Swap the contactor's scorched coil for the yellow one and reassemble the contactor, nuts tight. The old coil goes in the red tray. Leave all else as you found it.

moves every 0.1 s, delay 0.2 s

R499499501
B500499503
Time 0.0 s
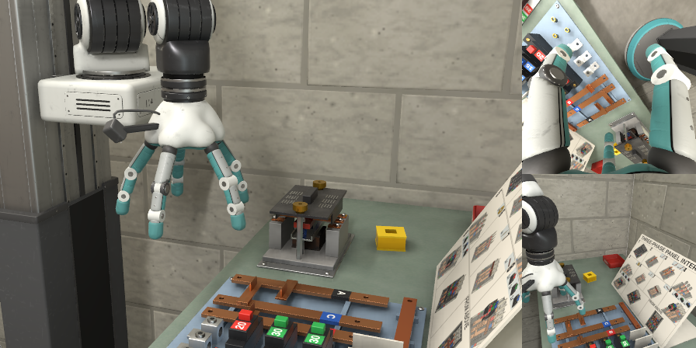C516 R473567444500600500533500594158t500410647i585472647m553573647r447573647l415472647e443429507

B501497512
B503495523
B505492535
B507489546
B508486556
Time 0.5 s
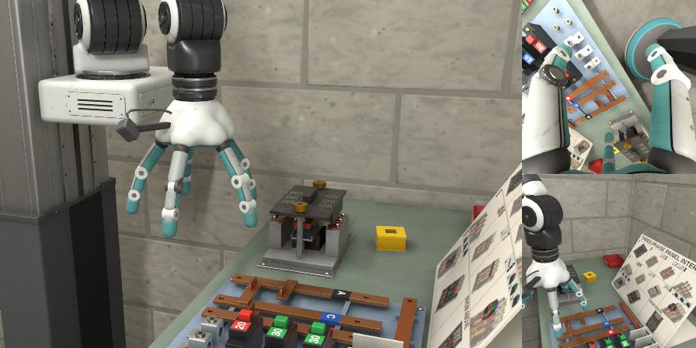C516 R478566445500600500528500596158t500410647i585472647m553573647r447573647l415472647e445429507

B509485564
B509484570
B510483575
B511482578
B511482579
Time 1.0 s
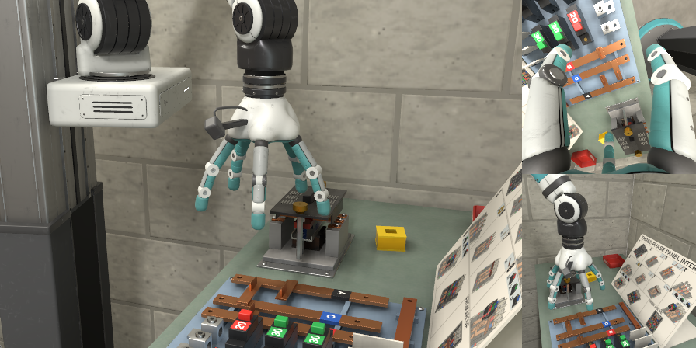C516 R502567454500600500506500600158t500410647i585472647m553573647r447573647l415472647e456429507

R500500500 B511482579
B511483576
B510483572
B509485565
B508487558
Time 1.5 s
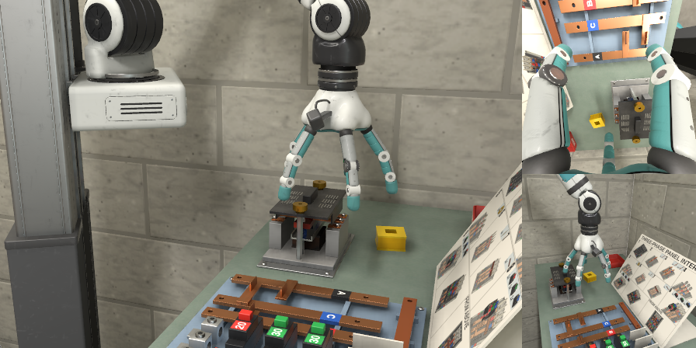C516 R529567474500600500477500597158t500410647i585472647m553573647r447573647l415472647e470429511

B506489549
B505491538
B503494527
B502496515
hold
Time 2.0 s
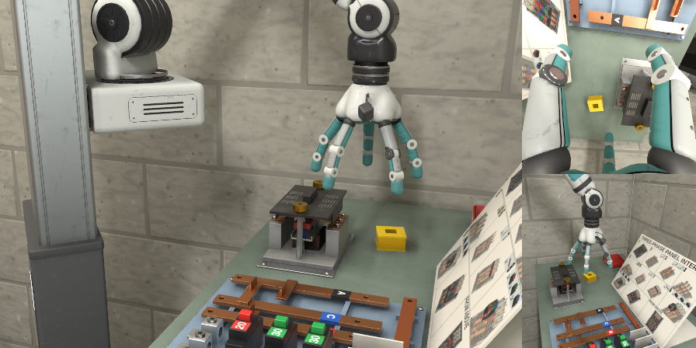C516 R543567490500600500460500592158t500410647i585472647m553573647r447573647l415472647e478429516

hold
hold
hold
hold
hold
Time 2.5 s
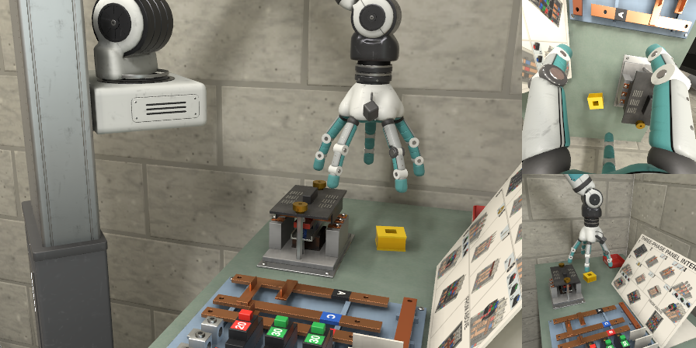C516 R544567491500600500458500591158t500410647i585472647m553573647r447573647l415472647e479429516

R499499500
Re496503501
R499498500e493506503
Re491508503
Re490510504
Re489512504
Re488514505
Re488514505
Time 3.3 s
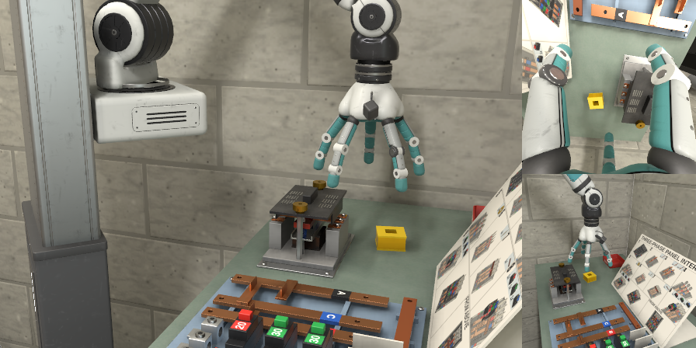C516 R544566491500600500458500591158t500410647i585472647m553573647r447573647l415472647e476433517

Re488515504
Re489515504
R499500500e490515504
Re491513503
Re493511503
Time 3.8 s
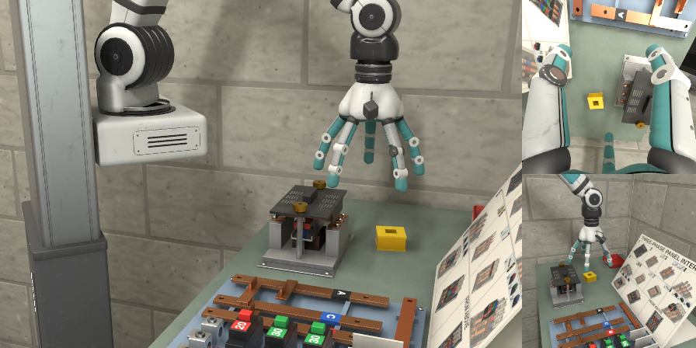C516 R544566491500600500458500591158t500410647i585472647m553573647r447573647l415472647e469440520

Re495508502
hold
hold
hold
hold
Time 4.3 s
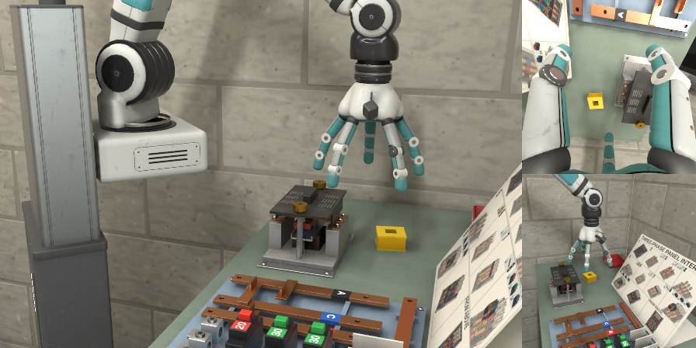C516 R544566491500600500458500591158t500410647i585472647m553573647r447573647l415472647e466445521

R496496500500511500500t500502500i498501500m499499500r501499500l502501500
R492492501500523500500t500505500i495502500m497496500r503496500l505502500
R489491501500534500500t500508500i492503500m495493500r505493500l508503500
R487494502500540500500t500510500i491503500m494492500r506492500l509503500
R487497502500543500500t500510500i490503500m494492500r506492500l510503500
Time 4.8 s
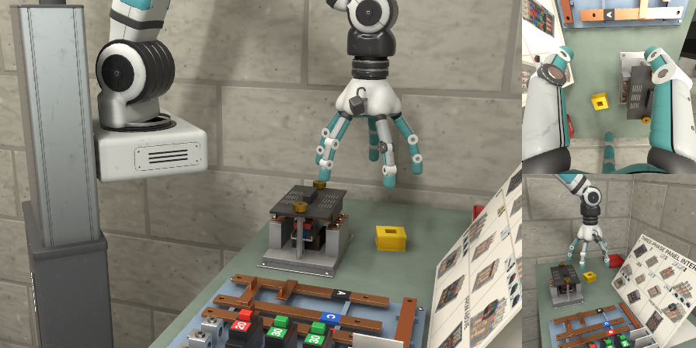C516 R542564492500600500479500598156t500414647i582474647m551570647r449570647l418474647e464444522

R487498501500544500500t500507500i490503500m494492500r506492500l510503500
R487499501500544500500t500506500i490503500m494491500r506491500l510503500
R487499502500544500500t500505500i490503500m494491500r506491500l510503500
R487500502500544500500t500506500i490503500m494491500r506491500l510503500
R487500501500543500500t500507500i490503500m494491500r506491500l510503500
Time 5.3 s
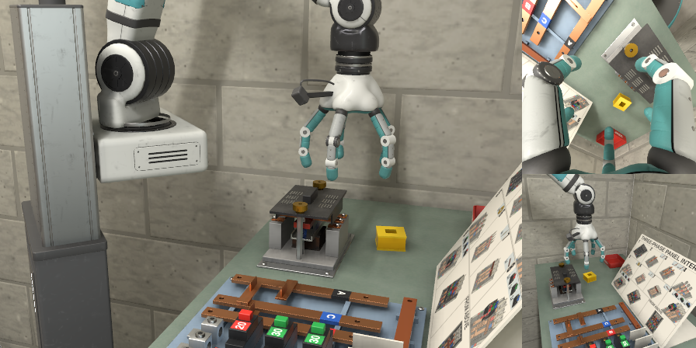C516 R535563492500600500556500583126t500427647i567478647m541557647r459557647l433478647e458443524

R487500501500543500500t500508500i489503500m493491500r507491500l511503500
R487500502500544500500t500508500i489504500m493491500r507491500l511504500
R487501502500544500500t500508500i489504500m493491500r507491500l511504500
R487501501500544500500t500509500i489504500m493491500r507491500l511504500
R487501501501544500500t500509500i489504500m493490500r507490500l511504500
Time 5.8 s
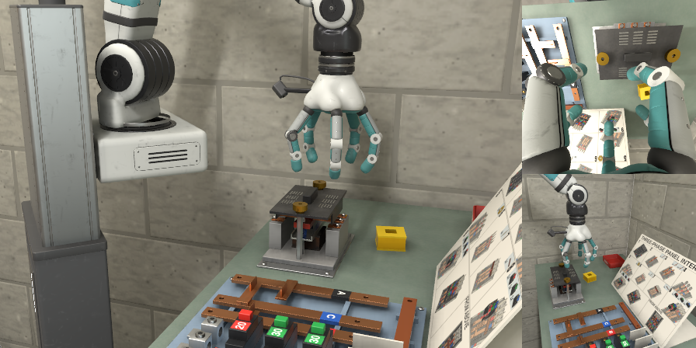C516 R529563494500600499599500517097t500438647i551483647m532544647r468544647l449483647e453441526

R487501501501544500500t500509500i489504500m493490500r507490500l511504500
R487503502500543500500t500510500i489504500m493490500r507490500l511504500
R487504502500543500500t500511500i489503500m493490500r507490500l511503500
R488505502500544500500t500511499i494502499m496495499r504495499l506502499
R488506501500544500500t500511499i494502499m496495499r504495499l506502499
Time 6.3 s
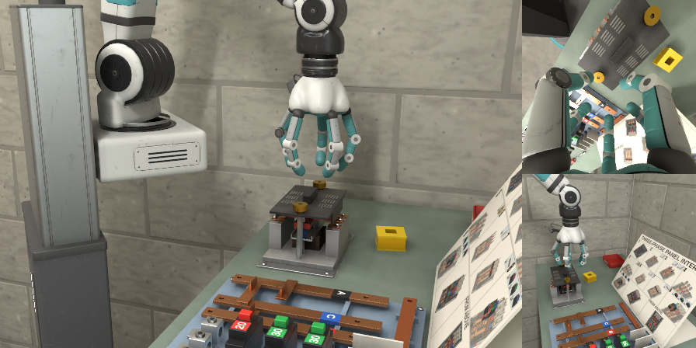C516 R522565494500600500580500440065t500453647i535489647m522530647r478530647l465489647e448441528

R488510501500541501500t500511500
R489513501500536500500t500503500i498500500m499499500r501499500l502500500
R494513500500522500500t500509497i484505494m490487494r510487494l516505494
R497510500500509500500t500501500i499500500m500499500r500499500l501500500
Rt500504501r499502501
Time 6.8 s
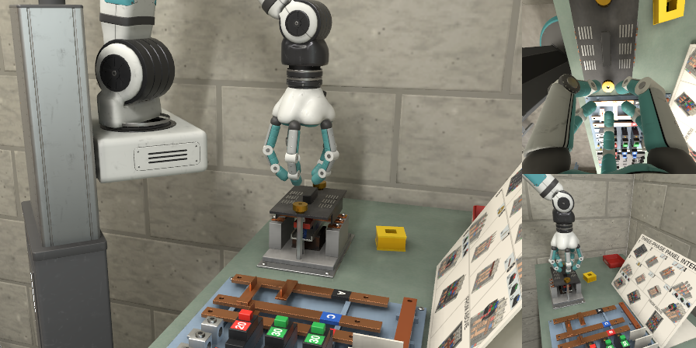C516 R516570495500600500521500402045t500466647i528491646m517524646r483524646l472491646e446441528

R500501500t500505498i495501498m497496498r503496498l505502498
Rt500518491i477508486m486480486r514480486l523508486
Rt500500501i503499501m502503501r498503501l497499501
hold
hold
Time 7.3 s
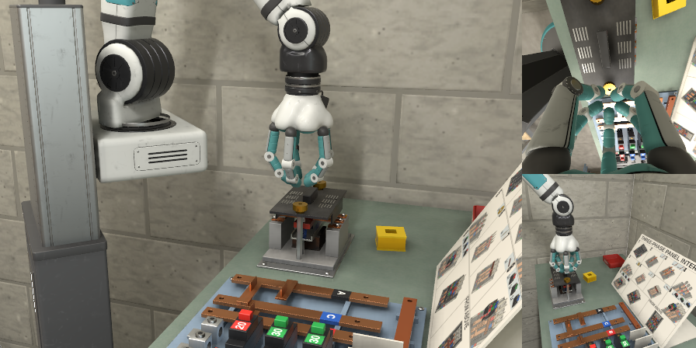C516 R516572495500600500517500401014t500480641i512496639m507510639r493510639l488496639e448441528

R500507500
R500515501t500499500i503499501l497499501
R500521501
R500522500
R500518500
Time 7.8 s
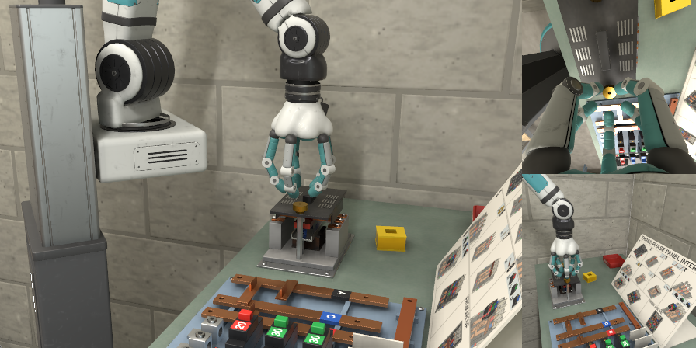C516 R516576496500600500517500402041t500471647i527491646m517523646r483523646l473491646e450441526

R500513500
R499506500
R499502500
hold
hold
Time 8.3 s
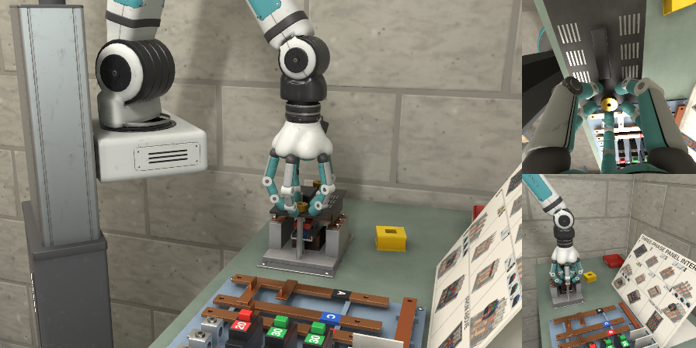C516 R516583496500600500517500402041t500471647i527491646m517523646r483523646l473491646e457442523

Rt500503500i497501500m499498500r501498500l503501500
Rt500505500i496501500m498497500r502496500l504501500
Rt500505500i496502500
Rt500505500i496502500m497497500r503496500l504502500
Rt500505500i496502500m497497500r503497500l504502500
Rt500505500i496501500m497497500r503497500l504502500
Rt500505500i495501500m498496500r503496500l505501500
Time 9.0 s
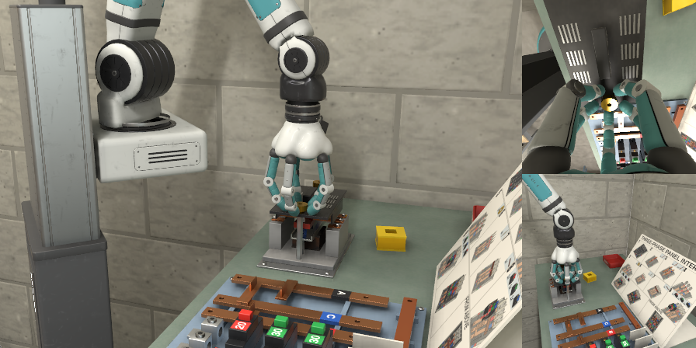C516 R516583496500600500517500402033t500477647i523493646m515520646r485520646l477492646e457442523

Rt500505500i495501500m498496500r503496500l505501500
R500499500501499500500t500505500i495501500m498496500r500499500l505501500
R500499500501498500500t500500499i495502500m499498500l501500500
R500500500500492500500t500504497i494502497m496495497r505493496l507502496
R500500500500485500500t500512493i485505490m490487491r512484490l516505490
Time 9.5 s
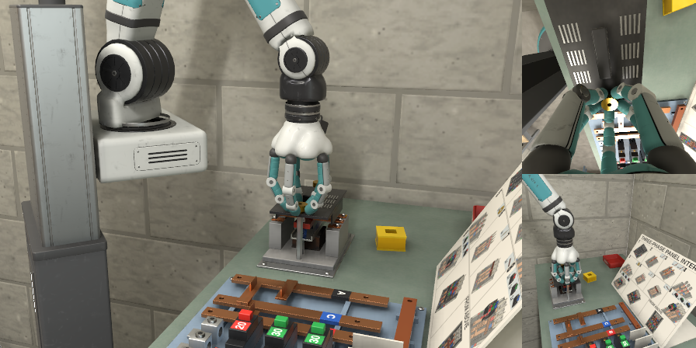C516 R516583496500600500518500402023t500483647i518494647m512516647r488517647l482494647e457442523

R500500500500479500500t500514493i482506488m489484489r514482488l520507488
R500499500500474500500t500513493i483505489r514484488l518507489
R500499500500467500500
R500499500500461499500t500514492i482505488m489483488r516483487l520508487
R500499500500454499500t500516490i479506486m488481485r518481484l523508485
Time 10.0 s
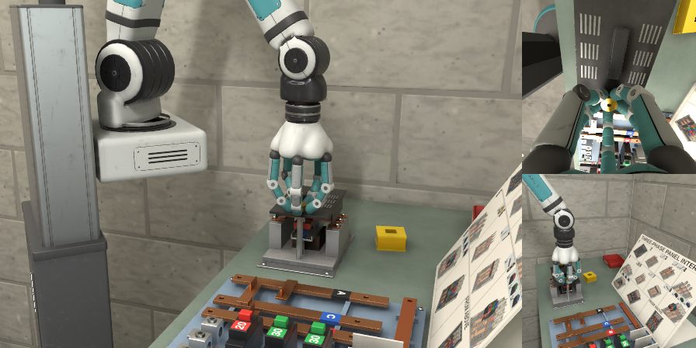C516 R516583496500600500546501411020t500485646i515495646m510515646r487515647l483494646e457442523

R501499500500449500500t500518489i477507484m486479483r519479482l525509483
R501499500500446500500m486479484
R501499500500445500500i478508484r519480483
R501499500500445500500
R502499501500445500500
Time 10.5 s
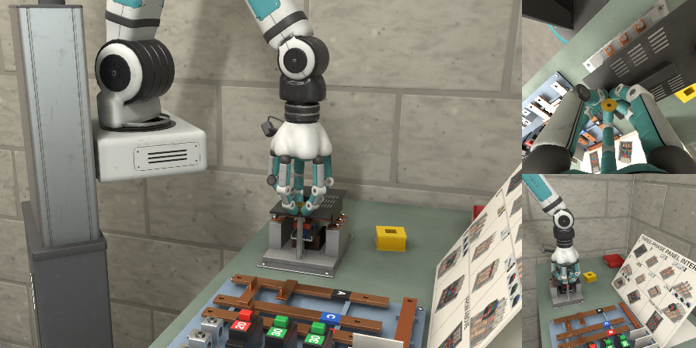C516 R515583495500600500597500476019t500485646i515494646m510514645r488515646l483495646e457442523

R502499501500446500500
R501499501500447500500
R501499502500447500500
R501499502501447500500
R501499502501448500500i478510484m485481485l525507483
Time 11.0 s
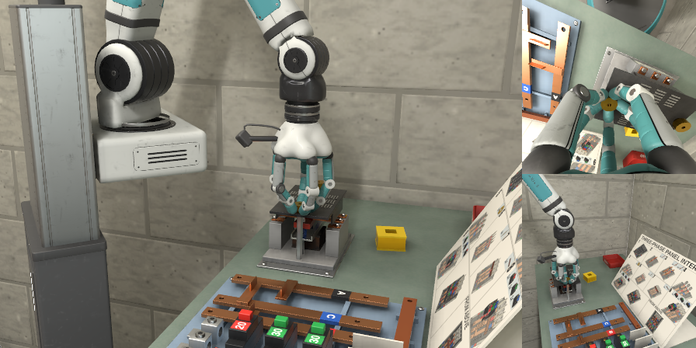C516 R515583495500600499573501569019t500484646i515493646m511514645r488515646l483495646e457442523

R501499502500448500500
R500498503500448500500
R500499503500447500500
R500499502501447500500
R500498502501448500500i477511484r517481484l524507484
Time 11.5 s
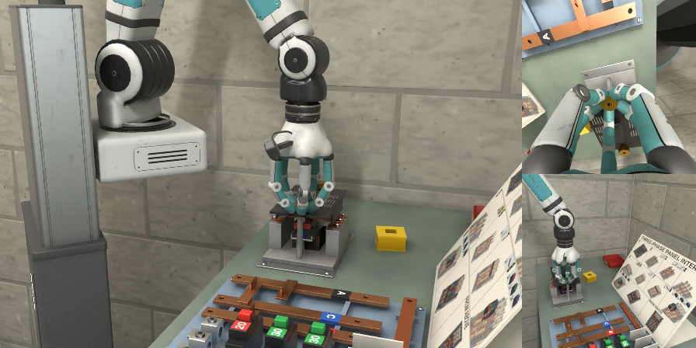C516 R516583495500600499485501599018t500484646i515493646m511514646r489515646l484495646e457442523

R499499502500459500500
R499499502500479500500i477512484m483481484
hold
hold
Rt500514492i482509488m487485489r513485489l518505489
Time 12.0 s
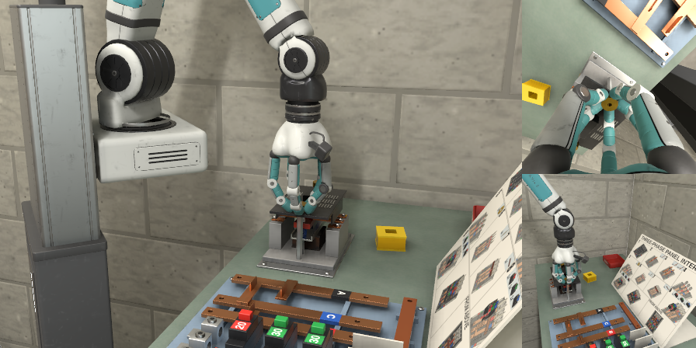C516 R516583495500600499421501561019t500484646i516494646m512514646r489515646l484495646e457442523

Rt500505498i494503497m495495497r505494497l507502497
Rt500499500i501500500m501500500r500501500l499500500
R499499502
Rt500500499m500500499r500500499
R499500502500505500500t500500499i500500499m500501499r500500499l499500499
R499500501500524500500t500498499i502500499m501503499r498502499l497499499
R499499501500543500500t500493499i505499499m503506500r496505500l494498500
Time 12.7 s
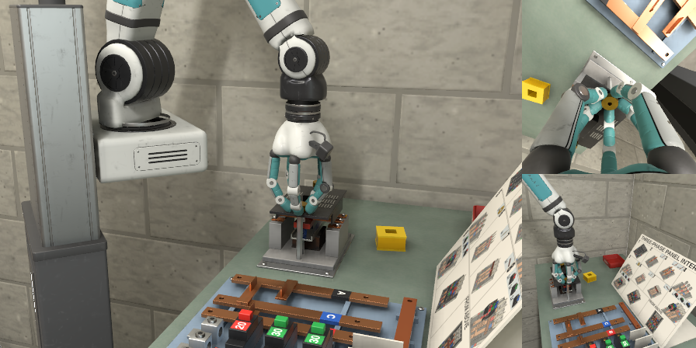C516 R516583495500600500421500561023t500482647i518493647m514515646r489516646l482494646e457442523

R499499501500552500500t500492500i506500500
R499500500500553500500t500495501i505500500m501503501r498503501
R499500500500553500500i502500501l498499501
R500500500500554500500r498502501
R500500500500554500500r498501501
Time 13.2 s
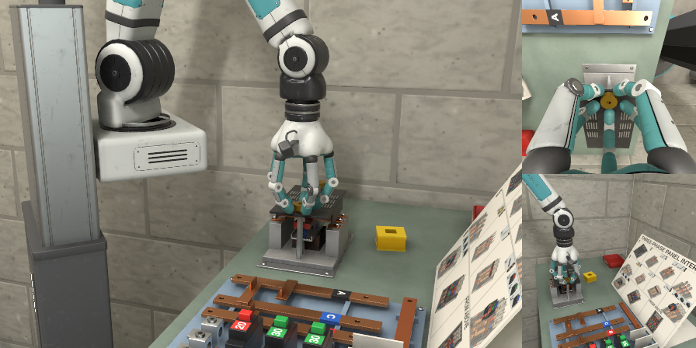C516 R516583496500600499480501598034t500474646i524492646m516521646r487519645l477493646e456442524

R500500500500555500500m499500500r499500500
R500500500500555500500
R500499500500555500500
R501499499500555500500
R500501500500555500500
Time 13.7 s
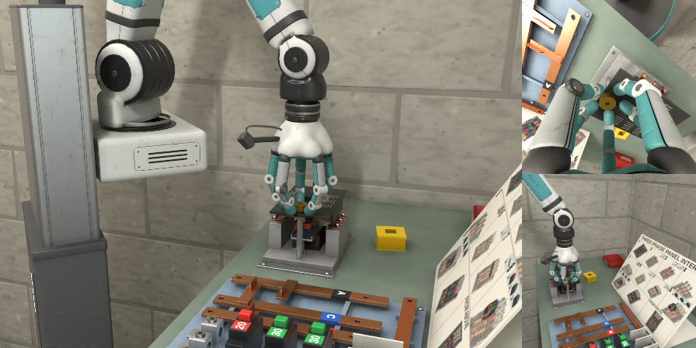C516 R516583496500600500571501570034t500474647i525492647m516518646r485521646l476492647e457442523

R500500500500554500500
R500499500500554500500
R500499499500555500500
R499500500500555500500
R500500500500555500500i501501500
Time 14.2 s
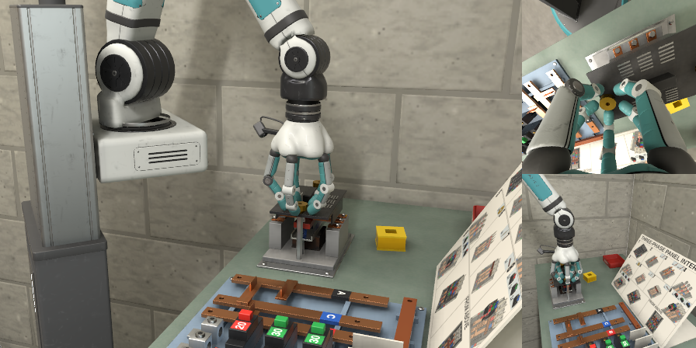C516 R516583496500600500598500478035t500474647i525492647m515520646r485520646l476492647e457442523

R500500500500555500500
R500500500500555500500i502501500
R499500500500554500500
R499500500500554500500
R500500500500555500500
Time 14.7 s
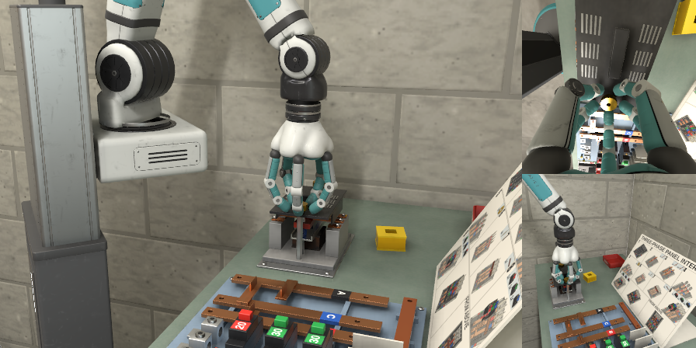C516 R516583496500600500533501406035t500474647i524492647m515520646r485520646l476492647e457442523

R500499500499555500500
R500499500499554500500
R499499500500554500500
R499500500500553500500
R500500499500552500500
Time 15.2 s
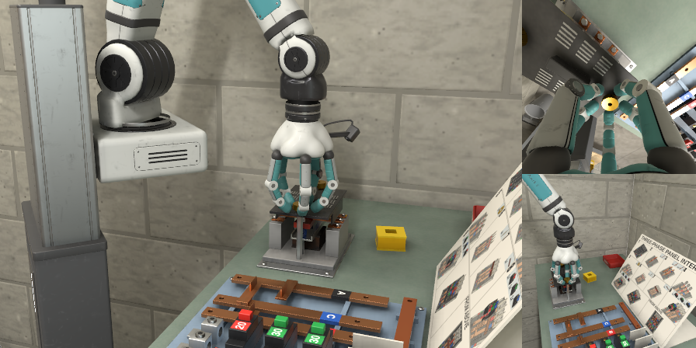C516 R516583496500600500438500421035t500474647i524492646m515521646r485520646l476492647e457442523

R500500500500551500500
R500499500500542500500
R500500500500529500500
R500500500500516500500
R500500500l498498501
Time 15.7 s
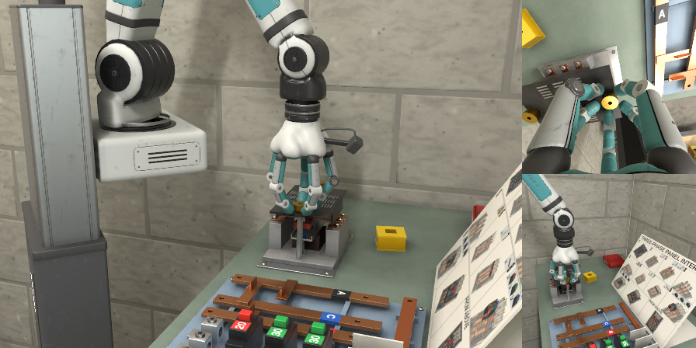C516 R516583496500600500400500500035t500474647i524492646m515521646r485520646l477493646e457442523

R500500500499501500500
hold
hold
R500501499t500501500l499499501
R499501498t500505500i496501500m498497500r502497500l503501500
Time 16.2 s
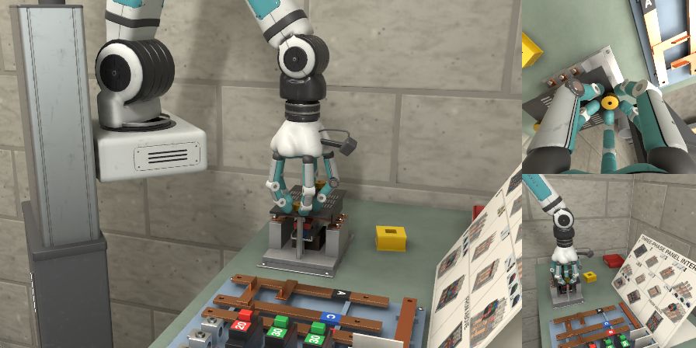C516 R516583496500600500401500515035t500474647i524492646m515521646r485520646l477493646e457442523

Rt500505500m498496500r503497500l504501500
R499501499500500500500t500506500i495501500m497496500r503497500l505502500
R500500500t500506500i495501500m497496500r503496500l505502500
R500499500500496500500t500505500i495501500m497496500r503496500l505502500
R499499500500478500500t500500499i495502500m497496500r503496500l500500499
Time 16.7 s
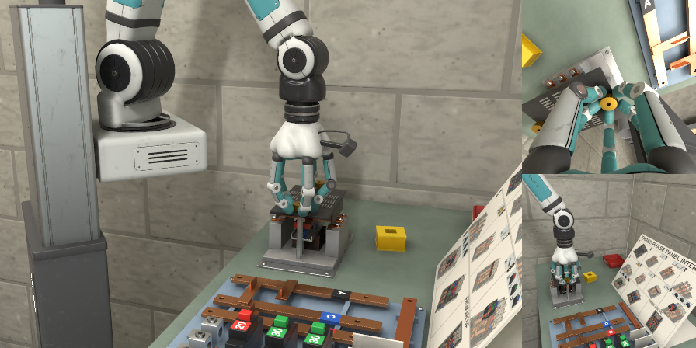C516 R516583495500600500401500515026t500480647i520493647m512517647r487518646l480494647e457442523

R499500500500459500500i497501500m500500499r502498500
R499500500500449500500t500508496i493502496m495493495r505494496l509504495
R500500500500447500500t500514494i485504491m492487491r509489491l518506491
R500500500500447500500t500518491i479505486m488483488r513484487l523508487
R499499500500447500500i479504487l521506488
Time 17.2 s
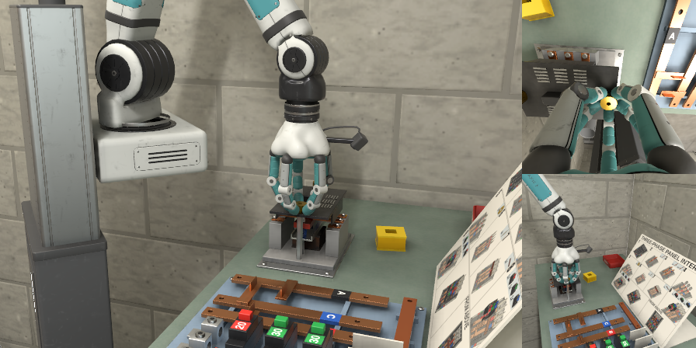C516 R516583495500600500410500456020t500482646i518495647m510515646r489514647l482494646e457442523

R499499500500446500500l521505488
R499499500500446500500
R499499500500447500500t500515492i479503487l521504488
R500499499500447500500
R500499500500446500500
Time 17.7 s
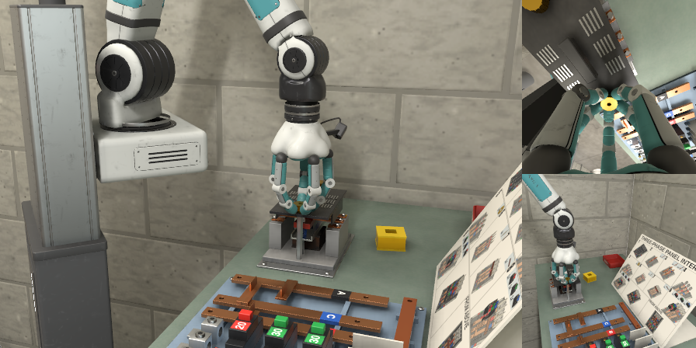C516 R516583495500600500486500401018t500483646i517496646m510514646r489514646l483496646e457442523

R500499500500446500500
R499499500500447500500
R499499500500447500500i478502487r513485488
R500499500500446500500
R500499500500446500500
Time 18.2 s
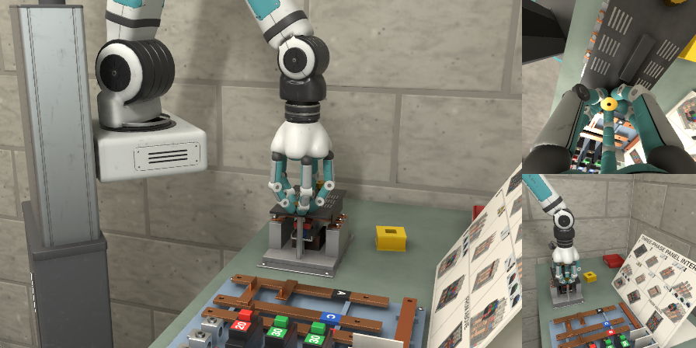C516 R516583495500600500575500433018t500483646i517496646m510514646r489514646l483495646e457442523

R499499500500447500500
R499499500500447500500
R499499500500447500500i478501487l521503488
R499499500500446499500
R499499500500446499500
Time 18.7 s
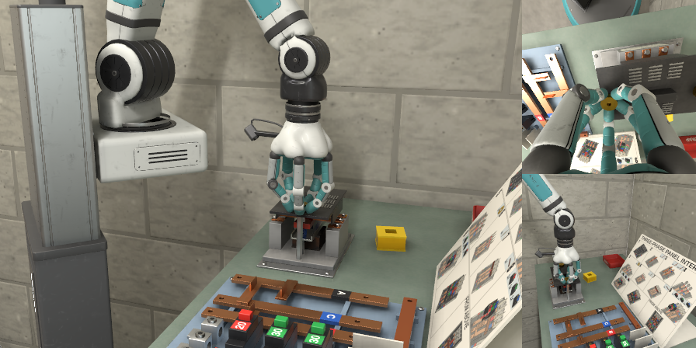C516 R516583495499600500597501525018t500483647i517496646m510514646r489514646l483495646e457442523

R499499500500447500500
R500499500500447500500
R500499500500447500500
R499499500500446500500t500516491i478500486m488485489r514485488l521503488
R499499500500446500500
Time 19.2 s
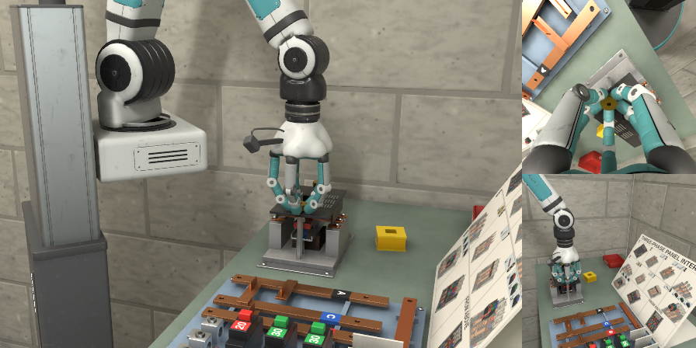C516 R516583495500600500533500594018t500483647i517495646m510514646r490514646l483495646e457442523

R499499500500447500500
R499499500500447500500
R499499500500447500500
R500499500500460500500
R500499500500481500500
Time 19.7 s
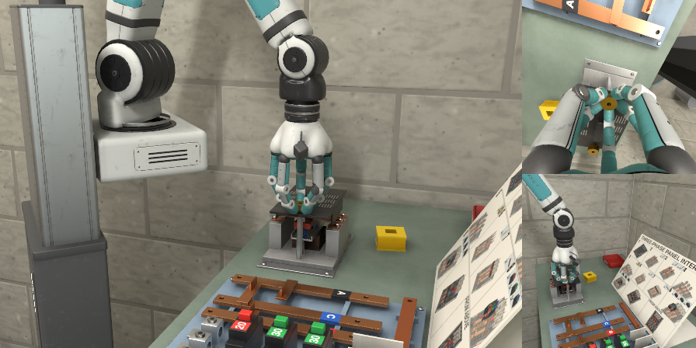C516 R516583495500600499440501580018t500483647i517495646m510514646r490514646l483495646e456442523

Rt500514493i480500489m489489492r511488491l519501491
Rt500512494i483499491m491492494r509491493l516500492
hold
Rt500513493
Rt500509496i488501494m494494496r507493495l511500495
Rt500503499i496500499m498498499r502498499l503500499
Rt500499500i501500500m500501500r499500500l499500500
hold
Rt500499499i500499499m500500499r500500499
Ri500499499m500501499r500501499l499499499
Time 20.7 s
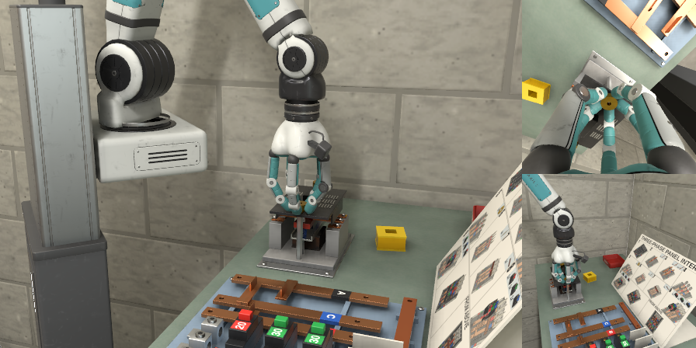C516 R516583495500600499421501562022t500481647i519495647m512515647r489515647l481495647e456442524

R499499499500505500500t500497500i503498500m502503500r498503500l497498500
R499499499500524500500t500493500i506497500m504506500r496506500l494497500
R500500500501543500500
R500500500501551500500t500497500i503499500m502503501r498503501l497499500
R500500500500553500500
R499499500500553500500
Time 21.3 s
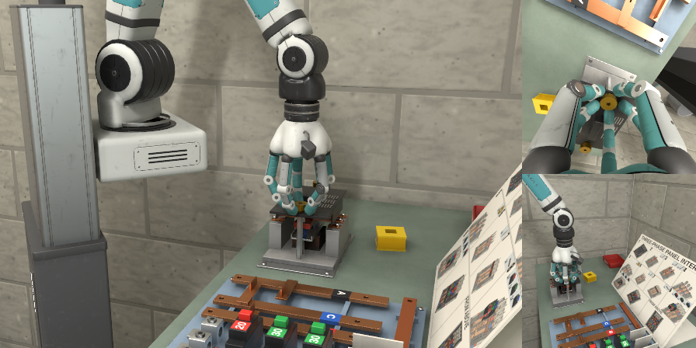C516 R516583495500600500445500584033t500475647i524492646m515520646r486520646l477492647e456442523

R500499500500553500500
R500500500500554500500
R500500500500554500500
R499500500500553500500
R499499500500553500500
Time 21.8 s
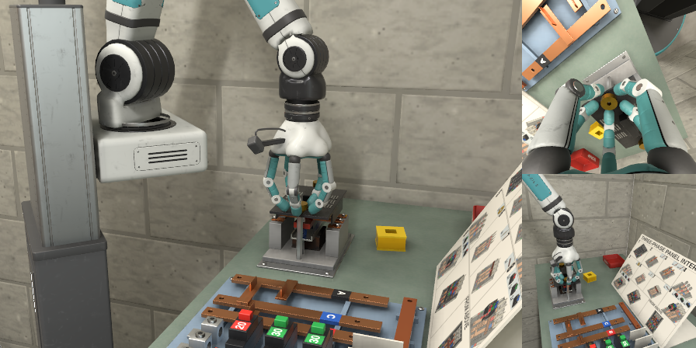C516 R516583495500600500539500592035t500475647i525492646m516521647r485521647l476492647e456442523

R500499500500553500500
R500500500500553500500m499500500
R500500499500553500500
R500500499501554500500
R500500500501554500500
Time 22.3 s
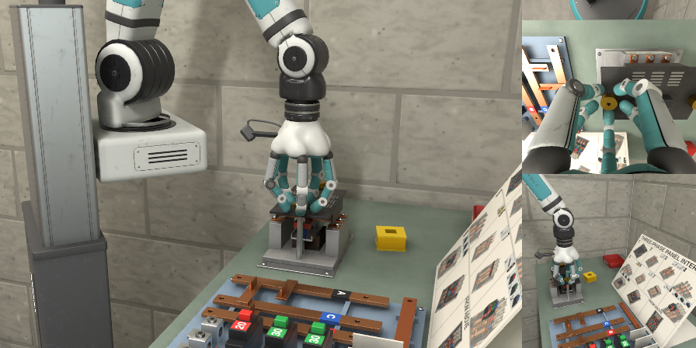C516 R516583495500600499598500519035t500475647i525492646m515521647r485521647l476492647e456442524

R500500500500553500500
R499499500500553500500
R499499500500553500500
R500500500500554500500
R500500500500554500500
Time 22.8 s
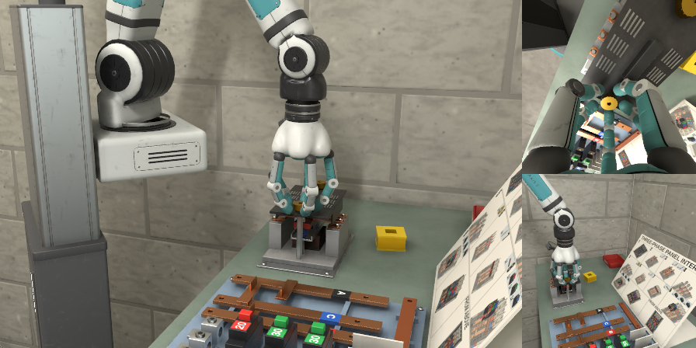C516 R516583495500600500570500429035t500475647i524492646m515521647r485521647l476492647e457442523

R500500500500553500500
R499499500500553500500
R500499500500553500500
R500500500500553500500
R500500500500553500500
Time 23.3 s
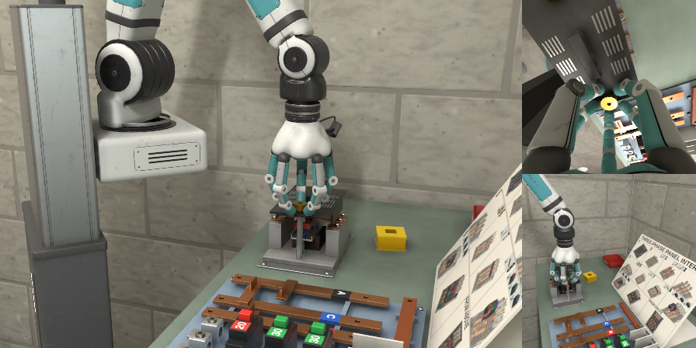C516 R516583495500600500480500402035t500475647i524492646m515521647r485521647l476492647e457442523

R499500500500554500500
R499499500500554500500
R500499500500553500500
R500499500500552500500
R500500499500538500500
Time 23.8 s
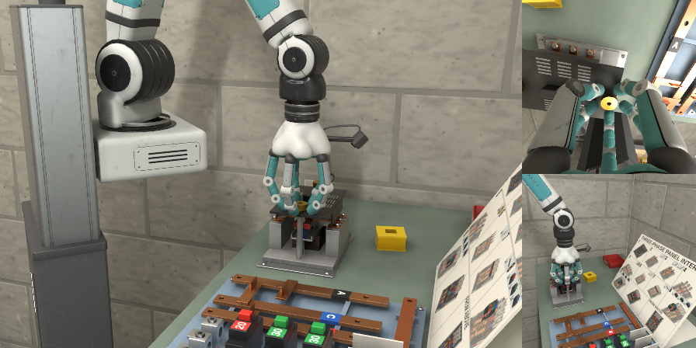C516 R516583495500600500407500462035t500475647i524492646m515521647r485521647l476492647e456442523

R499500499500517500500
hold
hold
Rt500502500m499499500r501499500l501500500
Rt500505500i497501501m497496500r503496500l504501500
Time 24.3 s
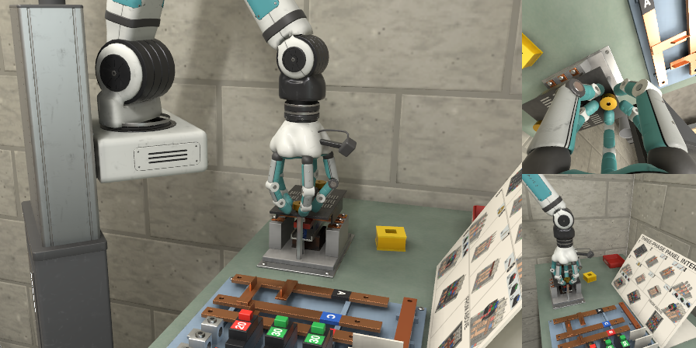C516 R516583495500600500401500515035t500475647i524492646m515521647r485521647l476492647e456442523

Rt500506500i496502501m497495500r503495500l505502500
Rt500506500i495502500m497495500r503495500l505502500
Rt500506500i494502500m497495500r504495500l505502500
R500500500499496500500t500501499i494502499m496495499r504495499l505502499
R500500500499478500500i494502500m499499499r501498499l503501500
R500500500500459500500l501500500
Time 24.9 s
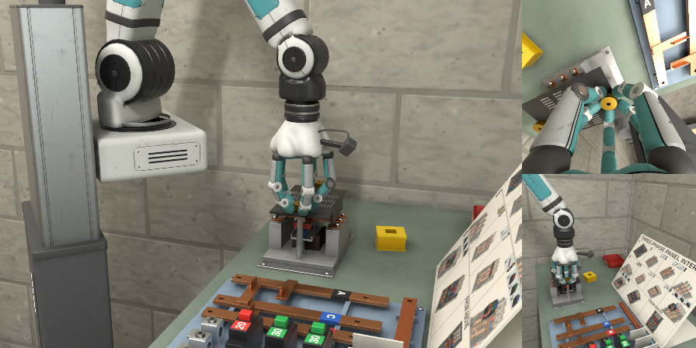C516 R516583495500600500401500515023t500481648i520494647m512516647r488516647l481494647e456442523

R500500500500449500500t500509497i492502496m494491495r506492496l508504496
R500500500500447500500t500514494i484504490m490484490r512486490l516507490
R499500500500447500500t500518491i478506485m486479486r515480485l522508486
R499499500500447500500m486480486
R499499500500446500500t500516491
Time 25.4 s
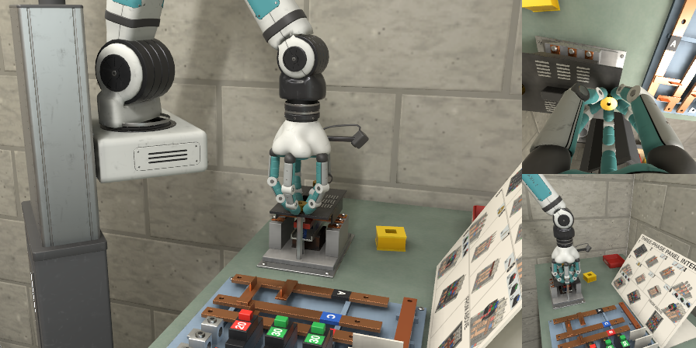C516 R516583495500600500415500448020t500482647i517495647m510515647r489514647l483494647e456442523

R499499500500446500500i479505487r515482486l520509487
R499499500500447501500
R499499500500447501500
R499499500500446500500
R499499500500446500500i479504487l519510487
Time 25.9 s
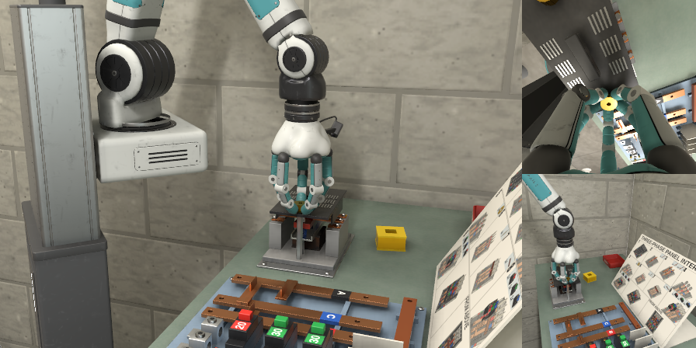C516 R516583495500600500496500400019t500483647i516496647m510514647r489513647l484493646e456442523

R499499500500447500500
R499499499500447500500
R499499499500447500500
R500499500500446500500
R500499500500446500500i480503487m485482486r515482486l519510488
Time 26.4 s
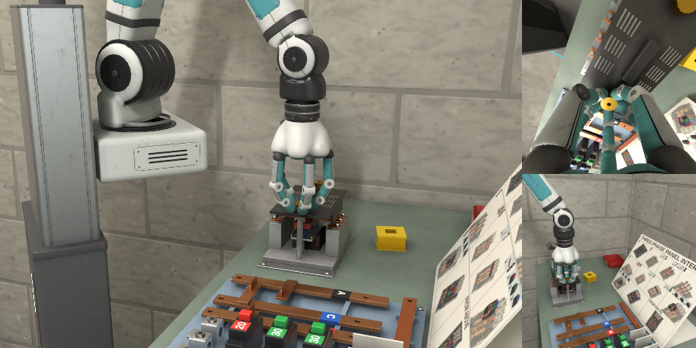C516 R516583495500600500581500441019t500483647i516496647m511514647r489514647l484493646e456442523

R500499499500447500500
R500499499500447500500
R500499500500446500500
R500499500500446500500
R500499500500447500500
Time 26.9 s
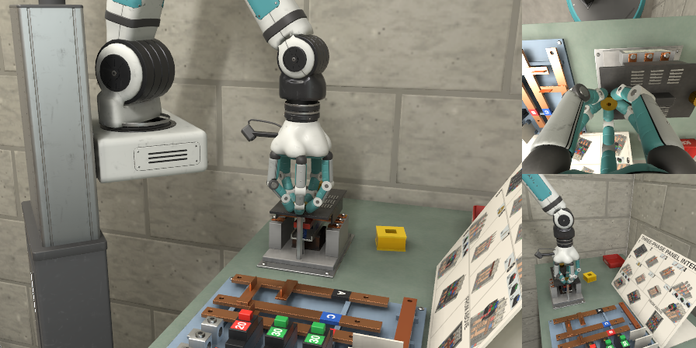C516 R516583495500600500594500534019t500483647i516496646m510514647r489514647l484493646e456442523

R500499500500447500500
R500499500500446500500t500517491i480503489r516482486l519511488
R500499500500446500500
R500499500500447500500
R500499500500447500500
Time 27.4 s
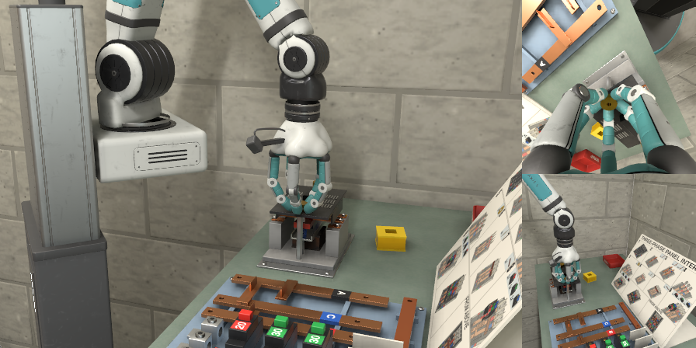C516 R516583495500600500523500597019t500483647i516496646m510515647r489514647l483493646e457442523

R500499500500447500500
R499499500500447500500
R499499500500460499500
R499499500500481499500
R499499500500495500500t500517490m484482485l518511488
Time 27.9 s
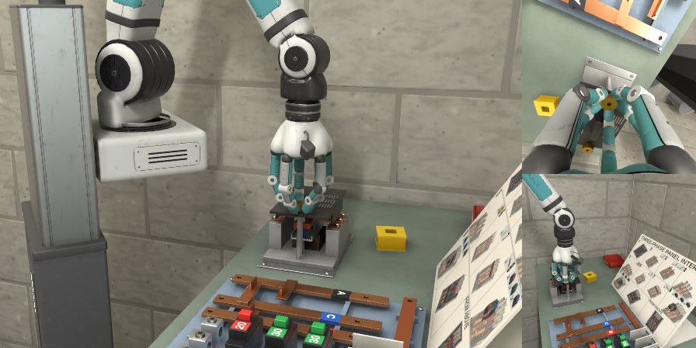C516 R516583495500600500433500574019t500483647i516496647m510515647r489514647l483494647e457442523

hold
Rt500516490i482503489m485483486r515482486l518510488
Rt500508496i491501495m492491494r508491494l509505495
Rt500499500i500500501m500499500r500499500l501500500
Ri501500500m501500500r500501500l499500500
Rr500501500
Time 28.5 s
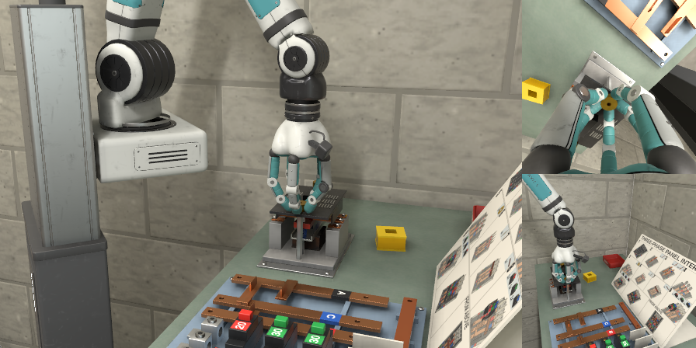C516 R516583495500600500421500561020t500483647i517496647m510515647r489514647l483494647e456442523

R500500500500501500500t500500499i500500499m500500499r500501499l499500499
Rt500499499i501499499m501501499r499501499l499500499
R500499500500514500500t500495499i505498499m503504499r497504499l495499499
R499499500500534500500t500492500i507497499m504506499r496505500l494499500
R500499500500548500500t500494500i505498500m503504500r497504500
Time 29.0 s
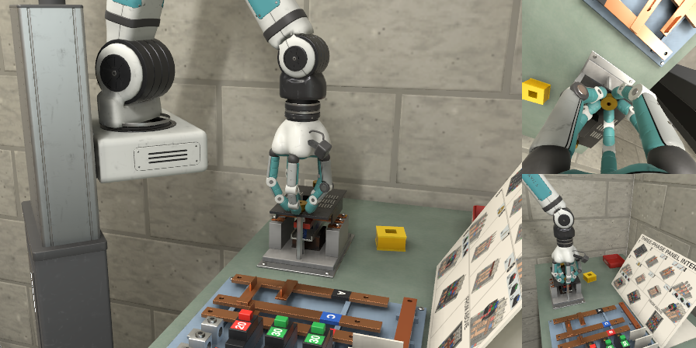C516 R516583495500600500423500563024t500480647i519495647m512517647r488516647l481493647e456442523

R500500500500552500500t500498500l498500500
R500500500500553500500r500501500
R499500500500554500500i500499500
R499499500500554500500
R500499500500553500500
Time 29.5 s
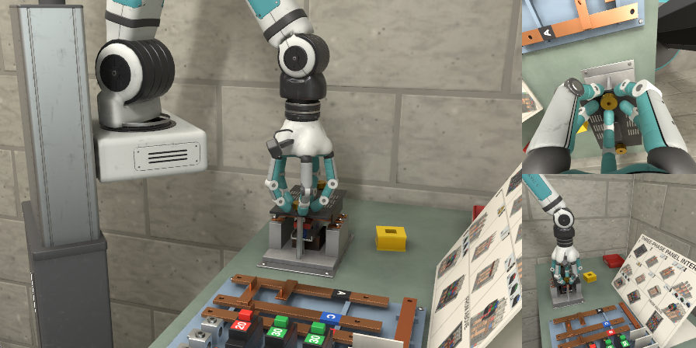C516 R516582495500600500500500600036t500474646i524493646m515521647r485520647l476492646e456442523

R500500500500553500500
R500500500500553500500
R500500499500553500500
R500499499500553500500
R499499500500554500500
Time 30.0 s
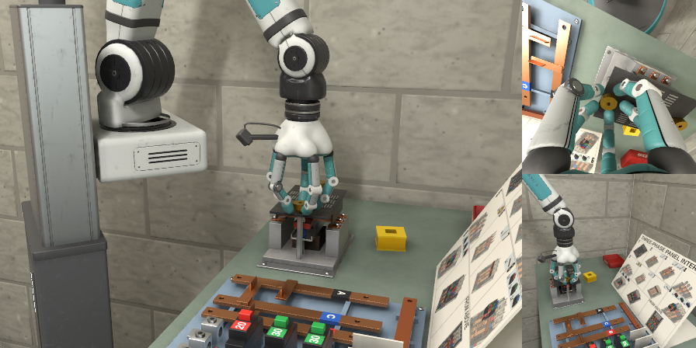C516 R516582495500600500583500555035t500474646i524492646m515521647r485521647l476492646e456442523

R499499500500554500500
R500500500500553500500
R500500500500553500500
R500500500500553500500
R499499500500553500500
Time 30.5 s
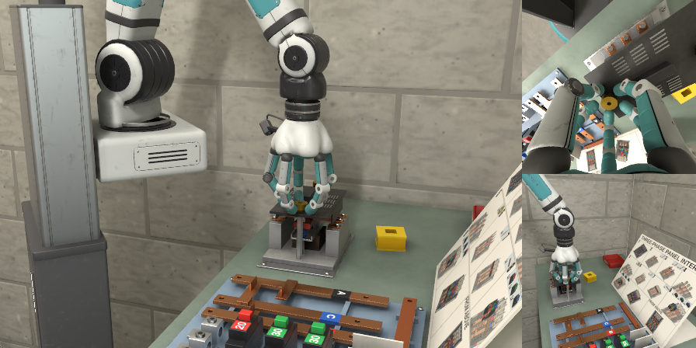C516 R516582495500600500592500461035t500474646i524492646m515521647r485521647l476492646e456442523

R500499500500554500500
R500500500500554500500
R500500500500553499500
R499500499500553499500
R499499499500553500500
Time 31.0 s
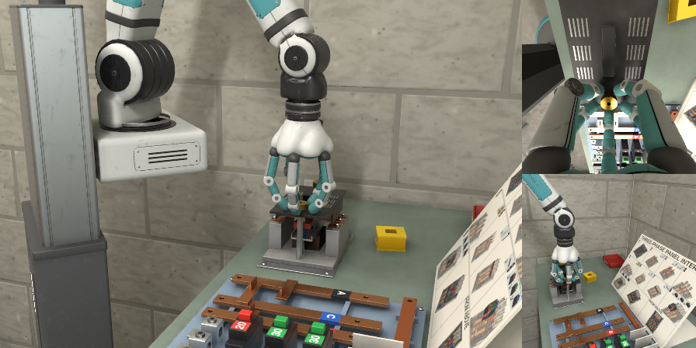C516 R516582495500600500519500402035t500474646i524492646m515521647r485521647l476492646e456442523

R500499500500553500500
R500500500500553500500
R500500500500554500500
R500499500500554500500
R500499500500553500500
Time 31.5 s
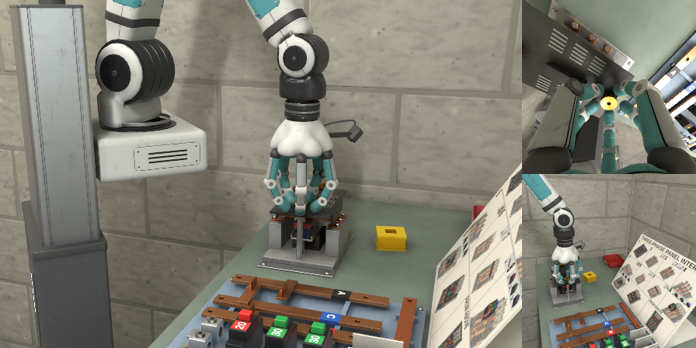C516 R516582495500600500429500429035t500474646i524492646m515521647r485521647l476492646e456442523

R499500500500553500500
R499500500500547500500
R499500500500527500500
R500499500500509500500
hold
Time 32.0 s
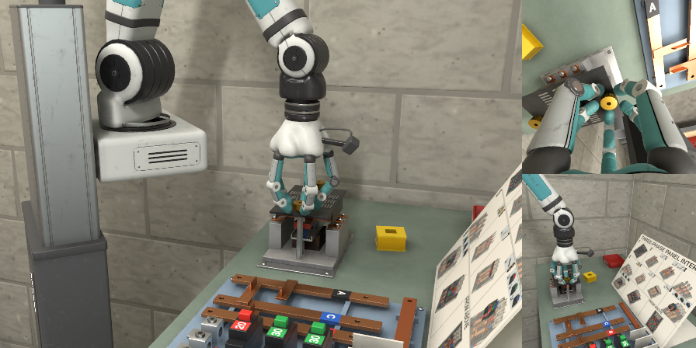C516 R516582495500600500401500512035t500474646i524492646m515521647r485521647l476492646e456442523

hold
Rt500502500i498501500m499498500r502498500l502501500
Rt500504500i496502500m497496500r503496500l504501500
Rt500504500m497496500r503496500
Rt500504500i496501500m497496500r503495500l504502500
Rt500504500i495501500m497496500r503495500l504502500
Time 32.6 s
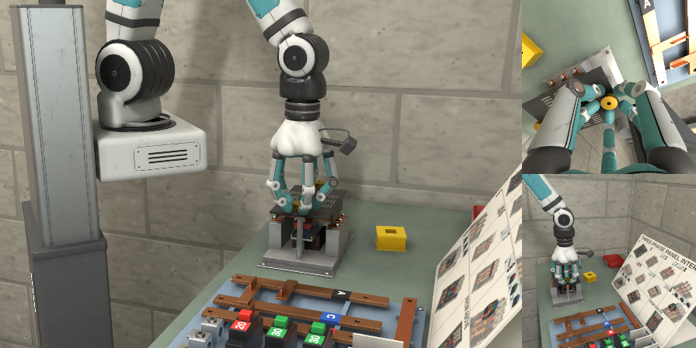C516 R516582495500600500401500515030t500477646i522493646m514519647r487518647l478493646e456442523

R500500500500496500500t500504500m497496500r503495500l504502500
R500500500500478500500t500501500i495502500m497496500r501499499l505501500
R500500500500459500500i498501499m499498499r502497498l501500499
R500500499500449500500t500506496i491502495m495492494r507491494l508503495
R500500499500447500500t500512494i484504490m491485490r512485490l515506491
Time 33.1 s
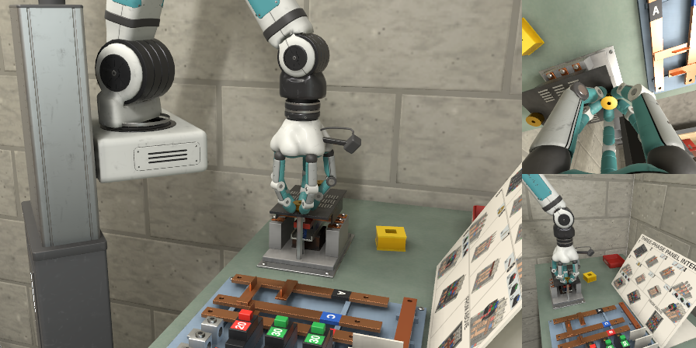C516 R516582495500600500400500493023t500480647i518495647m511516648r488515648l483494647e456442524

R500500500500447500500t500515491i479506486m488481486r515481486l520508487
R500499500500446499500i480506488m489482488r514482487l519508488
R500499500500446499500t500514492
R500499500500447500500i480505488m490481488
R500499500500447500500l518509489
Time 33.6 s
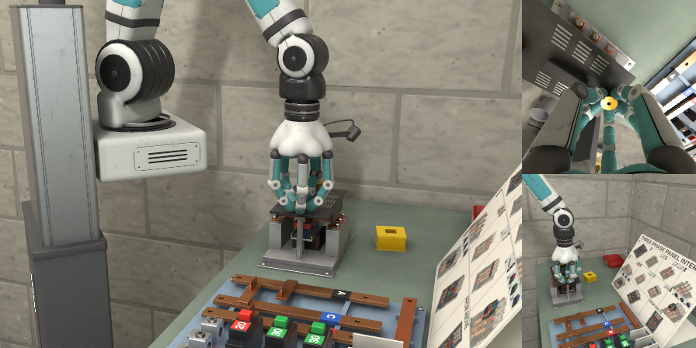C516 R516582495500600500450500414019t500482645i517495646m509515646r490514647l484494646e456442524

R500499500500446500500
R500499500500446500500
R500499500500447500500
R500499500500447500500
R500499500500447500500t500513493i479504487m491480487l517510488
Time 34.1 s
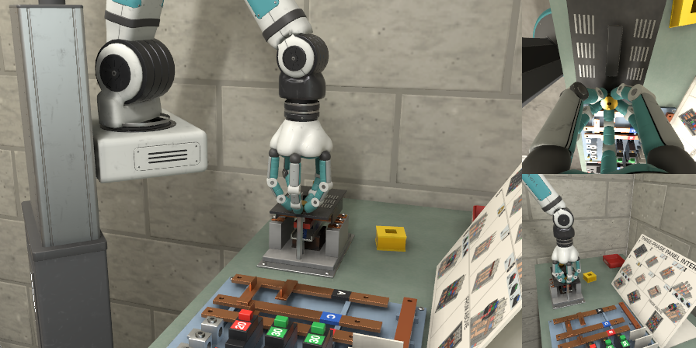C516 R516582495500600500544500410019t500482646i517495646m509515646r490514647l484494646e456442524

R500499500500446501500
R500499500500446501500
R500499500500447500500
R499499500500447500500
R499499500500446500500i480507488r510481488l518507489
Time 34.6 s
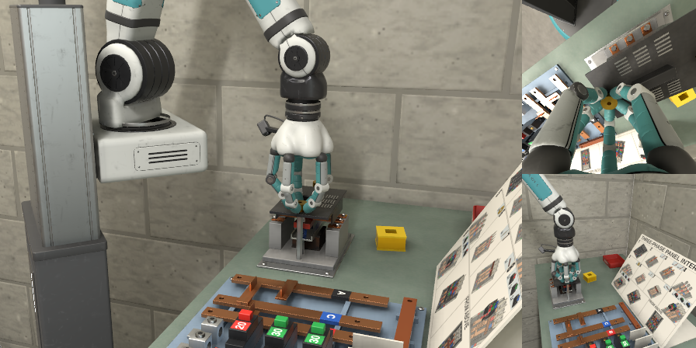C516 R516582495500600500599500486019t500481646i517493646m511514646r491514647l484495646e456442523

R499499500500446500500
R499499500500447500500
R499499500500447500500i480508487m488482487r510481487
R499499500500447500500
R499499500500446500500
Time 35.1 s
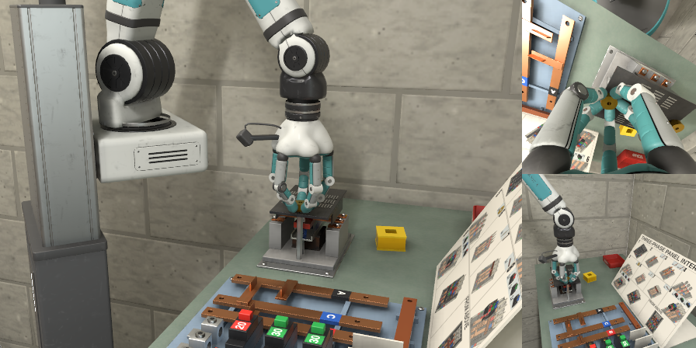C516 R516582495500600500567500575019t500481646i517493646m511514646r491514647l484495646e456442523

R499499500500446500500
R499499500500447500500
R499499499500447500500
R499499499500446500500
R499499499500447500500
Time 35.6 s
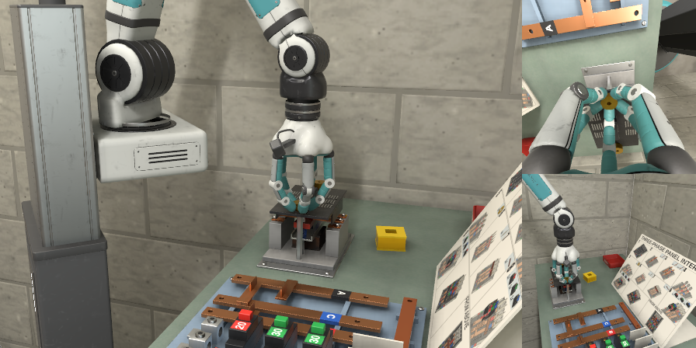C516 R516582495500600500475500597019t500482646i517494646m510514646r490514647l484495646e456442524

R499499499499460500500
R500499499499481500500
Rt500514493m490481488r510481488l518508488
hold
Rt500513493i481506488m491482488r510482488l517508489
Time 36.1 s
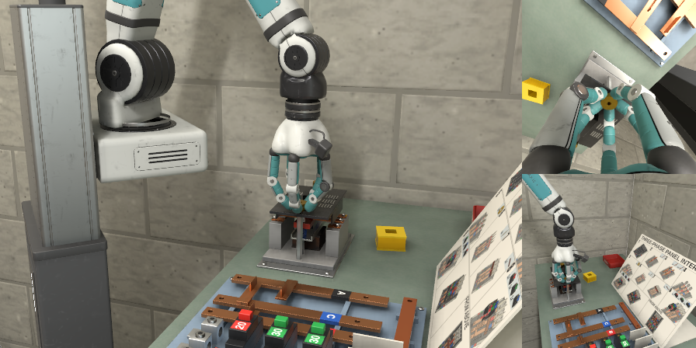C516 R516582495500600499421500561019t500482646i517494646m510514646r490514647l484495646e456442524

Rt500506497i490503495m496491495r505491495l509504495
Rt500500499i499500500m499500500r501500500l501500500
Rt500499500i501500500m500501500r500501500l499500500
hold
Rt500499499i501500499m501500499r500500499l500500499
Ri501499499m501500499r499500499l499500499
R499500500500514500500t500495500i505498500m504504499r497504499l495498500
R499500500500535500500t500495501m505505500r495506499l493498500
R500499500500548500500m504504500l495498500
R500499500500552500500m501502500r498502500l498499500
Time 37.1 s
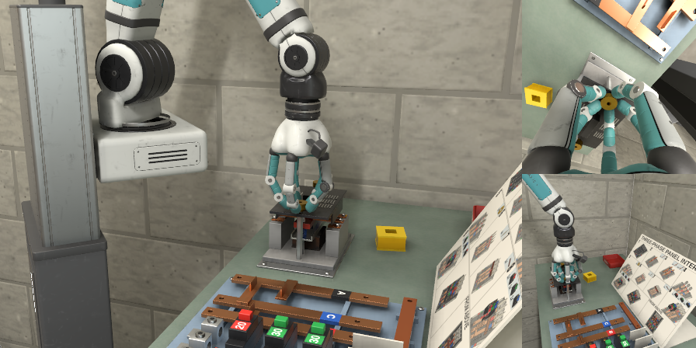C516 R516582495500600499431500572028t500477646i521493646m513518646r488518646l479493646e456442524

R500500500500553500500i501500500
R499500500500554500500
R499500500500554500500
R499499500500553500500
R500499500500553500500
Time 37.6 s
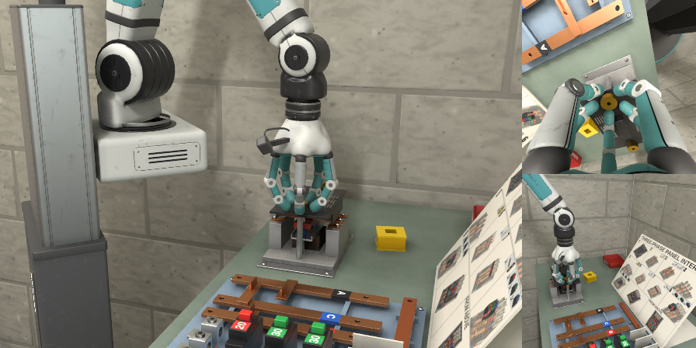C516 R516582495499600500520500598035t500474646i524492646m515521646r485521646l476492646e456442524

R500500500500553500500
R500500500500553500500
R500500499500554500500
R500499499500554500500
R500499500500553500500
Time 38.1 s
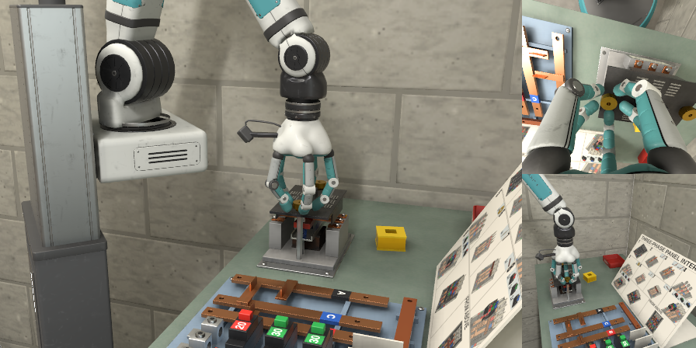C516 R516582495500600500592500538035t500474646i524492646m515521646r485521646l476492646e456442523

R499499500500553500500
R499500500500553500500
R500500500500553500500
R500500500500553500500
R500500500500554500500
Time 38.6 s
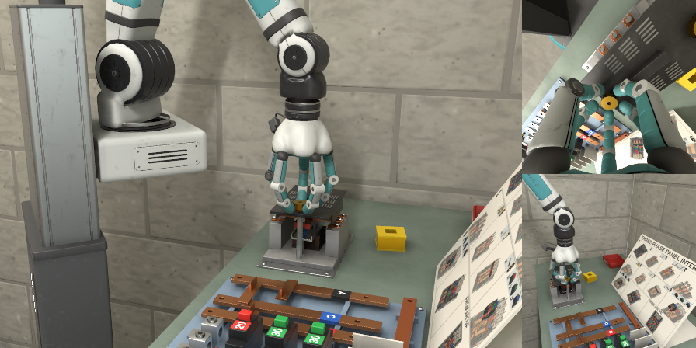C516 R516582495500600500583500444035t500474646i524492646m515521646r485521646l476492646e456442523

R499499500500554500500
R499499500500553500500
R500500500500553500500
R500500500500553500500
R500499500500553500500
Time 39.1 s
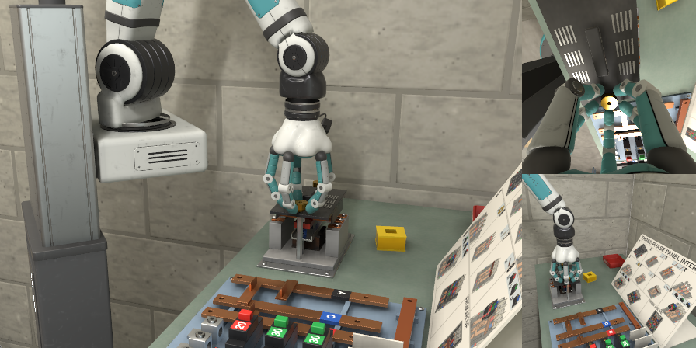C516 R516582495500600500500500400035t500474646i524492646m515521646r485521646l476492646e456442524

R499499500500554500500
R499500500499554500500
R500500500499553500500
R500499500500553500500
R500499499500553500500
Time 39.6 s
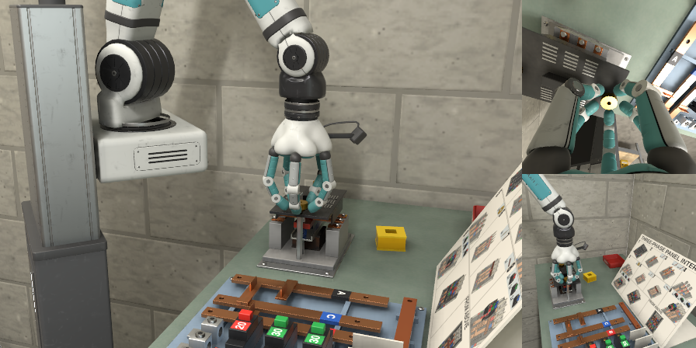C516 R516582495500600500417500445035t500474646i524492646m515521646r485521646l476492646e456442524

R500500499500547500500
R500500500500527500500
R500500500500509500500
hold
hold
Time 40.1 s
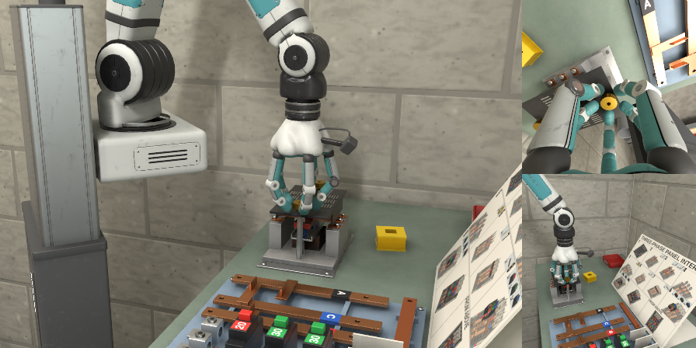C516 R516582495500600500401500515035t500474646i524492646m515521646r485521646l476492646e456442524

R499499500t500502500i498501500m500499500r501499500l501501500
Rt500505500i496501500m498497500r502497500l503501500
Ri496501500
Rt500505500i495501500m498497500r503497500l504501500
Rt500505500i495501500m498497500r503496500l504501500
R500500500500496500500t500505500i495502500m498497500
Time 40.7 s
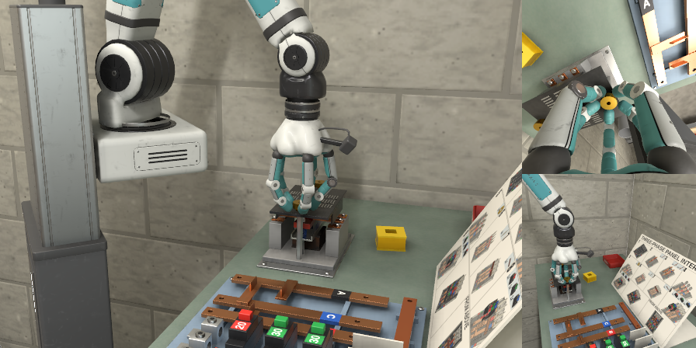C516 R516582495500600500401500515029t500479647i520493647m513519646r487519646l478493646e456442524

R500500500500478500500t500499500i500500499m498497500r502496500l504501500
R499500500500459500500i501500499m498496500r499500500l504501500
R499500500500449500500t500499499m498496500r500500499l499500500
R500500500500447500500t500505498i495501498m499498498r503497498l503502498
R500499500500447500500t500511495i487504494m495491494r508490494l510505494
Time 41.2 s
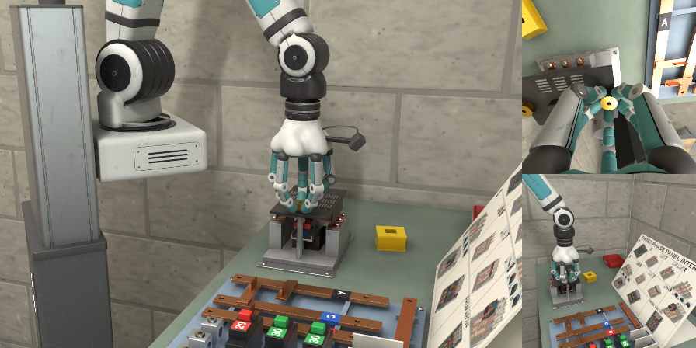C516 R516582495500600500403500475024t500479647i519494646m511516647r488516647l482493647e456442524

R500499500501447500500t500516492i480506489m491484489r512484489l518507489
R500499500501446500500t500516492i480506488m490482488r512483488l520507488
R500499499500446500500l518507489
R500499499500447499500t500514492i480505488m491482488
R500499500500447500500r511484489
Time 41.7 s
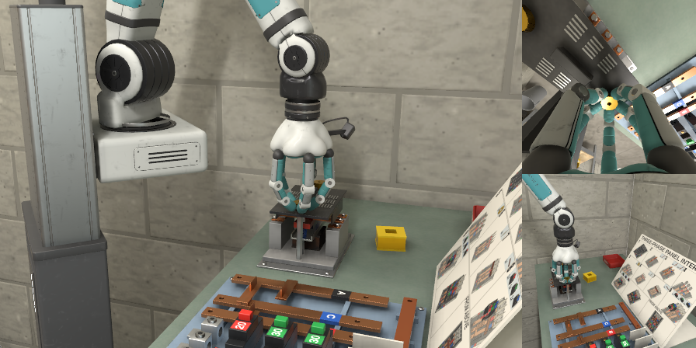C516 R516582495500600500467500405019t500483646i517495646m509516646r490514645l484494646e456442523

R500499500500447500500m492481488
R500499500500446500500
R500499500500446500500
R500499500500447500500
R500499500500447500500
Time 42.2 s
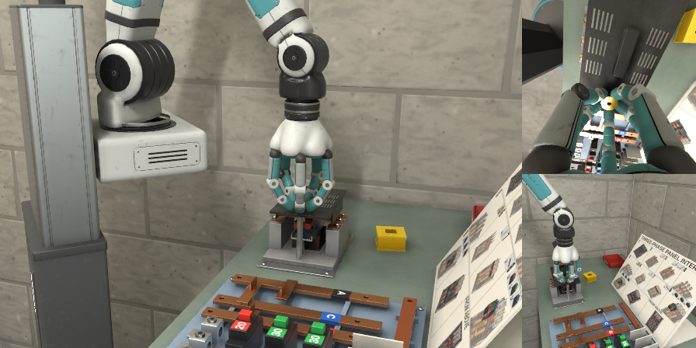C516 R516582495500600500560500420019t500483646i517495646m509516646r490514645l484494646e456442524

R500499500500446500500
R500499500500446500500
R499499500500447500500
R499499500500447500500m493481488l517508489
R499499500500446500500
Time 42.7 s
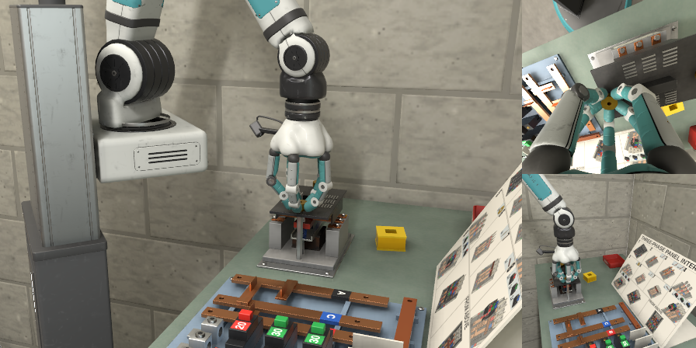C516 R516582495500600500600500506019t500483646i517495646m509515646r490514645l484494645e456442523

R499499500500446500500
R499499500500447500500
R499499500500447500500
R499498500500447500500m493480488r510483488
R499498500500446500500
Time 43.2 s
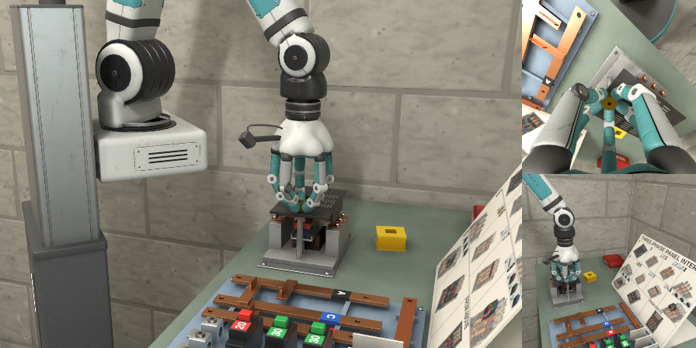C516 R516582495500600500551500586019t500483646i517495646m510515646r490514645l484494645e456442523

R499499500500446500500
R499499500500447500500
R499499500500447500500
R499499500500447500500
R499499499500460500500i480507487r509483489
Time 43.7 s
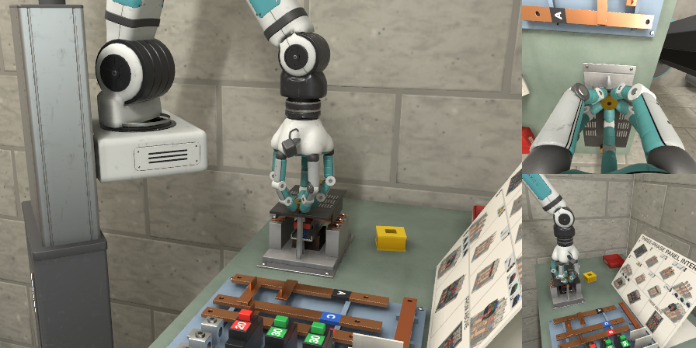C516 R516582495500600500457500590019t500482646i517494646m510515646r491514645l484494645e456442524

R499500499500481500500
hold
hold
R499498499
R500491499500502500500
R501485499500506500500
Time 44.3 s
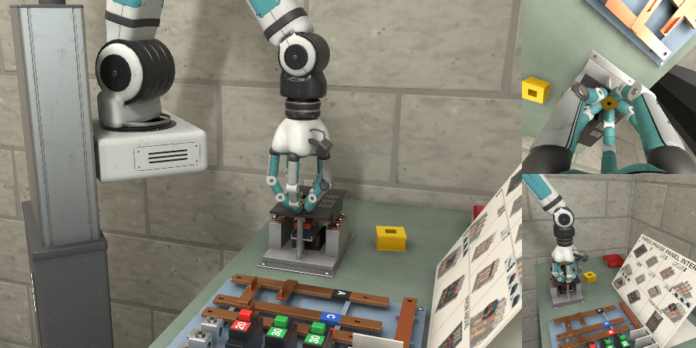C516 R516582495500600500421500561019t500482646i517494646m510515646r491514645l484494645e456442524

R506484496500521499500
R511489494500536500500
R514494493500544500500t500513493i481507489m494482489r507484491l515506491
R514498493500546500500t500514492i479508487m493480488r508483489l516507490
R514500492500546500500
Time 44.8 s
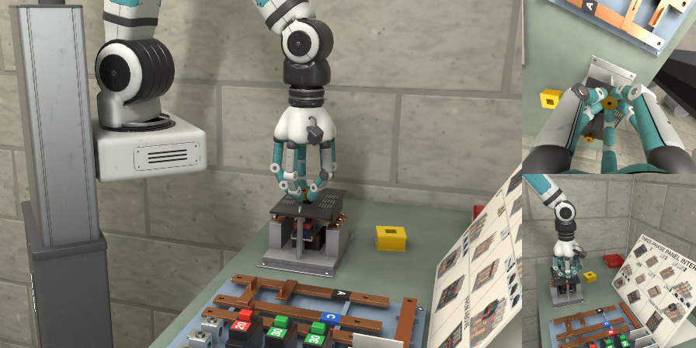C516 R518576494500600500442500581019t500482646i517494646m510515646r491514645l484494645e453442525

R514501492500545500500
R513502493500545500500
R513501493500546500500
R513502493500546500500
R513503493500546500500
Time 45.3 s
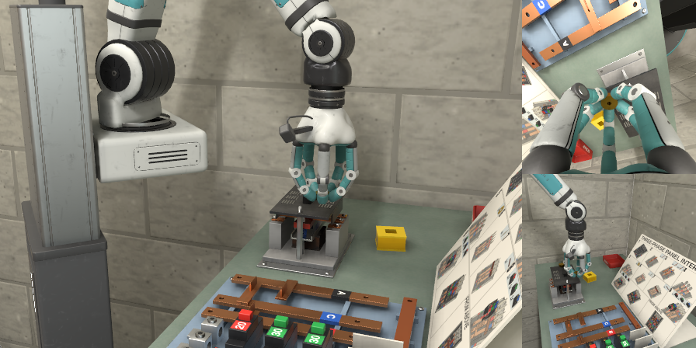C516 R526576490500600500521500598019t500482646i517495646m511515646r490513645l484494645e460443522

R513504493500546500500
R513505493500546500500
R513507493499545499500
R513509493499545499500
R513511493500546500500
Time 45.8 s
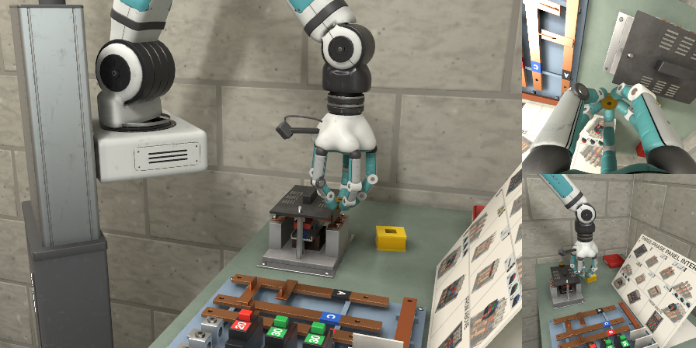C516 R533579486499600501587500549019t500482646i517495646m511515646r490513645l484494645e467446518

R514514493500546500500
R513521493500545500500
R512528494500541499500
R508537495500530499500
R504543497500518499500
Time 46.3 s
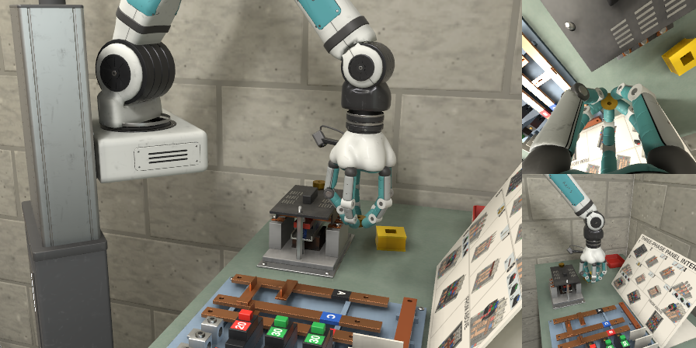C516 R540586482499600500595501468019t500482646i517495646m511515646r490513645l484494645e477451513

R501538499500508500500
R499527500
R499517500
R499510500t501510495i484506490m497485492r503488494l510504495
R499505501t501510495
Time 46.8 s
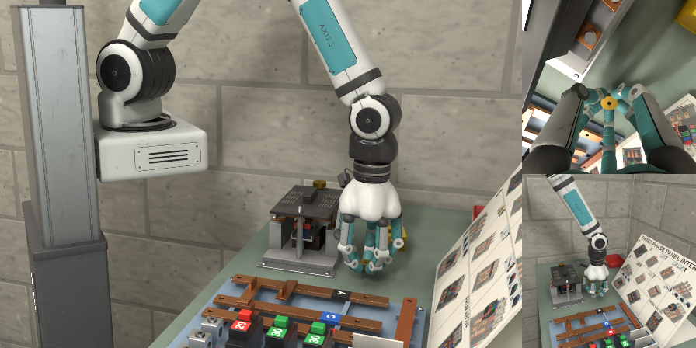C516 R543606481499600501580501440019t500482646i517495646m511515646r490513645l484494645e490460507

hold
Rt501511494l511505494
hold
hold
hold
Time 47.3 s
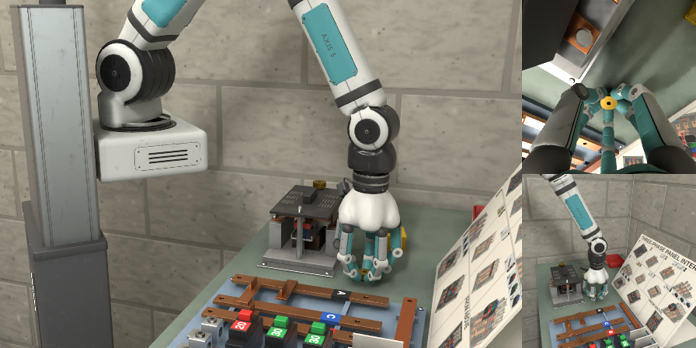C516 R543609481500600500580500440019t500482647i517495646m511514646r489513645l483493646e491462506

hold
R498498500
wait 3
R499499500500501500500t500506498i492503496m498493497r503494498l506503497
Rt500499500i499500500m500499500r500499500l501500500
Ri501500500m501500500r499500500l499500500
Rm501500499r499500499
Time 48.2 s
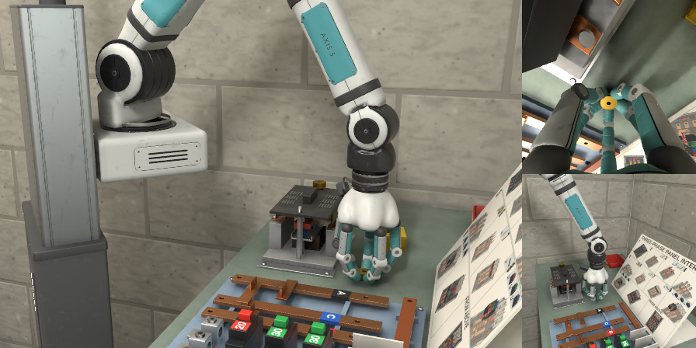C516 R543609481500600500580500440020t500481647i517494646m511515646r489513646l483493646e491462506

Rt500500499i500500499m501500499r499501499l499500499
R499497500t500499499i501500499m501501499
R499491500t500495500i504499500m503504500r497504500l495499500
R499481500t500491500i509497500m506508501r495507501l491498500
R499468501t500493500m505507501r495507501
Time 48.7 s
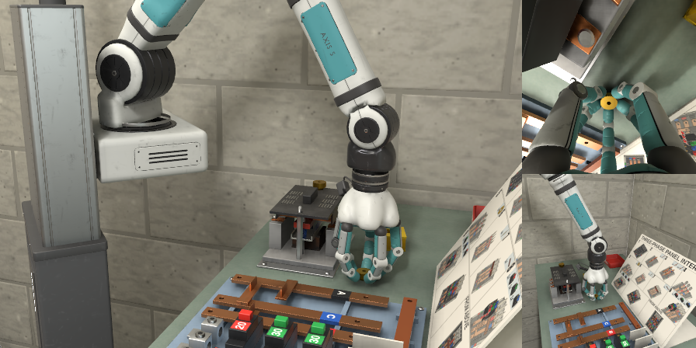C516 R543608481500600500580501440024t500479646i519494646m512516645r488515645l481492646e491462506

R498457503500503500500i505498501m503504501r497506501
R495453511500514500500
R493455520500526500500
R491464527500536500500
R489474530500541500500
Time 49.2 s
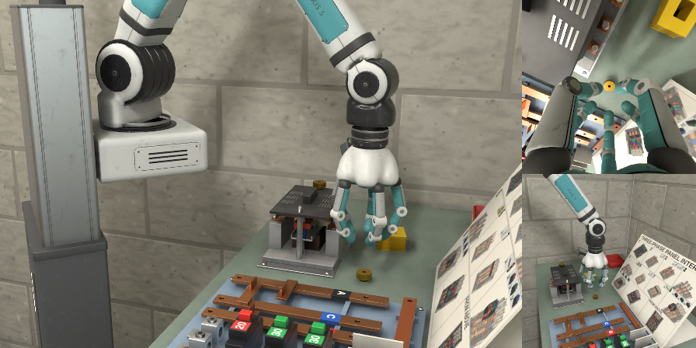C516 R542589484500600500571500429041t500471646i528491647m517523647r483523647l473490646e480453512

R489483532501544500500l500501500
R489488532501544500500
R489491531501544500500
R489493531500544500500
R489495532500545501500
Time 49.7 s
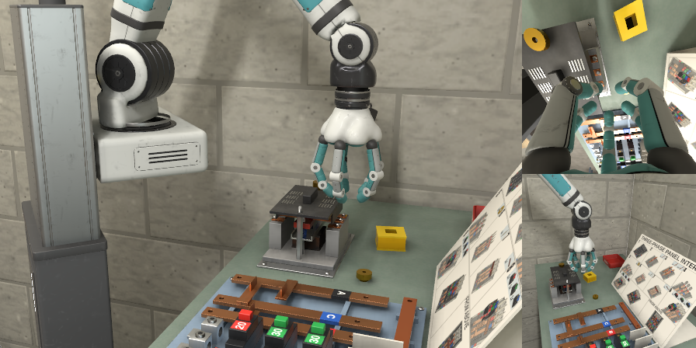C516 R537577500501600500502500400042t500471646i528491647m517523647r483523647l473491646e467445522

R489496532501545500500
R490497531501544500500
R489498531501544500500
R489500531500544500500
R490503530500542500500
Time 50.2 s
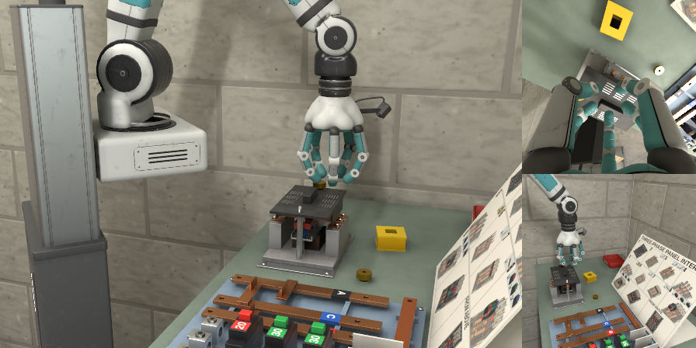C516 R531575517500600500429500430042t500471646i528491647m517523647r483523647l473491646e459443528

R493510522501532500500
R495517513501520500500
R498517505500509500500
R499511501
R500505499
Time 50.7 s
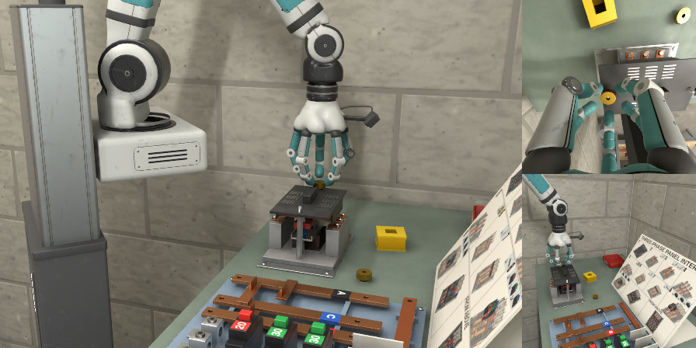C516 R527580529500600500402500479042t500471646i528491647m517523647r483523647l473491646e458442531

R499501499501500500500
hold
hold
hold
hold
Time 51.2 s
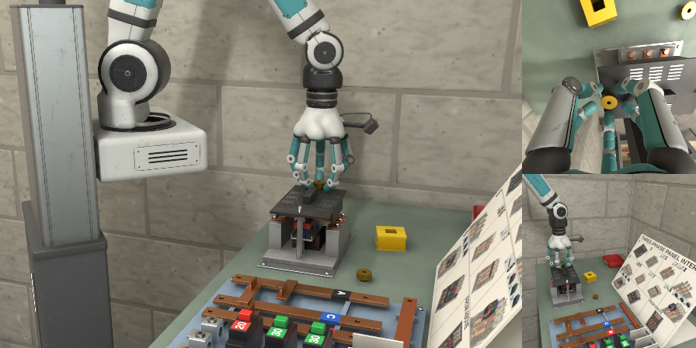C516 R527583529500600500402500480042t500471646i528491647m517523647r483523647l473491646e461443531

R500500499
hold
R500500499
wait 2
Rt500503500i496501499m498497500r502497500l502501500
R499500499t500505500i494502499m497496500r503496500l504501500
Ri495502500m497496500r503496500
Rt500505500i496502500m497496500r503496500l504501500
Rt500505500i496501500m497496500r503496500l504501500
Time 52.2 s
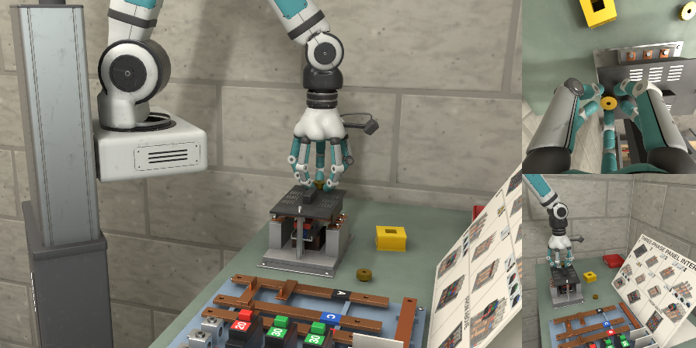C516 R527583529500600500402500480035t500475647i524492646m515521647r485521647l475492646e461443531

R500500499500499500500t500505500i495501500m497496500r503496500l504501500
Rt500505500i495501500m497496500r503495500l504501500
Rt500505500i495502500m497495500r503495500l504501500
Rt500499500i495502500m497495500r500499500l504501501
R499500500500499500500t500499499i500500499m496495499r500500499l501500500
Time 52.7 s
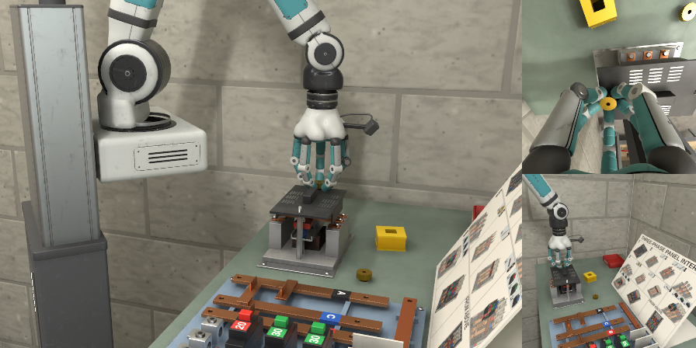C516 R528583529500600500402500479023t500481647i518494647m511515647r488516647l480493646e461443531

R499500500500493500500t500509496i490504494m494492494r507490494l509503495
R500500500500485500500t500517491i480507487m488485487r514481487l518506488
R500500500500478500500t500519490i476508485m486482485r516479485l522508486
R500499500500473500500t500515492i481506488m490484488r513483488l517506489
R499499500500467500500t500515492i481506488m490483488r513482487l518507489
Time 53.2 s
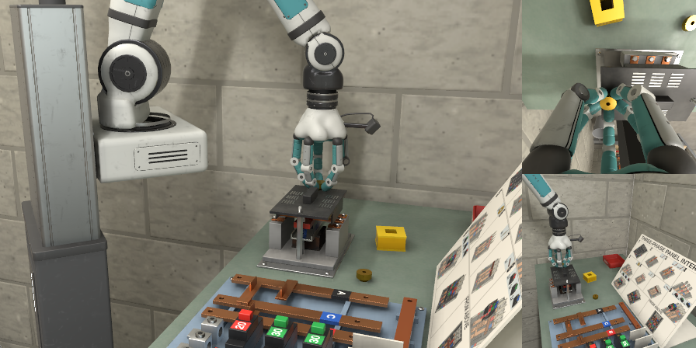C516 R528583529500600500406500465019t500482646i516495646m509514646r489515647l482494646e461443531

R499499500500462500500t500517491i479507486m489481486r514479485l521508487
R499499500500455500500t500518490i477507485m488480485r515478484l522508486
R499499500500449500500t500519489i475508483m486478483r516476482l524508484
R499499499500446500500
R498499499501446500500
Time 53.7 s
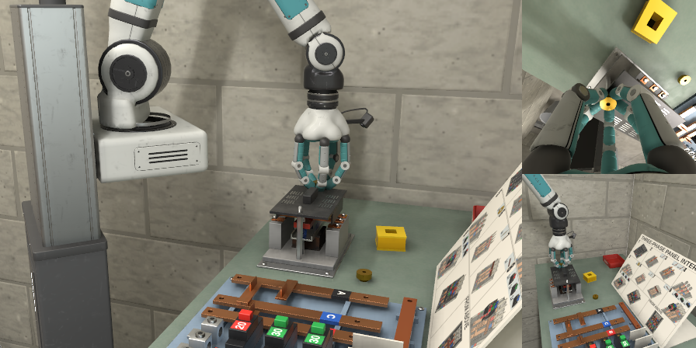C516 R528583529500600500451500413018t500483646i516494646m509513646r490515647l482494646e462443531

R498499499501446500500l524509484
R498499499500446500500
R498499499500446500500
R498499499500445500500
R498499498500445500500m487478483r514476483
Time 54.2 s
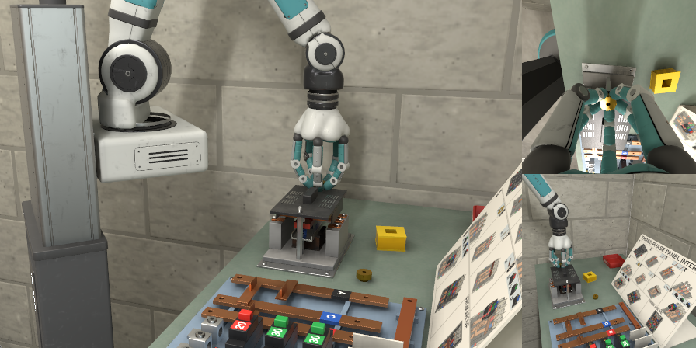C516 R528583529500600500546500411018t500483646i516494646m509513646r490515647l483494646e461443531

R498499498500446500500
R498499498500446500500
R499499498500446500500
R499499498500446500500
R499499498500446500500
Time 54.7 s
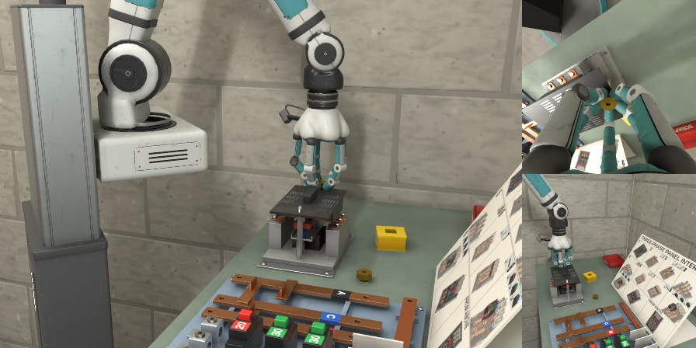C516 R528583529500600500600500491018t500483646i516494646m509513646r490515647l483494646e461443531

R499499498500445500500i476509483r514475482l524508484
R499499498500445500500
R500499498500446500500
R500499498500446500500
R500499498500446500500
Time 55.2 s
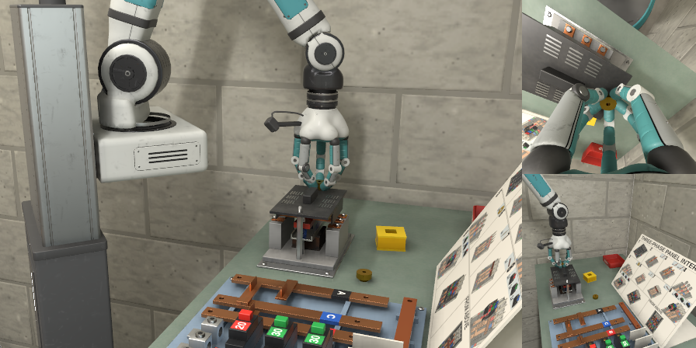C516 R527583529500600500562500579018t500483646i516494646m509513646r490515647l483494646e461443531

R500499498500446499500
R500499498500446499500
R500499498500445500500
R501499498500445500500
R501499499500446500500
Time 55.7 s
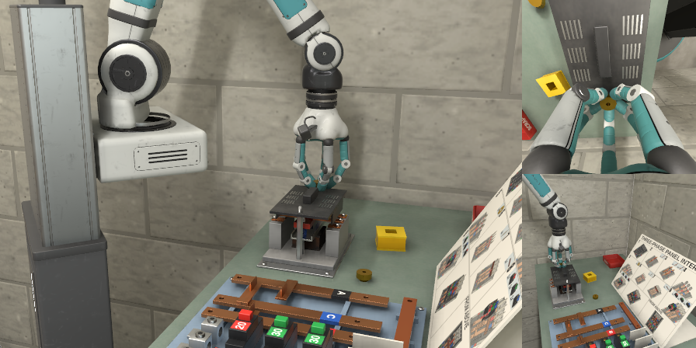C516 R527583529500600500468500595018t500483646i516495646m509513646r490515647l483494646e461443531

R501498499500446500500
R500499499500449500500
R500499499500468499500i476509484m488477483r513475482
R500499499500488499500
R500499500500498500500
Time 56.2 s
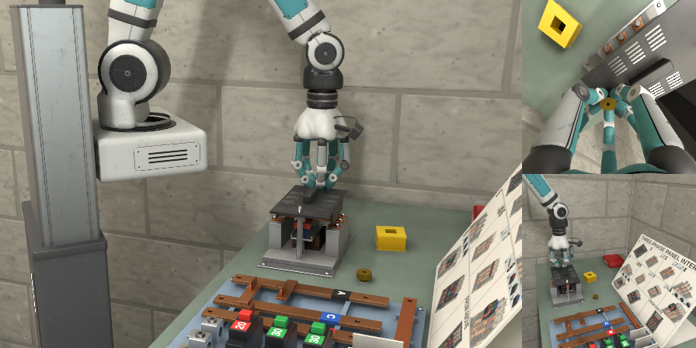C516 R527583529500600500404500529018t500483646i516495646m509513646r490515647l483494646e461443531

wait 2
Rt500515492i481507489m491482488r511481488l519507489
Rt500505498i493503497m497494497r504493497l507502497
Rt500499500i500500499m500501500r500501500l499500500
Ri500500499
R500499499500501500500t500499499i500500499m500500499r499500499
R500499499500504500500i500500499m500500499r499500499l500500499
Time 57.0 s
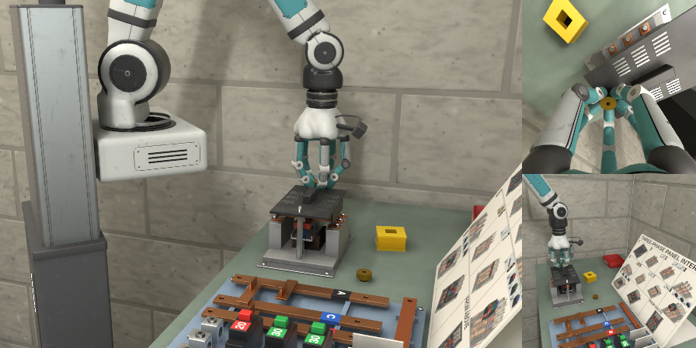C516 R527583529500600500403500525022t500481647i517494647m510515647r488516648l481494647e461443531

R500500500500522500500t500497499i502499499m502501499r498501499l498499499
R500500500500542500500t500494500i507498500m505506499r496504499l494498499
R499499499500552500500i508498500m505506499l493497500
R499499499500553500500i505499500m504505500r498503500l496499501
R499500499500553500500i502500500m501502501l499500501
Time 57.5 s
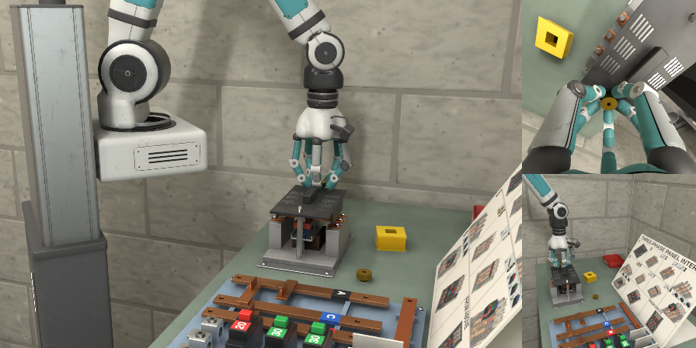C516 R528583529500600500421500562030t500476646i521493646m513518646r486518646l478493645e461443531

R499500500500553500500m500500501r501500500l501501501
R500499500500553500500
R500499500500552500500l501500500
R499500499500552500500
R499500499500553500500
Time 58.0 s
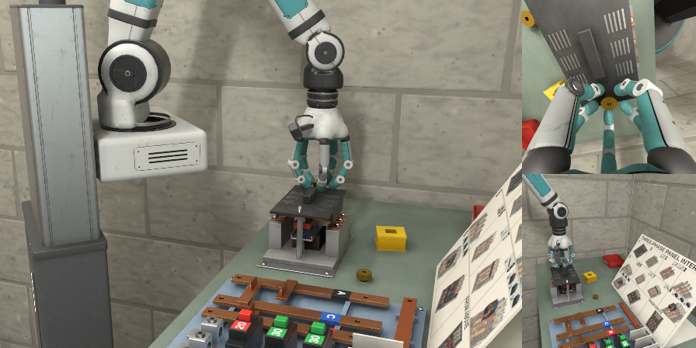C516 R528583529500600500507500600035t500474646i525492646m515521647r485520646l475492647e461443531

R500499499500553500500
R500499500500553500500
R499500500500552500500
R499500499500552500500
R500499499500553500500
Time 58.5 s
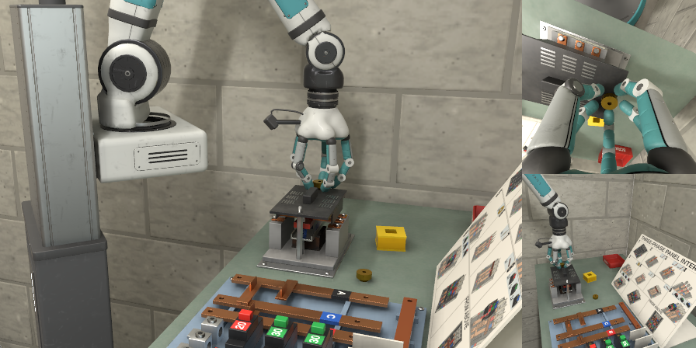C516 R528583529500600500586500551035t500474646i525492646m515521647r485520646l476492647e461443531

R500499499500553500500
R499500500500552500500
R499500499500552500500
R500499499500553499500
R500499499500553499500
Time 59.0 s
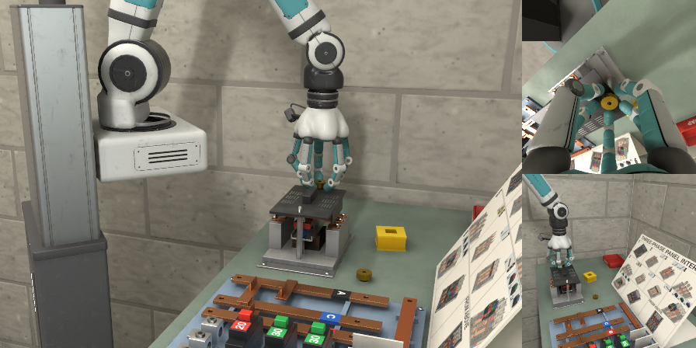C516 R527583529499600500591500458035t500474646i525492646m515521647r485520646l476492646e461443531

R499499500500553500500
R499500500500552500500
R500500500500552500500
R499500499500553500500
R499499499500553500500
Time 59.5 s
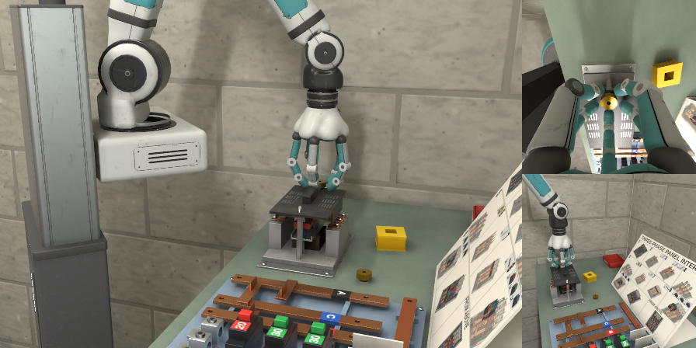C516 R528583529500600500517500401035t500474646i525492646m515521647r485520646l476492646e461443531

R499499499500552499500
R500499500500551499500
R500500500500535500500
R500500499500515500500
hold
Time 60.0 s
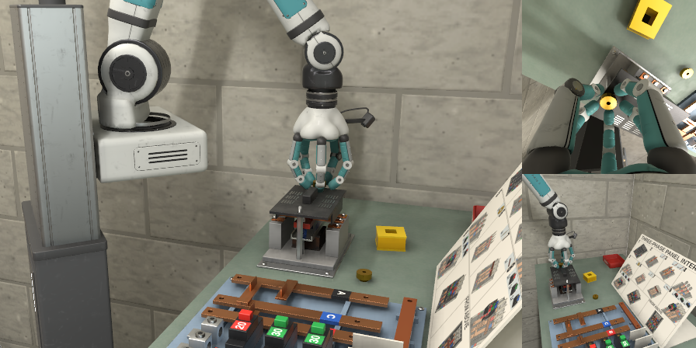C516 R528583529500600500431500428035t500474646i525492646m515521647r485520646l476492646e461443531

hold
R499499500t500501500m499500500l501500500
Rt500504500i497501500m497497500r502497500l504501500
Rt500505500m497496500
Rt500505500i496501500m497496500r503497500l505502500
Rt500505500i496501500m497496500r503497500l505502500
R500500499500496500500t500505500i496501500m497496500r503497500l505502500
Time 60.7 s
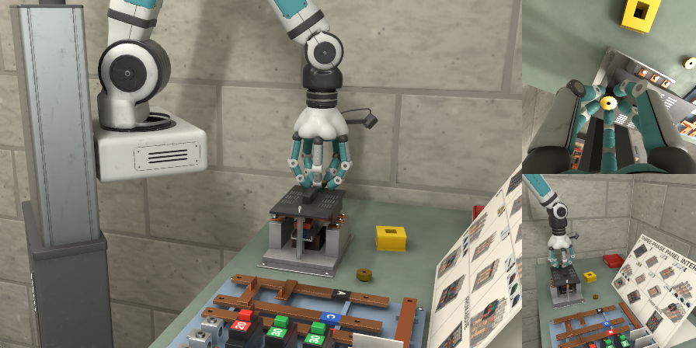C516 R528583529500600500426500432029t500478646i523493646m513518647r486519646l478493647e461443531

R499500499500477500500t500499500i496501500m497496500r502496500l505502500
R499500499500457500500i496501500m500499499r502496500l500500499
R499500499500448500500t500499499i496501500r499500500
R500500499500447500500t500505498i497501498m497494497r503497498l506503497
R500500500500448501500t500511495i489503493m492487493r508490493l515506493
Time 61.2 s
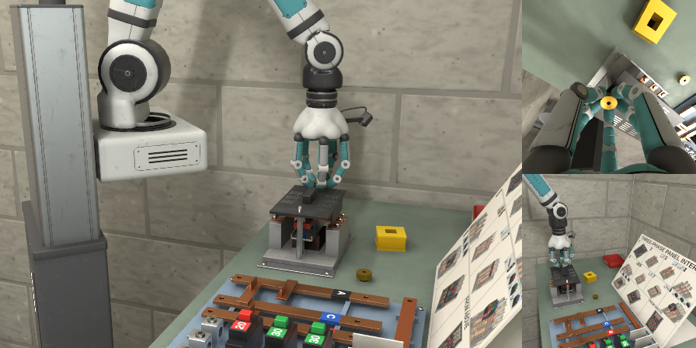C516 R527583529500600500452500412023t500479647i518494647m511516648r489515647l482493648e461443531

R499500500500448501500t500515492i482505488m487482488r512484488l522509487
R499499499500447500500t500515492i480505488m486481486r513483487l523509486
R499499499501447500500m486481486r512484488
R499499499500447500500
R499499499500447500500
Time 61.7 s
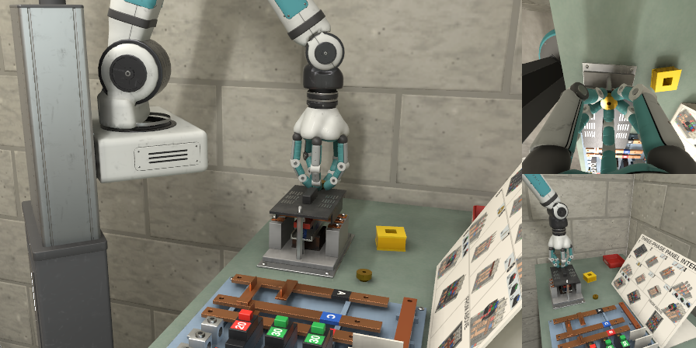C516 R528583529500600500544500410019t500482646i517496645m510514646r490513646l484493647e461443531

R499499500500447500500
R499499499500448500500
R499499499500448500500
R499499499500447500500
R499499499500447500500i481503489l521510486
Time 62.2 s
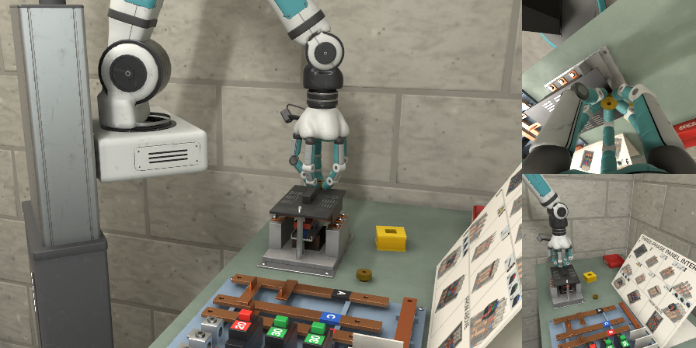C516 R528583529500600500599500486018t500482646i517496645m510514647r490513646l484493647e461443531

R499499499500447500500
R499499499500447500500
R499499499500447500500
R499499499500448500500
R499499499500448500500
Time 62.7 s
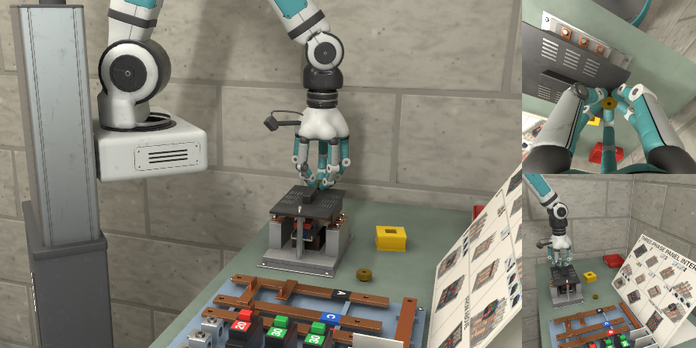C516 R528583529500600500568500574018t500482646i517496645m510514647r490513646l484493647e461443531

R499499499500447500500
R499499499500447500500i481502490m485481486l522511486
R499499499499447500500
R499499498499447500500
R499499498500447500500
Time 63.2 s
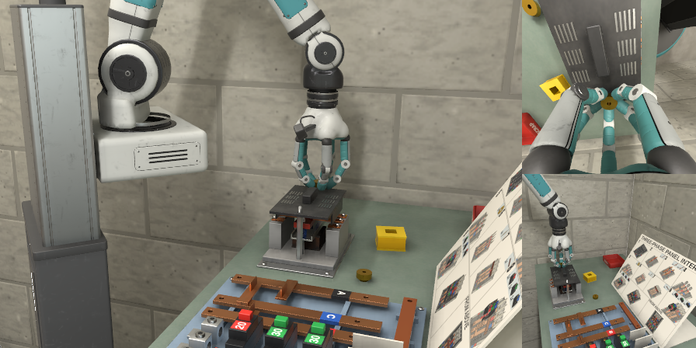C516 R528583529500600500478500598018t500482646i517496645m510514647r490513646l484493647e461443531

R499499498500448500500
R499499499500449500500r513485489l523511485
R500499499500464500500
hold
R500499499500497500500
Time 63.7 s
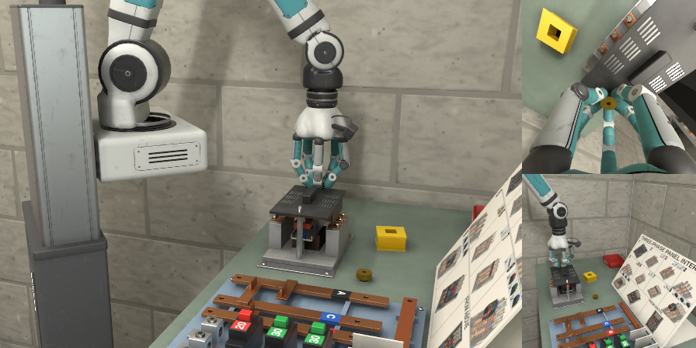C516 R527583529500600500407500538018t500482646i517496646m510514647r490513646l483494647e461443531

Ri482502490m484481485r513485488
Rt501510495i487500493m487485489r510489492l519509488
Rt500508496i490500495m489488491r508491494l515507491
Rt500503499i495500498m495495497r503496498l507503497
Rt500500499i500501500m500499500r500499500l500501500
Rt500500499i500500499m501500500r500501500l499500500
Rt500500499i500500499r500500499
R499500499500501500500t500499500i500499499m500500499r500501499l500500499
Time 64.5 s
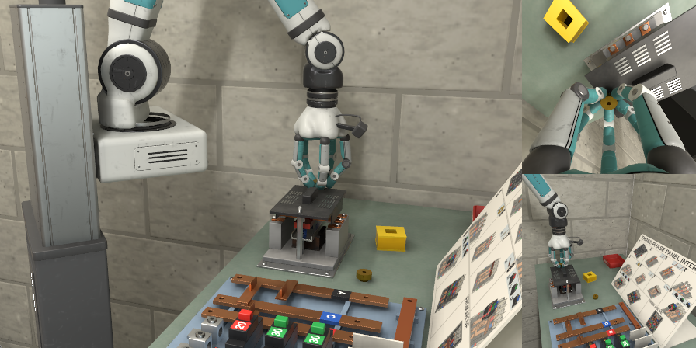C516 R528582529500600500403500525021t500481646i518496646m511516647r489515647l482493648e461443531

R499500499500502500500t500498500i502499500m501501499r499501499l498500499
R499499499500518500500t500494500i506497500m504505499r496505499l494498499
R500499499500539500500t500494500m504506499r496505500l493498499
R500499499500551500500t500497501i503498501m503504500r497504501l495499500
R499500499500553500500i501499501r499502501l499500501
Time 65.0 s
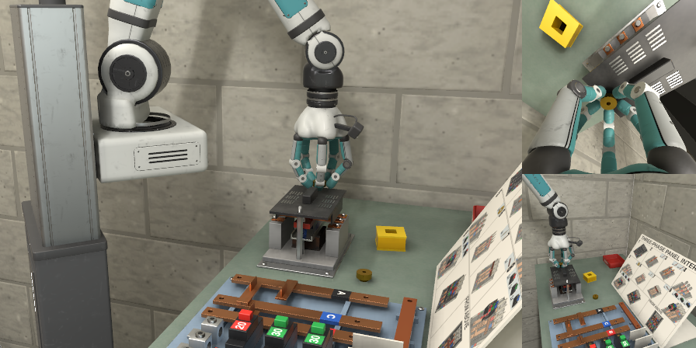C516 R527582529500600500409500543029t500477646i522494646m513518646r487518646l478492646e461443531

R499500500500553500500l500501500
R500500500500553500500
R500499500500552500500l501500500
R499499499500552500500t500499500
R499499499500553500500
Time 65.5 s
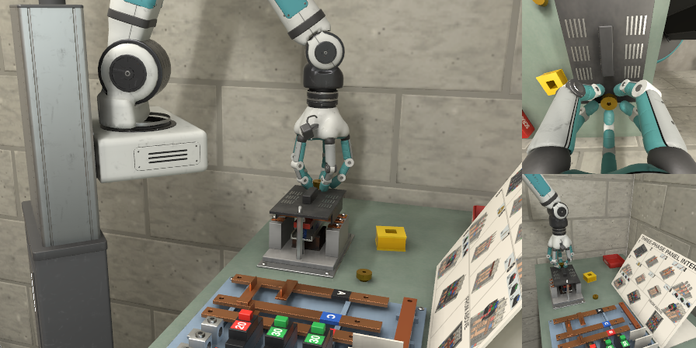C516 R528583529500600500484500599035t500475647i524493647m515521646r485521647l475492646e461443531

R500500499500553500500
R500500500500553500500
R500500500500552500500
R499499499500552500500
R499499499500553500500
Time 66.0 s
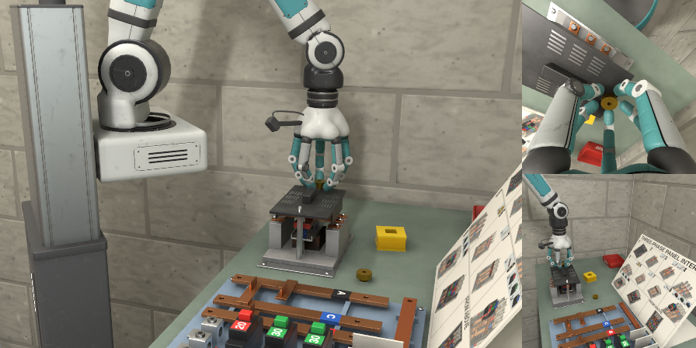C516 R528583529500600500572500569035t500474647i524493647m515521646r485521647l476492647e461443531

R499499499500553500500
R500500500500552500500
R500500500500552500500
R500499499500553500500
R499499499500553500500
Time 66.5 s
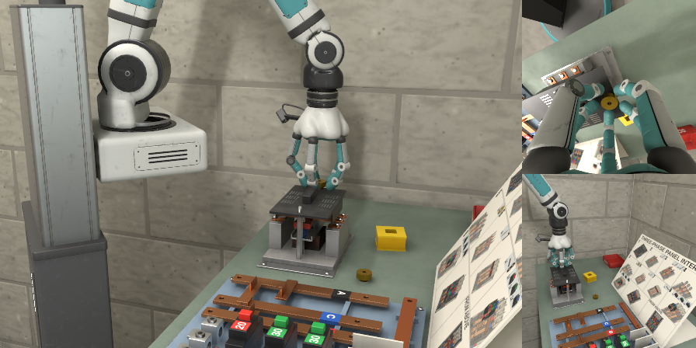C516 R528583529500600500598500480035t500474647i524493647m515521646r485521647l476492647e461443531

R499499499500553500500
R499500500500552500500
R500500500500552500500
R500500499500553500500
R500499499500553499500
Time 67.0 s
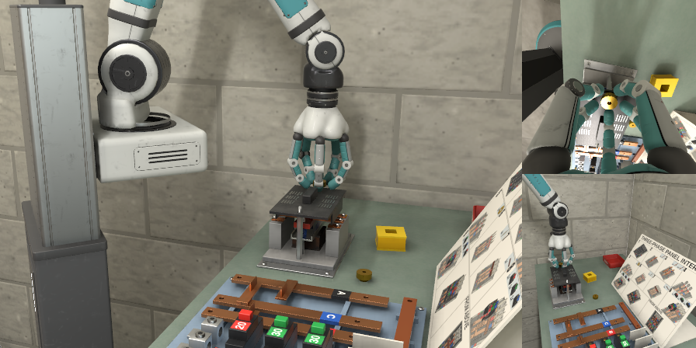C516 R527583529500600500539500408035t500474647i524493647m515521646r485521647l476492647e461443531

R499499499500552499500
R499499500500552500500
R499500500500553500500
R500500500500539500500
R500499499500518500500
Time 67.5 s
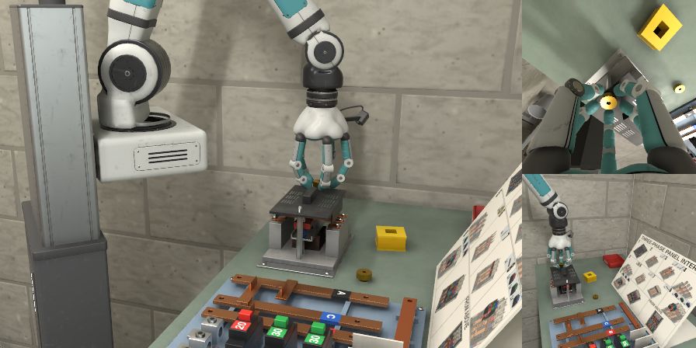C516 R528582529500600500446500416035t500474647i524493647m515521646r485521647l476492647e461443531

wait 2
R499500500500500500500t500501500l501501500
Rt500505500i496501500m498497500r502497500l504502500
Rt500506500i495501500m498496500r503496500l505502500
R499500499t500506500i495501500m497496500r503496500l506502500
Rt500506500i495501500m497496500r503496500l506502500
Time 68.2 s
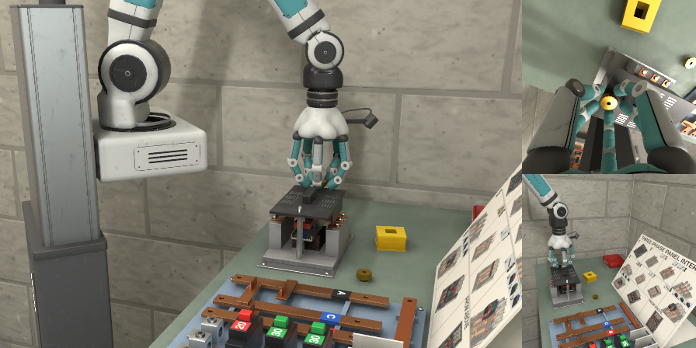C516 R528583529500600500426500432034t500476647i523493647m515521646r485520647l477492647e461443531

Rt500506500i495502500m497496500r503496500l506502500
R500500499500496500500t500500499i499500500m497496500r503496500l501500499
R499500499500477500500m497496500r501499500
R499500499500457500500t500506497i494502497m498497498r503496497l507502496
R500500499500448500500t500513495i485504493m494491494r508490493l515506493
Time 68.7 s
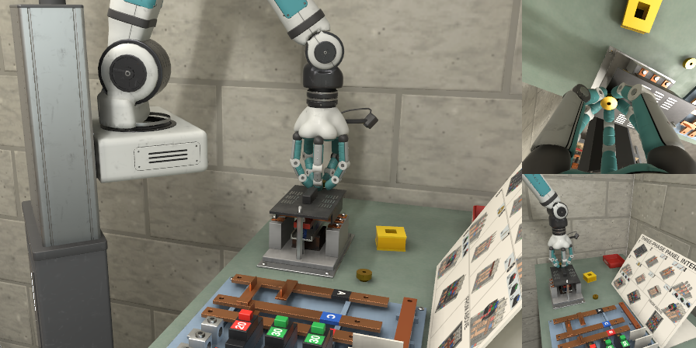C516 R528582529500600500428500431022t500481648i519494648m511515647r489516648l482495648e461443531

R500500500500447500500t500518492i478506488m490485489r513484488l522508488
R499500499500447500500t500519490i477506486m489483487r514482486l523507486
R499500499500447500500
R499499499500448500500t500517491
R500499499500448500500i478507487l522505487
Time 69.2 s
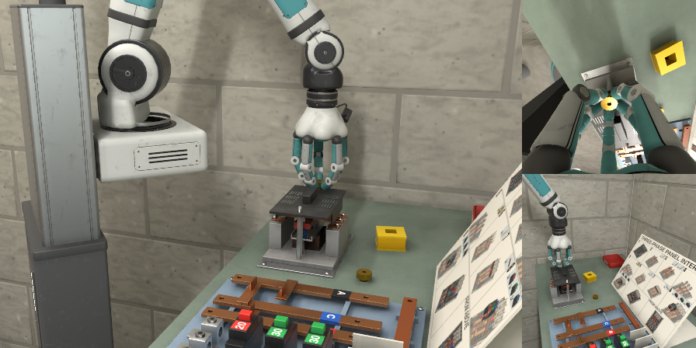C516 R528583529500600500508500400019t500483647i517494647m510514646r489514647l484496647e461443531

R500499499500447500500
R500499499500447500500
R500499499500447500500
R500499499500447500500
R500499499500448500500i478508486m488483487l523504487
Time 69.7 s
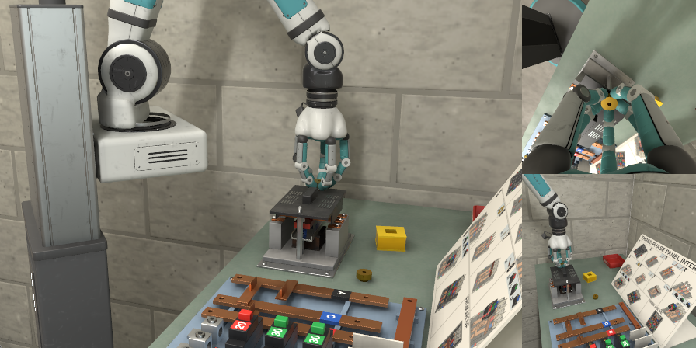C516 R527583529500600500586500450019t500483647i517494647m510514646r489514646l484496647e461443531

R500499499500448500500
R500499499500447500500
R500499499500447500500
R499499499500447500500
R499499500500447500500
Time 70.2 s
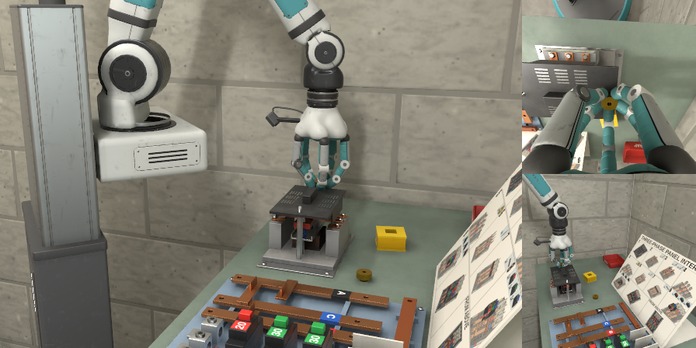C516 R528583529500600500590500543019t500483647i517495647m510515646r489514646l484496647e461443531

R499499500500447500500m488482487r515483487l522504487
R499499499501448500500
R499499499501448500500
R499499500500447500500
R499499500500447500500
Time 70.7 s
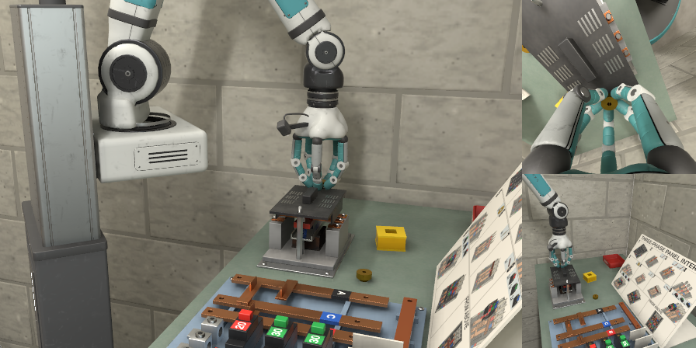C516 R528583529500600500516500599019t500483647i517495647m510515646r489514647l484496647e461443531

R499499499500447500500
R499499499500448500500
R499499499500448500500
R499499499501449500500
R499499499501464500500m489481487r516483486l523503487
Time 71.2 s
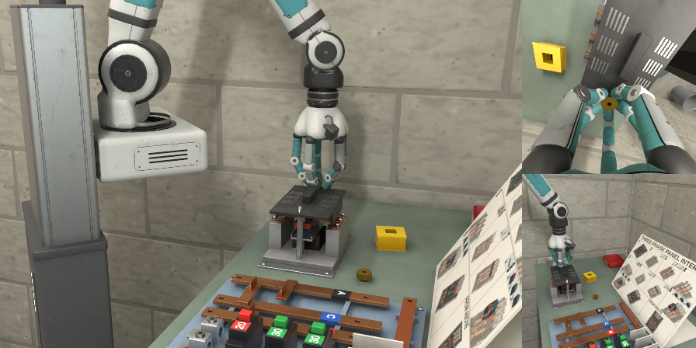C516 R528582529500600499428500569019t500483647i517495647m510515646r489514647l484496647e461443531

R499499499500485500500
hold
hold
Rt500510495i486504493m493489493r510490493l514502493
Rt500502499i498501499m499498499r502498499l503500499
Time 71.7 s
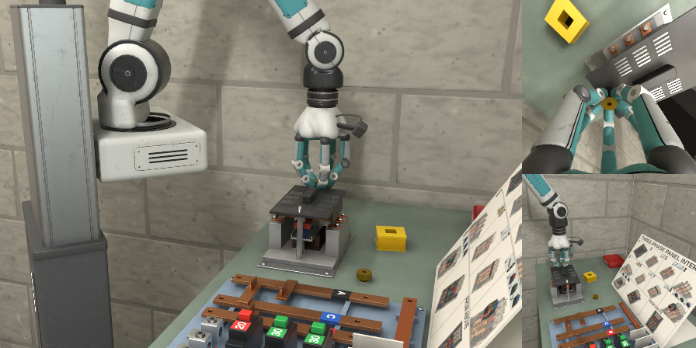C516 R528582529500600500403500525019t500483647i517495647m510514646r489514647l484496647e461443531

Rt500499500i501500500m500501500r499500500l499500500
Rr499500500
R499500499t500500499i500500499m500500499r500500499l500500499
R499500499500504500500t500499499i501500499m501500499r500501499l500499499
R499500499500522500500t500496499i504499499m503503499r498503499l497498499
R499500499500542500500t500492499i507497499m505506500r496507499l493497499
R499499499500552500500i505498500r497505500l493496499
R500499500500553500500t500497500m502503501r499503500l496498499
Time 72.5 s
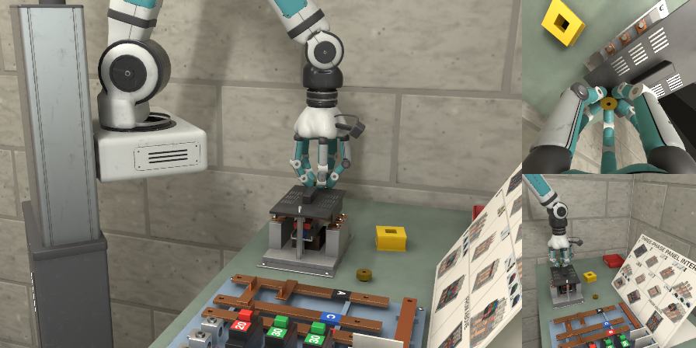C516 R528582529500600500407500538025t500480647i520494647m512516646r487517647l480495647e461443531

R500499500500553500500l499499500
R500500500500553500500m500499500r501499500
R500500499500553500500m500499500
R499499499500552500500
R499499499500552500500l501500500
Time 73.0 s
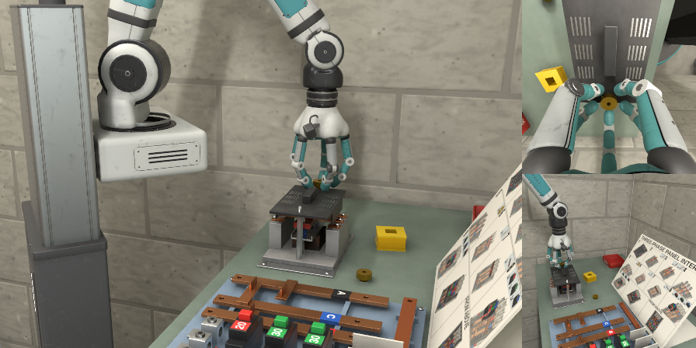C516 R528582529500600500478500598036t500474647i525492646m515521646r485521646l475492646e461443531

R499499500500553500500
R500500500500553500500
R500500499500552500500
R500500499500552500500
R500499499500553500500
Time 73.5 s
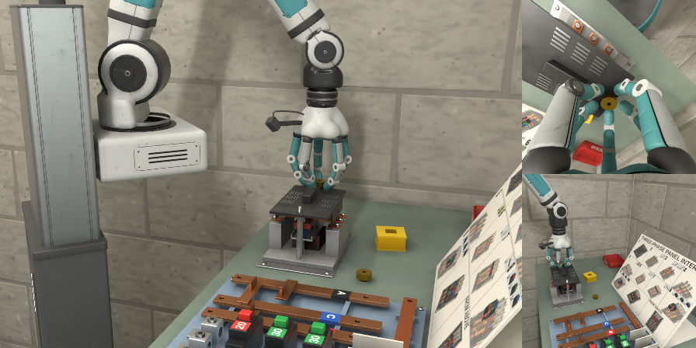C516 R527582529500600500568500573035t500474647i525492646m515521646r485520646l476492646e461443531

R499499500500553500500
R499499500500552500500
R499500499500552499500
R500500499500553499500
R500499499500553500500
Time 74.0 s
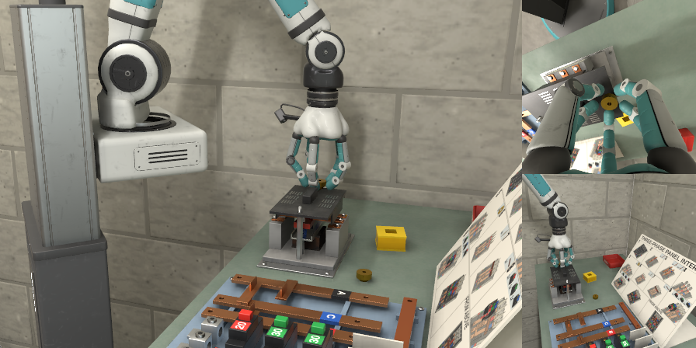C516 R527582529499600500599501486035t500474647i525492646m515521646r485520646l476492646e461443531

R500499500501553500500
R499500500500552500500
R499500499500552500500
R499499499500553500500
R500499499500553500500
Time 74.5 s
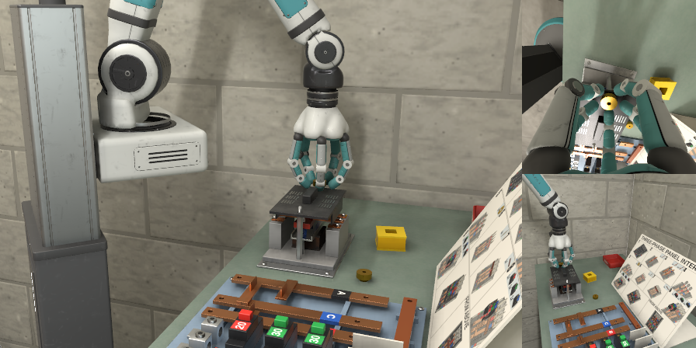C516 R528582529500600500544500410035t500474647i525492646m515521646r485520646l476492646e461443531

R500499500500552500500
R500500500500552500500
R499500500500551500500
R499499499500536500500
R499499499
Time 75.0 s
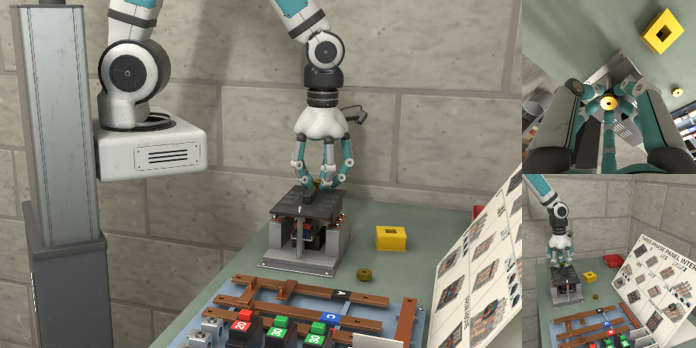C516 R528582529500600500451500413035t500474647i525492646m515521646r485520646l476492646e461443531

hold
hold
R500500500500500499500t500503500i498501500m498498500r501498500l502501500
Rt500505500i495501500m497497500r502497500l504502500
Rt500505500m497496500r502497500
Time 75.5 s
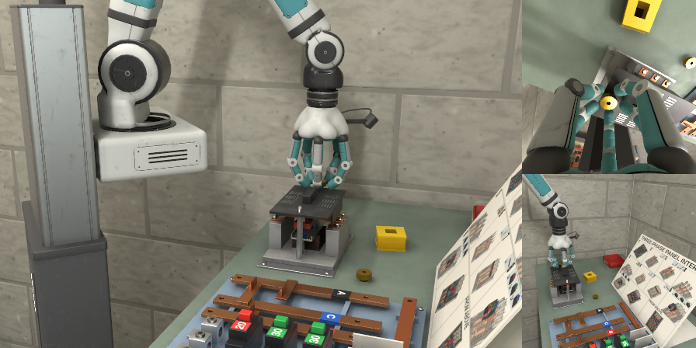C516 R527582529500600500427500432035t500474647i525492646m515521646r485520646l476492646e461443531

Rt500505500i495501500m497496500r503496500l504501500
Rt500505500i495502500m497496500l504501500
R500499499500496500500t500503500i495502500m497496500r503496500l504501500
R499499499500478500500t500500499i495502500m499498500r501498500l504501500
R499500499500459500500t500502499i499500499r501499499l501500499
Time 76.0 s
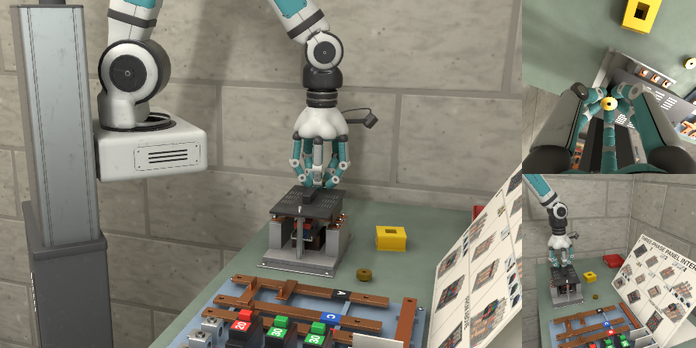C516 R528582529501600500427501432023t500481647i518494647m511516647r488516647l481494647e461443531

R499500499500450500500t500508496i492502495m496492495r505494495l507503495
R499500499500448500500t500514493i484505490m491486490r510488491l514506491
R499499499500448500500t500517491i478506487m488481487r513483488l520508488
R499499499500447500500i479506487r512484489l518508489
R500499499500447500500
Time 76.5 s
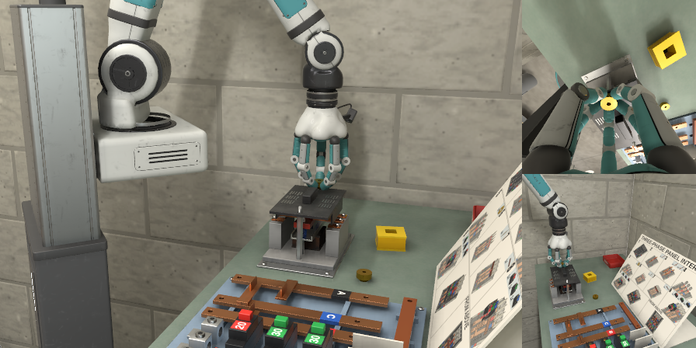C516 R528583529500600500496500400020t500482646i517495646m510515646r490514645l483494645e461443531

R500499499500447500500
R500499499500447500500i479505487m490481487r511485489
R500499499500448500500
R500499499500448500500
R499498499500447500500
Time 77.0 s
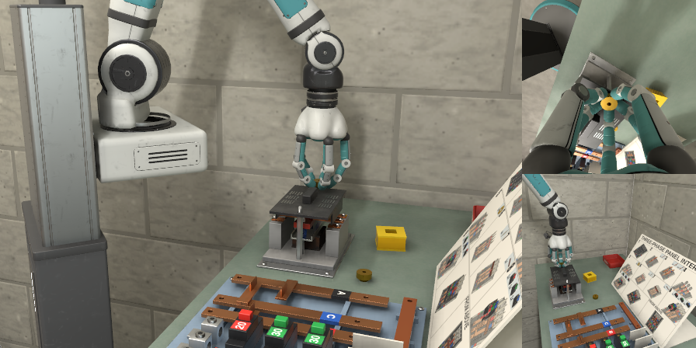C516 R528583529500600500580500440019t500482646i517495646m509515646r490514645l484494645e461443531

R499498499500447500500l517509489
R499499499500447500500
R499499499500447500500m491480487
R499498499500447500500
R499498499500448500500
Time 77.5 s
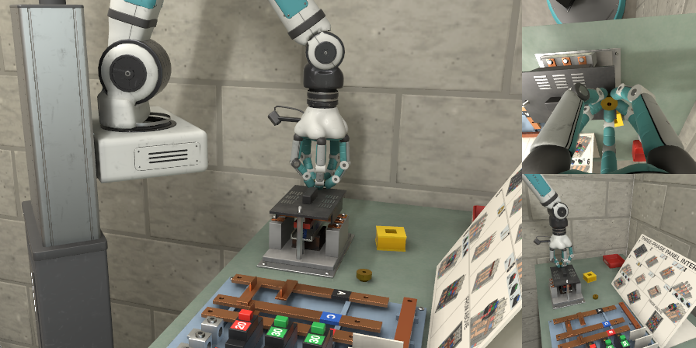C516 R528583529500600500595500532019t500482646i517495646m510515646r490514646l484494645e461443531

R499499499500448500500
R499499499500447500500
R499498499500447500500r510484490
R499498499500447500500
R499499499500447500500
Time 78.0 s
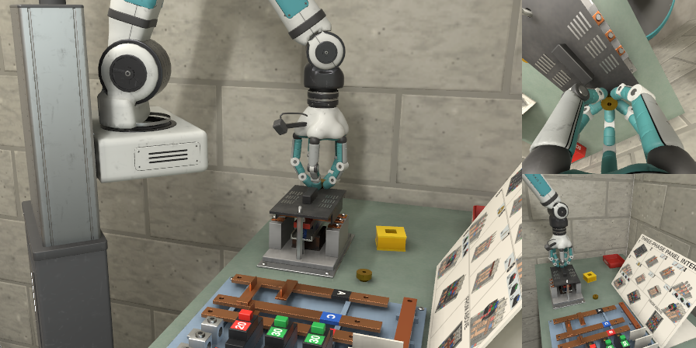C516 R528582529499600500527500596019t500482646i517495646m510515646r491515646l484495645e461443531

R499498499500448500500
R499498499500448500500
R499499499500447500500i479505487m491480487r510483489l517508490
R499498499501447500500
R499498499501448500500
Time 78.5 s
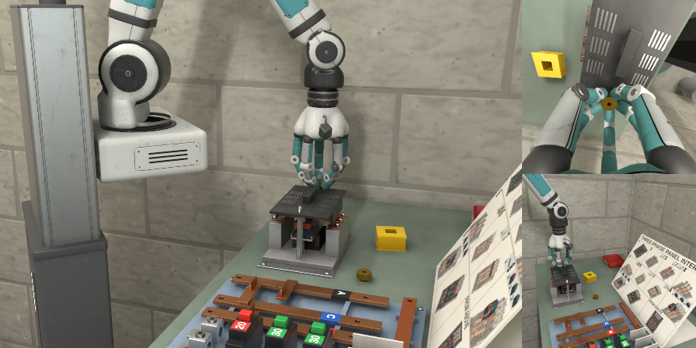C516 R528582529499600499437500577019t500482646i516495646m510515646r490515646l484495645e461443531

R499499499500463500500
R499499499500483499500
hold
R499499499500500500500
hold
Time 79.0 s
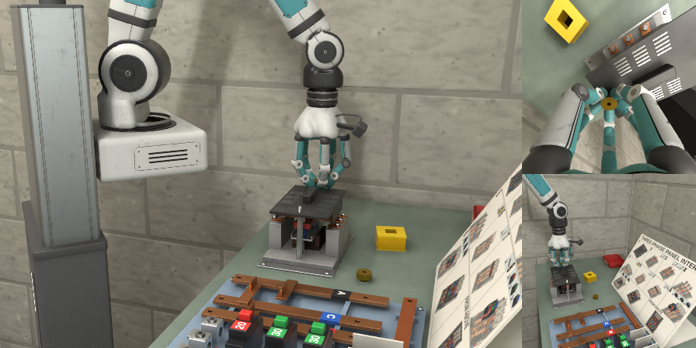C516 R528582529500600500403500525019t500482646i516495646m510515646r490514646l484495646e461443531

Rt500514492i481505488m491483489r508485490l516508490
Rt500506497i491502496m497491496r504493496l507504496
Rt500499500i500500501m500499500r500500501l500500501
Ri501500500m500501500r500501500l499500500
Rm500501500r500501500
Rt500500499i500500499m501500499r500500499l499500499
R500499499500501500500t500499499i501499499m501501499r499501499l499500499
R499499499500517500500t500494499i506498499m504504499r496504499l495499499
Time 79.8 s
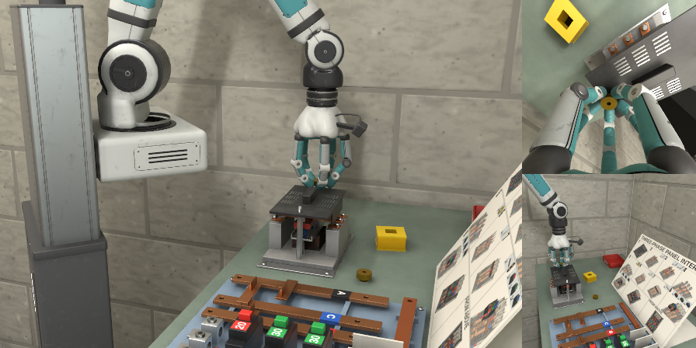C516 R528582529500600500403500525023t500480647i518494647m511517647r489516647l482494646e461443531

R499499499500538500500t500494500i506498500r495506500l494498500
R500499499500550500500t500496501m503503501r497504501l495499501
R500500500500552500500
R500500500500553500500
R500499500500553500500r500499500
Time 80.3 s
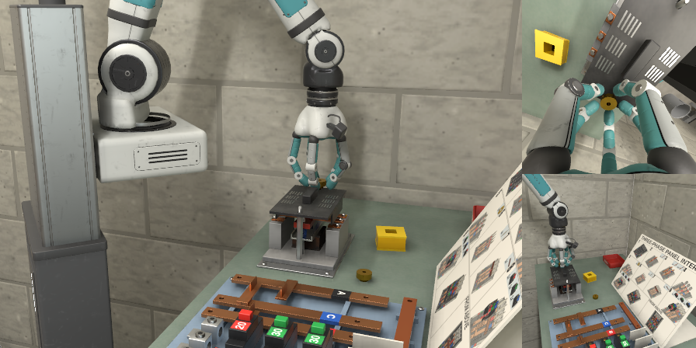C516 R528582529500600500431500572035t500474647i524492646m514520646r485521646l476492646e461443531

R500499499500553500500
R499500499500552500500
R499500499500552500500
R499499500500553500500
R500499500500553500500
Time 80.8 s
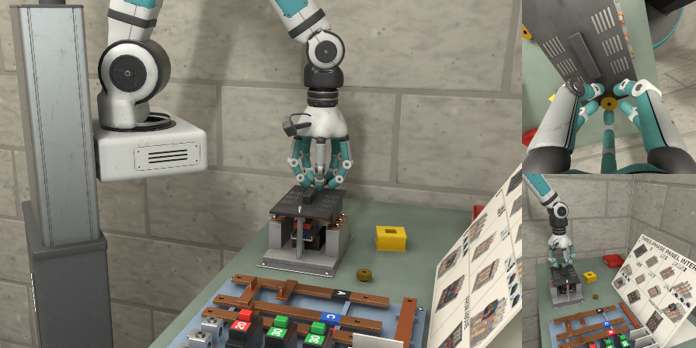C516 R528582529500600500520500598035t500474647i524492646m515521647r485520647l475492647e461443531

R500500499500552500500
R500500499500552500500
R499499499500553500500
R499499500500553500500
R499499500500553500500
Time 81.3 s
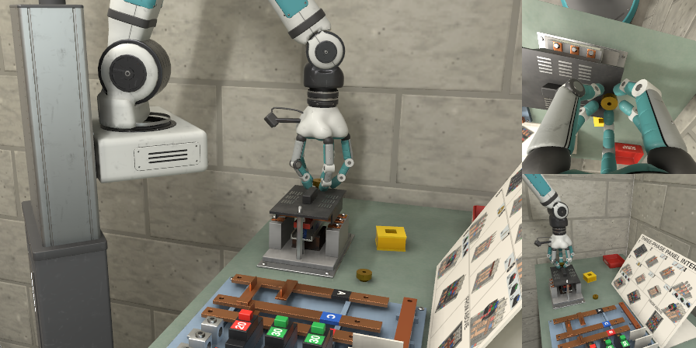C516 R528582529500600500592500539035t500474647i524492646m515521647r485520647l475492647e461443531

R500500499500552500500
R500500499500552500500
R500499499500553500500
R499499500500553499500
R499499500500552499500
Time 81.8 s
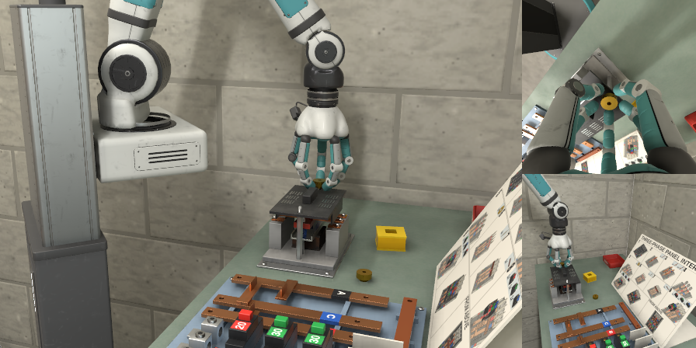C516 R528582529500600500584500446035t500474647i524492646m515521647r485520647l475492647e461443531

R499500499500552500500
R500500499500553500500
R500500499500553500500
R499499500500553500500
R499499500500552500500
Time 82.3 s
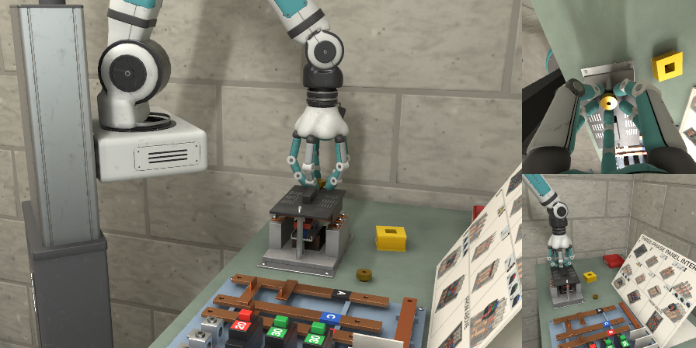C516 R528582529500600500503500400035t500474647i524492646m515521647r485520647l475492647e461443531

R499499500500552500500
R500500499500541500500
R500500499500521500500
hold
hold
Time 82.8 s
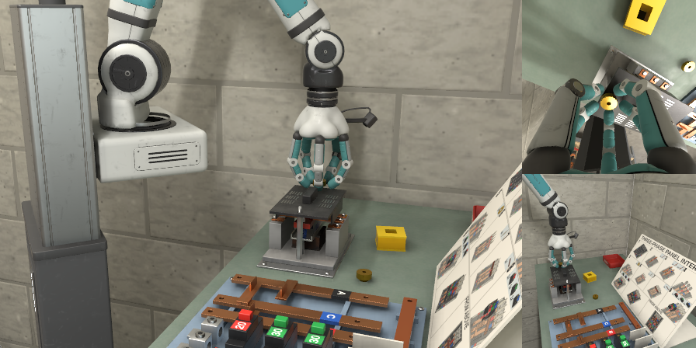C516 R528582529500600500427500431035t500474647i524492646m515521647r485520647l475492647e461443531

Rt500503500i499501500m499498500r501499500l502500500
Rt500506500i496502500m497495500r503496500l505501500
Rt500506500
Rt500506499i495501500m496495499r503496500l505502500
Rt500506499i495501500m496495499r503496500l505502500
R499499499500496499500t500501500i495501500m497496500r503496500l505502500
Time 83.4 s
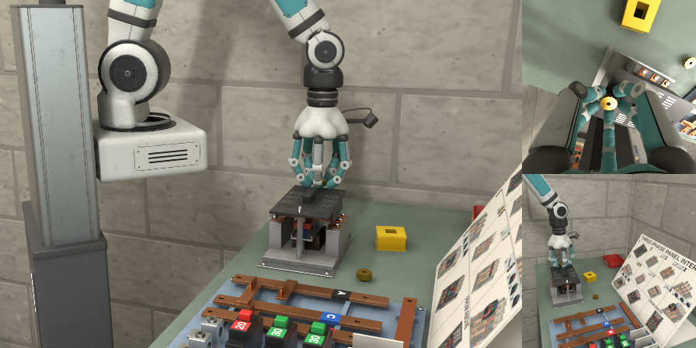C516 R528582529500600500426500432027t500479647i521493647m513517647r487518647l479493647e461443531

R499499499500478499500i495502500m500500499r503496500l500500499
R499499499500459500500t500504498i497501498m497496498r503497498l505502498
R500500499500450500500t500511495i489504493m493489493r507491493l513505493
R500500500500448500500t500516491i481505488m488483489r512485488l520507488
R499499499500448500500t500517491i479506487m487482487r514483487l522508487
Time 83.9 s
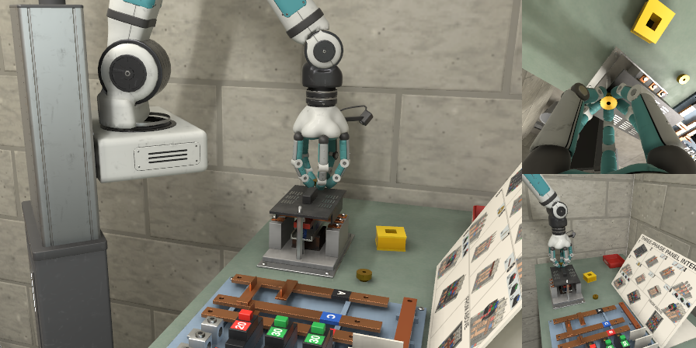C516 R528582529501600500450500413021t500481647i518494648m511515647r489514648l481493647e460443531

R499499499500447500500i479504487r514484487l521507487
R499499499500447500500
R499499499500447500500r513485488
R499499499500447501500
R499499499500447501500
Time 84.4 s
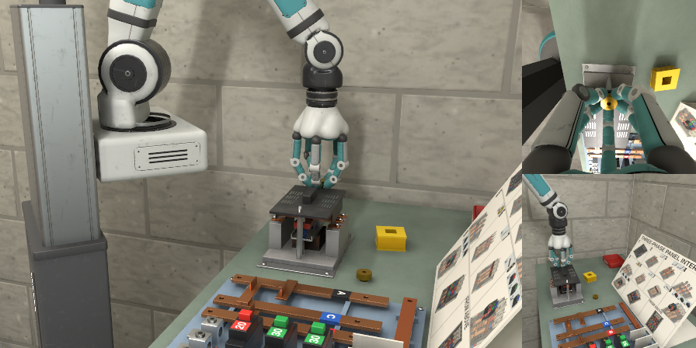C516 R528582529501600500543500410018t500483647i517496646m510514646r489513646l483495646e460443531

R499499499500448500500
R499498499500448500500i479503488l521505488
R499498499500447500500
R499499499500447500500
R499499499500447500500
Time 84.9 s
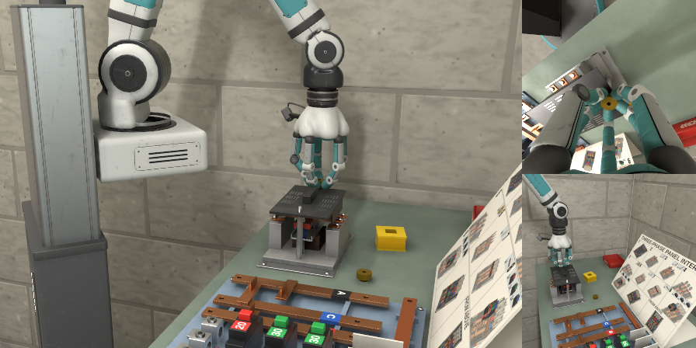C516 R528582529500600500599500484018t500483647i517495646m510514646r489513646l483495646e461443531

R499498499500447500500
R499498499500447500500
R499499499500448500500
R499499499500448500500t500516491i479502487r514485488l521505487
R499498499500447500500
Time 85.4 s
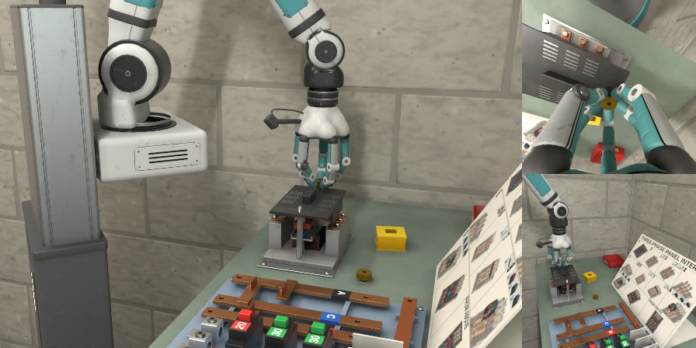C516 R528582529500600500569500572018t500483647i517495646m510514646r489513646l483495647e461443531

R499498499500447500500
R499499499500447500500
R499498499500447500500
R500499499500447500500
R500499499500448500500
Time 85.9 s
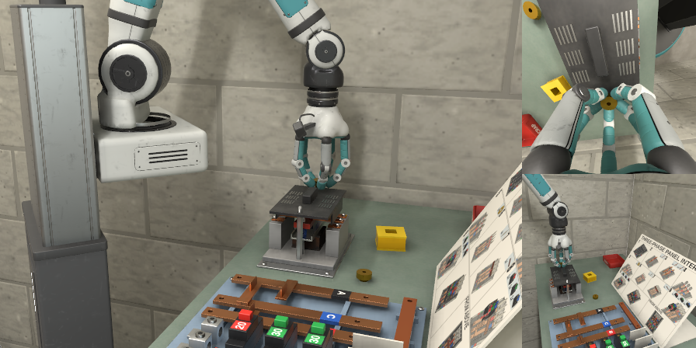C516 R528582529500600500480500598018t500483647i517495646m511513646r490514646l483495647e461443531

R499499499500448500500
R499499499500448500500m486484488l521504488
R500499499500463500500
R500499499500483500500
hold
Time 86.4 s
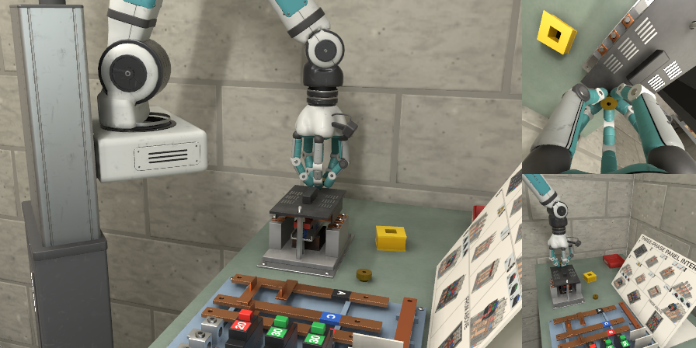C516 R528582529500600499408500539018t500483647i517495646m511513646r490514646l483495647e460443531

hold
R499492500500502500500
R499485501500505500500i479502487
R499484508500519499500
R498488515500535500500
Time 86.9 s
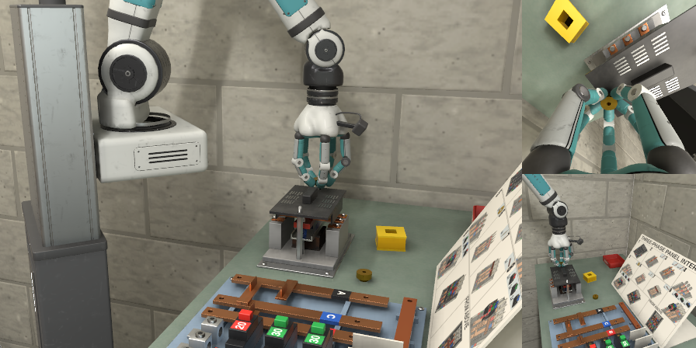C516 R528581529500600499403500526018t500483647i517495646m511514646r490514646l483495647e459443531

R497494519501543500500
R497499520501545500500
R498501520500545500500
R498501520500545500500
R497502519500545500500
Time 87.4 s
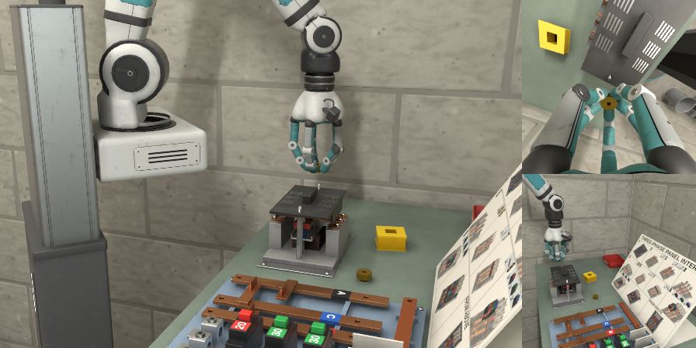C516 R527576537500600500434500575018t500483647i517495646m511514646r490514646l483495647e455442533

R497504519500545500500i478501487l521503487
R497505519501546500500
R497506520501546500500
R497508520501545500500
R498510520500545500500
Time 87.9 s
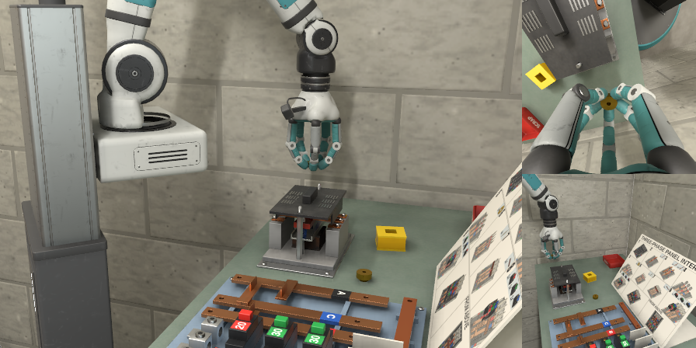C516 R526578548500600499511501599018t500483647i517494646m511513646r490514646l483494647e456442535

R498512519500545500500
R498515519500545500500
R497522519501545500500
R497529518501544500500
R497536515501537500500
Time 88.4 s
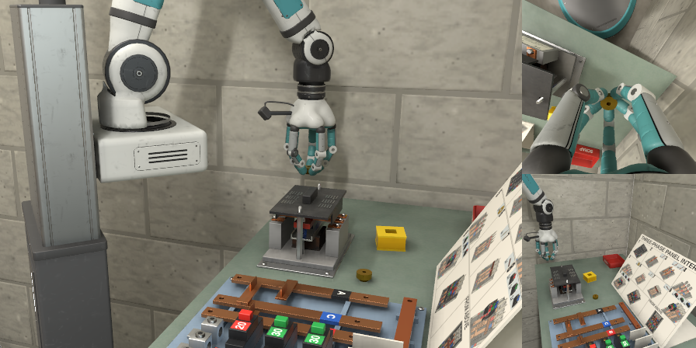C516 R525584559499600499581501559018t500483647i517494646m511513646r490514646l483494646e462444539

R498541511500528499500
R499536506500516499500m485485487
R499526502501507500500
R499516500501502500500
R499510499
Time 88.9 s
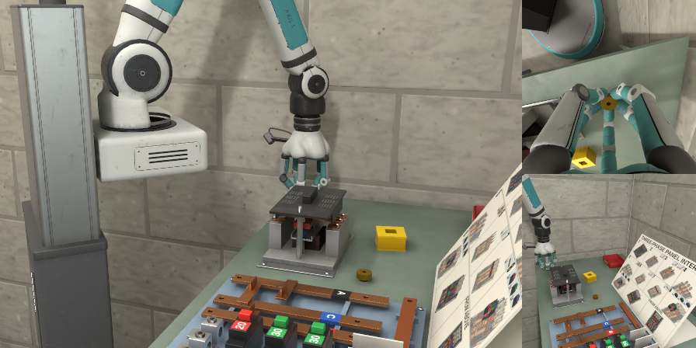C516 R524603566500600499600500504018t500483647i517494646m510514646r490514646l483494646e479451548

hold
hold
R500499498
hold
hold
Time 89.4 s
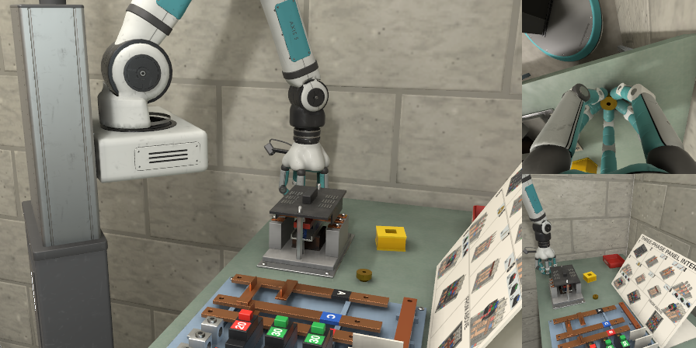C516 R524608567499600500600501502018t500483647i517494646m510514646r490513646l483494647e483454549

hold
Rt500509496i489500495m493492495r507492495l511503495
Rt500501500i499500500m500499500r500499500l501500500
Rt500499500i501500500m500501500r500501500l499500500
hold
R499499499500501500500t500500499i500500499m500501499r500501499l500500499
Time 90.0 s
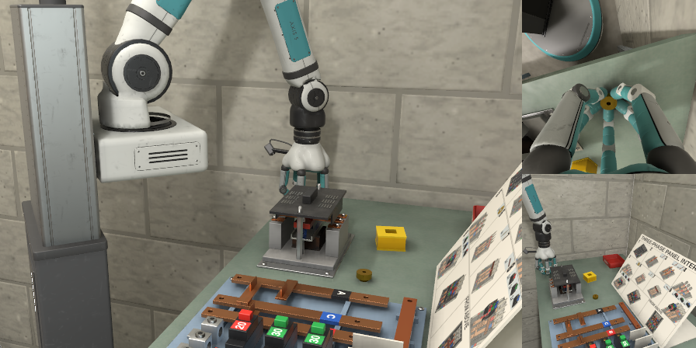C516 R524608566499600500600501502020t500482648i517494647m511514647r489514647l482494647e483454549

R499498499t500499499i500499499l500499499
R499491499t500495499i504498499m503504499r497504499l496498499
R499481499t500491499i509496500m505507500r495507500l491497499
R500467495t500489500i511496501m506509501r494509501l489497500
R500456489500501500500t500490500i512496501m507510501r493510501l489497501
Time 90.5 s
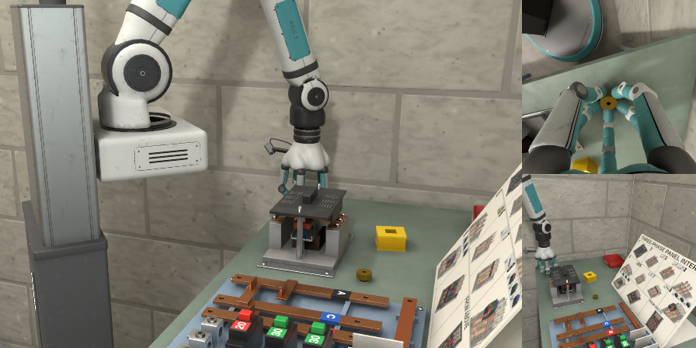C516 R524607566499600500600501502025t500479647i520494646m512516646r488516646l480493646e482453549

R500453477500504500500t500490500i511497500m507510500r493510500l489497500
R499456466500506500500t500490500i511497500m507510500r493510500l489497500
R500464456500508500500t500490500i510497500m506509500r494509500l490497500
R500472449500509500500
R500480444499510500500i503499500l497499500
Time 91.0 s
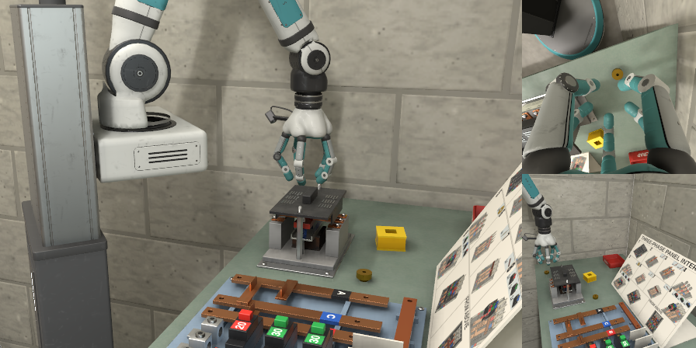C516 R524586558500600501600500497057t500463646i535488646m522529646r478529647l465488646e463444539

R500486443499511501500
R499492446499510501500
R500496449499510500500
R500499454499509500500
R500502460499507500500
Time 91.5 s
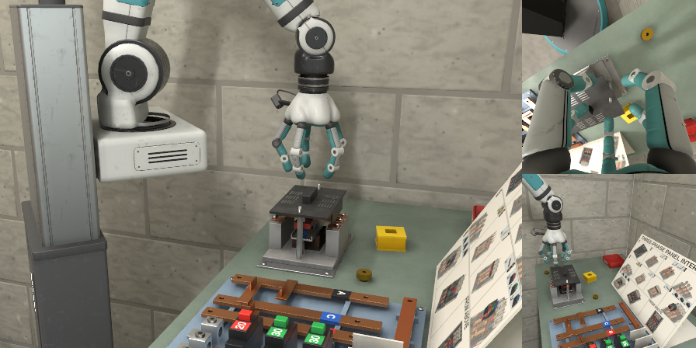C516 R523576530500600501598500479071t500456647i542486647m525535647r474535647l458487646e452441531

R500511471499505500500
R500518482499503500500
R500518492
R500512498
R500506500
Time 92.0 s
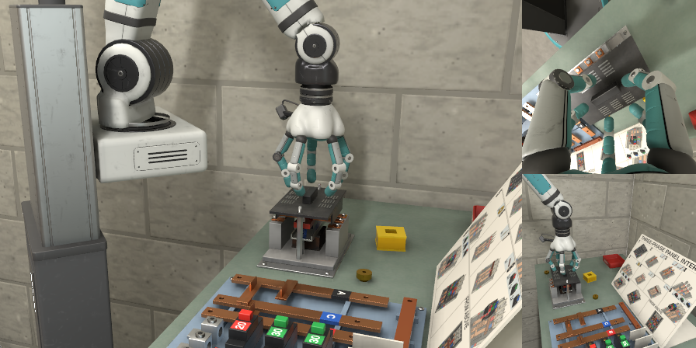C516 R523580512500600501595500468071t500456647i542486647m525535647r474535647l458487646e456442528

hold
hold
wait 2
Rt500503500i496501500m498497500r502497500l503501500
Rt500505500i495502500m497496500r503496500l504501500
Ri495502500m497496500r503496500l504501500
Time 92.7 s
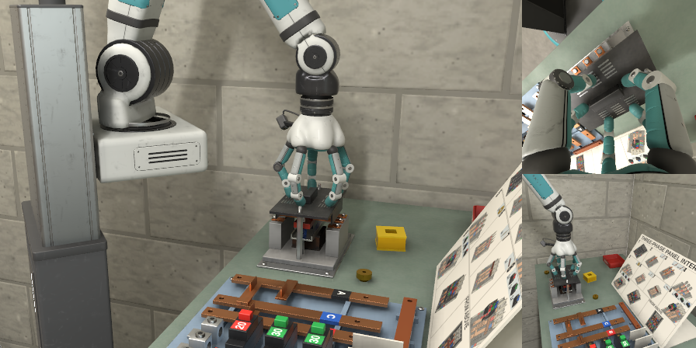C516 R523583511500600500595500468071t500456647i542486647m525535647r474535647l458487646e459443527

Rt500505500i495502500m497496500r503496500l504501500
Rt500505500i495502500m497496500r503496500l504502500
Rt500505500i495501500m497496500r503496500l504502500
Rt500505500i499500500m497496500r503496500l504502500
Rt500505500m497496500r503496500l500499500
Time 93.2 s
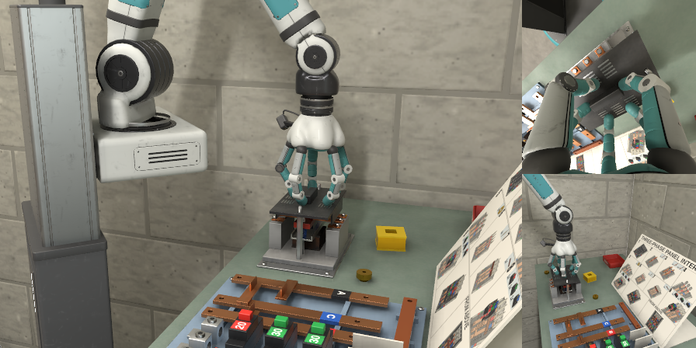C516 R523583511500600500595500468056t500464646i535489647m521529647r479529647l464488646e459443527

Rt500505500m497496500r503496500l500499500
Rt500505500m497496500r503496500
Rt500505500m497496500r503496500
Rt500505500m497496500r503496500
Rt500505500m497496500r503496500
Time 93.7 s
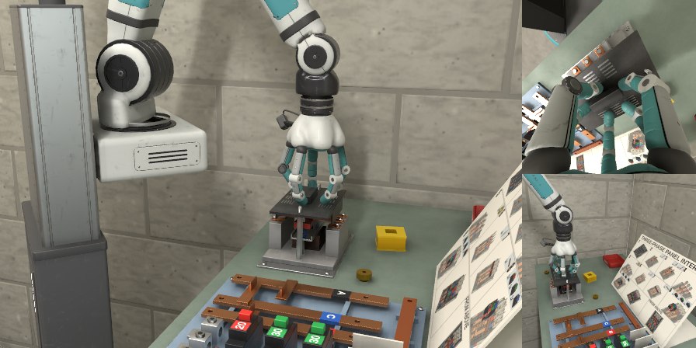C516 R523583511500600500595500468042t500472646i535489647m517524647r483524647l464488647e459443527

Rt500505500m497495500r503496500
Rt500505500m497495500r503496500
Rt500505500m497495500r503495500
Rt500499500m497495500r503495500
Rm496495500r504495500
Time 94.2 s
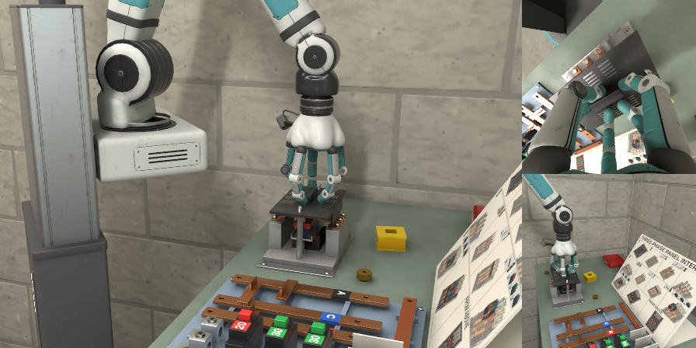C516 R523583512500600500595500468027t500479647i535489647m513518647r487518647l464488647e459443527

Rt500498500m496495500r504495500
Rm496495500r504495500
Rm496495500r504495500
Rm496495500r504495500
Rm496494500r504495499
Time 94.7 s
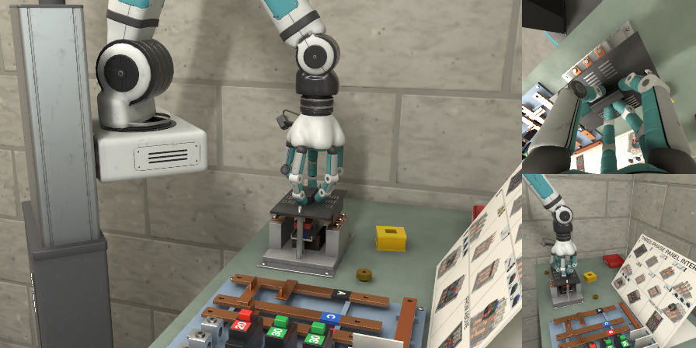C516 R523583511500600500595500468017t500477647i535489647m508511647r492511647l464488647e459443527

Rm498497500r505493501
Rt500509496i487504495m491489491r509489492l512505496
Rt500518491i475508489m484480481r515481481l524509490
Rt500524485i467511482m479474471r520475469l532511483
Rm480475473r520476472
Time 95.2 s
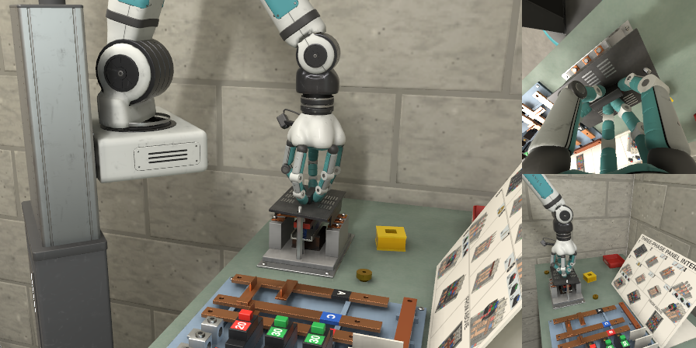C516 R523583511500600500595500468009t500478647i533489646m506506648r494505649l466489646e459443527

R500495499i469509484m481476475r519476474l531509484
R500487499l531508484
R502479501t500522487
R506472503
R517471509
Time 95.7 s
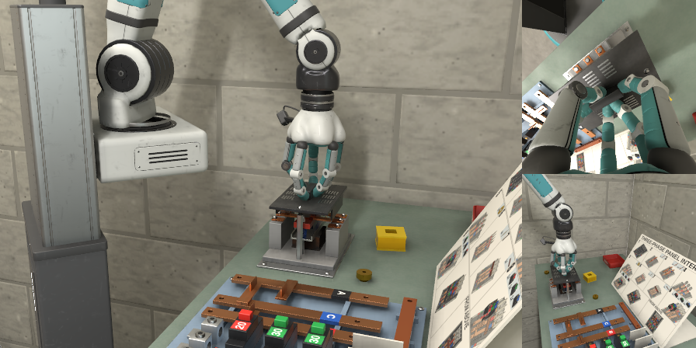C516 R523580511500600500595500468007t500480646i532491646m505505646r494505647l467490646e458442527

R532477516500501500500
R544486521i469507484m482476475r520477475l531508484
R550494523
R551500525
R551503525
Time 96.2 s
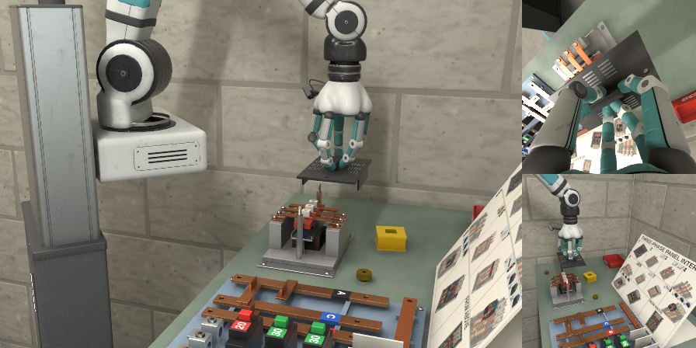C516 R539569519500600500594500467007t500480646i532491646m505505646r494505647l467490646e458442529

R550505525
R549507524501501499500
R549511524
R548516523
R545522522
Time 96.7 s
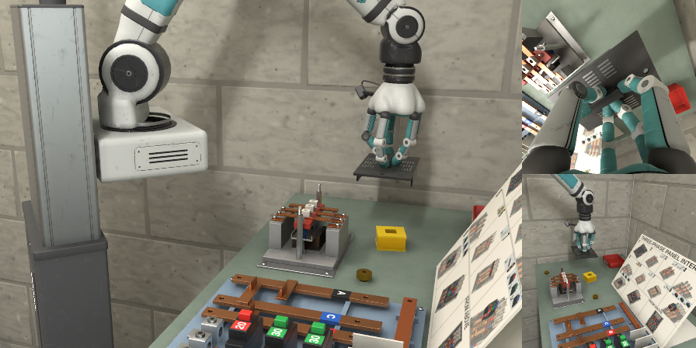C516 R566572532500600500594500466007t500480646i532490646m505505646r494505647l467490646e480450531

R541529520
R533536516t500522486i469506484r520478476l531507484
R524542512500501500500
R515540507
R507532503
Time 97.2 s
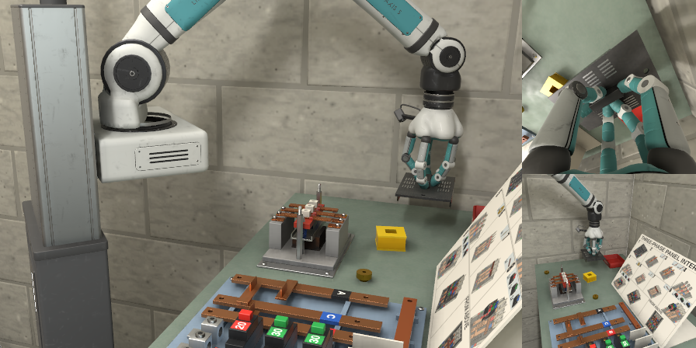C516 R588588543499600500594501466007t500480646i532490646m505505646r494505647l467490646e502466536

R501522500
R499514499
R499507499
R499502499
Rm483476476r520479477l532506484
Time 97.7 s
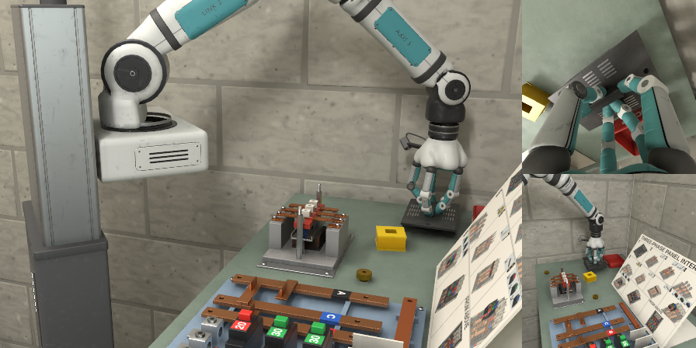C516 R591602544499600500594501465007t500480646i532490646m505505646r494505647l467490646e511477537

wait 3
R499499500t500512494i483503494m490487490r511489490l517503494
Rt500501500i499500500m500499500r500499500l501500500
Rt500499500i501500500m500501500r500501500l499500500
hold
Rt500500499m500500499r500500499
Rt500500499i500500499m500500499r500500499l500500499
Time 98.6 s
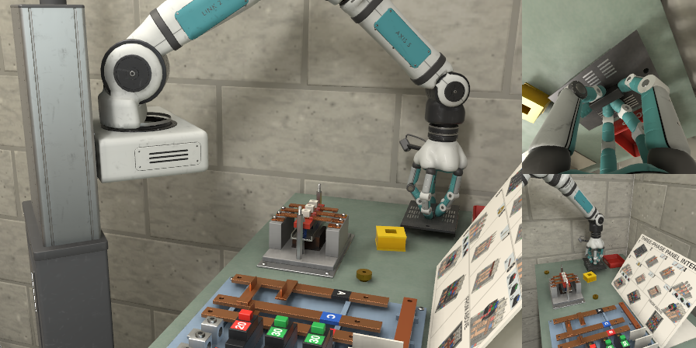C516 R591602544500600500594501465012t500477647i534490646m506507647r493507648l465489646e511477537

Rt500496499i504498500m502503499r498503499l496498500
Rt500491499i509496500m506509499r494509499l491497500
Rt500487500i512495500m510515500r491515500l488496500
R499499500500501499500t500488501i512496501m513519501r488519501l488496501
Rt500489501i511496501m513520501r487520501l489496501
Rt500490500i510497500m512517500r488517500l489496500
Rt500489500i511496500m510514500r490514500l489496500
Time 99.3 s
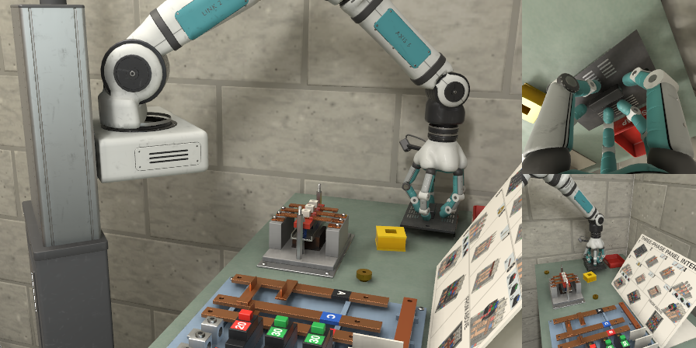C516 R591602544500600500593500464041t500464646i545485646m515520646r485520647l453485646e511477537

Rt500489500i511496500m508511500r492512500l489496500
Rt500489500i512496500m507510500r493510500l489496500
R499498499t500491500i509497500m506509500r494509500l491497500
R499490499t500494500m504506500l495499500
R498480499500499500500i501500500l499500500
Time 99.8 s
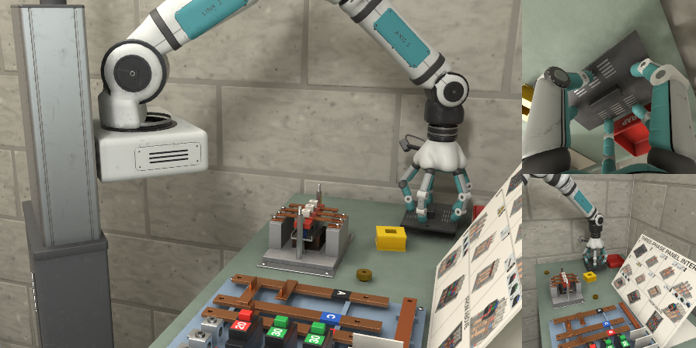C516 R591602544500600500593500464086t500448647i561480647m530541647r470541647l437479647e511477538

R493467497500500500500i499501500
R485458493500502500500i498501500l502501500
R472458488500504500500i497501500l503501500
R460464483500506500500i497501500
R452473479500507501500i497501500l503501500
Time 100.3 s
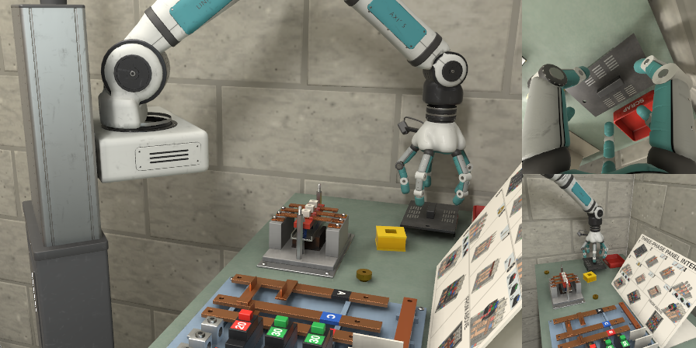C516 R588590543500600500593500464099t500442647i565479647m534547647r466547647l433478647e504469536

R449480477500508501500i497501500l503501500
R447487477500508501500i497501500l503501500
R446491476500508501500i497501500l503501500
R445494476500508501500i497501500l503501500
R445495476500509500500i497501500l503501500
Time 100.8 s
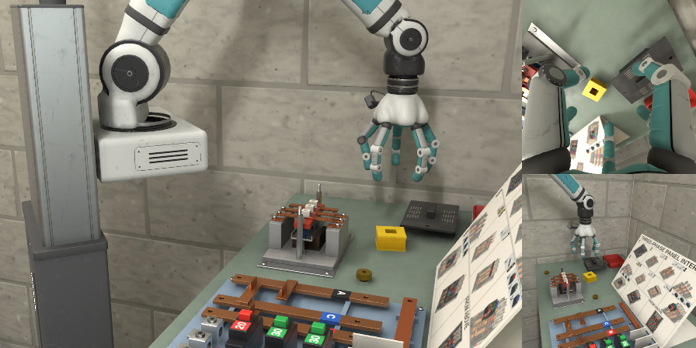C516 R564576533501600500588500452099t500442647i561480647m534547647r466547647l438480647e483452532

R445497476500509500500i497501500l503501500
R446498476500508501500i497501500l503501500
R448500477500508501500i497501500l503501500
R453501479499507501500l503501500
R461504483499506501500
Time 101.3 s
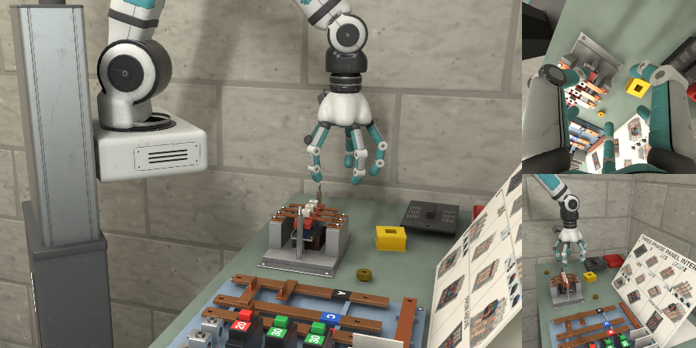C516 R535574520501600501579500439099t500442647i557482647m534547647r466547647l442481647e460443529

R471507488500504501500
R484510493500502501500
R494510497
hold
hold
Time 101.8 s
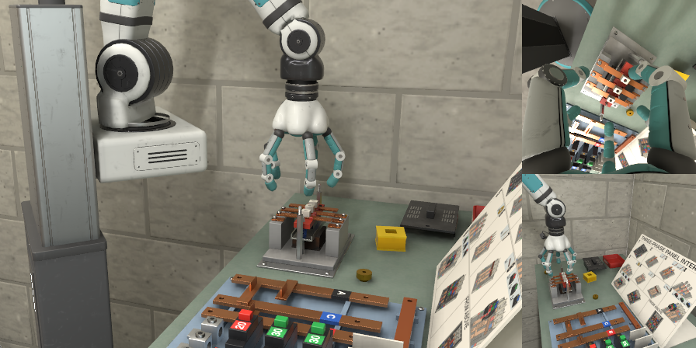C516 R516577513500600501573500432099t500442647i555482647m534547647r466547647l444482647e449441529

hold
R500500499
hold
hold
hold
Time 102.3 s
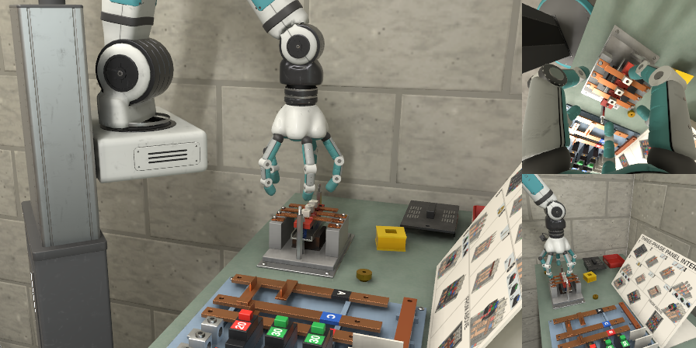C516 R516579513500600500573500432099t500442647i555482647m534547647r466547647l444482647e450441529

Rt500484501i516495500m509513500r490514500l485495500
Rt500480500m513518498l479493498
Rt500468493i515495499m514519496r490513499l477492496
Rt500469490i508497499m514519494l477492494
Rt500475490m514519492l478493491
Rt500484494m512516493l481494492
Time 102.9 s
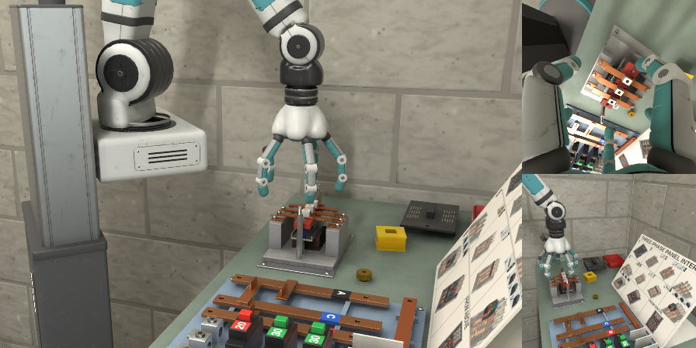C516 R516579513500600500573500432136t500421646i570478647m545562646r457560647l426476646e450441529

Rt500489495m509512494l485495493
Rt500490495m507509495l490497495
Rt500491494m506508495l491497495
Rt500491493m505507496l492498496
Rm504506496l493498496
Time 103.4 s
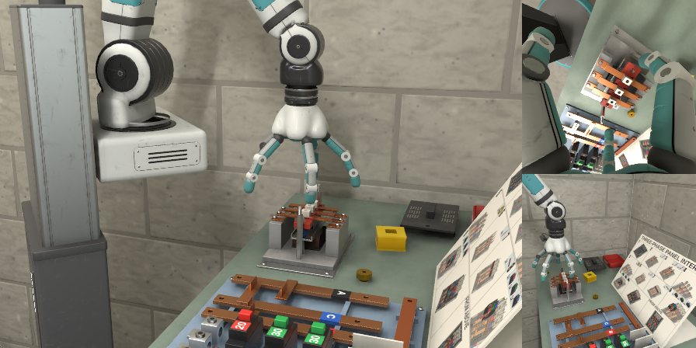C516 R516579513500600500573500432158t500390634i574476647m561585636r455562646l399467636e450441529

Rm504506496l494498496
R500501500
R500508500
R500517500
R500525500
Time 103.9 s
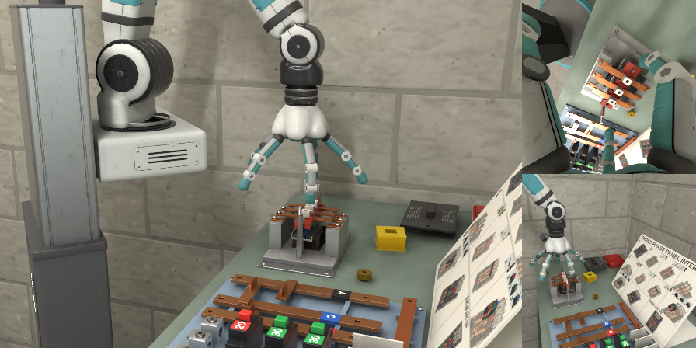C516 R516579513500600500573500432158t500381627i574476647m569595630r455562646l390464630e450441529

R500528499
R499524499
R499516500
R499508500
Ri500501500
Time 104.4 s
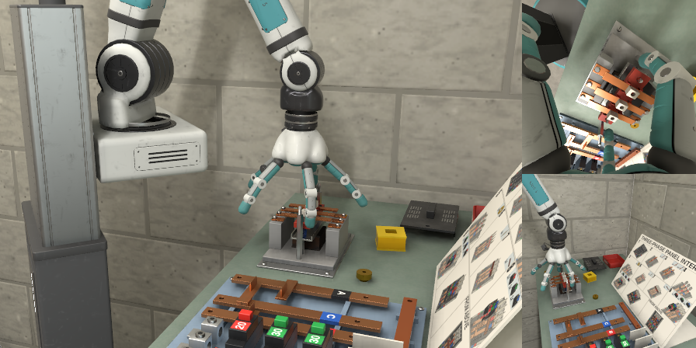C516 R516591513499600500573501432158t500381627i574476647m569595629r455562646l389464630e462443526

hold
hold
Ri494502500r509488501
Ri481506502
Ri480507502r508489500
Ri480507500r507490499
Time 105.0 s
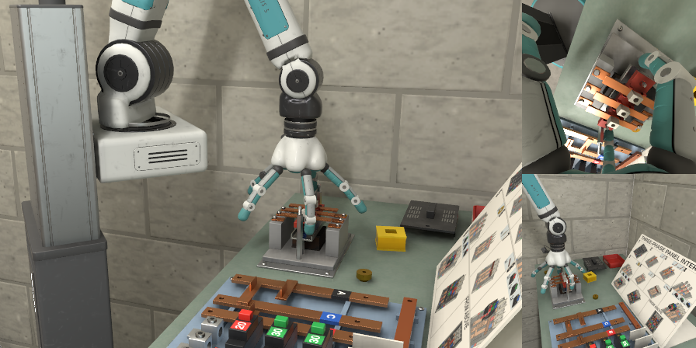C516 R516593513500600500573500432158t500381627i573476647m569595629r456560647l389464630e464444525

Ri480508500r510488499
Ri481509500
Rr512488500
Rr512489500
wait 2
R499492499
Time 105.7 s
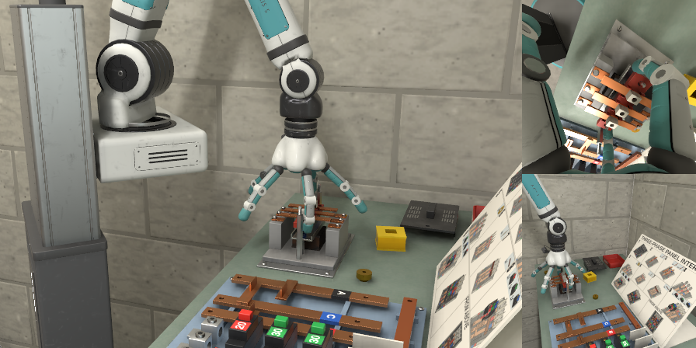C516 R516593513500600501573500432158t500381627i564478648m569595629r459554646l389464630e464444525

R499484499
R499476499
R500471501
R504466507500498499500
R510465516500496499500
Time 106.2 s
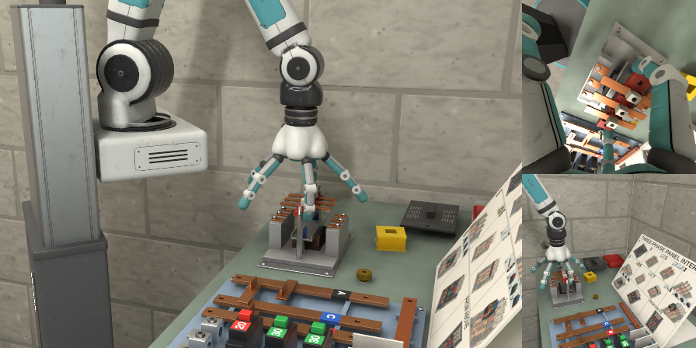C516 R516586513500600500573501432158t500381627i563478648m569595629r458554646l389464630e459443527

R518474529500493500500
R525486539500490500500
R528496545500488500500
R529501547501487500500
R529506547501487500500
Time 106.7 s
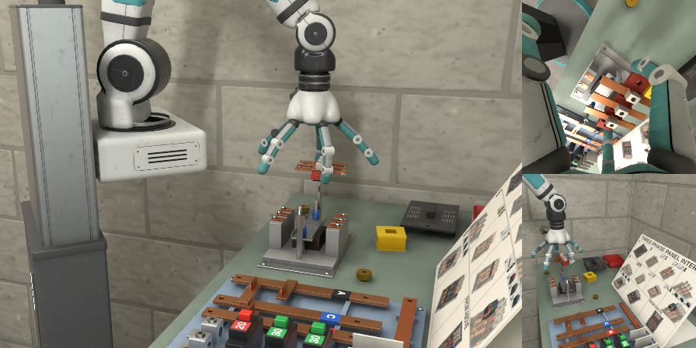C516 R525574526500600500581500441158t500381627i562477648m569595629r458554646l389464630e450441531

R528510546501488500500
R527515545501488499500
R526521542501488499500
R523529538501490499500
R520536532501492499500
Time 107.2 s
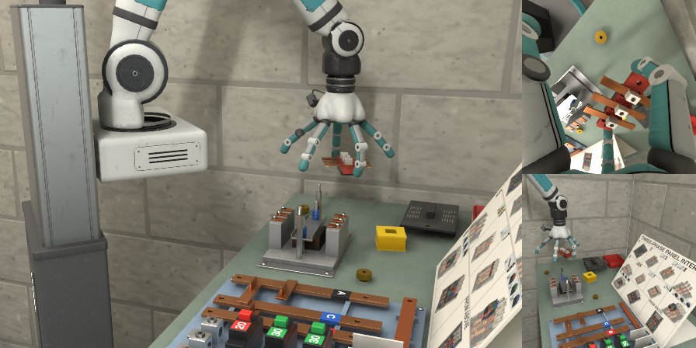C516 R540580551500600500592500461158t500381627i562477648m569595629r458554646l389464630e467445536

R515542523501494499500
R509543514501495500500
R504536507
R501526502
R500516499
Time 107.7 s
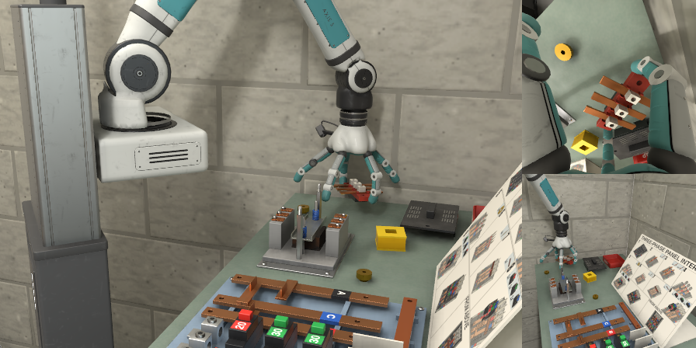C516 R548600565499600500596501473158t500381627i562477648m569595629r458554647l389464630e487456546

R499510498
R499504499500500499500
hold
hold
hold
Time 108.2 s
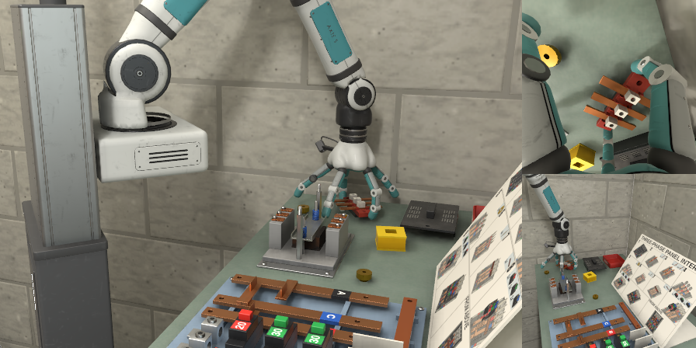C516 R549607565500600500596500473158t500381627i562477648m569595629r458554646l389464630e493461548

hold
Ri511496499r494508500
Ri514496498r493509499
Ri516495497r492511498
R499500499i510498498r496507499
Ri501501500r501502500
Rr503499501
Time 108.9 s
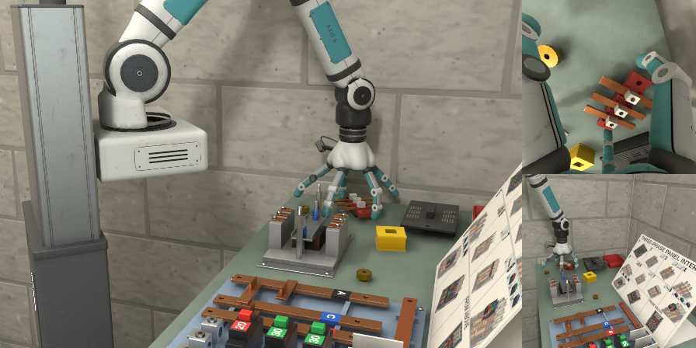C516 R549607565500600500596500473158t500381627i574474647m569595629r452562646l389464630e493461548

R500499499i497502501r503498501
Rr502498501
hold
Ri499501500
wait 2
R499494499t500532520i499501500m482475518r502498500l528509517
R499489499t500536520i495502500m480472518r504495500l532510517
R499486499t500533515i492502500m481473514r506493500l531510514
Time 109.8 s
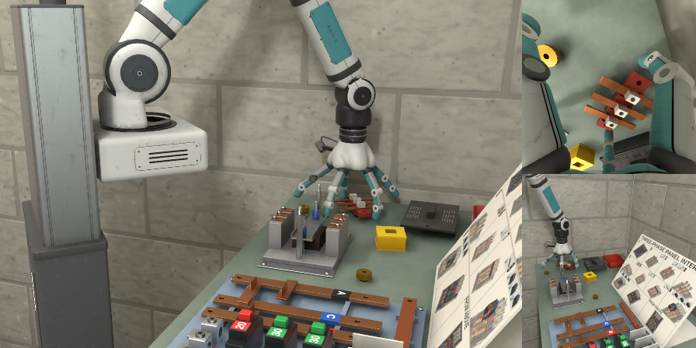C516 R549607565500600500596500473158t500381627i574476647m569595629r454563647l389464630e493461548

R500484499t500517504i490503500m488484504r506491500l520506505
R499478499i490503500m492489501r507491500l514504501
R499473498t500505500i490503500m493491500r507491500l511504500
R498472495500501500500t500504500i490503500m494491500r507491500l510504500
R497473492t500505500i489504500m494491500r507490500l510504500
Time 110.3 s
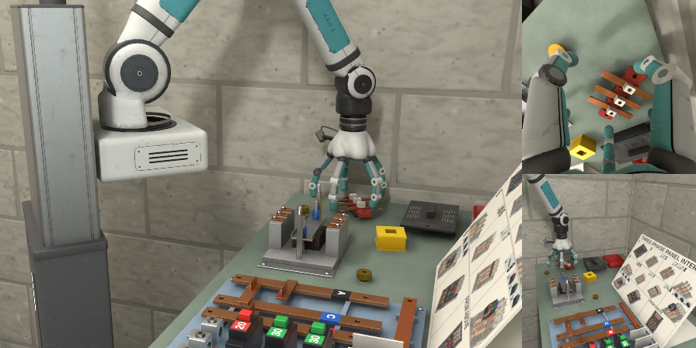C516 R549600565500600500596500473132t500421647i564479647m545563647r461553647l427476647e488457546

R494475487500502500500t500507500i489504500m494491500r507490500l510503500
R491477483500503500500t500509500i489504500m493491500r507490500l511503500
R490479479500504500500t500511500i489503500m493491500r507490500l511503500
R489481477500504500500t500511500i489503500m493491500r507490500l511504500
R489485475500504500500t500511500i489504500m493491500r507490500l511504500
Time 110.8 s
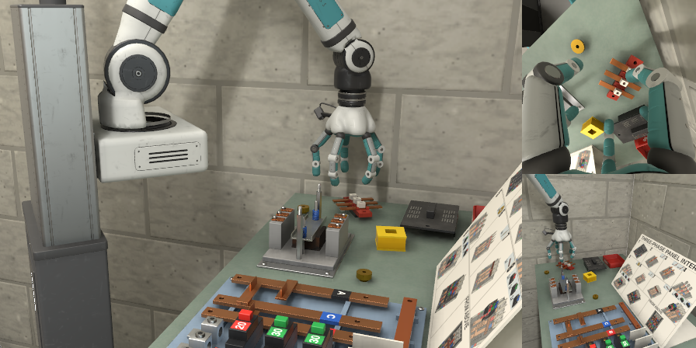C516 R546586560501600500596499470103t500431647i548484647m536550647r472539647l442481647e478450542

R487488473500504501500t500511500i489504500m493491500r507491500l511504500
R486491472500504501500t500511500i489504500m493490500r507491500l511504500
R486492471500505500500t500511500i488504500m493490500r507490500l512504500
R486494470500505500500t500511499i488504499m493490499r503495499l512504499
R486495470499505500500t500511499i494502499m493490499r503495499l512503499
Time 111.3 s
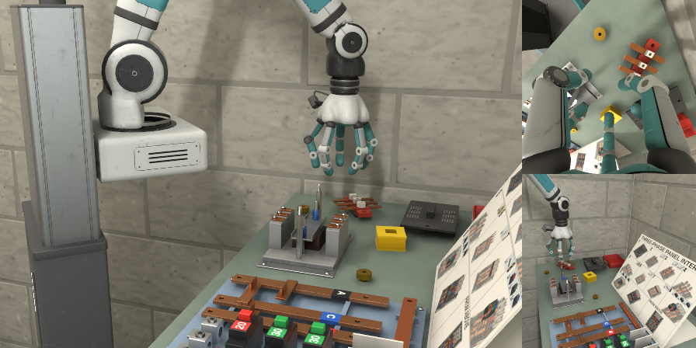C516 R540579547500600501593500463069t500448647i532490647m526536647r482525647l458487647e468445536

R486496470499505500500t500511500i495501500m493490500l511503500
R485497470500505500500t500511500i498501500m493490500l510503500
R485497469500505500500t500511500m497496500l504502500
R486497469499505500500t500511500m497496500l505502500
R485499469499505501500t500504499i495502498m496495498r503496499l505502498
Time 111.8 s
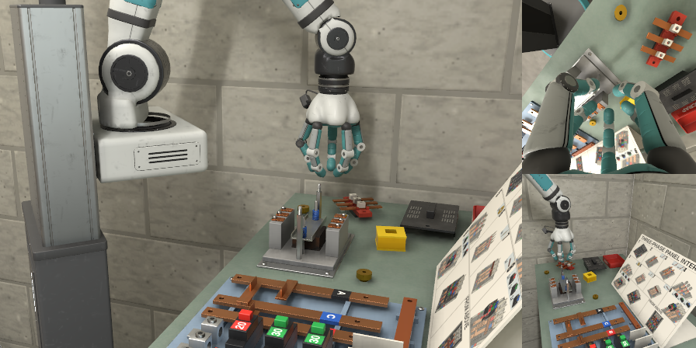C516 R532577531500600501589500455040t500465647i522493647m516522647r487518646l475492647e460443531

R485500469500505500500t500515492i478507487m485480487r514481488l524508487
R485500469500506500500t500502500i500499500m500499500r500500501l501500500
R486501470499505500500t500504499i496501498m498497498r502497498l504501498
R486503472499505501500t500512494i486505490m491487490r509488489l514505490
R487506475500504500500t500498502i507498503m504506503r496506503l493498503
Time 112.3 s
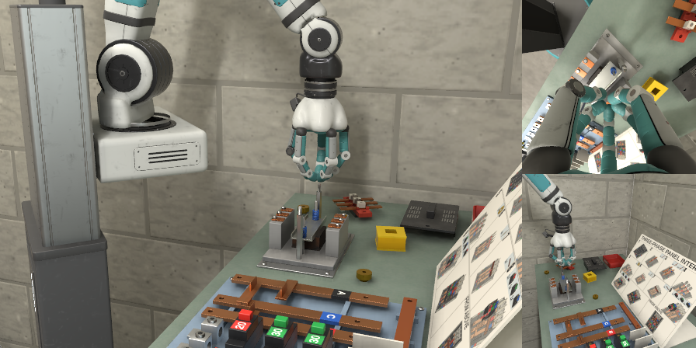C516 R525576515501600501584500446011t500481643i510496641m507509641r494509642l490496641e454441529

R490510479500503500500t500495503
R492515483499503500500t500493504
R495520488
R497524492500501500500
R498526496500501500500
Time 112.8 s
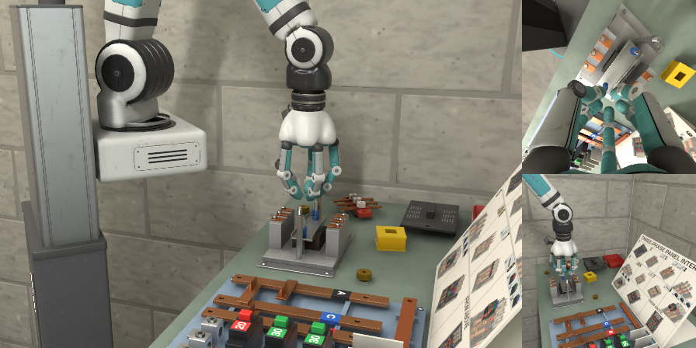C516 R519581503500600501580500440025t500478646i518494646m512516646r488516646l481494646e455442526

R499526499
R500521500
R500514500
hold
R499501500
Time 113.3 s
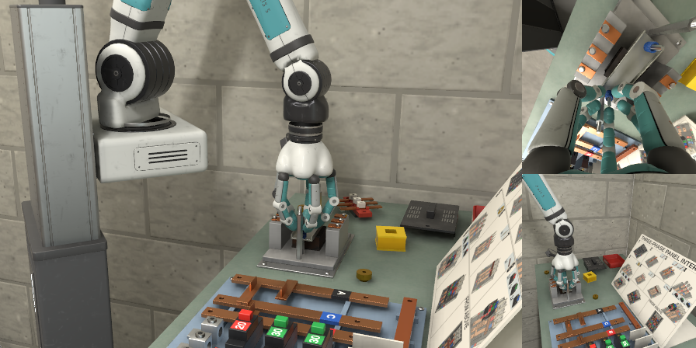C516 R518594501500600501579500439028t500478646i520493646m513518646r487517647l479493646e467445521

hold
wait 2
Rt500503500i497501500m498498500r502497500l502501500
Rt500504500i496502500m497496500r503496500l504501500
Rt500504500i496502500r503495499
Rt500504500i495502500m497496500r503495499l504502500
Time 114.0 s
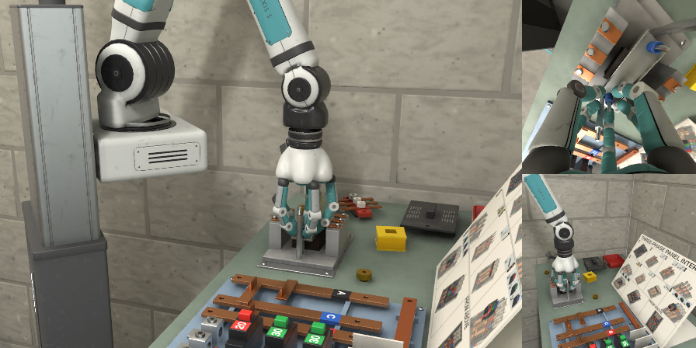C516 R518595501500600500579500439027t500478646i520493646m513518646r488517647l479493646e468446520

Rt500504500i495501500m497496500r503496500l504502500
Rt500504500i495501500m497496500r503497500l504502500
Rt500504500i495502500m497496500r503496500l505501500
Rt500504500i495502500m497495500r503496500l505501500
Ri500500499m497495500r500500499l505502500
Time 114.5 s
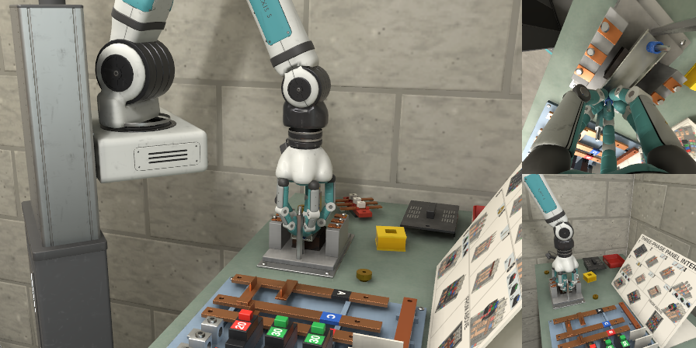C516 R518595501500600500579500439013t500485646i513495647m508512647r492511647l485495647e468446520

Rt500502499i495502497m498497498r503496497l504501498
Rt500505497i490503494m495493494r506492494l508503495
Rt500508495i486505492m492490491r509489492l512504491
R500496500t500508495
R500489500
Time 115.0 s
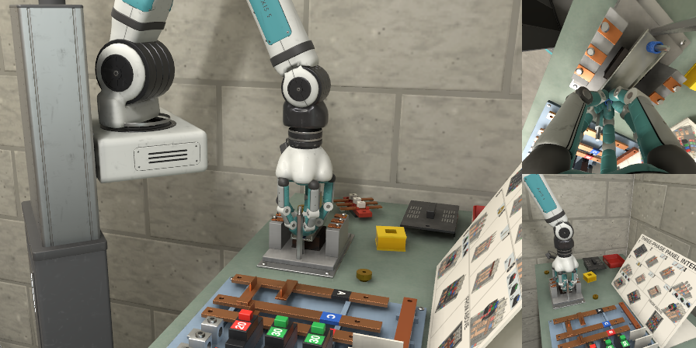C516 R518595501500600500579500439009t500487647i512496647m507510647r493510647l488496647e468446520

R499482500l511503493
R499478500
R501475500r508490493
R503473501
R511476504500501500500
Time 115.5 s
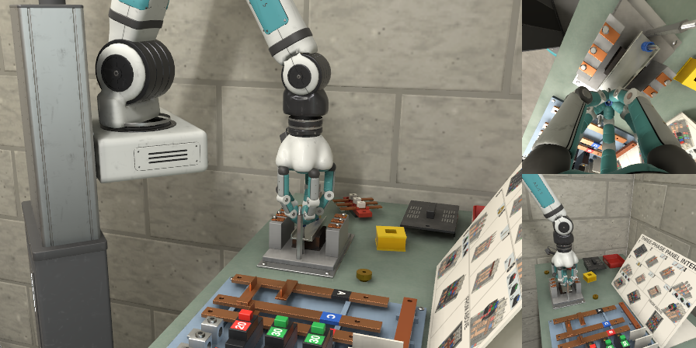C516 R518589501500600500579500439008t500487646i512496647m507509646r493509646l488496646e462444522

R523483509500503501500
R536491510500504501500
R544499507500505500500
R547506499500506500500
R548513490500507500500
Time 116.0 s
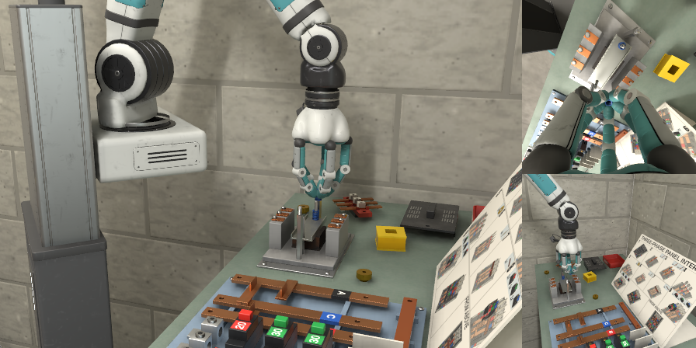C516 R527578504500600500577500436008t500487646i512496647m507509646r493509646l488496646e460443525

R544521483500506499500
R537530478500505499500i487504492r508491493l511502494
R527536478500504499500
R517541483500503499500
R509538490
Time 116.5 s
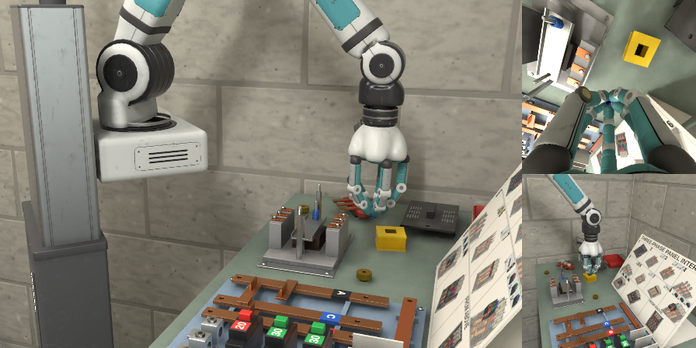C516 R551587498499600500570500428008t500487646i512496647m507509646r493509646l488496646e482453519

R503529495
R499519498
R498512499
R499507500
R500503500
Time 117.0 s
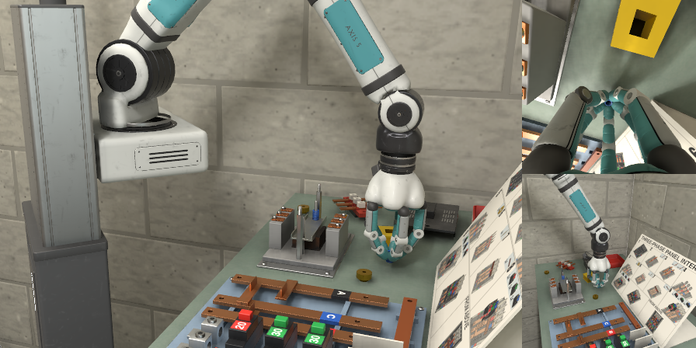C516 R556605493500600500568500427007t500487646i511496647m506509646r493509646l488496646e496463513

R499500501
hold
hold
hold
hold
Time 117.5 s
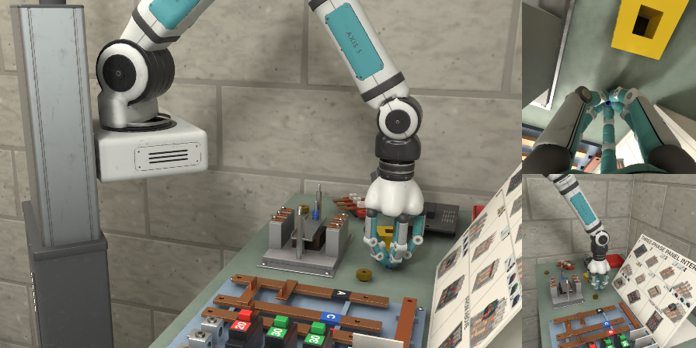C516 R556607493500600500568500427007t500487646i511496647m506509646r493509646l488496646e497464513

hold
R498499500
Ri487503493r509492494l512501494
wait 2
Rt500504498i493502497m496495497r504496497l506501497
R499499500500501500500t500501500i500501500m499500500r499500500l500501500
Rt500499500i500500499m500501500l499500500
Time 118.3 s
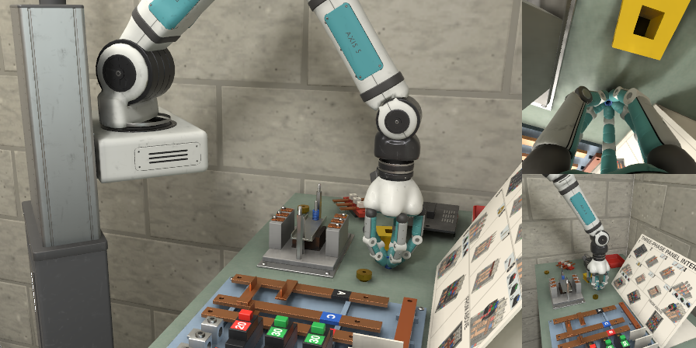C516 R556607493500600500568500427008t500487646i512496647m507509646r493509647l488495646e497464513

Ri501500499r500500499
R499499500t500499499m500501499r500500499l499500499
R499497500t500499499i501500499m501501499r500501499l499500499
R499490500t500495500i505498500m503504500r497505500l495498500
R498480501t500492500i508497500m505507500r495508500l493498500
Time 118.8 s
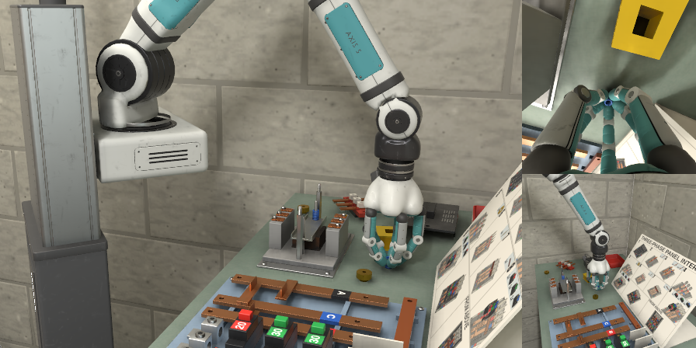C516 R556607493500600500567500426011t500485646i513495647m507511646r492510646l486495646e497464513

R496466503500501500500t500494500i507498500
R491455507500503500500t500497500r497504500
R483452515500506500500
R475455524500510500500
R468464532500513500500
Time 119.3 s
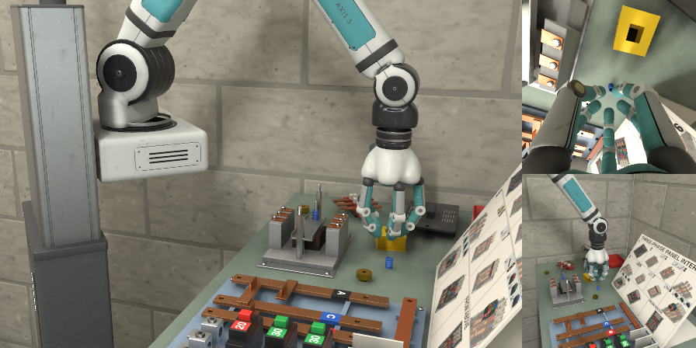C516 R554591495500600500565500424027t500478646i521493646m512517646r487518646l479493646e488457516

R463474536500515500500
R461484538501516501500
R461492537501516501500
R465501533500515500500
R471509527500512500500
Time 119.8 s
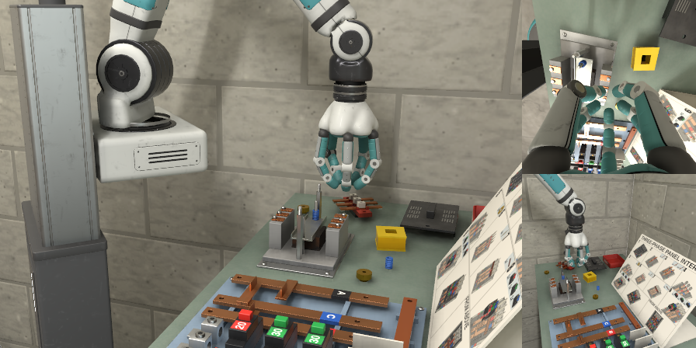C516 R536577513500600500544500410028t500478646i521493646m513518646r487518646l479493646e465444526

R482522517501508501500
R492533508
R498535502
R499529500
R499520499
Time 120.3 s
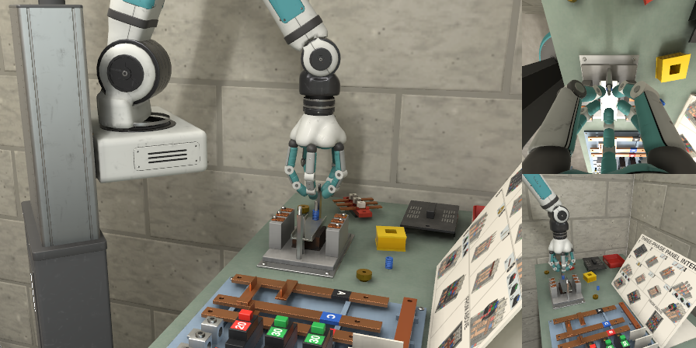C516 R525587524500600500529500404028t500478646i521493646m513518646r487518646l479493646e462443529

R499512499
R500505499
hold
hold
hold
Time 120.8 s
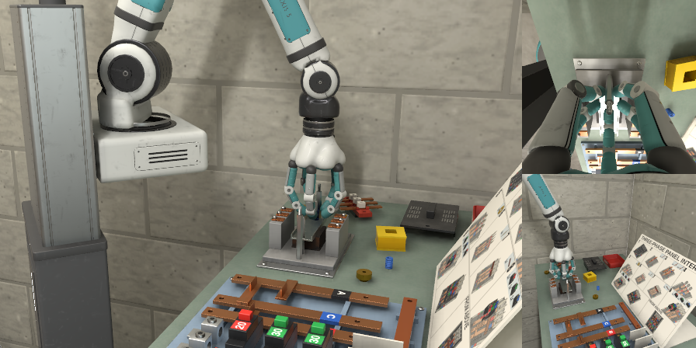C516 R526595523500600500529500404028t500478646i521493646m513518646r487518646l479493646e472446529

hold
Rt500502500i497501500m499498500r502498500l503501500
Rt500504500i496501500m498496500r502497500l504501500
Rr503497500l504501500
Rt500504500i496501500m497496500r503497500l504501500
Rt500504500i496502500m497496500r503497500l504501500
Rt500504500i496502500m497496500r502496500l504501500
Rt500504500i495502500m497496500r502496500l505502500
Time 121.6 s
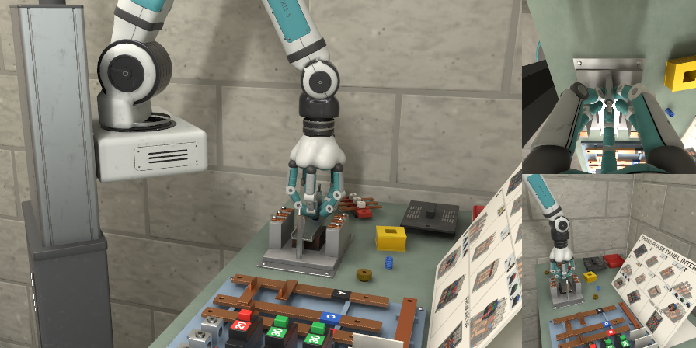C516 R526595523500600500529500404020t500482646i517494646m511514646r489515646l483494646e472446529

Rt500504500i495501500m497496500r502496500l505502500
Rt500504500i495501500m497496500r503496500l505502500
R499500500t500501500i498501499m498498499r501498499l502501499
Rt500504497i493502495m496494495r504495496l507502495
Rt500507495i489504492m493490492r507491493l511503492
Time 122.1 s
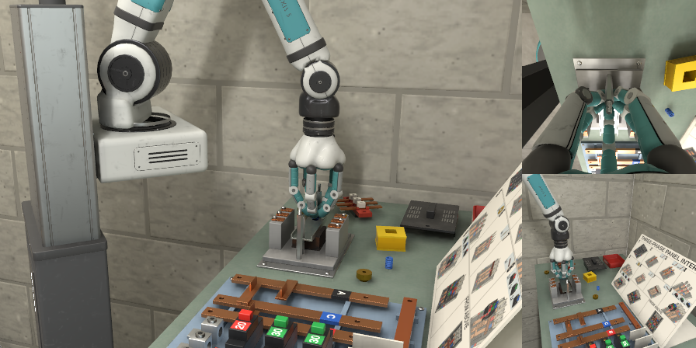C516 R526595523500600500529500404010t500487647i513496648m508510648r492511647l487496648e471446529

R499496499t500508495i488504492m492489492r507490492l513504492
R500488499i489504493m493490493r507491493
R500480499
R499476500l512503493
R499473501r506491494
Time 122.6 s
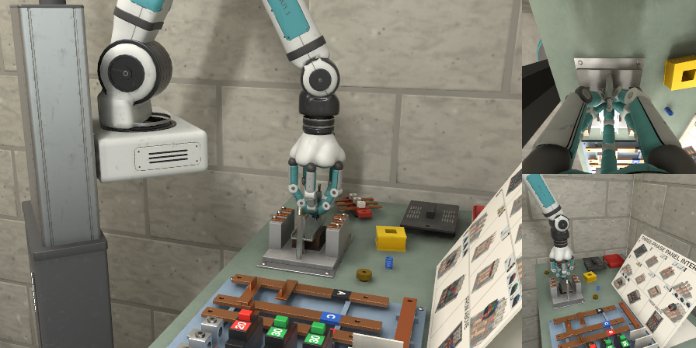C516 R526593523500600500529500404008t500488646i511496646m507509646r493510646l488496646e470446529

R500469502
R501469511500495500500
R502473526500486500500
R504485540500480500500
R505503548500476500500
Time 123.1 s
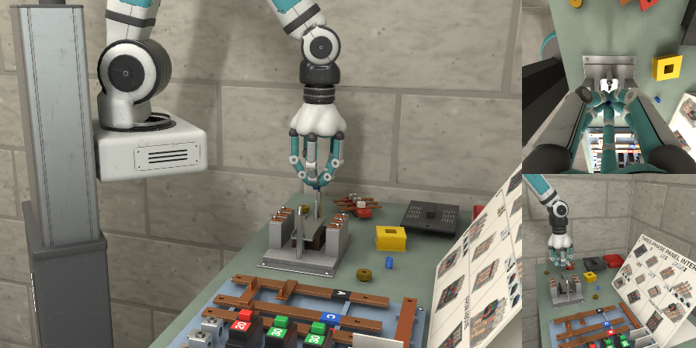C516 R526579525500600500532500405008t500488646i512496646m507509646r493510646l488496646e456442530

R505523546500476500500
R504538538501480500500
R503547527501486500500
R501551516501491500500
R500547508501495500500
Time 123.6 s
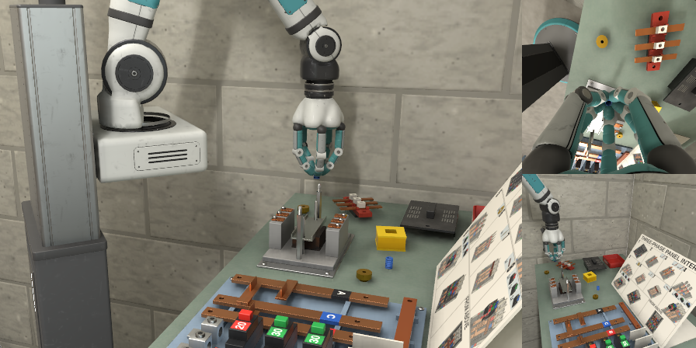C516 R528583548500600499565499424008t500488646i512496646m507509646r493510646l488496646e463444536

R500536503
R499524500
R499515499
R499508499
R499503499
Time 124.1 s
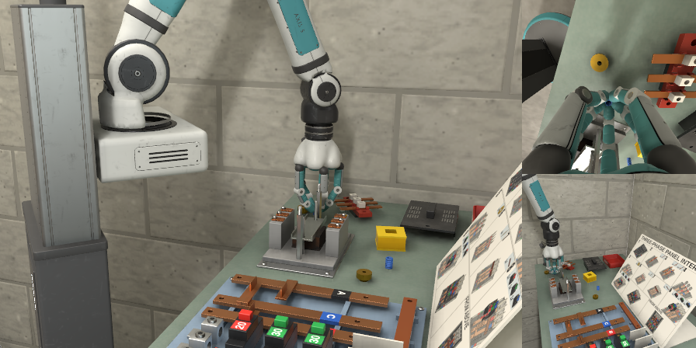C516 R529605553500600500572500431008t500488646i511496646m507509646r493510646l488496646e482452542

hold
hold
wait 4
R500500499
hold
R500499498
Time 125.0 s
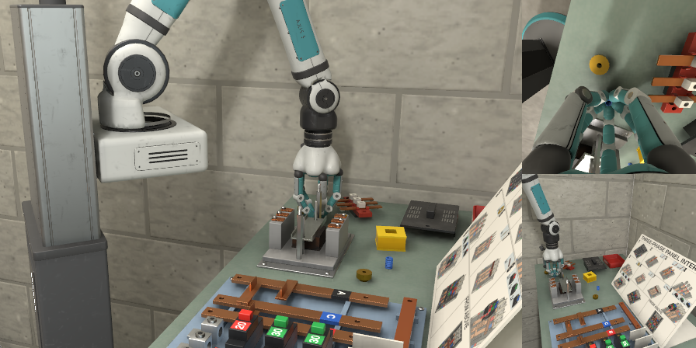C516 R529607553500600500572500430008t500488646i511496646m507509646r492510646l488496646e484453542

hold
R499499499
Rt500506497i492503496m495493495r505494496l509502495
Rt500502499i497501499m498497499r502498499l503501499
Rt500499500i501500500m500501500r499500500l499500500
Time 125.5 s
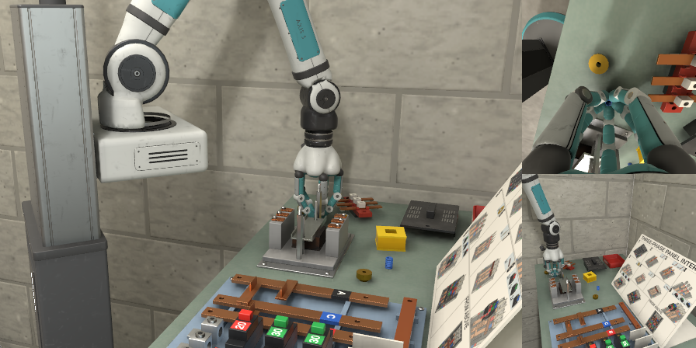C516 R529607553500600500572500430008t500488646i511496646m507509646r492510646l488496646e484453542

Rr499500500
Ri501500499m500501499r500500499l499500499
Rt500499499m501501499r500501499
R499498499500499500500t500497500i503499500m502502500r498503500l497499500
R499491499t500492500i507498500m505507500r496506500l493497500
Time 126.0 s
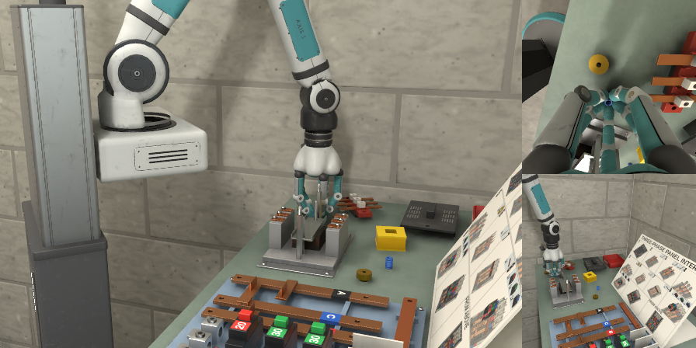C516 R529607553500600500572500430011t500486646i513496646m508511646r491511646l486496646e484453542

R499480498t500490500i510497500m507509500r494509500l490497500
R498466494500495500500t500488500i511496500m507510500r493510500l489496500
R497456488500488500500t500489501i512496501m507510501r493510501l488496501
R495454478500476500500t500488501i512496501m507510501r493510501l488496501
R494458468500465500500t500489500i512496500m507510500r493510500l488496500
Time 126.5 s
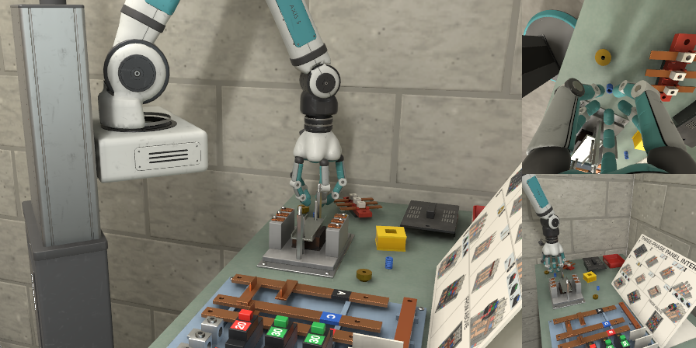C516 R528597551500600500576500435035t500474646i523492646m515520646r485521646l476492646e477449540

R493467464500460500500t500489500i512496500m507510500r493510500l489496500
R493477463500460501500t500490500i511497500m507509500r494509500l490497500
R493484464499460501500t500494500
R493488464499460500500l496499500
R493491464499460500500r499501500
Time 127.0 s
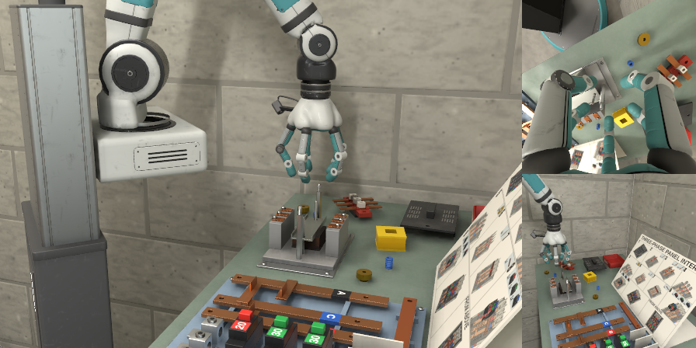C516 R525579535500600501600500494069t500457647i540487647m525534647r475534646l460487647e456442532

R493494464499460500500
R493496464499459500500
R492497464500459500500
R493498464500460500500
R494503467499463500500
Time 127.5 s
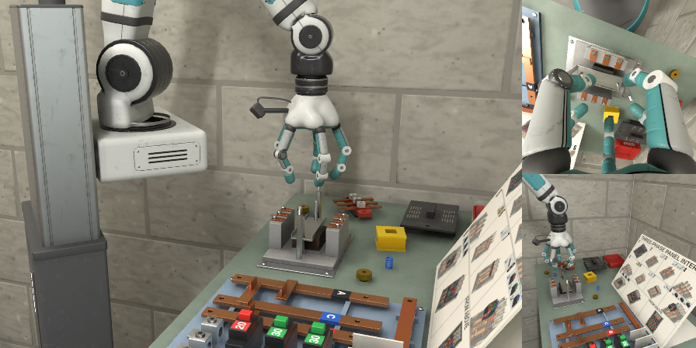C516 R521575516500600501578499563073t500455646i543486647m527536647r474536647l457486647e450441530

R494508471499467500500
R496510481499478500500
R498509492499491500500
R499507499
hold
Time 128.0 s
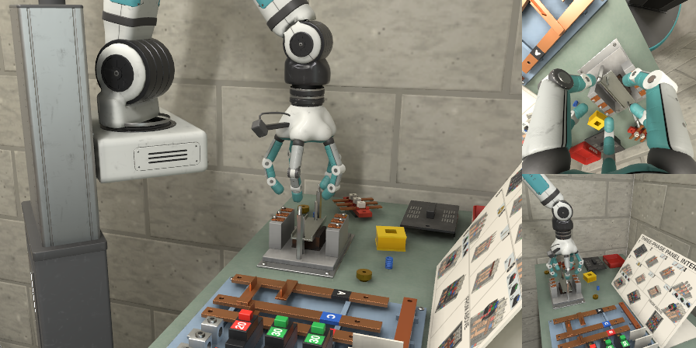C516 R518578502500600501534499594073t500455646i543486647m527536647r474536647l457486647e452441527

R500500500500500500500
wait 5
R500500500
hold
hold
R500499500t500492500i494502500m503505500r496505500l506502500
Rt500485500i490503500l510503500
Rt500487500
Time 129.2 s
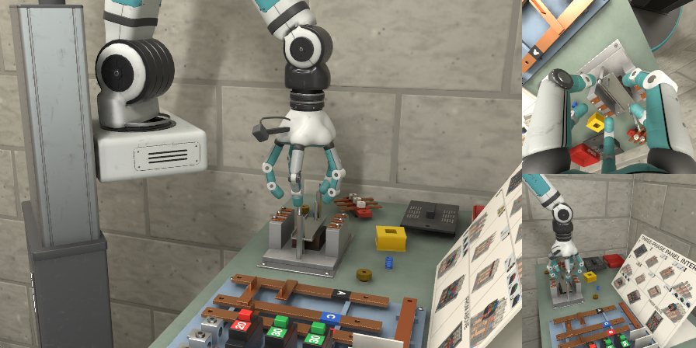C516 R518579502500600500533500594074t500455646i543486647m527536647r474536647l457486647e454442526

hold
Rm501501500
hold
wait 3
R500507500501500500500
R499516500503500499500
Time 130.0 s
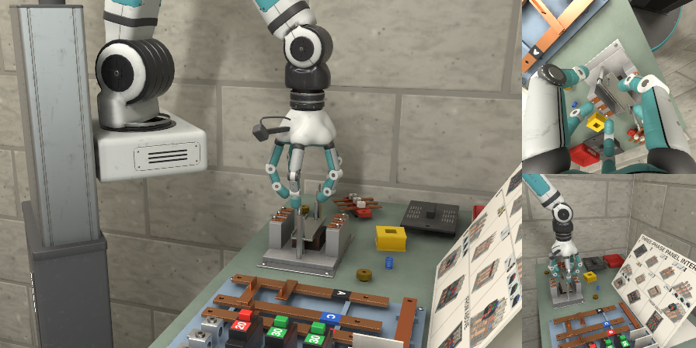C516 R518579502500600500533500594091t500441646i533489647m530541647r470541646l467489647e454442526

R499525499505500498500
R500530499506500498500
R500531499506500498500
R500528499506500498500
R499521499504500498500
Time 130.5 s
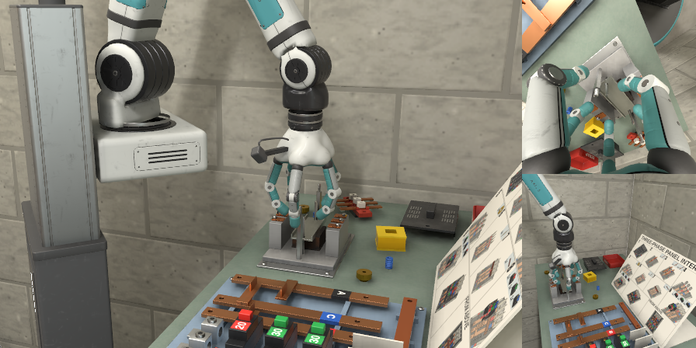C516 R518589502502600507533493594091t500441646i533489647m530541647r470541646l467489647e462444521

R499514499
R499507500
R500502500500500500500r496500501
R500501500500500500500m503500500r494500501
Rm504499500r492499501
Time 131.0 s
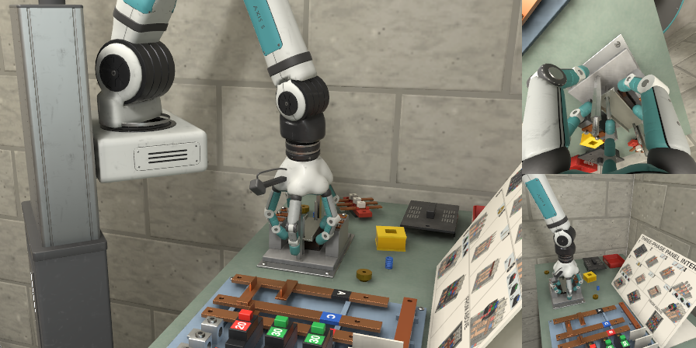C516 R518599502505599513533486594090t500441646i533489647m529542647r473542646l467489647e471448516

Rm505499500r490499500
Ri490503500m506499500r488499500l510503500
R500501500i490503501m508499499r487499499l510503501
Ri490503501m509499500r486499499l510503501
Ri490503501m511500500r485499499l510504500
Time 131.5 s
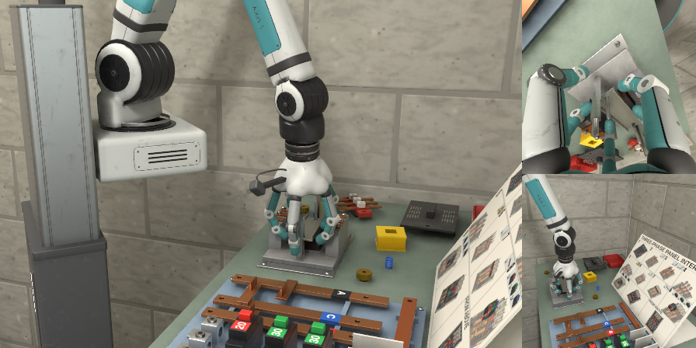C516 R518599502505599514532485594090t500441646i532490647m528541647r471541647l469490647e471448515

Ri490502500m513501500r484500498l510503500
Ri490502500m515501501r484501499l510503500
Ri486503497m517502501r483501499l514504497
hold
hold
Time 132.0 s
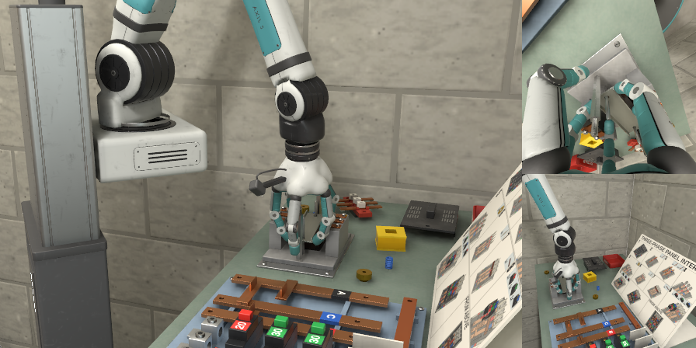C516 R518599502505599513532486594090t500441646i526492651m528541646r471541646l474492651e471448516

hold
R500499501493500503500m501499499r499501501
R500497503486500505500m502499498r498501501
R501496504483500506500m503498497r496501502
R501496504482501506500m506500498r495502502l514501495
R501496504481500506500m509502500r493502502l514502495
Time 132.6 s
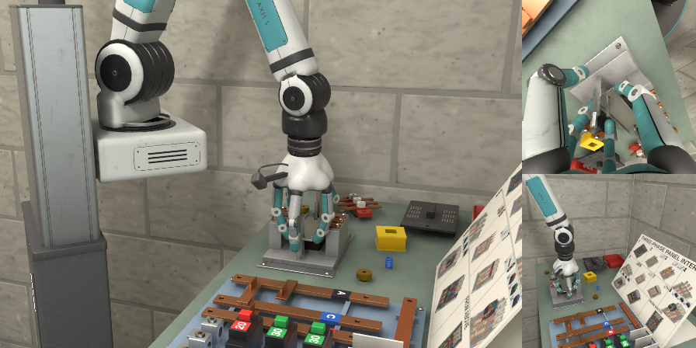C516 R518598502501600504532495595089t500441646i526494652m528540646r472541646l474494652e470447519

R501496503483500506500m511504502r491501501
R501498501488500504500
hold
Rm502503502r497502498
Rm502505503r495503497
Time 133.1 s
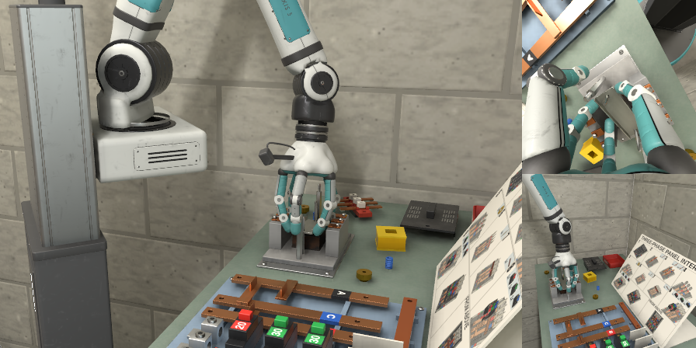C516 R519595503493597479532522592088t500441646i526493652m529539645r472540648l475493652e471446526

Rm493493502r502493498
Rm495492503r504491503
Rm496490503l513502495
Rm497490502r502496503
R499501499m496490502r502499501
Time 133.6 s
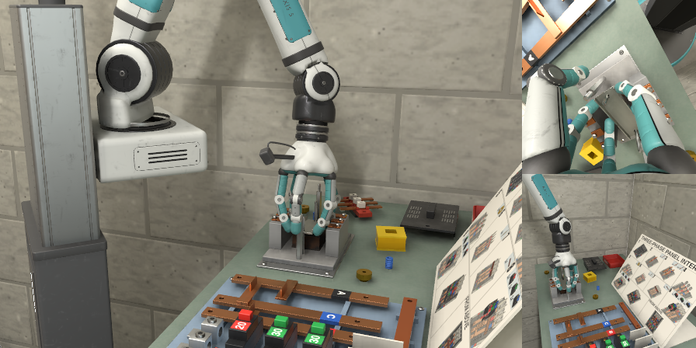C516 R519595503493597478532523592084t500441646i526493652m527538649r474537646l475493652e472447526

Rm493489501r502501501
Rm494493501l513502495
hold
hold
hold
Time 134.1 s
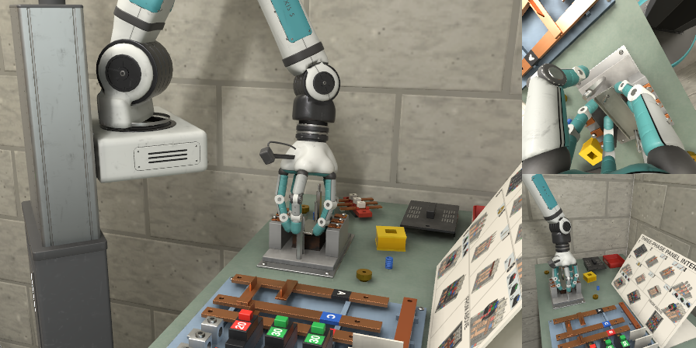C516 R519595503492597478532524592078t500441646i526492652m526529652r474535650l474493652e472447526

Rm495503497r511487495
Rr511486495
Rr511488495
Rr509494497
Rm494501499r509496498
Ri485502495m494501498r508497498l512501496
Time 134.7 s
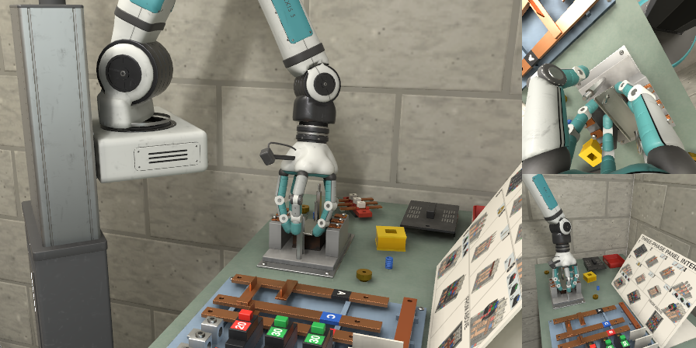C516 R519595503492597477532524592076t500441646i526493652m526529650r475530649l475493652e472447526

hold
hold
hold
R499500499504500499500
R499501498509500497500
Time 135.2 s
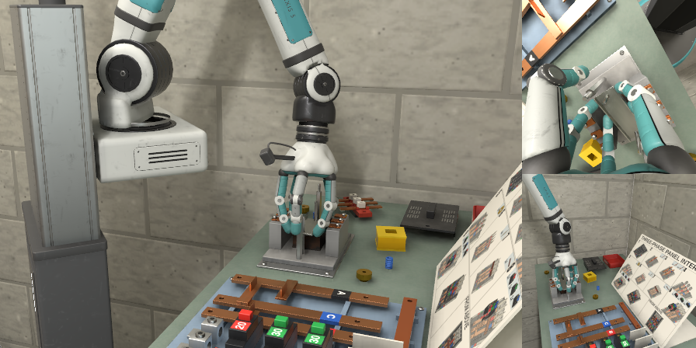C516 R519595503492597477532525592076t500441646i526493652m526530649r475531649l475493652e472447526

R499500498512501496500
R499499498511500496500
R499496498507500497500
R500493499503500499500
R500491500m494501498
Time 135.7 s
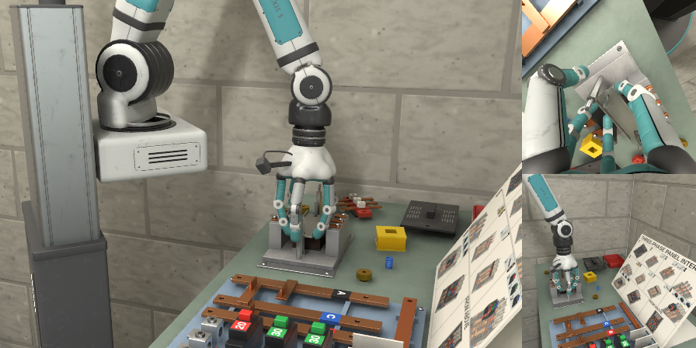C516 R518596502497600492532508594077t500441646i526492653m526530649r475531649l475493652e470446523

R500490500501500500500
R499491500m494501497
R499492500501500499500
hold
R500498500
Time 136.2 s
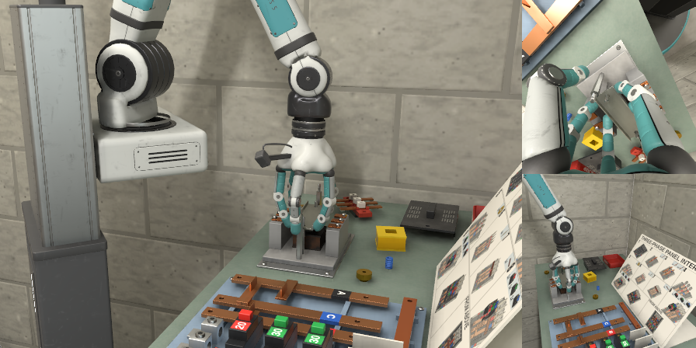C516 R518592502498600495533506594077t500441646i526492653m527531647r475531649l475492652e466445523

hold
hold
hold
R499493499503500499500
R500487499505500499500
R501480501504500499500
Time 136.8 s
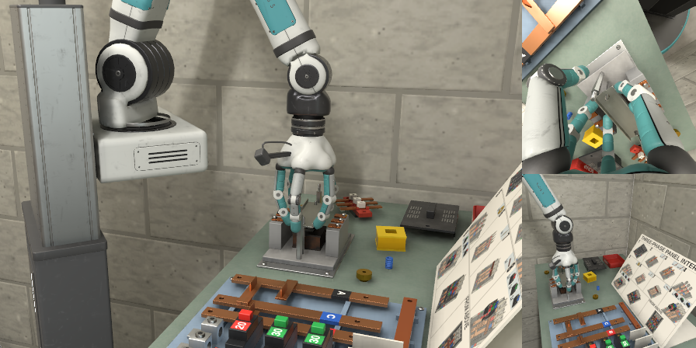C516 R518591502498600495533505594077t500441646i526492653m527531647r475531649l475492652e465444523

R504477503
R515478508
R527482514
R538488519501501500500
R544494521
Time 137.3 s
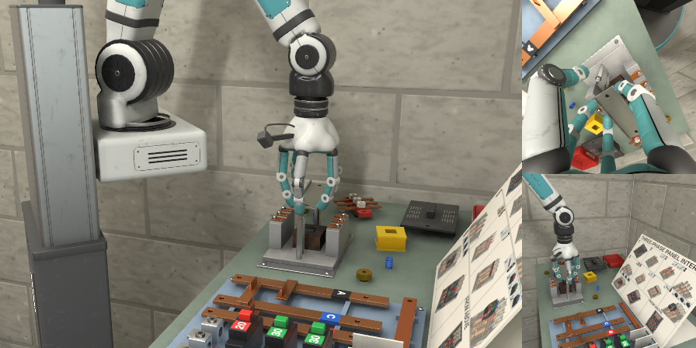C516 R521582504500600499533501595077t500441646i526492653m527531647r475531649l475492652e458442525

R547498522
R547499523
R547500524500501499500
R547500524
R547501523
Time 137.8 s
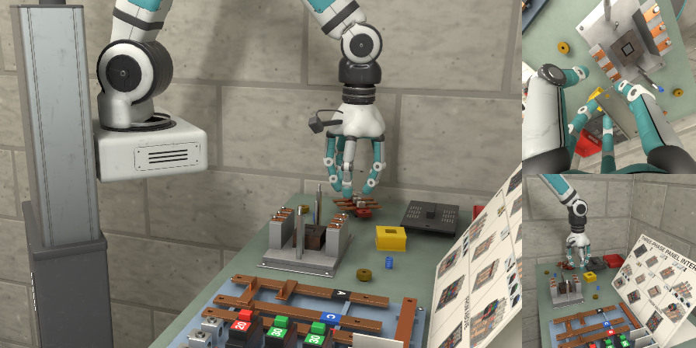C516 R544578515499600500533500594077t500441646i526492653m527532647r475531649l475492652e471446527

R547502523501501499500
R547506523
R545510522
R539515520
R532519516
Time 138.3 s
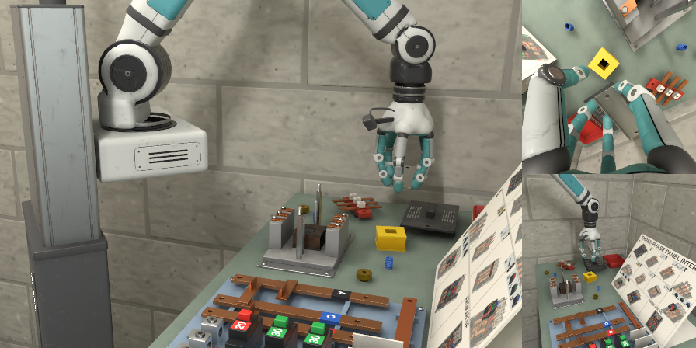C516 R570580528499600500535500594077t500441646i526492653m527532647r475531649l475492652e489456530

R522522510500501499500
R512521506
R504516503
R500510500
R499504499
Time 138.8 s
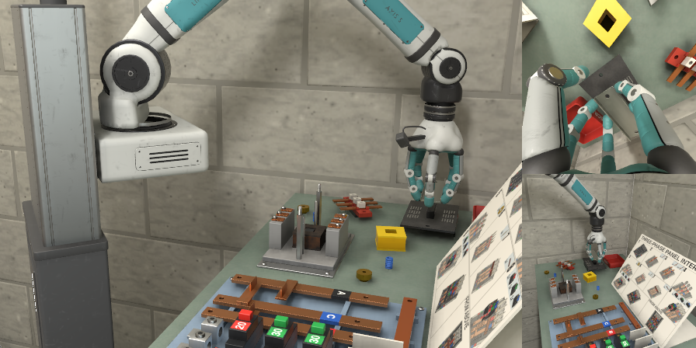C516 R586591535499600499536501593077t500441646i526492653m527532647r475531649l475492652e504468533

hold
hold
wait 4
R498498500
hold
hold
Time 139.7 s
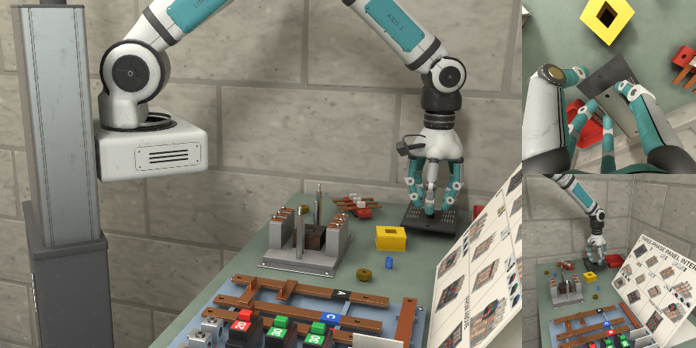C516 R586594535500600500536500593077t500441646i526492653m527532647r475531649l475492652e505469533

hold
R499503500498500501500
R499507500495500502500
R499509501494500503500
R499507501494500502500
R499504500496500501500
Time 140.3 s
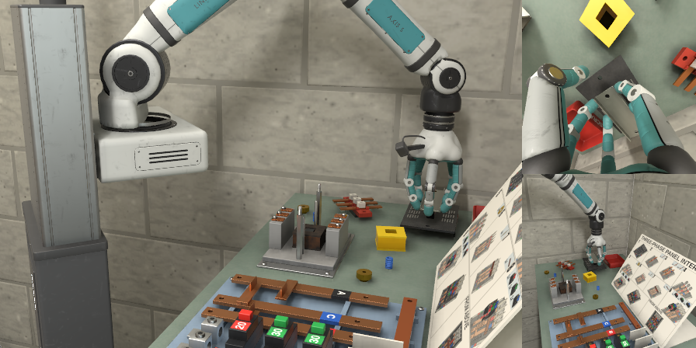C516 R586595535499600496536504593077t500441646i526492653m527532647r475531649l475492652e506471534

hold
hold
Ri506498500m507510500r493510500l492497500
Ri510496499m510516500r492514499l490497499
Rm510517500r492514499l490496499
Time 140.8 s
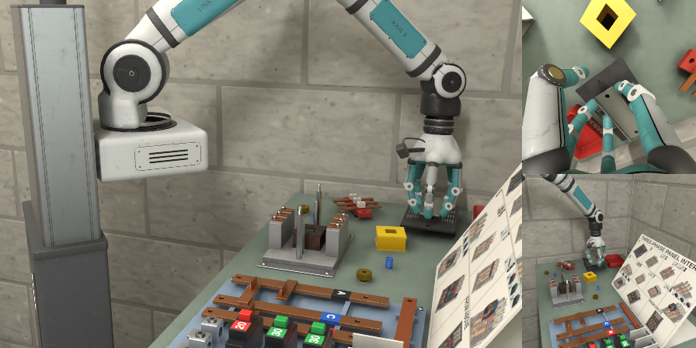C516 R586598535496599490536510593078t500441646i526492653m527532647r475531649l475492652e508473536

Ri510496498m507513499r492513498l490496498
Ri504498497m501503499r497506498l496498497
Ri501500497m498499500r500501499l500500497
Ri498501497m497497500
Rl501500498
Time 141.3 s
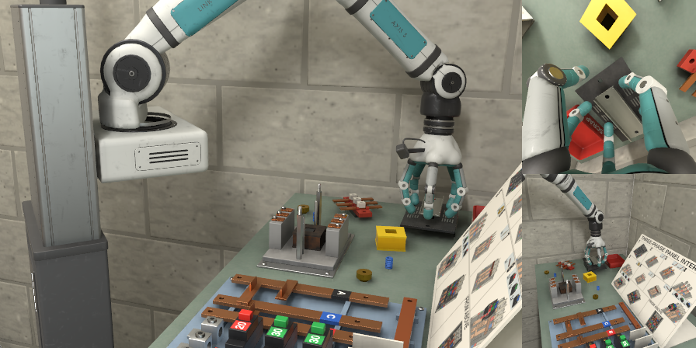C516 R586598535496599490536510593103t500441646i537488650m537549646r465548647l463488649e508473536

hold
Ri500500499l500500499
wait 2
R498490499505500498500
R497480498510501496500
R490467495508506497500
R481460492503513499500
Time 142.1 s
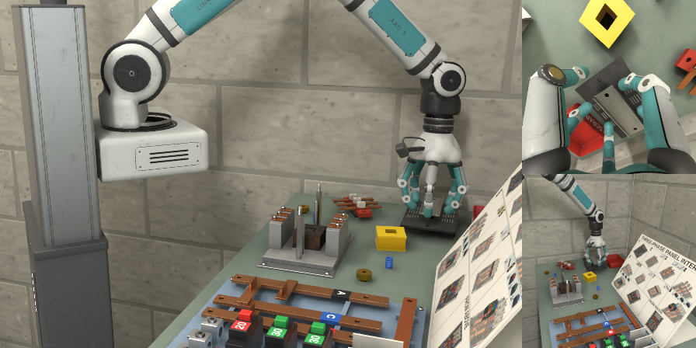C516 R586595535498600495536505593100t500441646i535489647m534547646r466546647l465489647e507472535

R468461488501524500500
R456469484500533500500
R448479480500538500500
R445486478500540501500
R444491478500541501500
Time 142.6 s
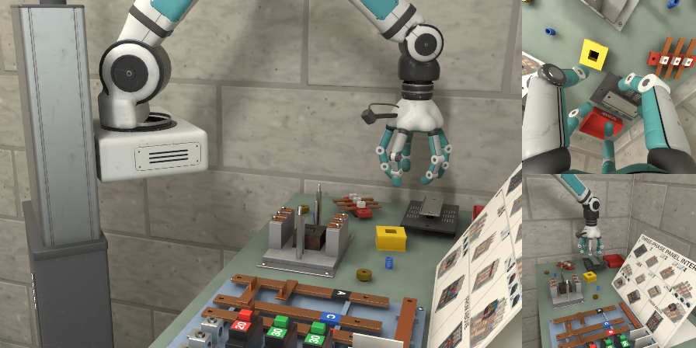C516 R570578530501600500570499572100t500441646i535489647m534547646r466546647l465489647e490456531

R444495478500542501500
R444497478500542501500
R445498478500541501500
R447499480500539501500
R451501481500537500500
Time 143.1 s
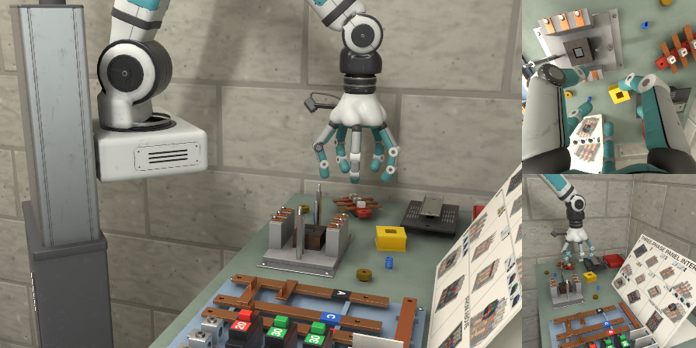C516 R541574518501600500600499503100t500441646i535489647m534547646r466546647l465489647e467445528

R460504484500530500500
R470508488500522501500
R483510493500513501500
R494509497
R499506499
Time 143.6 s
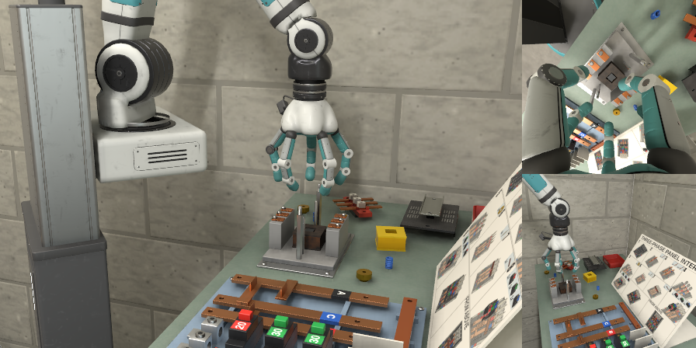C516 R519577510501600501587500450100t500441646i535489647m534547646r466546647l465489647e451441528

R500502500
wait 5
R500500500
hold
R500500499
R500500499
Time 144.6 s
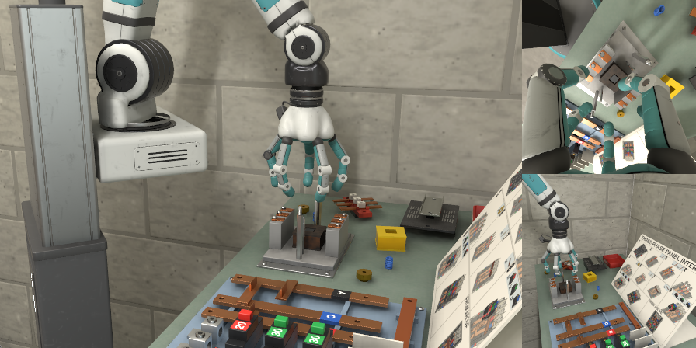C516 R519579510501600500586500449100t500441646i535489647m534547646r466546647l465489647e452441528

hold
Rt500488500i512496500m508511500r506492500l504501500
Rt500486501i514495500m509512500r511486500
Rt500475496m514519497r510486500
Rt500469491m514519495r508489500
Rt500472491m514519493
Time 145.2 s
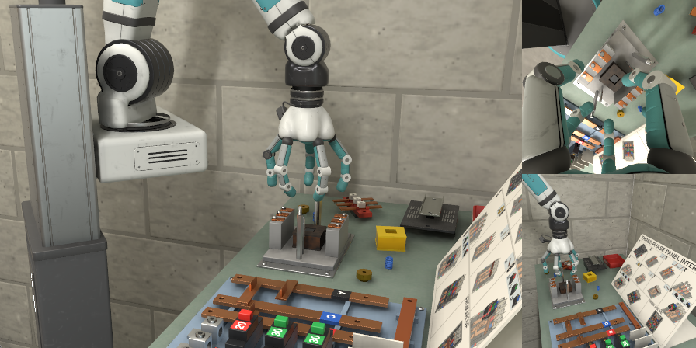C516 R519579510501600500586500449109t500429647i545485647m541556647r473538647l468490647e452441528

Rt500481493m513518492
Rt500487494m510514493
Rt500488494m508511494
Rt500490495m506509495
Rt500491495m505507496
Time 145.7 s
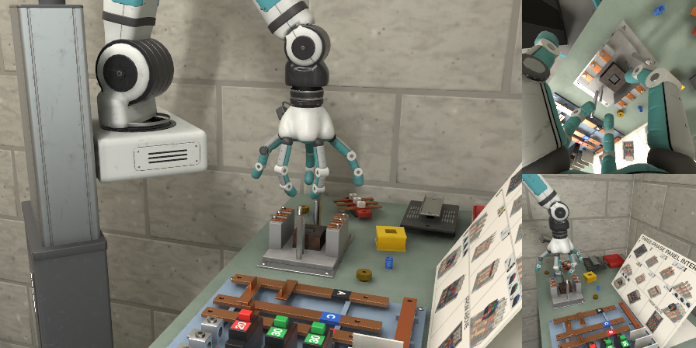C516 R519579510501600500586500449147t500394636i549484647m560583637r479529647l469490647e452441528

Rt500491494m505507496
Rt500491493m504506496
Rt500495495m503504497
R500501500t500499498
R500506500
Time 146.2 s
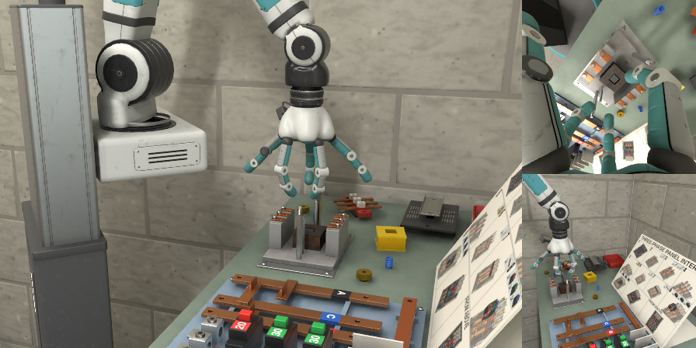C516 R519579510501600500586500449158t500378626i549484647m568594630r479529647l469490647e452441528

R500512500499501501500t500498498
R500521500
R500527500500500500500
R499530499
R499530499
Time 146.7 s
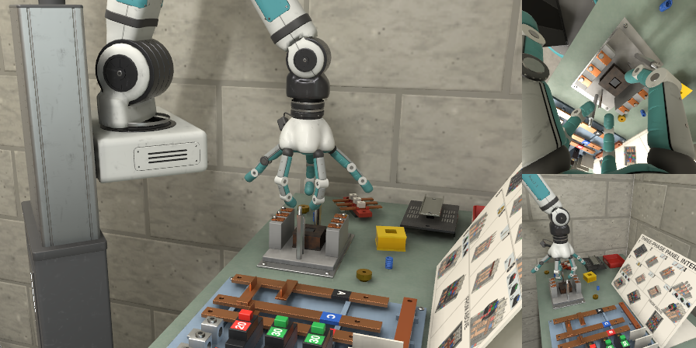C516 R519586510500600500585500448158t500378625i549484647m569595629r479529647l469490647e458442527

R500528500
R500523500
R499517500
R499511500
R499506500
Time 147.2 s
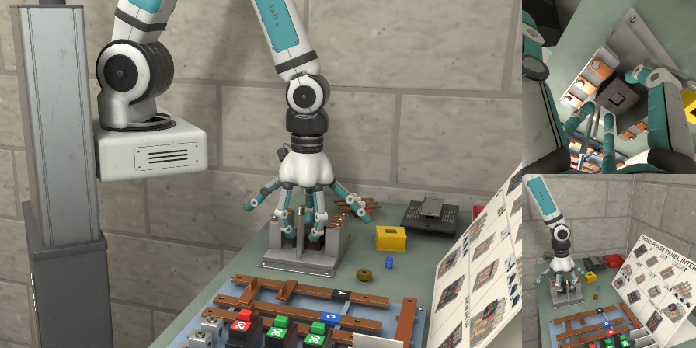C516 R519601510500600500586500448158t500377625i549484647m569595629r479529647l469490647e473447523

hold
hold
R500499499
Ri490503500r506491500l510503501
Ri485505500r507490499l511504500
Ri486505500
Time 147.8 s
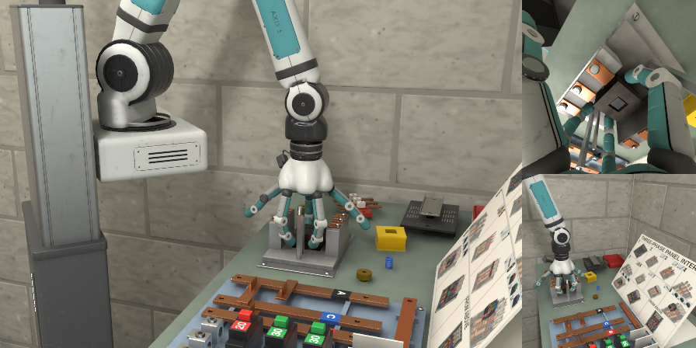C516 R519603510500600500586500448158t500377625i548484647m569595629r479529647l469490647e476449522

Ri486505499r504495499l507502499
Ri483506497r507492498l511503497
Rr510489496l514504496
Rr513487494
Rr515485491l513503495
Rr515486490l511503495
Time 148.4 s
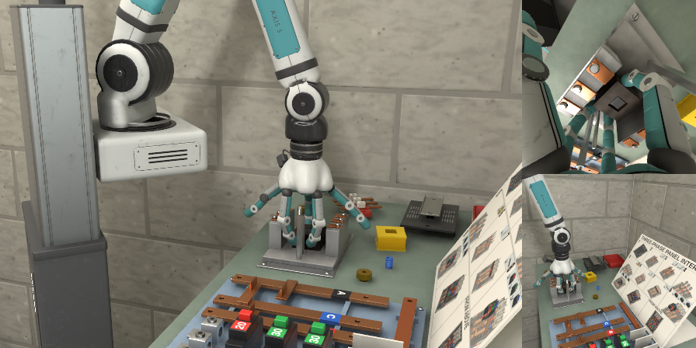C516 R519603510500600500586500448158t500377625i541487649m569595629r483522649l476493649e476449522

hold
hold
R500492501
R500484501
R499476501
R500471501
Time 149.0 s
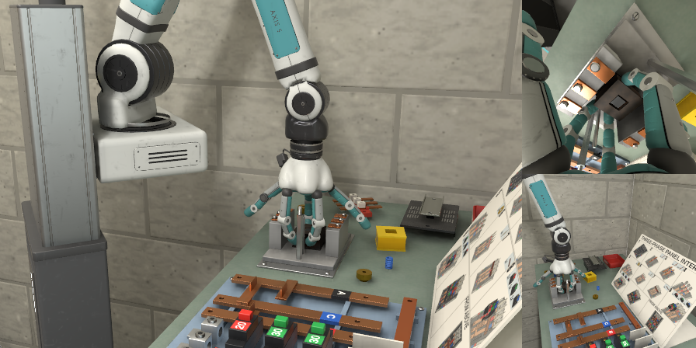C516 R519602510500600500586500448158t500377625i543486649m569595629r485520648l478493649e475448522

R503465501
R509462502500501500500
R524466506500504500500
R540474509500507500500
R552485511500508500500
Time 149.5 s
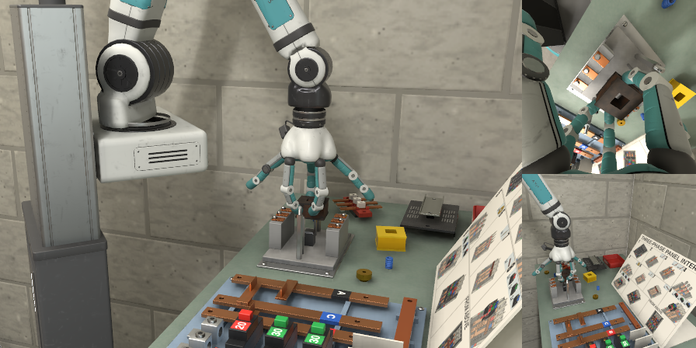C516 R521586511500600500585500448158t500377625i544484650m569595629r487519647l479494648e461443526

R556493512500508500500
R557498513501508500500
R557499514501509499500
R557499514500509499500
R556498513500509499500
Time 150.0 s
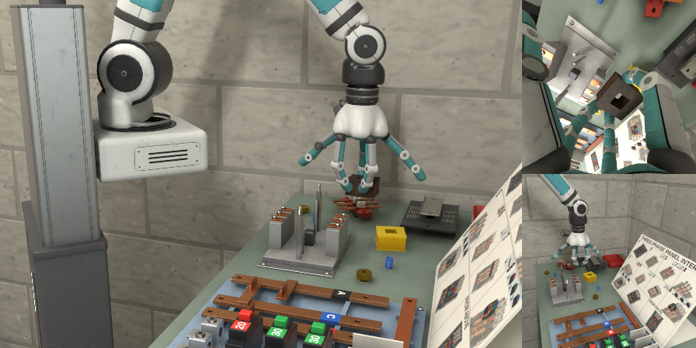C516 R547579516499600500577500436158t500377624i544484650m569595629r487519647l479494648e473447527

R556498513500508499500
R556498513500508499500
R556499513500509499500
R556499513501509499500
R556500513501508499500
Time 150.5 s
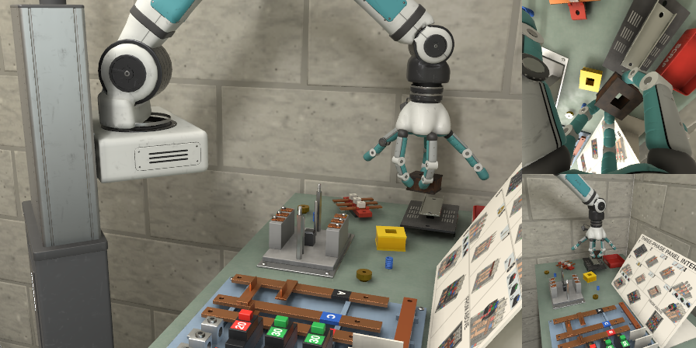C516 R578579524499600499566500425158t500377624i544484650m569595629r487519647l479494648e494459529

R555502513500508498500
R552507512500508498500
R548512512500507499500
R538518509500506499500
R526523506500504498500
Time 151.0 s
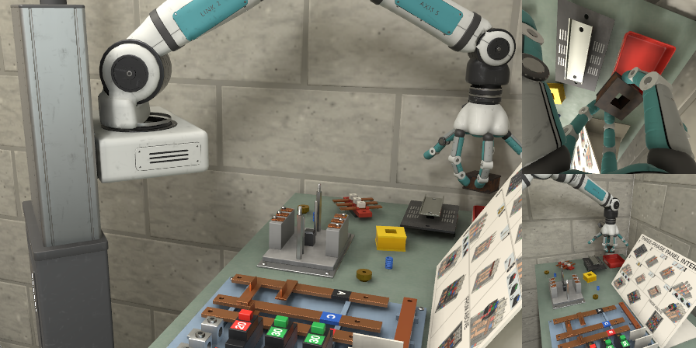C516 R607581530499600500553500415158t500377624i544484650m569595629r487519647l479494648e513480531

R514520503500502498500
R505513501
R501505500
hold
hold
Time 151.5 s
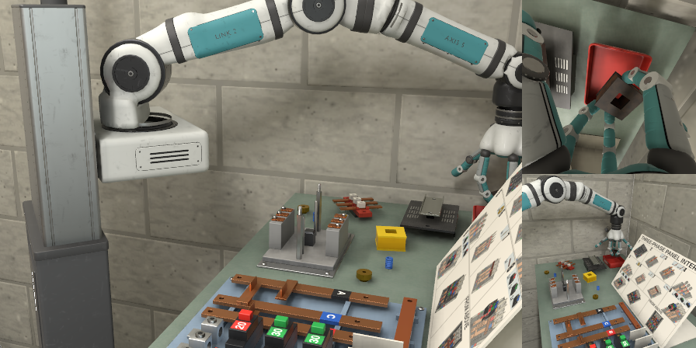C516 R620592533499600500547500412158t500377624i544484650m569595629r487519647l480494648e523499532

R499498500
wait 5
R498497500
hold
hold
hold
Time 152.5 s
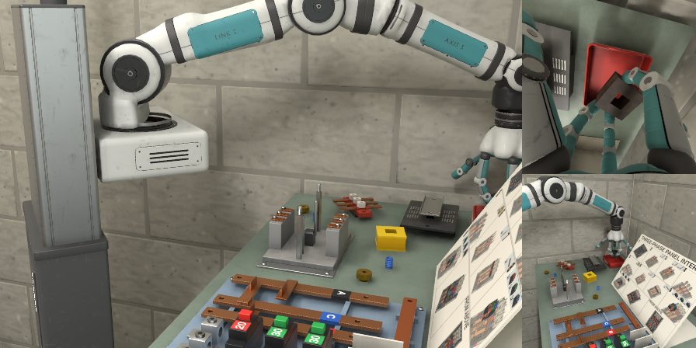C516 R620593533500600500547500412158t500377624i544484650m569595629r487519647l480494648e523499532

R500503500500504500500
R502509499500506500500
R502516499500505500500
R501519499
R499517500
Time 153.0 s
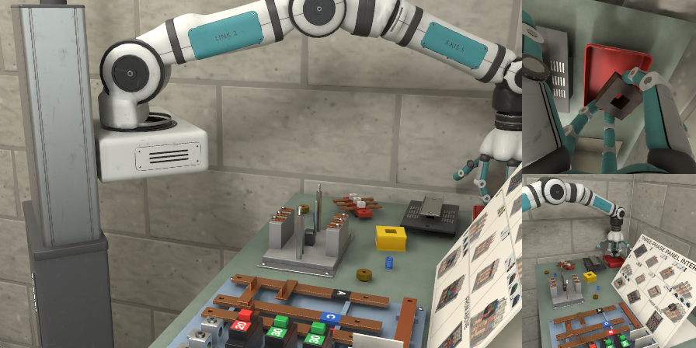C516 R621595533499600500543500410158t500377624i544484650m569595629r487519647l480494648e523501532

R499512500
R498508500
R499506500
R499503500
hold
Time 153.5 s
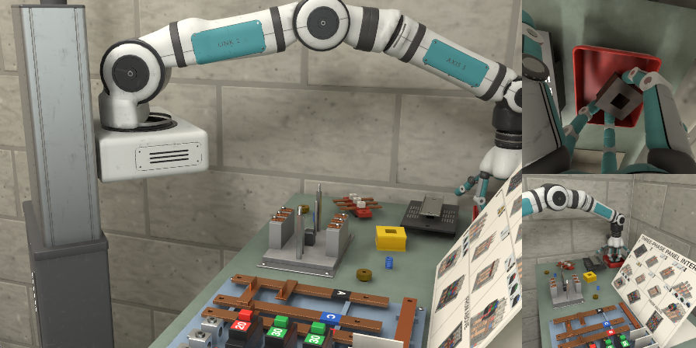C516 R621603533499600500542500409158t500377624i544484650m569595629r487519647l480494648e525507532

hold
hold
Ri511496500r493510500l490497500
Ri516495500r494508499l490497499
Ri519494499r494508499
R498500500i508498499r495506500l495498500
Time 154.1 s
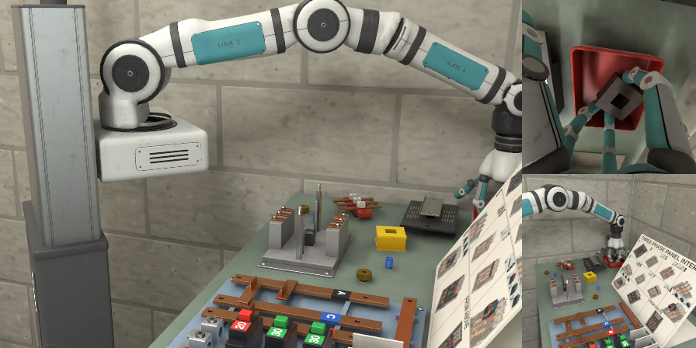C516 R621605533500600500542500409158t500377624i547483650m569595629r486522646l477493647e525507532

Ri497502498r498502501l500499500
Ri492504498r498500502l502500500
Ri493503499r498499503l503501500
Rr499498503
Rr499497502
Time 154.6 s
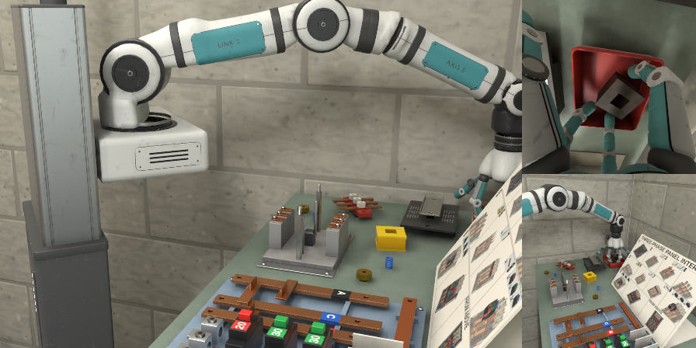C516 R621604533500600499542500409158t500377624i554482648m569595629r481527647l471491647e525507532

Rr500496500
Rr500497498
Rr500500497
R499497499r500503497
R499490500r500504499
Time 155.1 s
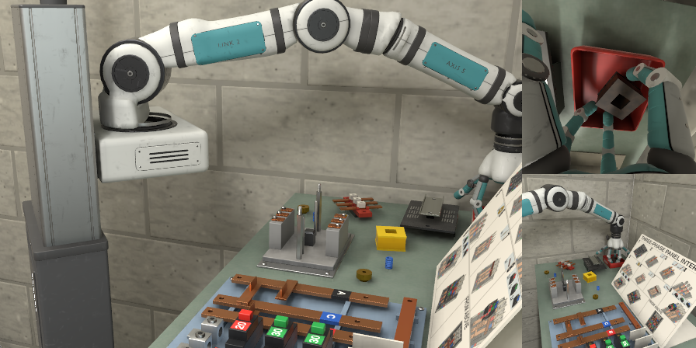C516 R621605533500600500542500409158t500377624i552483648m569595629r481523647l473492647e525507532

R498482500r500505501
R494472499500502500500i500500499r500502501
R487466497500505500500r499500501
R473469494500509500500l500499500
R460478492500513500500i501500499
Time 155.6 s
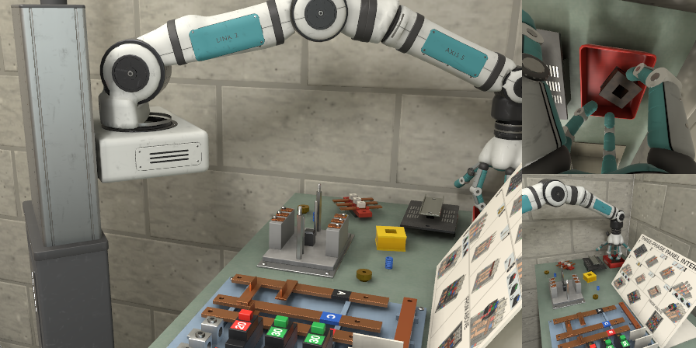C516 R620596533500600500540500408158t500377624i552483648m569595629r482527646l473492647e524502532

R451486490500517500500
R447492490500519500500
R444497490500520500500
R443499489500519501500
R444499488500519501500
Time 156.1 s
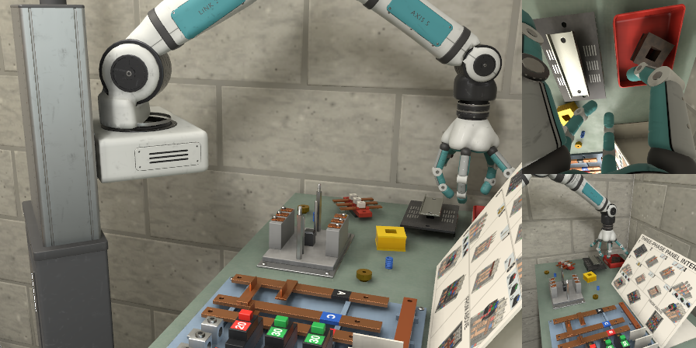C516 R597588528501600500512500401158t500377624i552483647m569595629r481526647l473491647e510476530

R445500489500519501500
R448502490500518501500
R454504491500516501500
R464509492500513501500
R474514495500509500500
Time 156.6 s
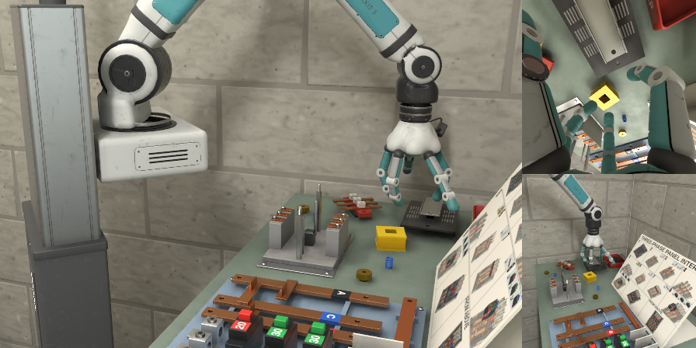C516 R569589523500600500478500402158t500377624i552483647m569595629r481526647l473491647e494459528

R485514497500505500500
R494510499
R498505499
hold
hold
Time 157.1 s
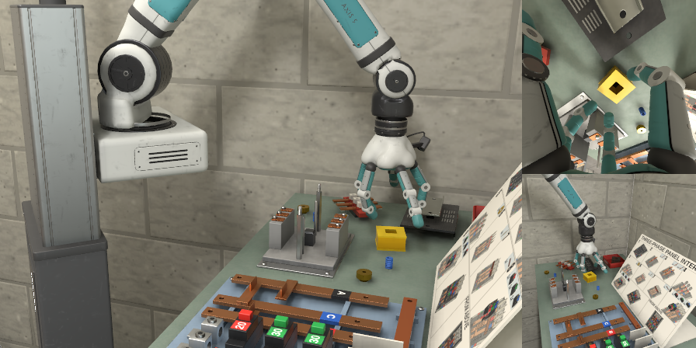C516 R559595521500600500466500406158t500377624i552483647m569595629r481526647l473491647e490457527

R499499500
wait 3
Rt500502502i496502500r498503500l496499500
Rt500500499
Rt500500499r498503500
Rt500498498
hold
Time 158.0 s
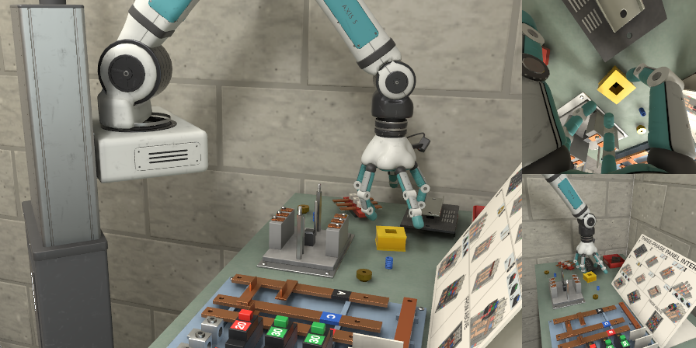C516 R559595521500600500467500406158t500378626i550484647m569595629r479528647l471490647e491457527

hold
hold
hold
hold
R500506500
R500514500
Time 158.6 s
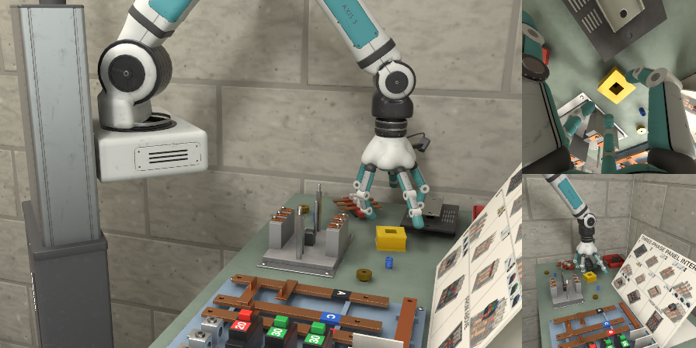C516 R559595521500600500467500406158t500377625i549484647m569595629r478530647l469490647e491457527

R500520500
R499521499
R499518499
R499512499
R500506500
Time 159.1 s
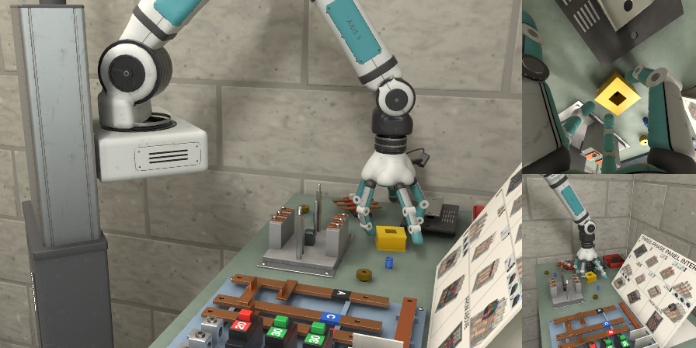C516 R559604521500600500467500406158t500377625i549484647m569595629r478530647l469490647e496461527

hold
hold
hold
Ri485505500r507490500l511504500
hold
Ri487504500
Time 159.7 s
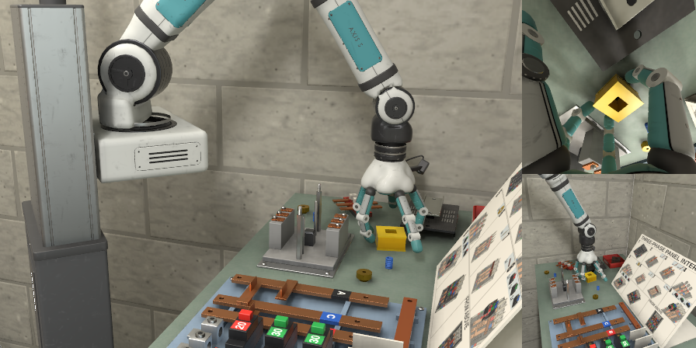C516 R560606521500600500467500406158t500377625i548485647m569595629r479529647l470490647e498463527

Ri486504499r506493499l509503498
Ri483505497r509490496l513503495
Rr512487494l513502496
Rr514485492
Rr515484490
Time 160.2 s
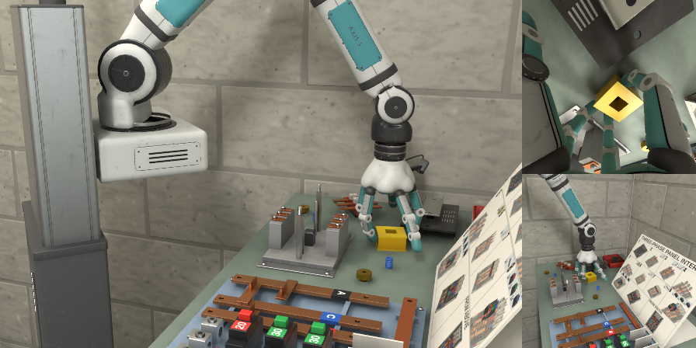C516 R560606521500600500467500406158t500377625i541487649m569595629r483522648l476493649e498463527

Ri482506496r515486490l511502496
hold
hold
R499491499500499501500
R498481498500498501500
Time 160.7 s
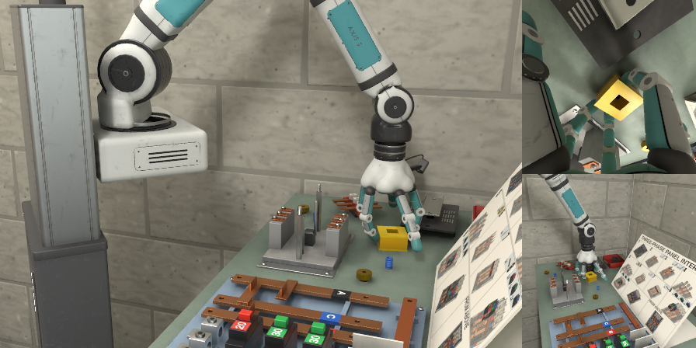C516 R560606521500600500467500406158t500377625i543485649m569595629r486520648l478493649e498462527

R493467493500493500500
R487458487500486500500
R479460481500478500500
R474469478500473500500
R470479479500470500500
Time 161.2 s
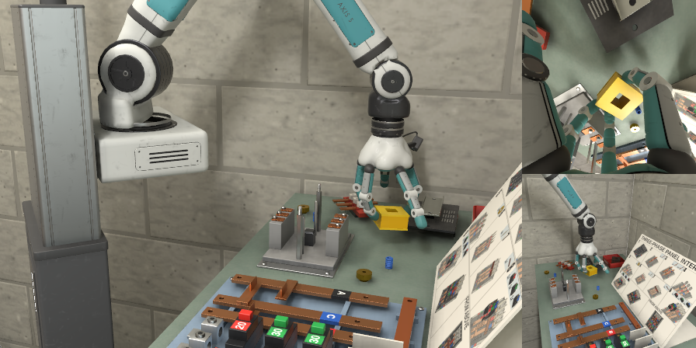C516 R556592517500600500481500402158t500377625i544484650m569595629r488519647l479493648e489456526

R469486482500469500500
R468491486500469500500
R468493490500469501500
R466495495499469501500
R465497498499469500500
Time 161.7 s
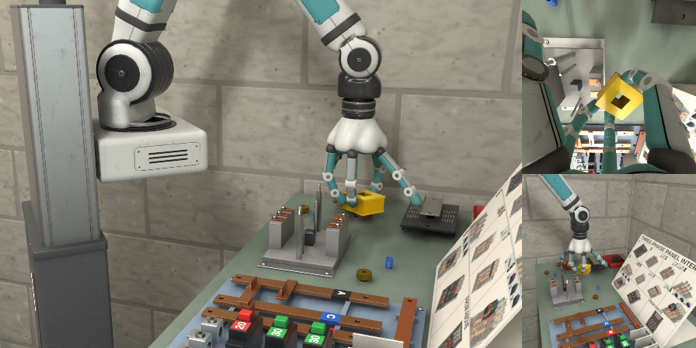C516 R540584508500600500536500407158t500377625i544484650m569595629r488519647l479493648e473447524

R463501502500469500500
R464506505500471500500
R472516506500477500500
R482522505500485500500
R491520502500493501500
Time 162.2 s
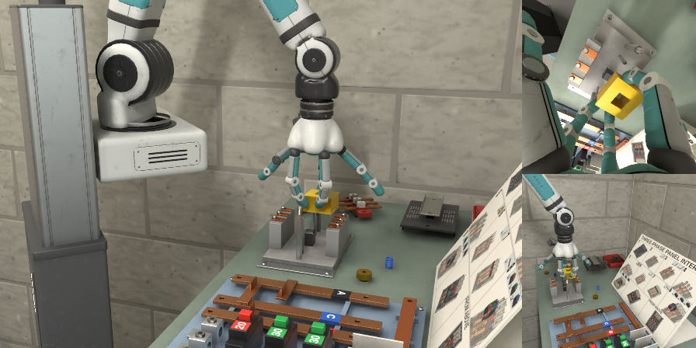C516 R522585509500600500580499440158t500377625i544484650m569595629r488519647l479493648e461443526

R497513500
R499506500
R500501500
hold
hold
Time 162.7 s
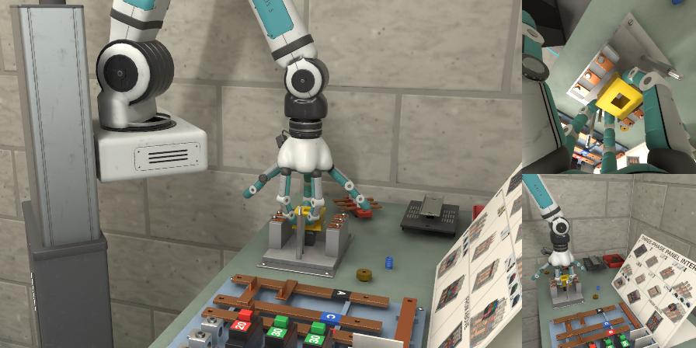C516 R518593510500600500585500448158t500377625i544484650m569595629r488519647l479493648e466445524

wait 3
R500499499
hold
hold
R500499500
hold
hold
R499501499501503500500
R498503499501507499500
R499504499500506499500
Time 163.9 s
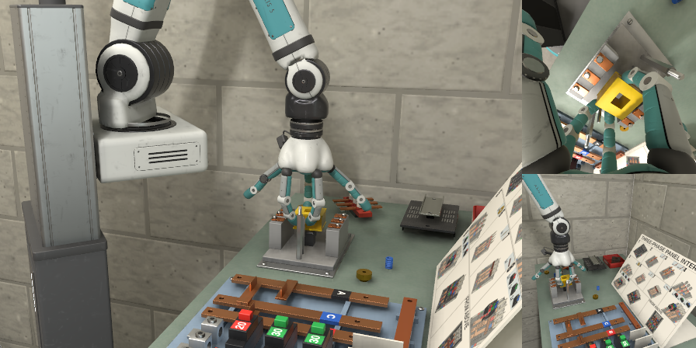C516 R519593510500600500585500448158t500377624i544484650m569595629r488519647l479493648e466445524

R499504500500503500500
R500505500
R500506500
R499509500
R499512500
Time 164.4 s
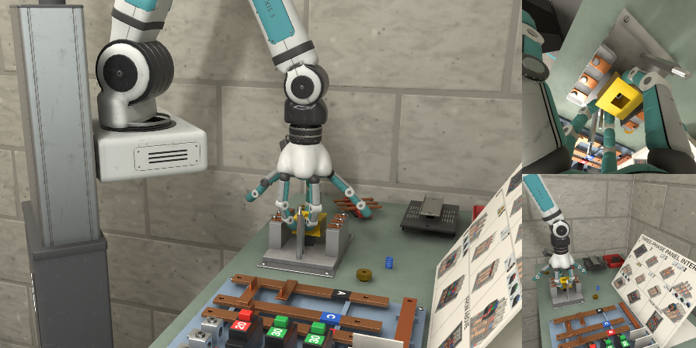C516 R518596510500600500581500441158t500377624i544484650m569595629r488519647l479493648e469446523

R499512499
R500509499
R500504500
hold
hold
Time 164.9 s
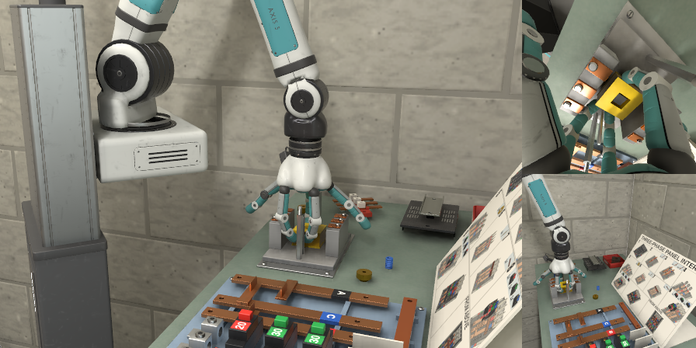C516 R518602509500600500581500441158t500377624i544484650m569595629r488519647l479493648e475448522

Ri505499500r494508500l493498500
Ri509497500r494508499l489496500
Ri512496500r494508499l490496499
R499500500i512496500r495507500l493497500
Ri502500499r498502501l499500500
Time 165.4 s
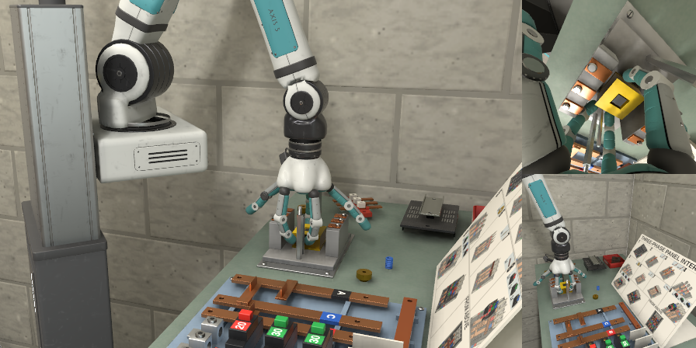C516 R518602510500600500581500441158t500377624i549482650m569595629r483524646l473491648e475448522

Ri496502498r500500501l502501500
Ri495503498r501498501
Ri497503498l501501499
Rr500499500
hold
hold
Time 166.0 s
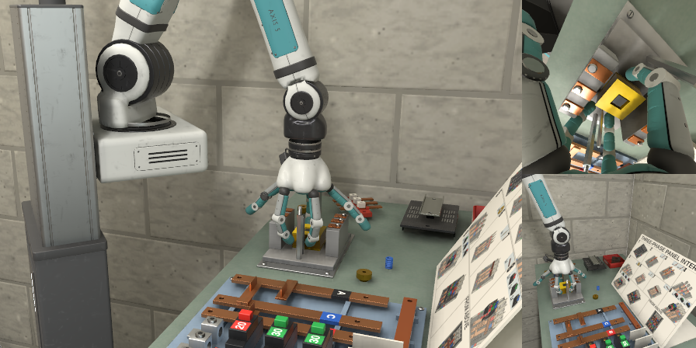C516 R518602510500600500581500441158t500377624i551483648m569595629r481526647l471491647e475448522

R500491500
R500480500
R499467500
R501458500500498500500i499500499
R512457504500491500500
R525462509500481500500
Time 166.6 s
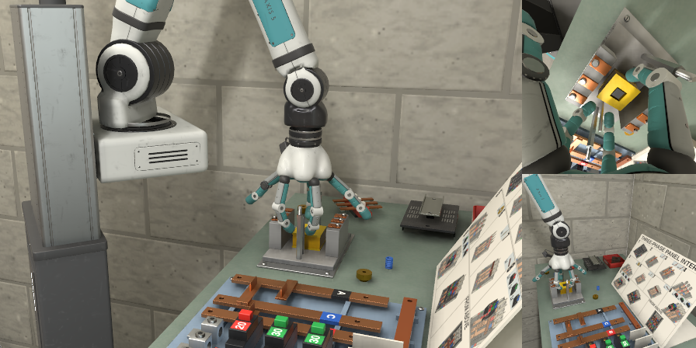C516 R518595510500600500581500441158t500377624i551483648m569595629r481526647l471491647e467445524

R538473515500470501500i501500500
R548483518500462501500
R554492520500459500500
R555496521501458500500
R554498521501457500500
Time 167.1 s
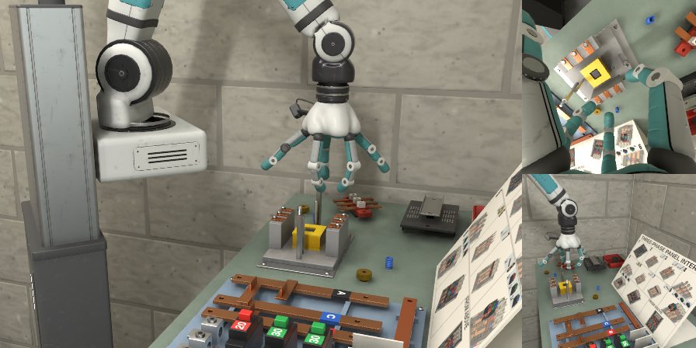C516 R533577515499600500598500479158t500377624i550484647m569595629r481526647l471491647e462443528

R553499521501457499500
R553501521500457499500
R553502521500457499500
R552507520500459499500
R547512518501462499500
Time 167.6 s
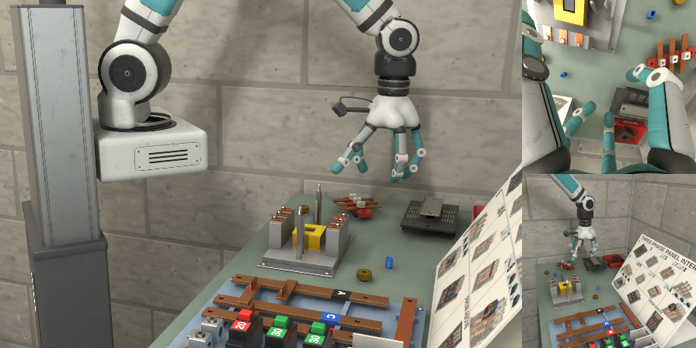C516 R563577527499600500583501555158t500377624i550484647m569595629r481526647l471491647e483452530

R535519514501471499500
R522522508500481499500
R510518504500491499500
R503511501
R499505500
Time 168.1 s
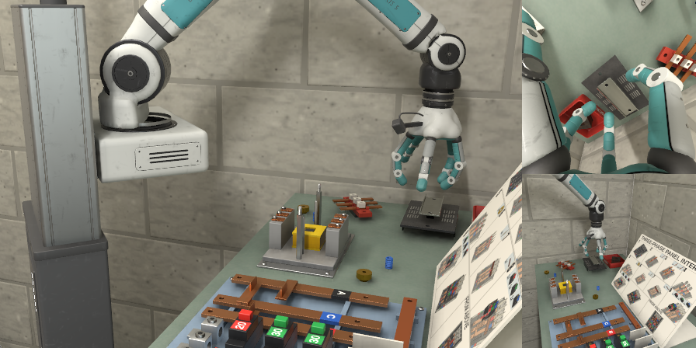C516 R585585535499600500538501593158t500377624i550484647m569595629r481526647l471491647e500465533

hold
hold
hold
R499499499
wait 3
Rt500532522i485505500m497496503r491513501l494498500
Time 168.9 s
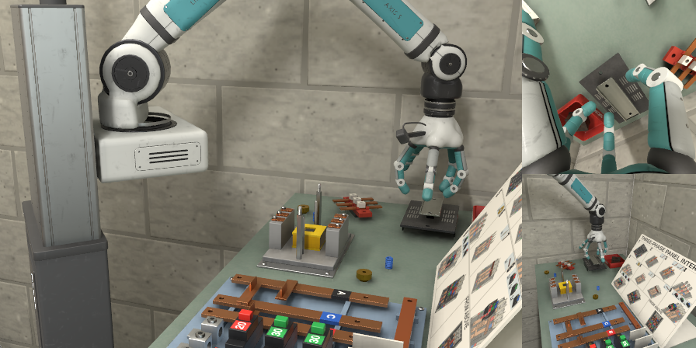C516 R586588535500600500536500593158t500377624i550484647m569595629r481526647l471491647e502467533

Rt500535522m489484513
Rt500534518m487482514r491513500
Rt500523507m487482513r491512499
Rt500519503m486481510
Rt500518501m488484507
Rt500517499m491488504
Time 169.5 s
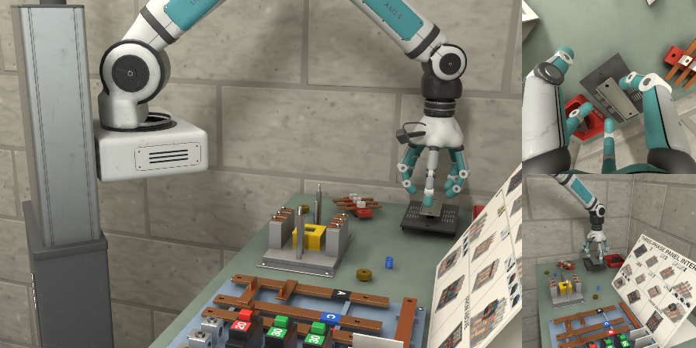C516 R586588535500600500536500593138t500416647i536488647m557579643r471541647l465489647e502467533

Rt500513498m494491502
Rm495493500
Rm495494500
Rm496494499
Rm496494499
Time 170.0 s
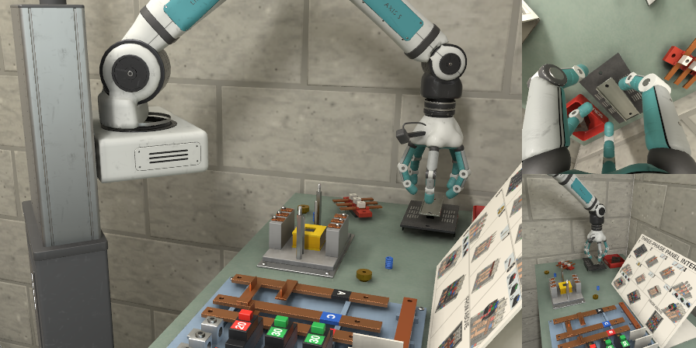C516 R586588535500600500536500593111t500440647i535488647m544560650r466546647l465489647e502467533

R499500500m496494499
R499505499500499500500m495494498
R499512498m496494498
R499517498m497496498
R499519499
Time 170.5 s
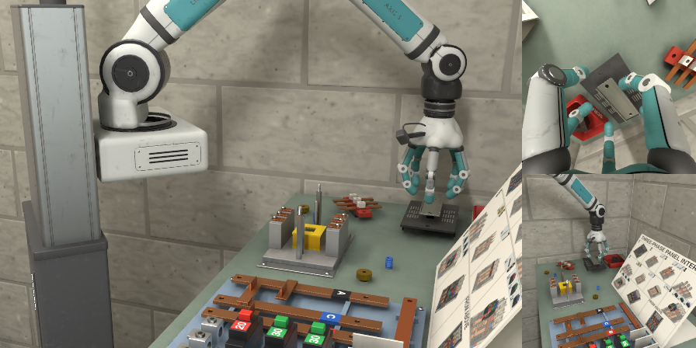C516 R586589535500600500535500594103t500441647i535488647m537550648r466546647l465489647e503467533

R499517499
R499512499
hold
R499501500
hold
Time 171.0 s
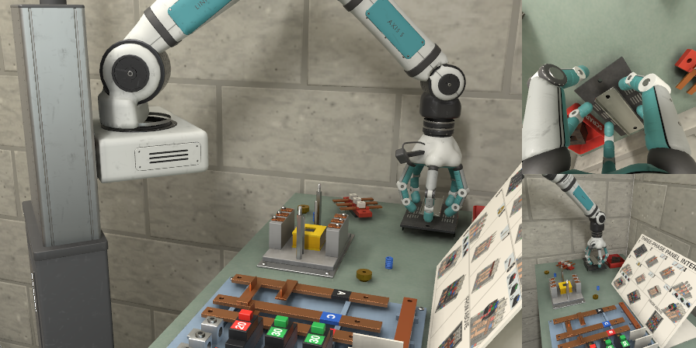C516 R586598535500600500535500594099t500441647i535488647m534546646r466546647l465489647e506471533

hold
Ri490503500m493490500r506492500l510503500
Ri490503502m494492504r507490503l510503502
Ri490503502m494492504r506492504l510503501
Ri488504499m494492503r506492503l512503499
Ri487504497m491488500r508489501l512503497
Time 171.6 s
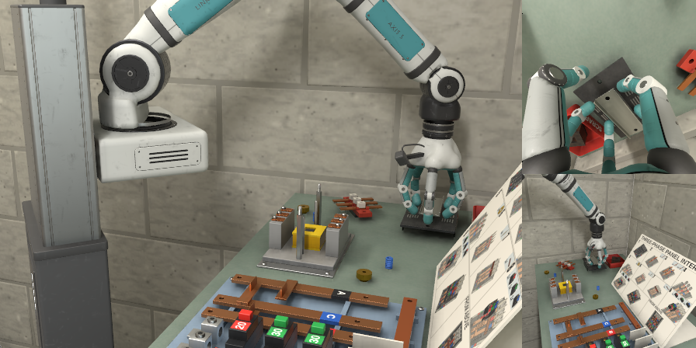C516 R586598535500600500535500594091t500441647i529490648m530540647r470541647l471491648e507471533

Ri484505495m490487499r509487499l516504495
Rm489487498r511487498l517504494
Ri484505494m488490498r512489498
Rm489493498r511493498
Ri484504494m489495498r511495498l516504494
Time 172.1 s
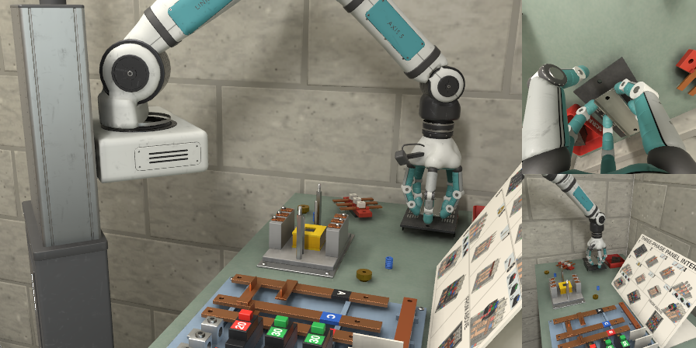C516 R586598535500600500535500594077t500441647i526492650m526530651r474531651l475492650e506471533

Rl516503494
hold
Rm494497497r506497497
Rm488491495r512491495
hold
Rr512492496
Rm489493497
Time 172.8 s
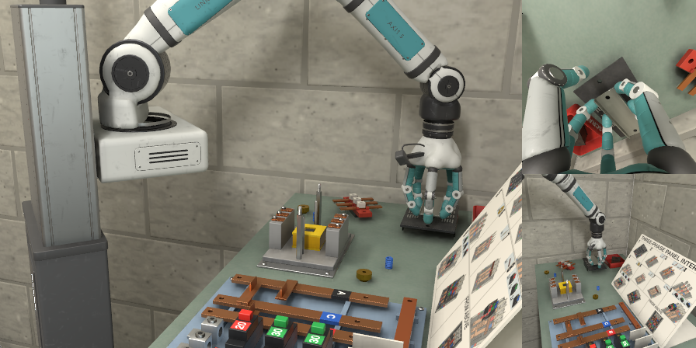C516 R586598535500600500535500594075t500441647i526492650m526529651r474529651l475491650e506471533

Rr512494497l516505494
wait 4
R499493499
R498485499
R494475497
R486469493
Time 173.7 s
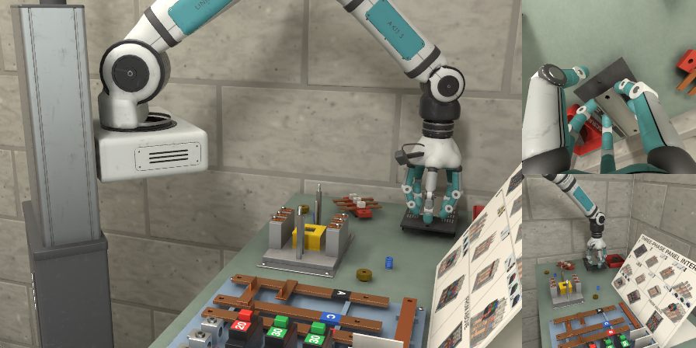C516 R585598535500600500535500594075t500441647i526491651m526529650r474529650l475491651e506471533

R474468487
R462472481500499500500
R454479477
R450485475
R448490474
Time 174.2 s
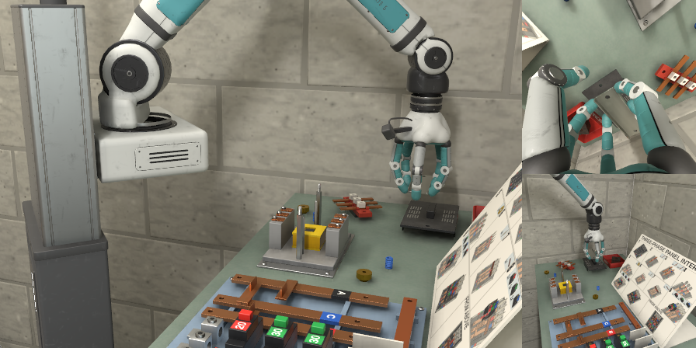C516 R575584530500600500534500594075t500441647i526491651m526529650r474529650l475491651e494459531

R448493474
R448497474500499500500
R448498474
R449499474500499501500
R450499475
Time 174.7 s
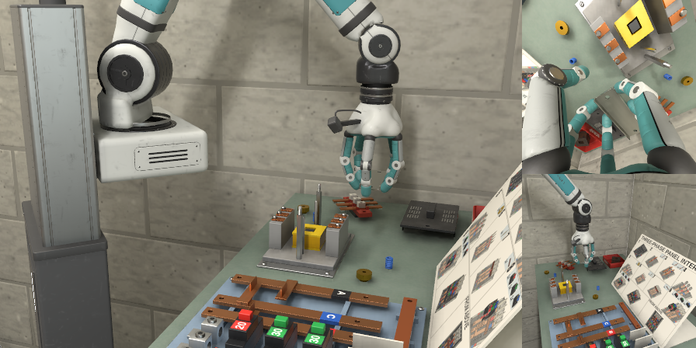C516 R548579516501600500534500594075t500441647i526491651m526529650r474529650l475491651e474447527

R454500478
R460502481
R471508485
R481514490
R491515495
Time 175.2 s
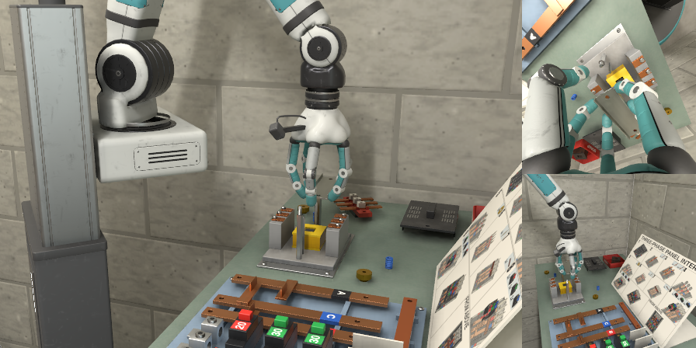C516 R523579504500600500533500595075t500441647i526491651m526529650r474529650l475491651e457442526

R497511498
R500505500
hold
hold
hold
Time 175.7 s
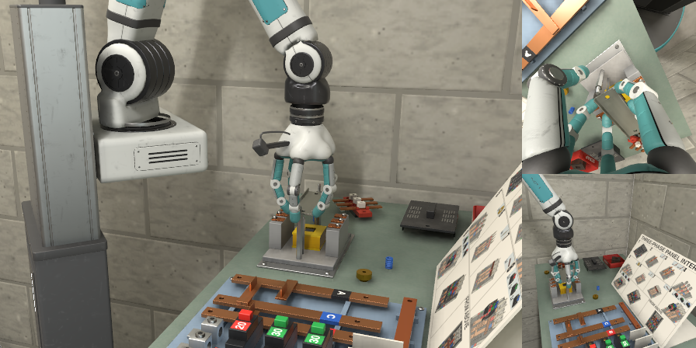C516 R518586502500600500533500594075t500441647i526491651m526529650r474529650l475491651e459443524

hold
R500502500500499500500
R501504501501498499500
R501504501
R500504500
R499505499
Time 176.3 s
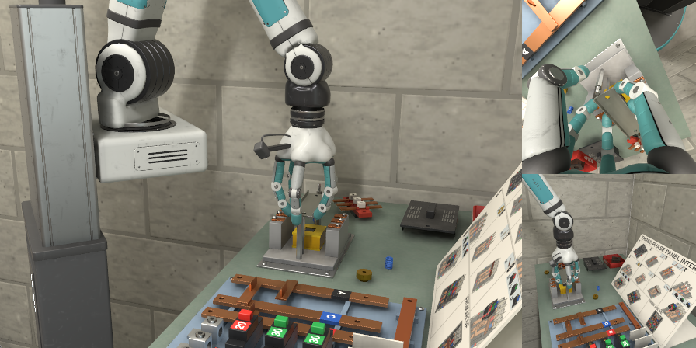C516 R519587502500600500531500595075t500441647i526491651m526529650r474529650l475491651e460443524

R499506499
R500510500
R500514500
R500514500
R499512500
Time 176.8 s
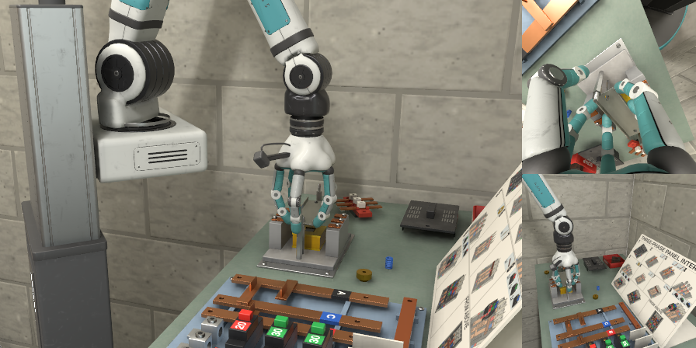C516 R518591502500600501531499595075t500441647i526491651m526529650r474529650l475491651e464444522

R499510500
R500509500
hold
hold
hold
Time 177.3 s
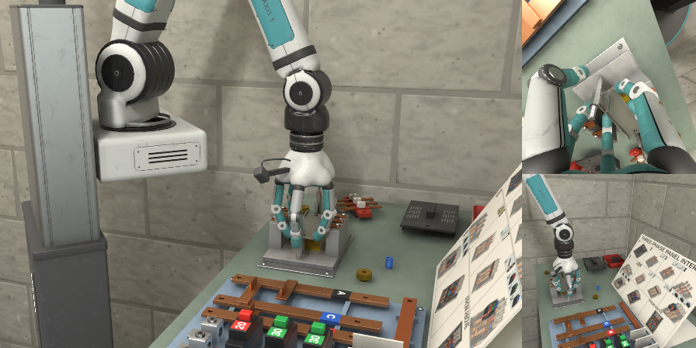C516 R519597502500600501531499595074t500441647i526491651m526529650r475528650l475491651e470447520

Ri504499500m510514500r490513500l493498500
Ri505498501r490514500l489497501
Ri507498500m510514500r490514500l487496500
Ri504498500m513514499r486514499l493497500
Ri499500500m517513499r482512499l502500500
R499501501i497501500m519511499r478511499l506502500
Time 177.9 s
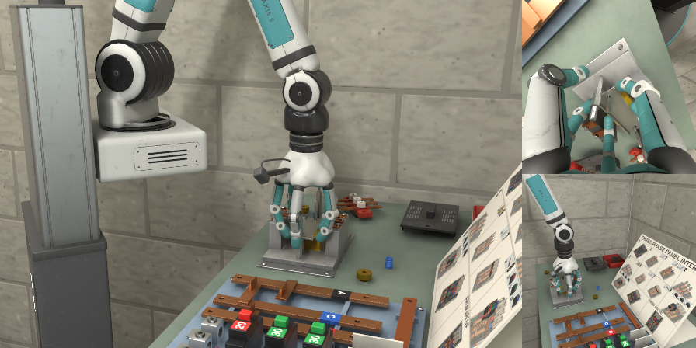C516 R518597502501600501531499595084t500441647i530490651m528537650r474536650l467489651e470447520

R499502501499500501500
Ri498501500m501494500r497495500l504501500
Rm503488500r495489500
Rm504483500r493485500
Ri499500500m506481499r491484500
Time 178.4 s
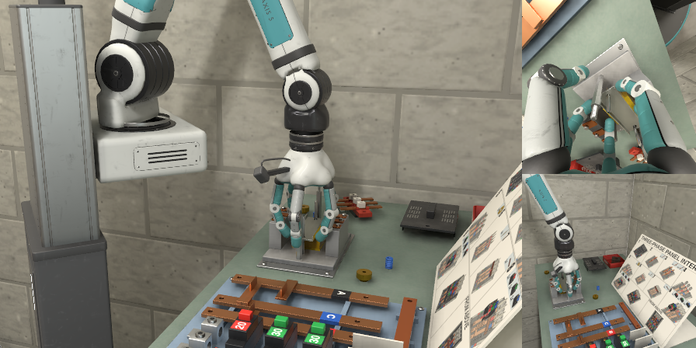C516 R518597502501600501531499595092t500441647i529490651m531543651r471542650l470489651e470446520

Rm509485499r489486500
R499502498m512494499r486492499l501501500
R499495498m515506499r483500498l502502500
R499486498
R500472499
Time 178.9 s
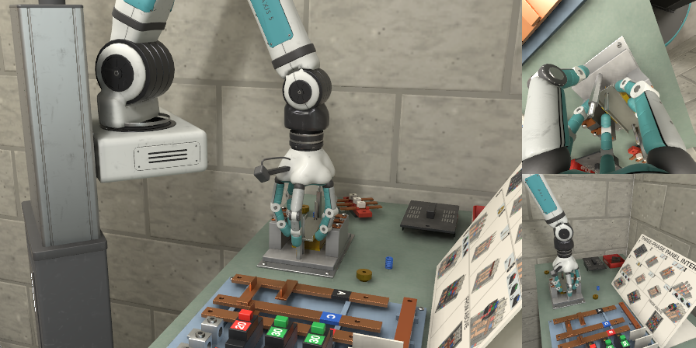C516 R519596503501600501530499595076t500441647i528490651m529526650r471529651l471489651e470446520

R501461500499502500500m497516501r503515501l499499500
R503461499499506500500i501500499m491515500r509517500l498499499
R507469498500513500500i503499498m491508499r511510499l496499498
R516481496501526501500i505499498m497501497r503502497l495499498
R524492494500537500500i504499497l496499497
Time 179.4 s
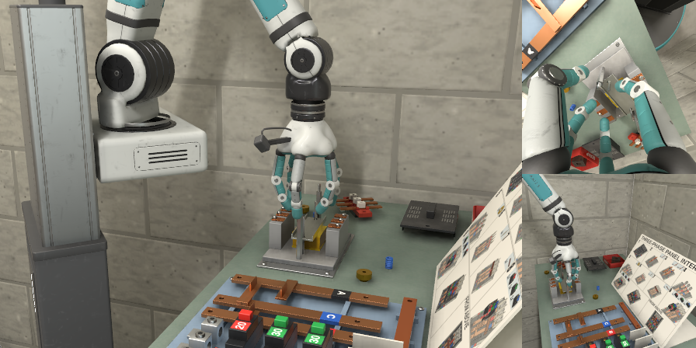C516 R519582502501600500534500594093t500441647i528490651m533541651r466539651l472490651e457442525

R527499493500543500500m500499498r500499498
R526501494500544500500
R526502494500544500500m500500499r500500499l499500499
R526503494500543500500
R526504493500543500500
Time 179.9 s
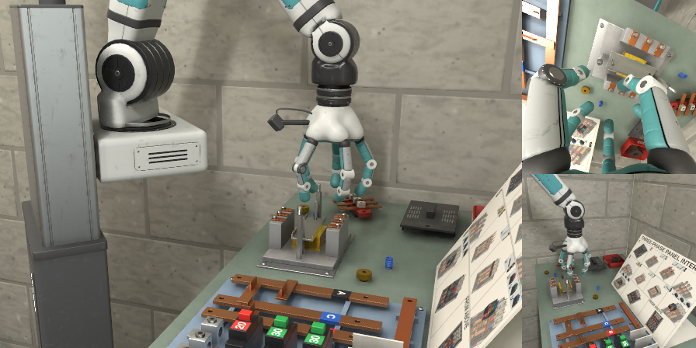C516 R531577499500600500584500554091t500441647i532489647m530541647r470541647l468489647e462444524

R526506493500544499500
R526509494500544499500
R526512494500543499500
R526518494500543500500
R524525494500540500500
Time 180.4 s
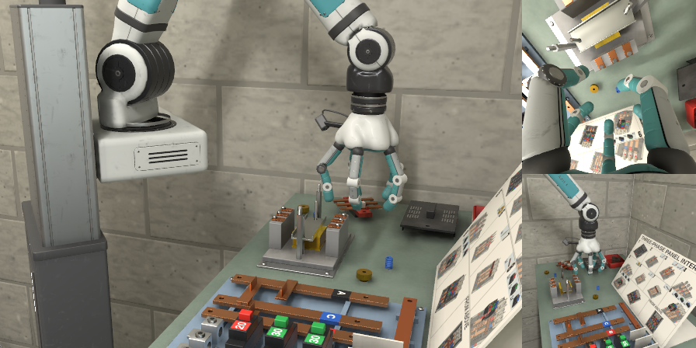C516 R545580496500600500597500477091t500441647i532489647m530541647r470541647l467489647e474448520

R517528496500529499500
R509527498500517499500
R503520499500508499500
R500512500
R499504500
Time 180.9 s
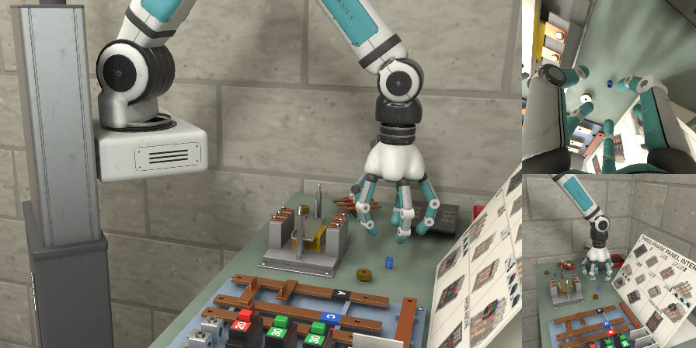C516 R556593493499600500567500426091t500441647i533489647m530541647r470541647l467489647e489457515

hold
hold
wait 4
R498499500
hold
hold
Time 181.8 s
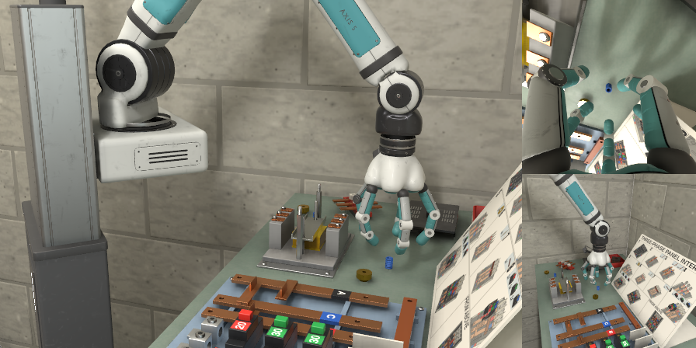C516 R556597493500600500566500425091t500441647i533489647m530541647r470541647l467489647e491459515

hold
Rt500523500i489504500m492490502r508489502l512504500
Rt500523502m493491502r507491502
Rt500523501i490503499m493490502r507490502
Rt500520499m492488500r509488500
Rm491487498r510487498
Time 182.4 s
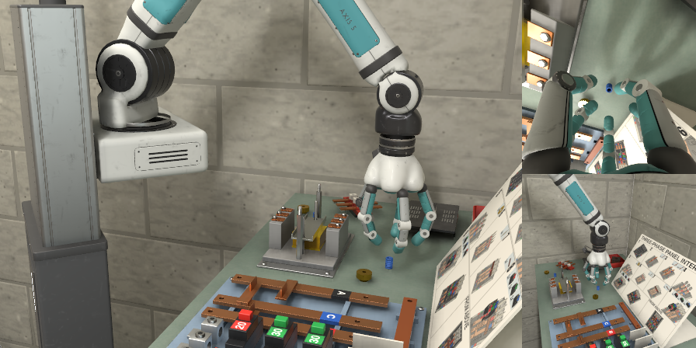C516 R556597493500600500566500425066t500461648i524492647m524534649r475533649l476492647e491459515

Rm491488498r509488498
Rr505493498
Rm497496499
hold
hold
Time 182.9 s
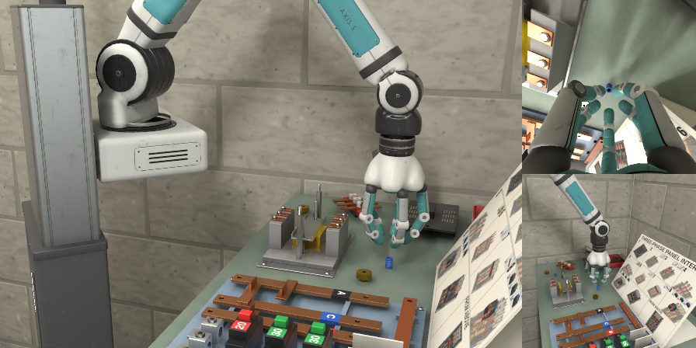C516 R556597493500600500566500425030t500477647i521493646m514519647r486519647l479493647e491459515

R499506499
R498513499
R498519499
R499521499
R499518500
R499512500
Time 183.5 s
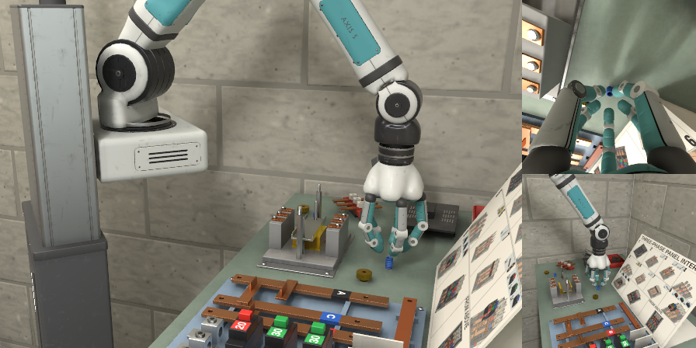C516 R556602493500600500566500425029t500478647i521493646m513518647r486518647l479493647e493461513

R499506500
hold
hold
hold
Rt500504500i497501500m498497500r503497500l503501500
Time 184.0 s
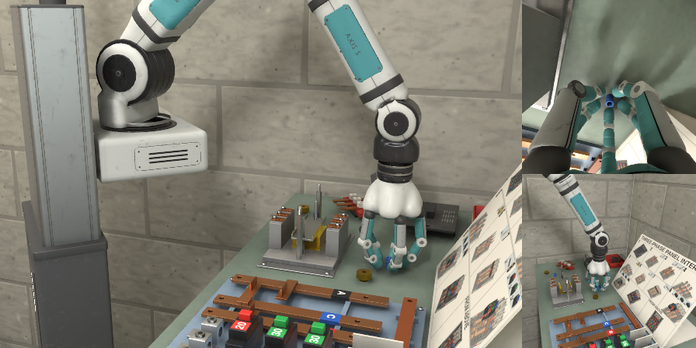C516 R556608493500600500566500425029t500478647i521493646m513518647r486518647l479493647e497464512

Rt500505500i496502500m497496500r503495500l505502500
Rt500505500i496502500m497496500r503495500
Rt500505500i495502500m497495500r504495500l505502500
Rt500505500i495501500m497495500r504495500l505502500
Rt500505500i495501500m497495500r504495500l505502500
Rt500505500i495502500m496495500r504495500l506502500
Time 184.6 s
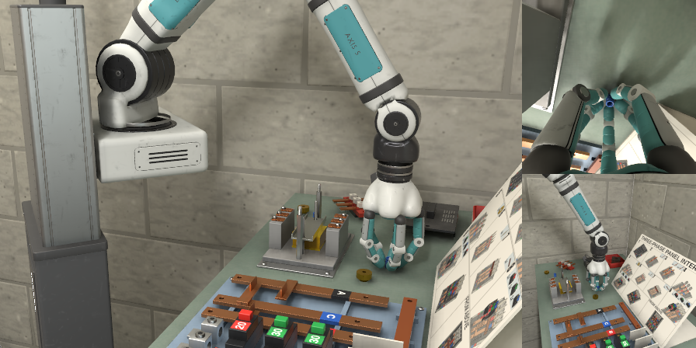C516 R556608493500600500566500425016t500484647i516495647m510513647r490513647l484495647e497464512

Ri495502500m496495499r504494499l506502500
Rt500502498i497501498m497497497r503496497l503501498
Rt500506496i493502495m495493494r505493494l507502494
Rt500509494i488504492m492490492r508489491l512504491
Rt500510494i487504492m492489492r508488491l513504491
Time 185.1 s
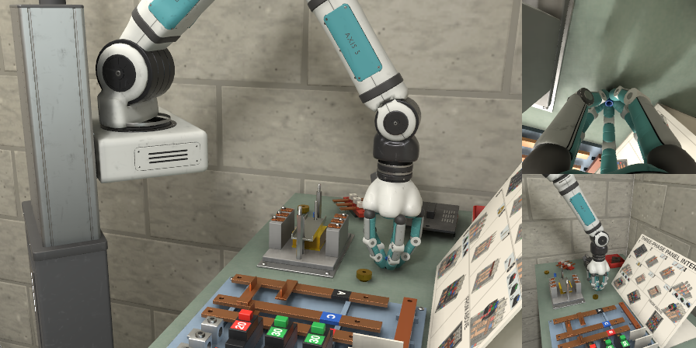C516 R556608493500600500566500425009t500487647i513496648m508510648r493510648l488496648e497464512

R499495500t500509495i488504493r508489492l512504493
R499488500
R498477500
R495466501
R489459502500499500500
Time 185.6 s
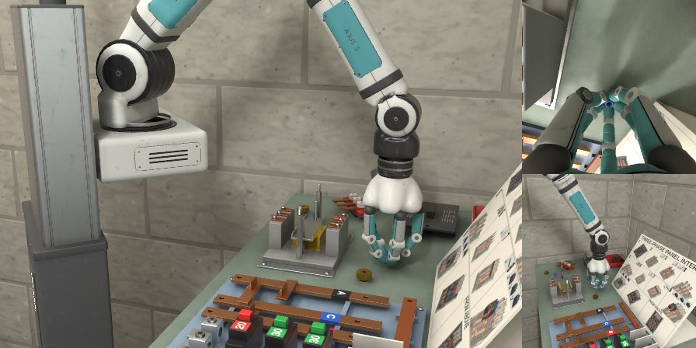C516 R556605493500600500566500425008t500488646i512496646m508510647r493509647l489496646e496463513

R481455504500497500500
R472458506500495500500
R463464508500494500500
R456474509500493501500
R452483509500493501500
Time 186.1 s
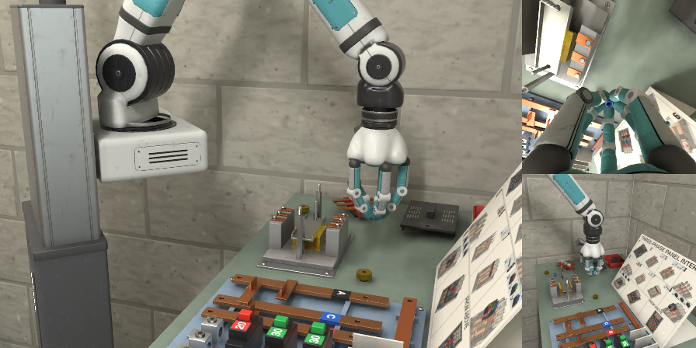C516 R546584495501600500570499428008t500488646i512496646m508510647r493509647l489496646e479451518

R453491509500493501500
R456497508500493500500
R464505507500495500500
R475514505500497501500i487503493
R487517502500498501500
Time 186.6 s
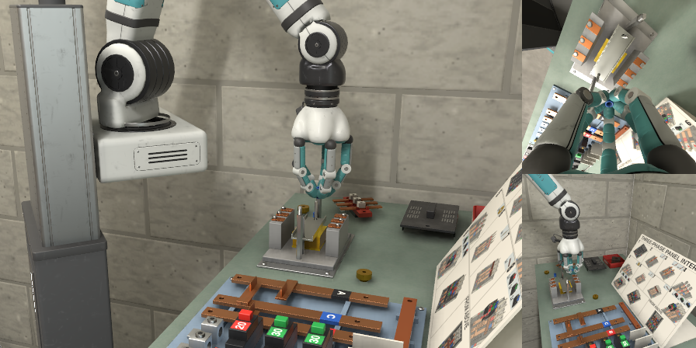C516 R522578500501600500578499438008t500488646i512496646m508510647r493509647l489496646e457442525

R496514500
R499508500
R500503500
hold
hold
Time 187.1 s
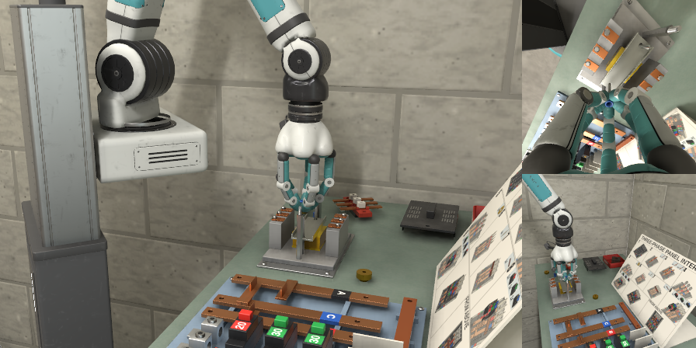C516 R517584501500600500580500440007t500488646i512496646m508510647r493509647l489496646e458442524

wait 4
R500500499
hold
hold
hold
R500502500
R500504499
R500504499
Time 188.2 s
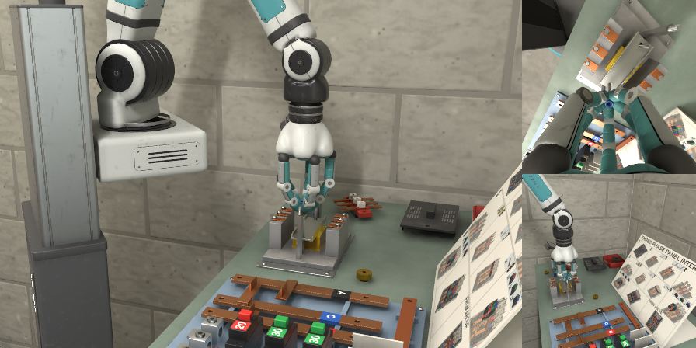C516 R518584501500600500580500440007t500488646i512496646m508509647r493509647l489496646e458443524

R500504499
R500505500
R500506500
R500509500
R499512500i487503492m491491493
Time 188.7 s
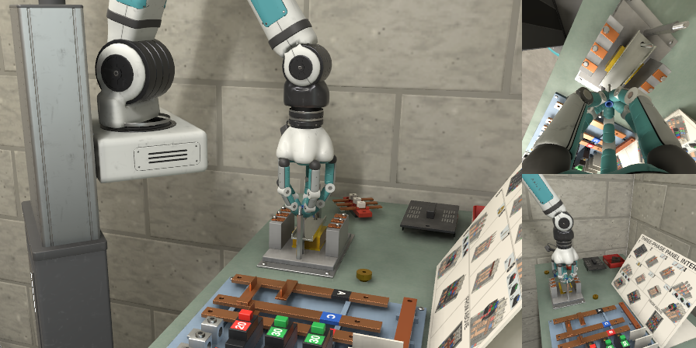C516 R518587500500600500580500440007t500488646i512496646m508509647r493509647l489496646e461443523

R499514500
R500513500
R500511500
R500508499
hold
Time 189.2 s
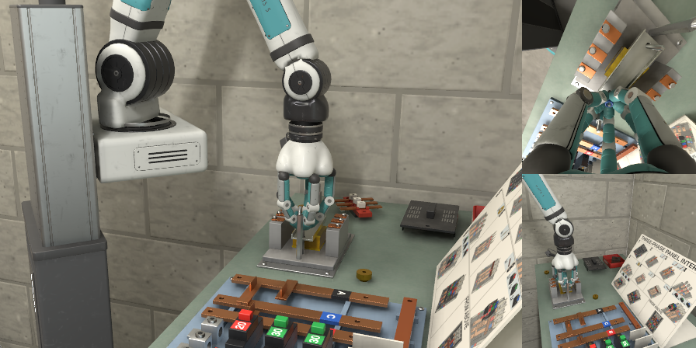C516 R518593501500600500580500440008t500488646i512496646m507510647r493509647l489496646e466445521

hold
Rm492490493l511505493
hold
Rt500507496i490502494m494492495r507492494l508504495
Rt500502499i497501499m498497499r502497499l503501499
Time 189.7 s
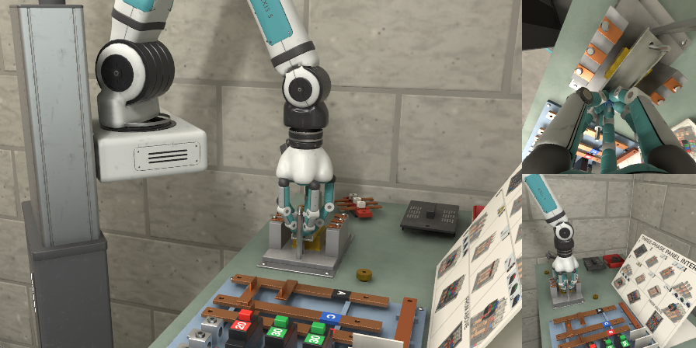C516 R518595500500600500580500440008t500488646i512496646m507510647r493509647l489496646e468446520

Rt500499500i501500500m500501500r499500500l500499500
R500500500r499500500l499500500
Rm500501499r500501499l499500499
Rt500499499i501500499r500501499
R499498500t500497499i503499499m502503499r499503499l497499499
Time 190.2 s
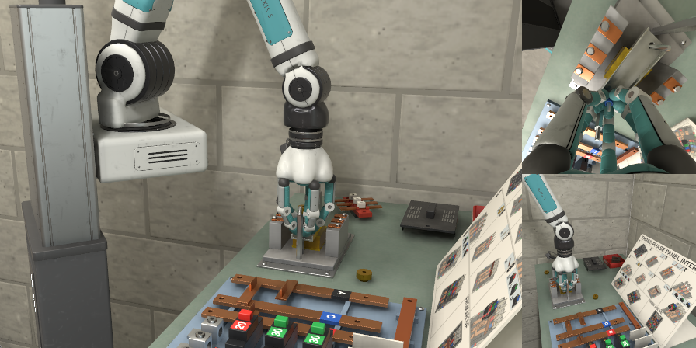C516 R518595500500600500580500440011t500486647i514495647m508511647r492510648l487495647e468446520

R499491500t500493500i507497500m504506500r495507500l493498500
R499482500t500492500i507497500m505506500r495507500l491498500
R499471500t500495501i505498501l494498501
R500463502t500498500m502502500
R503465513500501500500
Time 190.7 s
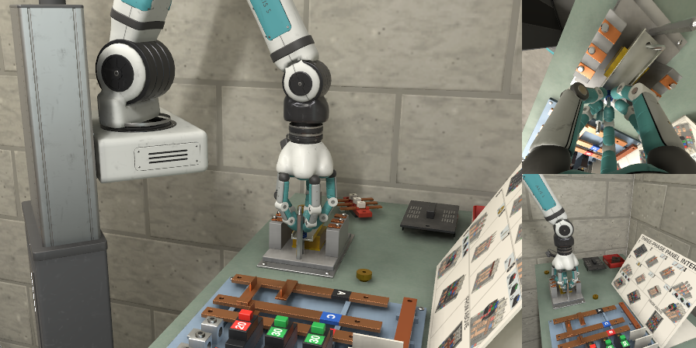C516 R518592501500600500580500440023t500480646i519493646m511515646r489515647l482494646e465445521

R505473527500503500500
R508484540500505501500
R510493548501506501500
R511500553501506500500
R511504555501506500500
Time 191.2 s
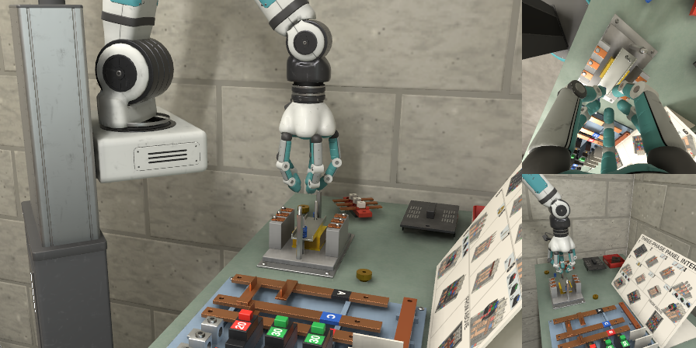C516 R520577511500600499577499436028t500478646i521493647m513517646r487518647l479493647e451441529

R510509555501506500500
R510515553501506500500
R510523549501506499500
R509531542501505499500
R506533528501503500500i500501500
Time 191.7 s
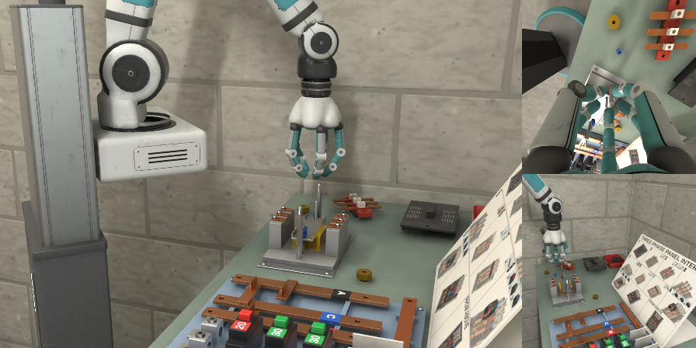C516 R526580539500600499569500428028t500478646i521493647m513517646r487518647l479493647e458442533

R503531514
R500523504
R499514500
R499506499
hold
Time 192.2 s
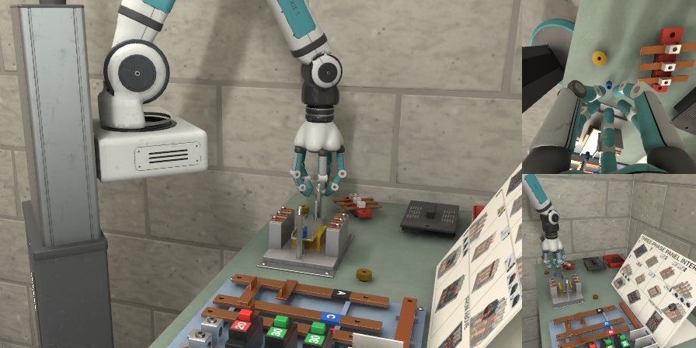C516 R529595553499600499566500425028t500478646i521493647m513517646r487518647l479493647e474448540

hold
hold
hold
R499506499
R499513499
R500519499500501500500
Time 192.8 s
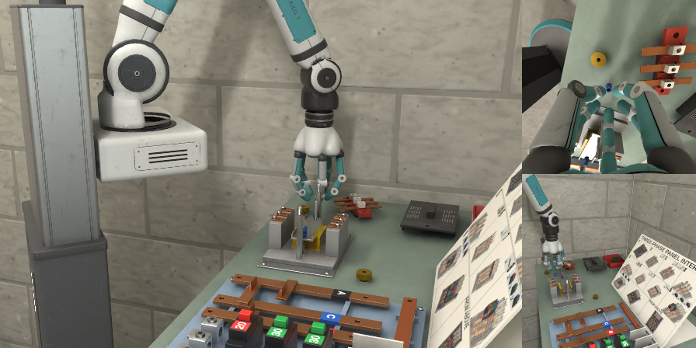C516 R529597553500600500566500425028t500478646i521493647m513517646r487518647l479493647e475448540

R500521499
R499519499
R499513499
R499506499
hold
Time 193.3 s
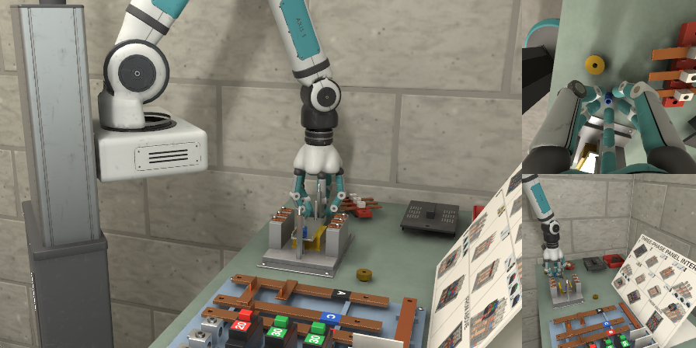C516 R529607553500600500565500424028t500478646i521493647m513517646r487518647l479493647e484453542

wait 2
Rt500501500i498500500m499499500r501499500l502501500
Rt500504500i495501500m497497500r503496500l505502500
hold
Rt500504500i495502500m497496500r503496500l505502500
Rt500504500i495502500m497496500r503496500l505502500
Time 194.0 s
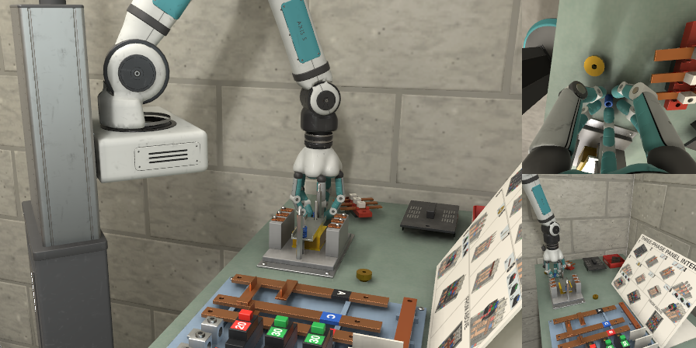C516 R529608553500600500565500424024t500480646i519494647m512516646r488516647l481494647e485454542

Rt500504500i495502500m497496500r503496500l505502500
Rt500504500i494502499m497496500r503495499l506502499
Rt500504500i494502499m497496500r504495499l506502499
Rt500504500i499500499m497496500r501499499l501500499
Rt500501499i496501498m499498498r502498498l503501498
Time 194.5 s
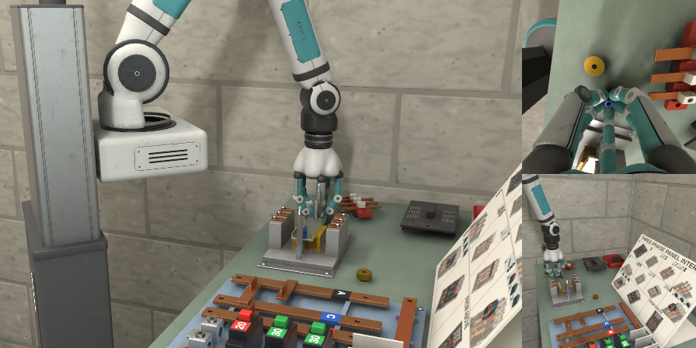C516 R529608553500600500565500424011t500486646i513496647m508511647r492511647l487496647e485454542

Rt500504497i492503495m496494495r505494495l508503495
Rt500507496i487504493m493491493r508490493l513504493
R499498499t500508495i486505492m492490493r508489493l514504492
R499491499m493490493
R499481499
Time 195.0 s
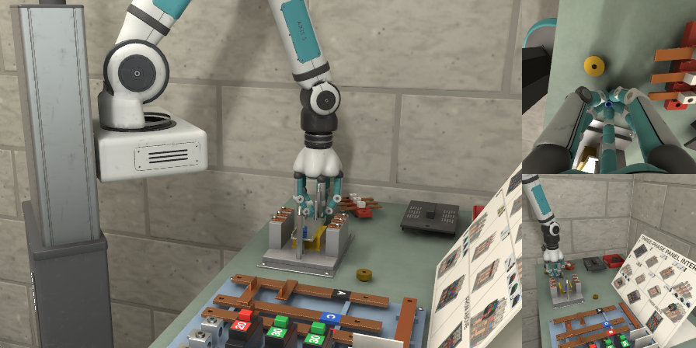C516 R529608553500600500565500424008t500488646i512496647m507510646r493510646l489496647e485454542

R499467497t500507496
R499456493500502500500
R499449486500505500500
R498449478500509500500
R496456467500514500500
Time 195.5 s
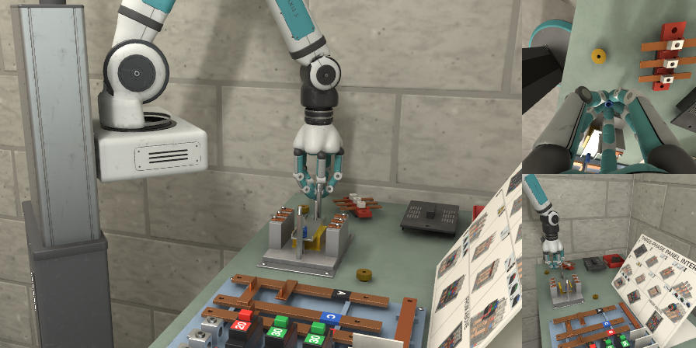C516 R529592551500600500564500423008t500488646i512496647m507510646r493510646l489496647e473447539

R495467457500517500500
R495482452500519500500
R496497453500519501500
R497513465499514501500
R498524479499508500500
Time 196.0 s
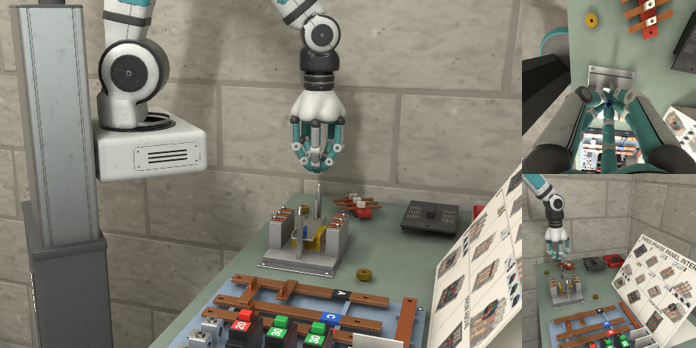C516 R526575531501600501540500408008t500488646i512496647m507510646r493510646l489496647e453441532

R499523491499504500500
R499515497
R500507500
hold
hold
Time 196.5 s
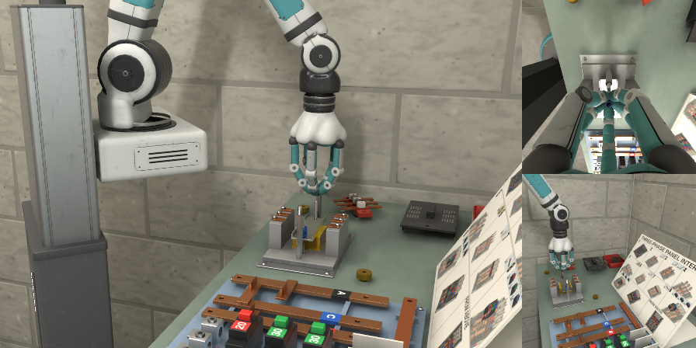C516 R526584523500600500529500404008t500488646i512496647m507510646r493510646l489496647e461443529

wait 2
R499501499
R499503499
R499505499
R499505499
R499504499
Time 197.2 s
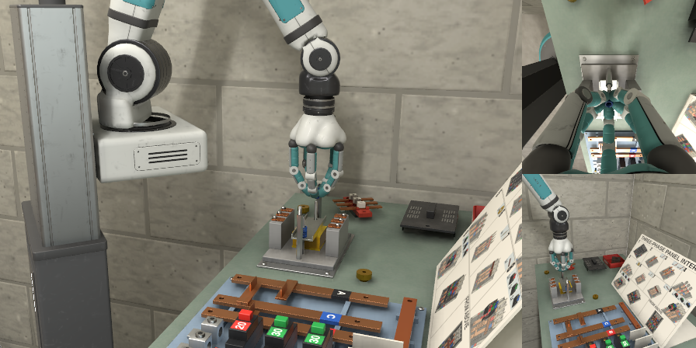C516 R525585523500600500529500404008t500488646i512496647m507510646r493510646l489496647e462443529

R500505500
R500509500
R499513499
R499514499
R499513500
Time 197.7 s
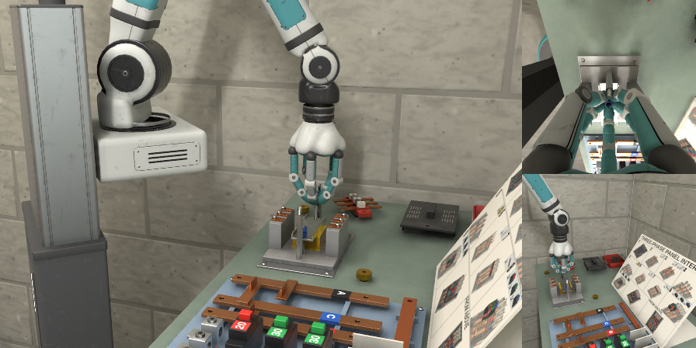C516 R525589523500600500529500404008t500488646i512496647m507509646r493510646l489496647e465444529

R499511500
R499508499
R500504499
hold
hold
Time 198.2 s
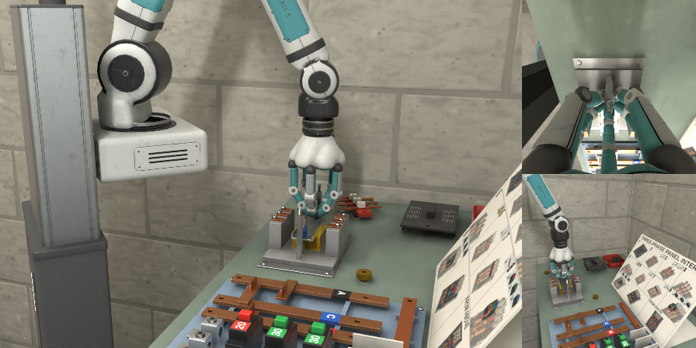C516 R525595523500600500529500404008t500488646i512496647m507509646r493510646l489496647e471446528

hold
Rt500503498i493503496m496496497r504495496l507502496
Rt500501500i499500500m500499500r500499500l501500500
Rt500499500i501500500m501500500r500501500l499500500
Rm501500500r500501500
Rt500499499i501500499m500501499r500501499l499500499
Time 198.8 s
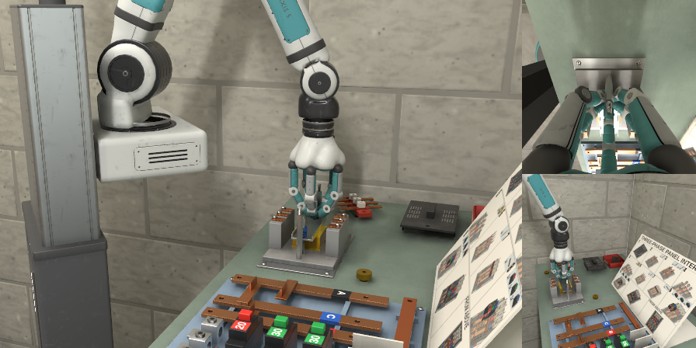C516 R526595523500600500529500404010t500487646i513496647m508510647r492510647l488496647e472446528

R499498500m500501499r499501499
R499491500t500495500i505498500m503505500r497504500l495498500
R499482499t500491501i509497500m505507500r495507500l491497500
R499471499t500488501i511496500m507509500r493509500l489496500
R500464501500499500500t500488500i511496500m507510500r493510500l488496500
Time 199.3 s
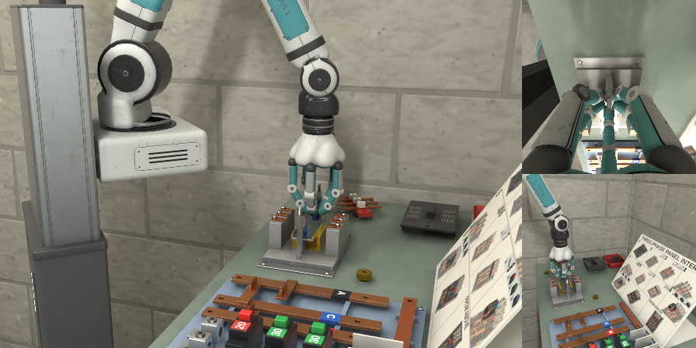C516 R525593523500600500529500404017t500483646i516495647m509513646r490513646l485495647e470446529

R504465508500495500500t500488500i511496500m507510500r493510500l488496500
R509471516500489500500t500489500i511497500m507510501r493510501l488496500
R515482526500481500500t500489500i512497500m507510500r493510500l488496500
R519492535501475501500t500489500i512496500m507510500r493510500l489496500
R523500542501470501500t500488500i512496500m507510500r493510500l489496500
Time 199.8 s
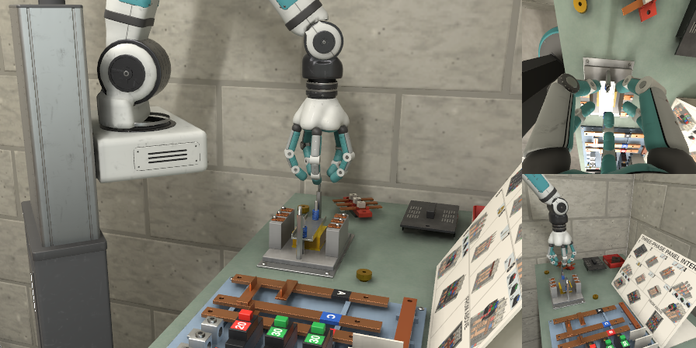C516 R528577528501600500540499408052t500465646i532490647m519527646r480527647l468489646e457442531

R526504545500467500500t500488500i512496500m508510500r493510500l489496500
R526509546500467500500t500489500i511496500m507510500r493510500l489497500
R525515546501468500500t500489500i511496500m507510500r493510500l488497500
R522524541501470500500t500493500
R518530534501475499500m503504500
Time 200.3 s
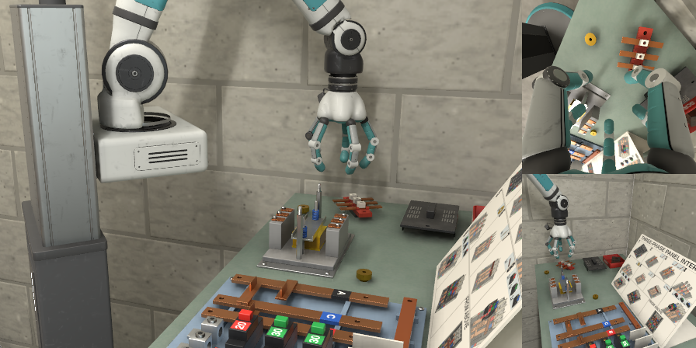C516 R541579551500600499583500444087t500447646i549484647m530541646r470541646l452484646e467445536

R512532522501484499500l498499500
R506529511501492500500i501500500
R501521502501497500500
R500512499
R499505499
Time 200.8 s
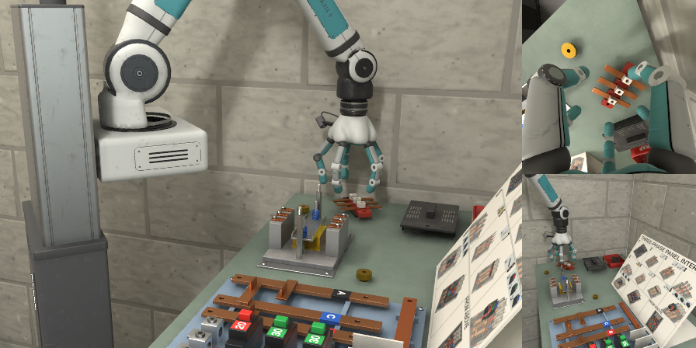C516 R549594565499600500597501474099t500442646i555482647m534546646r466547646l445482646e484454545

hold
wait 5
R499499498
hold
hold
hold
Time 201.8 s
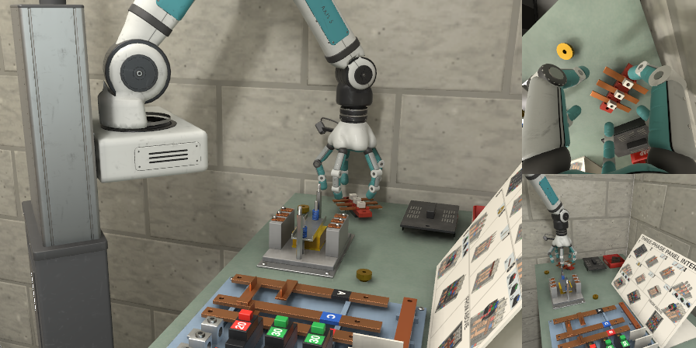C516 R548596564500600500597500474099t500442646i555482647m534546646r466547646l445482646e486455546

Rt500486501i516495500m509512500r490513500l485495500
Rt500479499m513517498l479493498
Rt500468493i515495500m514519497r491512500l477493497
Rt500470491i508497500m514519495r495507500l477493494
Rt500476492i505499500m514519493l478493492
Rt500485494m512516492l481493492
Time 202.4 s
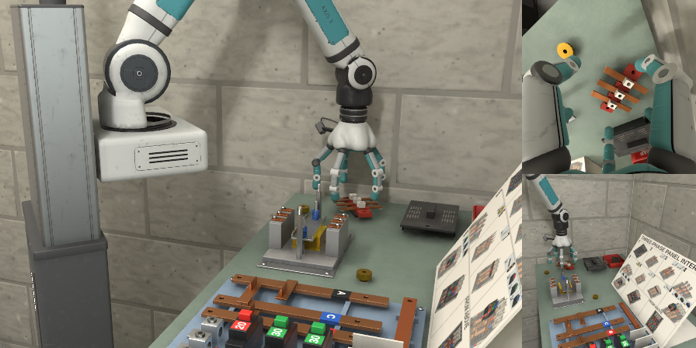C516 R548596564500600500597500474135t500421645i569477647m545561645r457559647l427476646e486455546

Rt500488495m510513493l485495494
Rt500489494m507510495l489496495
Rt500490493m505507496l491497496
Rt500491493m505507496l491497495
Rm504506496l492497495
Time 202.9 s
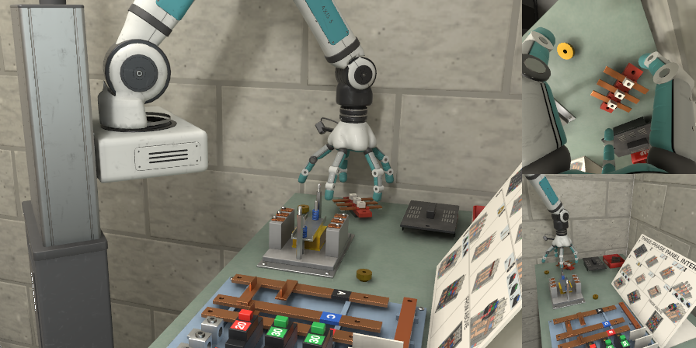C516 R548596564500600500597500474158t500390634i574476647m562585636r455562647l400467636e486455546

Rm504506496l494498496
R499500499m503504497
R499506499
R499513499500499499500
R499519499
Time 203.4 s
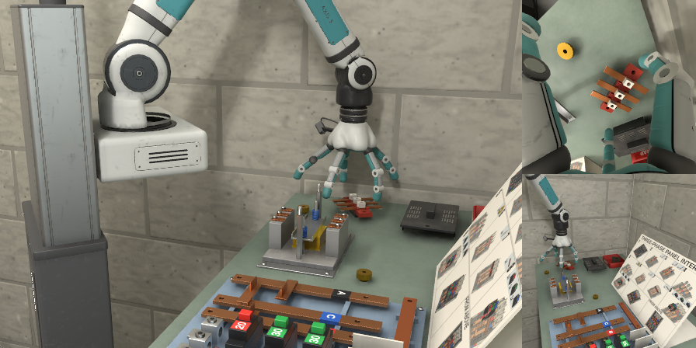C516 R548596564500600500597500474158t500381627i574476647m568594630r455562647l389464630e486455546

R499521499
R499518499
R500512499
R500506499
hold
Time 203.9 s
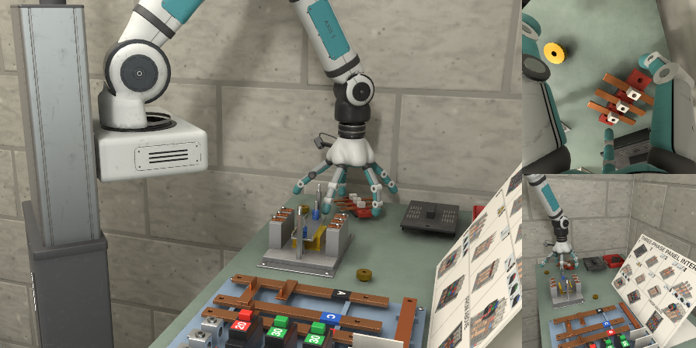C516 R548606564500600500597500475158t500381627i574476647m569595629r455562647l388463629e492459547

hold
R499499499
Ri491503500r506492500
Ri487504501r508489501
Ri488504501r508489501
Ri489503499r507491499
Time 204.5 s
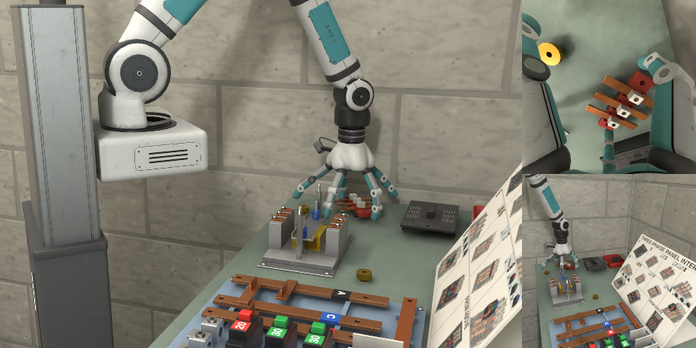C516 R548608564501600500597500475158t500381627i570478647m569595629r457559647l388463629e493460548

Ri486504500r508490499
Ri486505500
Ri487507500r509491500
Ri488508500
hold
hold
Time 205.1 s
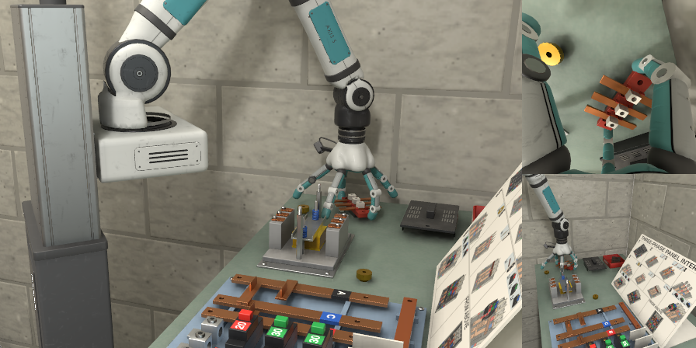C516 R548608564500600500597500475158t500381627i564477647m569595629r459553647l388463629e493460548

R500491499
R499482498500500501500
R498470496
R496460493500502500500
R491454485500504499500
R486455477500506500500
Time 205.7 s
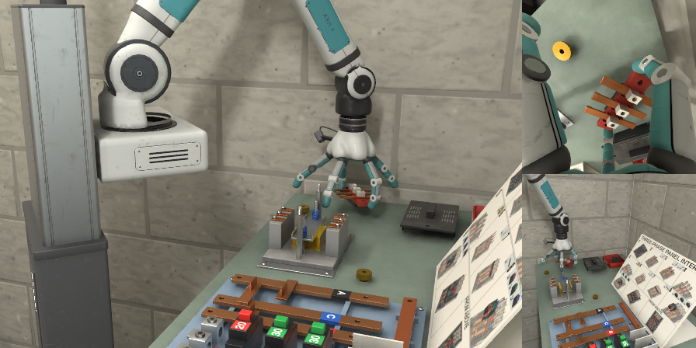C516 R548599563500600500597500475158t500381627i564477647m569595629r459553647l388463629e489457546

R481460469500508500500
R479467464500510500500
R476476459500511500500
R474482456500512500500
R473487455500512500500
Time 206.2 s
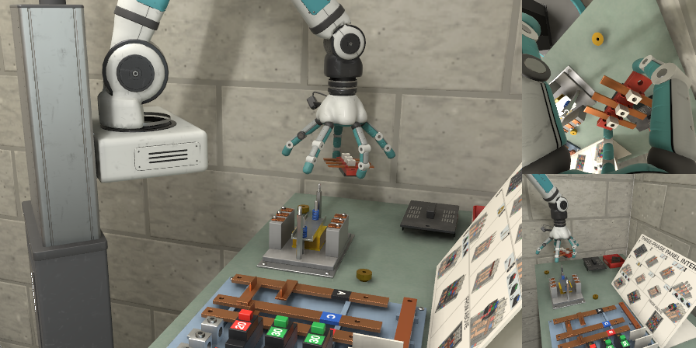C516 R539579549500600500592500461158t500381627i564477647m569595629r459553647l388463629e469446537

R472491455499513501500
R472496454499513501500
R473500454499512500500
R476507458499511500500
R479515465499510500500
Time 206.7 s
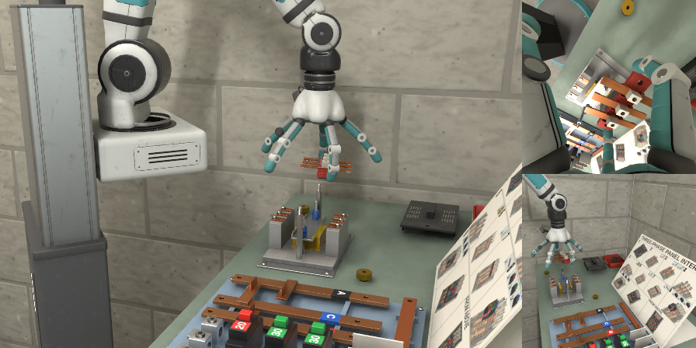C516 R524574525500600501581500441158t500381627i564477647m569595629r459553647l388463629e452441531

R487522477500506500500
R494525489
R498520496499501500500
R499512499
R500504500
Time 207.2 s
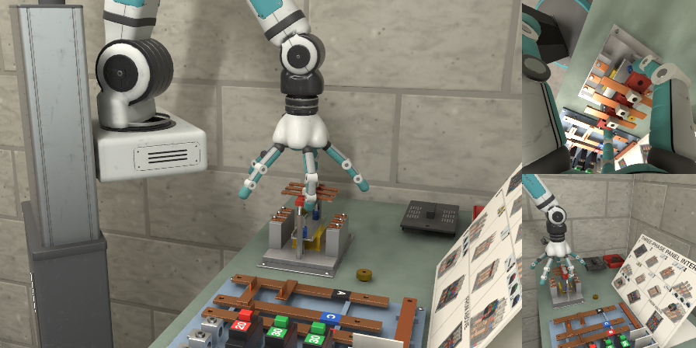C516 R517584512500600501573501432158t500381627i564477647m569595629r459553647l388463629e454442528

hold
hold
R499499500
hold
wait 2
R500501500
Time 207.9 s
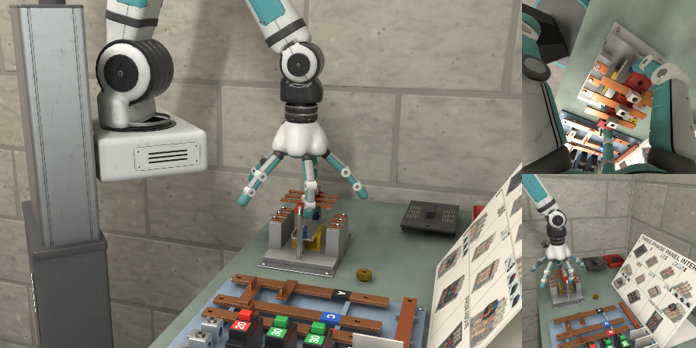C516 R517586512500600500573500432158t500381627i564477647m569595629r459553647l388463629e457442527

R500503501500501500500
R499504501
R499505500
R499507499
R500509499
R500509500
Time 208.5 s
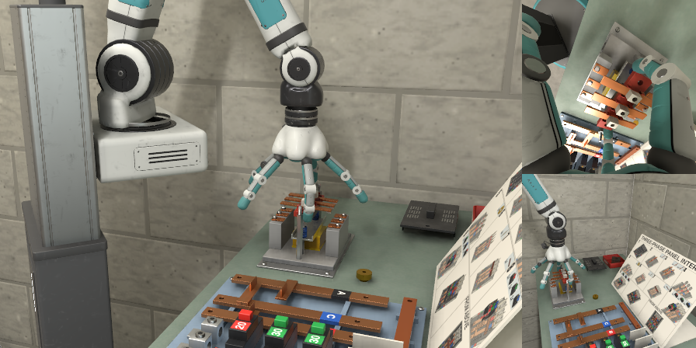C516 R516589513500600500572500431158t500381627i564477647m569595629r459553647l388463629e460443527

R500508500
R499505500
hold
hold
hold
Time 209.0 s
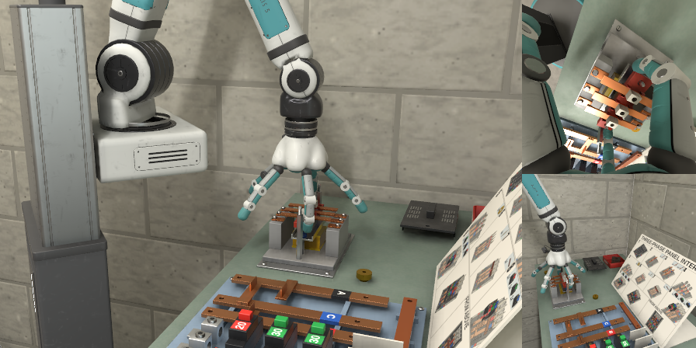C516 R517593513500600500573500431158t500381627i564477647m569595629r459553647l388463629e464444525

Ri509497500r493509499
R500499499i511496499r492512498
Ri513496498r490513497
R500500500i513496497r495507499
Ri511498498r500500501
Ri503500500r503497502
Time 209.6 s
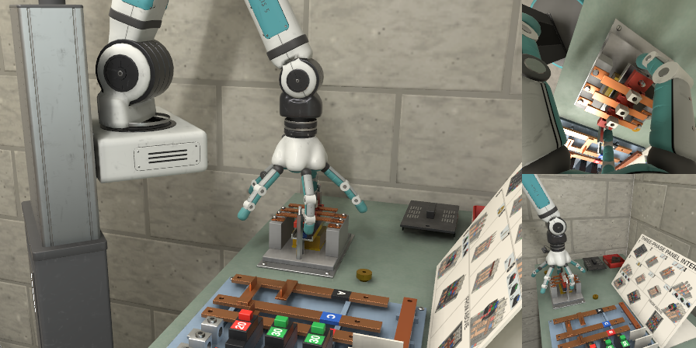C516 R516593513500600500573500431158t500381627i573474647m569595629r452563645l388463629e464444525

Ri495503502
Ri492503502r503498501
Ri494503501
R500500499i493503501
Ri492504501
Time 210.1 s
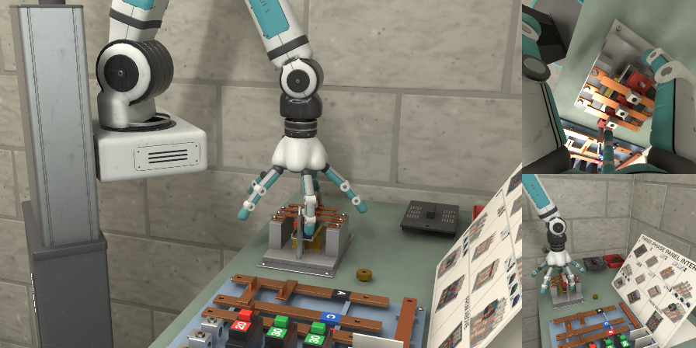C516 R516593513500600500573500431158t500381627i577474646m569595629r453563647l388463629e465444525

Ri492505501
R500498499t500520515i500501500m485480516r501499500l523508516
R500491499t500534520i499502500m481474518r503497500l531510518
R500482499t500534516i496502500m481474514r505494500l531510514
R500471500t500524507i492504500m487482506r506492500l522507506
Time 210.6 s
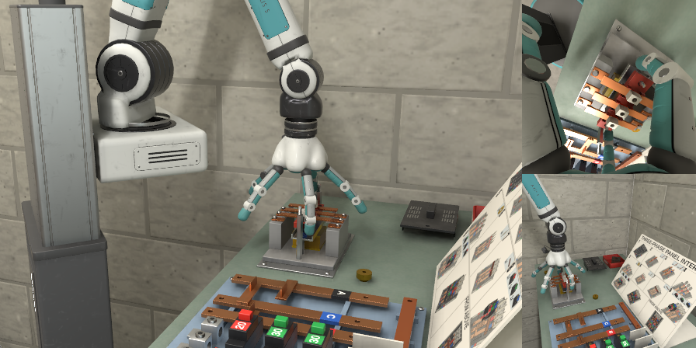C516 R516593513500600500573500431158t500385630i570476647m567592633r454562647l392465632e464444525

R502464501t500511501i490504500m491488501r507491500l514505501
R511467505500498500500t500506500i490504500m493491500r507491500l511504500
R523476510500496500500t500503500i490504500m493491500r507491500l510503500
R536487515500495501500t500505500i489504500m494491500r507491500l510503500
R544495518500494501500t500507500i489504500m493491500r507490500l511503500
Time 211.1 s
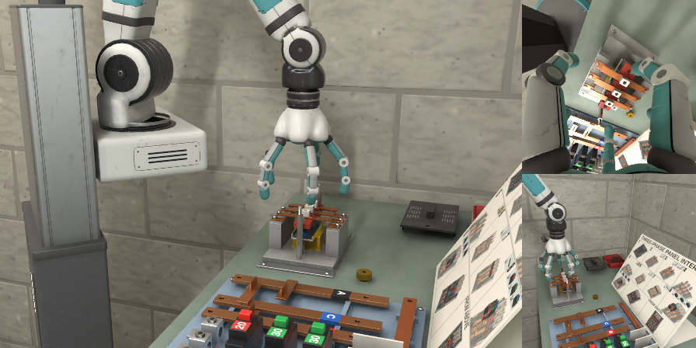C516 R518579514500600500573500432128t500423647i560480647m544561647r462552647l428477647e452441529

R549499521501492500500t500509500i489503500m493491500r507490500l511504500
R551499522501492499500t500510500i495501500m493491500r503495500l511504500
R552499522500492499500t500511500i495502500m493490500r503496500l511504500
R552500522500492500500t500511500i496501500m493490500r502497500l511504500
R552501522501492500500t500511500m493491500l511503500
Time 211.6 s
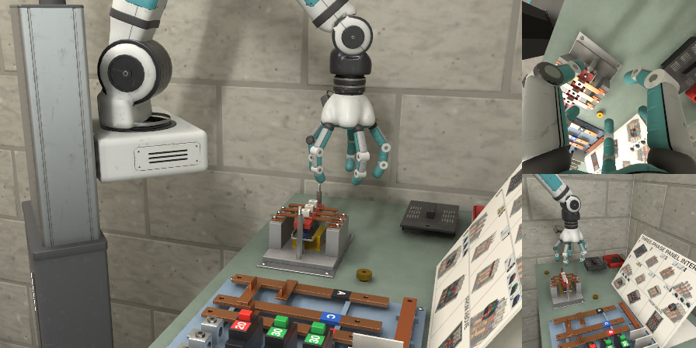C516 R542575523500600500581500441099t500433647i546485647m534548647r472539647l444482647e467445529

R552501522501492499500t500511500m497496500l505501500
R552503522500492499500t500511500m498496500l505501500
R551507522500492499500t500504499i493502498m496494498r504494498l507502498
R548514521500492499500t500517495i475508491m484477491r516479491l527509491
R543520519501493499500t500503500i501500500m499500500r500501500l500501500
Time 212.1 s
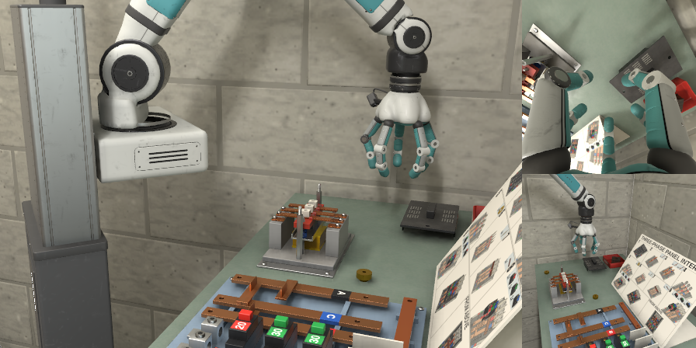C516 R570576535499600500589501454077t500451647i542486647m527538647r474536647l456485647e488455533

R531525513501495499500m504505502l494498502
R518526507500497499500m508511504
R506520503
R501512501
hold
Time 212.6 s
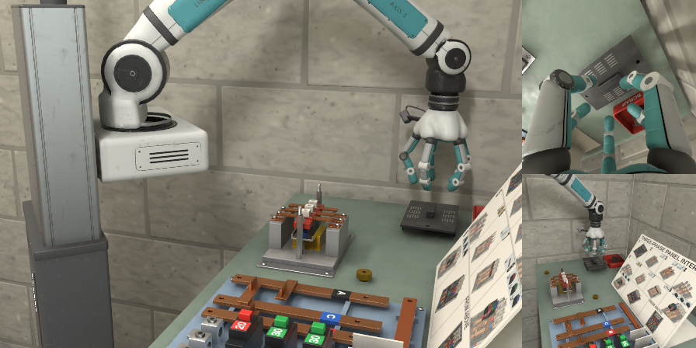C516 R590588544499600500593501464068t500456647i539487646m524534646r476534646l461487646e505470537

R499500499
R499499499
hold
hold
R499506500
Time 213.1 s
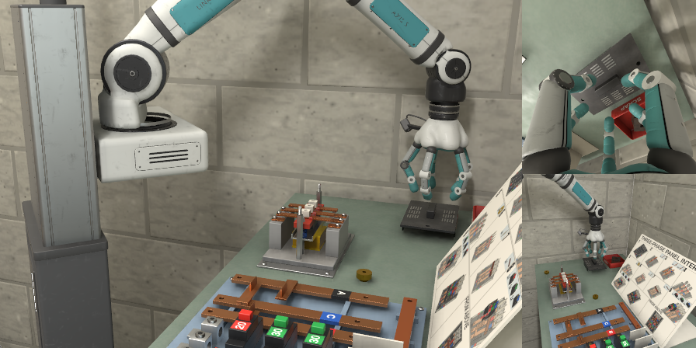C516 R591591544500600500593500464071t500456647i541486647m526535647r475536646l459486646e506471537

R499513500
R499519500
R500521499
R500518499
R499513499
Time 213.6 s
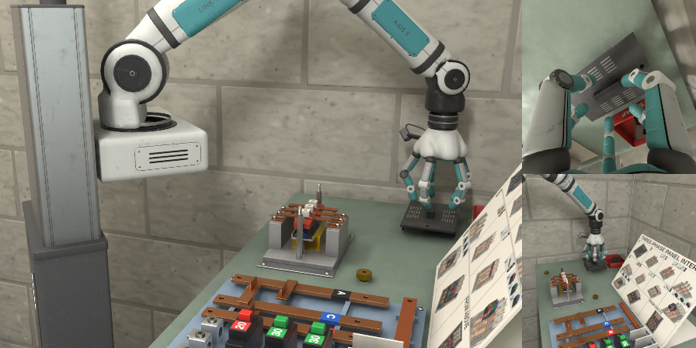C516 R591597544500600500593500464071t500456647i541486647m526535647r475536646l459486646e508474537

R499506500
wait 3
Ri501500500
hold
Rm501501500
hold
hold
Rt500504500i497501500m498497500r502497500l503501500
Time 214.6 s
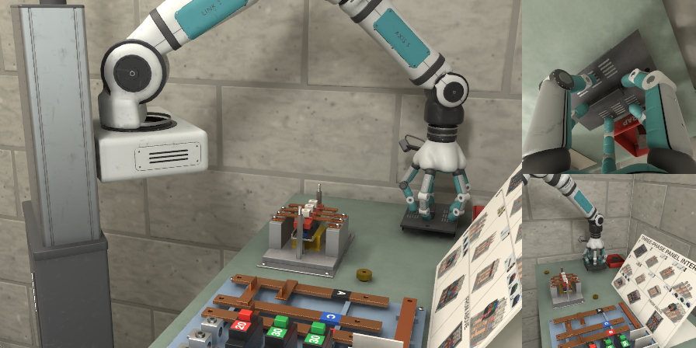C516 R591602544500600500593500464072t500456647i542487646m526536646r475536646l459486646e511477537

R499500500t500505500i495501500m497496500r502496500l504502500
Rt500505500r502496500
Rt500505500i495501500m497496500r503496500l504501500
Rt500505500i496501500m497496500r503496500l504501500
Rt500505500i496502500l504501500
R499499500t500505500i496502500m497496500r503496500l504501500
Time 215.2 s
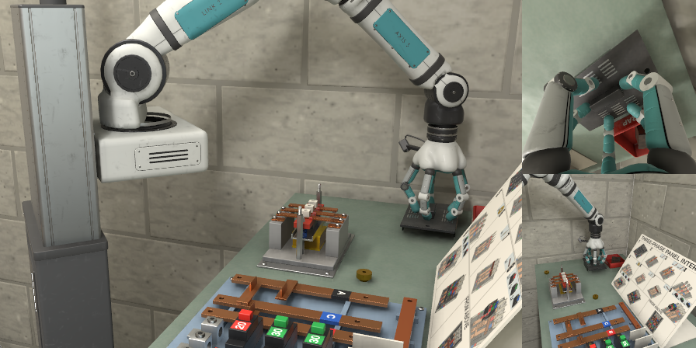C516 R591602544500600500593500464060t500463647i537488646m523531646r477531646l463488646e511477538

Rt500505500i501500500m497496500r503496500l500500501
Rt500505500i501500500r503496500l499500500
Rt500505500m497496500r503496500
Rt500505500m497496500r503496500
Rt500505500r503496500
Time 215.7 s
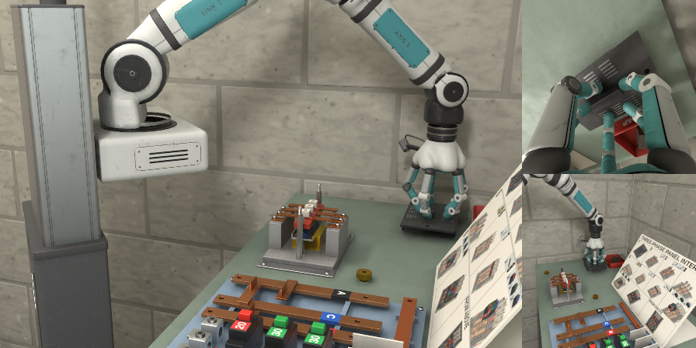C516 R591602544500600500593500464046t500470647i536489647m519526646r481526646l465489647e511477538

Rt500505500m497496500r503496500
Rt500505500m497496500r503496500
Rt500505500m497496500r503496500
Rt500505500m497496500r503496500
Rt500500499m497496500r503496500
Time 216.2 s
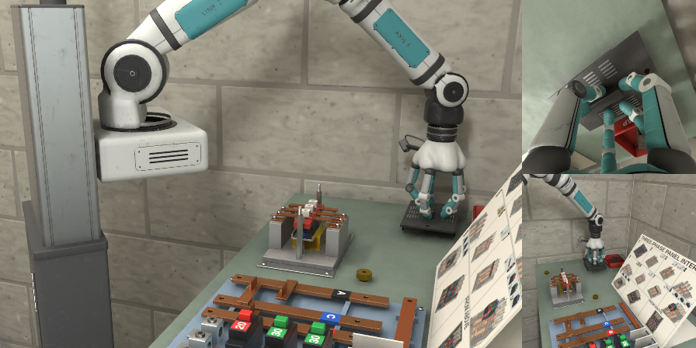C516 R591602544500600500593500464032t500478647i536489647m515520647r485520647l464489647e511477538

Rt500499500m497496500r503496500
Rm497496500r503496500
Rm497496500r503496500
Rm497496500r503496500
Rm497496500r503496500
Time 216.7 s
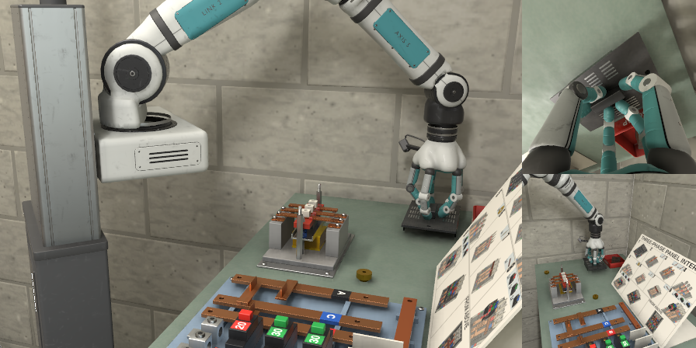C516 R591602544500600500593500464022t500479647i536489647m511515647r490514647l464489647e511477538

Rm497496500r503496500
Rm497495500r503495500
Rm497495500r503495500
Rm496495500r504495501
Rm495494501r503497500
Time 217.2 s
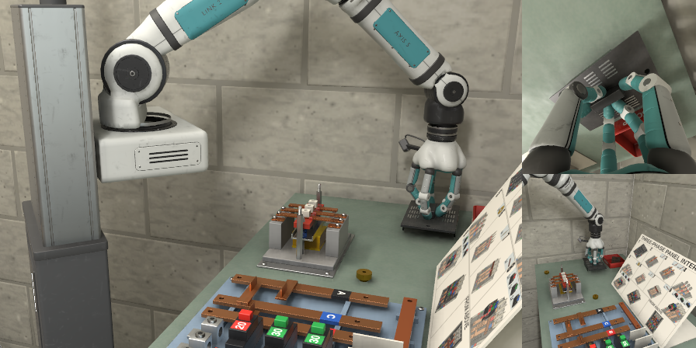C516 R591602544500600500593500464014t500479647i536489647m507509647r493509647l464489647e511477538

Rt500507497i493502498m493492496r506494495l508502498
Rt500517491i480506492m487485485r513484484l520506492
Rt500525485i470509485m482478474r520476474l530509485
R499496499t500526484i470509485m481477473r520476473l530509484
R499487499i471507485
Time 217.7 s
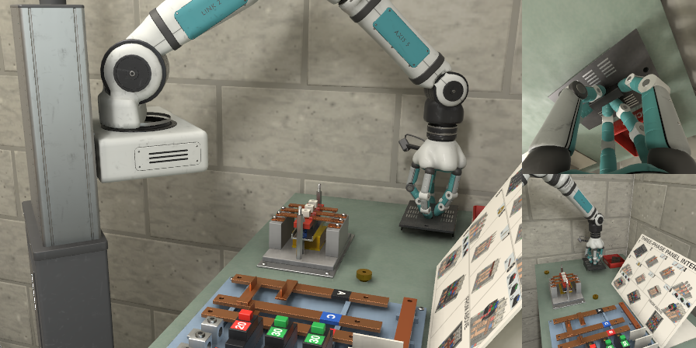C516 R591602544500600500593500464008t500478647i533490646m505505647r494505647l467490646e510477538

R496474498m482477476r519476475l529507486
R491461496
R482454491
R472454486
R462460482
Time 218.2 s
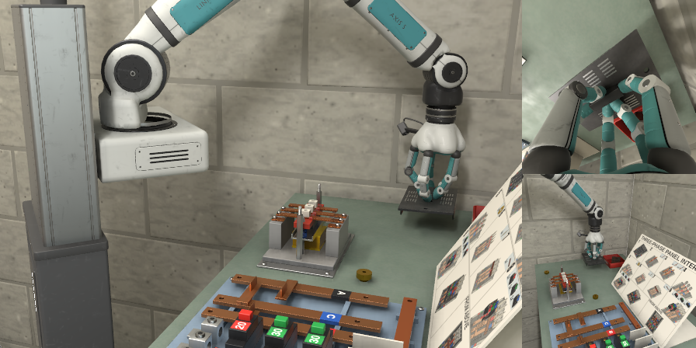C516 R588590543500600500593500464007t500479647i533491645m505505646r495504646l467491645e506471537

R456468479
R452476477500499500500
R450482475i470506486m482478477l529506486
R449486475500499501500
R448490474
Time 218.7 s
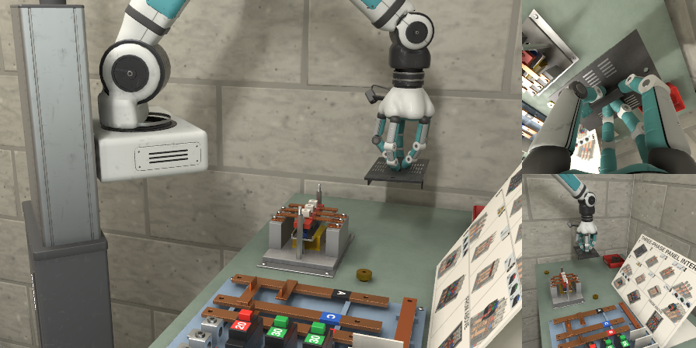C516 R567573533501600500594499465007t500479647i533491645m505505646r495504646l467491645e485453532

R447493474500499501500
R447495474
R449498475
R451502476500499501500
R459508480m482479478r518476475l530505486
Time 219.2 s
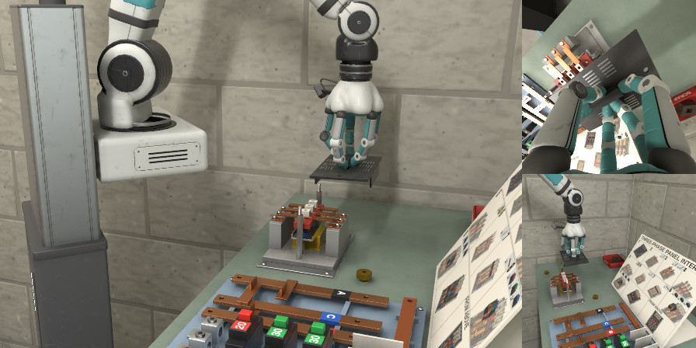C516 R539569520501600500594500466007t500479647i533491645m505505646r495504646l467491645e462443529

R469515485
R482518490
R492515495
R498509499
Ri470505485
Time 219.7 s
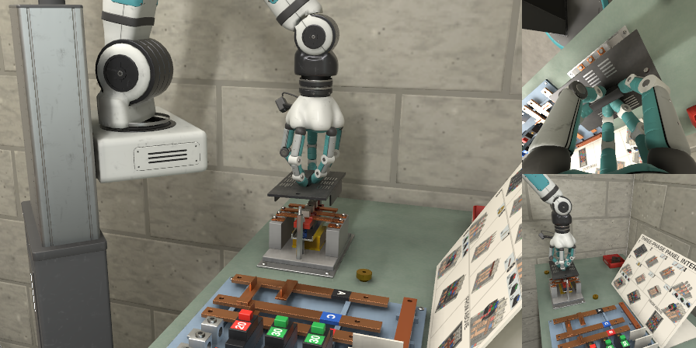C516 R522576512500600501595500467007t500479647i533491645m505505646r495504646l467490645e452441529

hold
hold
hold
Rm482480479l530505485
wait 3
R501500499
R503502499500499499500t500525484i470504485m483481480
R503503498
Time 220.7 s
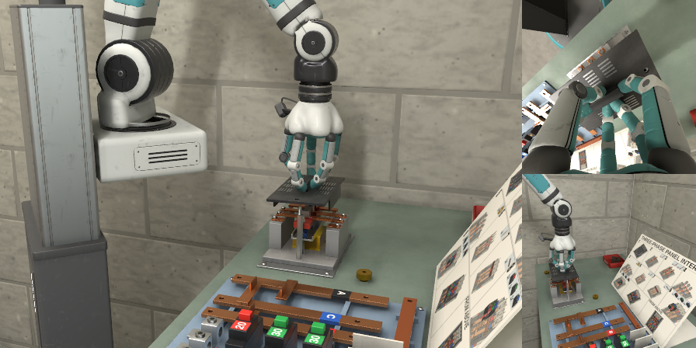C516 R522577512500600500594500467007t500479647i533491645m505505646r495504646l467490645e454441528

R502503499
R500504499
R499504500
R499505500
R500506500
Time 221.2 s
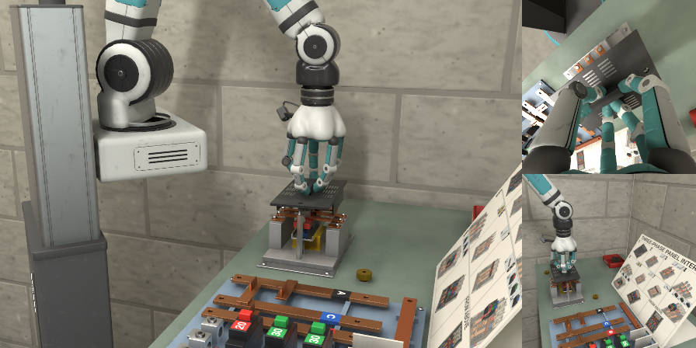C516 R524579511501600500595500468007t500479647i533490645m505505646r495504646l467490645e456442527

R500507499
R500507499t500526484i469504485m483482481r517476476l531504485
hold
hold
R499500500
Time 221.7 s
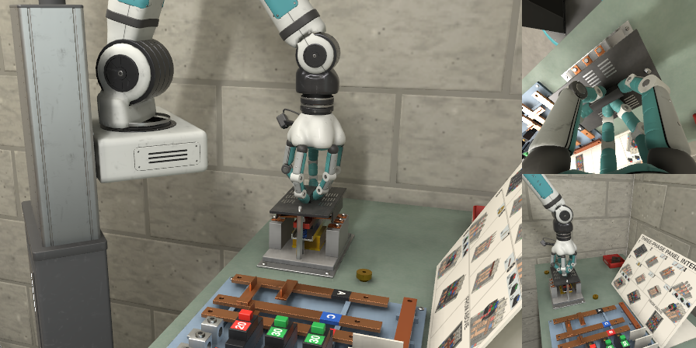C516 R524583511500600500595500468007t500479647i533490645m505505646r495504646l467490645e459443527

hold
Rt500520489i477504490m487486487r514481483l524504490
Rt500507497i491501497m495495496r505493495l509501497
Rt500499500i500500501m500501500r499500500l500500501
Ri500499500l499500500
Rt500499500i500499500m500500499r500500499
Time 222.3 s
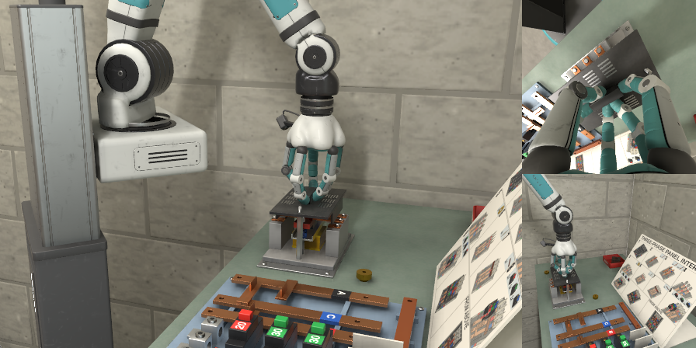C516 R523583511500600500595500468008t500479647i533491645m506505647r494505646l467490645e459443527

Ri500499499m500500499r500500499l500499499
Rt500498499i502499499m501502499r499502499l498499499
R500500500500499500500t500493499i507497500m504507500r496507500l494497500
Rt500488499i512495501m507512500r492513500l488495501
Rt500488500i513495501m511517500r489517500l488495501
Rt500490501i512496501m513519501r487519501l488496501
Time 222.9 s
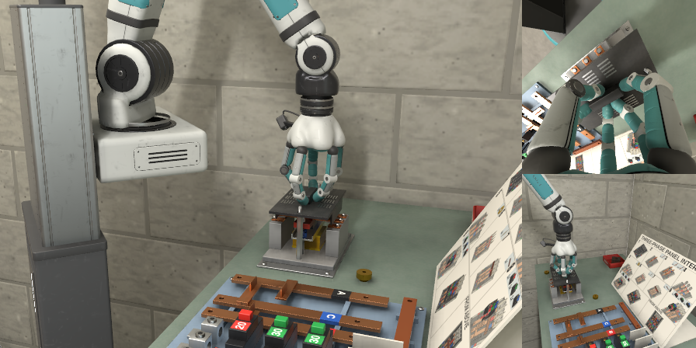C516 R523583511500600500595500469017t500474646i537489645m508508646r492508646l463489645e460443527

Rt500491500i511496500m513519500r488518500l489496500
Rt500493500i507497500m509513500r491513500l491497500
Ri503499500l493498500
Ri499500500l498499500
Rl501500500
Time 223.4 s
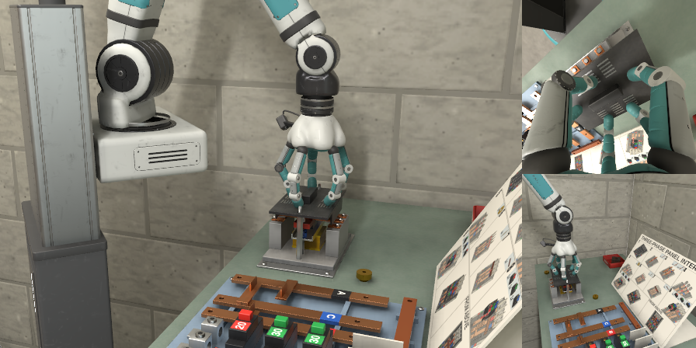C516 R524583511500600500595500469066t500458646i554483646m524533646r476532646l446483646e460443527

R499499499i498501500
R499492499i497501500
R500483501500499500500i497501500l502501500
R500477509500490500500i497501500l503501500
R499477519500479500500i497501500l503501500
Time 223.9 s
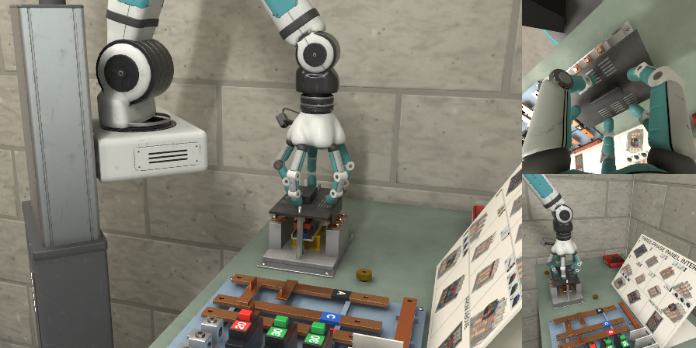C516 R524581511500600500595500469072t500456647i552483646m526535646r474535646l445482646e458442527

R499483529500468500500i497501500l503501500
R499492535500460500500i497501500l503501500
R500498538500456500500i497501500l503501500
R500500538500456501500i497501500l503501500
R499502538501456501500i497501500l503501500
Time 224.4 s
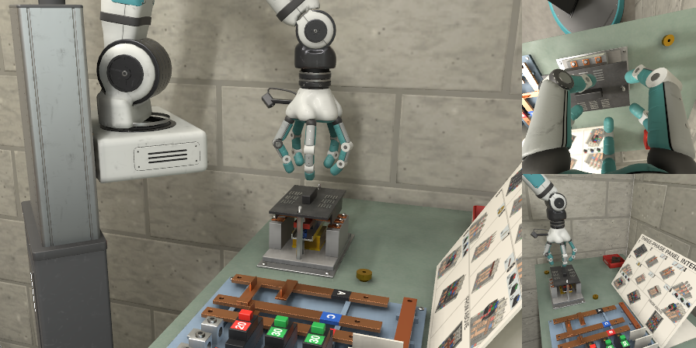C516 R523573525501600500598500521072t500456647i548484646m526535646r474535646l449483646e449441531

R499504537501456500500i497501500l503501500
R500506537501456500500i497501500l503501500
R499507538501456500500i496501500l503501500
R500510538501456500500i497501500l503501500
R500515537501457500500l503501500
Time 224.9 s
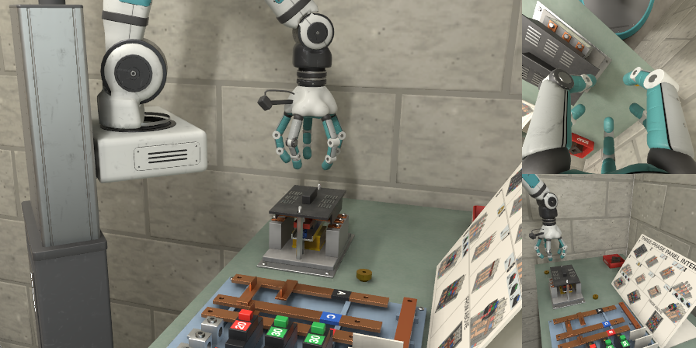C516 R523575545500600500552501586072t500456647i544486647m526535646r474535646l453485646e451441533

R499524535501458500500l503501500
R499530532501462500500l503501500
R500532522501473500500
R500529512501485500500
R499521504
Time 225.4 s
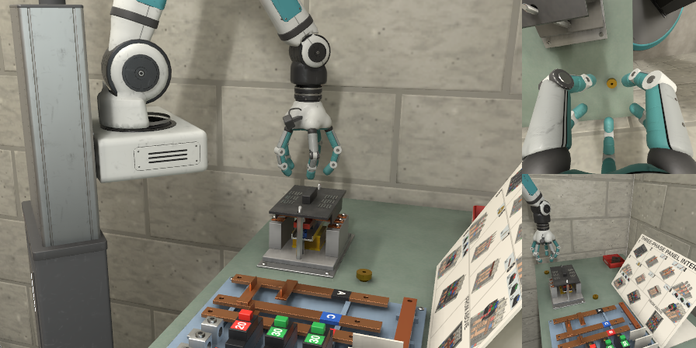C516 R524587564499600500479500598072t500456647i542486647m526535646r474535646l457486647e463444540

R499512500500499499500l501500500
R499505498
hold
hold
hold
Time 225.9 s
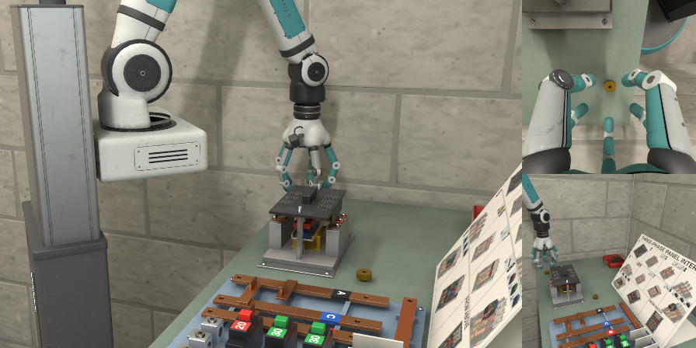C516 R523595566500600500471500596072t500456647i542486647m526535646r474535646l458486647e472448545

hold
hold
hold
R500499498
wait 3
R499508499t500503500i497501500m498498500r502498500l503501500
R498516499t500507500i493502500m496495500r504495500l506502500
R499524500t500505500i495501500m494492500r506493500l505502500
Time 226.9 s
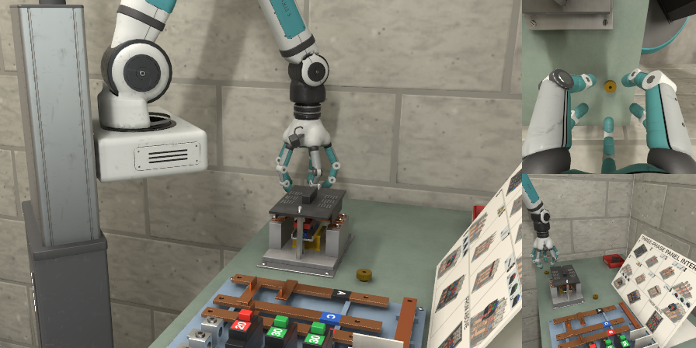C516 R524595566500600500471500596072t500456647i542486647m526535646r474535646l458486647e472447545

R499527500t500505500i495502500m497496500r502497500l505502500
R499523499t500505500i495502500m497496500r502497500l505502500
R499515499t500504499i495502499m497496499r503496499l505502499
R499507499t500516493i478507490m486481490r514481490l522507490
Rt500501500i499500500m500499500r501499500l501500500
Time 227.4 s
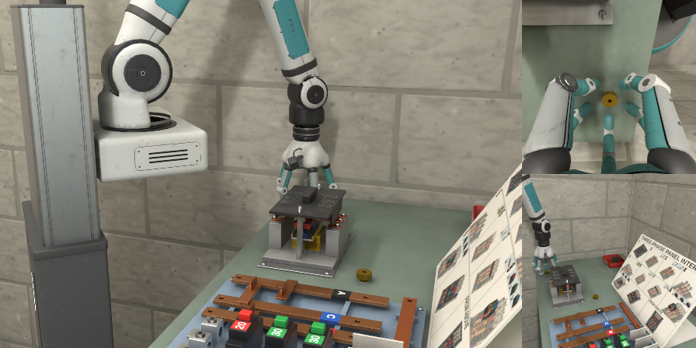C516 R523608566499600500471500596055t500465646i534489647m521529646r478530646l466489647e482453549

Rt500504499i493502498m496495498r503495499l507502498
Rt500493504i510497505m507509505r494508505l490497505
Rt500497502i504499503m502503503r497504503l496499503
Rt500501502i501500503m500500503r500501503l499500503
Rt500504501i497501501r502498501l503501501
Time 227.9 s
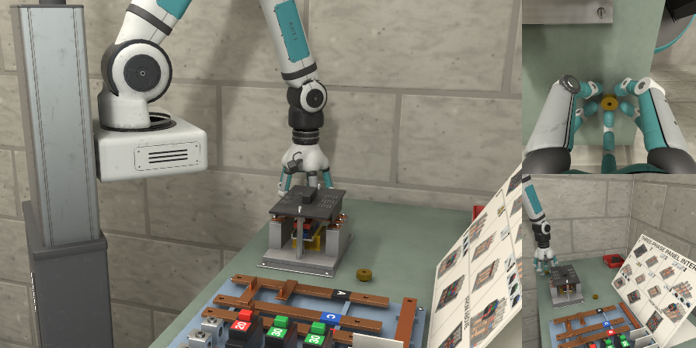C516 R523609566500600500471500596043t500469646i527491645m517523645r483524645l472491645e483454550

Rt500505500i495502500m497496500r503496500l505502500
Rt500506500i494502500m496495500r504495500l506502500
Rt500506500i494502500m496495500r503495500l506502500
Rt500505500i494502500m496495500r503495500l506502500
Rt500506500i494502500m496495500r503495500l506502500
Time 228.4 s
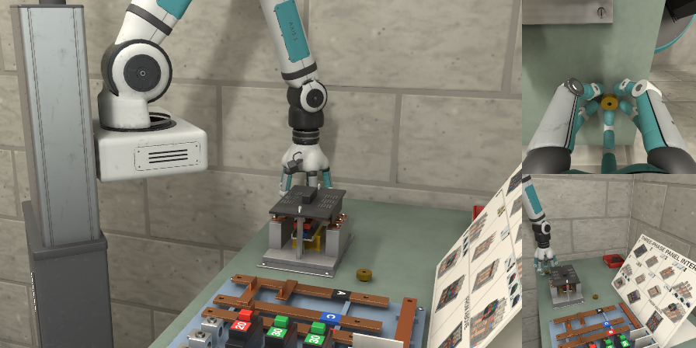C516 R523609566500600500471500596035t500474647i524492647m514520647r485521647l476492647e483454550

Rt500506500i494502500m496495500r504495500l506502500
Rt500505499i494502499m496495499r504495499l506502499
Rt500501499i498500499m499499499r503497499l502500499
Rt500506497i491503495m494492495r506493495l509503495
Rt500512494i483506490m490485490r510486491l517505490
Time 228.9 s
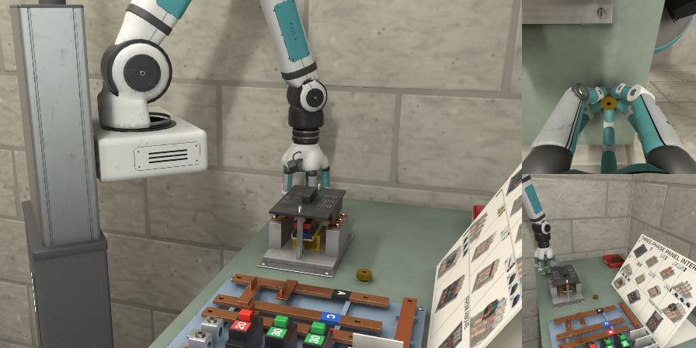C516 R523609566500600500471500596022t500481647i518494648m510515648r488516648l482494648e483454550

Rt500516491i478508486m487481486r513482486l522507486
R500498499
R500492499
R500483498r512483488
R499470496501498500500
R500460493501495500500
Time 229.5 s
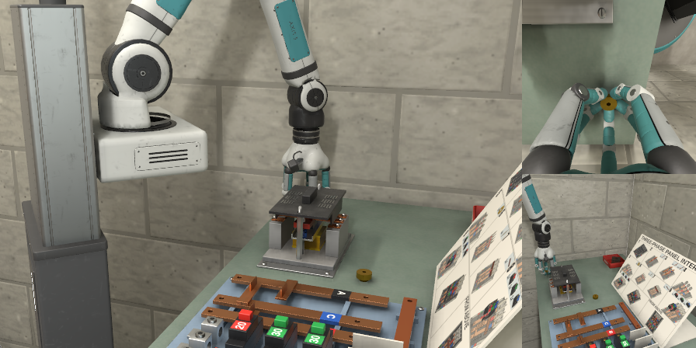C516 R523608566500600500471500596019t500482646i516494647m510514647r489515646l483495646e482453549

R501454487500490500500
R502453480500485500500
R503456470500477500500
R504463462500471500500
R505473456499467500500
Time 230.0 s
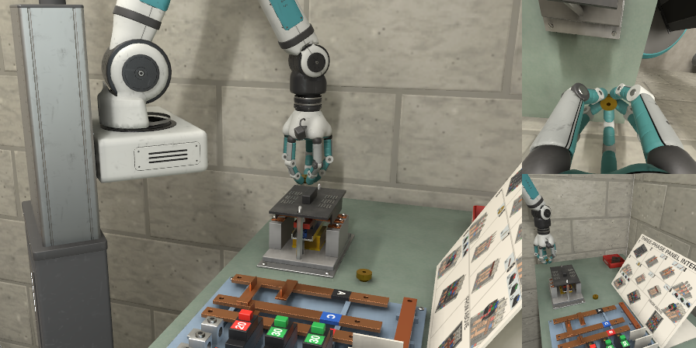C516 R524587561500600501458500591019t500482646i516494647m510514647r489515646l483495646e465444540

R506482454499465500500
R506490456499465501500
R505496460499468500500
R504504468499474500500
R503509476500481500500
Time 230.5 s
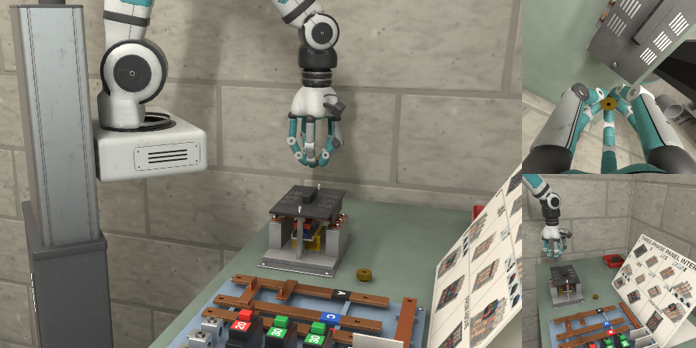C516 R526574539500600501415499552019t500482646i516494647m510514647r489515646l483495646e453441533

R502510486500490500500i480509487l521506487
R500509495
R499505499499499500500
hold
R500500500
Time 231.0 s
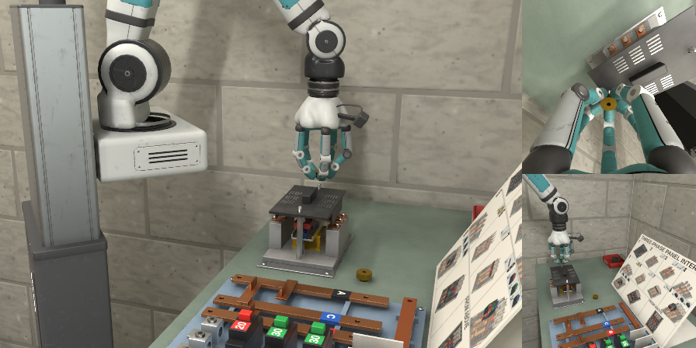C516 R528578529499600501403499526019t500482646i516494647m509514647r489515646l483495646e457442531

hold
hold
hold
R500501499
R500503499i480509487r511482488l521505487
R499504499
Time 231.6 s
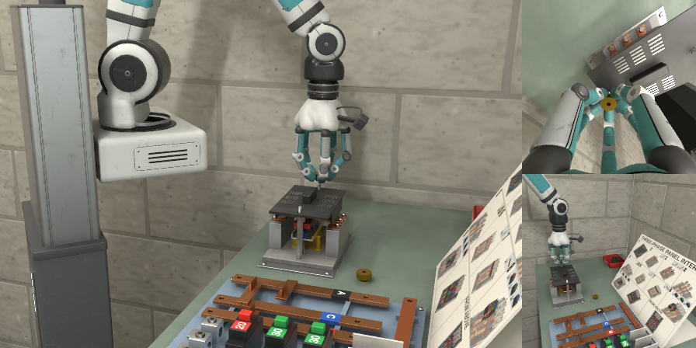C516 R528579529499600500403500525019t500482646i516494647m509514647r489515646l483495646e458442531

R499505499
R499505499
R500505500500500499500
R500504499
hold
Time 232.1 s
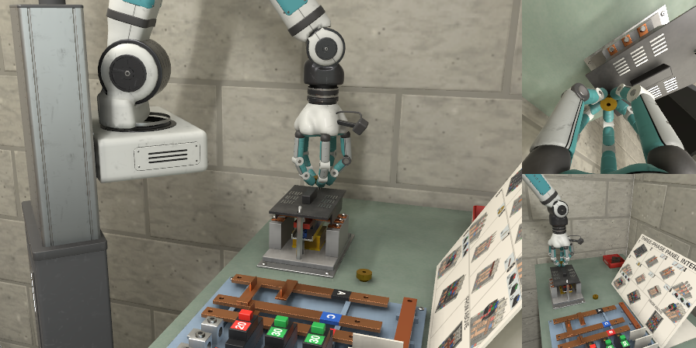C516 R528581529499600500403499525019t500482646i516495647m509514646r488514646l483494646e460443531

Rt500514492m490481487r513483487l521506487
hold
R500499499500504500500
R500499499500522500500
R500499499500542500500
R500499499500552500500
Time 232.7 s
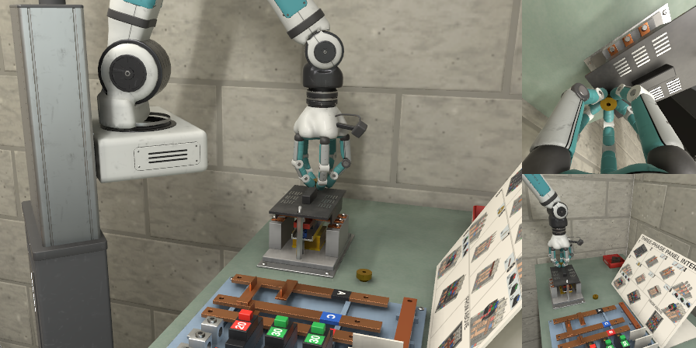C516 R528582529500600500404500527019t500483646i516495647m509514646r489515646l483495646e461443531

R500499498500554500500
R500499498500554500500
R500499498500555500500
R500499498500555500500
R500499498500555500500
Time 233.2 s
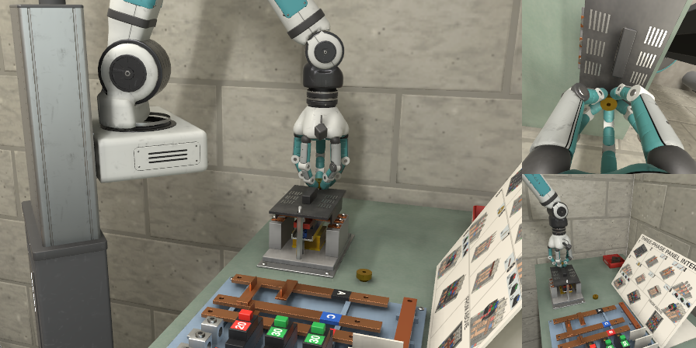C516 R527582529500600500459500591019t500483646i516495647m510514647r489515646l483495646e461443531

R500499498500554500500
R500499498500554500500
R500499498500555500500
R500499498500555500500
R500499498500554500500
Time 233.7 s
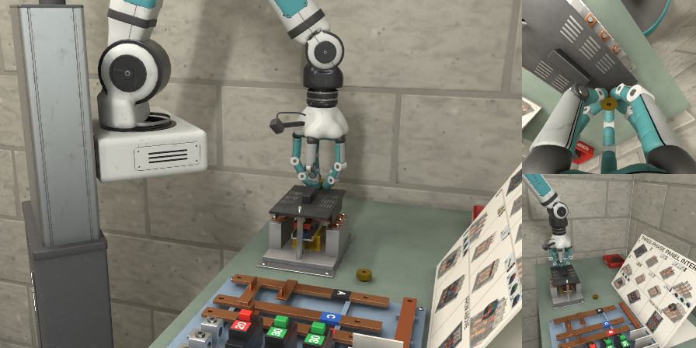C516 R528582529500600500554500584019t500483646i516495647m510514647r489515646l483495646e461443531

R500499498500554500500
R500499498500554500500
R500499498500555500500
R500499498500555500500i480511487m487482487
R500499498500554500500
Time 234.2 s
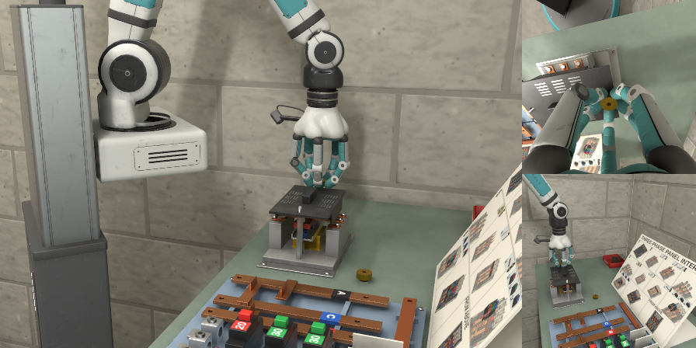C516 R528582529500600500600500501019t500483646i516494647m510513647r489515646l483495646e461443531

R500499498500554500500
R500499498500555500500
R500499498500555500500
R499499498500554500500
R499499498500554500500
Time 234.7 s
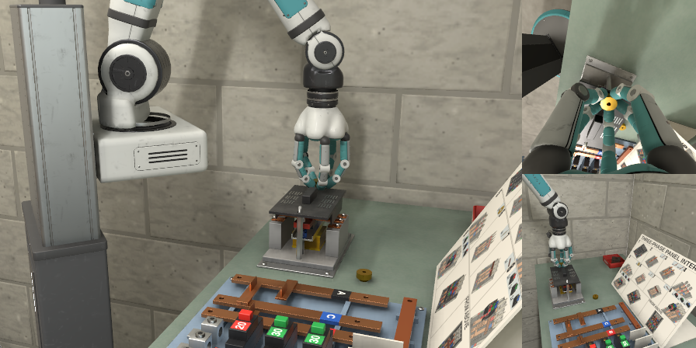C516 R528582529500600500555500416019t500482646i516494647m510514647r489515646l483495646e461443531

R499499498500554500500
R499499498500555500500
R499499498500555500500
R500499498500554500500
R500499498500554500500
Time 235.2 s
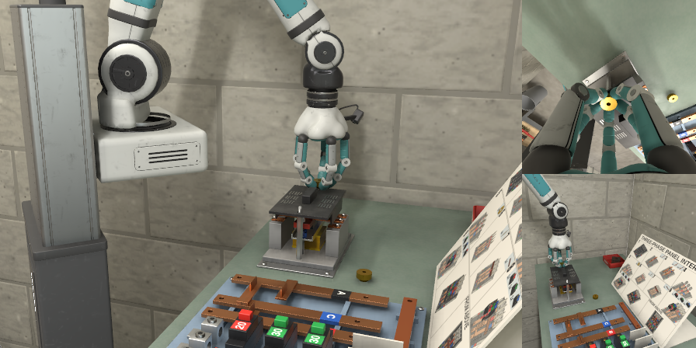C516 R528582529500600500460500408019t500482646i516494647m510514647r489515646l483495646e461443531

R499499498500554500500
R499499499500541500500
R500499499500520500500
hold
hold
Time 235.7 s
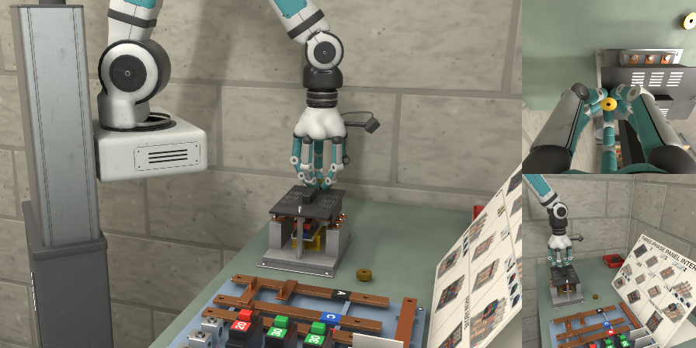C516 R528583529500600500403500476019t500483646i516495647m509514646r489515646l483495646e461443531

Rt500510495i486507491m492486491r509487492l515504492
Rt500503499i496502498m498496498r503496498l505501498
Rt500499500i501500500m500501500r500501500l499500500
hold
Rt500499499m500500499r500500499
R499500499500496500500i501500499m501500499r500500499l500500499
R499500499500477500500t500497499i503499499m502502499r498502499l498499499
R499500499500457500500t500494500i508497499m505506499r497505499l494498499
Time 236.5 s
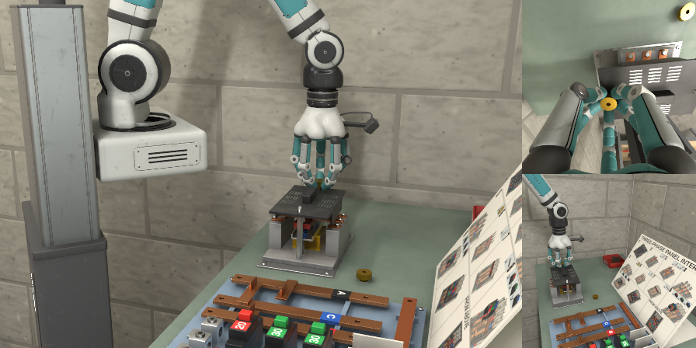C516 R528582529500600500402500481023t500481646i518494647m510516647r487517647l481494647e461443531

R499500499500448500500t500493500i506498500m505505500r497504500l494498499
R500499499500447500500t500496501r499502501l496498500
R500499499500447500500t500499501m501501501l499499501
R499499500500447500500
R499500500500447500500t500501500
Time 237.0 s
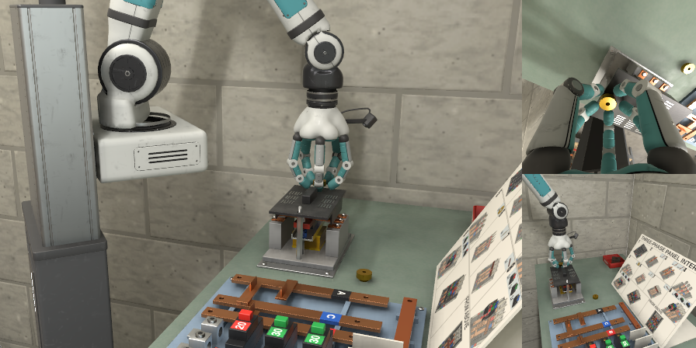C516 R528582529500600500438500421035t500474646i524492646m515521646r484520646l475492646e461443531

R500500500500447500500
R500500499500448500500
R499499499500448500500
R499499499500447500500
R500499499500447500500
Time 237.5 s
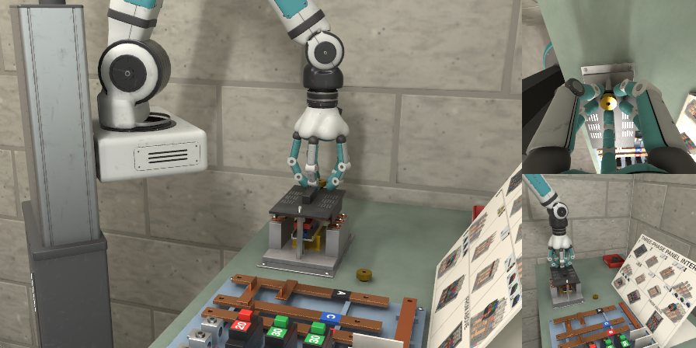C516 R528583529500600500530500405035t500474647i524492646m515521647r485520647l475492647e461443531

R500500500500447500500
R499500500500447500500
R499499500500447500500
R500499499500447500500
R500500499500447500500
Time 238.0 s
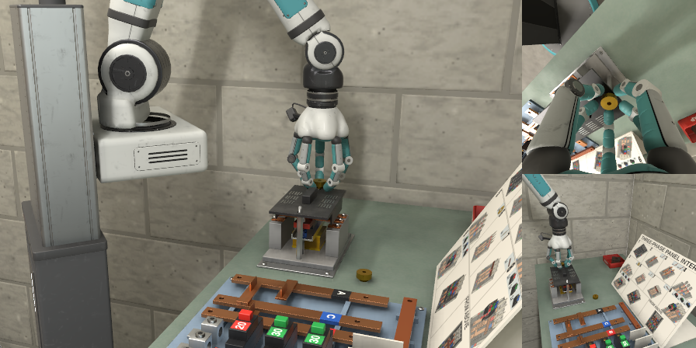C516 R528583529500600500596500472035t500474647i524492646m515521647r485520647l475492647e461443531

R500500499500448500500
R499499499500448500500
R499499500500447500500
R499499500500447500500
R500500500500447500500
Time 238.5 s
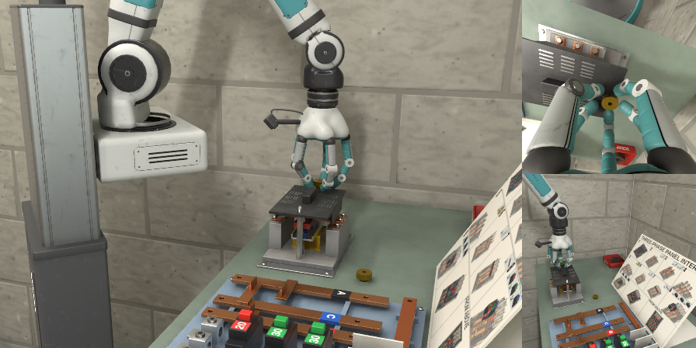C516 R528582529500600500578500563035t500474647i524492646m515521647r485520647l475492647e461443531

R500500499500447500500
R500500499500447500500
R499499499500447500500
R499499500500447499500
R499499500500449499500
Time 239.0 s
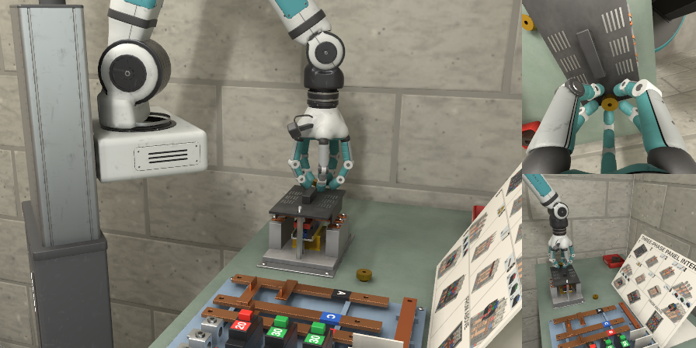C516 R528583529500600500492500600035t500474647i524492646m515521647r485520647l475492647e461443531

R500499499500465500500
R500500499500485500500
hold
hold
R499499500t500501500m500499500r501499500l501501500
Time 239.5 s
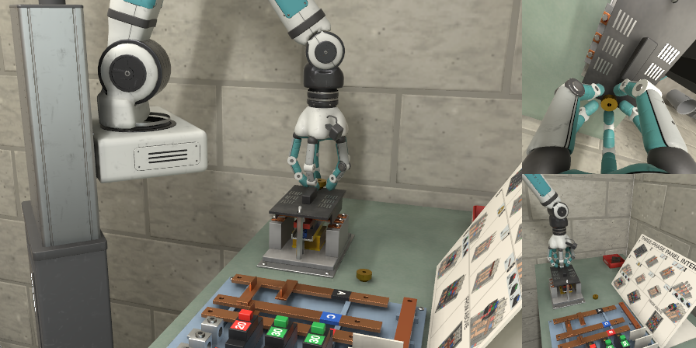C516 R528582529500600500429500570035t500474647i524492646m515521647r485520647l475492647e461443531

Rt500504500i497501501m498496500r503496500l505502500
R499499500500501500500t500505500i496501501m497496500r504496500
Rt500505500i496501500m497496500r504496500l505502500
Rt500505500i494502500m497495500r504495500l506502500
R499499499500504500500t500505500i494502500m497495500r502497500l506502500
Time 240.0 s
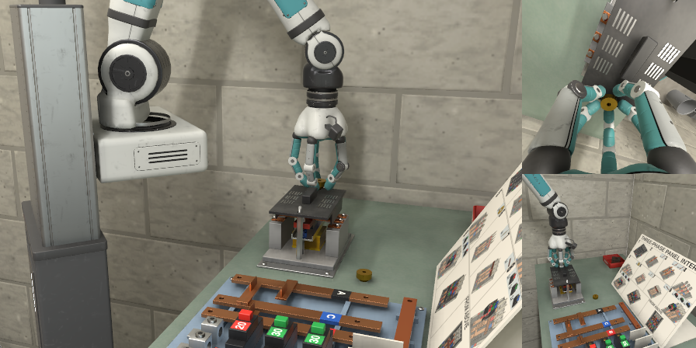C516 R528582529500600500429500571027t500479647i522493647m513518647r488517647l479493647e461443531

R499499499500522500500t500505500m497495500r500499499l501500499
R499500499500542500500t500503499i496501498m497496498r504495497l506502497
R500500499500552500500t500507495i489504493m492490493r508488492l514504492
R500500499500553500500t500512492i482506488m488485488r513482488l521506488
R500500499500553500500t500515491i479507487m486482486r514479486l524506486
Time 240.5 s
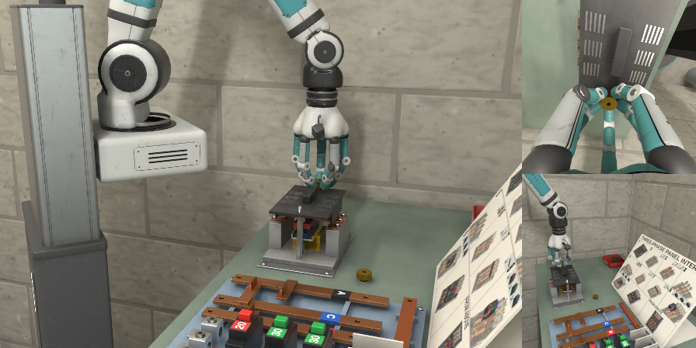C516 R527582529500600500464500593021t500482647i517494647m511515648r489516647l481495647e461443531

R500499499500553500500t500514492i480507487m486483486r513480486
R500499499500553500500
R499499498500553500500r513481487l522504487
R499499498500553500500m485484487
R499499498500553500500
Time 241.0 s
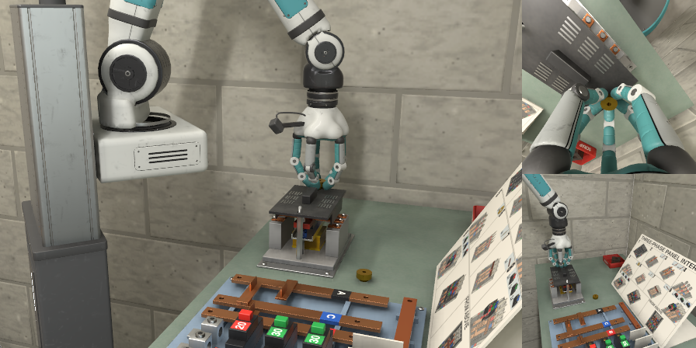C516 R528583529500600500557500582018t500483646i517495646m511513647r490514647l483496647e461443531

R499499498500553500500
R499499498500553500500
R499499498500553500500
R499499498500553500500
R499499499500553500500
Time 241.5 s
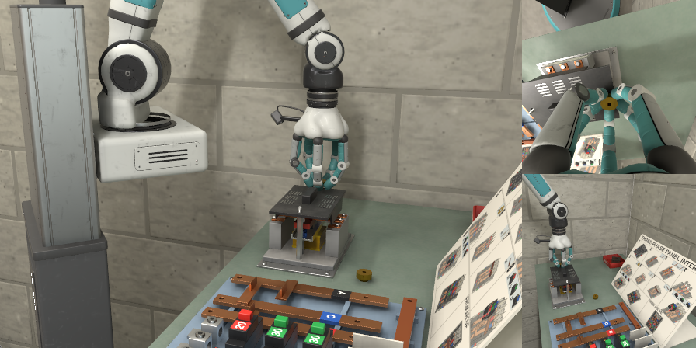C516 R528583529500600500600500500018t500483646i517495646m511513647r490514647l483495647e461443531

R499499499500553500500i479505487m484485486r512482487l522504487
R499499498500553500500
R499499498500553500500
R499499498500553500500
R499499499500553500500
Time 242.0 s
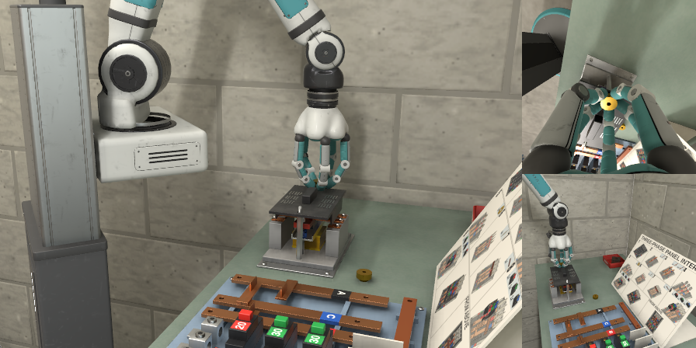C516 R528583529500600500556500417018t500483646i517494646m511513646r490514647l483495647e461443531

R499499499500553499500
R499499499500553499500
R499499499500553500500
R499499499500553500500
R499499499500553500500m484486488r513483488l523503487
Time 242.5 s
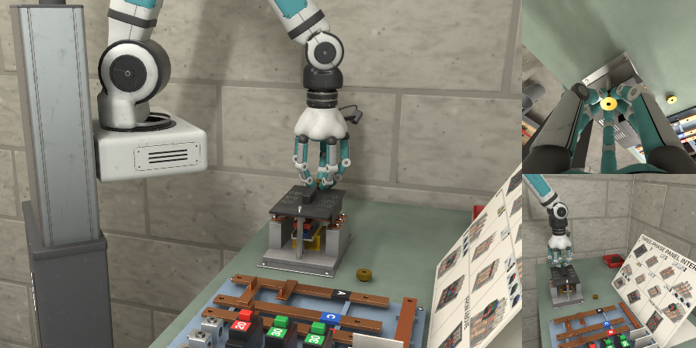C516 R528583529500600500463500407018t500482646i517494646m510513646r490513647l483495647e461443531

R499499499500552500500
R500499499500551500500
R500499499500536500500
hold
Rt500513493i481504489m487486489r514485489l521504488
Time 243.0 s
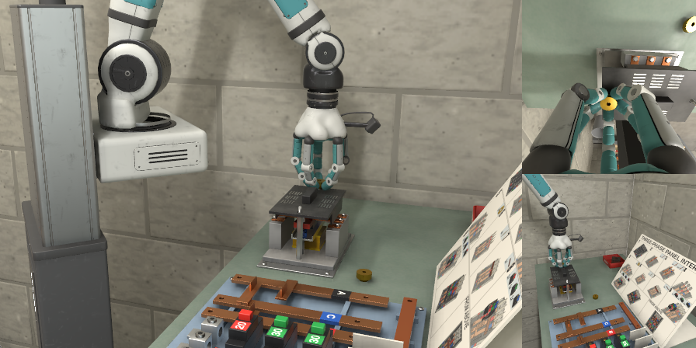C516 R528583529500600500403500474018t500483646i517495646m510514646r489513647l483494647e461443531

R499499499499500500500t500510495i485503492m489490492r511489492l517502491
hold
Rt500512494i483504491m488488491r513487490l519503489
Rt500509495i487503493m491491493r510490493l515503492
Rt500504498i495501497m496496497r504496497l506501497
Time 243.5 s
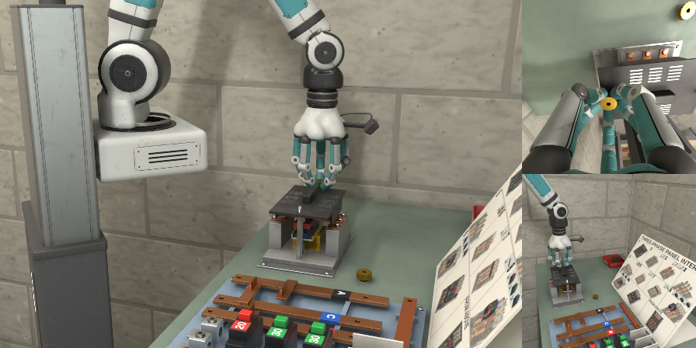C516 R528583529500600500402500480020t500482647i517494647m510514647r488514647l482494647e461443531

Rt500499500i500500499m500501500r499500500l500500501
Ri501500500l499500500
Rt500499500m500501500r500501500
Ri501500500l500500499
R500500499500498500500t500498499i502499499m501502499r499502499l499499499
R500500499500481500500t500494500i505498500m504505500r496506499l494498499
R500500499500461500500t500494500m504505500r496507499l494498499
R499499500501449500500t500496500r498505499l496499499
R499499500501447500500t500499500i502500500r500502500l499500500
R500499499500447500500
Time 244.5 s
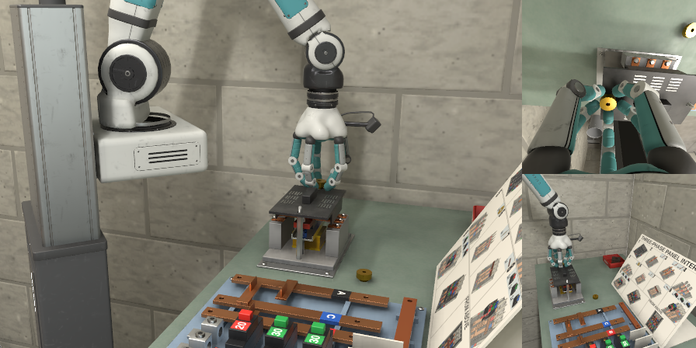C516 R528583529500600500411500454032t500475647i522492647m513519647r485519646l477492647e461443531

R500500499500447500500
R499500500500447500500
R499500499500447500500
R500499499500447500500r500499500
R500499499501448500500
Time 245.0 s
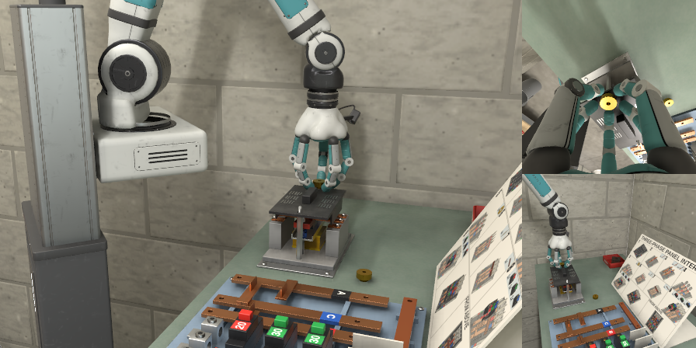C516 R528583529500600500488500401035t500474647i524492647m514521647r485521646l475492647e461443531

R500499500501448500500
R499500499500447500500
R499500499500447500500
R499499500500447500500
R500499500500447500500
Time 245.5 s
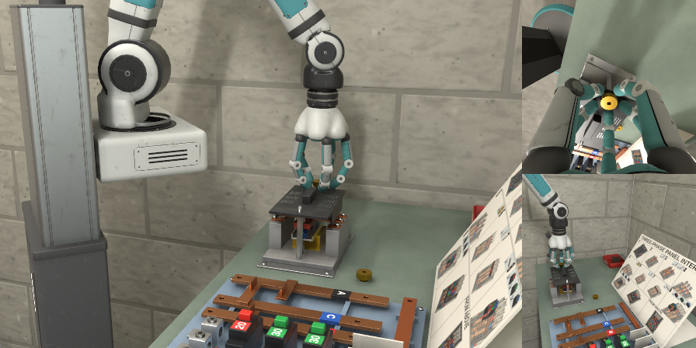C516 R528583529500600500575500434035t500474647i524492647m514521647r485520646l475492647e461443531

R500500500500447500500
R500500499500447500500
R500499499500447500500
R499499499500448500500
R499499500500448500500
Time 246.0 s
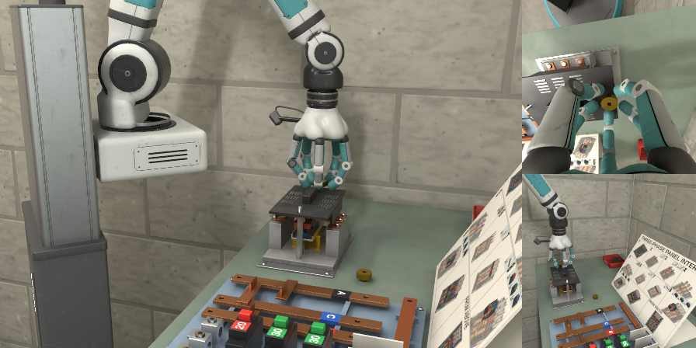C516 R528583529500600500597500525035t500474647i524492647m514521647r485520646l475492647e461443531

R499500500500447500500
R500500499500447500500
R500500499500447500500
R500499499500447500500
R499499500500447500500
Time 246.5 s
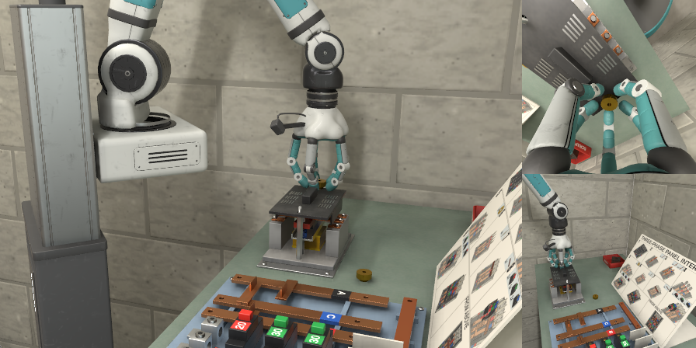C516 R528583529500600500534500594035t500474647i524492647m514521647r485520646l475492647e461443531

R499499500500448500500
R499500499500448500500
R500500499500461500500
R500499499500481500500
hold
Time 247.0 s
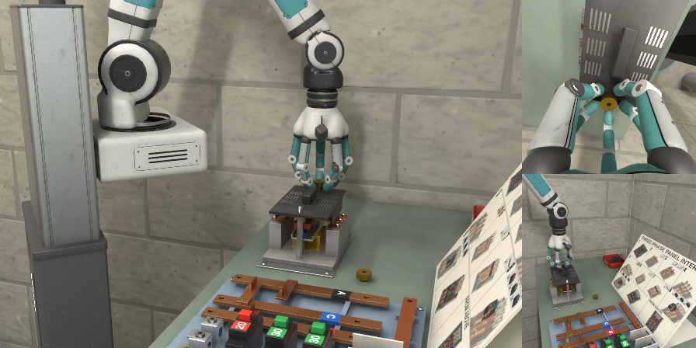C516 R528583529500600500442500581035t500474647i524492647m514521647r485520646l475492647e461443531

hold
R499500500m500499500
Rt500504500i496501500m498496500r502497500l504501500
Rt500505500i495501500m497496500r503497500l505502500
Rt500505500m497496500r503496500l505502500
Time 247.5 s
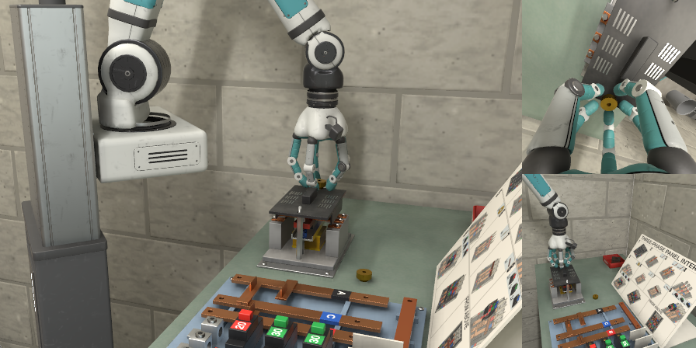C516 R528583529500600500429500570035t500474647i524492647m514520647r485520646l476492647e461443531

Rt500505500i495502500m497495500r503496500l505502500
Rt500505500i495502500m497495500r503496500l505502500
R499499499501504500500t500505500i495502500m498497500r503496500l501500500
R499500499501522500500t500500499m500500499r501500500
R499500499500541500500t500506496i492503495m493492494r505493495l510503494
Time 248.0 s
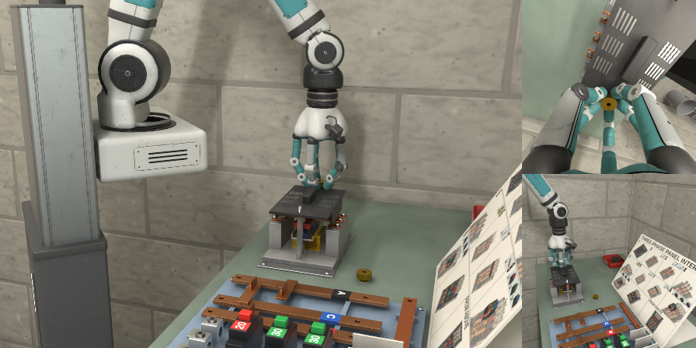C516 R528583529500600500429500571022t500481647i518494647m511515648r488516647l481494648e461443531

R500500500499550500500t500512493i485505490m488485489r510486490l518506490
R500500500500552500500t500516491i480507486m485481486r513481486l523508486
R500499499500553500500t500515492l521508487
R500499499500553500500i481506488l520508488
R500499499500553500500
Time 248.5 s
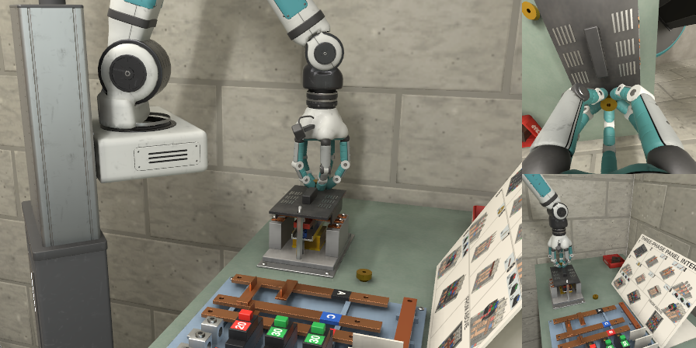C516 R527583529500600500500500600019t500483646i516495646m511514646r490515646l483494646e461443531

R500499499500553500500
R500499499500553500500
R500499499500553500500
R500499499500553500500
R500499499500553500500m484484487r511481487
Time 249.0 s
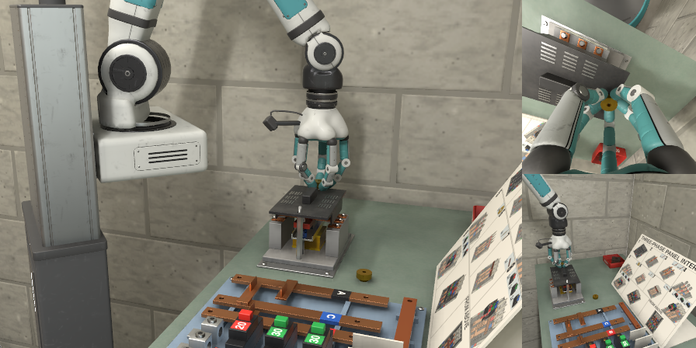C516 R527583529500600500583500556019t500483646i516495646m511514647r490515646l483494646e461443531

R500499498500553500500
R500499498500553500500
R500499498500553500500
R500499498500553500500
R500499498500553500500l519509488
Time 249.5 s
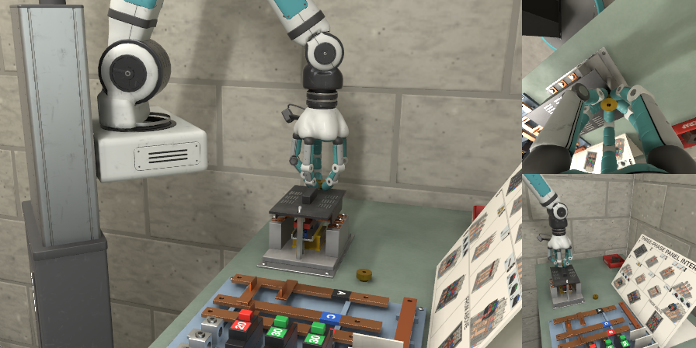C516 R527583529500600500593500463019t500483646i516495646m511514647r490515646l483494646e461443531

R499499498500553500500
R499499498500553500500
R499499498500553500500
R499499498500552500500
R499499498500552500500
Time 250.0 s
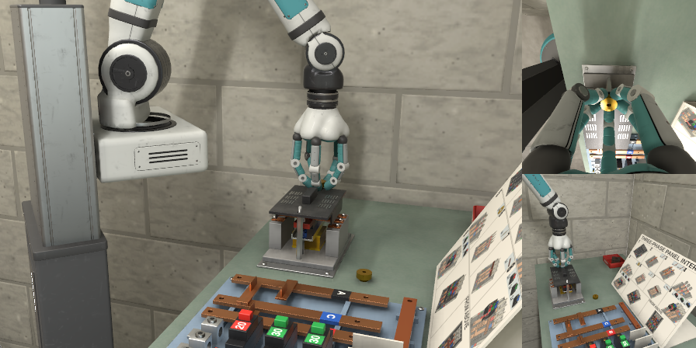C516 R528583529500600500522500402019t500483646i516495646m511514646r489515646l483494646e461443531

R498499498500553500500
R498499498500553500500
R498499498500553500500m483484487l519510488
R498499499500553500500
R498499499500552500500
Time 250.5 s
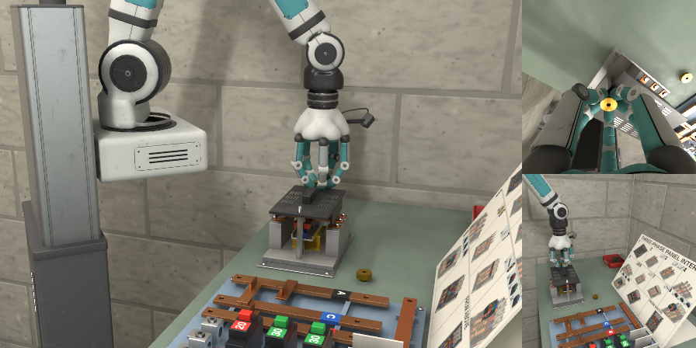C516 R528583529500600500432500426019t500483646i516495646m511514646r489515646l483494646e461443531

R498499499500538500500
R498499499500517500500
hold
Ri481505488l519511487
Rt500513493i483504490m486485489r511483489l518510489
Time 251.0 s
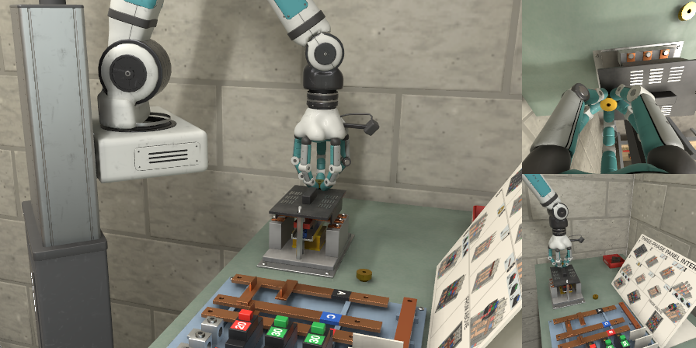C516 R528583529500600500402500481019t500483646i515495646m510514647r489514646l483494647e461443531

Rt500506497i492502496m493493496r505492496l508505496
Rt500499500i500501500m499500500r500500501l500500501
Ri501500500m500501500r500501500l499500500
Rm500501499r500500499
Rt500500499i500500499m500501499r500501499l500500499
R499500500500499500500t500499499i501500499m501502499r499501499l499500499
R499500500500483500500t500495499i506498499m504506499r496505499l495499499
R499500499500462500500t500493500i508497500m504505500r497505500l493499499
R500499499500450500500t500495501m503504501r498503501l495500500
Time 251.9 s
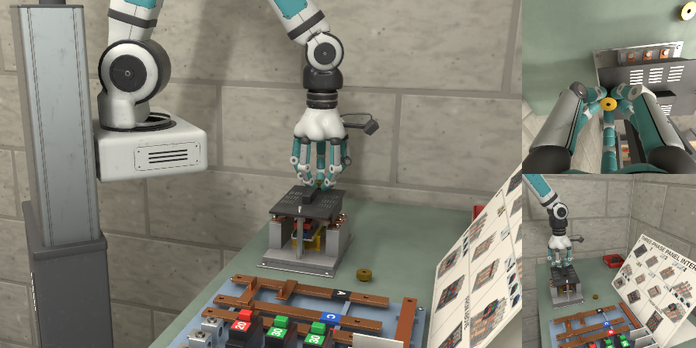C516 R528583529500600500402500480024t500480646i518494646m512516647r488516646l481492647e461443531

R500499499500447500500t500498501i503499501
R500500499500447500500l500500501
R500500499500447500500
R500499500500447500500i499500500l501500500
R499499500500447500500
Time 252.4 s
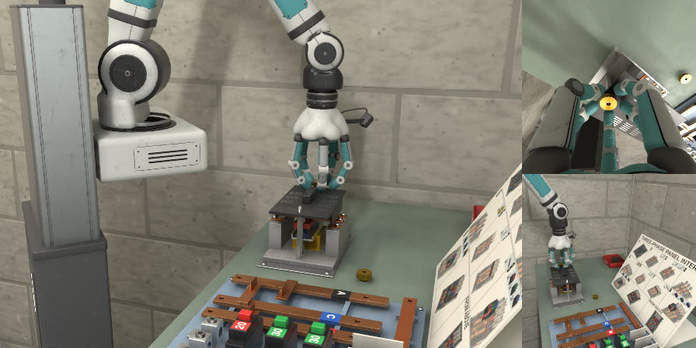C516 R527583529500600500450500414035t500474647i525492647m515521647r485520647l475492647e461443531

R499499499500447500500
R500500499500447500500
R500500499500448500500r500501500
R500500500500448500500
R499499499500447500500
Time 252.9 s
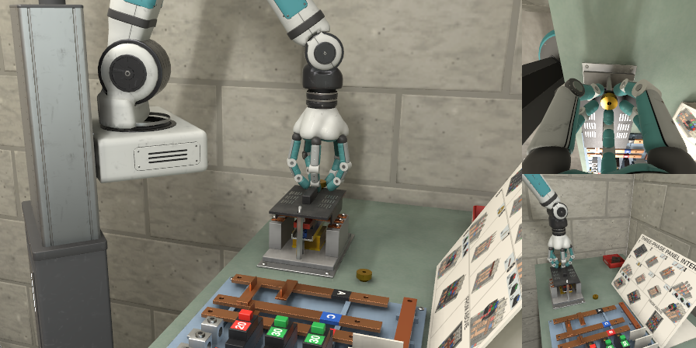C516 R528583529500600499543499410035t500474647i524492647m515521647r485520647l476492647e461443531

R499499499500447501500
R499499499500447501500
R500500500500447500500
R500500500500447500500
R500500499500447500500
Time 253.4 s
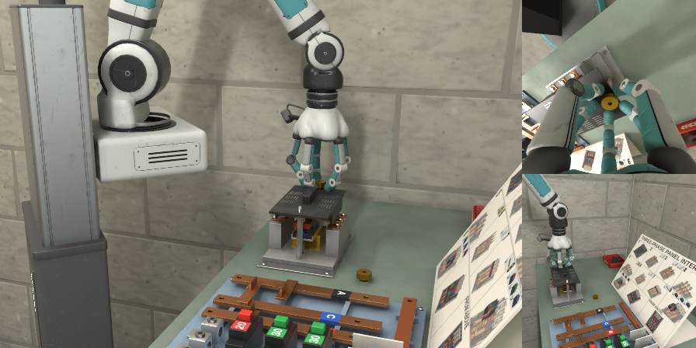C516 R527583529500600499599500485035t500474647i524492647m515521647r485520647l476492647e461443531

R500500499501447500500
R499499499501448500500
R499499500500448500500
R499499500500447500500
R500500500500447500500
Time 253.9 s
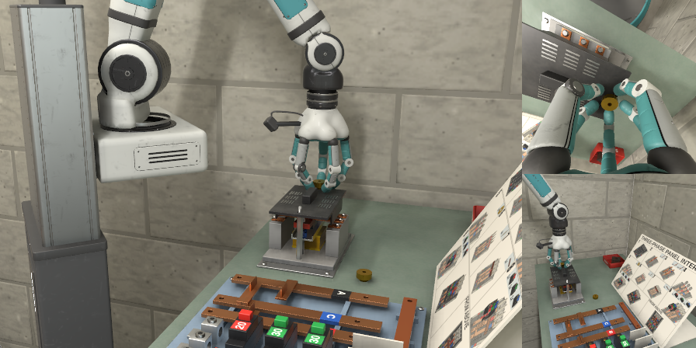C516 R528583529500600500569500573035t500474647i524492647m515521647r485520647l476492647e461443531

R500500499500447500500
R500500499500447500500
R499499499500447500500
R499499499500447500500
R499499500500459499500
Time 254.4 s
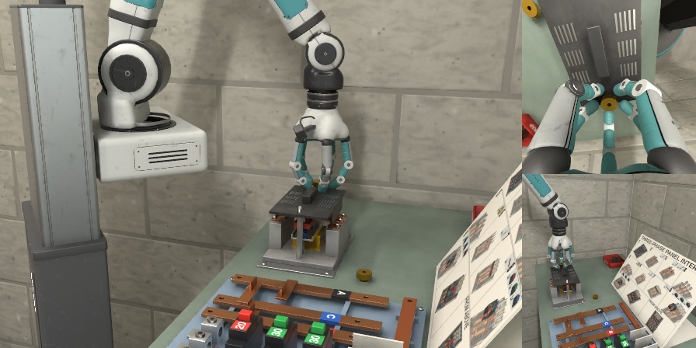C516 R528583529500600500478500598035t500474647i524492647m515521647r485520647l476492647e462443531

R500500500500480499500
R500500499500495500500
hold
hold
Rt500504500i497501500m497497500r502497500l503501500
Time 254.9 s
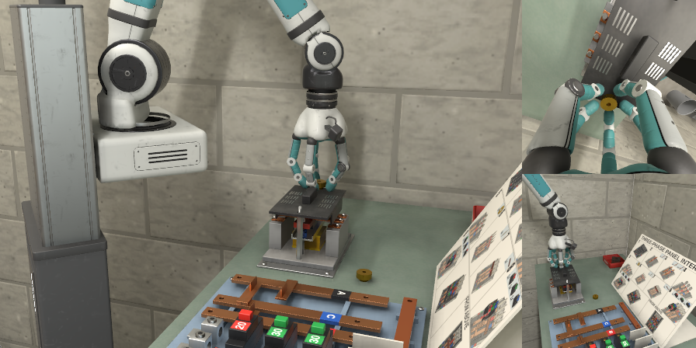C516 R528583529500600500429500570035t500474647i524493646m515521647r485520647l476492647e461443531

Rt500505500i496501500m496495500r503496500l504502500
Rt500505500i496501500r503496500l505502500
Rt500506500i495501500m496495499r503495500l505502500
R499499500t500505500i496501500m496495499r503495500l505502500
R499499500500504500500t500506500i495501500m499499499r501499499l505502500
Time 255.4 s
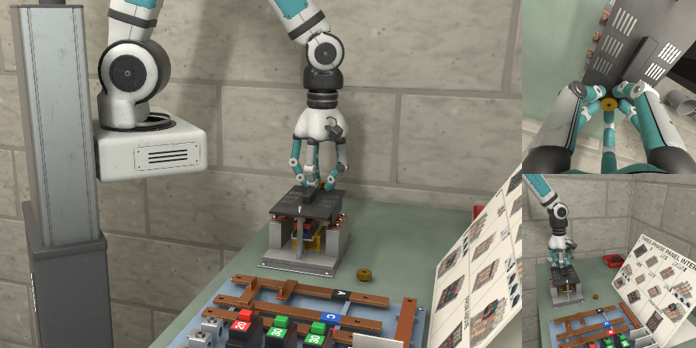C516 R528583529500600500429500571026t500479647i521493646m512517647r487517647l479493647e461443531

R499500499500521500500t500500499i495502500r500500499l500500499
R499500499500540500500t500503498i499501499m498497498r502497498l503501498
R499500500500551500500t500508496i493503496m493490495r507489495l511502495
R500499500500553500500t500514494i486505491m489485491r512482490l519505490
R500499499500553500500t500517491i480508487m486482487r514479486l524506486
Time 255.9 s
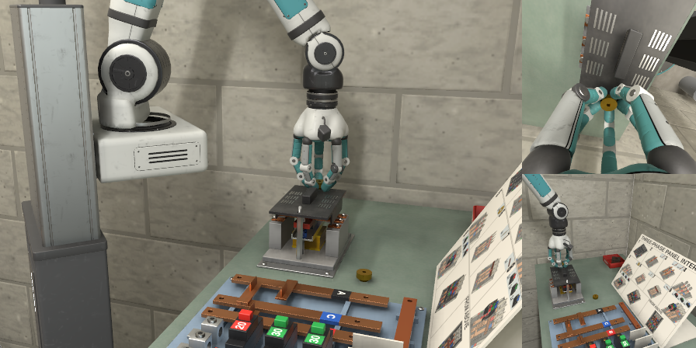C516 R527583529500600500453500588023t500481647i516494647m512516647r488517647l481495647e461443531

R500499499500553500500r512479486
R500499499500553499500m485483487l522505487
R500499499500553499500r510478486
R500499499500553500500i481509487
R500499499500553500500
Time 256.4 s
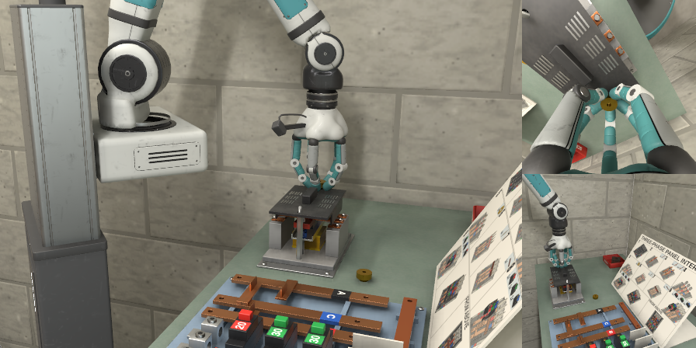C516 R527583529500600500547500588019t500483647i515494646m511514647r491516647l483495647e461443531

R500499499500553500500
R500499498500553500500
R500499498500552500500i482510487r509478486
R500499498500552500500
R500499498500553500500
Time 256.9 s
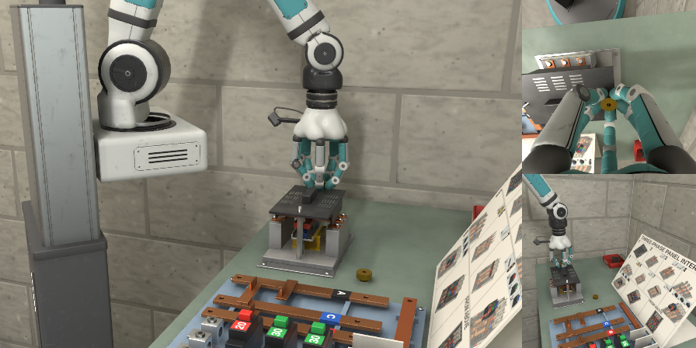C516 R527583529500600499599500511019t500483647i515494646m511514647r491516647l483495647e461443531

R500499498500553500500
R499499498500553499500
R499499498500553499500r509477486l522505486
R499500498500553500500
R499500498500553500500
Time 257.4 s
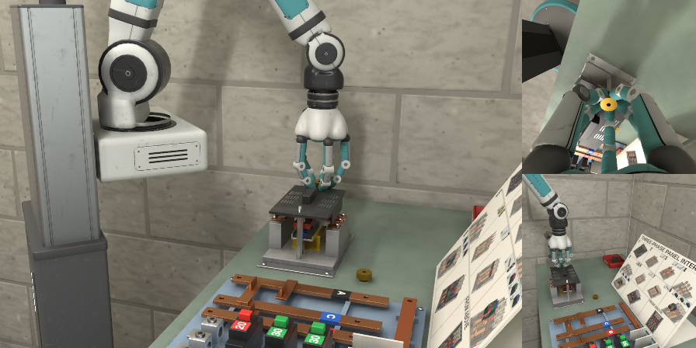C516 R528583529500600499565500424019t500483647i515494646m510514647r490516647l483495647e462443531

R498499498500553500500
R498500498500553500500
R498500498500553500500
R498500499500553500500
R498500499500553500500i483511488m487484488r508477486
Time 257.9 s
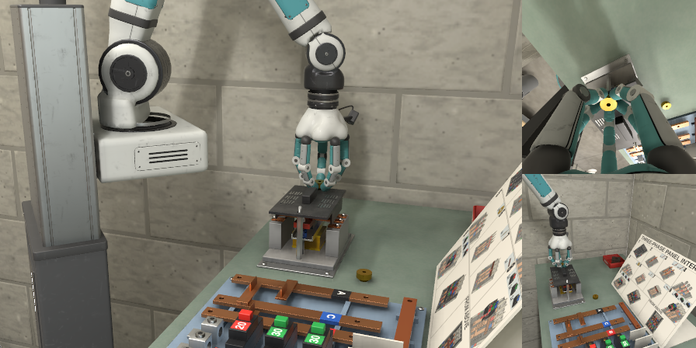C516 R528583529499600500474500403019t500483647i515494646m510514646r490515647l483494647e462443531

R498500499500553500500
R498500499500552500500
R498500499500538500500
Ri479507486m488482487r508480487l518509488
R500500496499505500500t500519489i476503486m489479487r509485489l512513491
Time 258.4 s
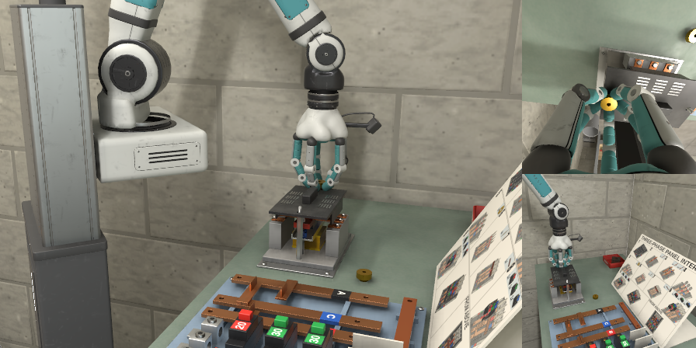C516 R528583529499600501406500466020t500481648i518497646m510515647r489513647l485492646e462443531

Ri474500486m491478487r510488491l510516492
Ri474499486m492477487l509516492
Rt500518490i476502487m490481488r509489492l510512492
Rt500508496i489500495m497490495r504495496l505506497
Rt500499500i500501500m499500500r500499500l500499500
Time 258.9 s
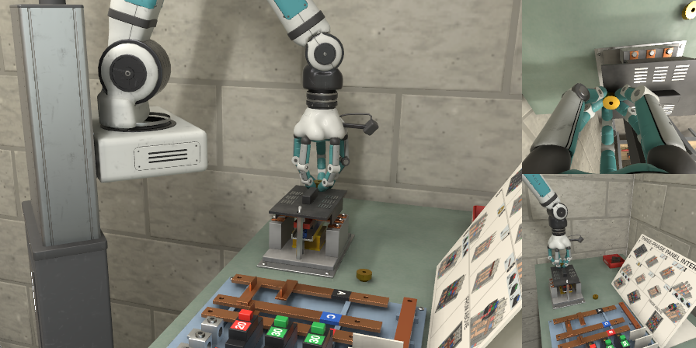C516 R527583530500600500402500479019t500480648i521500647m508517647r489510646l489491645e462443531

Ri501500500m500501500r499500500
Rt500499500m500501500l499500500
Rt500500499i501500500m501500500r500500499
R500500496500499500500t500500499i502499500m502501500r500501499l499501499
R500500496500484500500t500496499i506497500m505504500r498505499l494500499
R500500497500464500500t500496498i508493500m508505500r497509500l490501500
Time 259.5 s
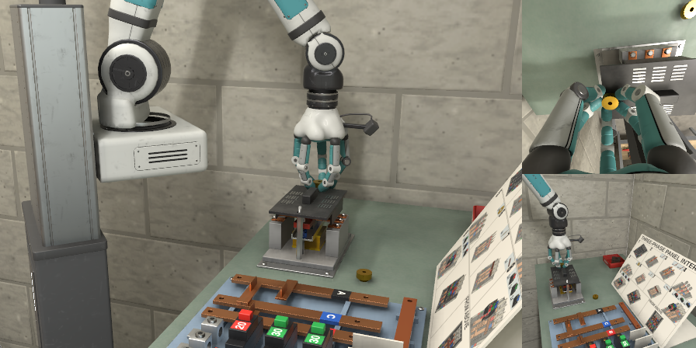C516 R528583530500600500402500480025t500477649i522500647m508519647r487511647l487488646e462443531

R499500498500450500500t500497498i507493500m509504500r498510500l489501500
R499500499500446499500t500500499i505493500m508503500r499506500l490504500
R499500499500446499500i499497500m508503501r500502501l496503501
R500501499500446500500t500501500i496499500m506502501l500502501
R500500499500446500500i495501500m499499500
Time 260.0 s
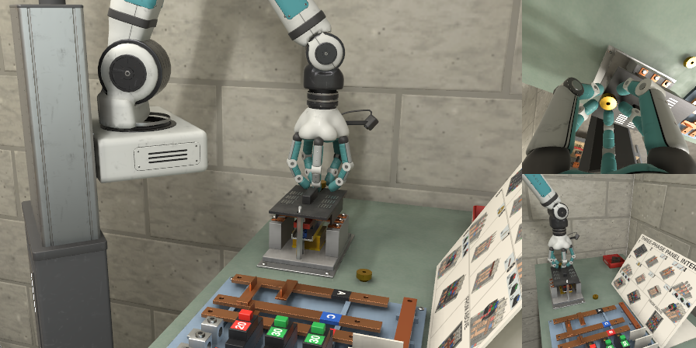C516 R527583529500600500433500426036t500473646i529493646m514521646r484521646l476490646e462443531

R500499500500446500500m497498500r501500500
R499500500500446500500m496498500r501500500
R500500499500446500500
R500500499501446500500
R500500499501446500500r501502500
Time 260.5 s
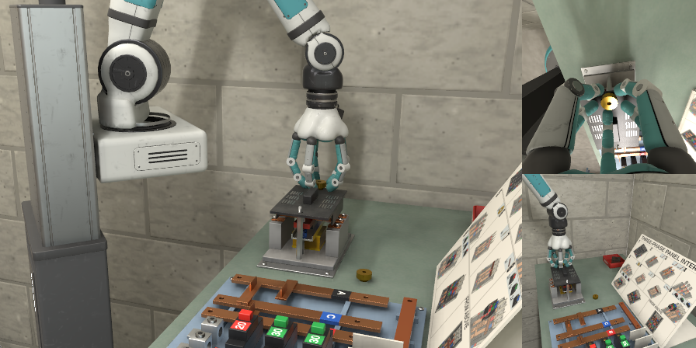C516 R527583529500600499526499403036t500474647i525492646m516522646r484519646l475492647e461443531

R499500499500446500500r500501500
R499500499500446500500
R500500500500446500500
R500500500500446500500
R501500499500446500500
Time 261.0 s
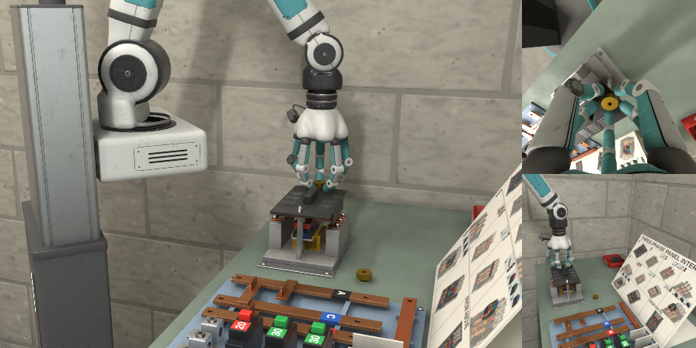C516 R527583529500600500595500469035t500474646i524492646m515521646r486521646l475492647e461443531

R500500499500446500500l498503501
R500500499500446500500
R499500499500446500500l499500500
R499500499500446500500
R500499500500446500500l500499500
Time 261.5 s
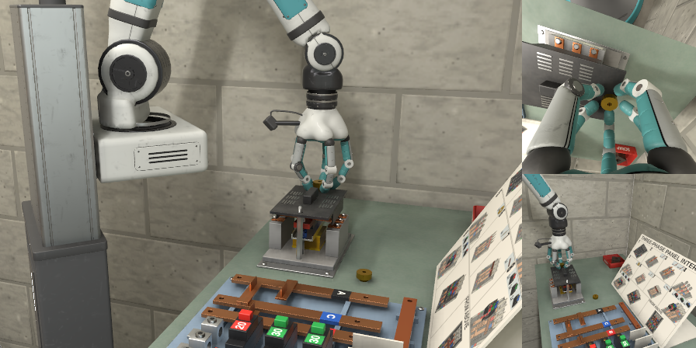C516 R528583529500600500578500562035t500474646i524492646m515521646r485521646l476493647e461443531

R500499500500446500500
R500500499500446500500
R499500499500446500500
R499499500500446500500
R499499500500446500500
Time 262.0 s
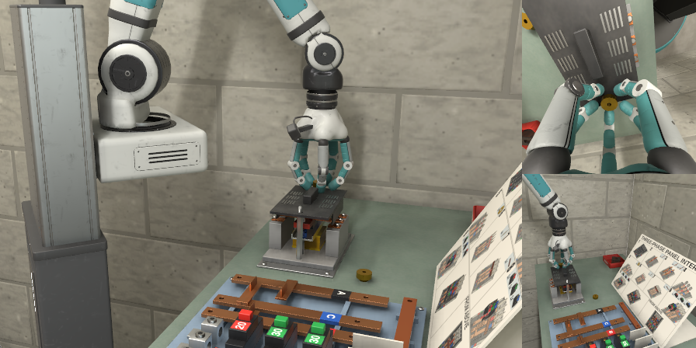C516 R528583529500600500491500600035t500474646i524492646m515521646r485521646l476492647e461443531

R500500499500446500500
R500500499500446500500
R500501499500454500500i501497501
R500500499501475500500i501497501
R500500499501492500500
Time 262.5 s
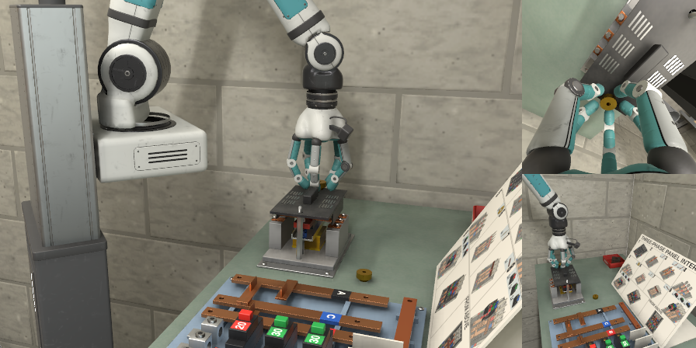C516 R527583529500600500411500547035t500474646i523494646m515521646r485521646l476492647e461443531

Ri501500500
hold
R499499500t500502500i498501500m499498500r501498500l502501500
Rt500505500i496502500m498496500r502496500l504502500
Rm498496500l505502500
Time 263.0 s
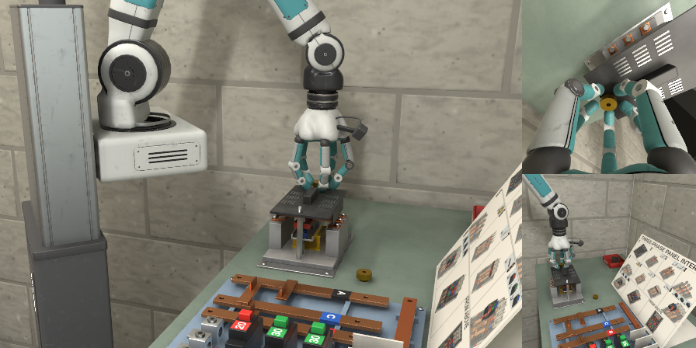C516 R528583529500600500403500525035t500474646i524492646m515521646r485521646l476492647e462443531

Rt500505500i495501500m497496500r503496500l505502500
R500499499500501500500t500505500i495501500m497496500r503496500l505502500
Rt500505500m497496500r503496500l505502500
R499499499500508500500t500499500i495502500m497496500r500500499l501500500
R499500499500528500500t500502499i498501499m499498499r502497498l503501498
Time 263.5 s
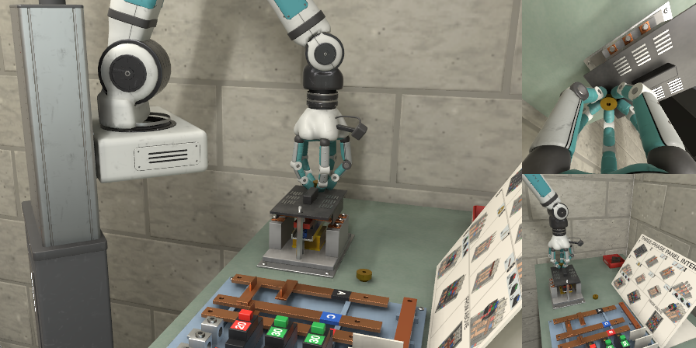C516 R528583529500600500404500526023t500481647i518494647m512516647r488516647l481494647e461443531

R499500499500546500500t500508496i491504495m494492495r507490495l512503494
R500500500500553500500t500514493i484506490m489486490r511484490l519506489
R500500500500554500500t500516492i480507487m487483487r513481487l523506486
R500499499500554500500t500515492
R500499499500554500500r511481487
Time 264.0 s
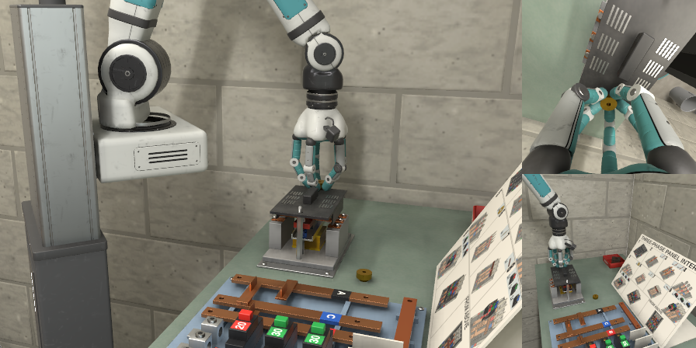C516 R527583529500600500440500580019t500482646i516494646m511513646r490516647l483495647e461443531

R500499499500554500500i482508488r511480487
R500499499500554500500r510480487
R500499499500554500500
R500499499500555500500
R500499499500555500500
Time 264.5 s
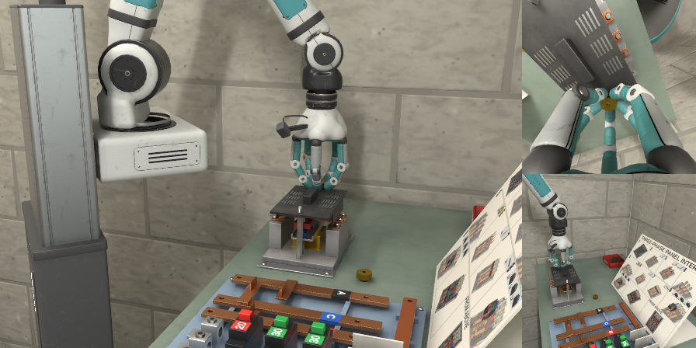C516 R527583529500600500534500594019t500483646i515494646m511513646r491516646l483496647e461443531

R500499499500554500500
R500499498500554500500
R500499498500554500500i482509488r510479487l522504487
R500499498500554500500
R499499498500554500500
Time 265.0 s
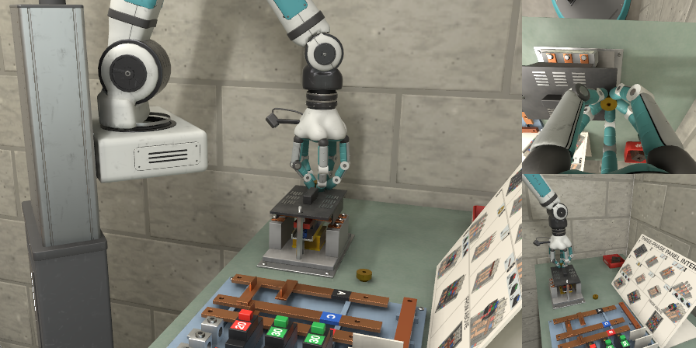C516 R527583529500600500598500522019t500483646i516494646m511513646r491516646l483496646e461443531

R499500498500554500500
R499500498500555500500
R499499498500555500500i482510488m487485488r509479486
R499500498500554500500
R499500498500554500500
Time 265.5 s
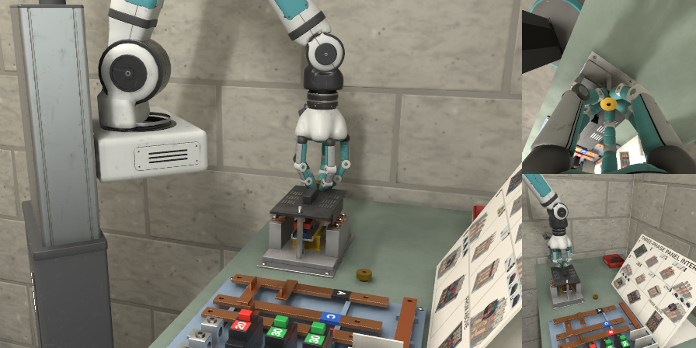C516 R528583529500600499571500430019t500483646i516494646m511513646r491516646l483495647e462443531

R499500498500552499500
R499499499500547499500i483512488m486486488l522503487
R499499499500542500500i484515488m484488488r508478487l522500488
R499499498500538500500i484516488m482488488l522498488
R499499498500535500500i485517488r507479487l522496488
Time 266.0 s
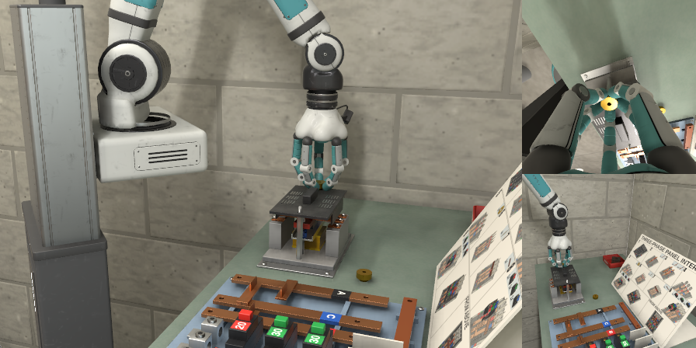C516 R528583529500600500488500401018t500483646i515491646m514511646r491515646l483499646e462443531

R499499498500532500500t501515491i485518488m481490488l522495488
R499499498500529500500t501515491i485519488m480491488l523493488
R499499498500527500500t501515491m479492488l523491488
R500499499500522500500t501516491m478493489r505479488l523489488
R500499499500513500500t501516491i483514488m477494489l524488488
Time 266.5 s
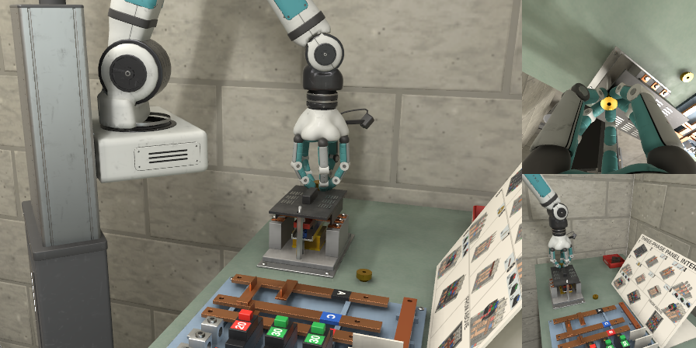C516 R527583529500600500436500423018t500482647i517494646m515509645r493515645l483500646e462443531

hold
Rt501516491m476495489
hold
Rt501510495i489507494m486495494r503487494l516496493
Rt500502499i498502499m497499499r501498499l503499499
Rt500499500i501500500m501500500r499500500l500499500
Rm500501500r499500500l499499500
Rt500500499i501500500l500498500
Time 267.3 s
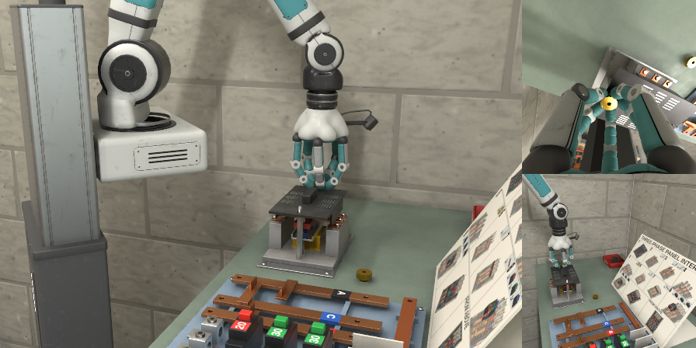C516 R528583529500600500426500433020t500482647i517494647m515509646r493516646l482501646e462443531

R499500499500500500500t500500499m500502499r499500499l500498499
R499497499t500497499i504499499m502504499r497503499l497496499
R499489499t500492499i509498499m503510500r493506499l492493499
R501482495500496500500t500490500i510498500m502511501r492507501l489491500
R504481486500485500500t500494501i507498501l493494501
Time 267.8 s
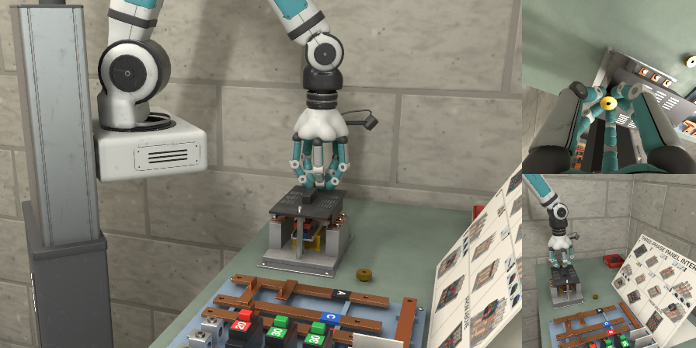C516 R527583529500600500425500434024t500479647i519493647m516511645r491517645l480500646e461443531

R507485477500473500500t500498500i503499501m499505501r497502501l498497501
R510492469500464500500
R511498465500459500500t500501500
R512501463500457500500r499500500
R511502463499456500500
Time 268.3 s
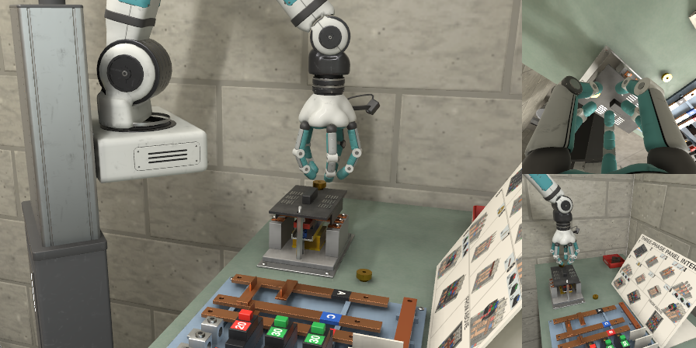C516 R530575520500600500452500412041t500471646i528491647m517523646r484523646l472492646e457442529

R511504463499456500500
R511506463500456500500l500499500
R511508463500456500500
R511511464499457500500
R511518464499457500500
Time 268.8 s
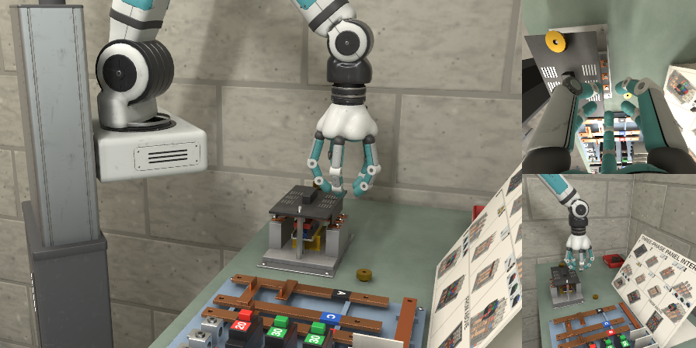C516 R536577501500600501530501405041t500471647i528491647m517523646r483523646l472491646e466445523

R511525465500457500500
R508529473500467499500
R505529484499480499500
R502522493499491499500
R500514498
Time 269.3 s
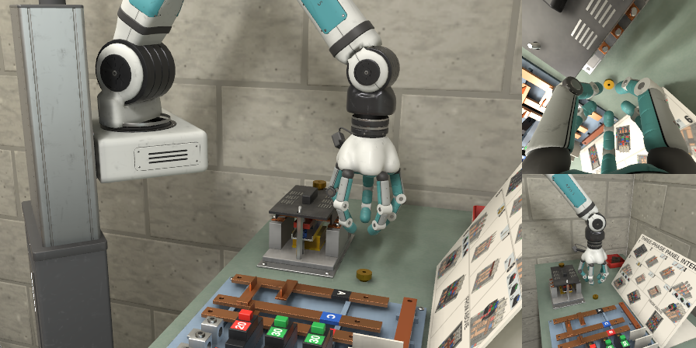C516 R542588482500600501586501450041t500471647i528491647m517523646r483523646l472491646e479452513

hold
R498501501500500500500
hold
hold
hold
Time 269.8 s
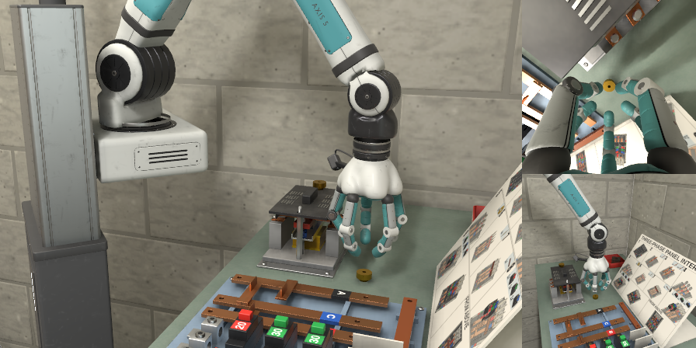C516 R543595481500600500590500457041t500471647i528491647m517523646r483523646l472491646e483455510

hold
hold
R499499501
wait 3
R499507501
R499516501
R499525501
R499527501
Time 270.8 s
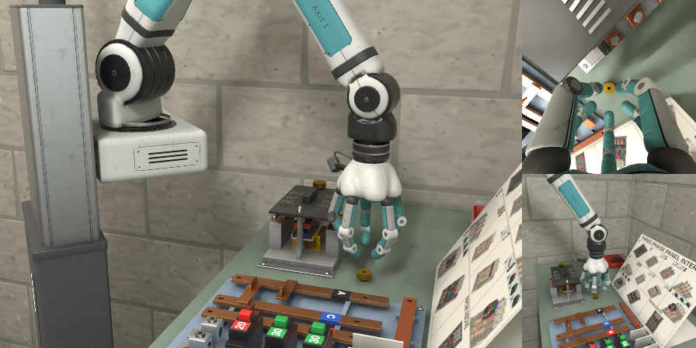C516 R543597481500600500590500457041t500472647i528491647m517523646r483523646l472491646e484456510

R499523501
R499515501
R499507500
hold
hold
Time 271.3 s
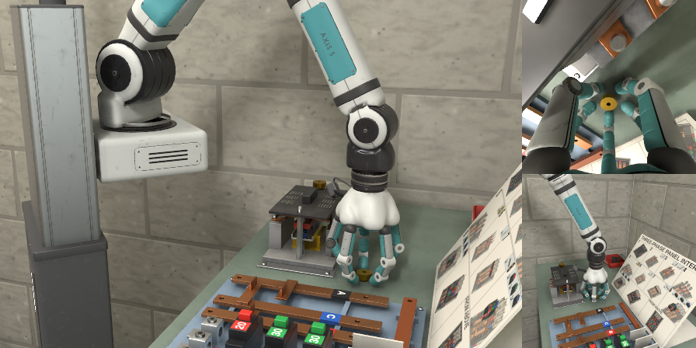C516 R543609481500600500590500457041t500471647i528491647m517523646r483523646l472491646e491462506

hold
Rt500504500i496501500m498498500r502498500l503501500
Rt500505500i495502500m497497500r503497500l504502500
Rt500505500i495502500m497496500r503497500l504502500
Rt500505500i495502500m497496500r502496500l505502500
Rt500505500i495502500m497496500r502496500l505501500
Rt500505500i495502500m497496500r502496500l505501500
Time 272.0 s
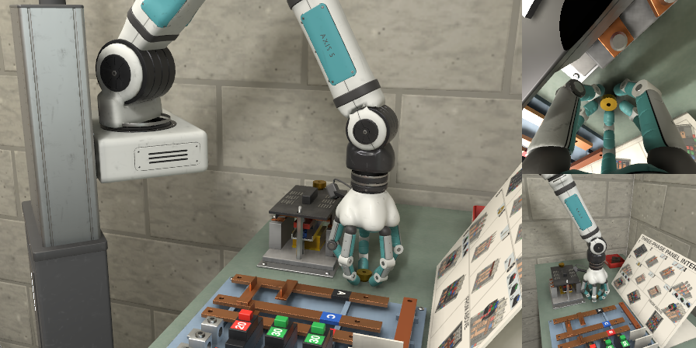C516 R543609481500600500590500457034t500476647i524492647m515521646r485521646l475492647e491462506

Rt500505500i495502500m497496500r503496500l505501500
Rt500505500i494501500m497496500r503496500l505502500
Ri494501500m498498500r503496500l503501500
Rt500504498i494501497m497495497r503496498l505502497
Rt500509494i487504492m492489492r508490492l513504492
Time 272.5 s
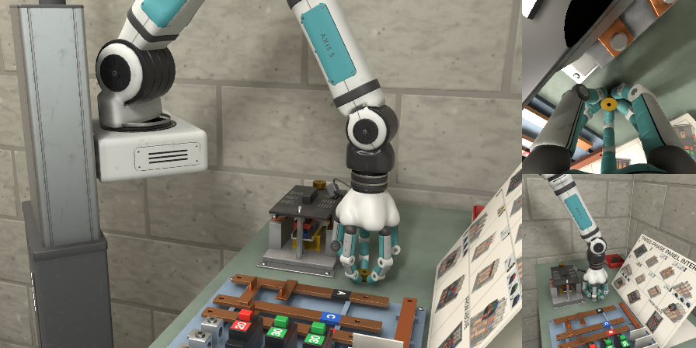C516 R543609481500600500590500457022t500482647i518495647m511516647r488516647l481494647e491462506

Rt500514491i480506486m488483487r512483487l520506487
R499495500t500515491i480506486m487483487r513483487l521507487
R499487500i480506487r512484488l520507488
R499475500
R499462501499499500500i481505488l519508488
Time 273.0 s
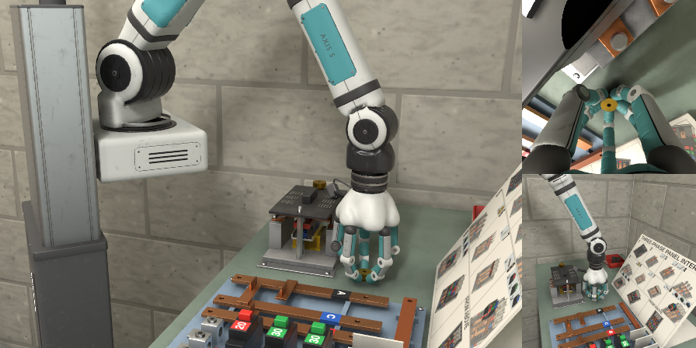C516 R543608481500600500590500457019t500484646i516496646m511514646r489515646l483494646e491462506

R496454502500492500500
R492452504500479500500
R489458505500467500500
R486468507500459500500
R485478507500456500500
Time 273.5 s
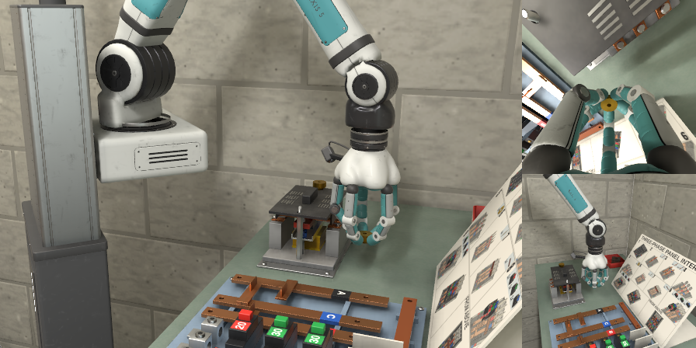C516 R541589482500600500595500470019t500484646i516496646m511514646r489515646l483494646e479452512

R485484507500455501500
R485488507500454501500
R485491507500454500500
R485493507500454500500m486485488r512483488
R485493507500454500500
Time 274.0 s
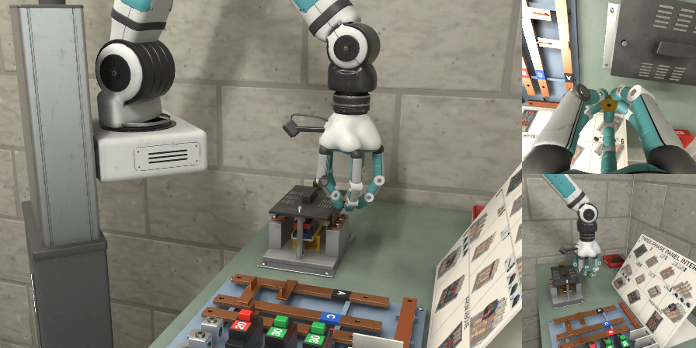C516 R534577486500600500588500548019t500484646i516496646m511514646r489515646l483494646e466446518

R485495508500454501500
R485496508500454501500
R485497507500454500500
R484498507500455500500
R485498507500455500500
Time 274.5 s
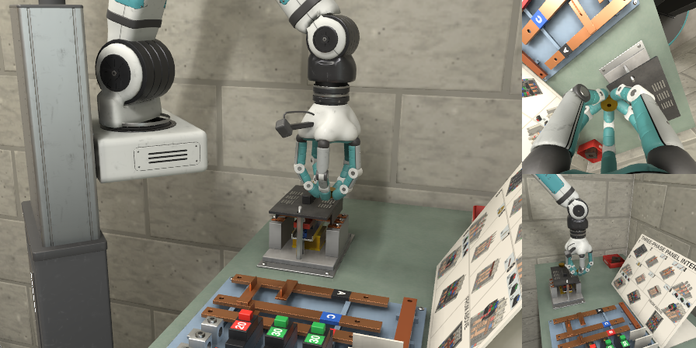C516 R526575490500600500523500597019t500484646i516496646m511514646r489515646l483494646e459443522

R485499507500454500500
R486502507501455500500l518509488
R486506507501458500500
R490510505500469500500
R495511502500484500500
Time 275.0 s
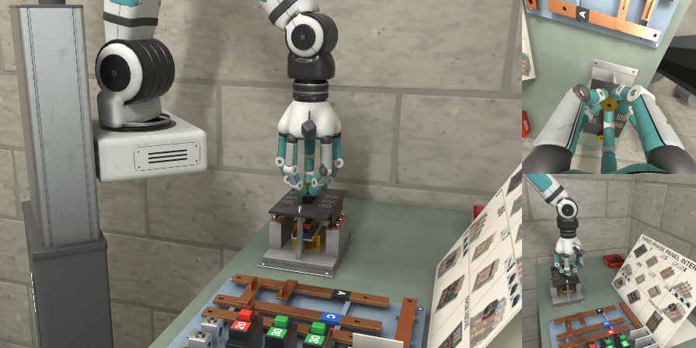C516 R518574494500600500443500582019t500484646i516496646m511514646r489515646l483494646e452441525

R499508500
hold
hold
R499499500
hold
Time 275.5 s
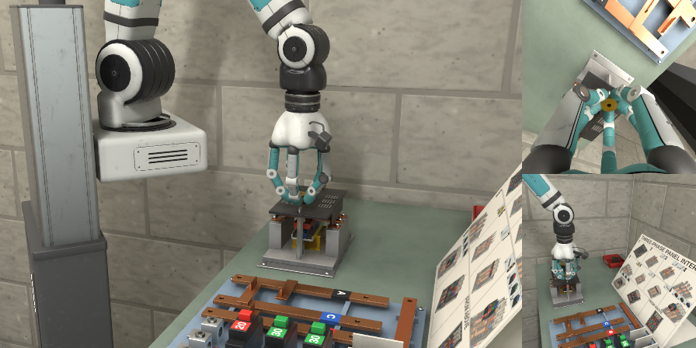C516 R516579495500600501422500562019t500484646i516496646m511514646r489515646l483494646e453442525

hold
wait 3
R500500499
hold
Ri481504488m485485488
hold
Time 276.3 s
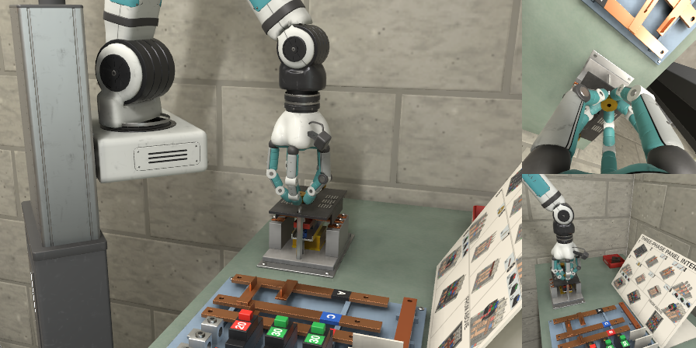C516 R516579495500600501422500562019t500484646i516496646m511514646r489515646l483494646e453442525

hold
R501502500499499500500
R501504499
R500505499
R500505499
R500505500
R500505500
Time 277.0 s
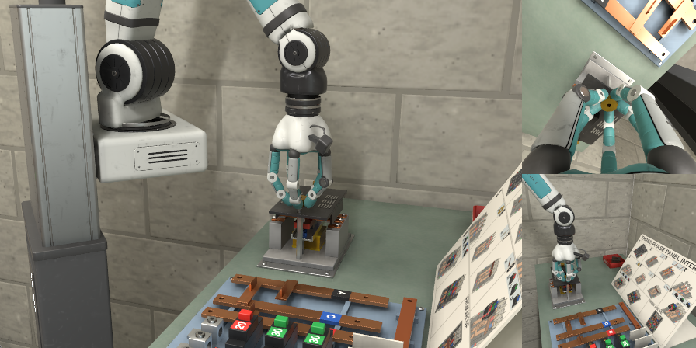C516 R516581495500600500421500562019t500484646i516496646m510514646r489515646l483494646e455442524

hold
hold
hold
R500500500500522500500
R500500499500545500500
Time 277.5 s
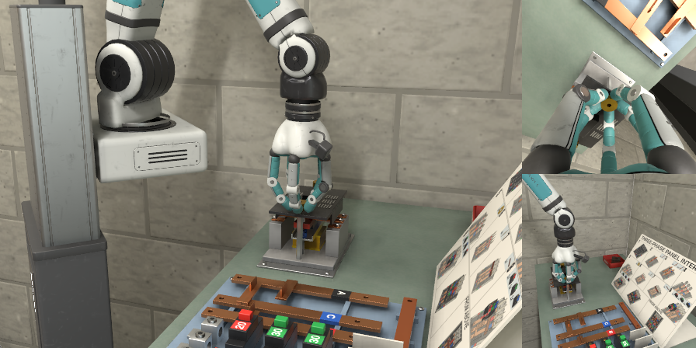C516 R516582495500600500421500562019t500484646i516496646m510514646r489515646l483494646e456442523

R500500499500554500500
R500500500500554500500
R501500500500554500500
R501500500500554500500
R501500499500554500500t500513492m484486487r512482487l518509489
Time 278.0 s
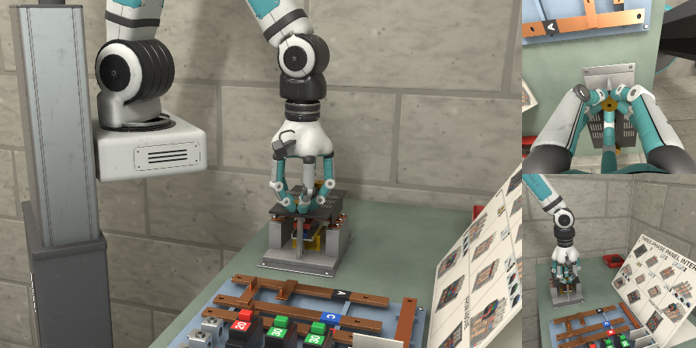C516 R516582495500600500490500600019t500484646i516495646m511514646r489516646l483495646e457442523

R501500499500554500500
R502500499500554500500
R502500499500554500500
R502500499499554500500
R502500498499554500500
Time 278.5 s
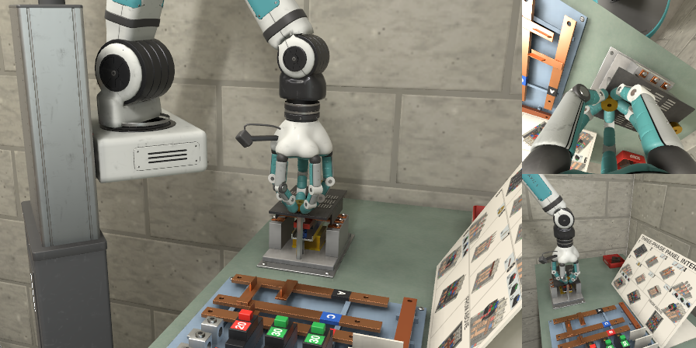C516 R515583495500600501578500562019t500484646i516495646m511514646r490515646l483495646e457442523

R502500498500554500500
R502500498500554499500
R502500498500554499500
R501500497500554500500i481506489m483487488r510482488l518508489
R501500497500554500500
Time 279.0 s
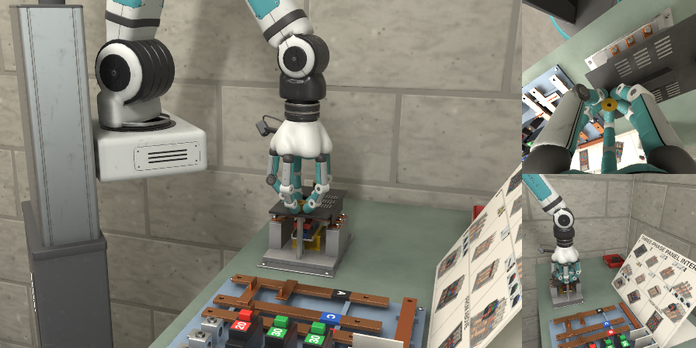C516 R516583495500600500595500469019t500484646i516495646m511514646r490515645l483495646e457442523

R501500497499554500500
R501500497499554500500
R501500497500553500500
R500500497500554499500
R500500497500554499500
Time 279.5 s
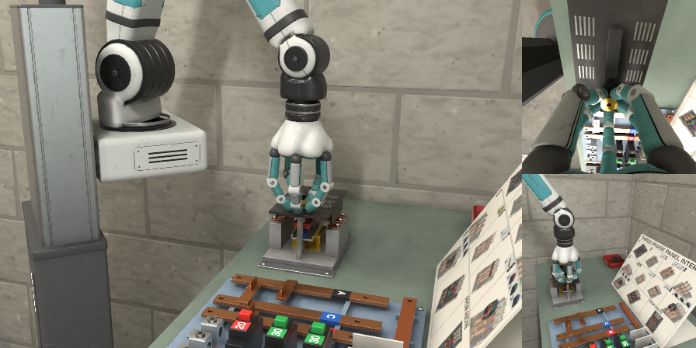C516 R516583495500600500526500403019t500483646i516495646m510514646r489514645l483494646e457442523

R500500497500554500500
R500500497500554500500
R499500498499554500500
R499500498499554500500
R499500498500554500500
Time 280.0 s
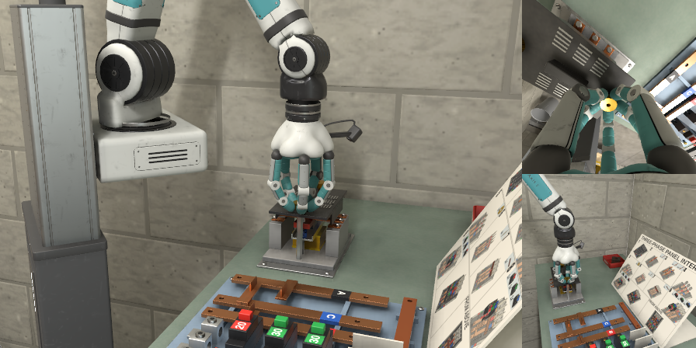C516 R516583495500600500433501425019t500483646i516495646m510514646r488514646l483493646e457442523

R499500498500554500500
R499500499500553500500r513484488l518511488
R499500499500540500500
R499500499500519500500
hold
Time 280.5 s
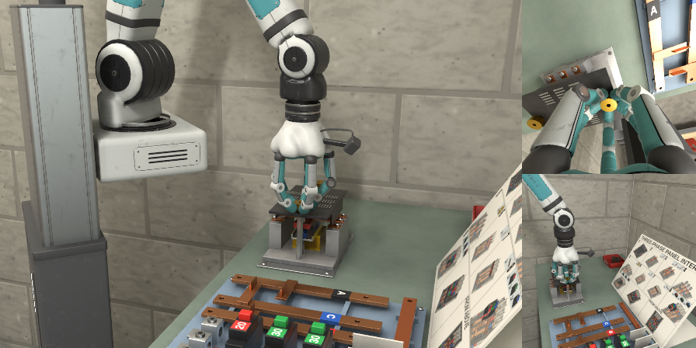C516 R516583495500600500401501512019t500484646i515496646m509515646r488515646l483494646e457442523

hold
Rt500510495i487503493m490490493r509488492l513508492
Rt500503499i496501498m497497498r503496498l504502498
Rt500499500i501500500m500501500r500501500l500499500
hold
Rt500499500m500501500r500500499l500500499
R500501500500496501500t500499499i501500499r500500499l499500499
R500500500500478500500t500497500i503499500m502503500r498502500l497500500
R500500500500459500500t500493500i508497500m504505500r497506500l494499500
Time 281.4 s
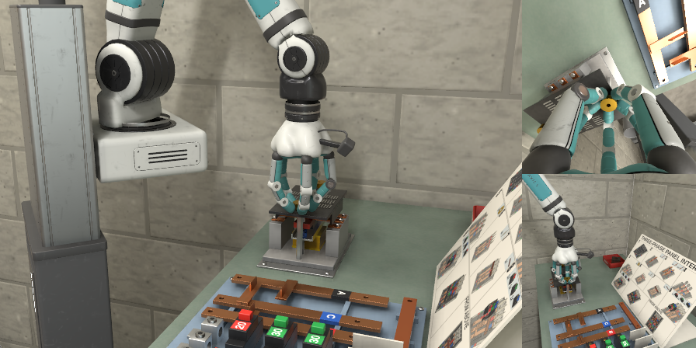C516 R516583495500600500402500521023t500482646i517495646m511516646r487516646l481493647e456442523

R499499500500450500500r497507500
R499500500500448500500i505498500m503502500r499504500l498500500
R500500500500447500500i501499500r500500501
R500499500500447500500
R500499500500447500500
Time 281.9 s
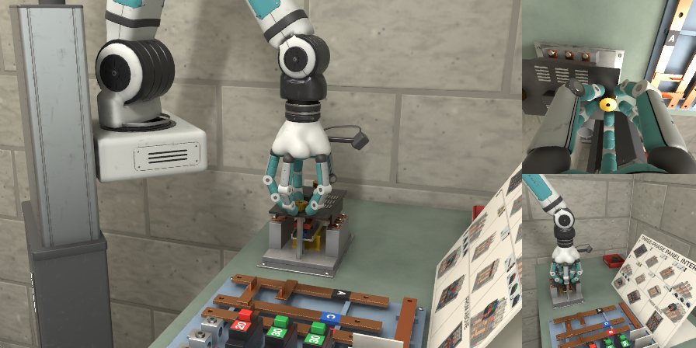C516 R516583495500600500411500454035t500475646i524493646m514521646r484522646l475492646e457442523

R499499499500448500500r501499500
R499500499500448500500
R500500500500447500500
R500500500501447500500
R500499500501447500500
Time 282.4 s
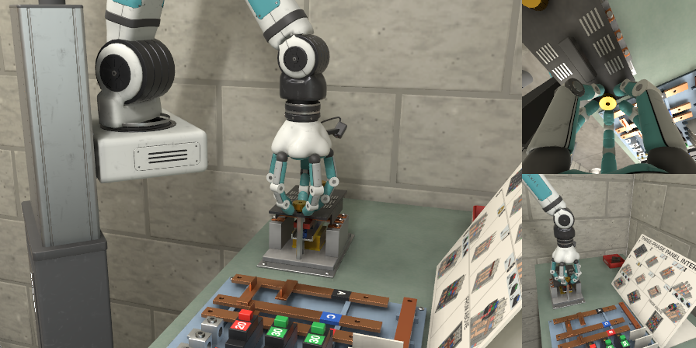C516 R516583495500600500488500401035t500475646i524492646m515520646r485521647l476492646e457442523

R499499500500447500500
R499499500500447500500
R500500500500447500500
R500500500500447500500
R500500500500447500500
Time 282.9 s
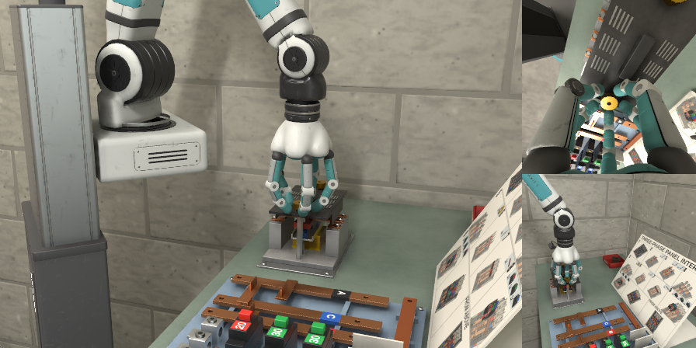C516 R516583495500600500575500434035t500475646i524492646m515520646r485521647l476492646e457442523

R500499500500448500500
R500499500500448500500
R499499500500447500500
R499500500500447500500
R499500500500447500500
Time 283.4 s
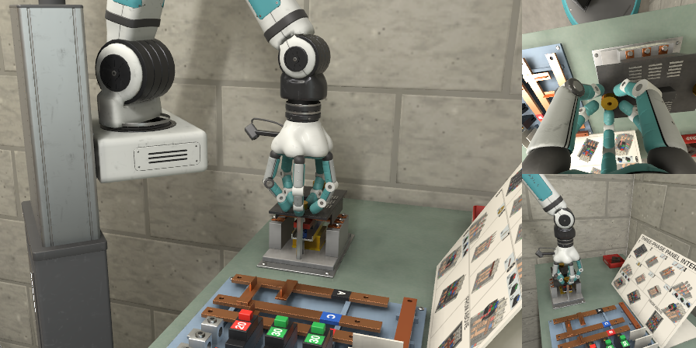C516 R516583495500600500597500525035t500475646i524492646m515520646r485521647l476492646e457442523

R500499500500447500500
R500499500500447500500
R500500500500448500500
R499500500500448500500
R499499500500448500500
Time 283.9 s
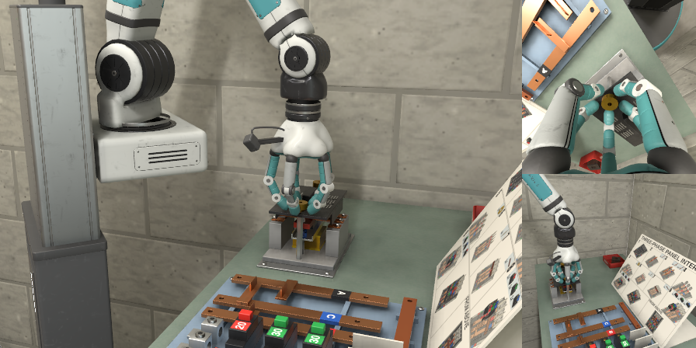C516 R516582495500600500534500594035t500475646i524492646m515520646r485521647l476492646e457442523

R500499500500462500500
R500500500500483500500
hold
hold
R499499500
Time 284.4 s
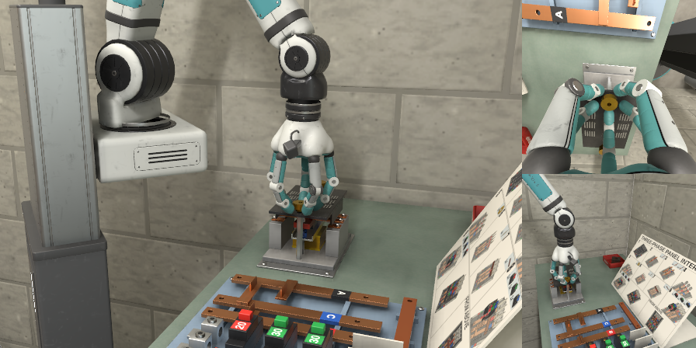C516 R516583495499600500463500593035t500475646i524492646m515520646r485521647l476492646e457442523

Rt500503500i497501500m498497500r502497500l504501500
Rt500504500r503496500
R500499500t500504500i496501500m497497500r503496500l505501500
Rt500504500i496501500m497497500r503496500l505502500
R500499500500504499500t500504500m497497500r503496500l505502500
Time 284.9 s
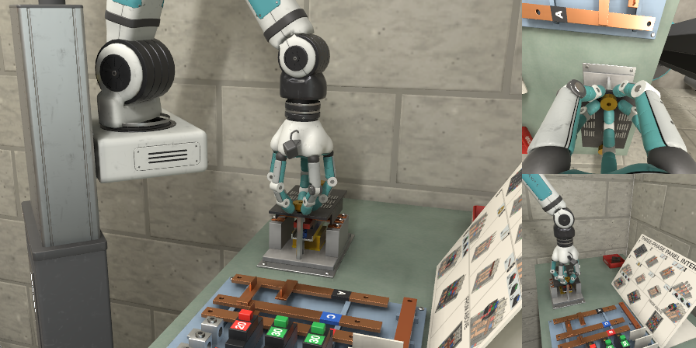C516 R516582495499600500463500593029t500478646i522493646m513518646r487518647l479493647e456442523

R500500500500522499500t500504500i496501500m498496500r503496500l505502500
R499500500500541500500t500501500i496501500m501500500r500499499l500500499
R499500499501550500500t500499500i498501500m500501500l500500499
R499500499500552500500t500506497i494502496m494493496r505492495l509503495
R500500500500553500500t500512494i487505492m490486491r510485491l518505491
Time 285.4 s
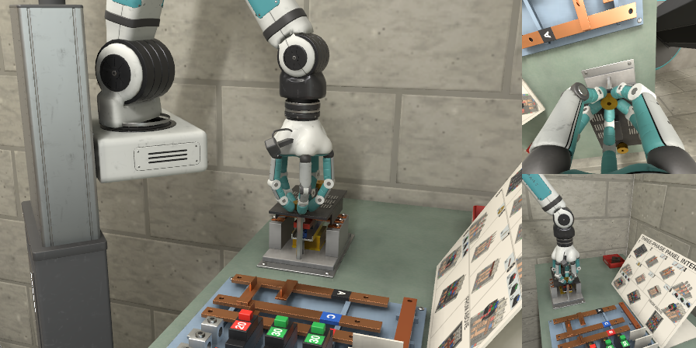C516 R516582495500600500502500600023t500480647i518494647m512516647r489516647l482494647e456442524

R500500500500553500500t500516492i481507488m487481487r514479486l523507487
R500499500500553500500m487483488r512480487
R500499500500553500500t500514492m487484488
R500499500500553500500r510480487l521505487
R500499500500553500500i483509488r509480487
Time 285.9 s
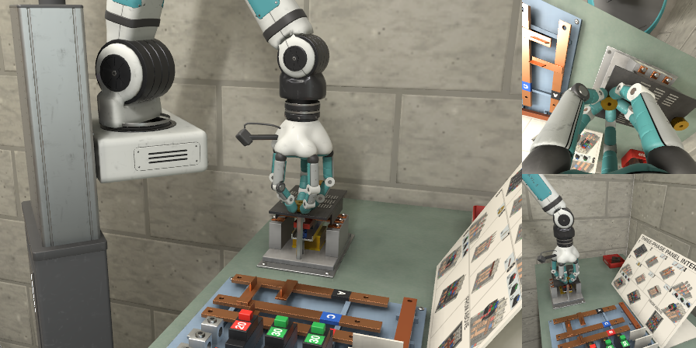C516 R516582495500600500584500555019t500483646i516493646m511514646r492516646l484496646e456442523

R500499500500553500500
R500499499500553500500
R500499499500553500500
R500499499500553499500i483510489m486485488r509479487l522505487
R500499499500553499500
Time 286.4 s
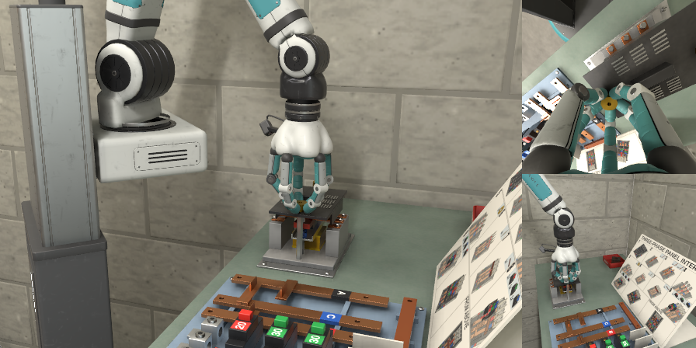C516 R516583495500600500592500462019t500482646i516493645m511514646r492516646l484495646e456442523

R500499499500553500500
R500499499500553500500
R500499499500553500500
R499500499500553499500
R499500499500553499500
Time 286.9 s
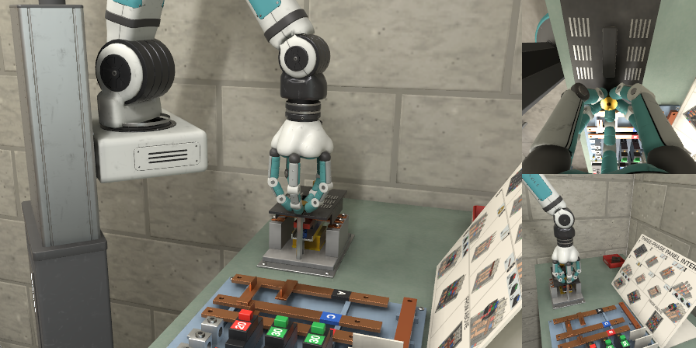C516 R516583495499600500520500402019t500482646i516493645m511514646r491515646l484495647e457442523

R499499499500553500500i484510489m488485489r509479487l522505486
R500499499500553500500
R500500500500553500500
R499500500500553500500
R499499499500553500500
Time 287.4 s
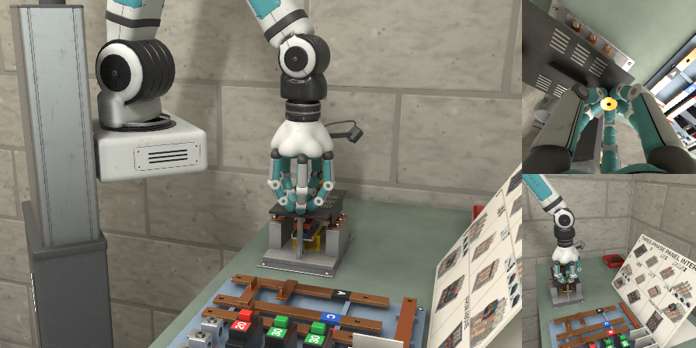C516 R516583495500600500430500428019t500482646i516494645m510514646r490515646l484494647e457442523

R499500499500552500500
R499500500499552500500l522507486
R499499500499537500500
R500500500500517500500
Rt500512494i487506493m492487492r507483490l518507489
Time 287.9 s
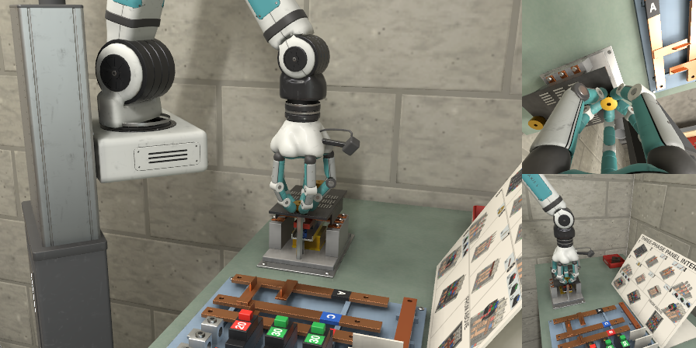C516 R516583495500600500401500514019t500482646i516495645m510514646r490515646l484494646e457442523

Rt500511494i489506493m493488493r506484491l517506490
Rt500509495i490505494m494490494r506486492l515505491
Rt500504498i495502498m497495498r503493497l507502497
Rt500500499i499500500m499500500r500499500l501500500
Rt500499500i500500499m500500499r499500500l499500500
Ri501500499m500500499r500500499
R499500500500499500500m500501499r500500499l499500499
Rt500498500i502500500m501501500r499501500l499500500
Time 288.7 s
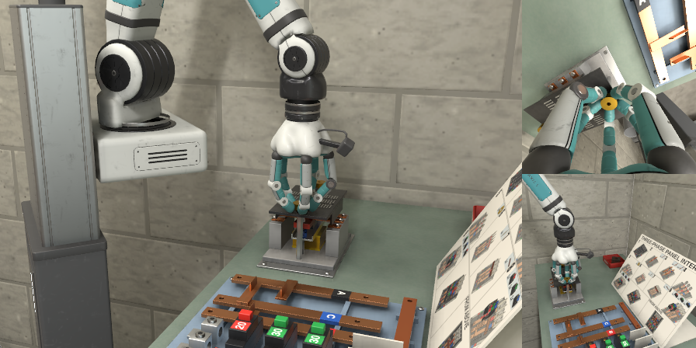C516 R516583495500600500402500522023t500480646i518494646m511516647r489516647l482494647e456442523

R500500500500484500500t500494500i506499500m503505500r496505500l494498499
R500500500500462500500t500493500r496505500l493498500
R500499499500449500500t500496500i504499501m503503500r497503500l495499500
R499499499500447500500t500499500
R499499500500447500500t500501500
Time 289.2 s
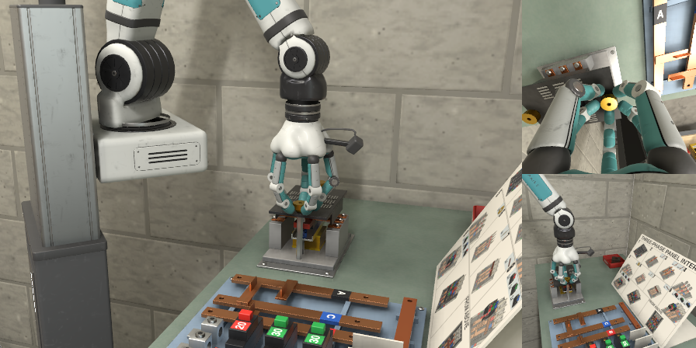C516 R516583495500600500401500485034t500474647i523493646m513520646r486520647l477492646e457442523

R500500500500447500500
R500500500500447500500
R500500500500448500500
R500499500500448500500
R500499500500447500500
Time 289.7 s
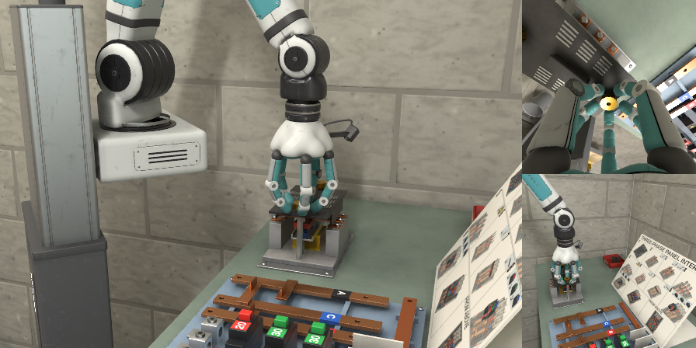C516 R516583495500600500457500410034t500475647i524492647m515520646r485520647l476492647e457442523

R499500500500447500500
R499500500501447500500
R500500499501447500500
R500499499500447500500
R500499500500447500500
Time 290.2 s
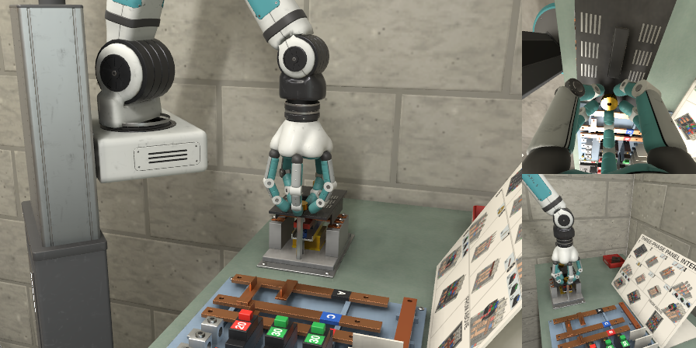C516 R516583495500600500550500413034t500475647i524492647m515520646r485520647l476492647e456442523

R500500500500448500500
R500500500500448500500
R499500500500447500500
R499499500500447500500
R500499500500447500500
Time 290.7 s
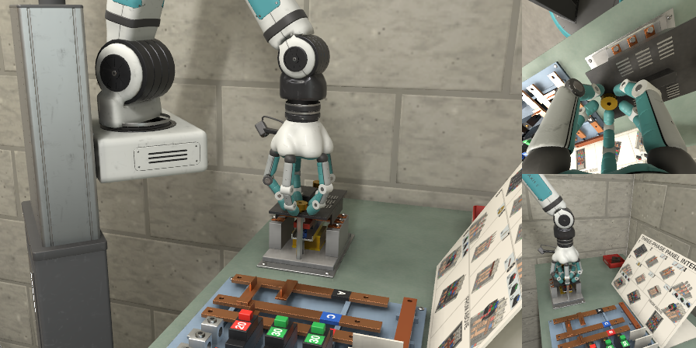C516 R516583495500600500600500492034t500475647i524492647m515520646r485520647l476492647e457442523

R500500500500447500500
R500500500500447500500
R499500500500447500500
R499499500500447500500
R500499500500448500500
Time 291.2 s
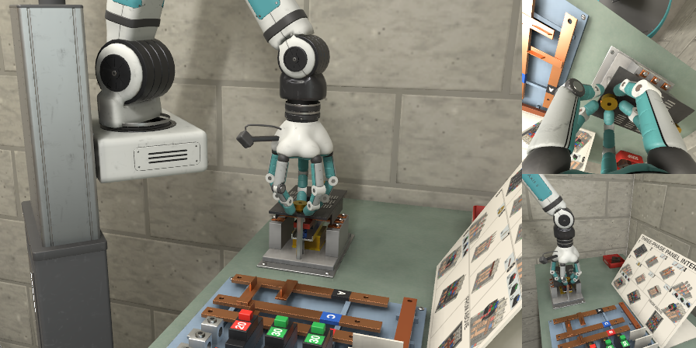C516 R516583495500600500563500578034t500475647i524492647m515520646r485520647l476492647e457442523

R500500499500448500500
R500500499500447500500
R500500500500459500500
R500499500500479500500
R499499500
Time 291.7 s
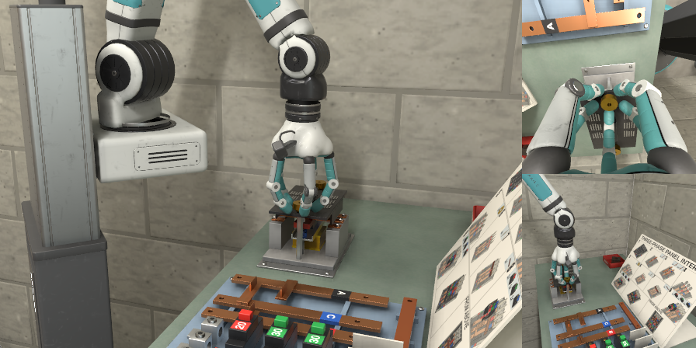C516 R516583495500600500473500596034t500475647i524492647m515520646r485520647l476492647e457442523

hold
hold
R500500500t500503500i497501500m499498500r502497500l503501500
Rt500505500i495501500m498497500r503496500l505502500
Rt500505500r503496500
R499500500500501499500t500505500i495501500m497497500r503496500l505502500
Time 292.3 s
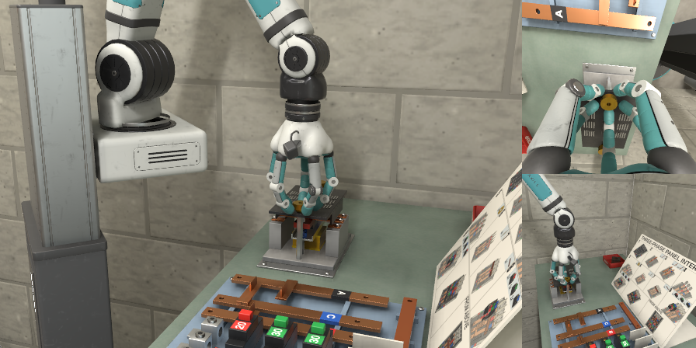C516 R516583495500600500463500593032t500476647i523493647m514520646r486519647l477492647e457442523

Rt500505500i495502500m498497500r503496500l505502500
R500499500500504500500t500505500i495502500m498497501r501499500l505502500
R500499500500521500500t500500499i500500499m498496500l501500499
R499500500500540500500t500499499i500500499m497496500
R499500500500550500500t500507497i491504495m495495496r505492496l509502496
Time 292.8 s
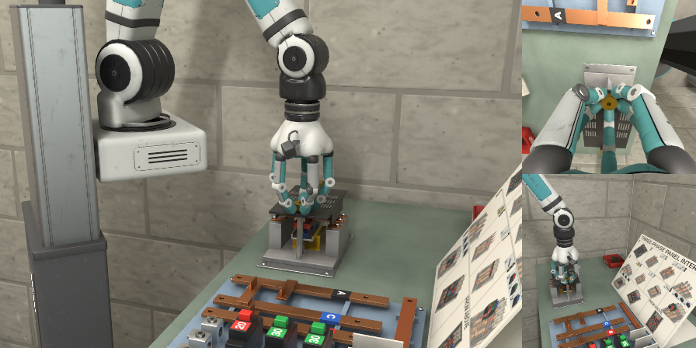C516 R516582495500600500469500595023t500482648i518494648m512516647r488516648l482495648e456442523

R500500500500553500500t500513494i483507491m491490492r510486491l518504491
R500500499500553500500t500518491i477508487m487484487r514480486l525506486
R500500499500553500500
R500499500500553500500l524504486
R500499500500553500500t500515492
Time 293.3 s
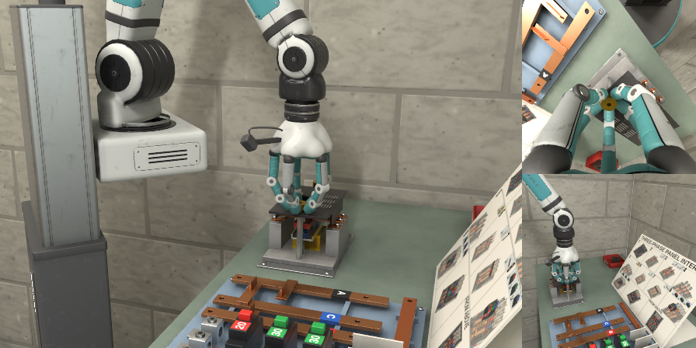C516 R516583495500600500557500582019t500484646i517495647m511514646r490515647l483497647e456442523

R500500500500553500500l524503487
R500500499500553500500
R500500499500553500500
R500500499500553499500m486485488l523502486
R500500499500553499500
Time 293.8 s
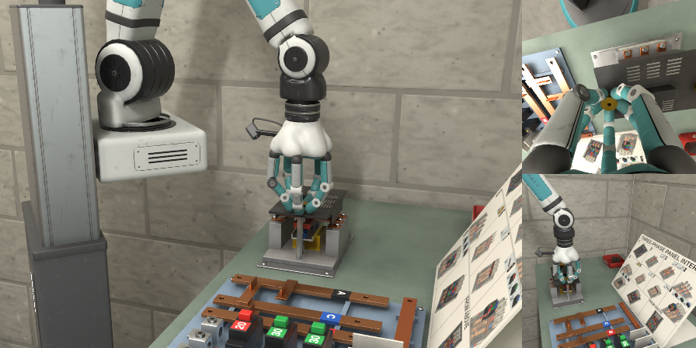C516 R516583495500600500600500499019t500484647i517495647m511514646r490515647l483496647e457442523

R500500499500553500500
R500500499500553500500
R500500499500553500500i478506486m485485487r512482487
R500500499500553500500m485486487l524501485
R500500499500553500500
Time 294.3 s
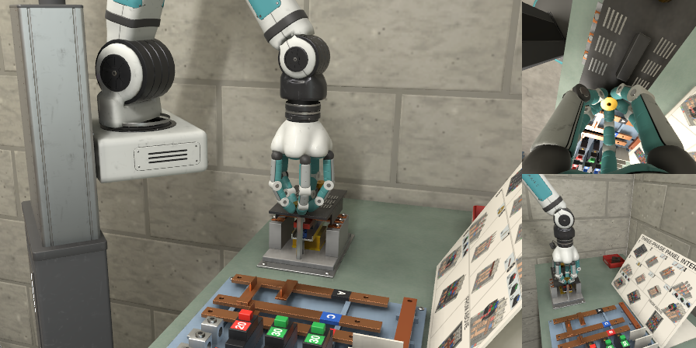C516 R516583495500600500556500417018t500483647i517495647m511513646r490515647l483496647e457442523

R499500499500553500500
R499500499499553500500
R499500500499552500500
R499500500500552500500
R499500499500553500500t500516491i478505487m487486488
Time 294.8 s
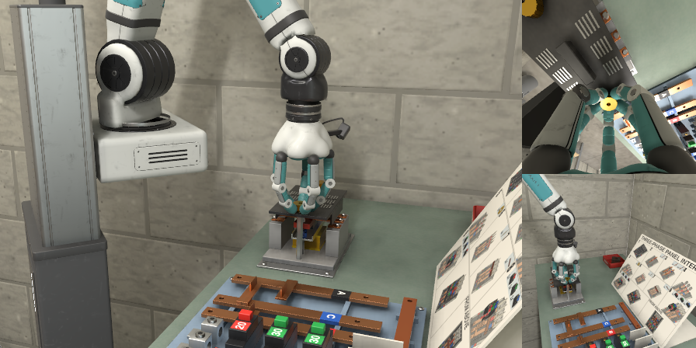C516 R516583495499600500463500407018t500483647i517495647m510514646r489514647l483495647e457442523

R499500500499553500500
R499500500499553500500
R499500500500553500500
R499500500500552500500
R499500500500537500500
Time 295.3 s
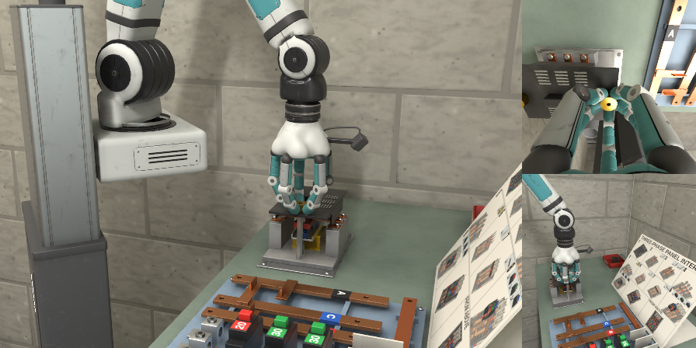C516 R516583495500600500402500478018t500483647i516494647m510514646r489514647l483495647e457442523

R499500500500517500500
hold
hold
Rt500515492i480505489m488487490r513485489l522503488
Rt500507497i491502496m494494496r506493496l511501495
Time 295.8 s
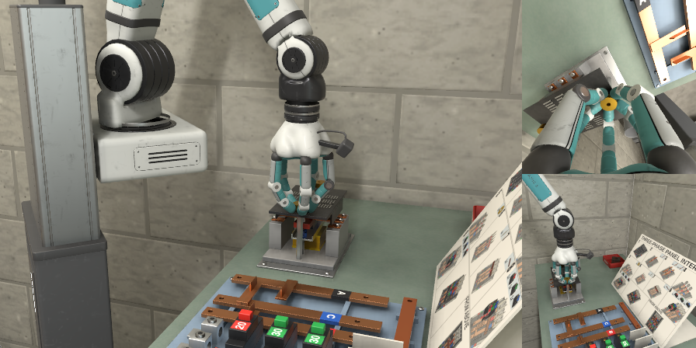C516 R516583495501600500402500522018t500483647i516494647m510514646r489514647l483495647e457442523

Rt500499500i499500500m500501500r500499500l501500500
Ri501500500r499500500l499500500
R500500500m500501499r500500499
R500500500500496500500t500500499i500500499m500500499r500501499l500500499
R500500500500477500500t500499499i501499499m501501499r499502499l499499499
R500500500500457500500t500494499i505498499m504505500r497505499l495498499
R500500500500448500500t500492499i507498499m505506500r496506499l494497499
R500500500500447500500i505499500m504505501r498504500l496498500
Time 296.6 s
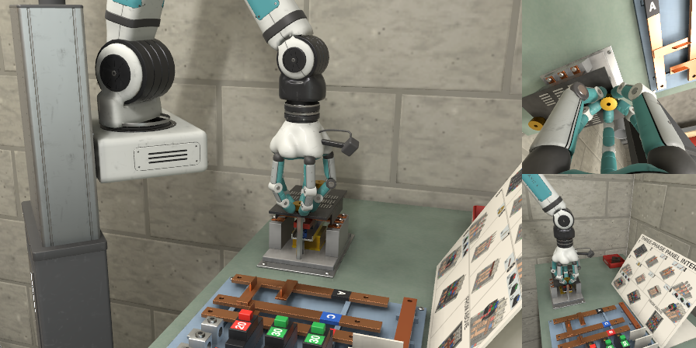C516 R516583495500600501400500499024t500480647i519493647m511516645r487516647l480494647e457442523

R500499500500447500500t500498500m501502501
R500499500500447500500m500500501
R499499499500447500500
R499500499500447500500
R500500500500448500500
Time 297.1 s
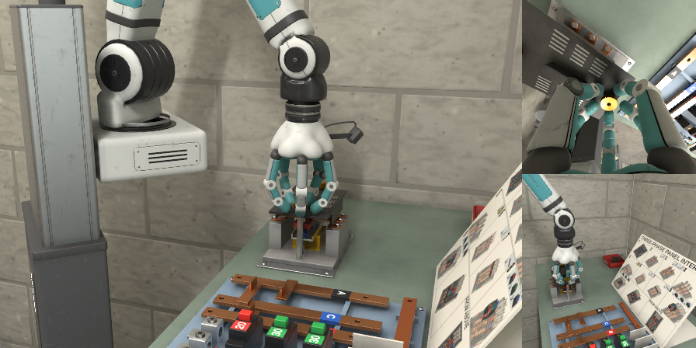C516 R516583495500600500445500417036t500474646i524492646m515521647r484521646l476492647e457442523

R500500500500448500500
R500499500500447500500
R499499500500447500500
R499500500500447500500
R500500500500447500500
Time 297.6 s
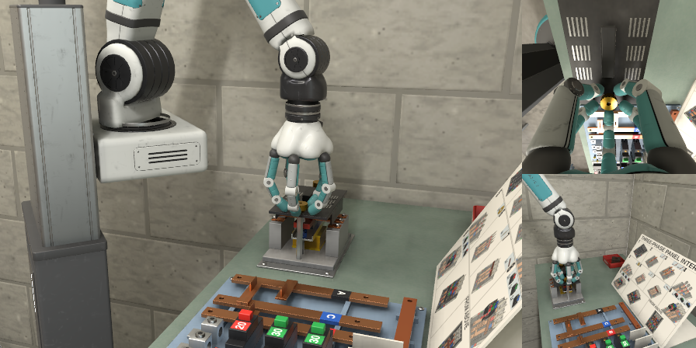C516 R516583495500600500537500407036t500474646i524492646m515521647r485521646l476492647e457442523

R500500500500447500500
R499500500500447500500
R499500500500447500500
R500500500500448500500
R500500500500448501500
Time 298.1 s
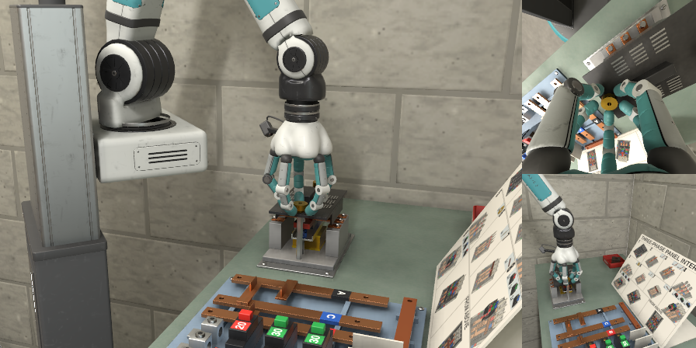C516 R516583495500600500598500479036t500474646i524492646m515521647r485521646l476492647e456442523

R500499500500447500500
R500499500500447500500
R499500500500447500500
R500500500500447500500
R500500500500447500500
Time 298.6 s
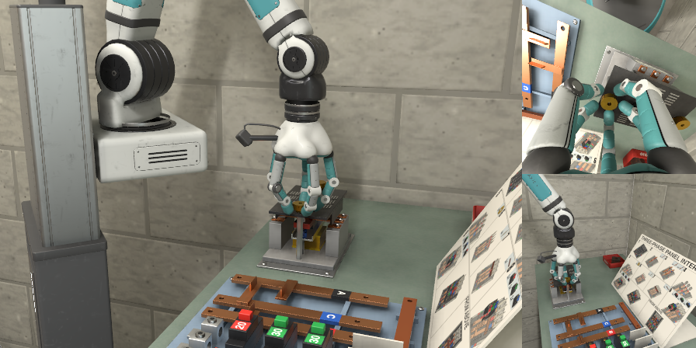C516 R516583495500600500573500568035t500474646i524492646m514520646r485521646l476492647e456442523

R499500500500447500500
R499500500500447500500
R500499499500449499500
R500499500500465500500
R499500500499485500500r501501501
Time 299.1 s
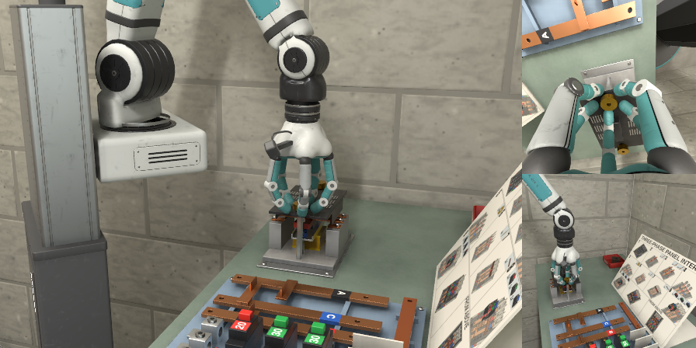C516 R516583495500600500484500599035t500474646i524492646m515520646r484519646l476492647e457442523

hold
hold
Rm500499500r501500500l501500500
Rt500504500i496501500m497497500r503497500l504502500
Rm497496500r503496500l505502500
Rt500504500i496501500m497496500r503496500l505502500
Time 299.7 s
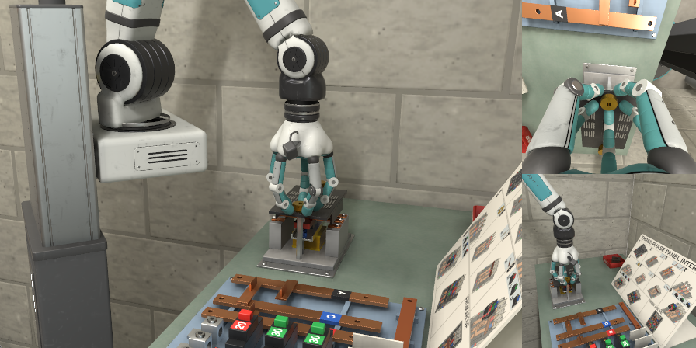C516 R516583495500600500463500593034t500474646i524492646m515520647r485520647l476492647e456442523

Rt500504500i496502500m497496500r503496500l505502500
R500500500500504500500t500504500i496502500m497496500r503496500l505502500
R500500500500522500500t500504501i496502500m498498500r502497500l501500500
R500500500500541500500t500504500i495501500m500500499r500500499l500500499
R500500499500550500500t500502499i497501498m496496497r503495497l506502497
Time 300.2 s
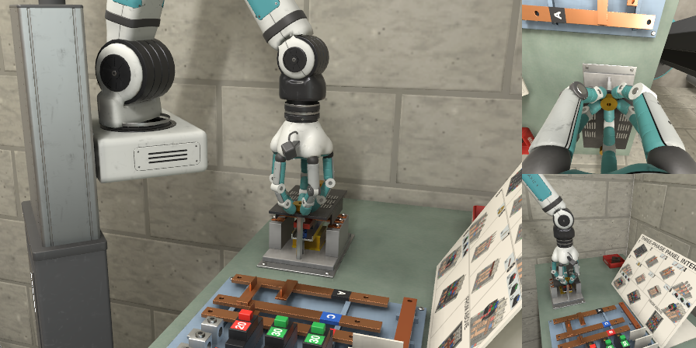C516 R516583495500600500469500595022t500481646i518494647m512515647r489516647l481494648e457442523

R500500499500552500500t500507496i489503494m491489493r508488493l515504493
R500500500500553500500t500512492i482506488m486483488r512481488l521507488
R500500500500553500500t500514492i480506487m485481486r513480486l522507487
R499499500500553500500r512481487l521508487
R499499500500553500500m485483487
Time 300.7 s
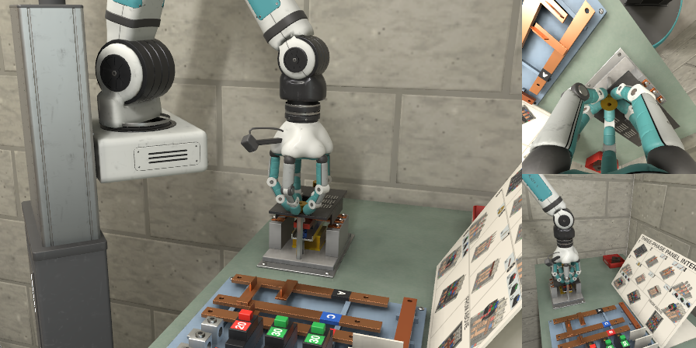C516 R516583495500600500557500582019t500482646i517495646m512514646r490514647l483494647e457442523

R500499499500553500500l520509487
R500499499500553500500m484484487
R500499500500553500500
R500499500500553500500
R500499499500553500500
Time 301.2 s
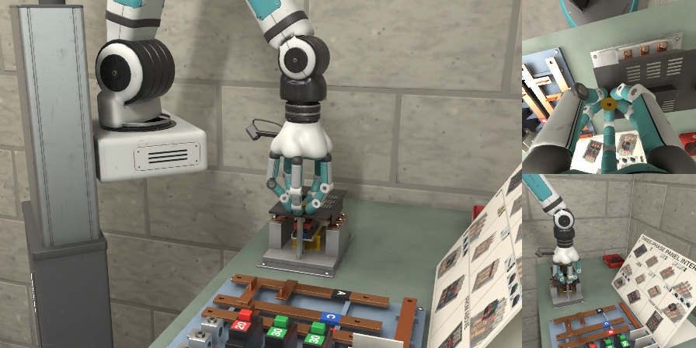C516 R516583495500600500600500499019t500483646i517495646m512513646r490514647l484494646e457442523

R499499499500553499500
R499499499500553499500
R500499499500553500500
R500499499500553500500
R500499499500553500500m484485487l520510487
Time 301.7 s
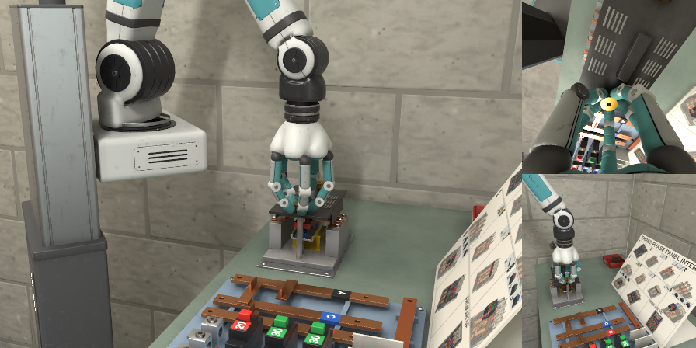C516 R516583495500600500556500417019t500483646i517495646m512513646r490514647l484494646e457442523

R499499500500553500500
R499499499500553500500
R499499499500553500500
R499499499500553500500
R499499499500553500500
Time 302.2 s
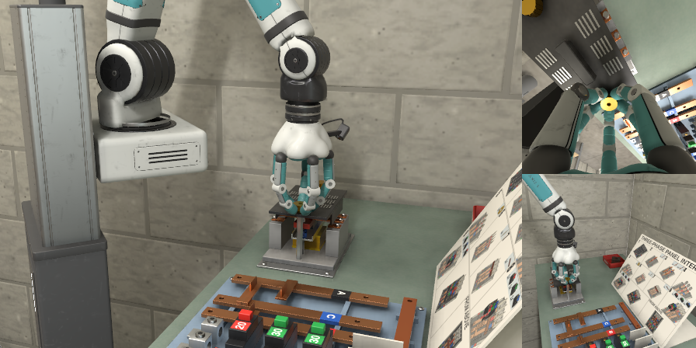C516 R516583495499600500463500407019t500482646i516495646m512513646r490514647l484494647e457442523

R499499500500552500500t500514492m483485488l519511488
R499500500500552500500
R499500499499553500500
R499500500499553500500
R499500500500538500500
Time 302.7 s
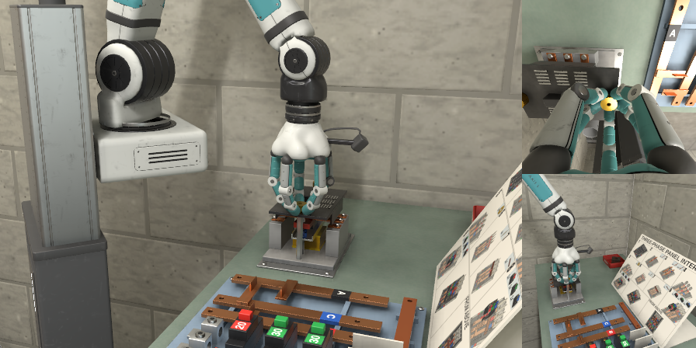C516 R516583495500600501402500478019t500482646i516495646m511514647r490514647l483494647e457443523

R499500500500517499500m480487486l520509487
Ri481506488m479489487
R499500500500500500500
hold
Rt500512493i483505490m484487488r511483488l518508489
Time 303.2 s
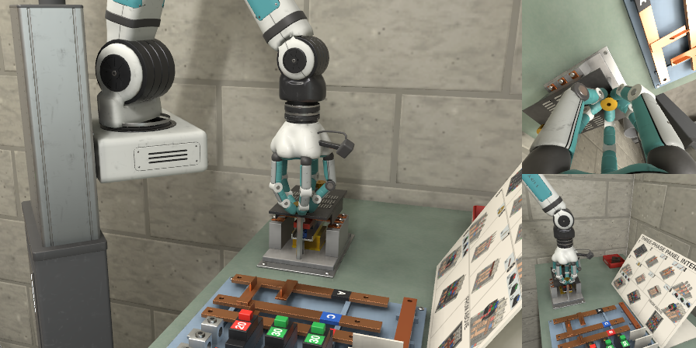C516 R516583495500600500402500522018t500483646i516495646m513511646r491515647l483495647e457442523

Rt500506497i492502496m492495496r505492495l509504496
Rt500499500i500499500m499500500r501500500l500500501
Rm500501500r500501500l499500500
Rt500499500i500500499
Ri500500499m500501499r500501499l499500499
R500500500500499500500t500499500i501500500m500502500r499501500l498500500
R500500500500484500500t500494500i505498500m503507500r496506500l493499500
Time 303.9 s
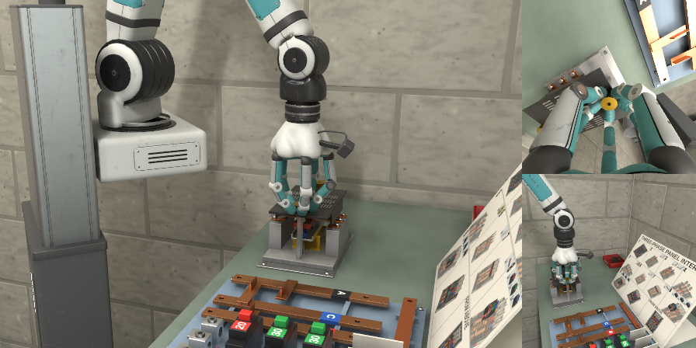C516 R516583495500600500402500521022t500480646i518494646m514512647r490516647l482494647e457442523

R499500499500463500500t500493500i507498500m502509500r495506500l492498500
R499500499500450500500t500496500i505498500m502508500r495506500l492498500
R500500500500447500500m500504500r498502500
R500500501500446500500m499501500l495499500
R500500500500446499500r500499500l501500500
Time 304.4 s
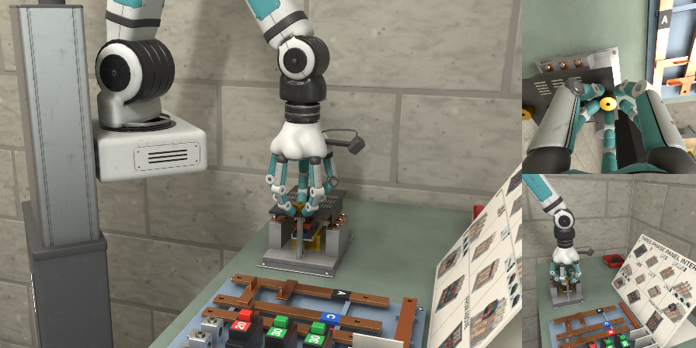C516 R516583495500600501403500477035t500474646i524492646m516520646r485521647l477492646e457442523

R500500500500446499500i499500500l501500500
R500500500500446500500t500506498i492503497m495493497r505493497l509503497
R500500500500446500500t500500501i500500501m500499500r501500500l502501500
R500499499500446500500t500499501
R499499499500447500500t500497501
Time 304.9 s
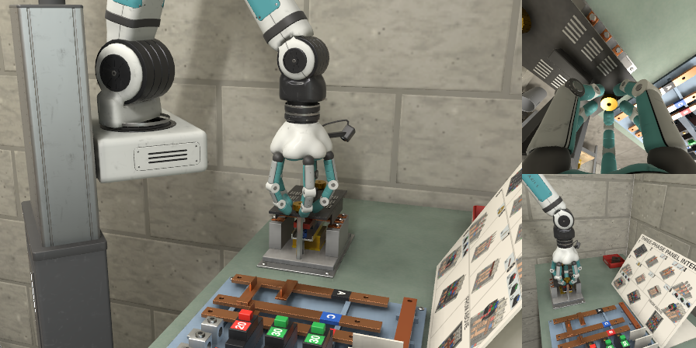C516 R516583495500600500466500406033t500476646i523492646m515520646r485520646l475492646e457442523

R499500500500447500500t500498500m501502501
R500500500500446500500i501500500
R500500500500446500500
R500500500500446500500i501499500
R498501501500446500500
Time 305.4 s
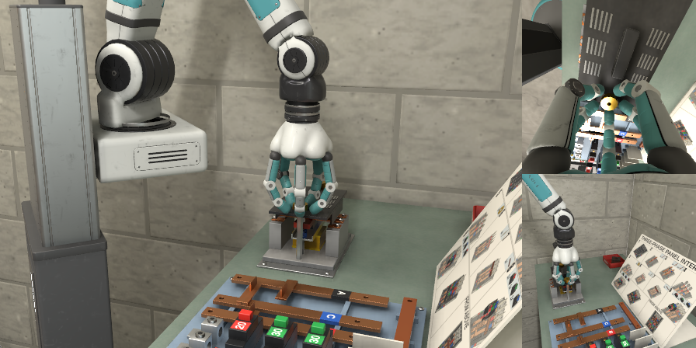C516 R516583495500600500560500420034t500475647i523493647m515520647r486520646l476492646e457442523

R499501501500446500500
R500500500499446500500i502498500
R500500499499446500500i501500500
R499500500500446500500
R499500500500446500500
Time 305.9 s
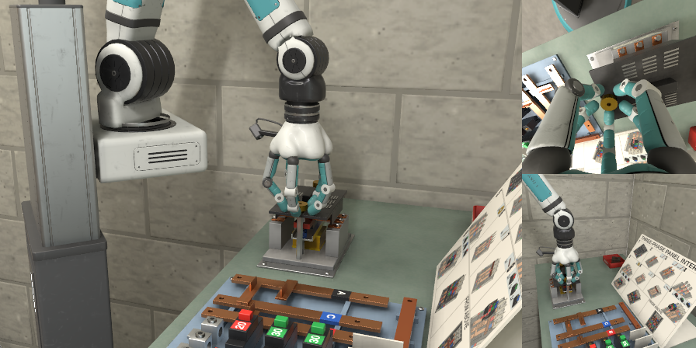C516 R516583495500600500600500506034t500475646i524492646m515521647r486520646l476492646e457442523

R499500500500446501500
R499501500499446501500
R500500500499446500500m503500500
R500500500500446500500m501500500
R500500500500446500500
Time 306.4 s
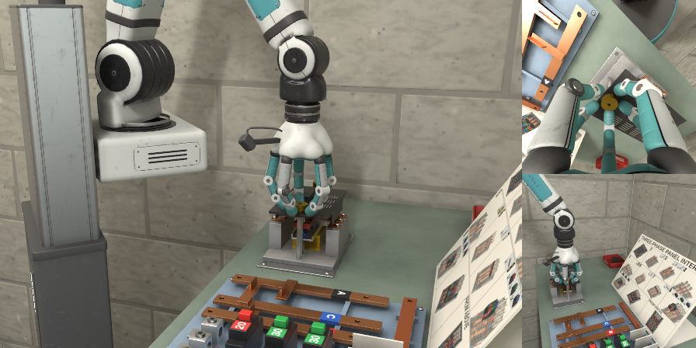C516 R516583495500600500549500587034t500475646i525492646m514520646r486520646l476492646e457443523

R500500500500446500500
R499500501500446500500i499500500
R498501501500446500500
R499500500500455500500r500504501
R500500500500475500500r499502501
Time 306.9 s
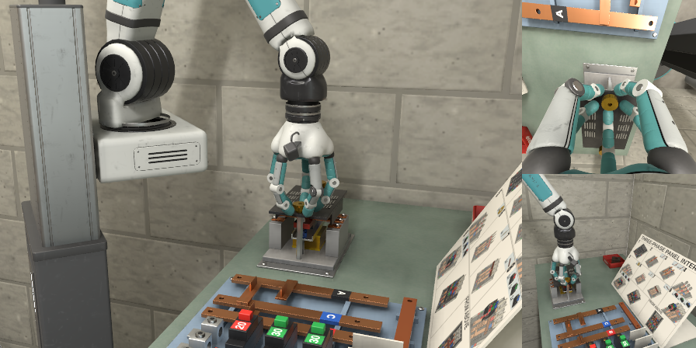C516 R516583495500600500454500589033t500475646i525492646m516520646r485518646l476492646e457442523

R500500500r499500500
R499500500500499500500
hold
hold
R500499499t500502500i498501500m498498500r502498500l502500500
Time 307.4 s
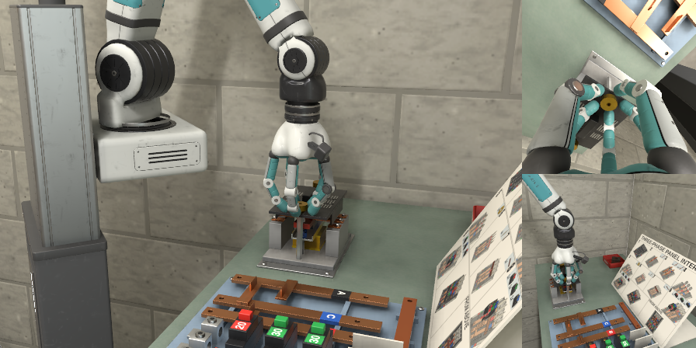C516 R516583495500600500422500562035t500475646i524492646m515520646r485520646l476492646e457442523

Rt500504500i496501500m497497500r503497500l504501500
Rt500505500i496501500m497497500r503497500
R500499500t500505500i496501500m497496500r503496500l504502500
Rt500505500i495501500m497496500r503496500l504502500
R500499500500504500500t500505500i495501500m497496500r503496500l504501500
R500500500500522500500t500503500i495502500m497496500r500500499l505501500
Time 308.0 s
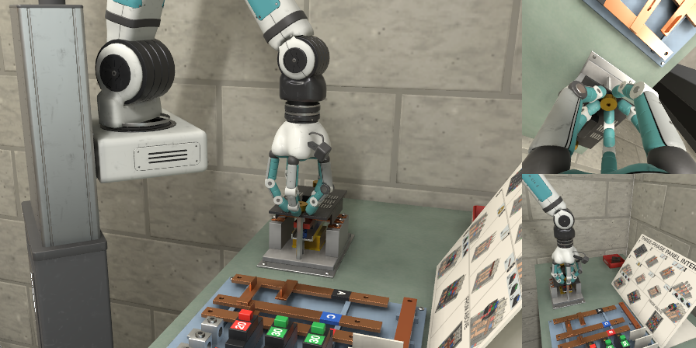C516 R516583495500600500422500562026t500479646i520494646m513517647r488517646l480493646e457442523

R500500500500542500500t500503499i496502498m497497498r503496498l504501498
R499500500500552500500t500508495i488504493m492490493r507488493l512503493
R499501500500554500500t500513492i481507487m488484487r512482488l519505488
R500500500500554500500t500514491i480507486m487483486r513482487l521506487
R500499500500554500500i481507487m487484487l520505488
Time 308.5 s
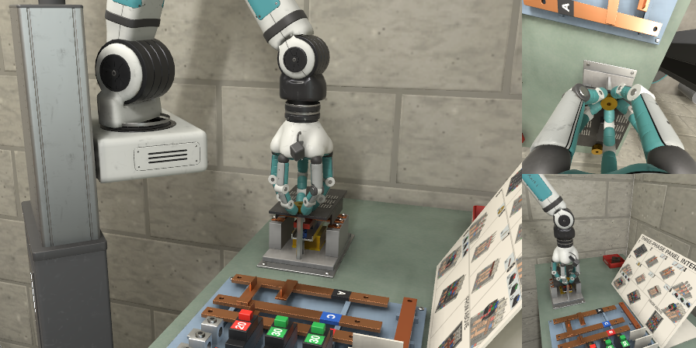C516 R516583495500600500462500593020t500483647i517494647m511514647r489516647l482495647e457442523

R500499500500554500500
R500499500500555500500i481508488m487484488r513484488
R500499499500555500500
R500499499500554500500
R500499499500554500500
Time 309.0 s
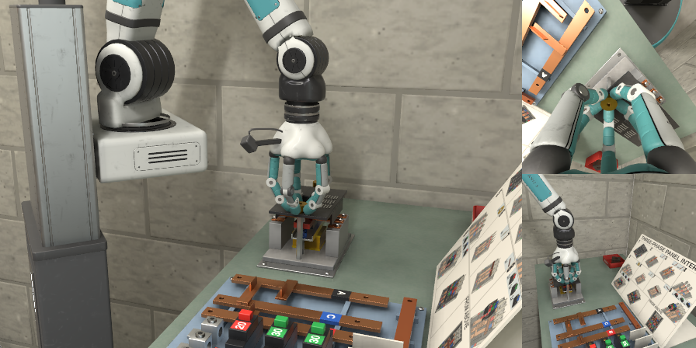C516 R516583495500600500557500582019t500483646i516494646m510514646r489514646l483495646e457442523

R500499499500554500500
R500499499500554500500
R500499499500554500500
R500499499500554500500l520503488
R500499499500554500500
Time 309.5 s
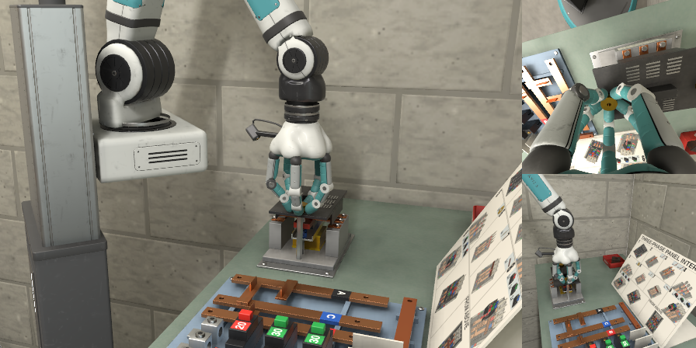C516 R516583495500600500600500497019t500483646i517494646m511514646r489515646l483495646e457442523

R500499499500555500500
R500499499500555500500
R500499499500554500500
R499499499500554500500
R499499499500554500500
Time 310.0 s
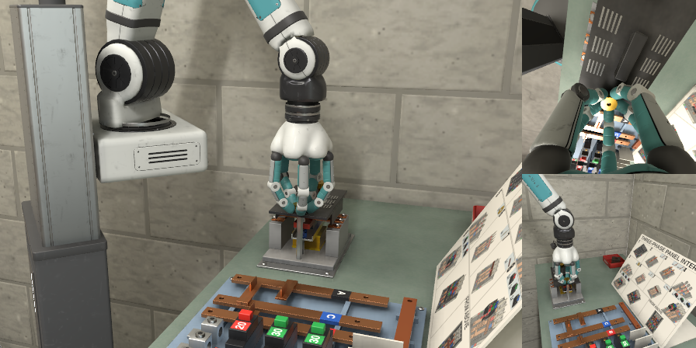C516 R516583495500600500551500414019t500483646i517494646m510514646r489514646l483495646e457442523

R499499499500553500500
R499499499500549500500
R499499499500543500500
R499499499500538499500i481510488m485486488r512485489l520502488
R499499499500535499500
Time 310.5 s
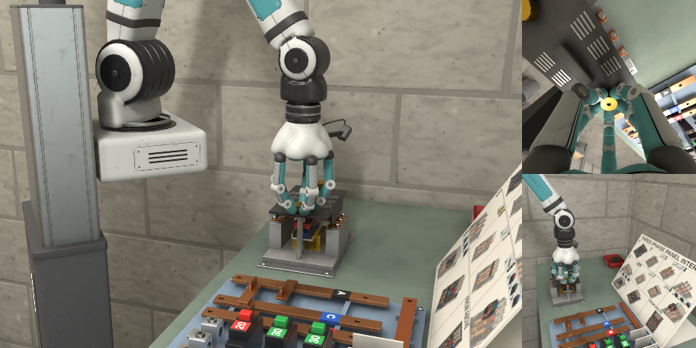C516 R516583495499600500459500409018t500483646i517493646m511513646r490515646l483495646e457443523

R500499499500532500500
R500499499500530500500i481511487m482488488r508483490l521499488
R500499499500527500500
R499499499500523500500i483513487m480489487r506481489l521498488
R499499499500515500500l519503489
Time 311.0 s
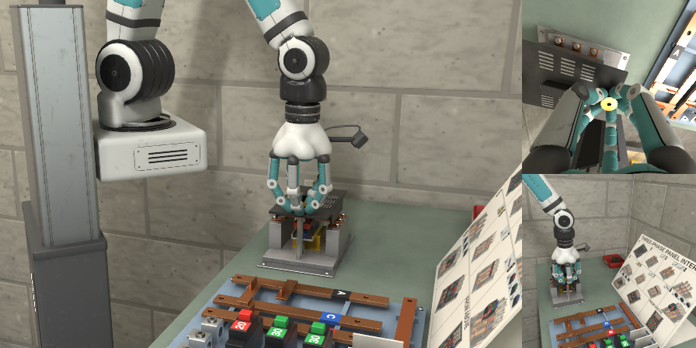C516 R516583495500600500414500450019t500483646i516492646m514511646r493516646l483496646e457442523

hold
Ri483512488r506481489l518506489
hold
R499499499500504500500m480489488r506480489
R499499499500522500500
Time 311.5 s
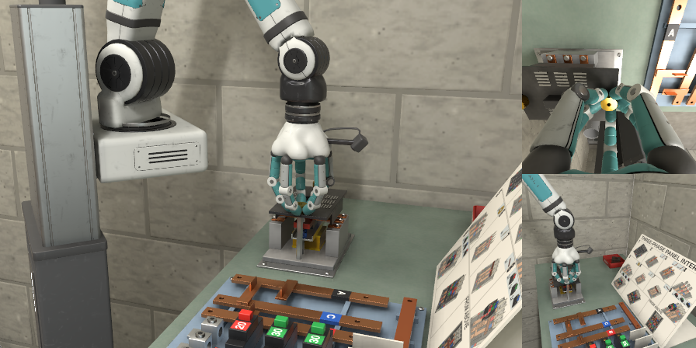C516 R516583495500600500405500470019t500483646i516494646m513512646r492516646l484493645e457442523

R499499499500540500500
R498499500500541500500t501514493i484511489m479490487r504478488
R498500501500530500500t501513493i487512490m478493488r502476488l522500488
R498499501500516500500t501512494i488514491m476495488r500475488l523496488
Rt501512493i489515491r499474488l524494487
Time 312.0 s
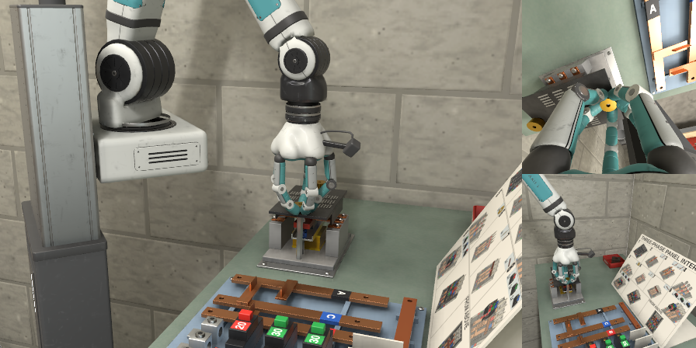C516 R516583495500600500401500513018t500484645i513493645m514509645r495518646l481498646e457443523

R499499502500502500500
Rt501512493i490516491r499474487
Rt501509495i490508493m484493491r503481490l518501491
Rt500503499i497504498m495498498r501493498l507499498
Rt500499500i500499500m500501500r500501500l500501500
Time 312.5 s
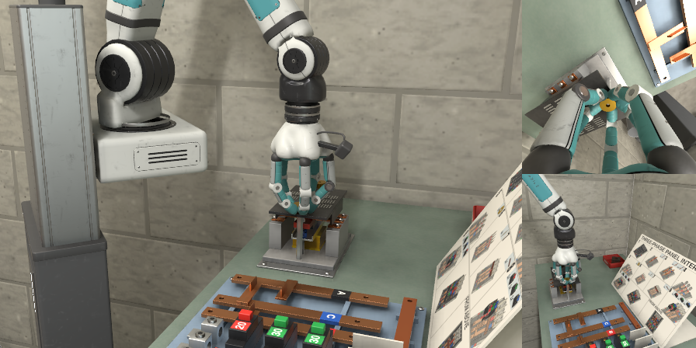C516 R516583494500600500404500526018t500484646i513493645m513509645r493518646l481496646e457442523

Ri501500500m500501500r499500500l499500500
Rm499501500r498500500
R499500501t500499499i501501499m499502499l499499499
R499499501t500497499i502500499m500503499r497501499l497498499
R499492501t500492500i508499500m502509500r493504500l494496500
R499482501t500489501i514499501m504514501r490506500l491495501
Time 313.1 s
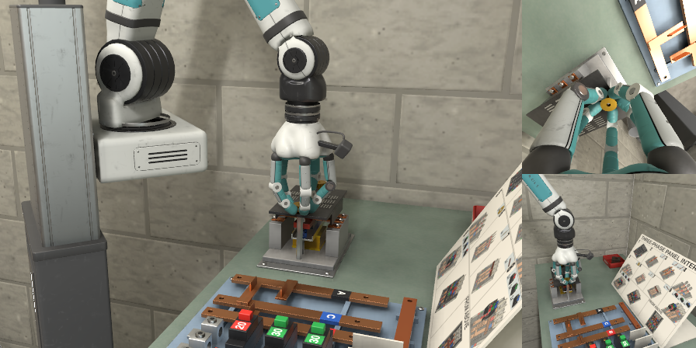C516 R516583495500600500404500527022t500482646i515491645m516510646r493520647l479497646e457442523

R499468501t500488501i516498501m505514501r490507501l490495501
R497458501t500489501i514498501m505512501r491508500l489495500
R491453504t500491500i510498501m504508501r494507500
R486455506r496504500
R481469508l498499500
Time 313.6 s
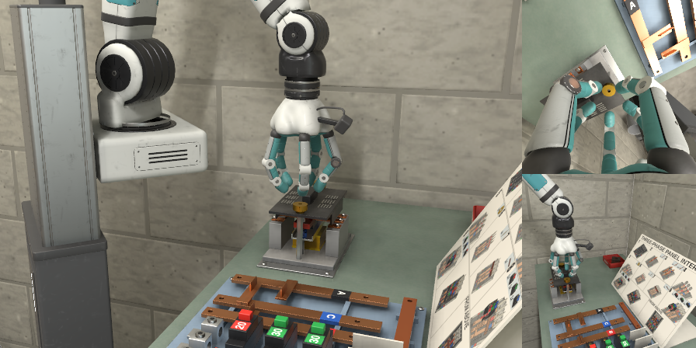C516 R515571495500600500404500527049t500468646i531490646m520526646r482526647l468491647e447441528

R480486509
R487500506m500501500
R495506502
R499506500
hold
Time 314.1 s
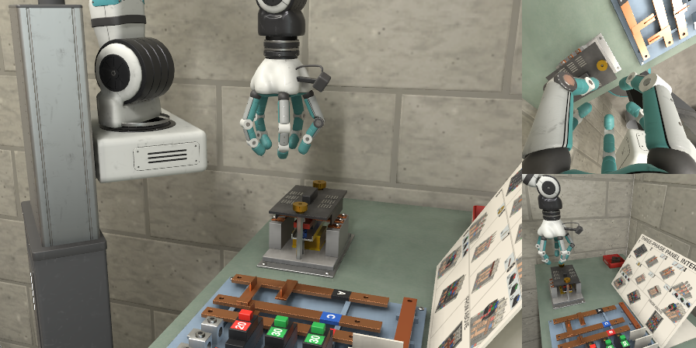C516 R507558499501600500404501527059t500462646i536489647m522530647r478530647l464489646e429441536

hold
hold
hold
hold
hold
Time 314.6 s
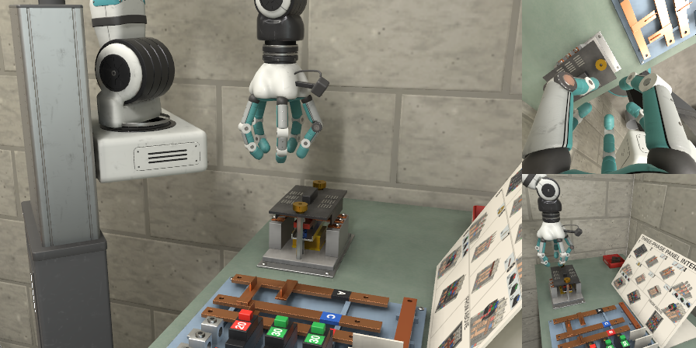C516 R506559499500600500404500527059t500462646i536489647m522531647r478530647l464489646e430441536

hold
hold
hold
hold
hold
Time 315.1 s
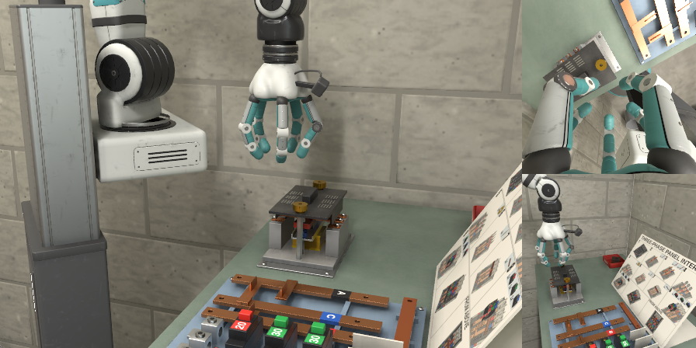C516 R506559499500600500404500527059t500462646i536489647m522531647r478530647l464489646e430441536

done
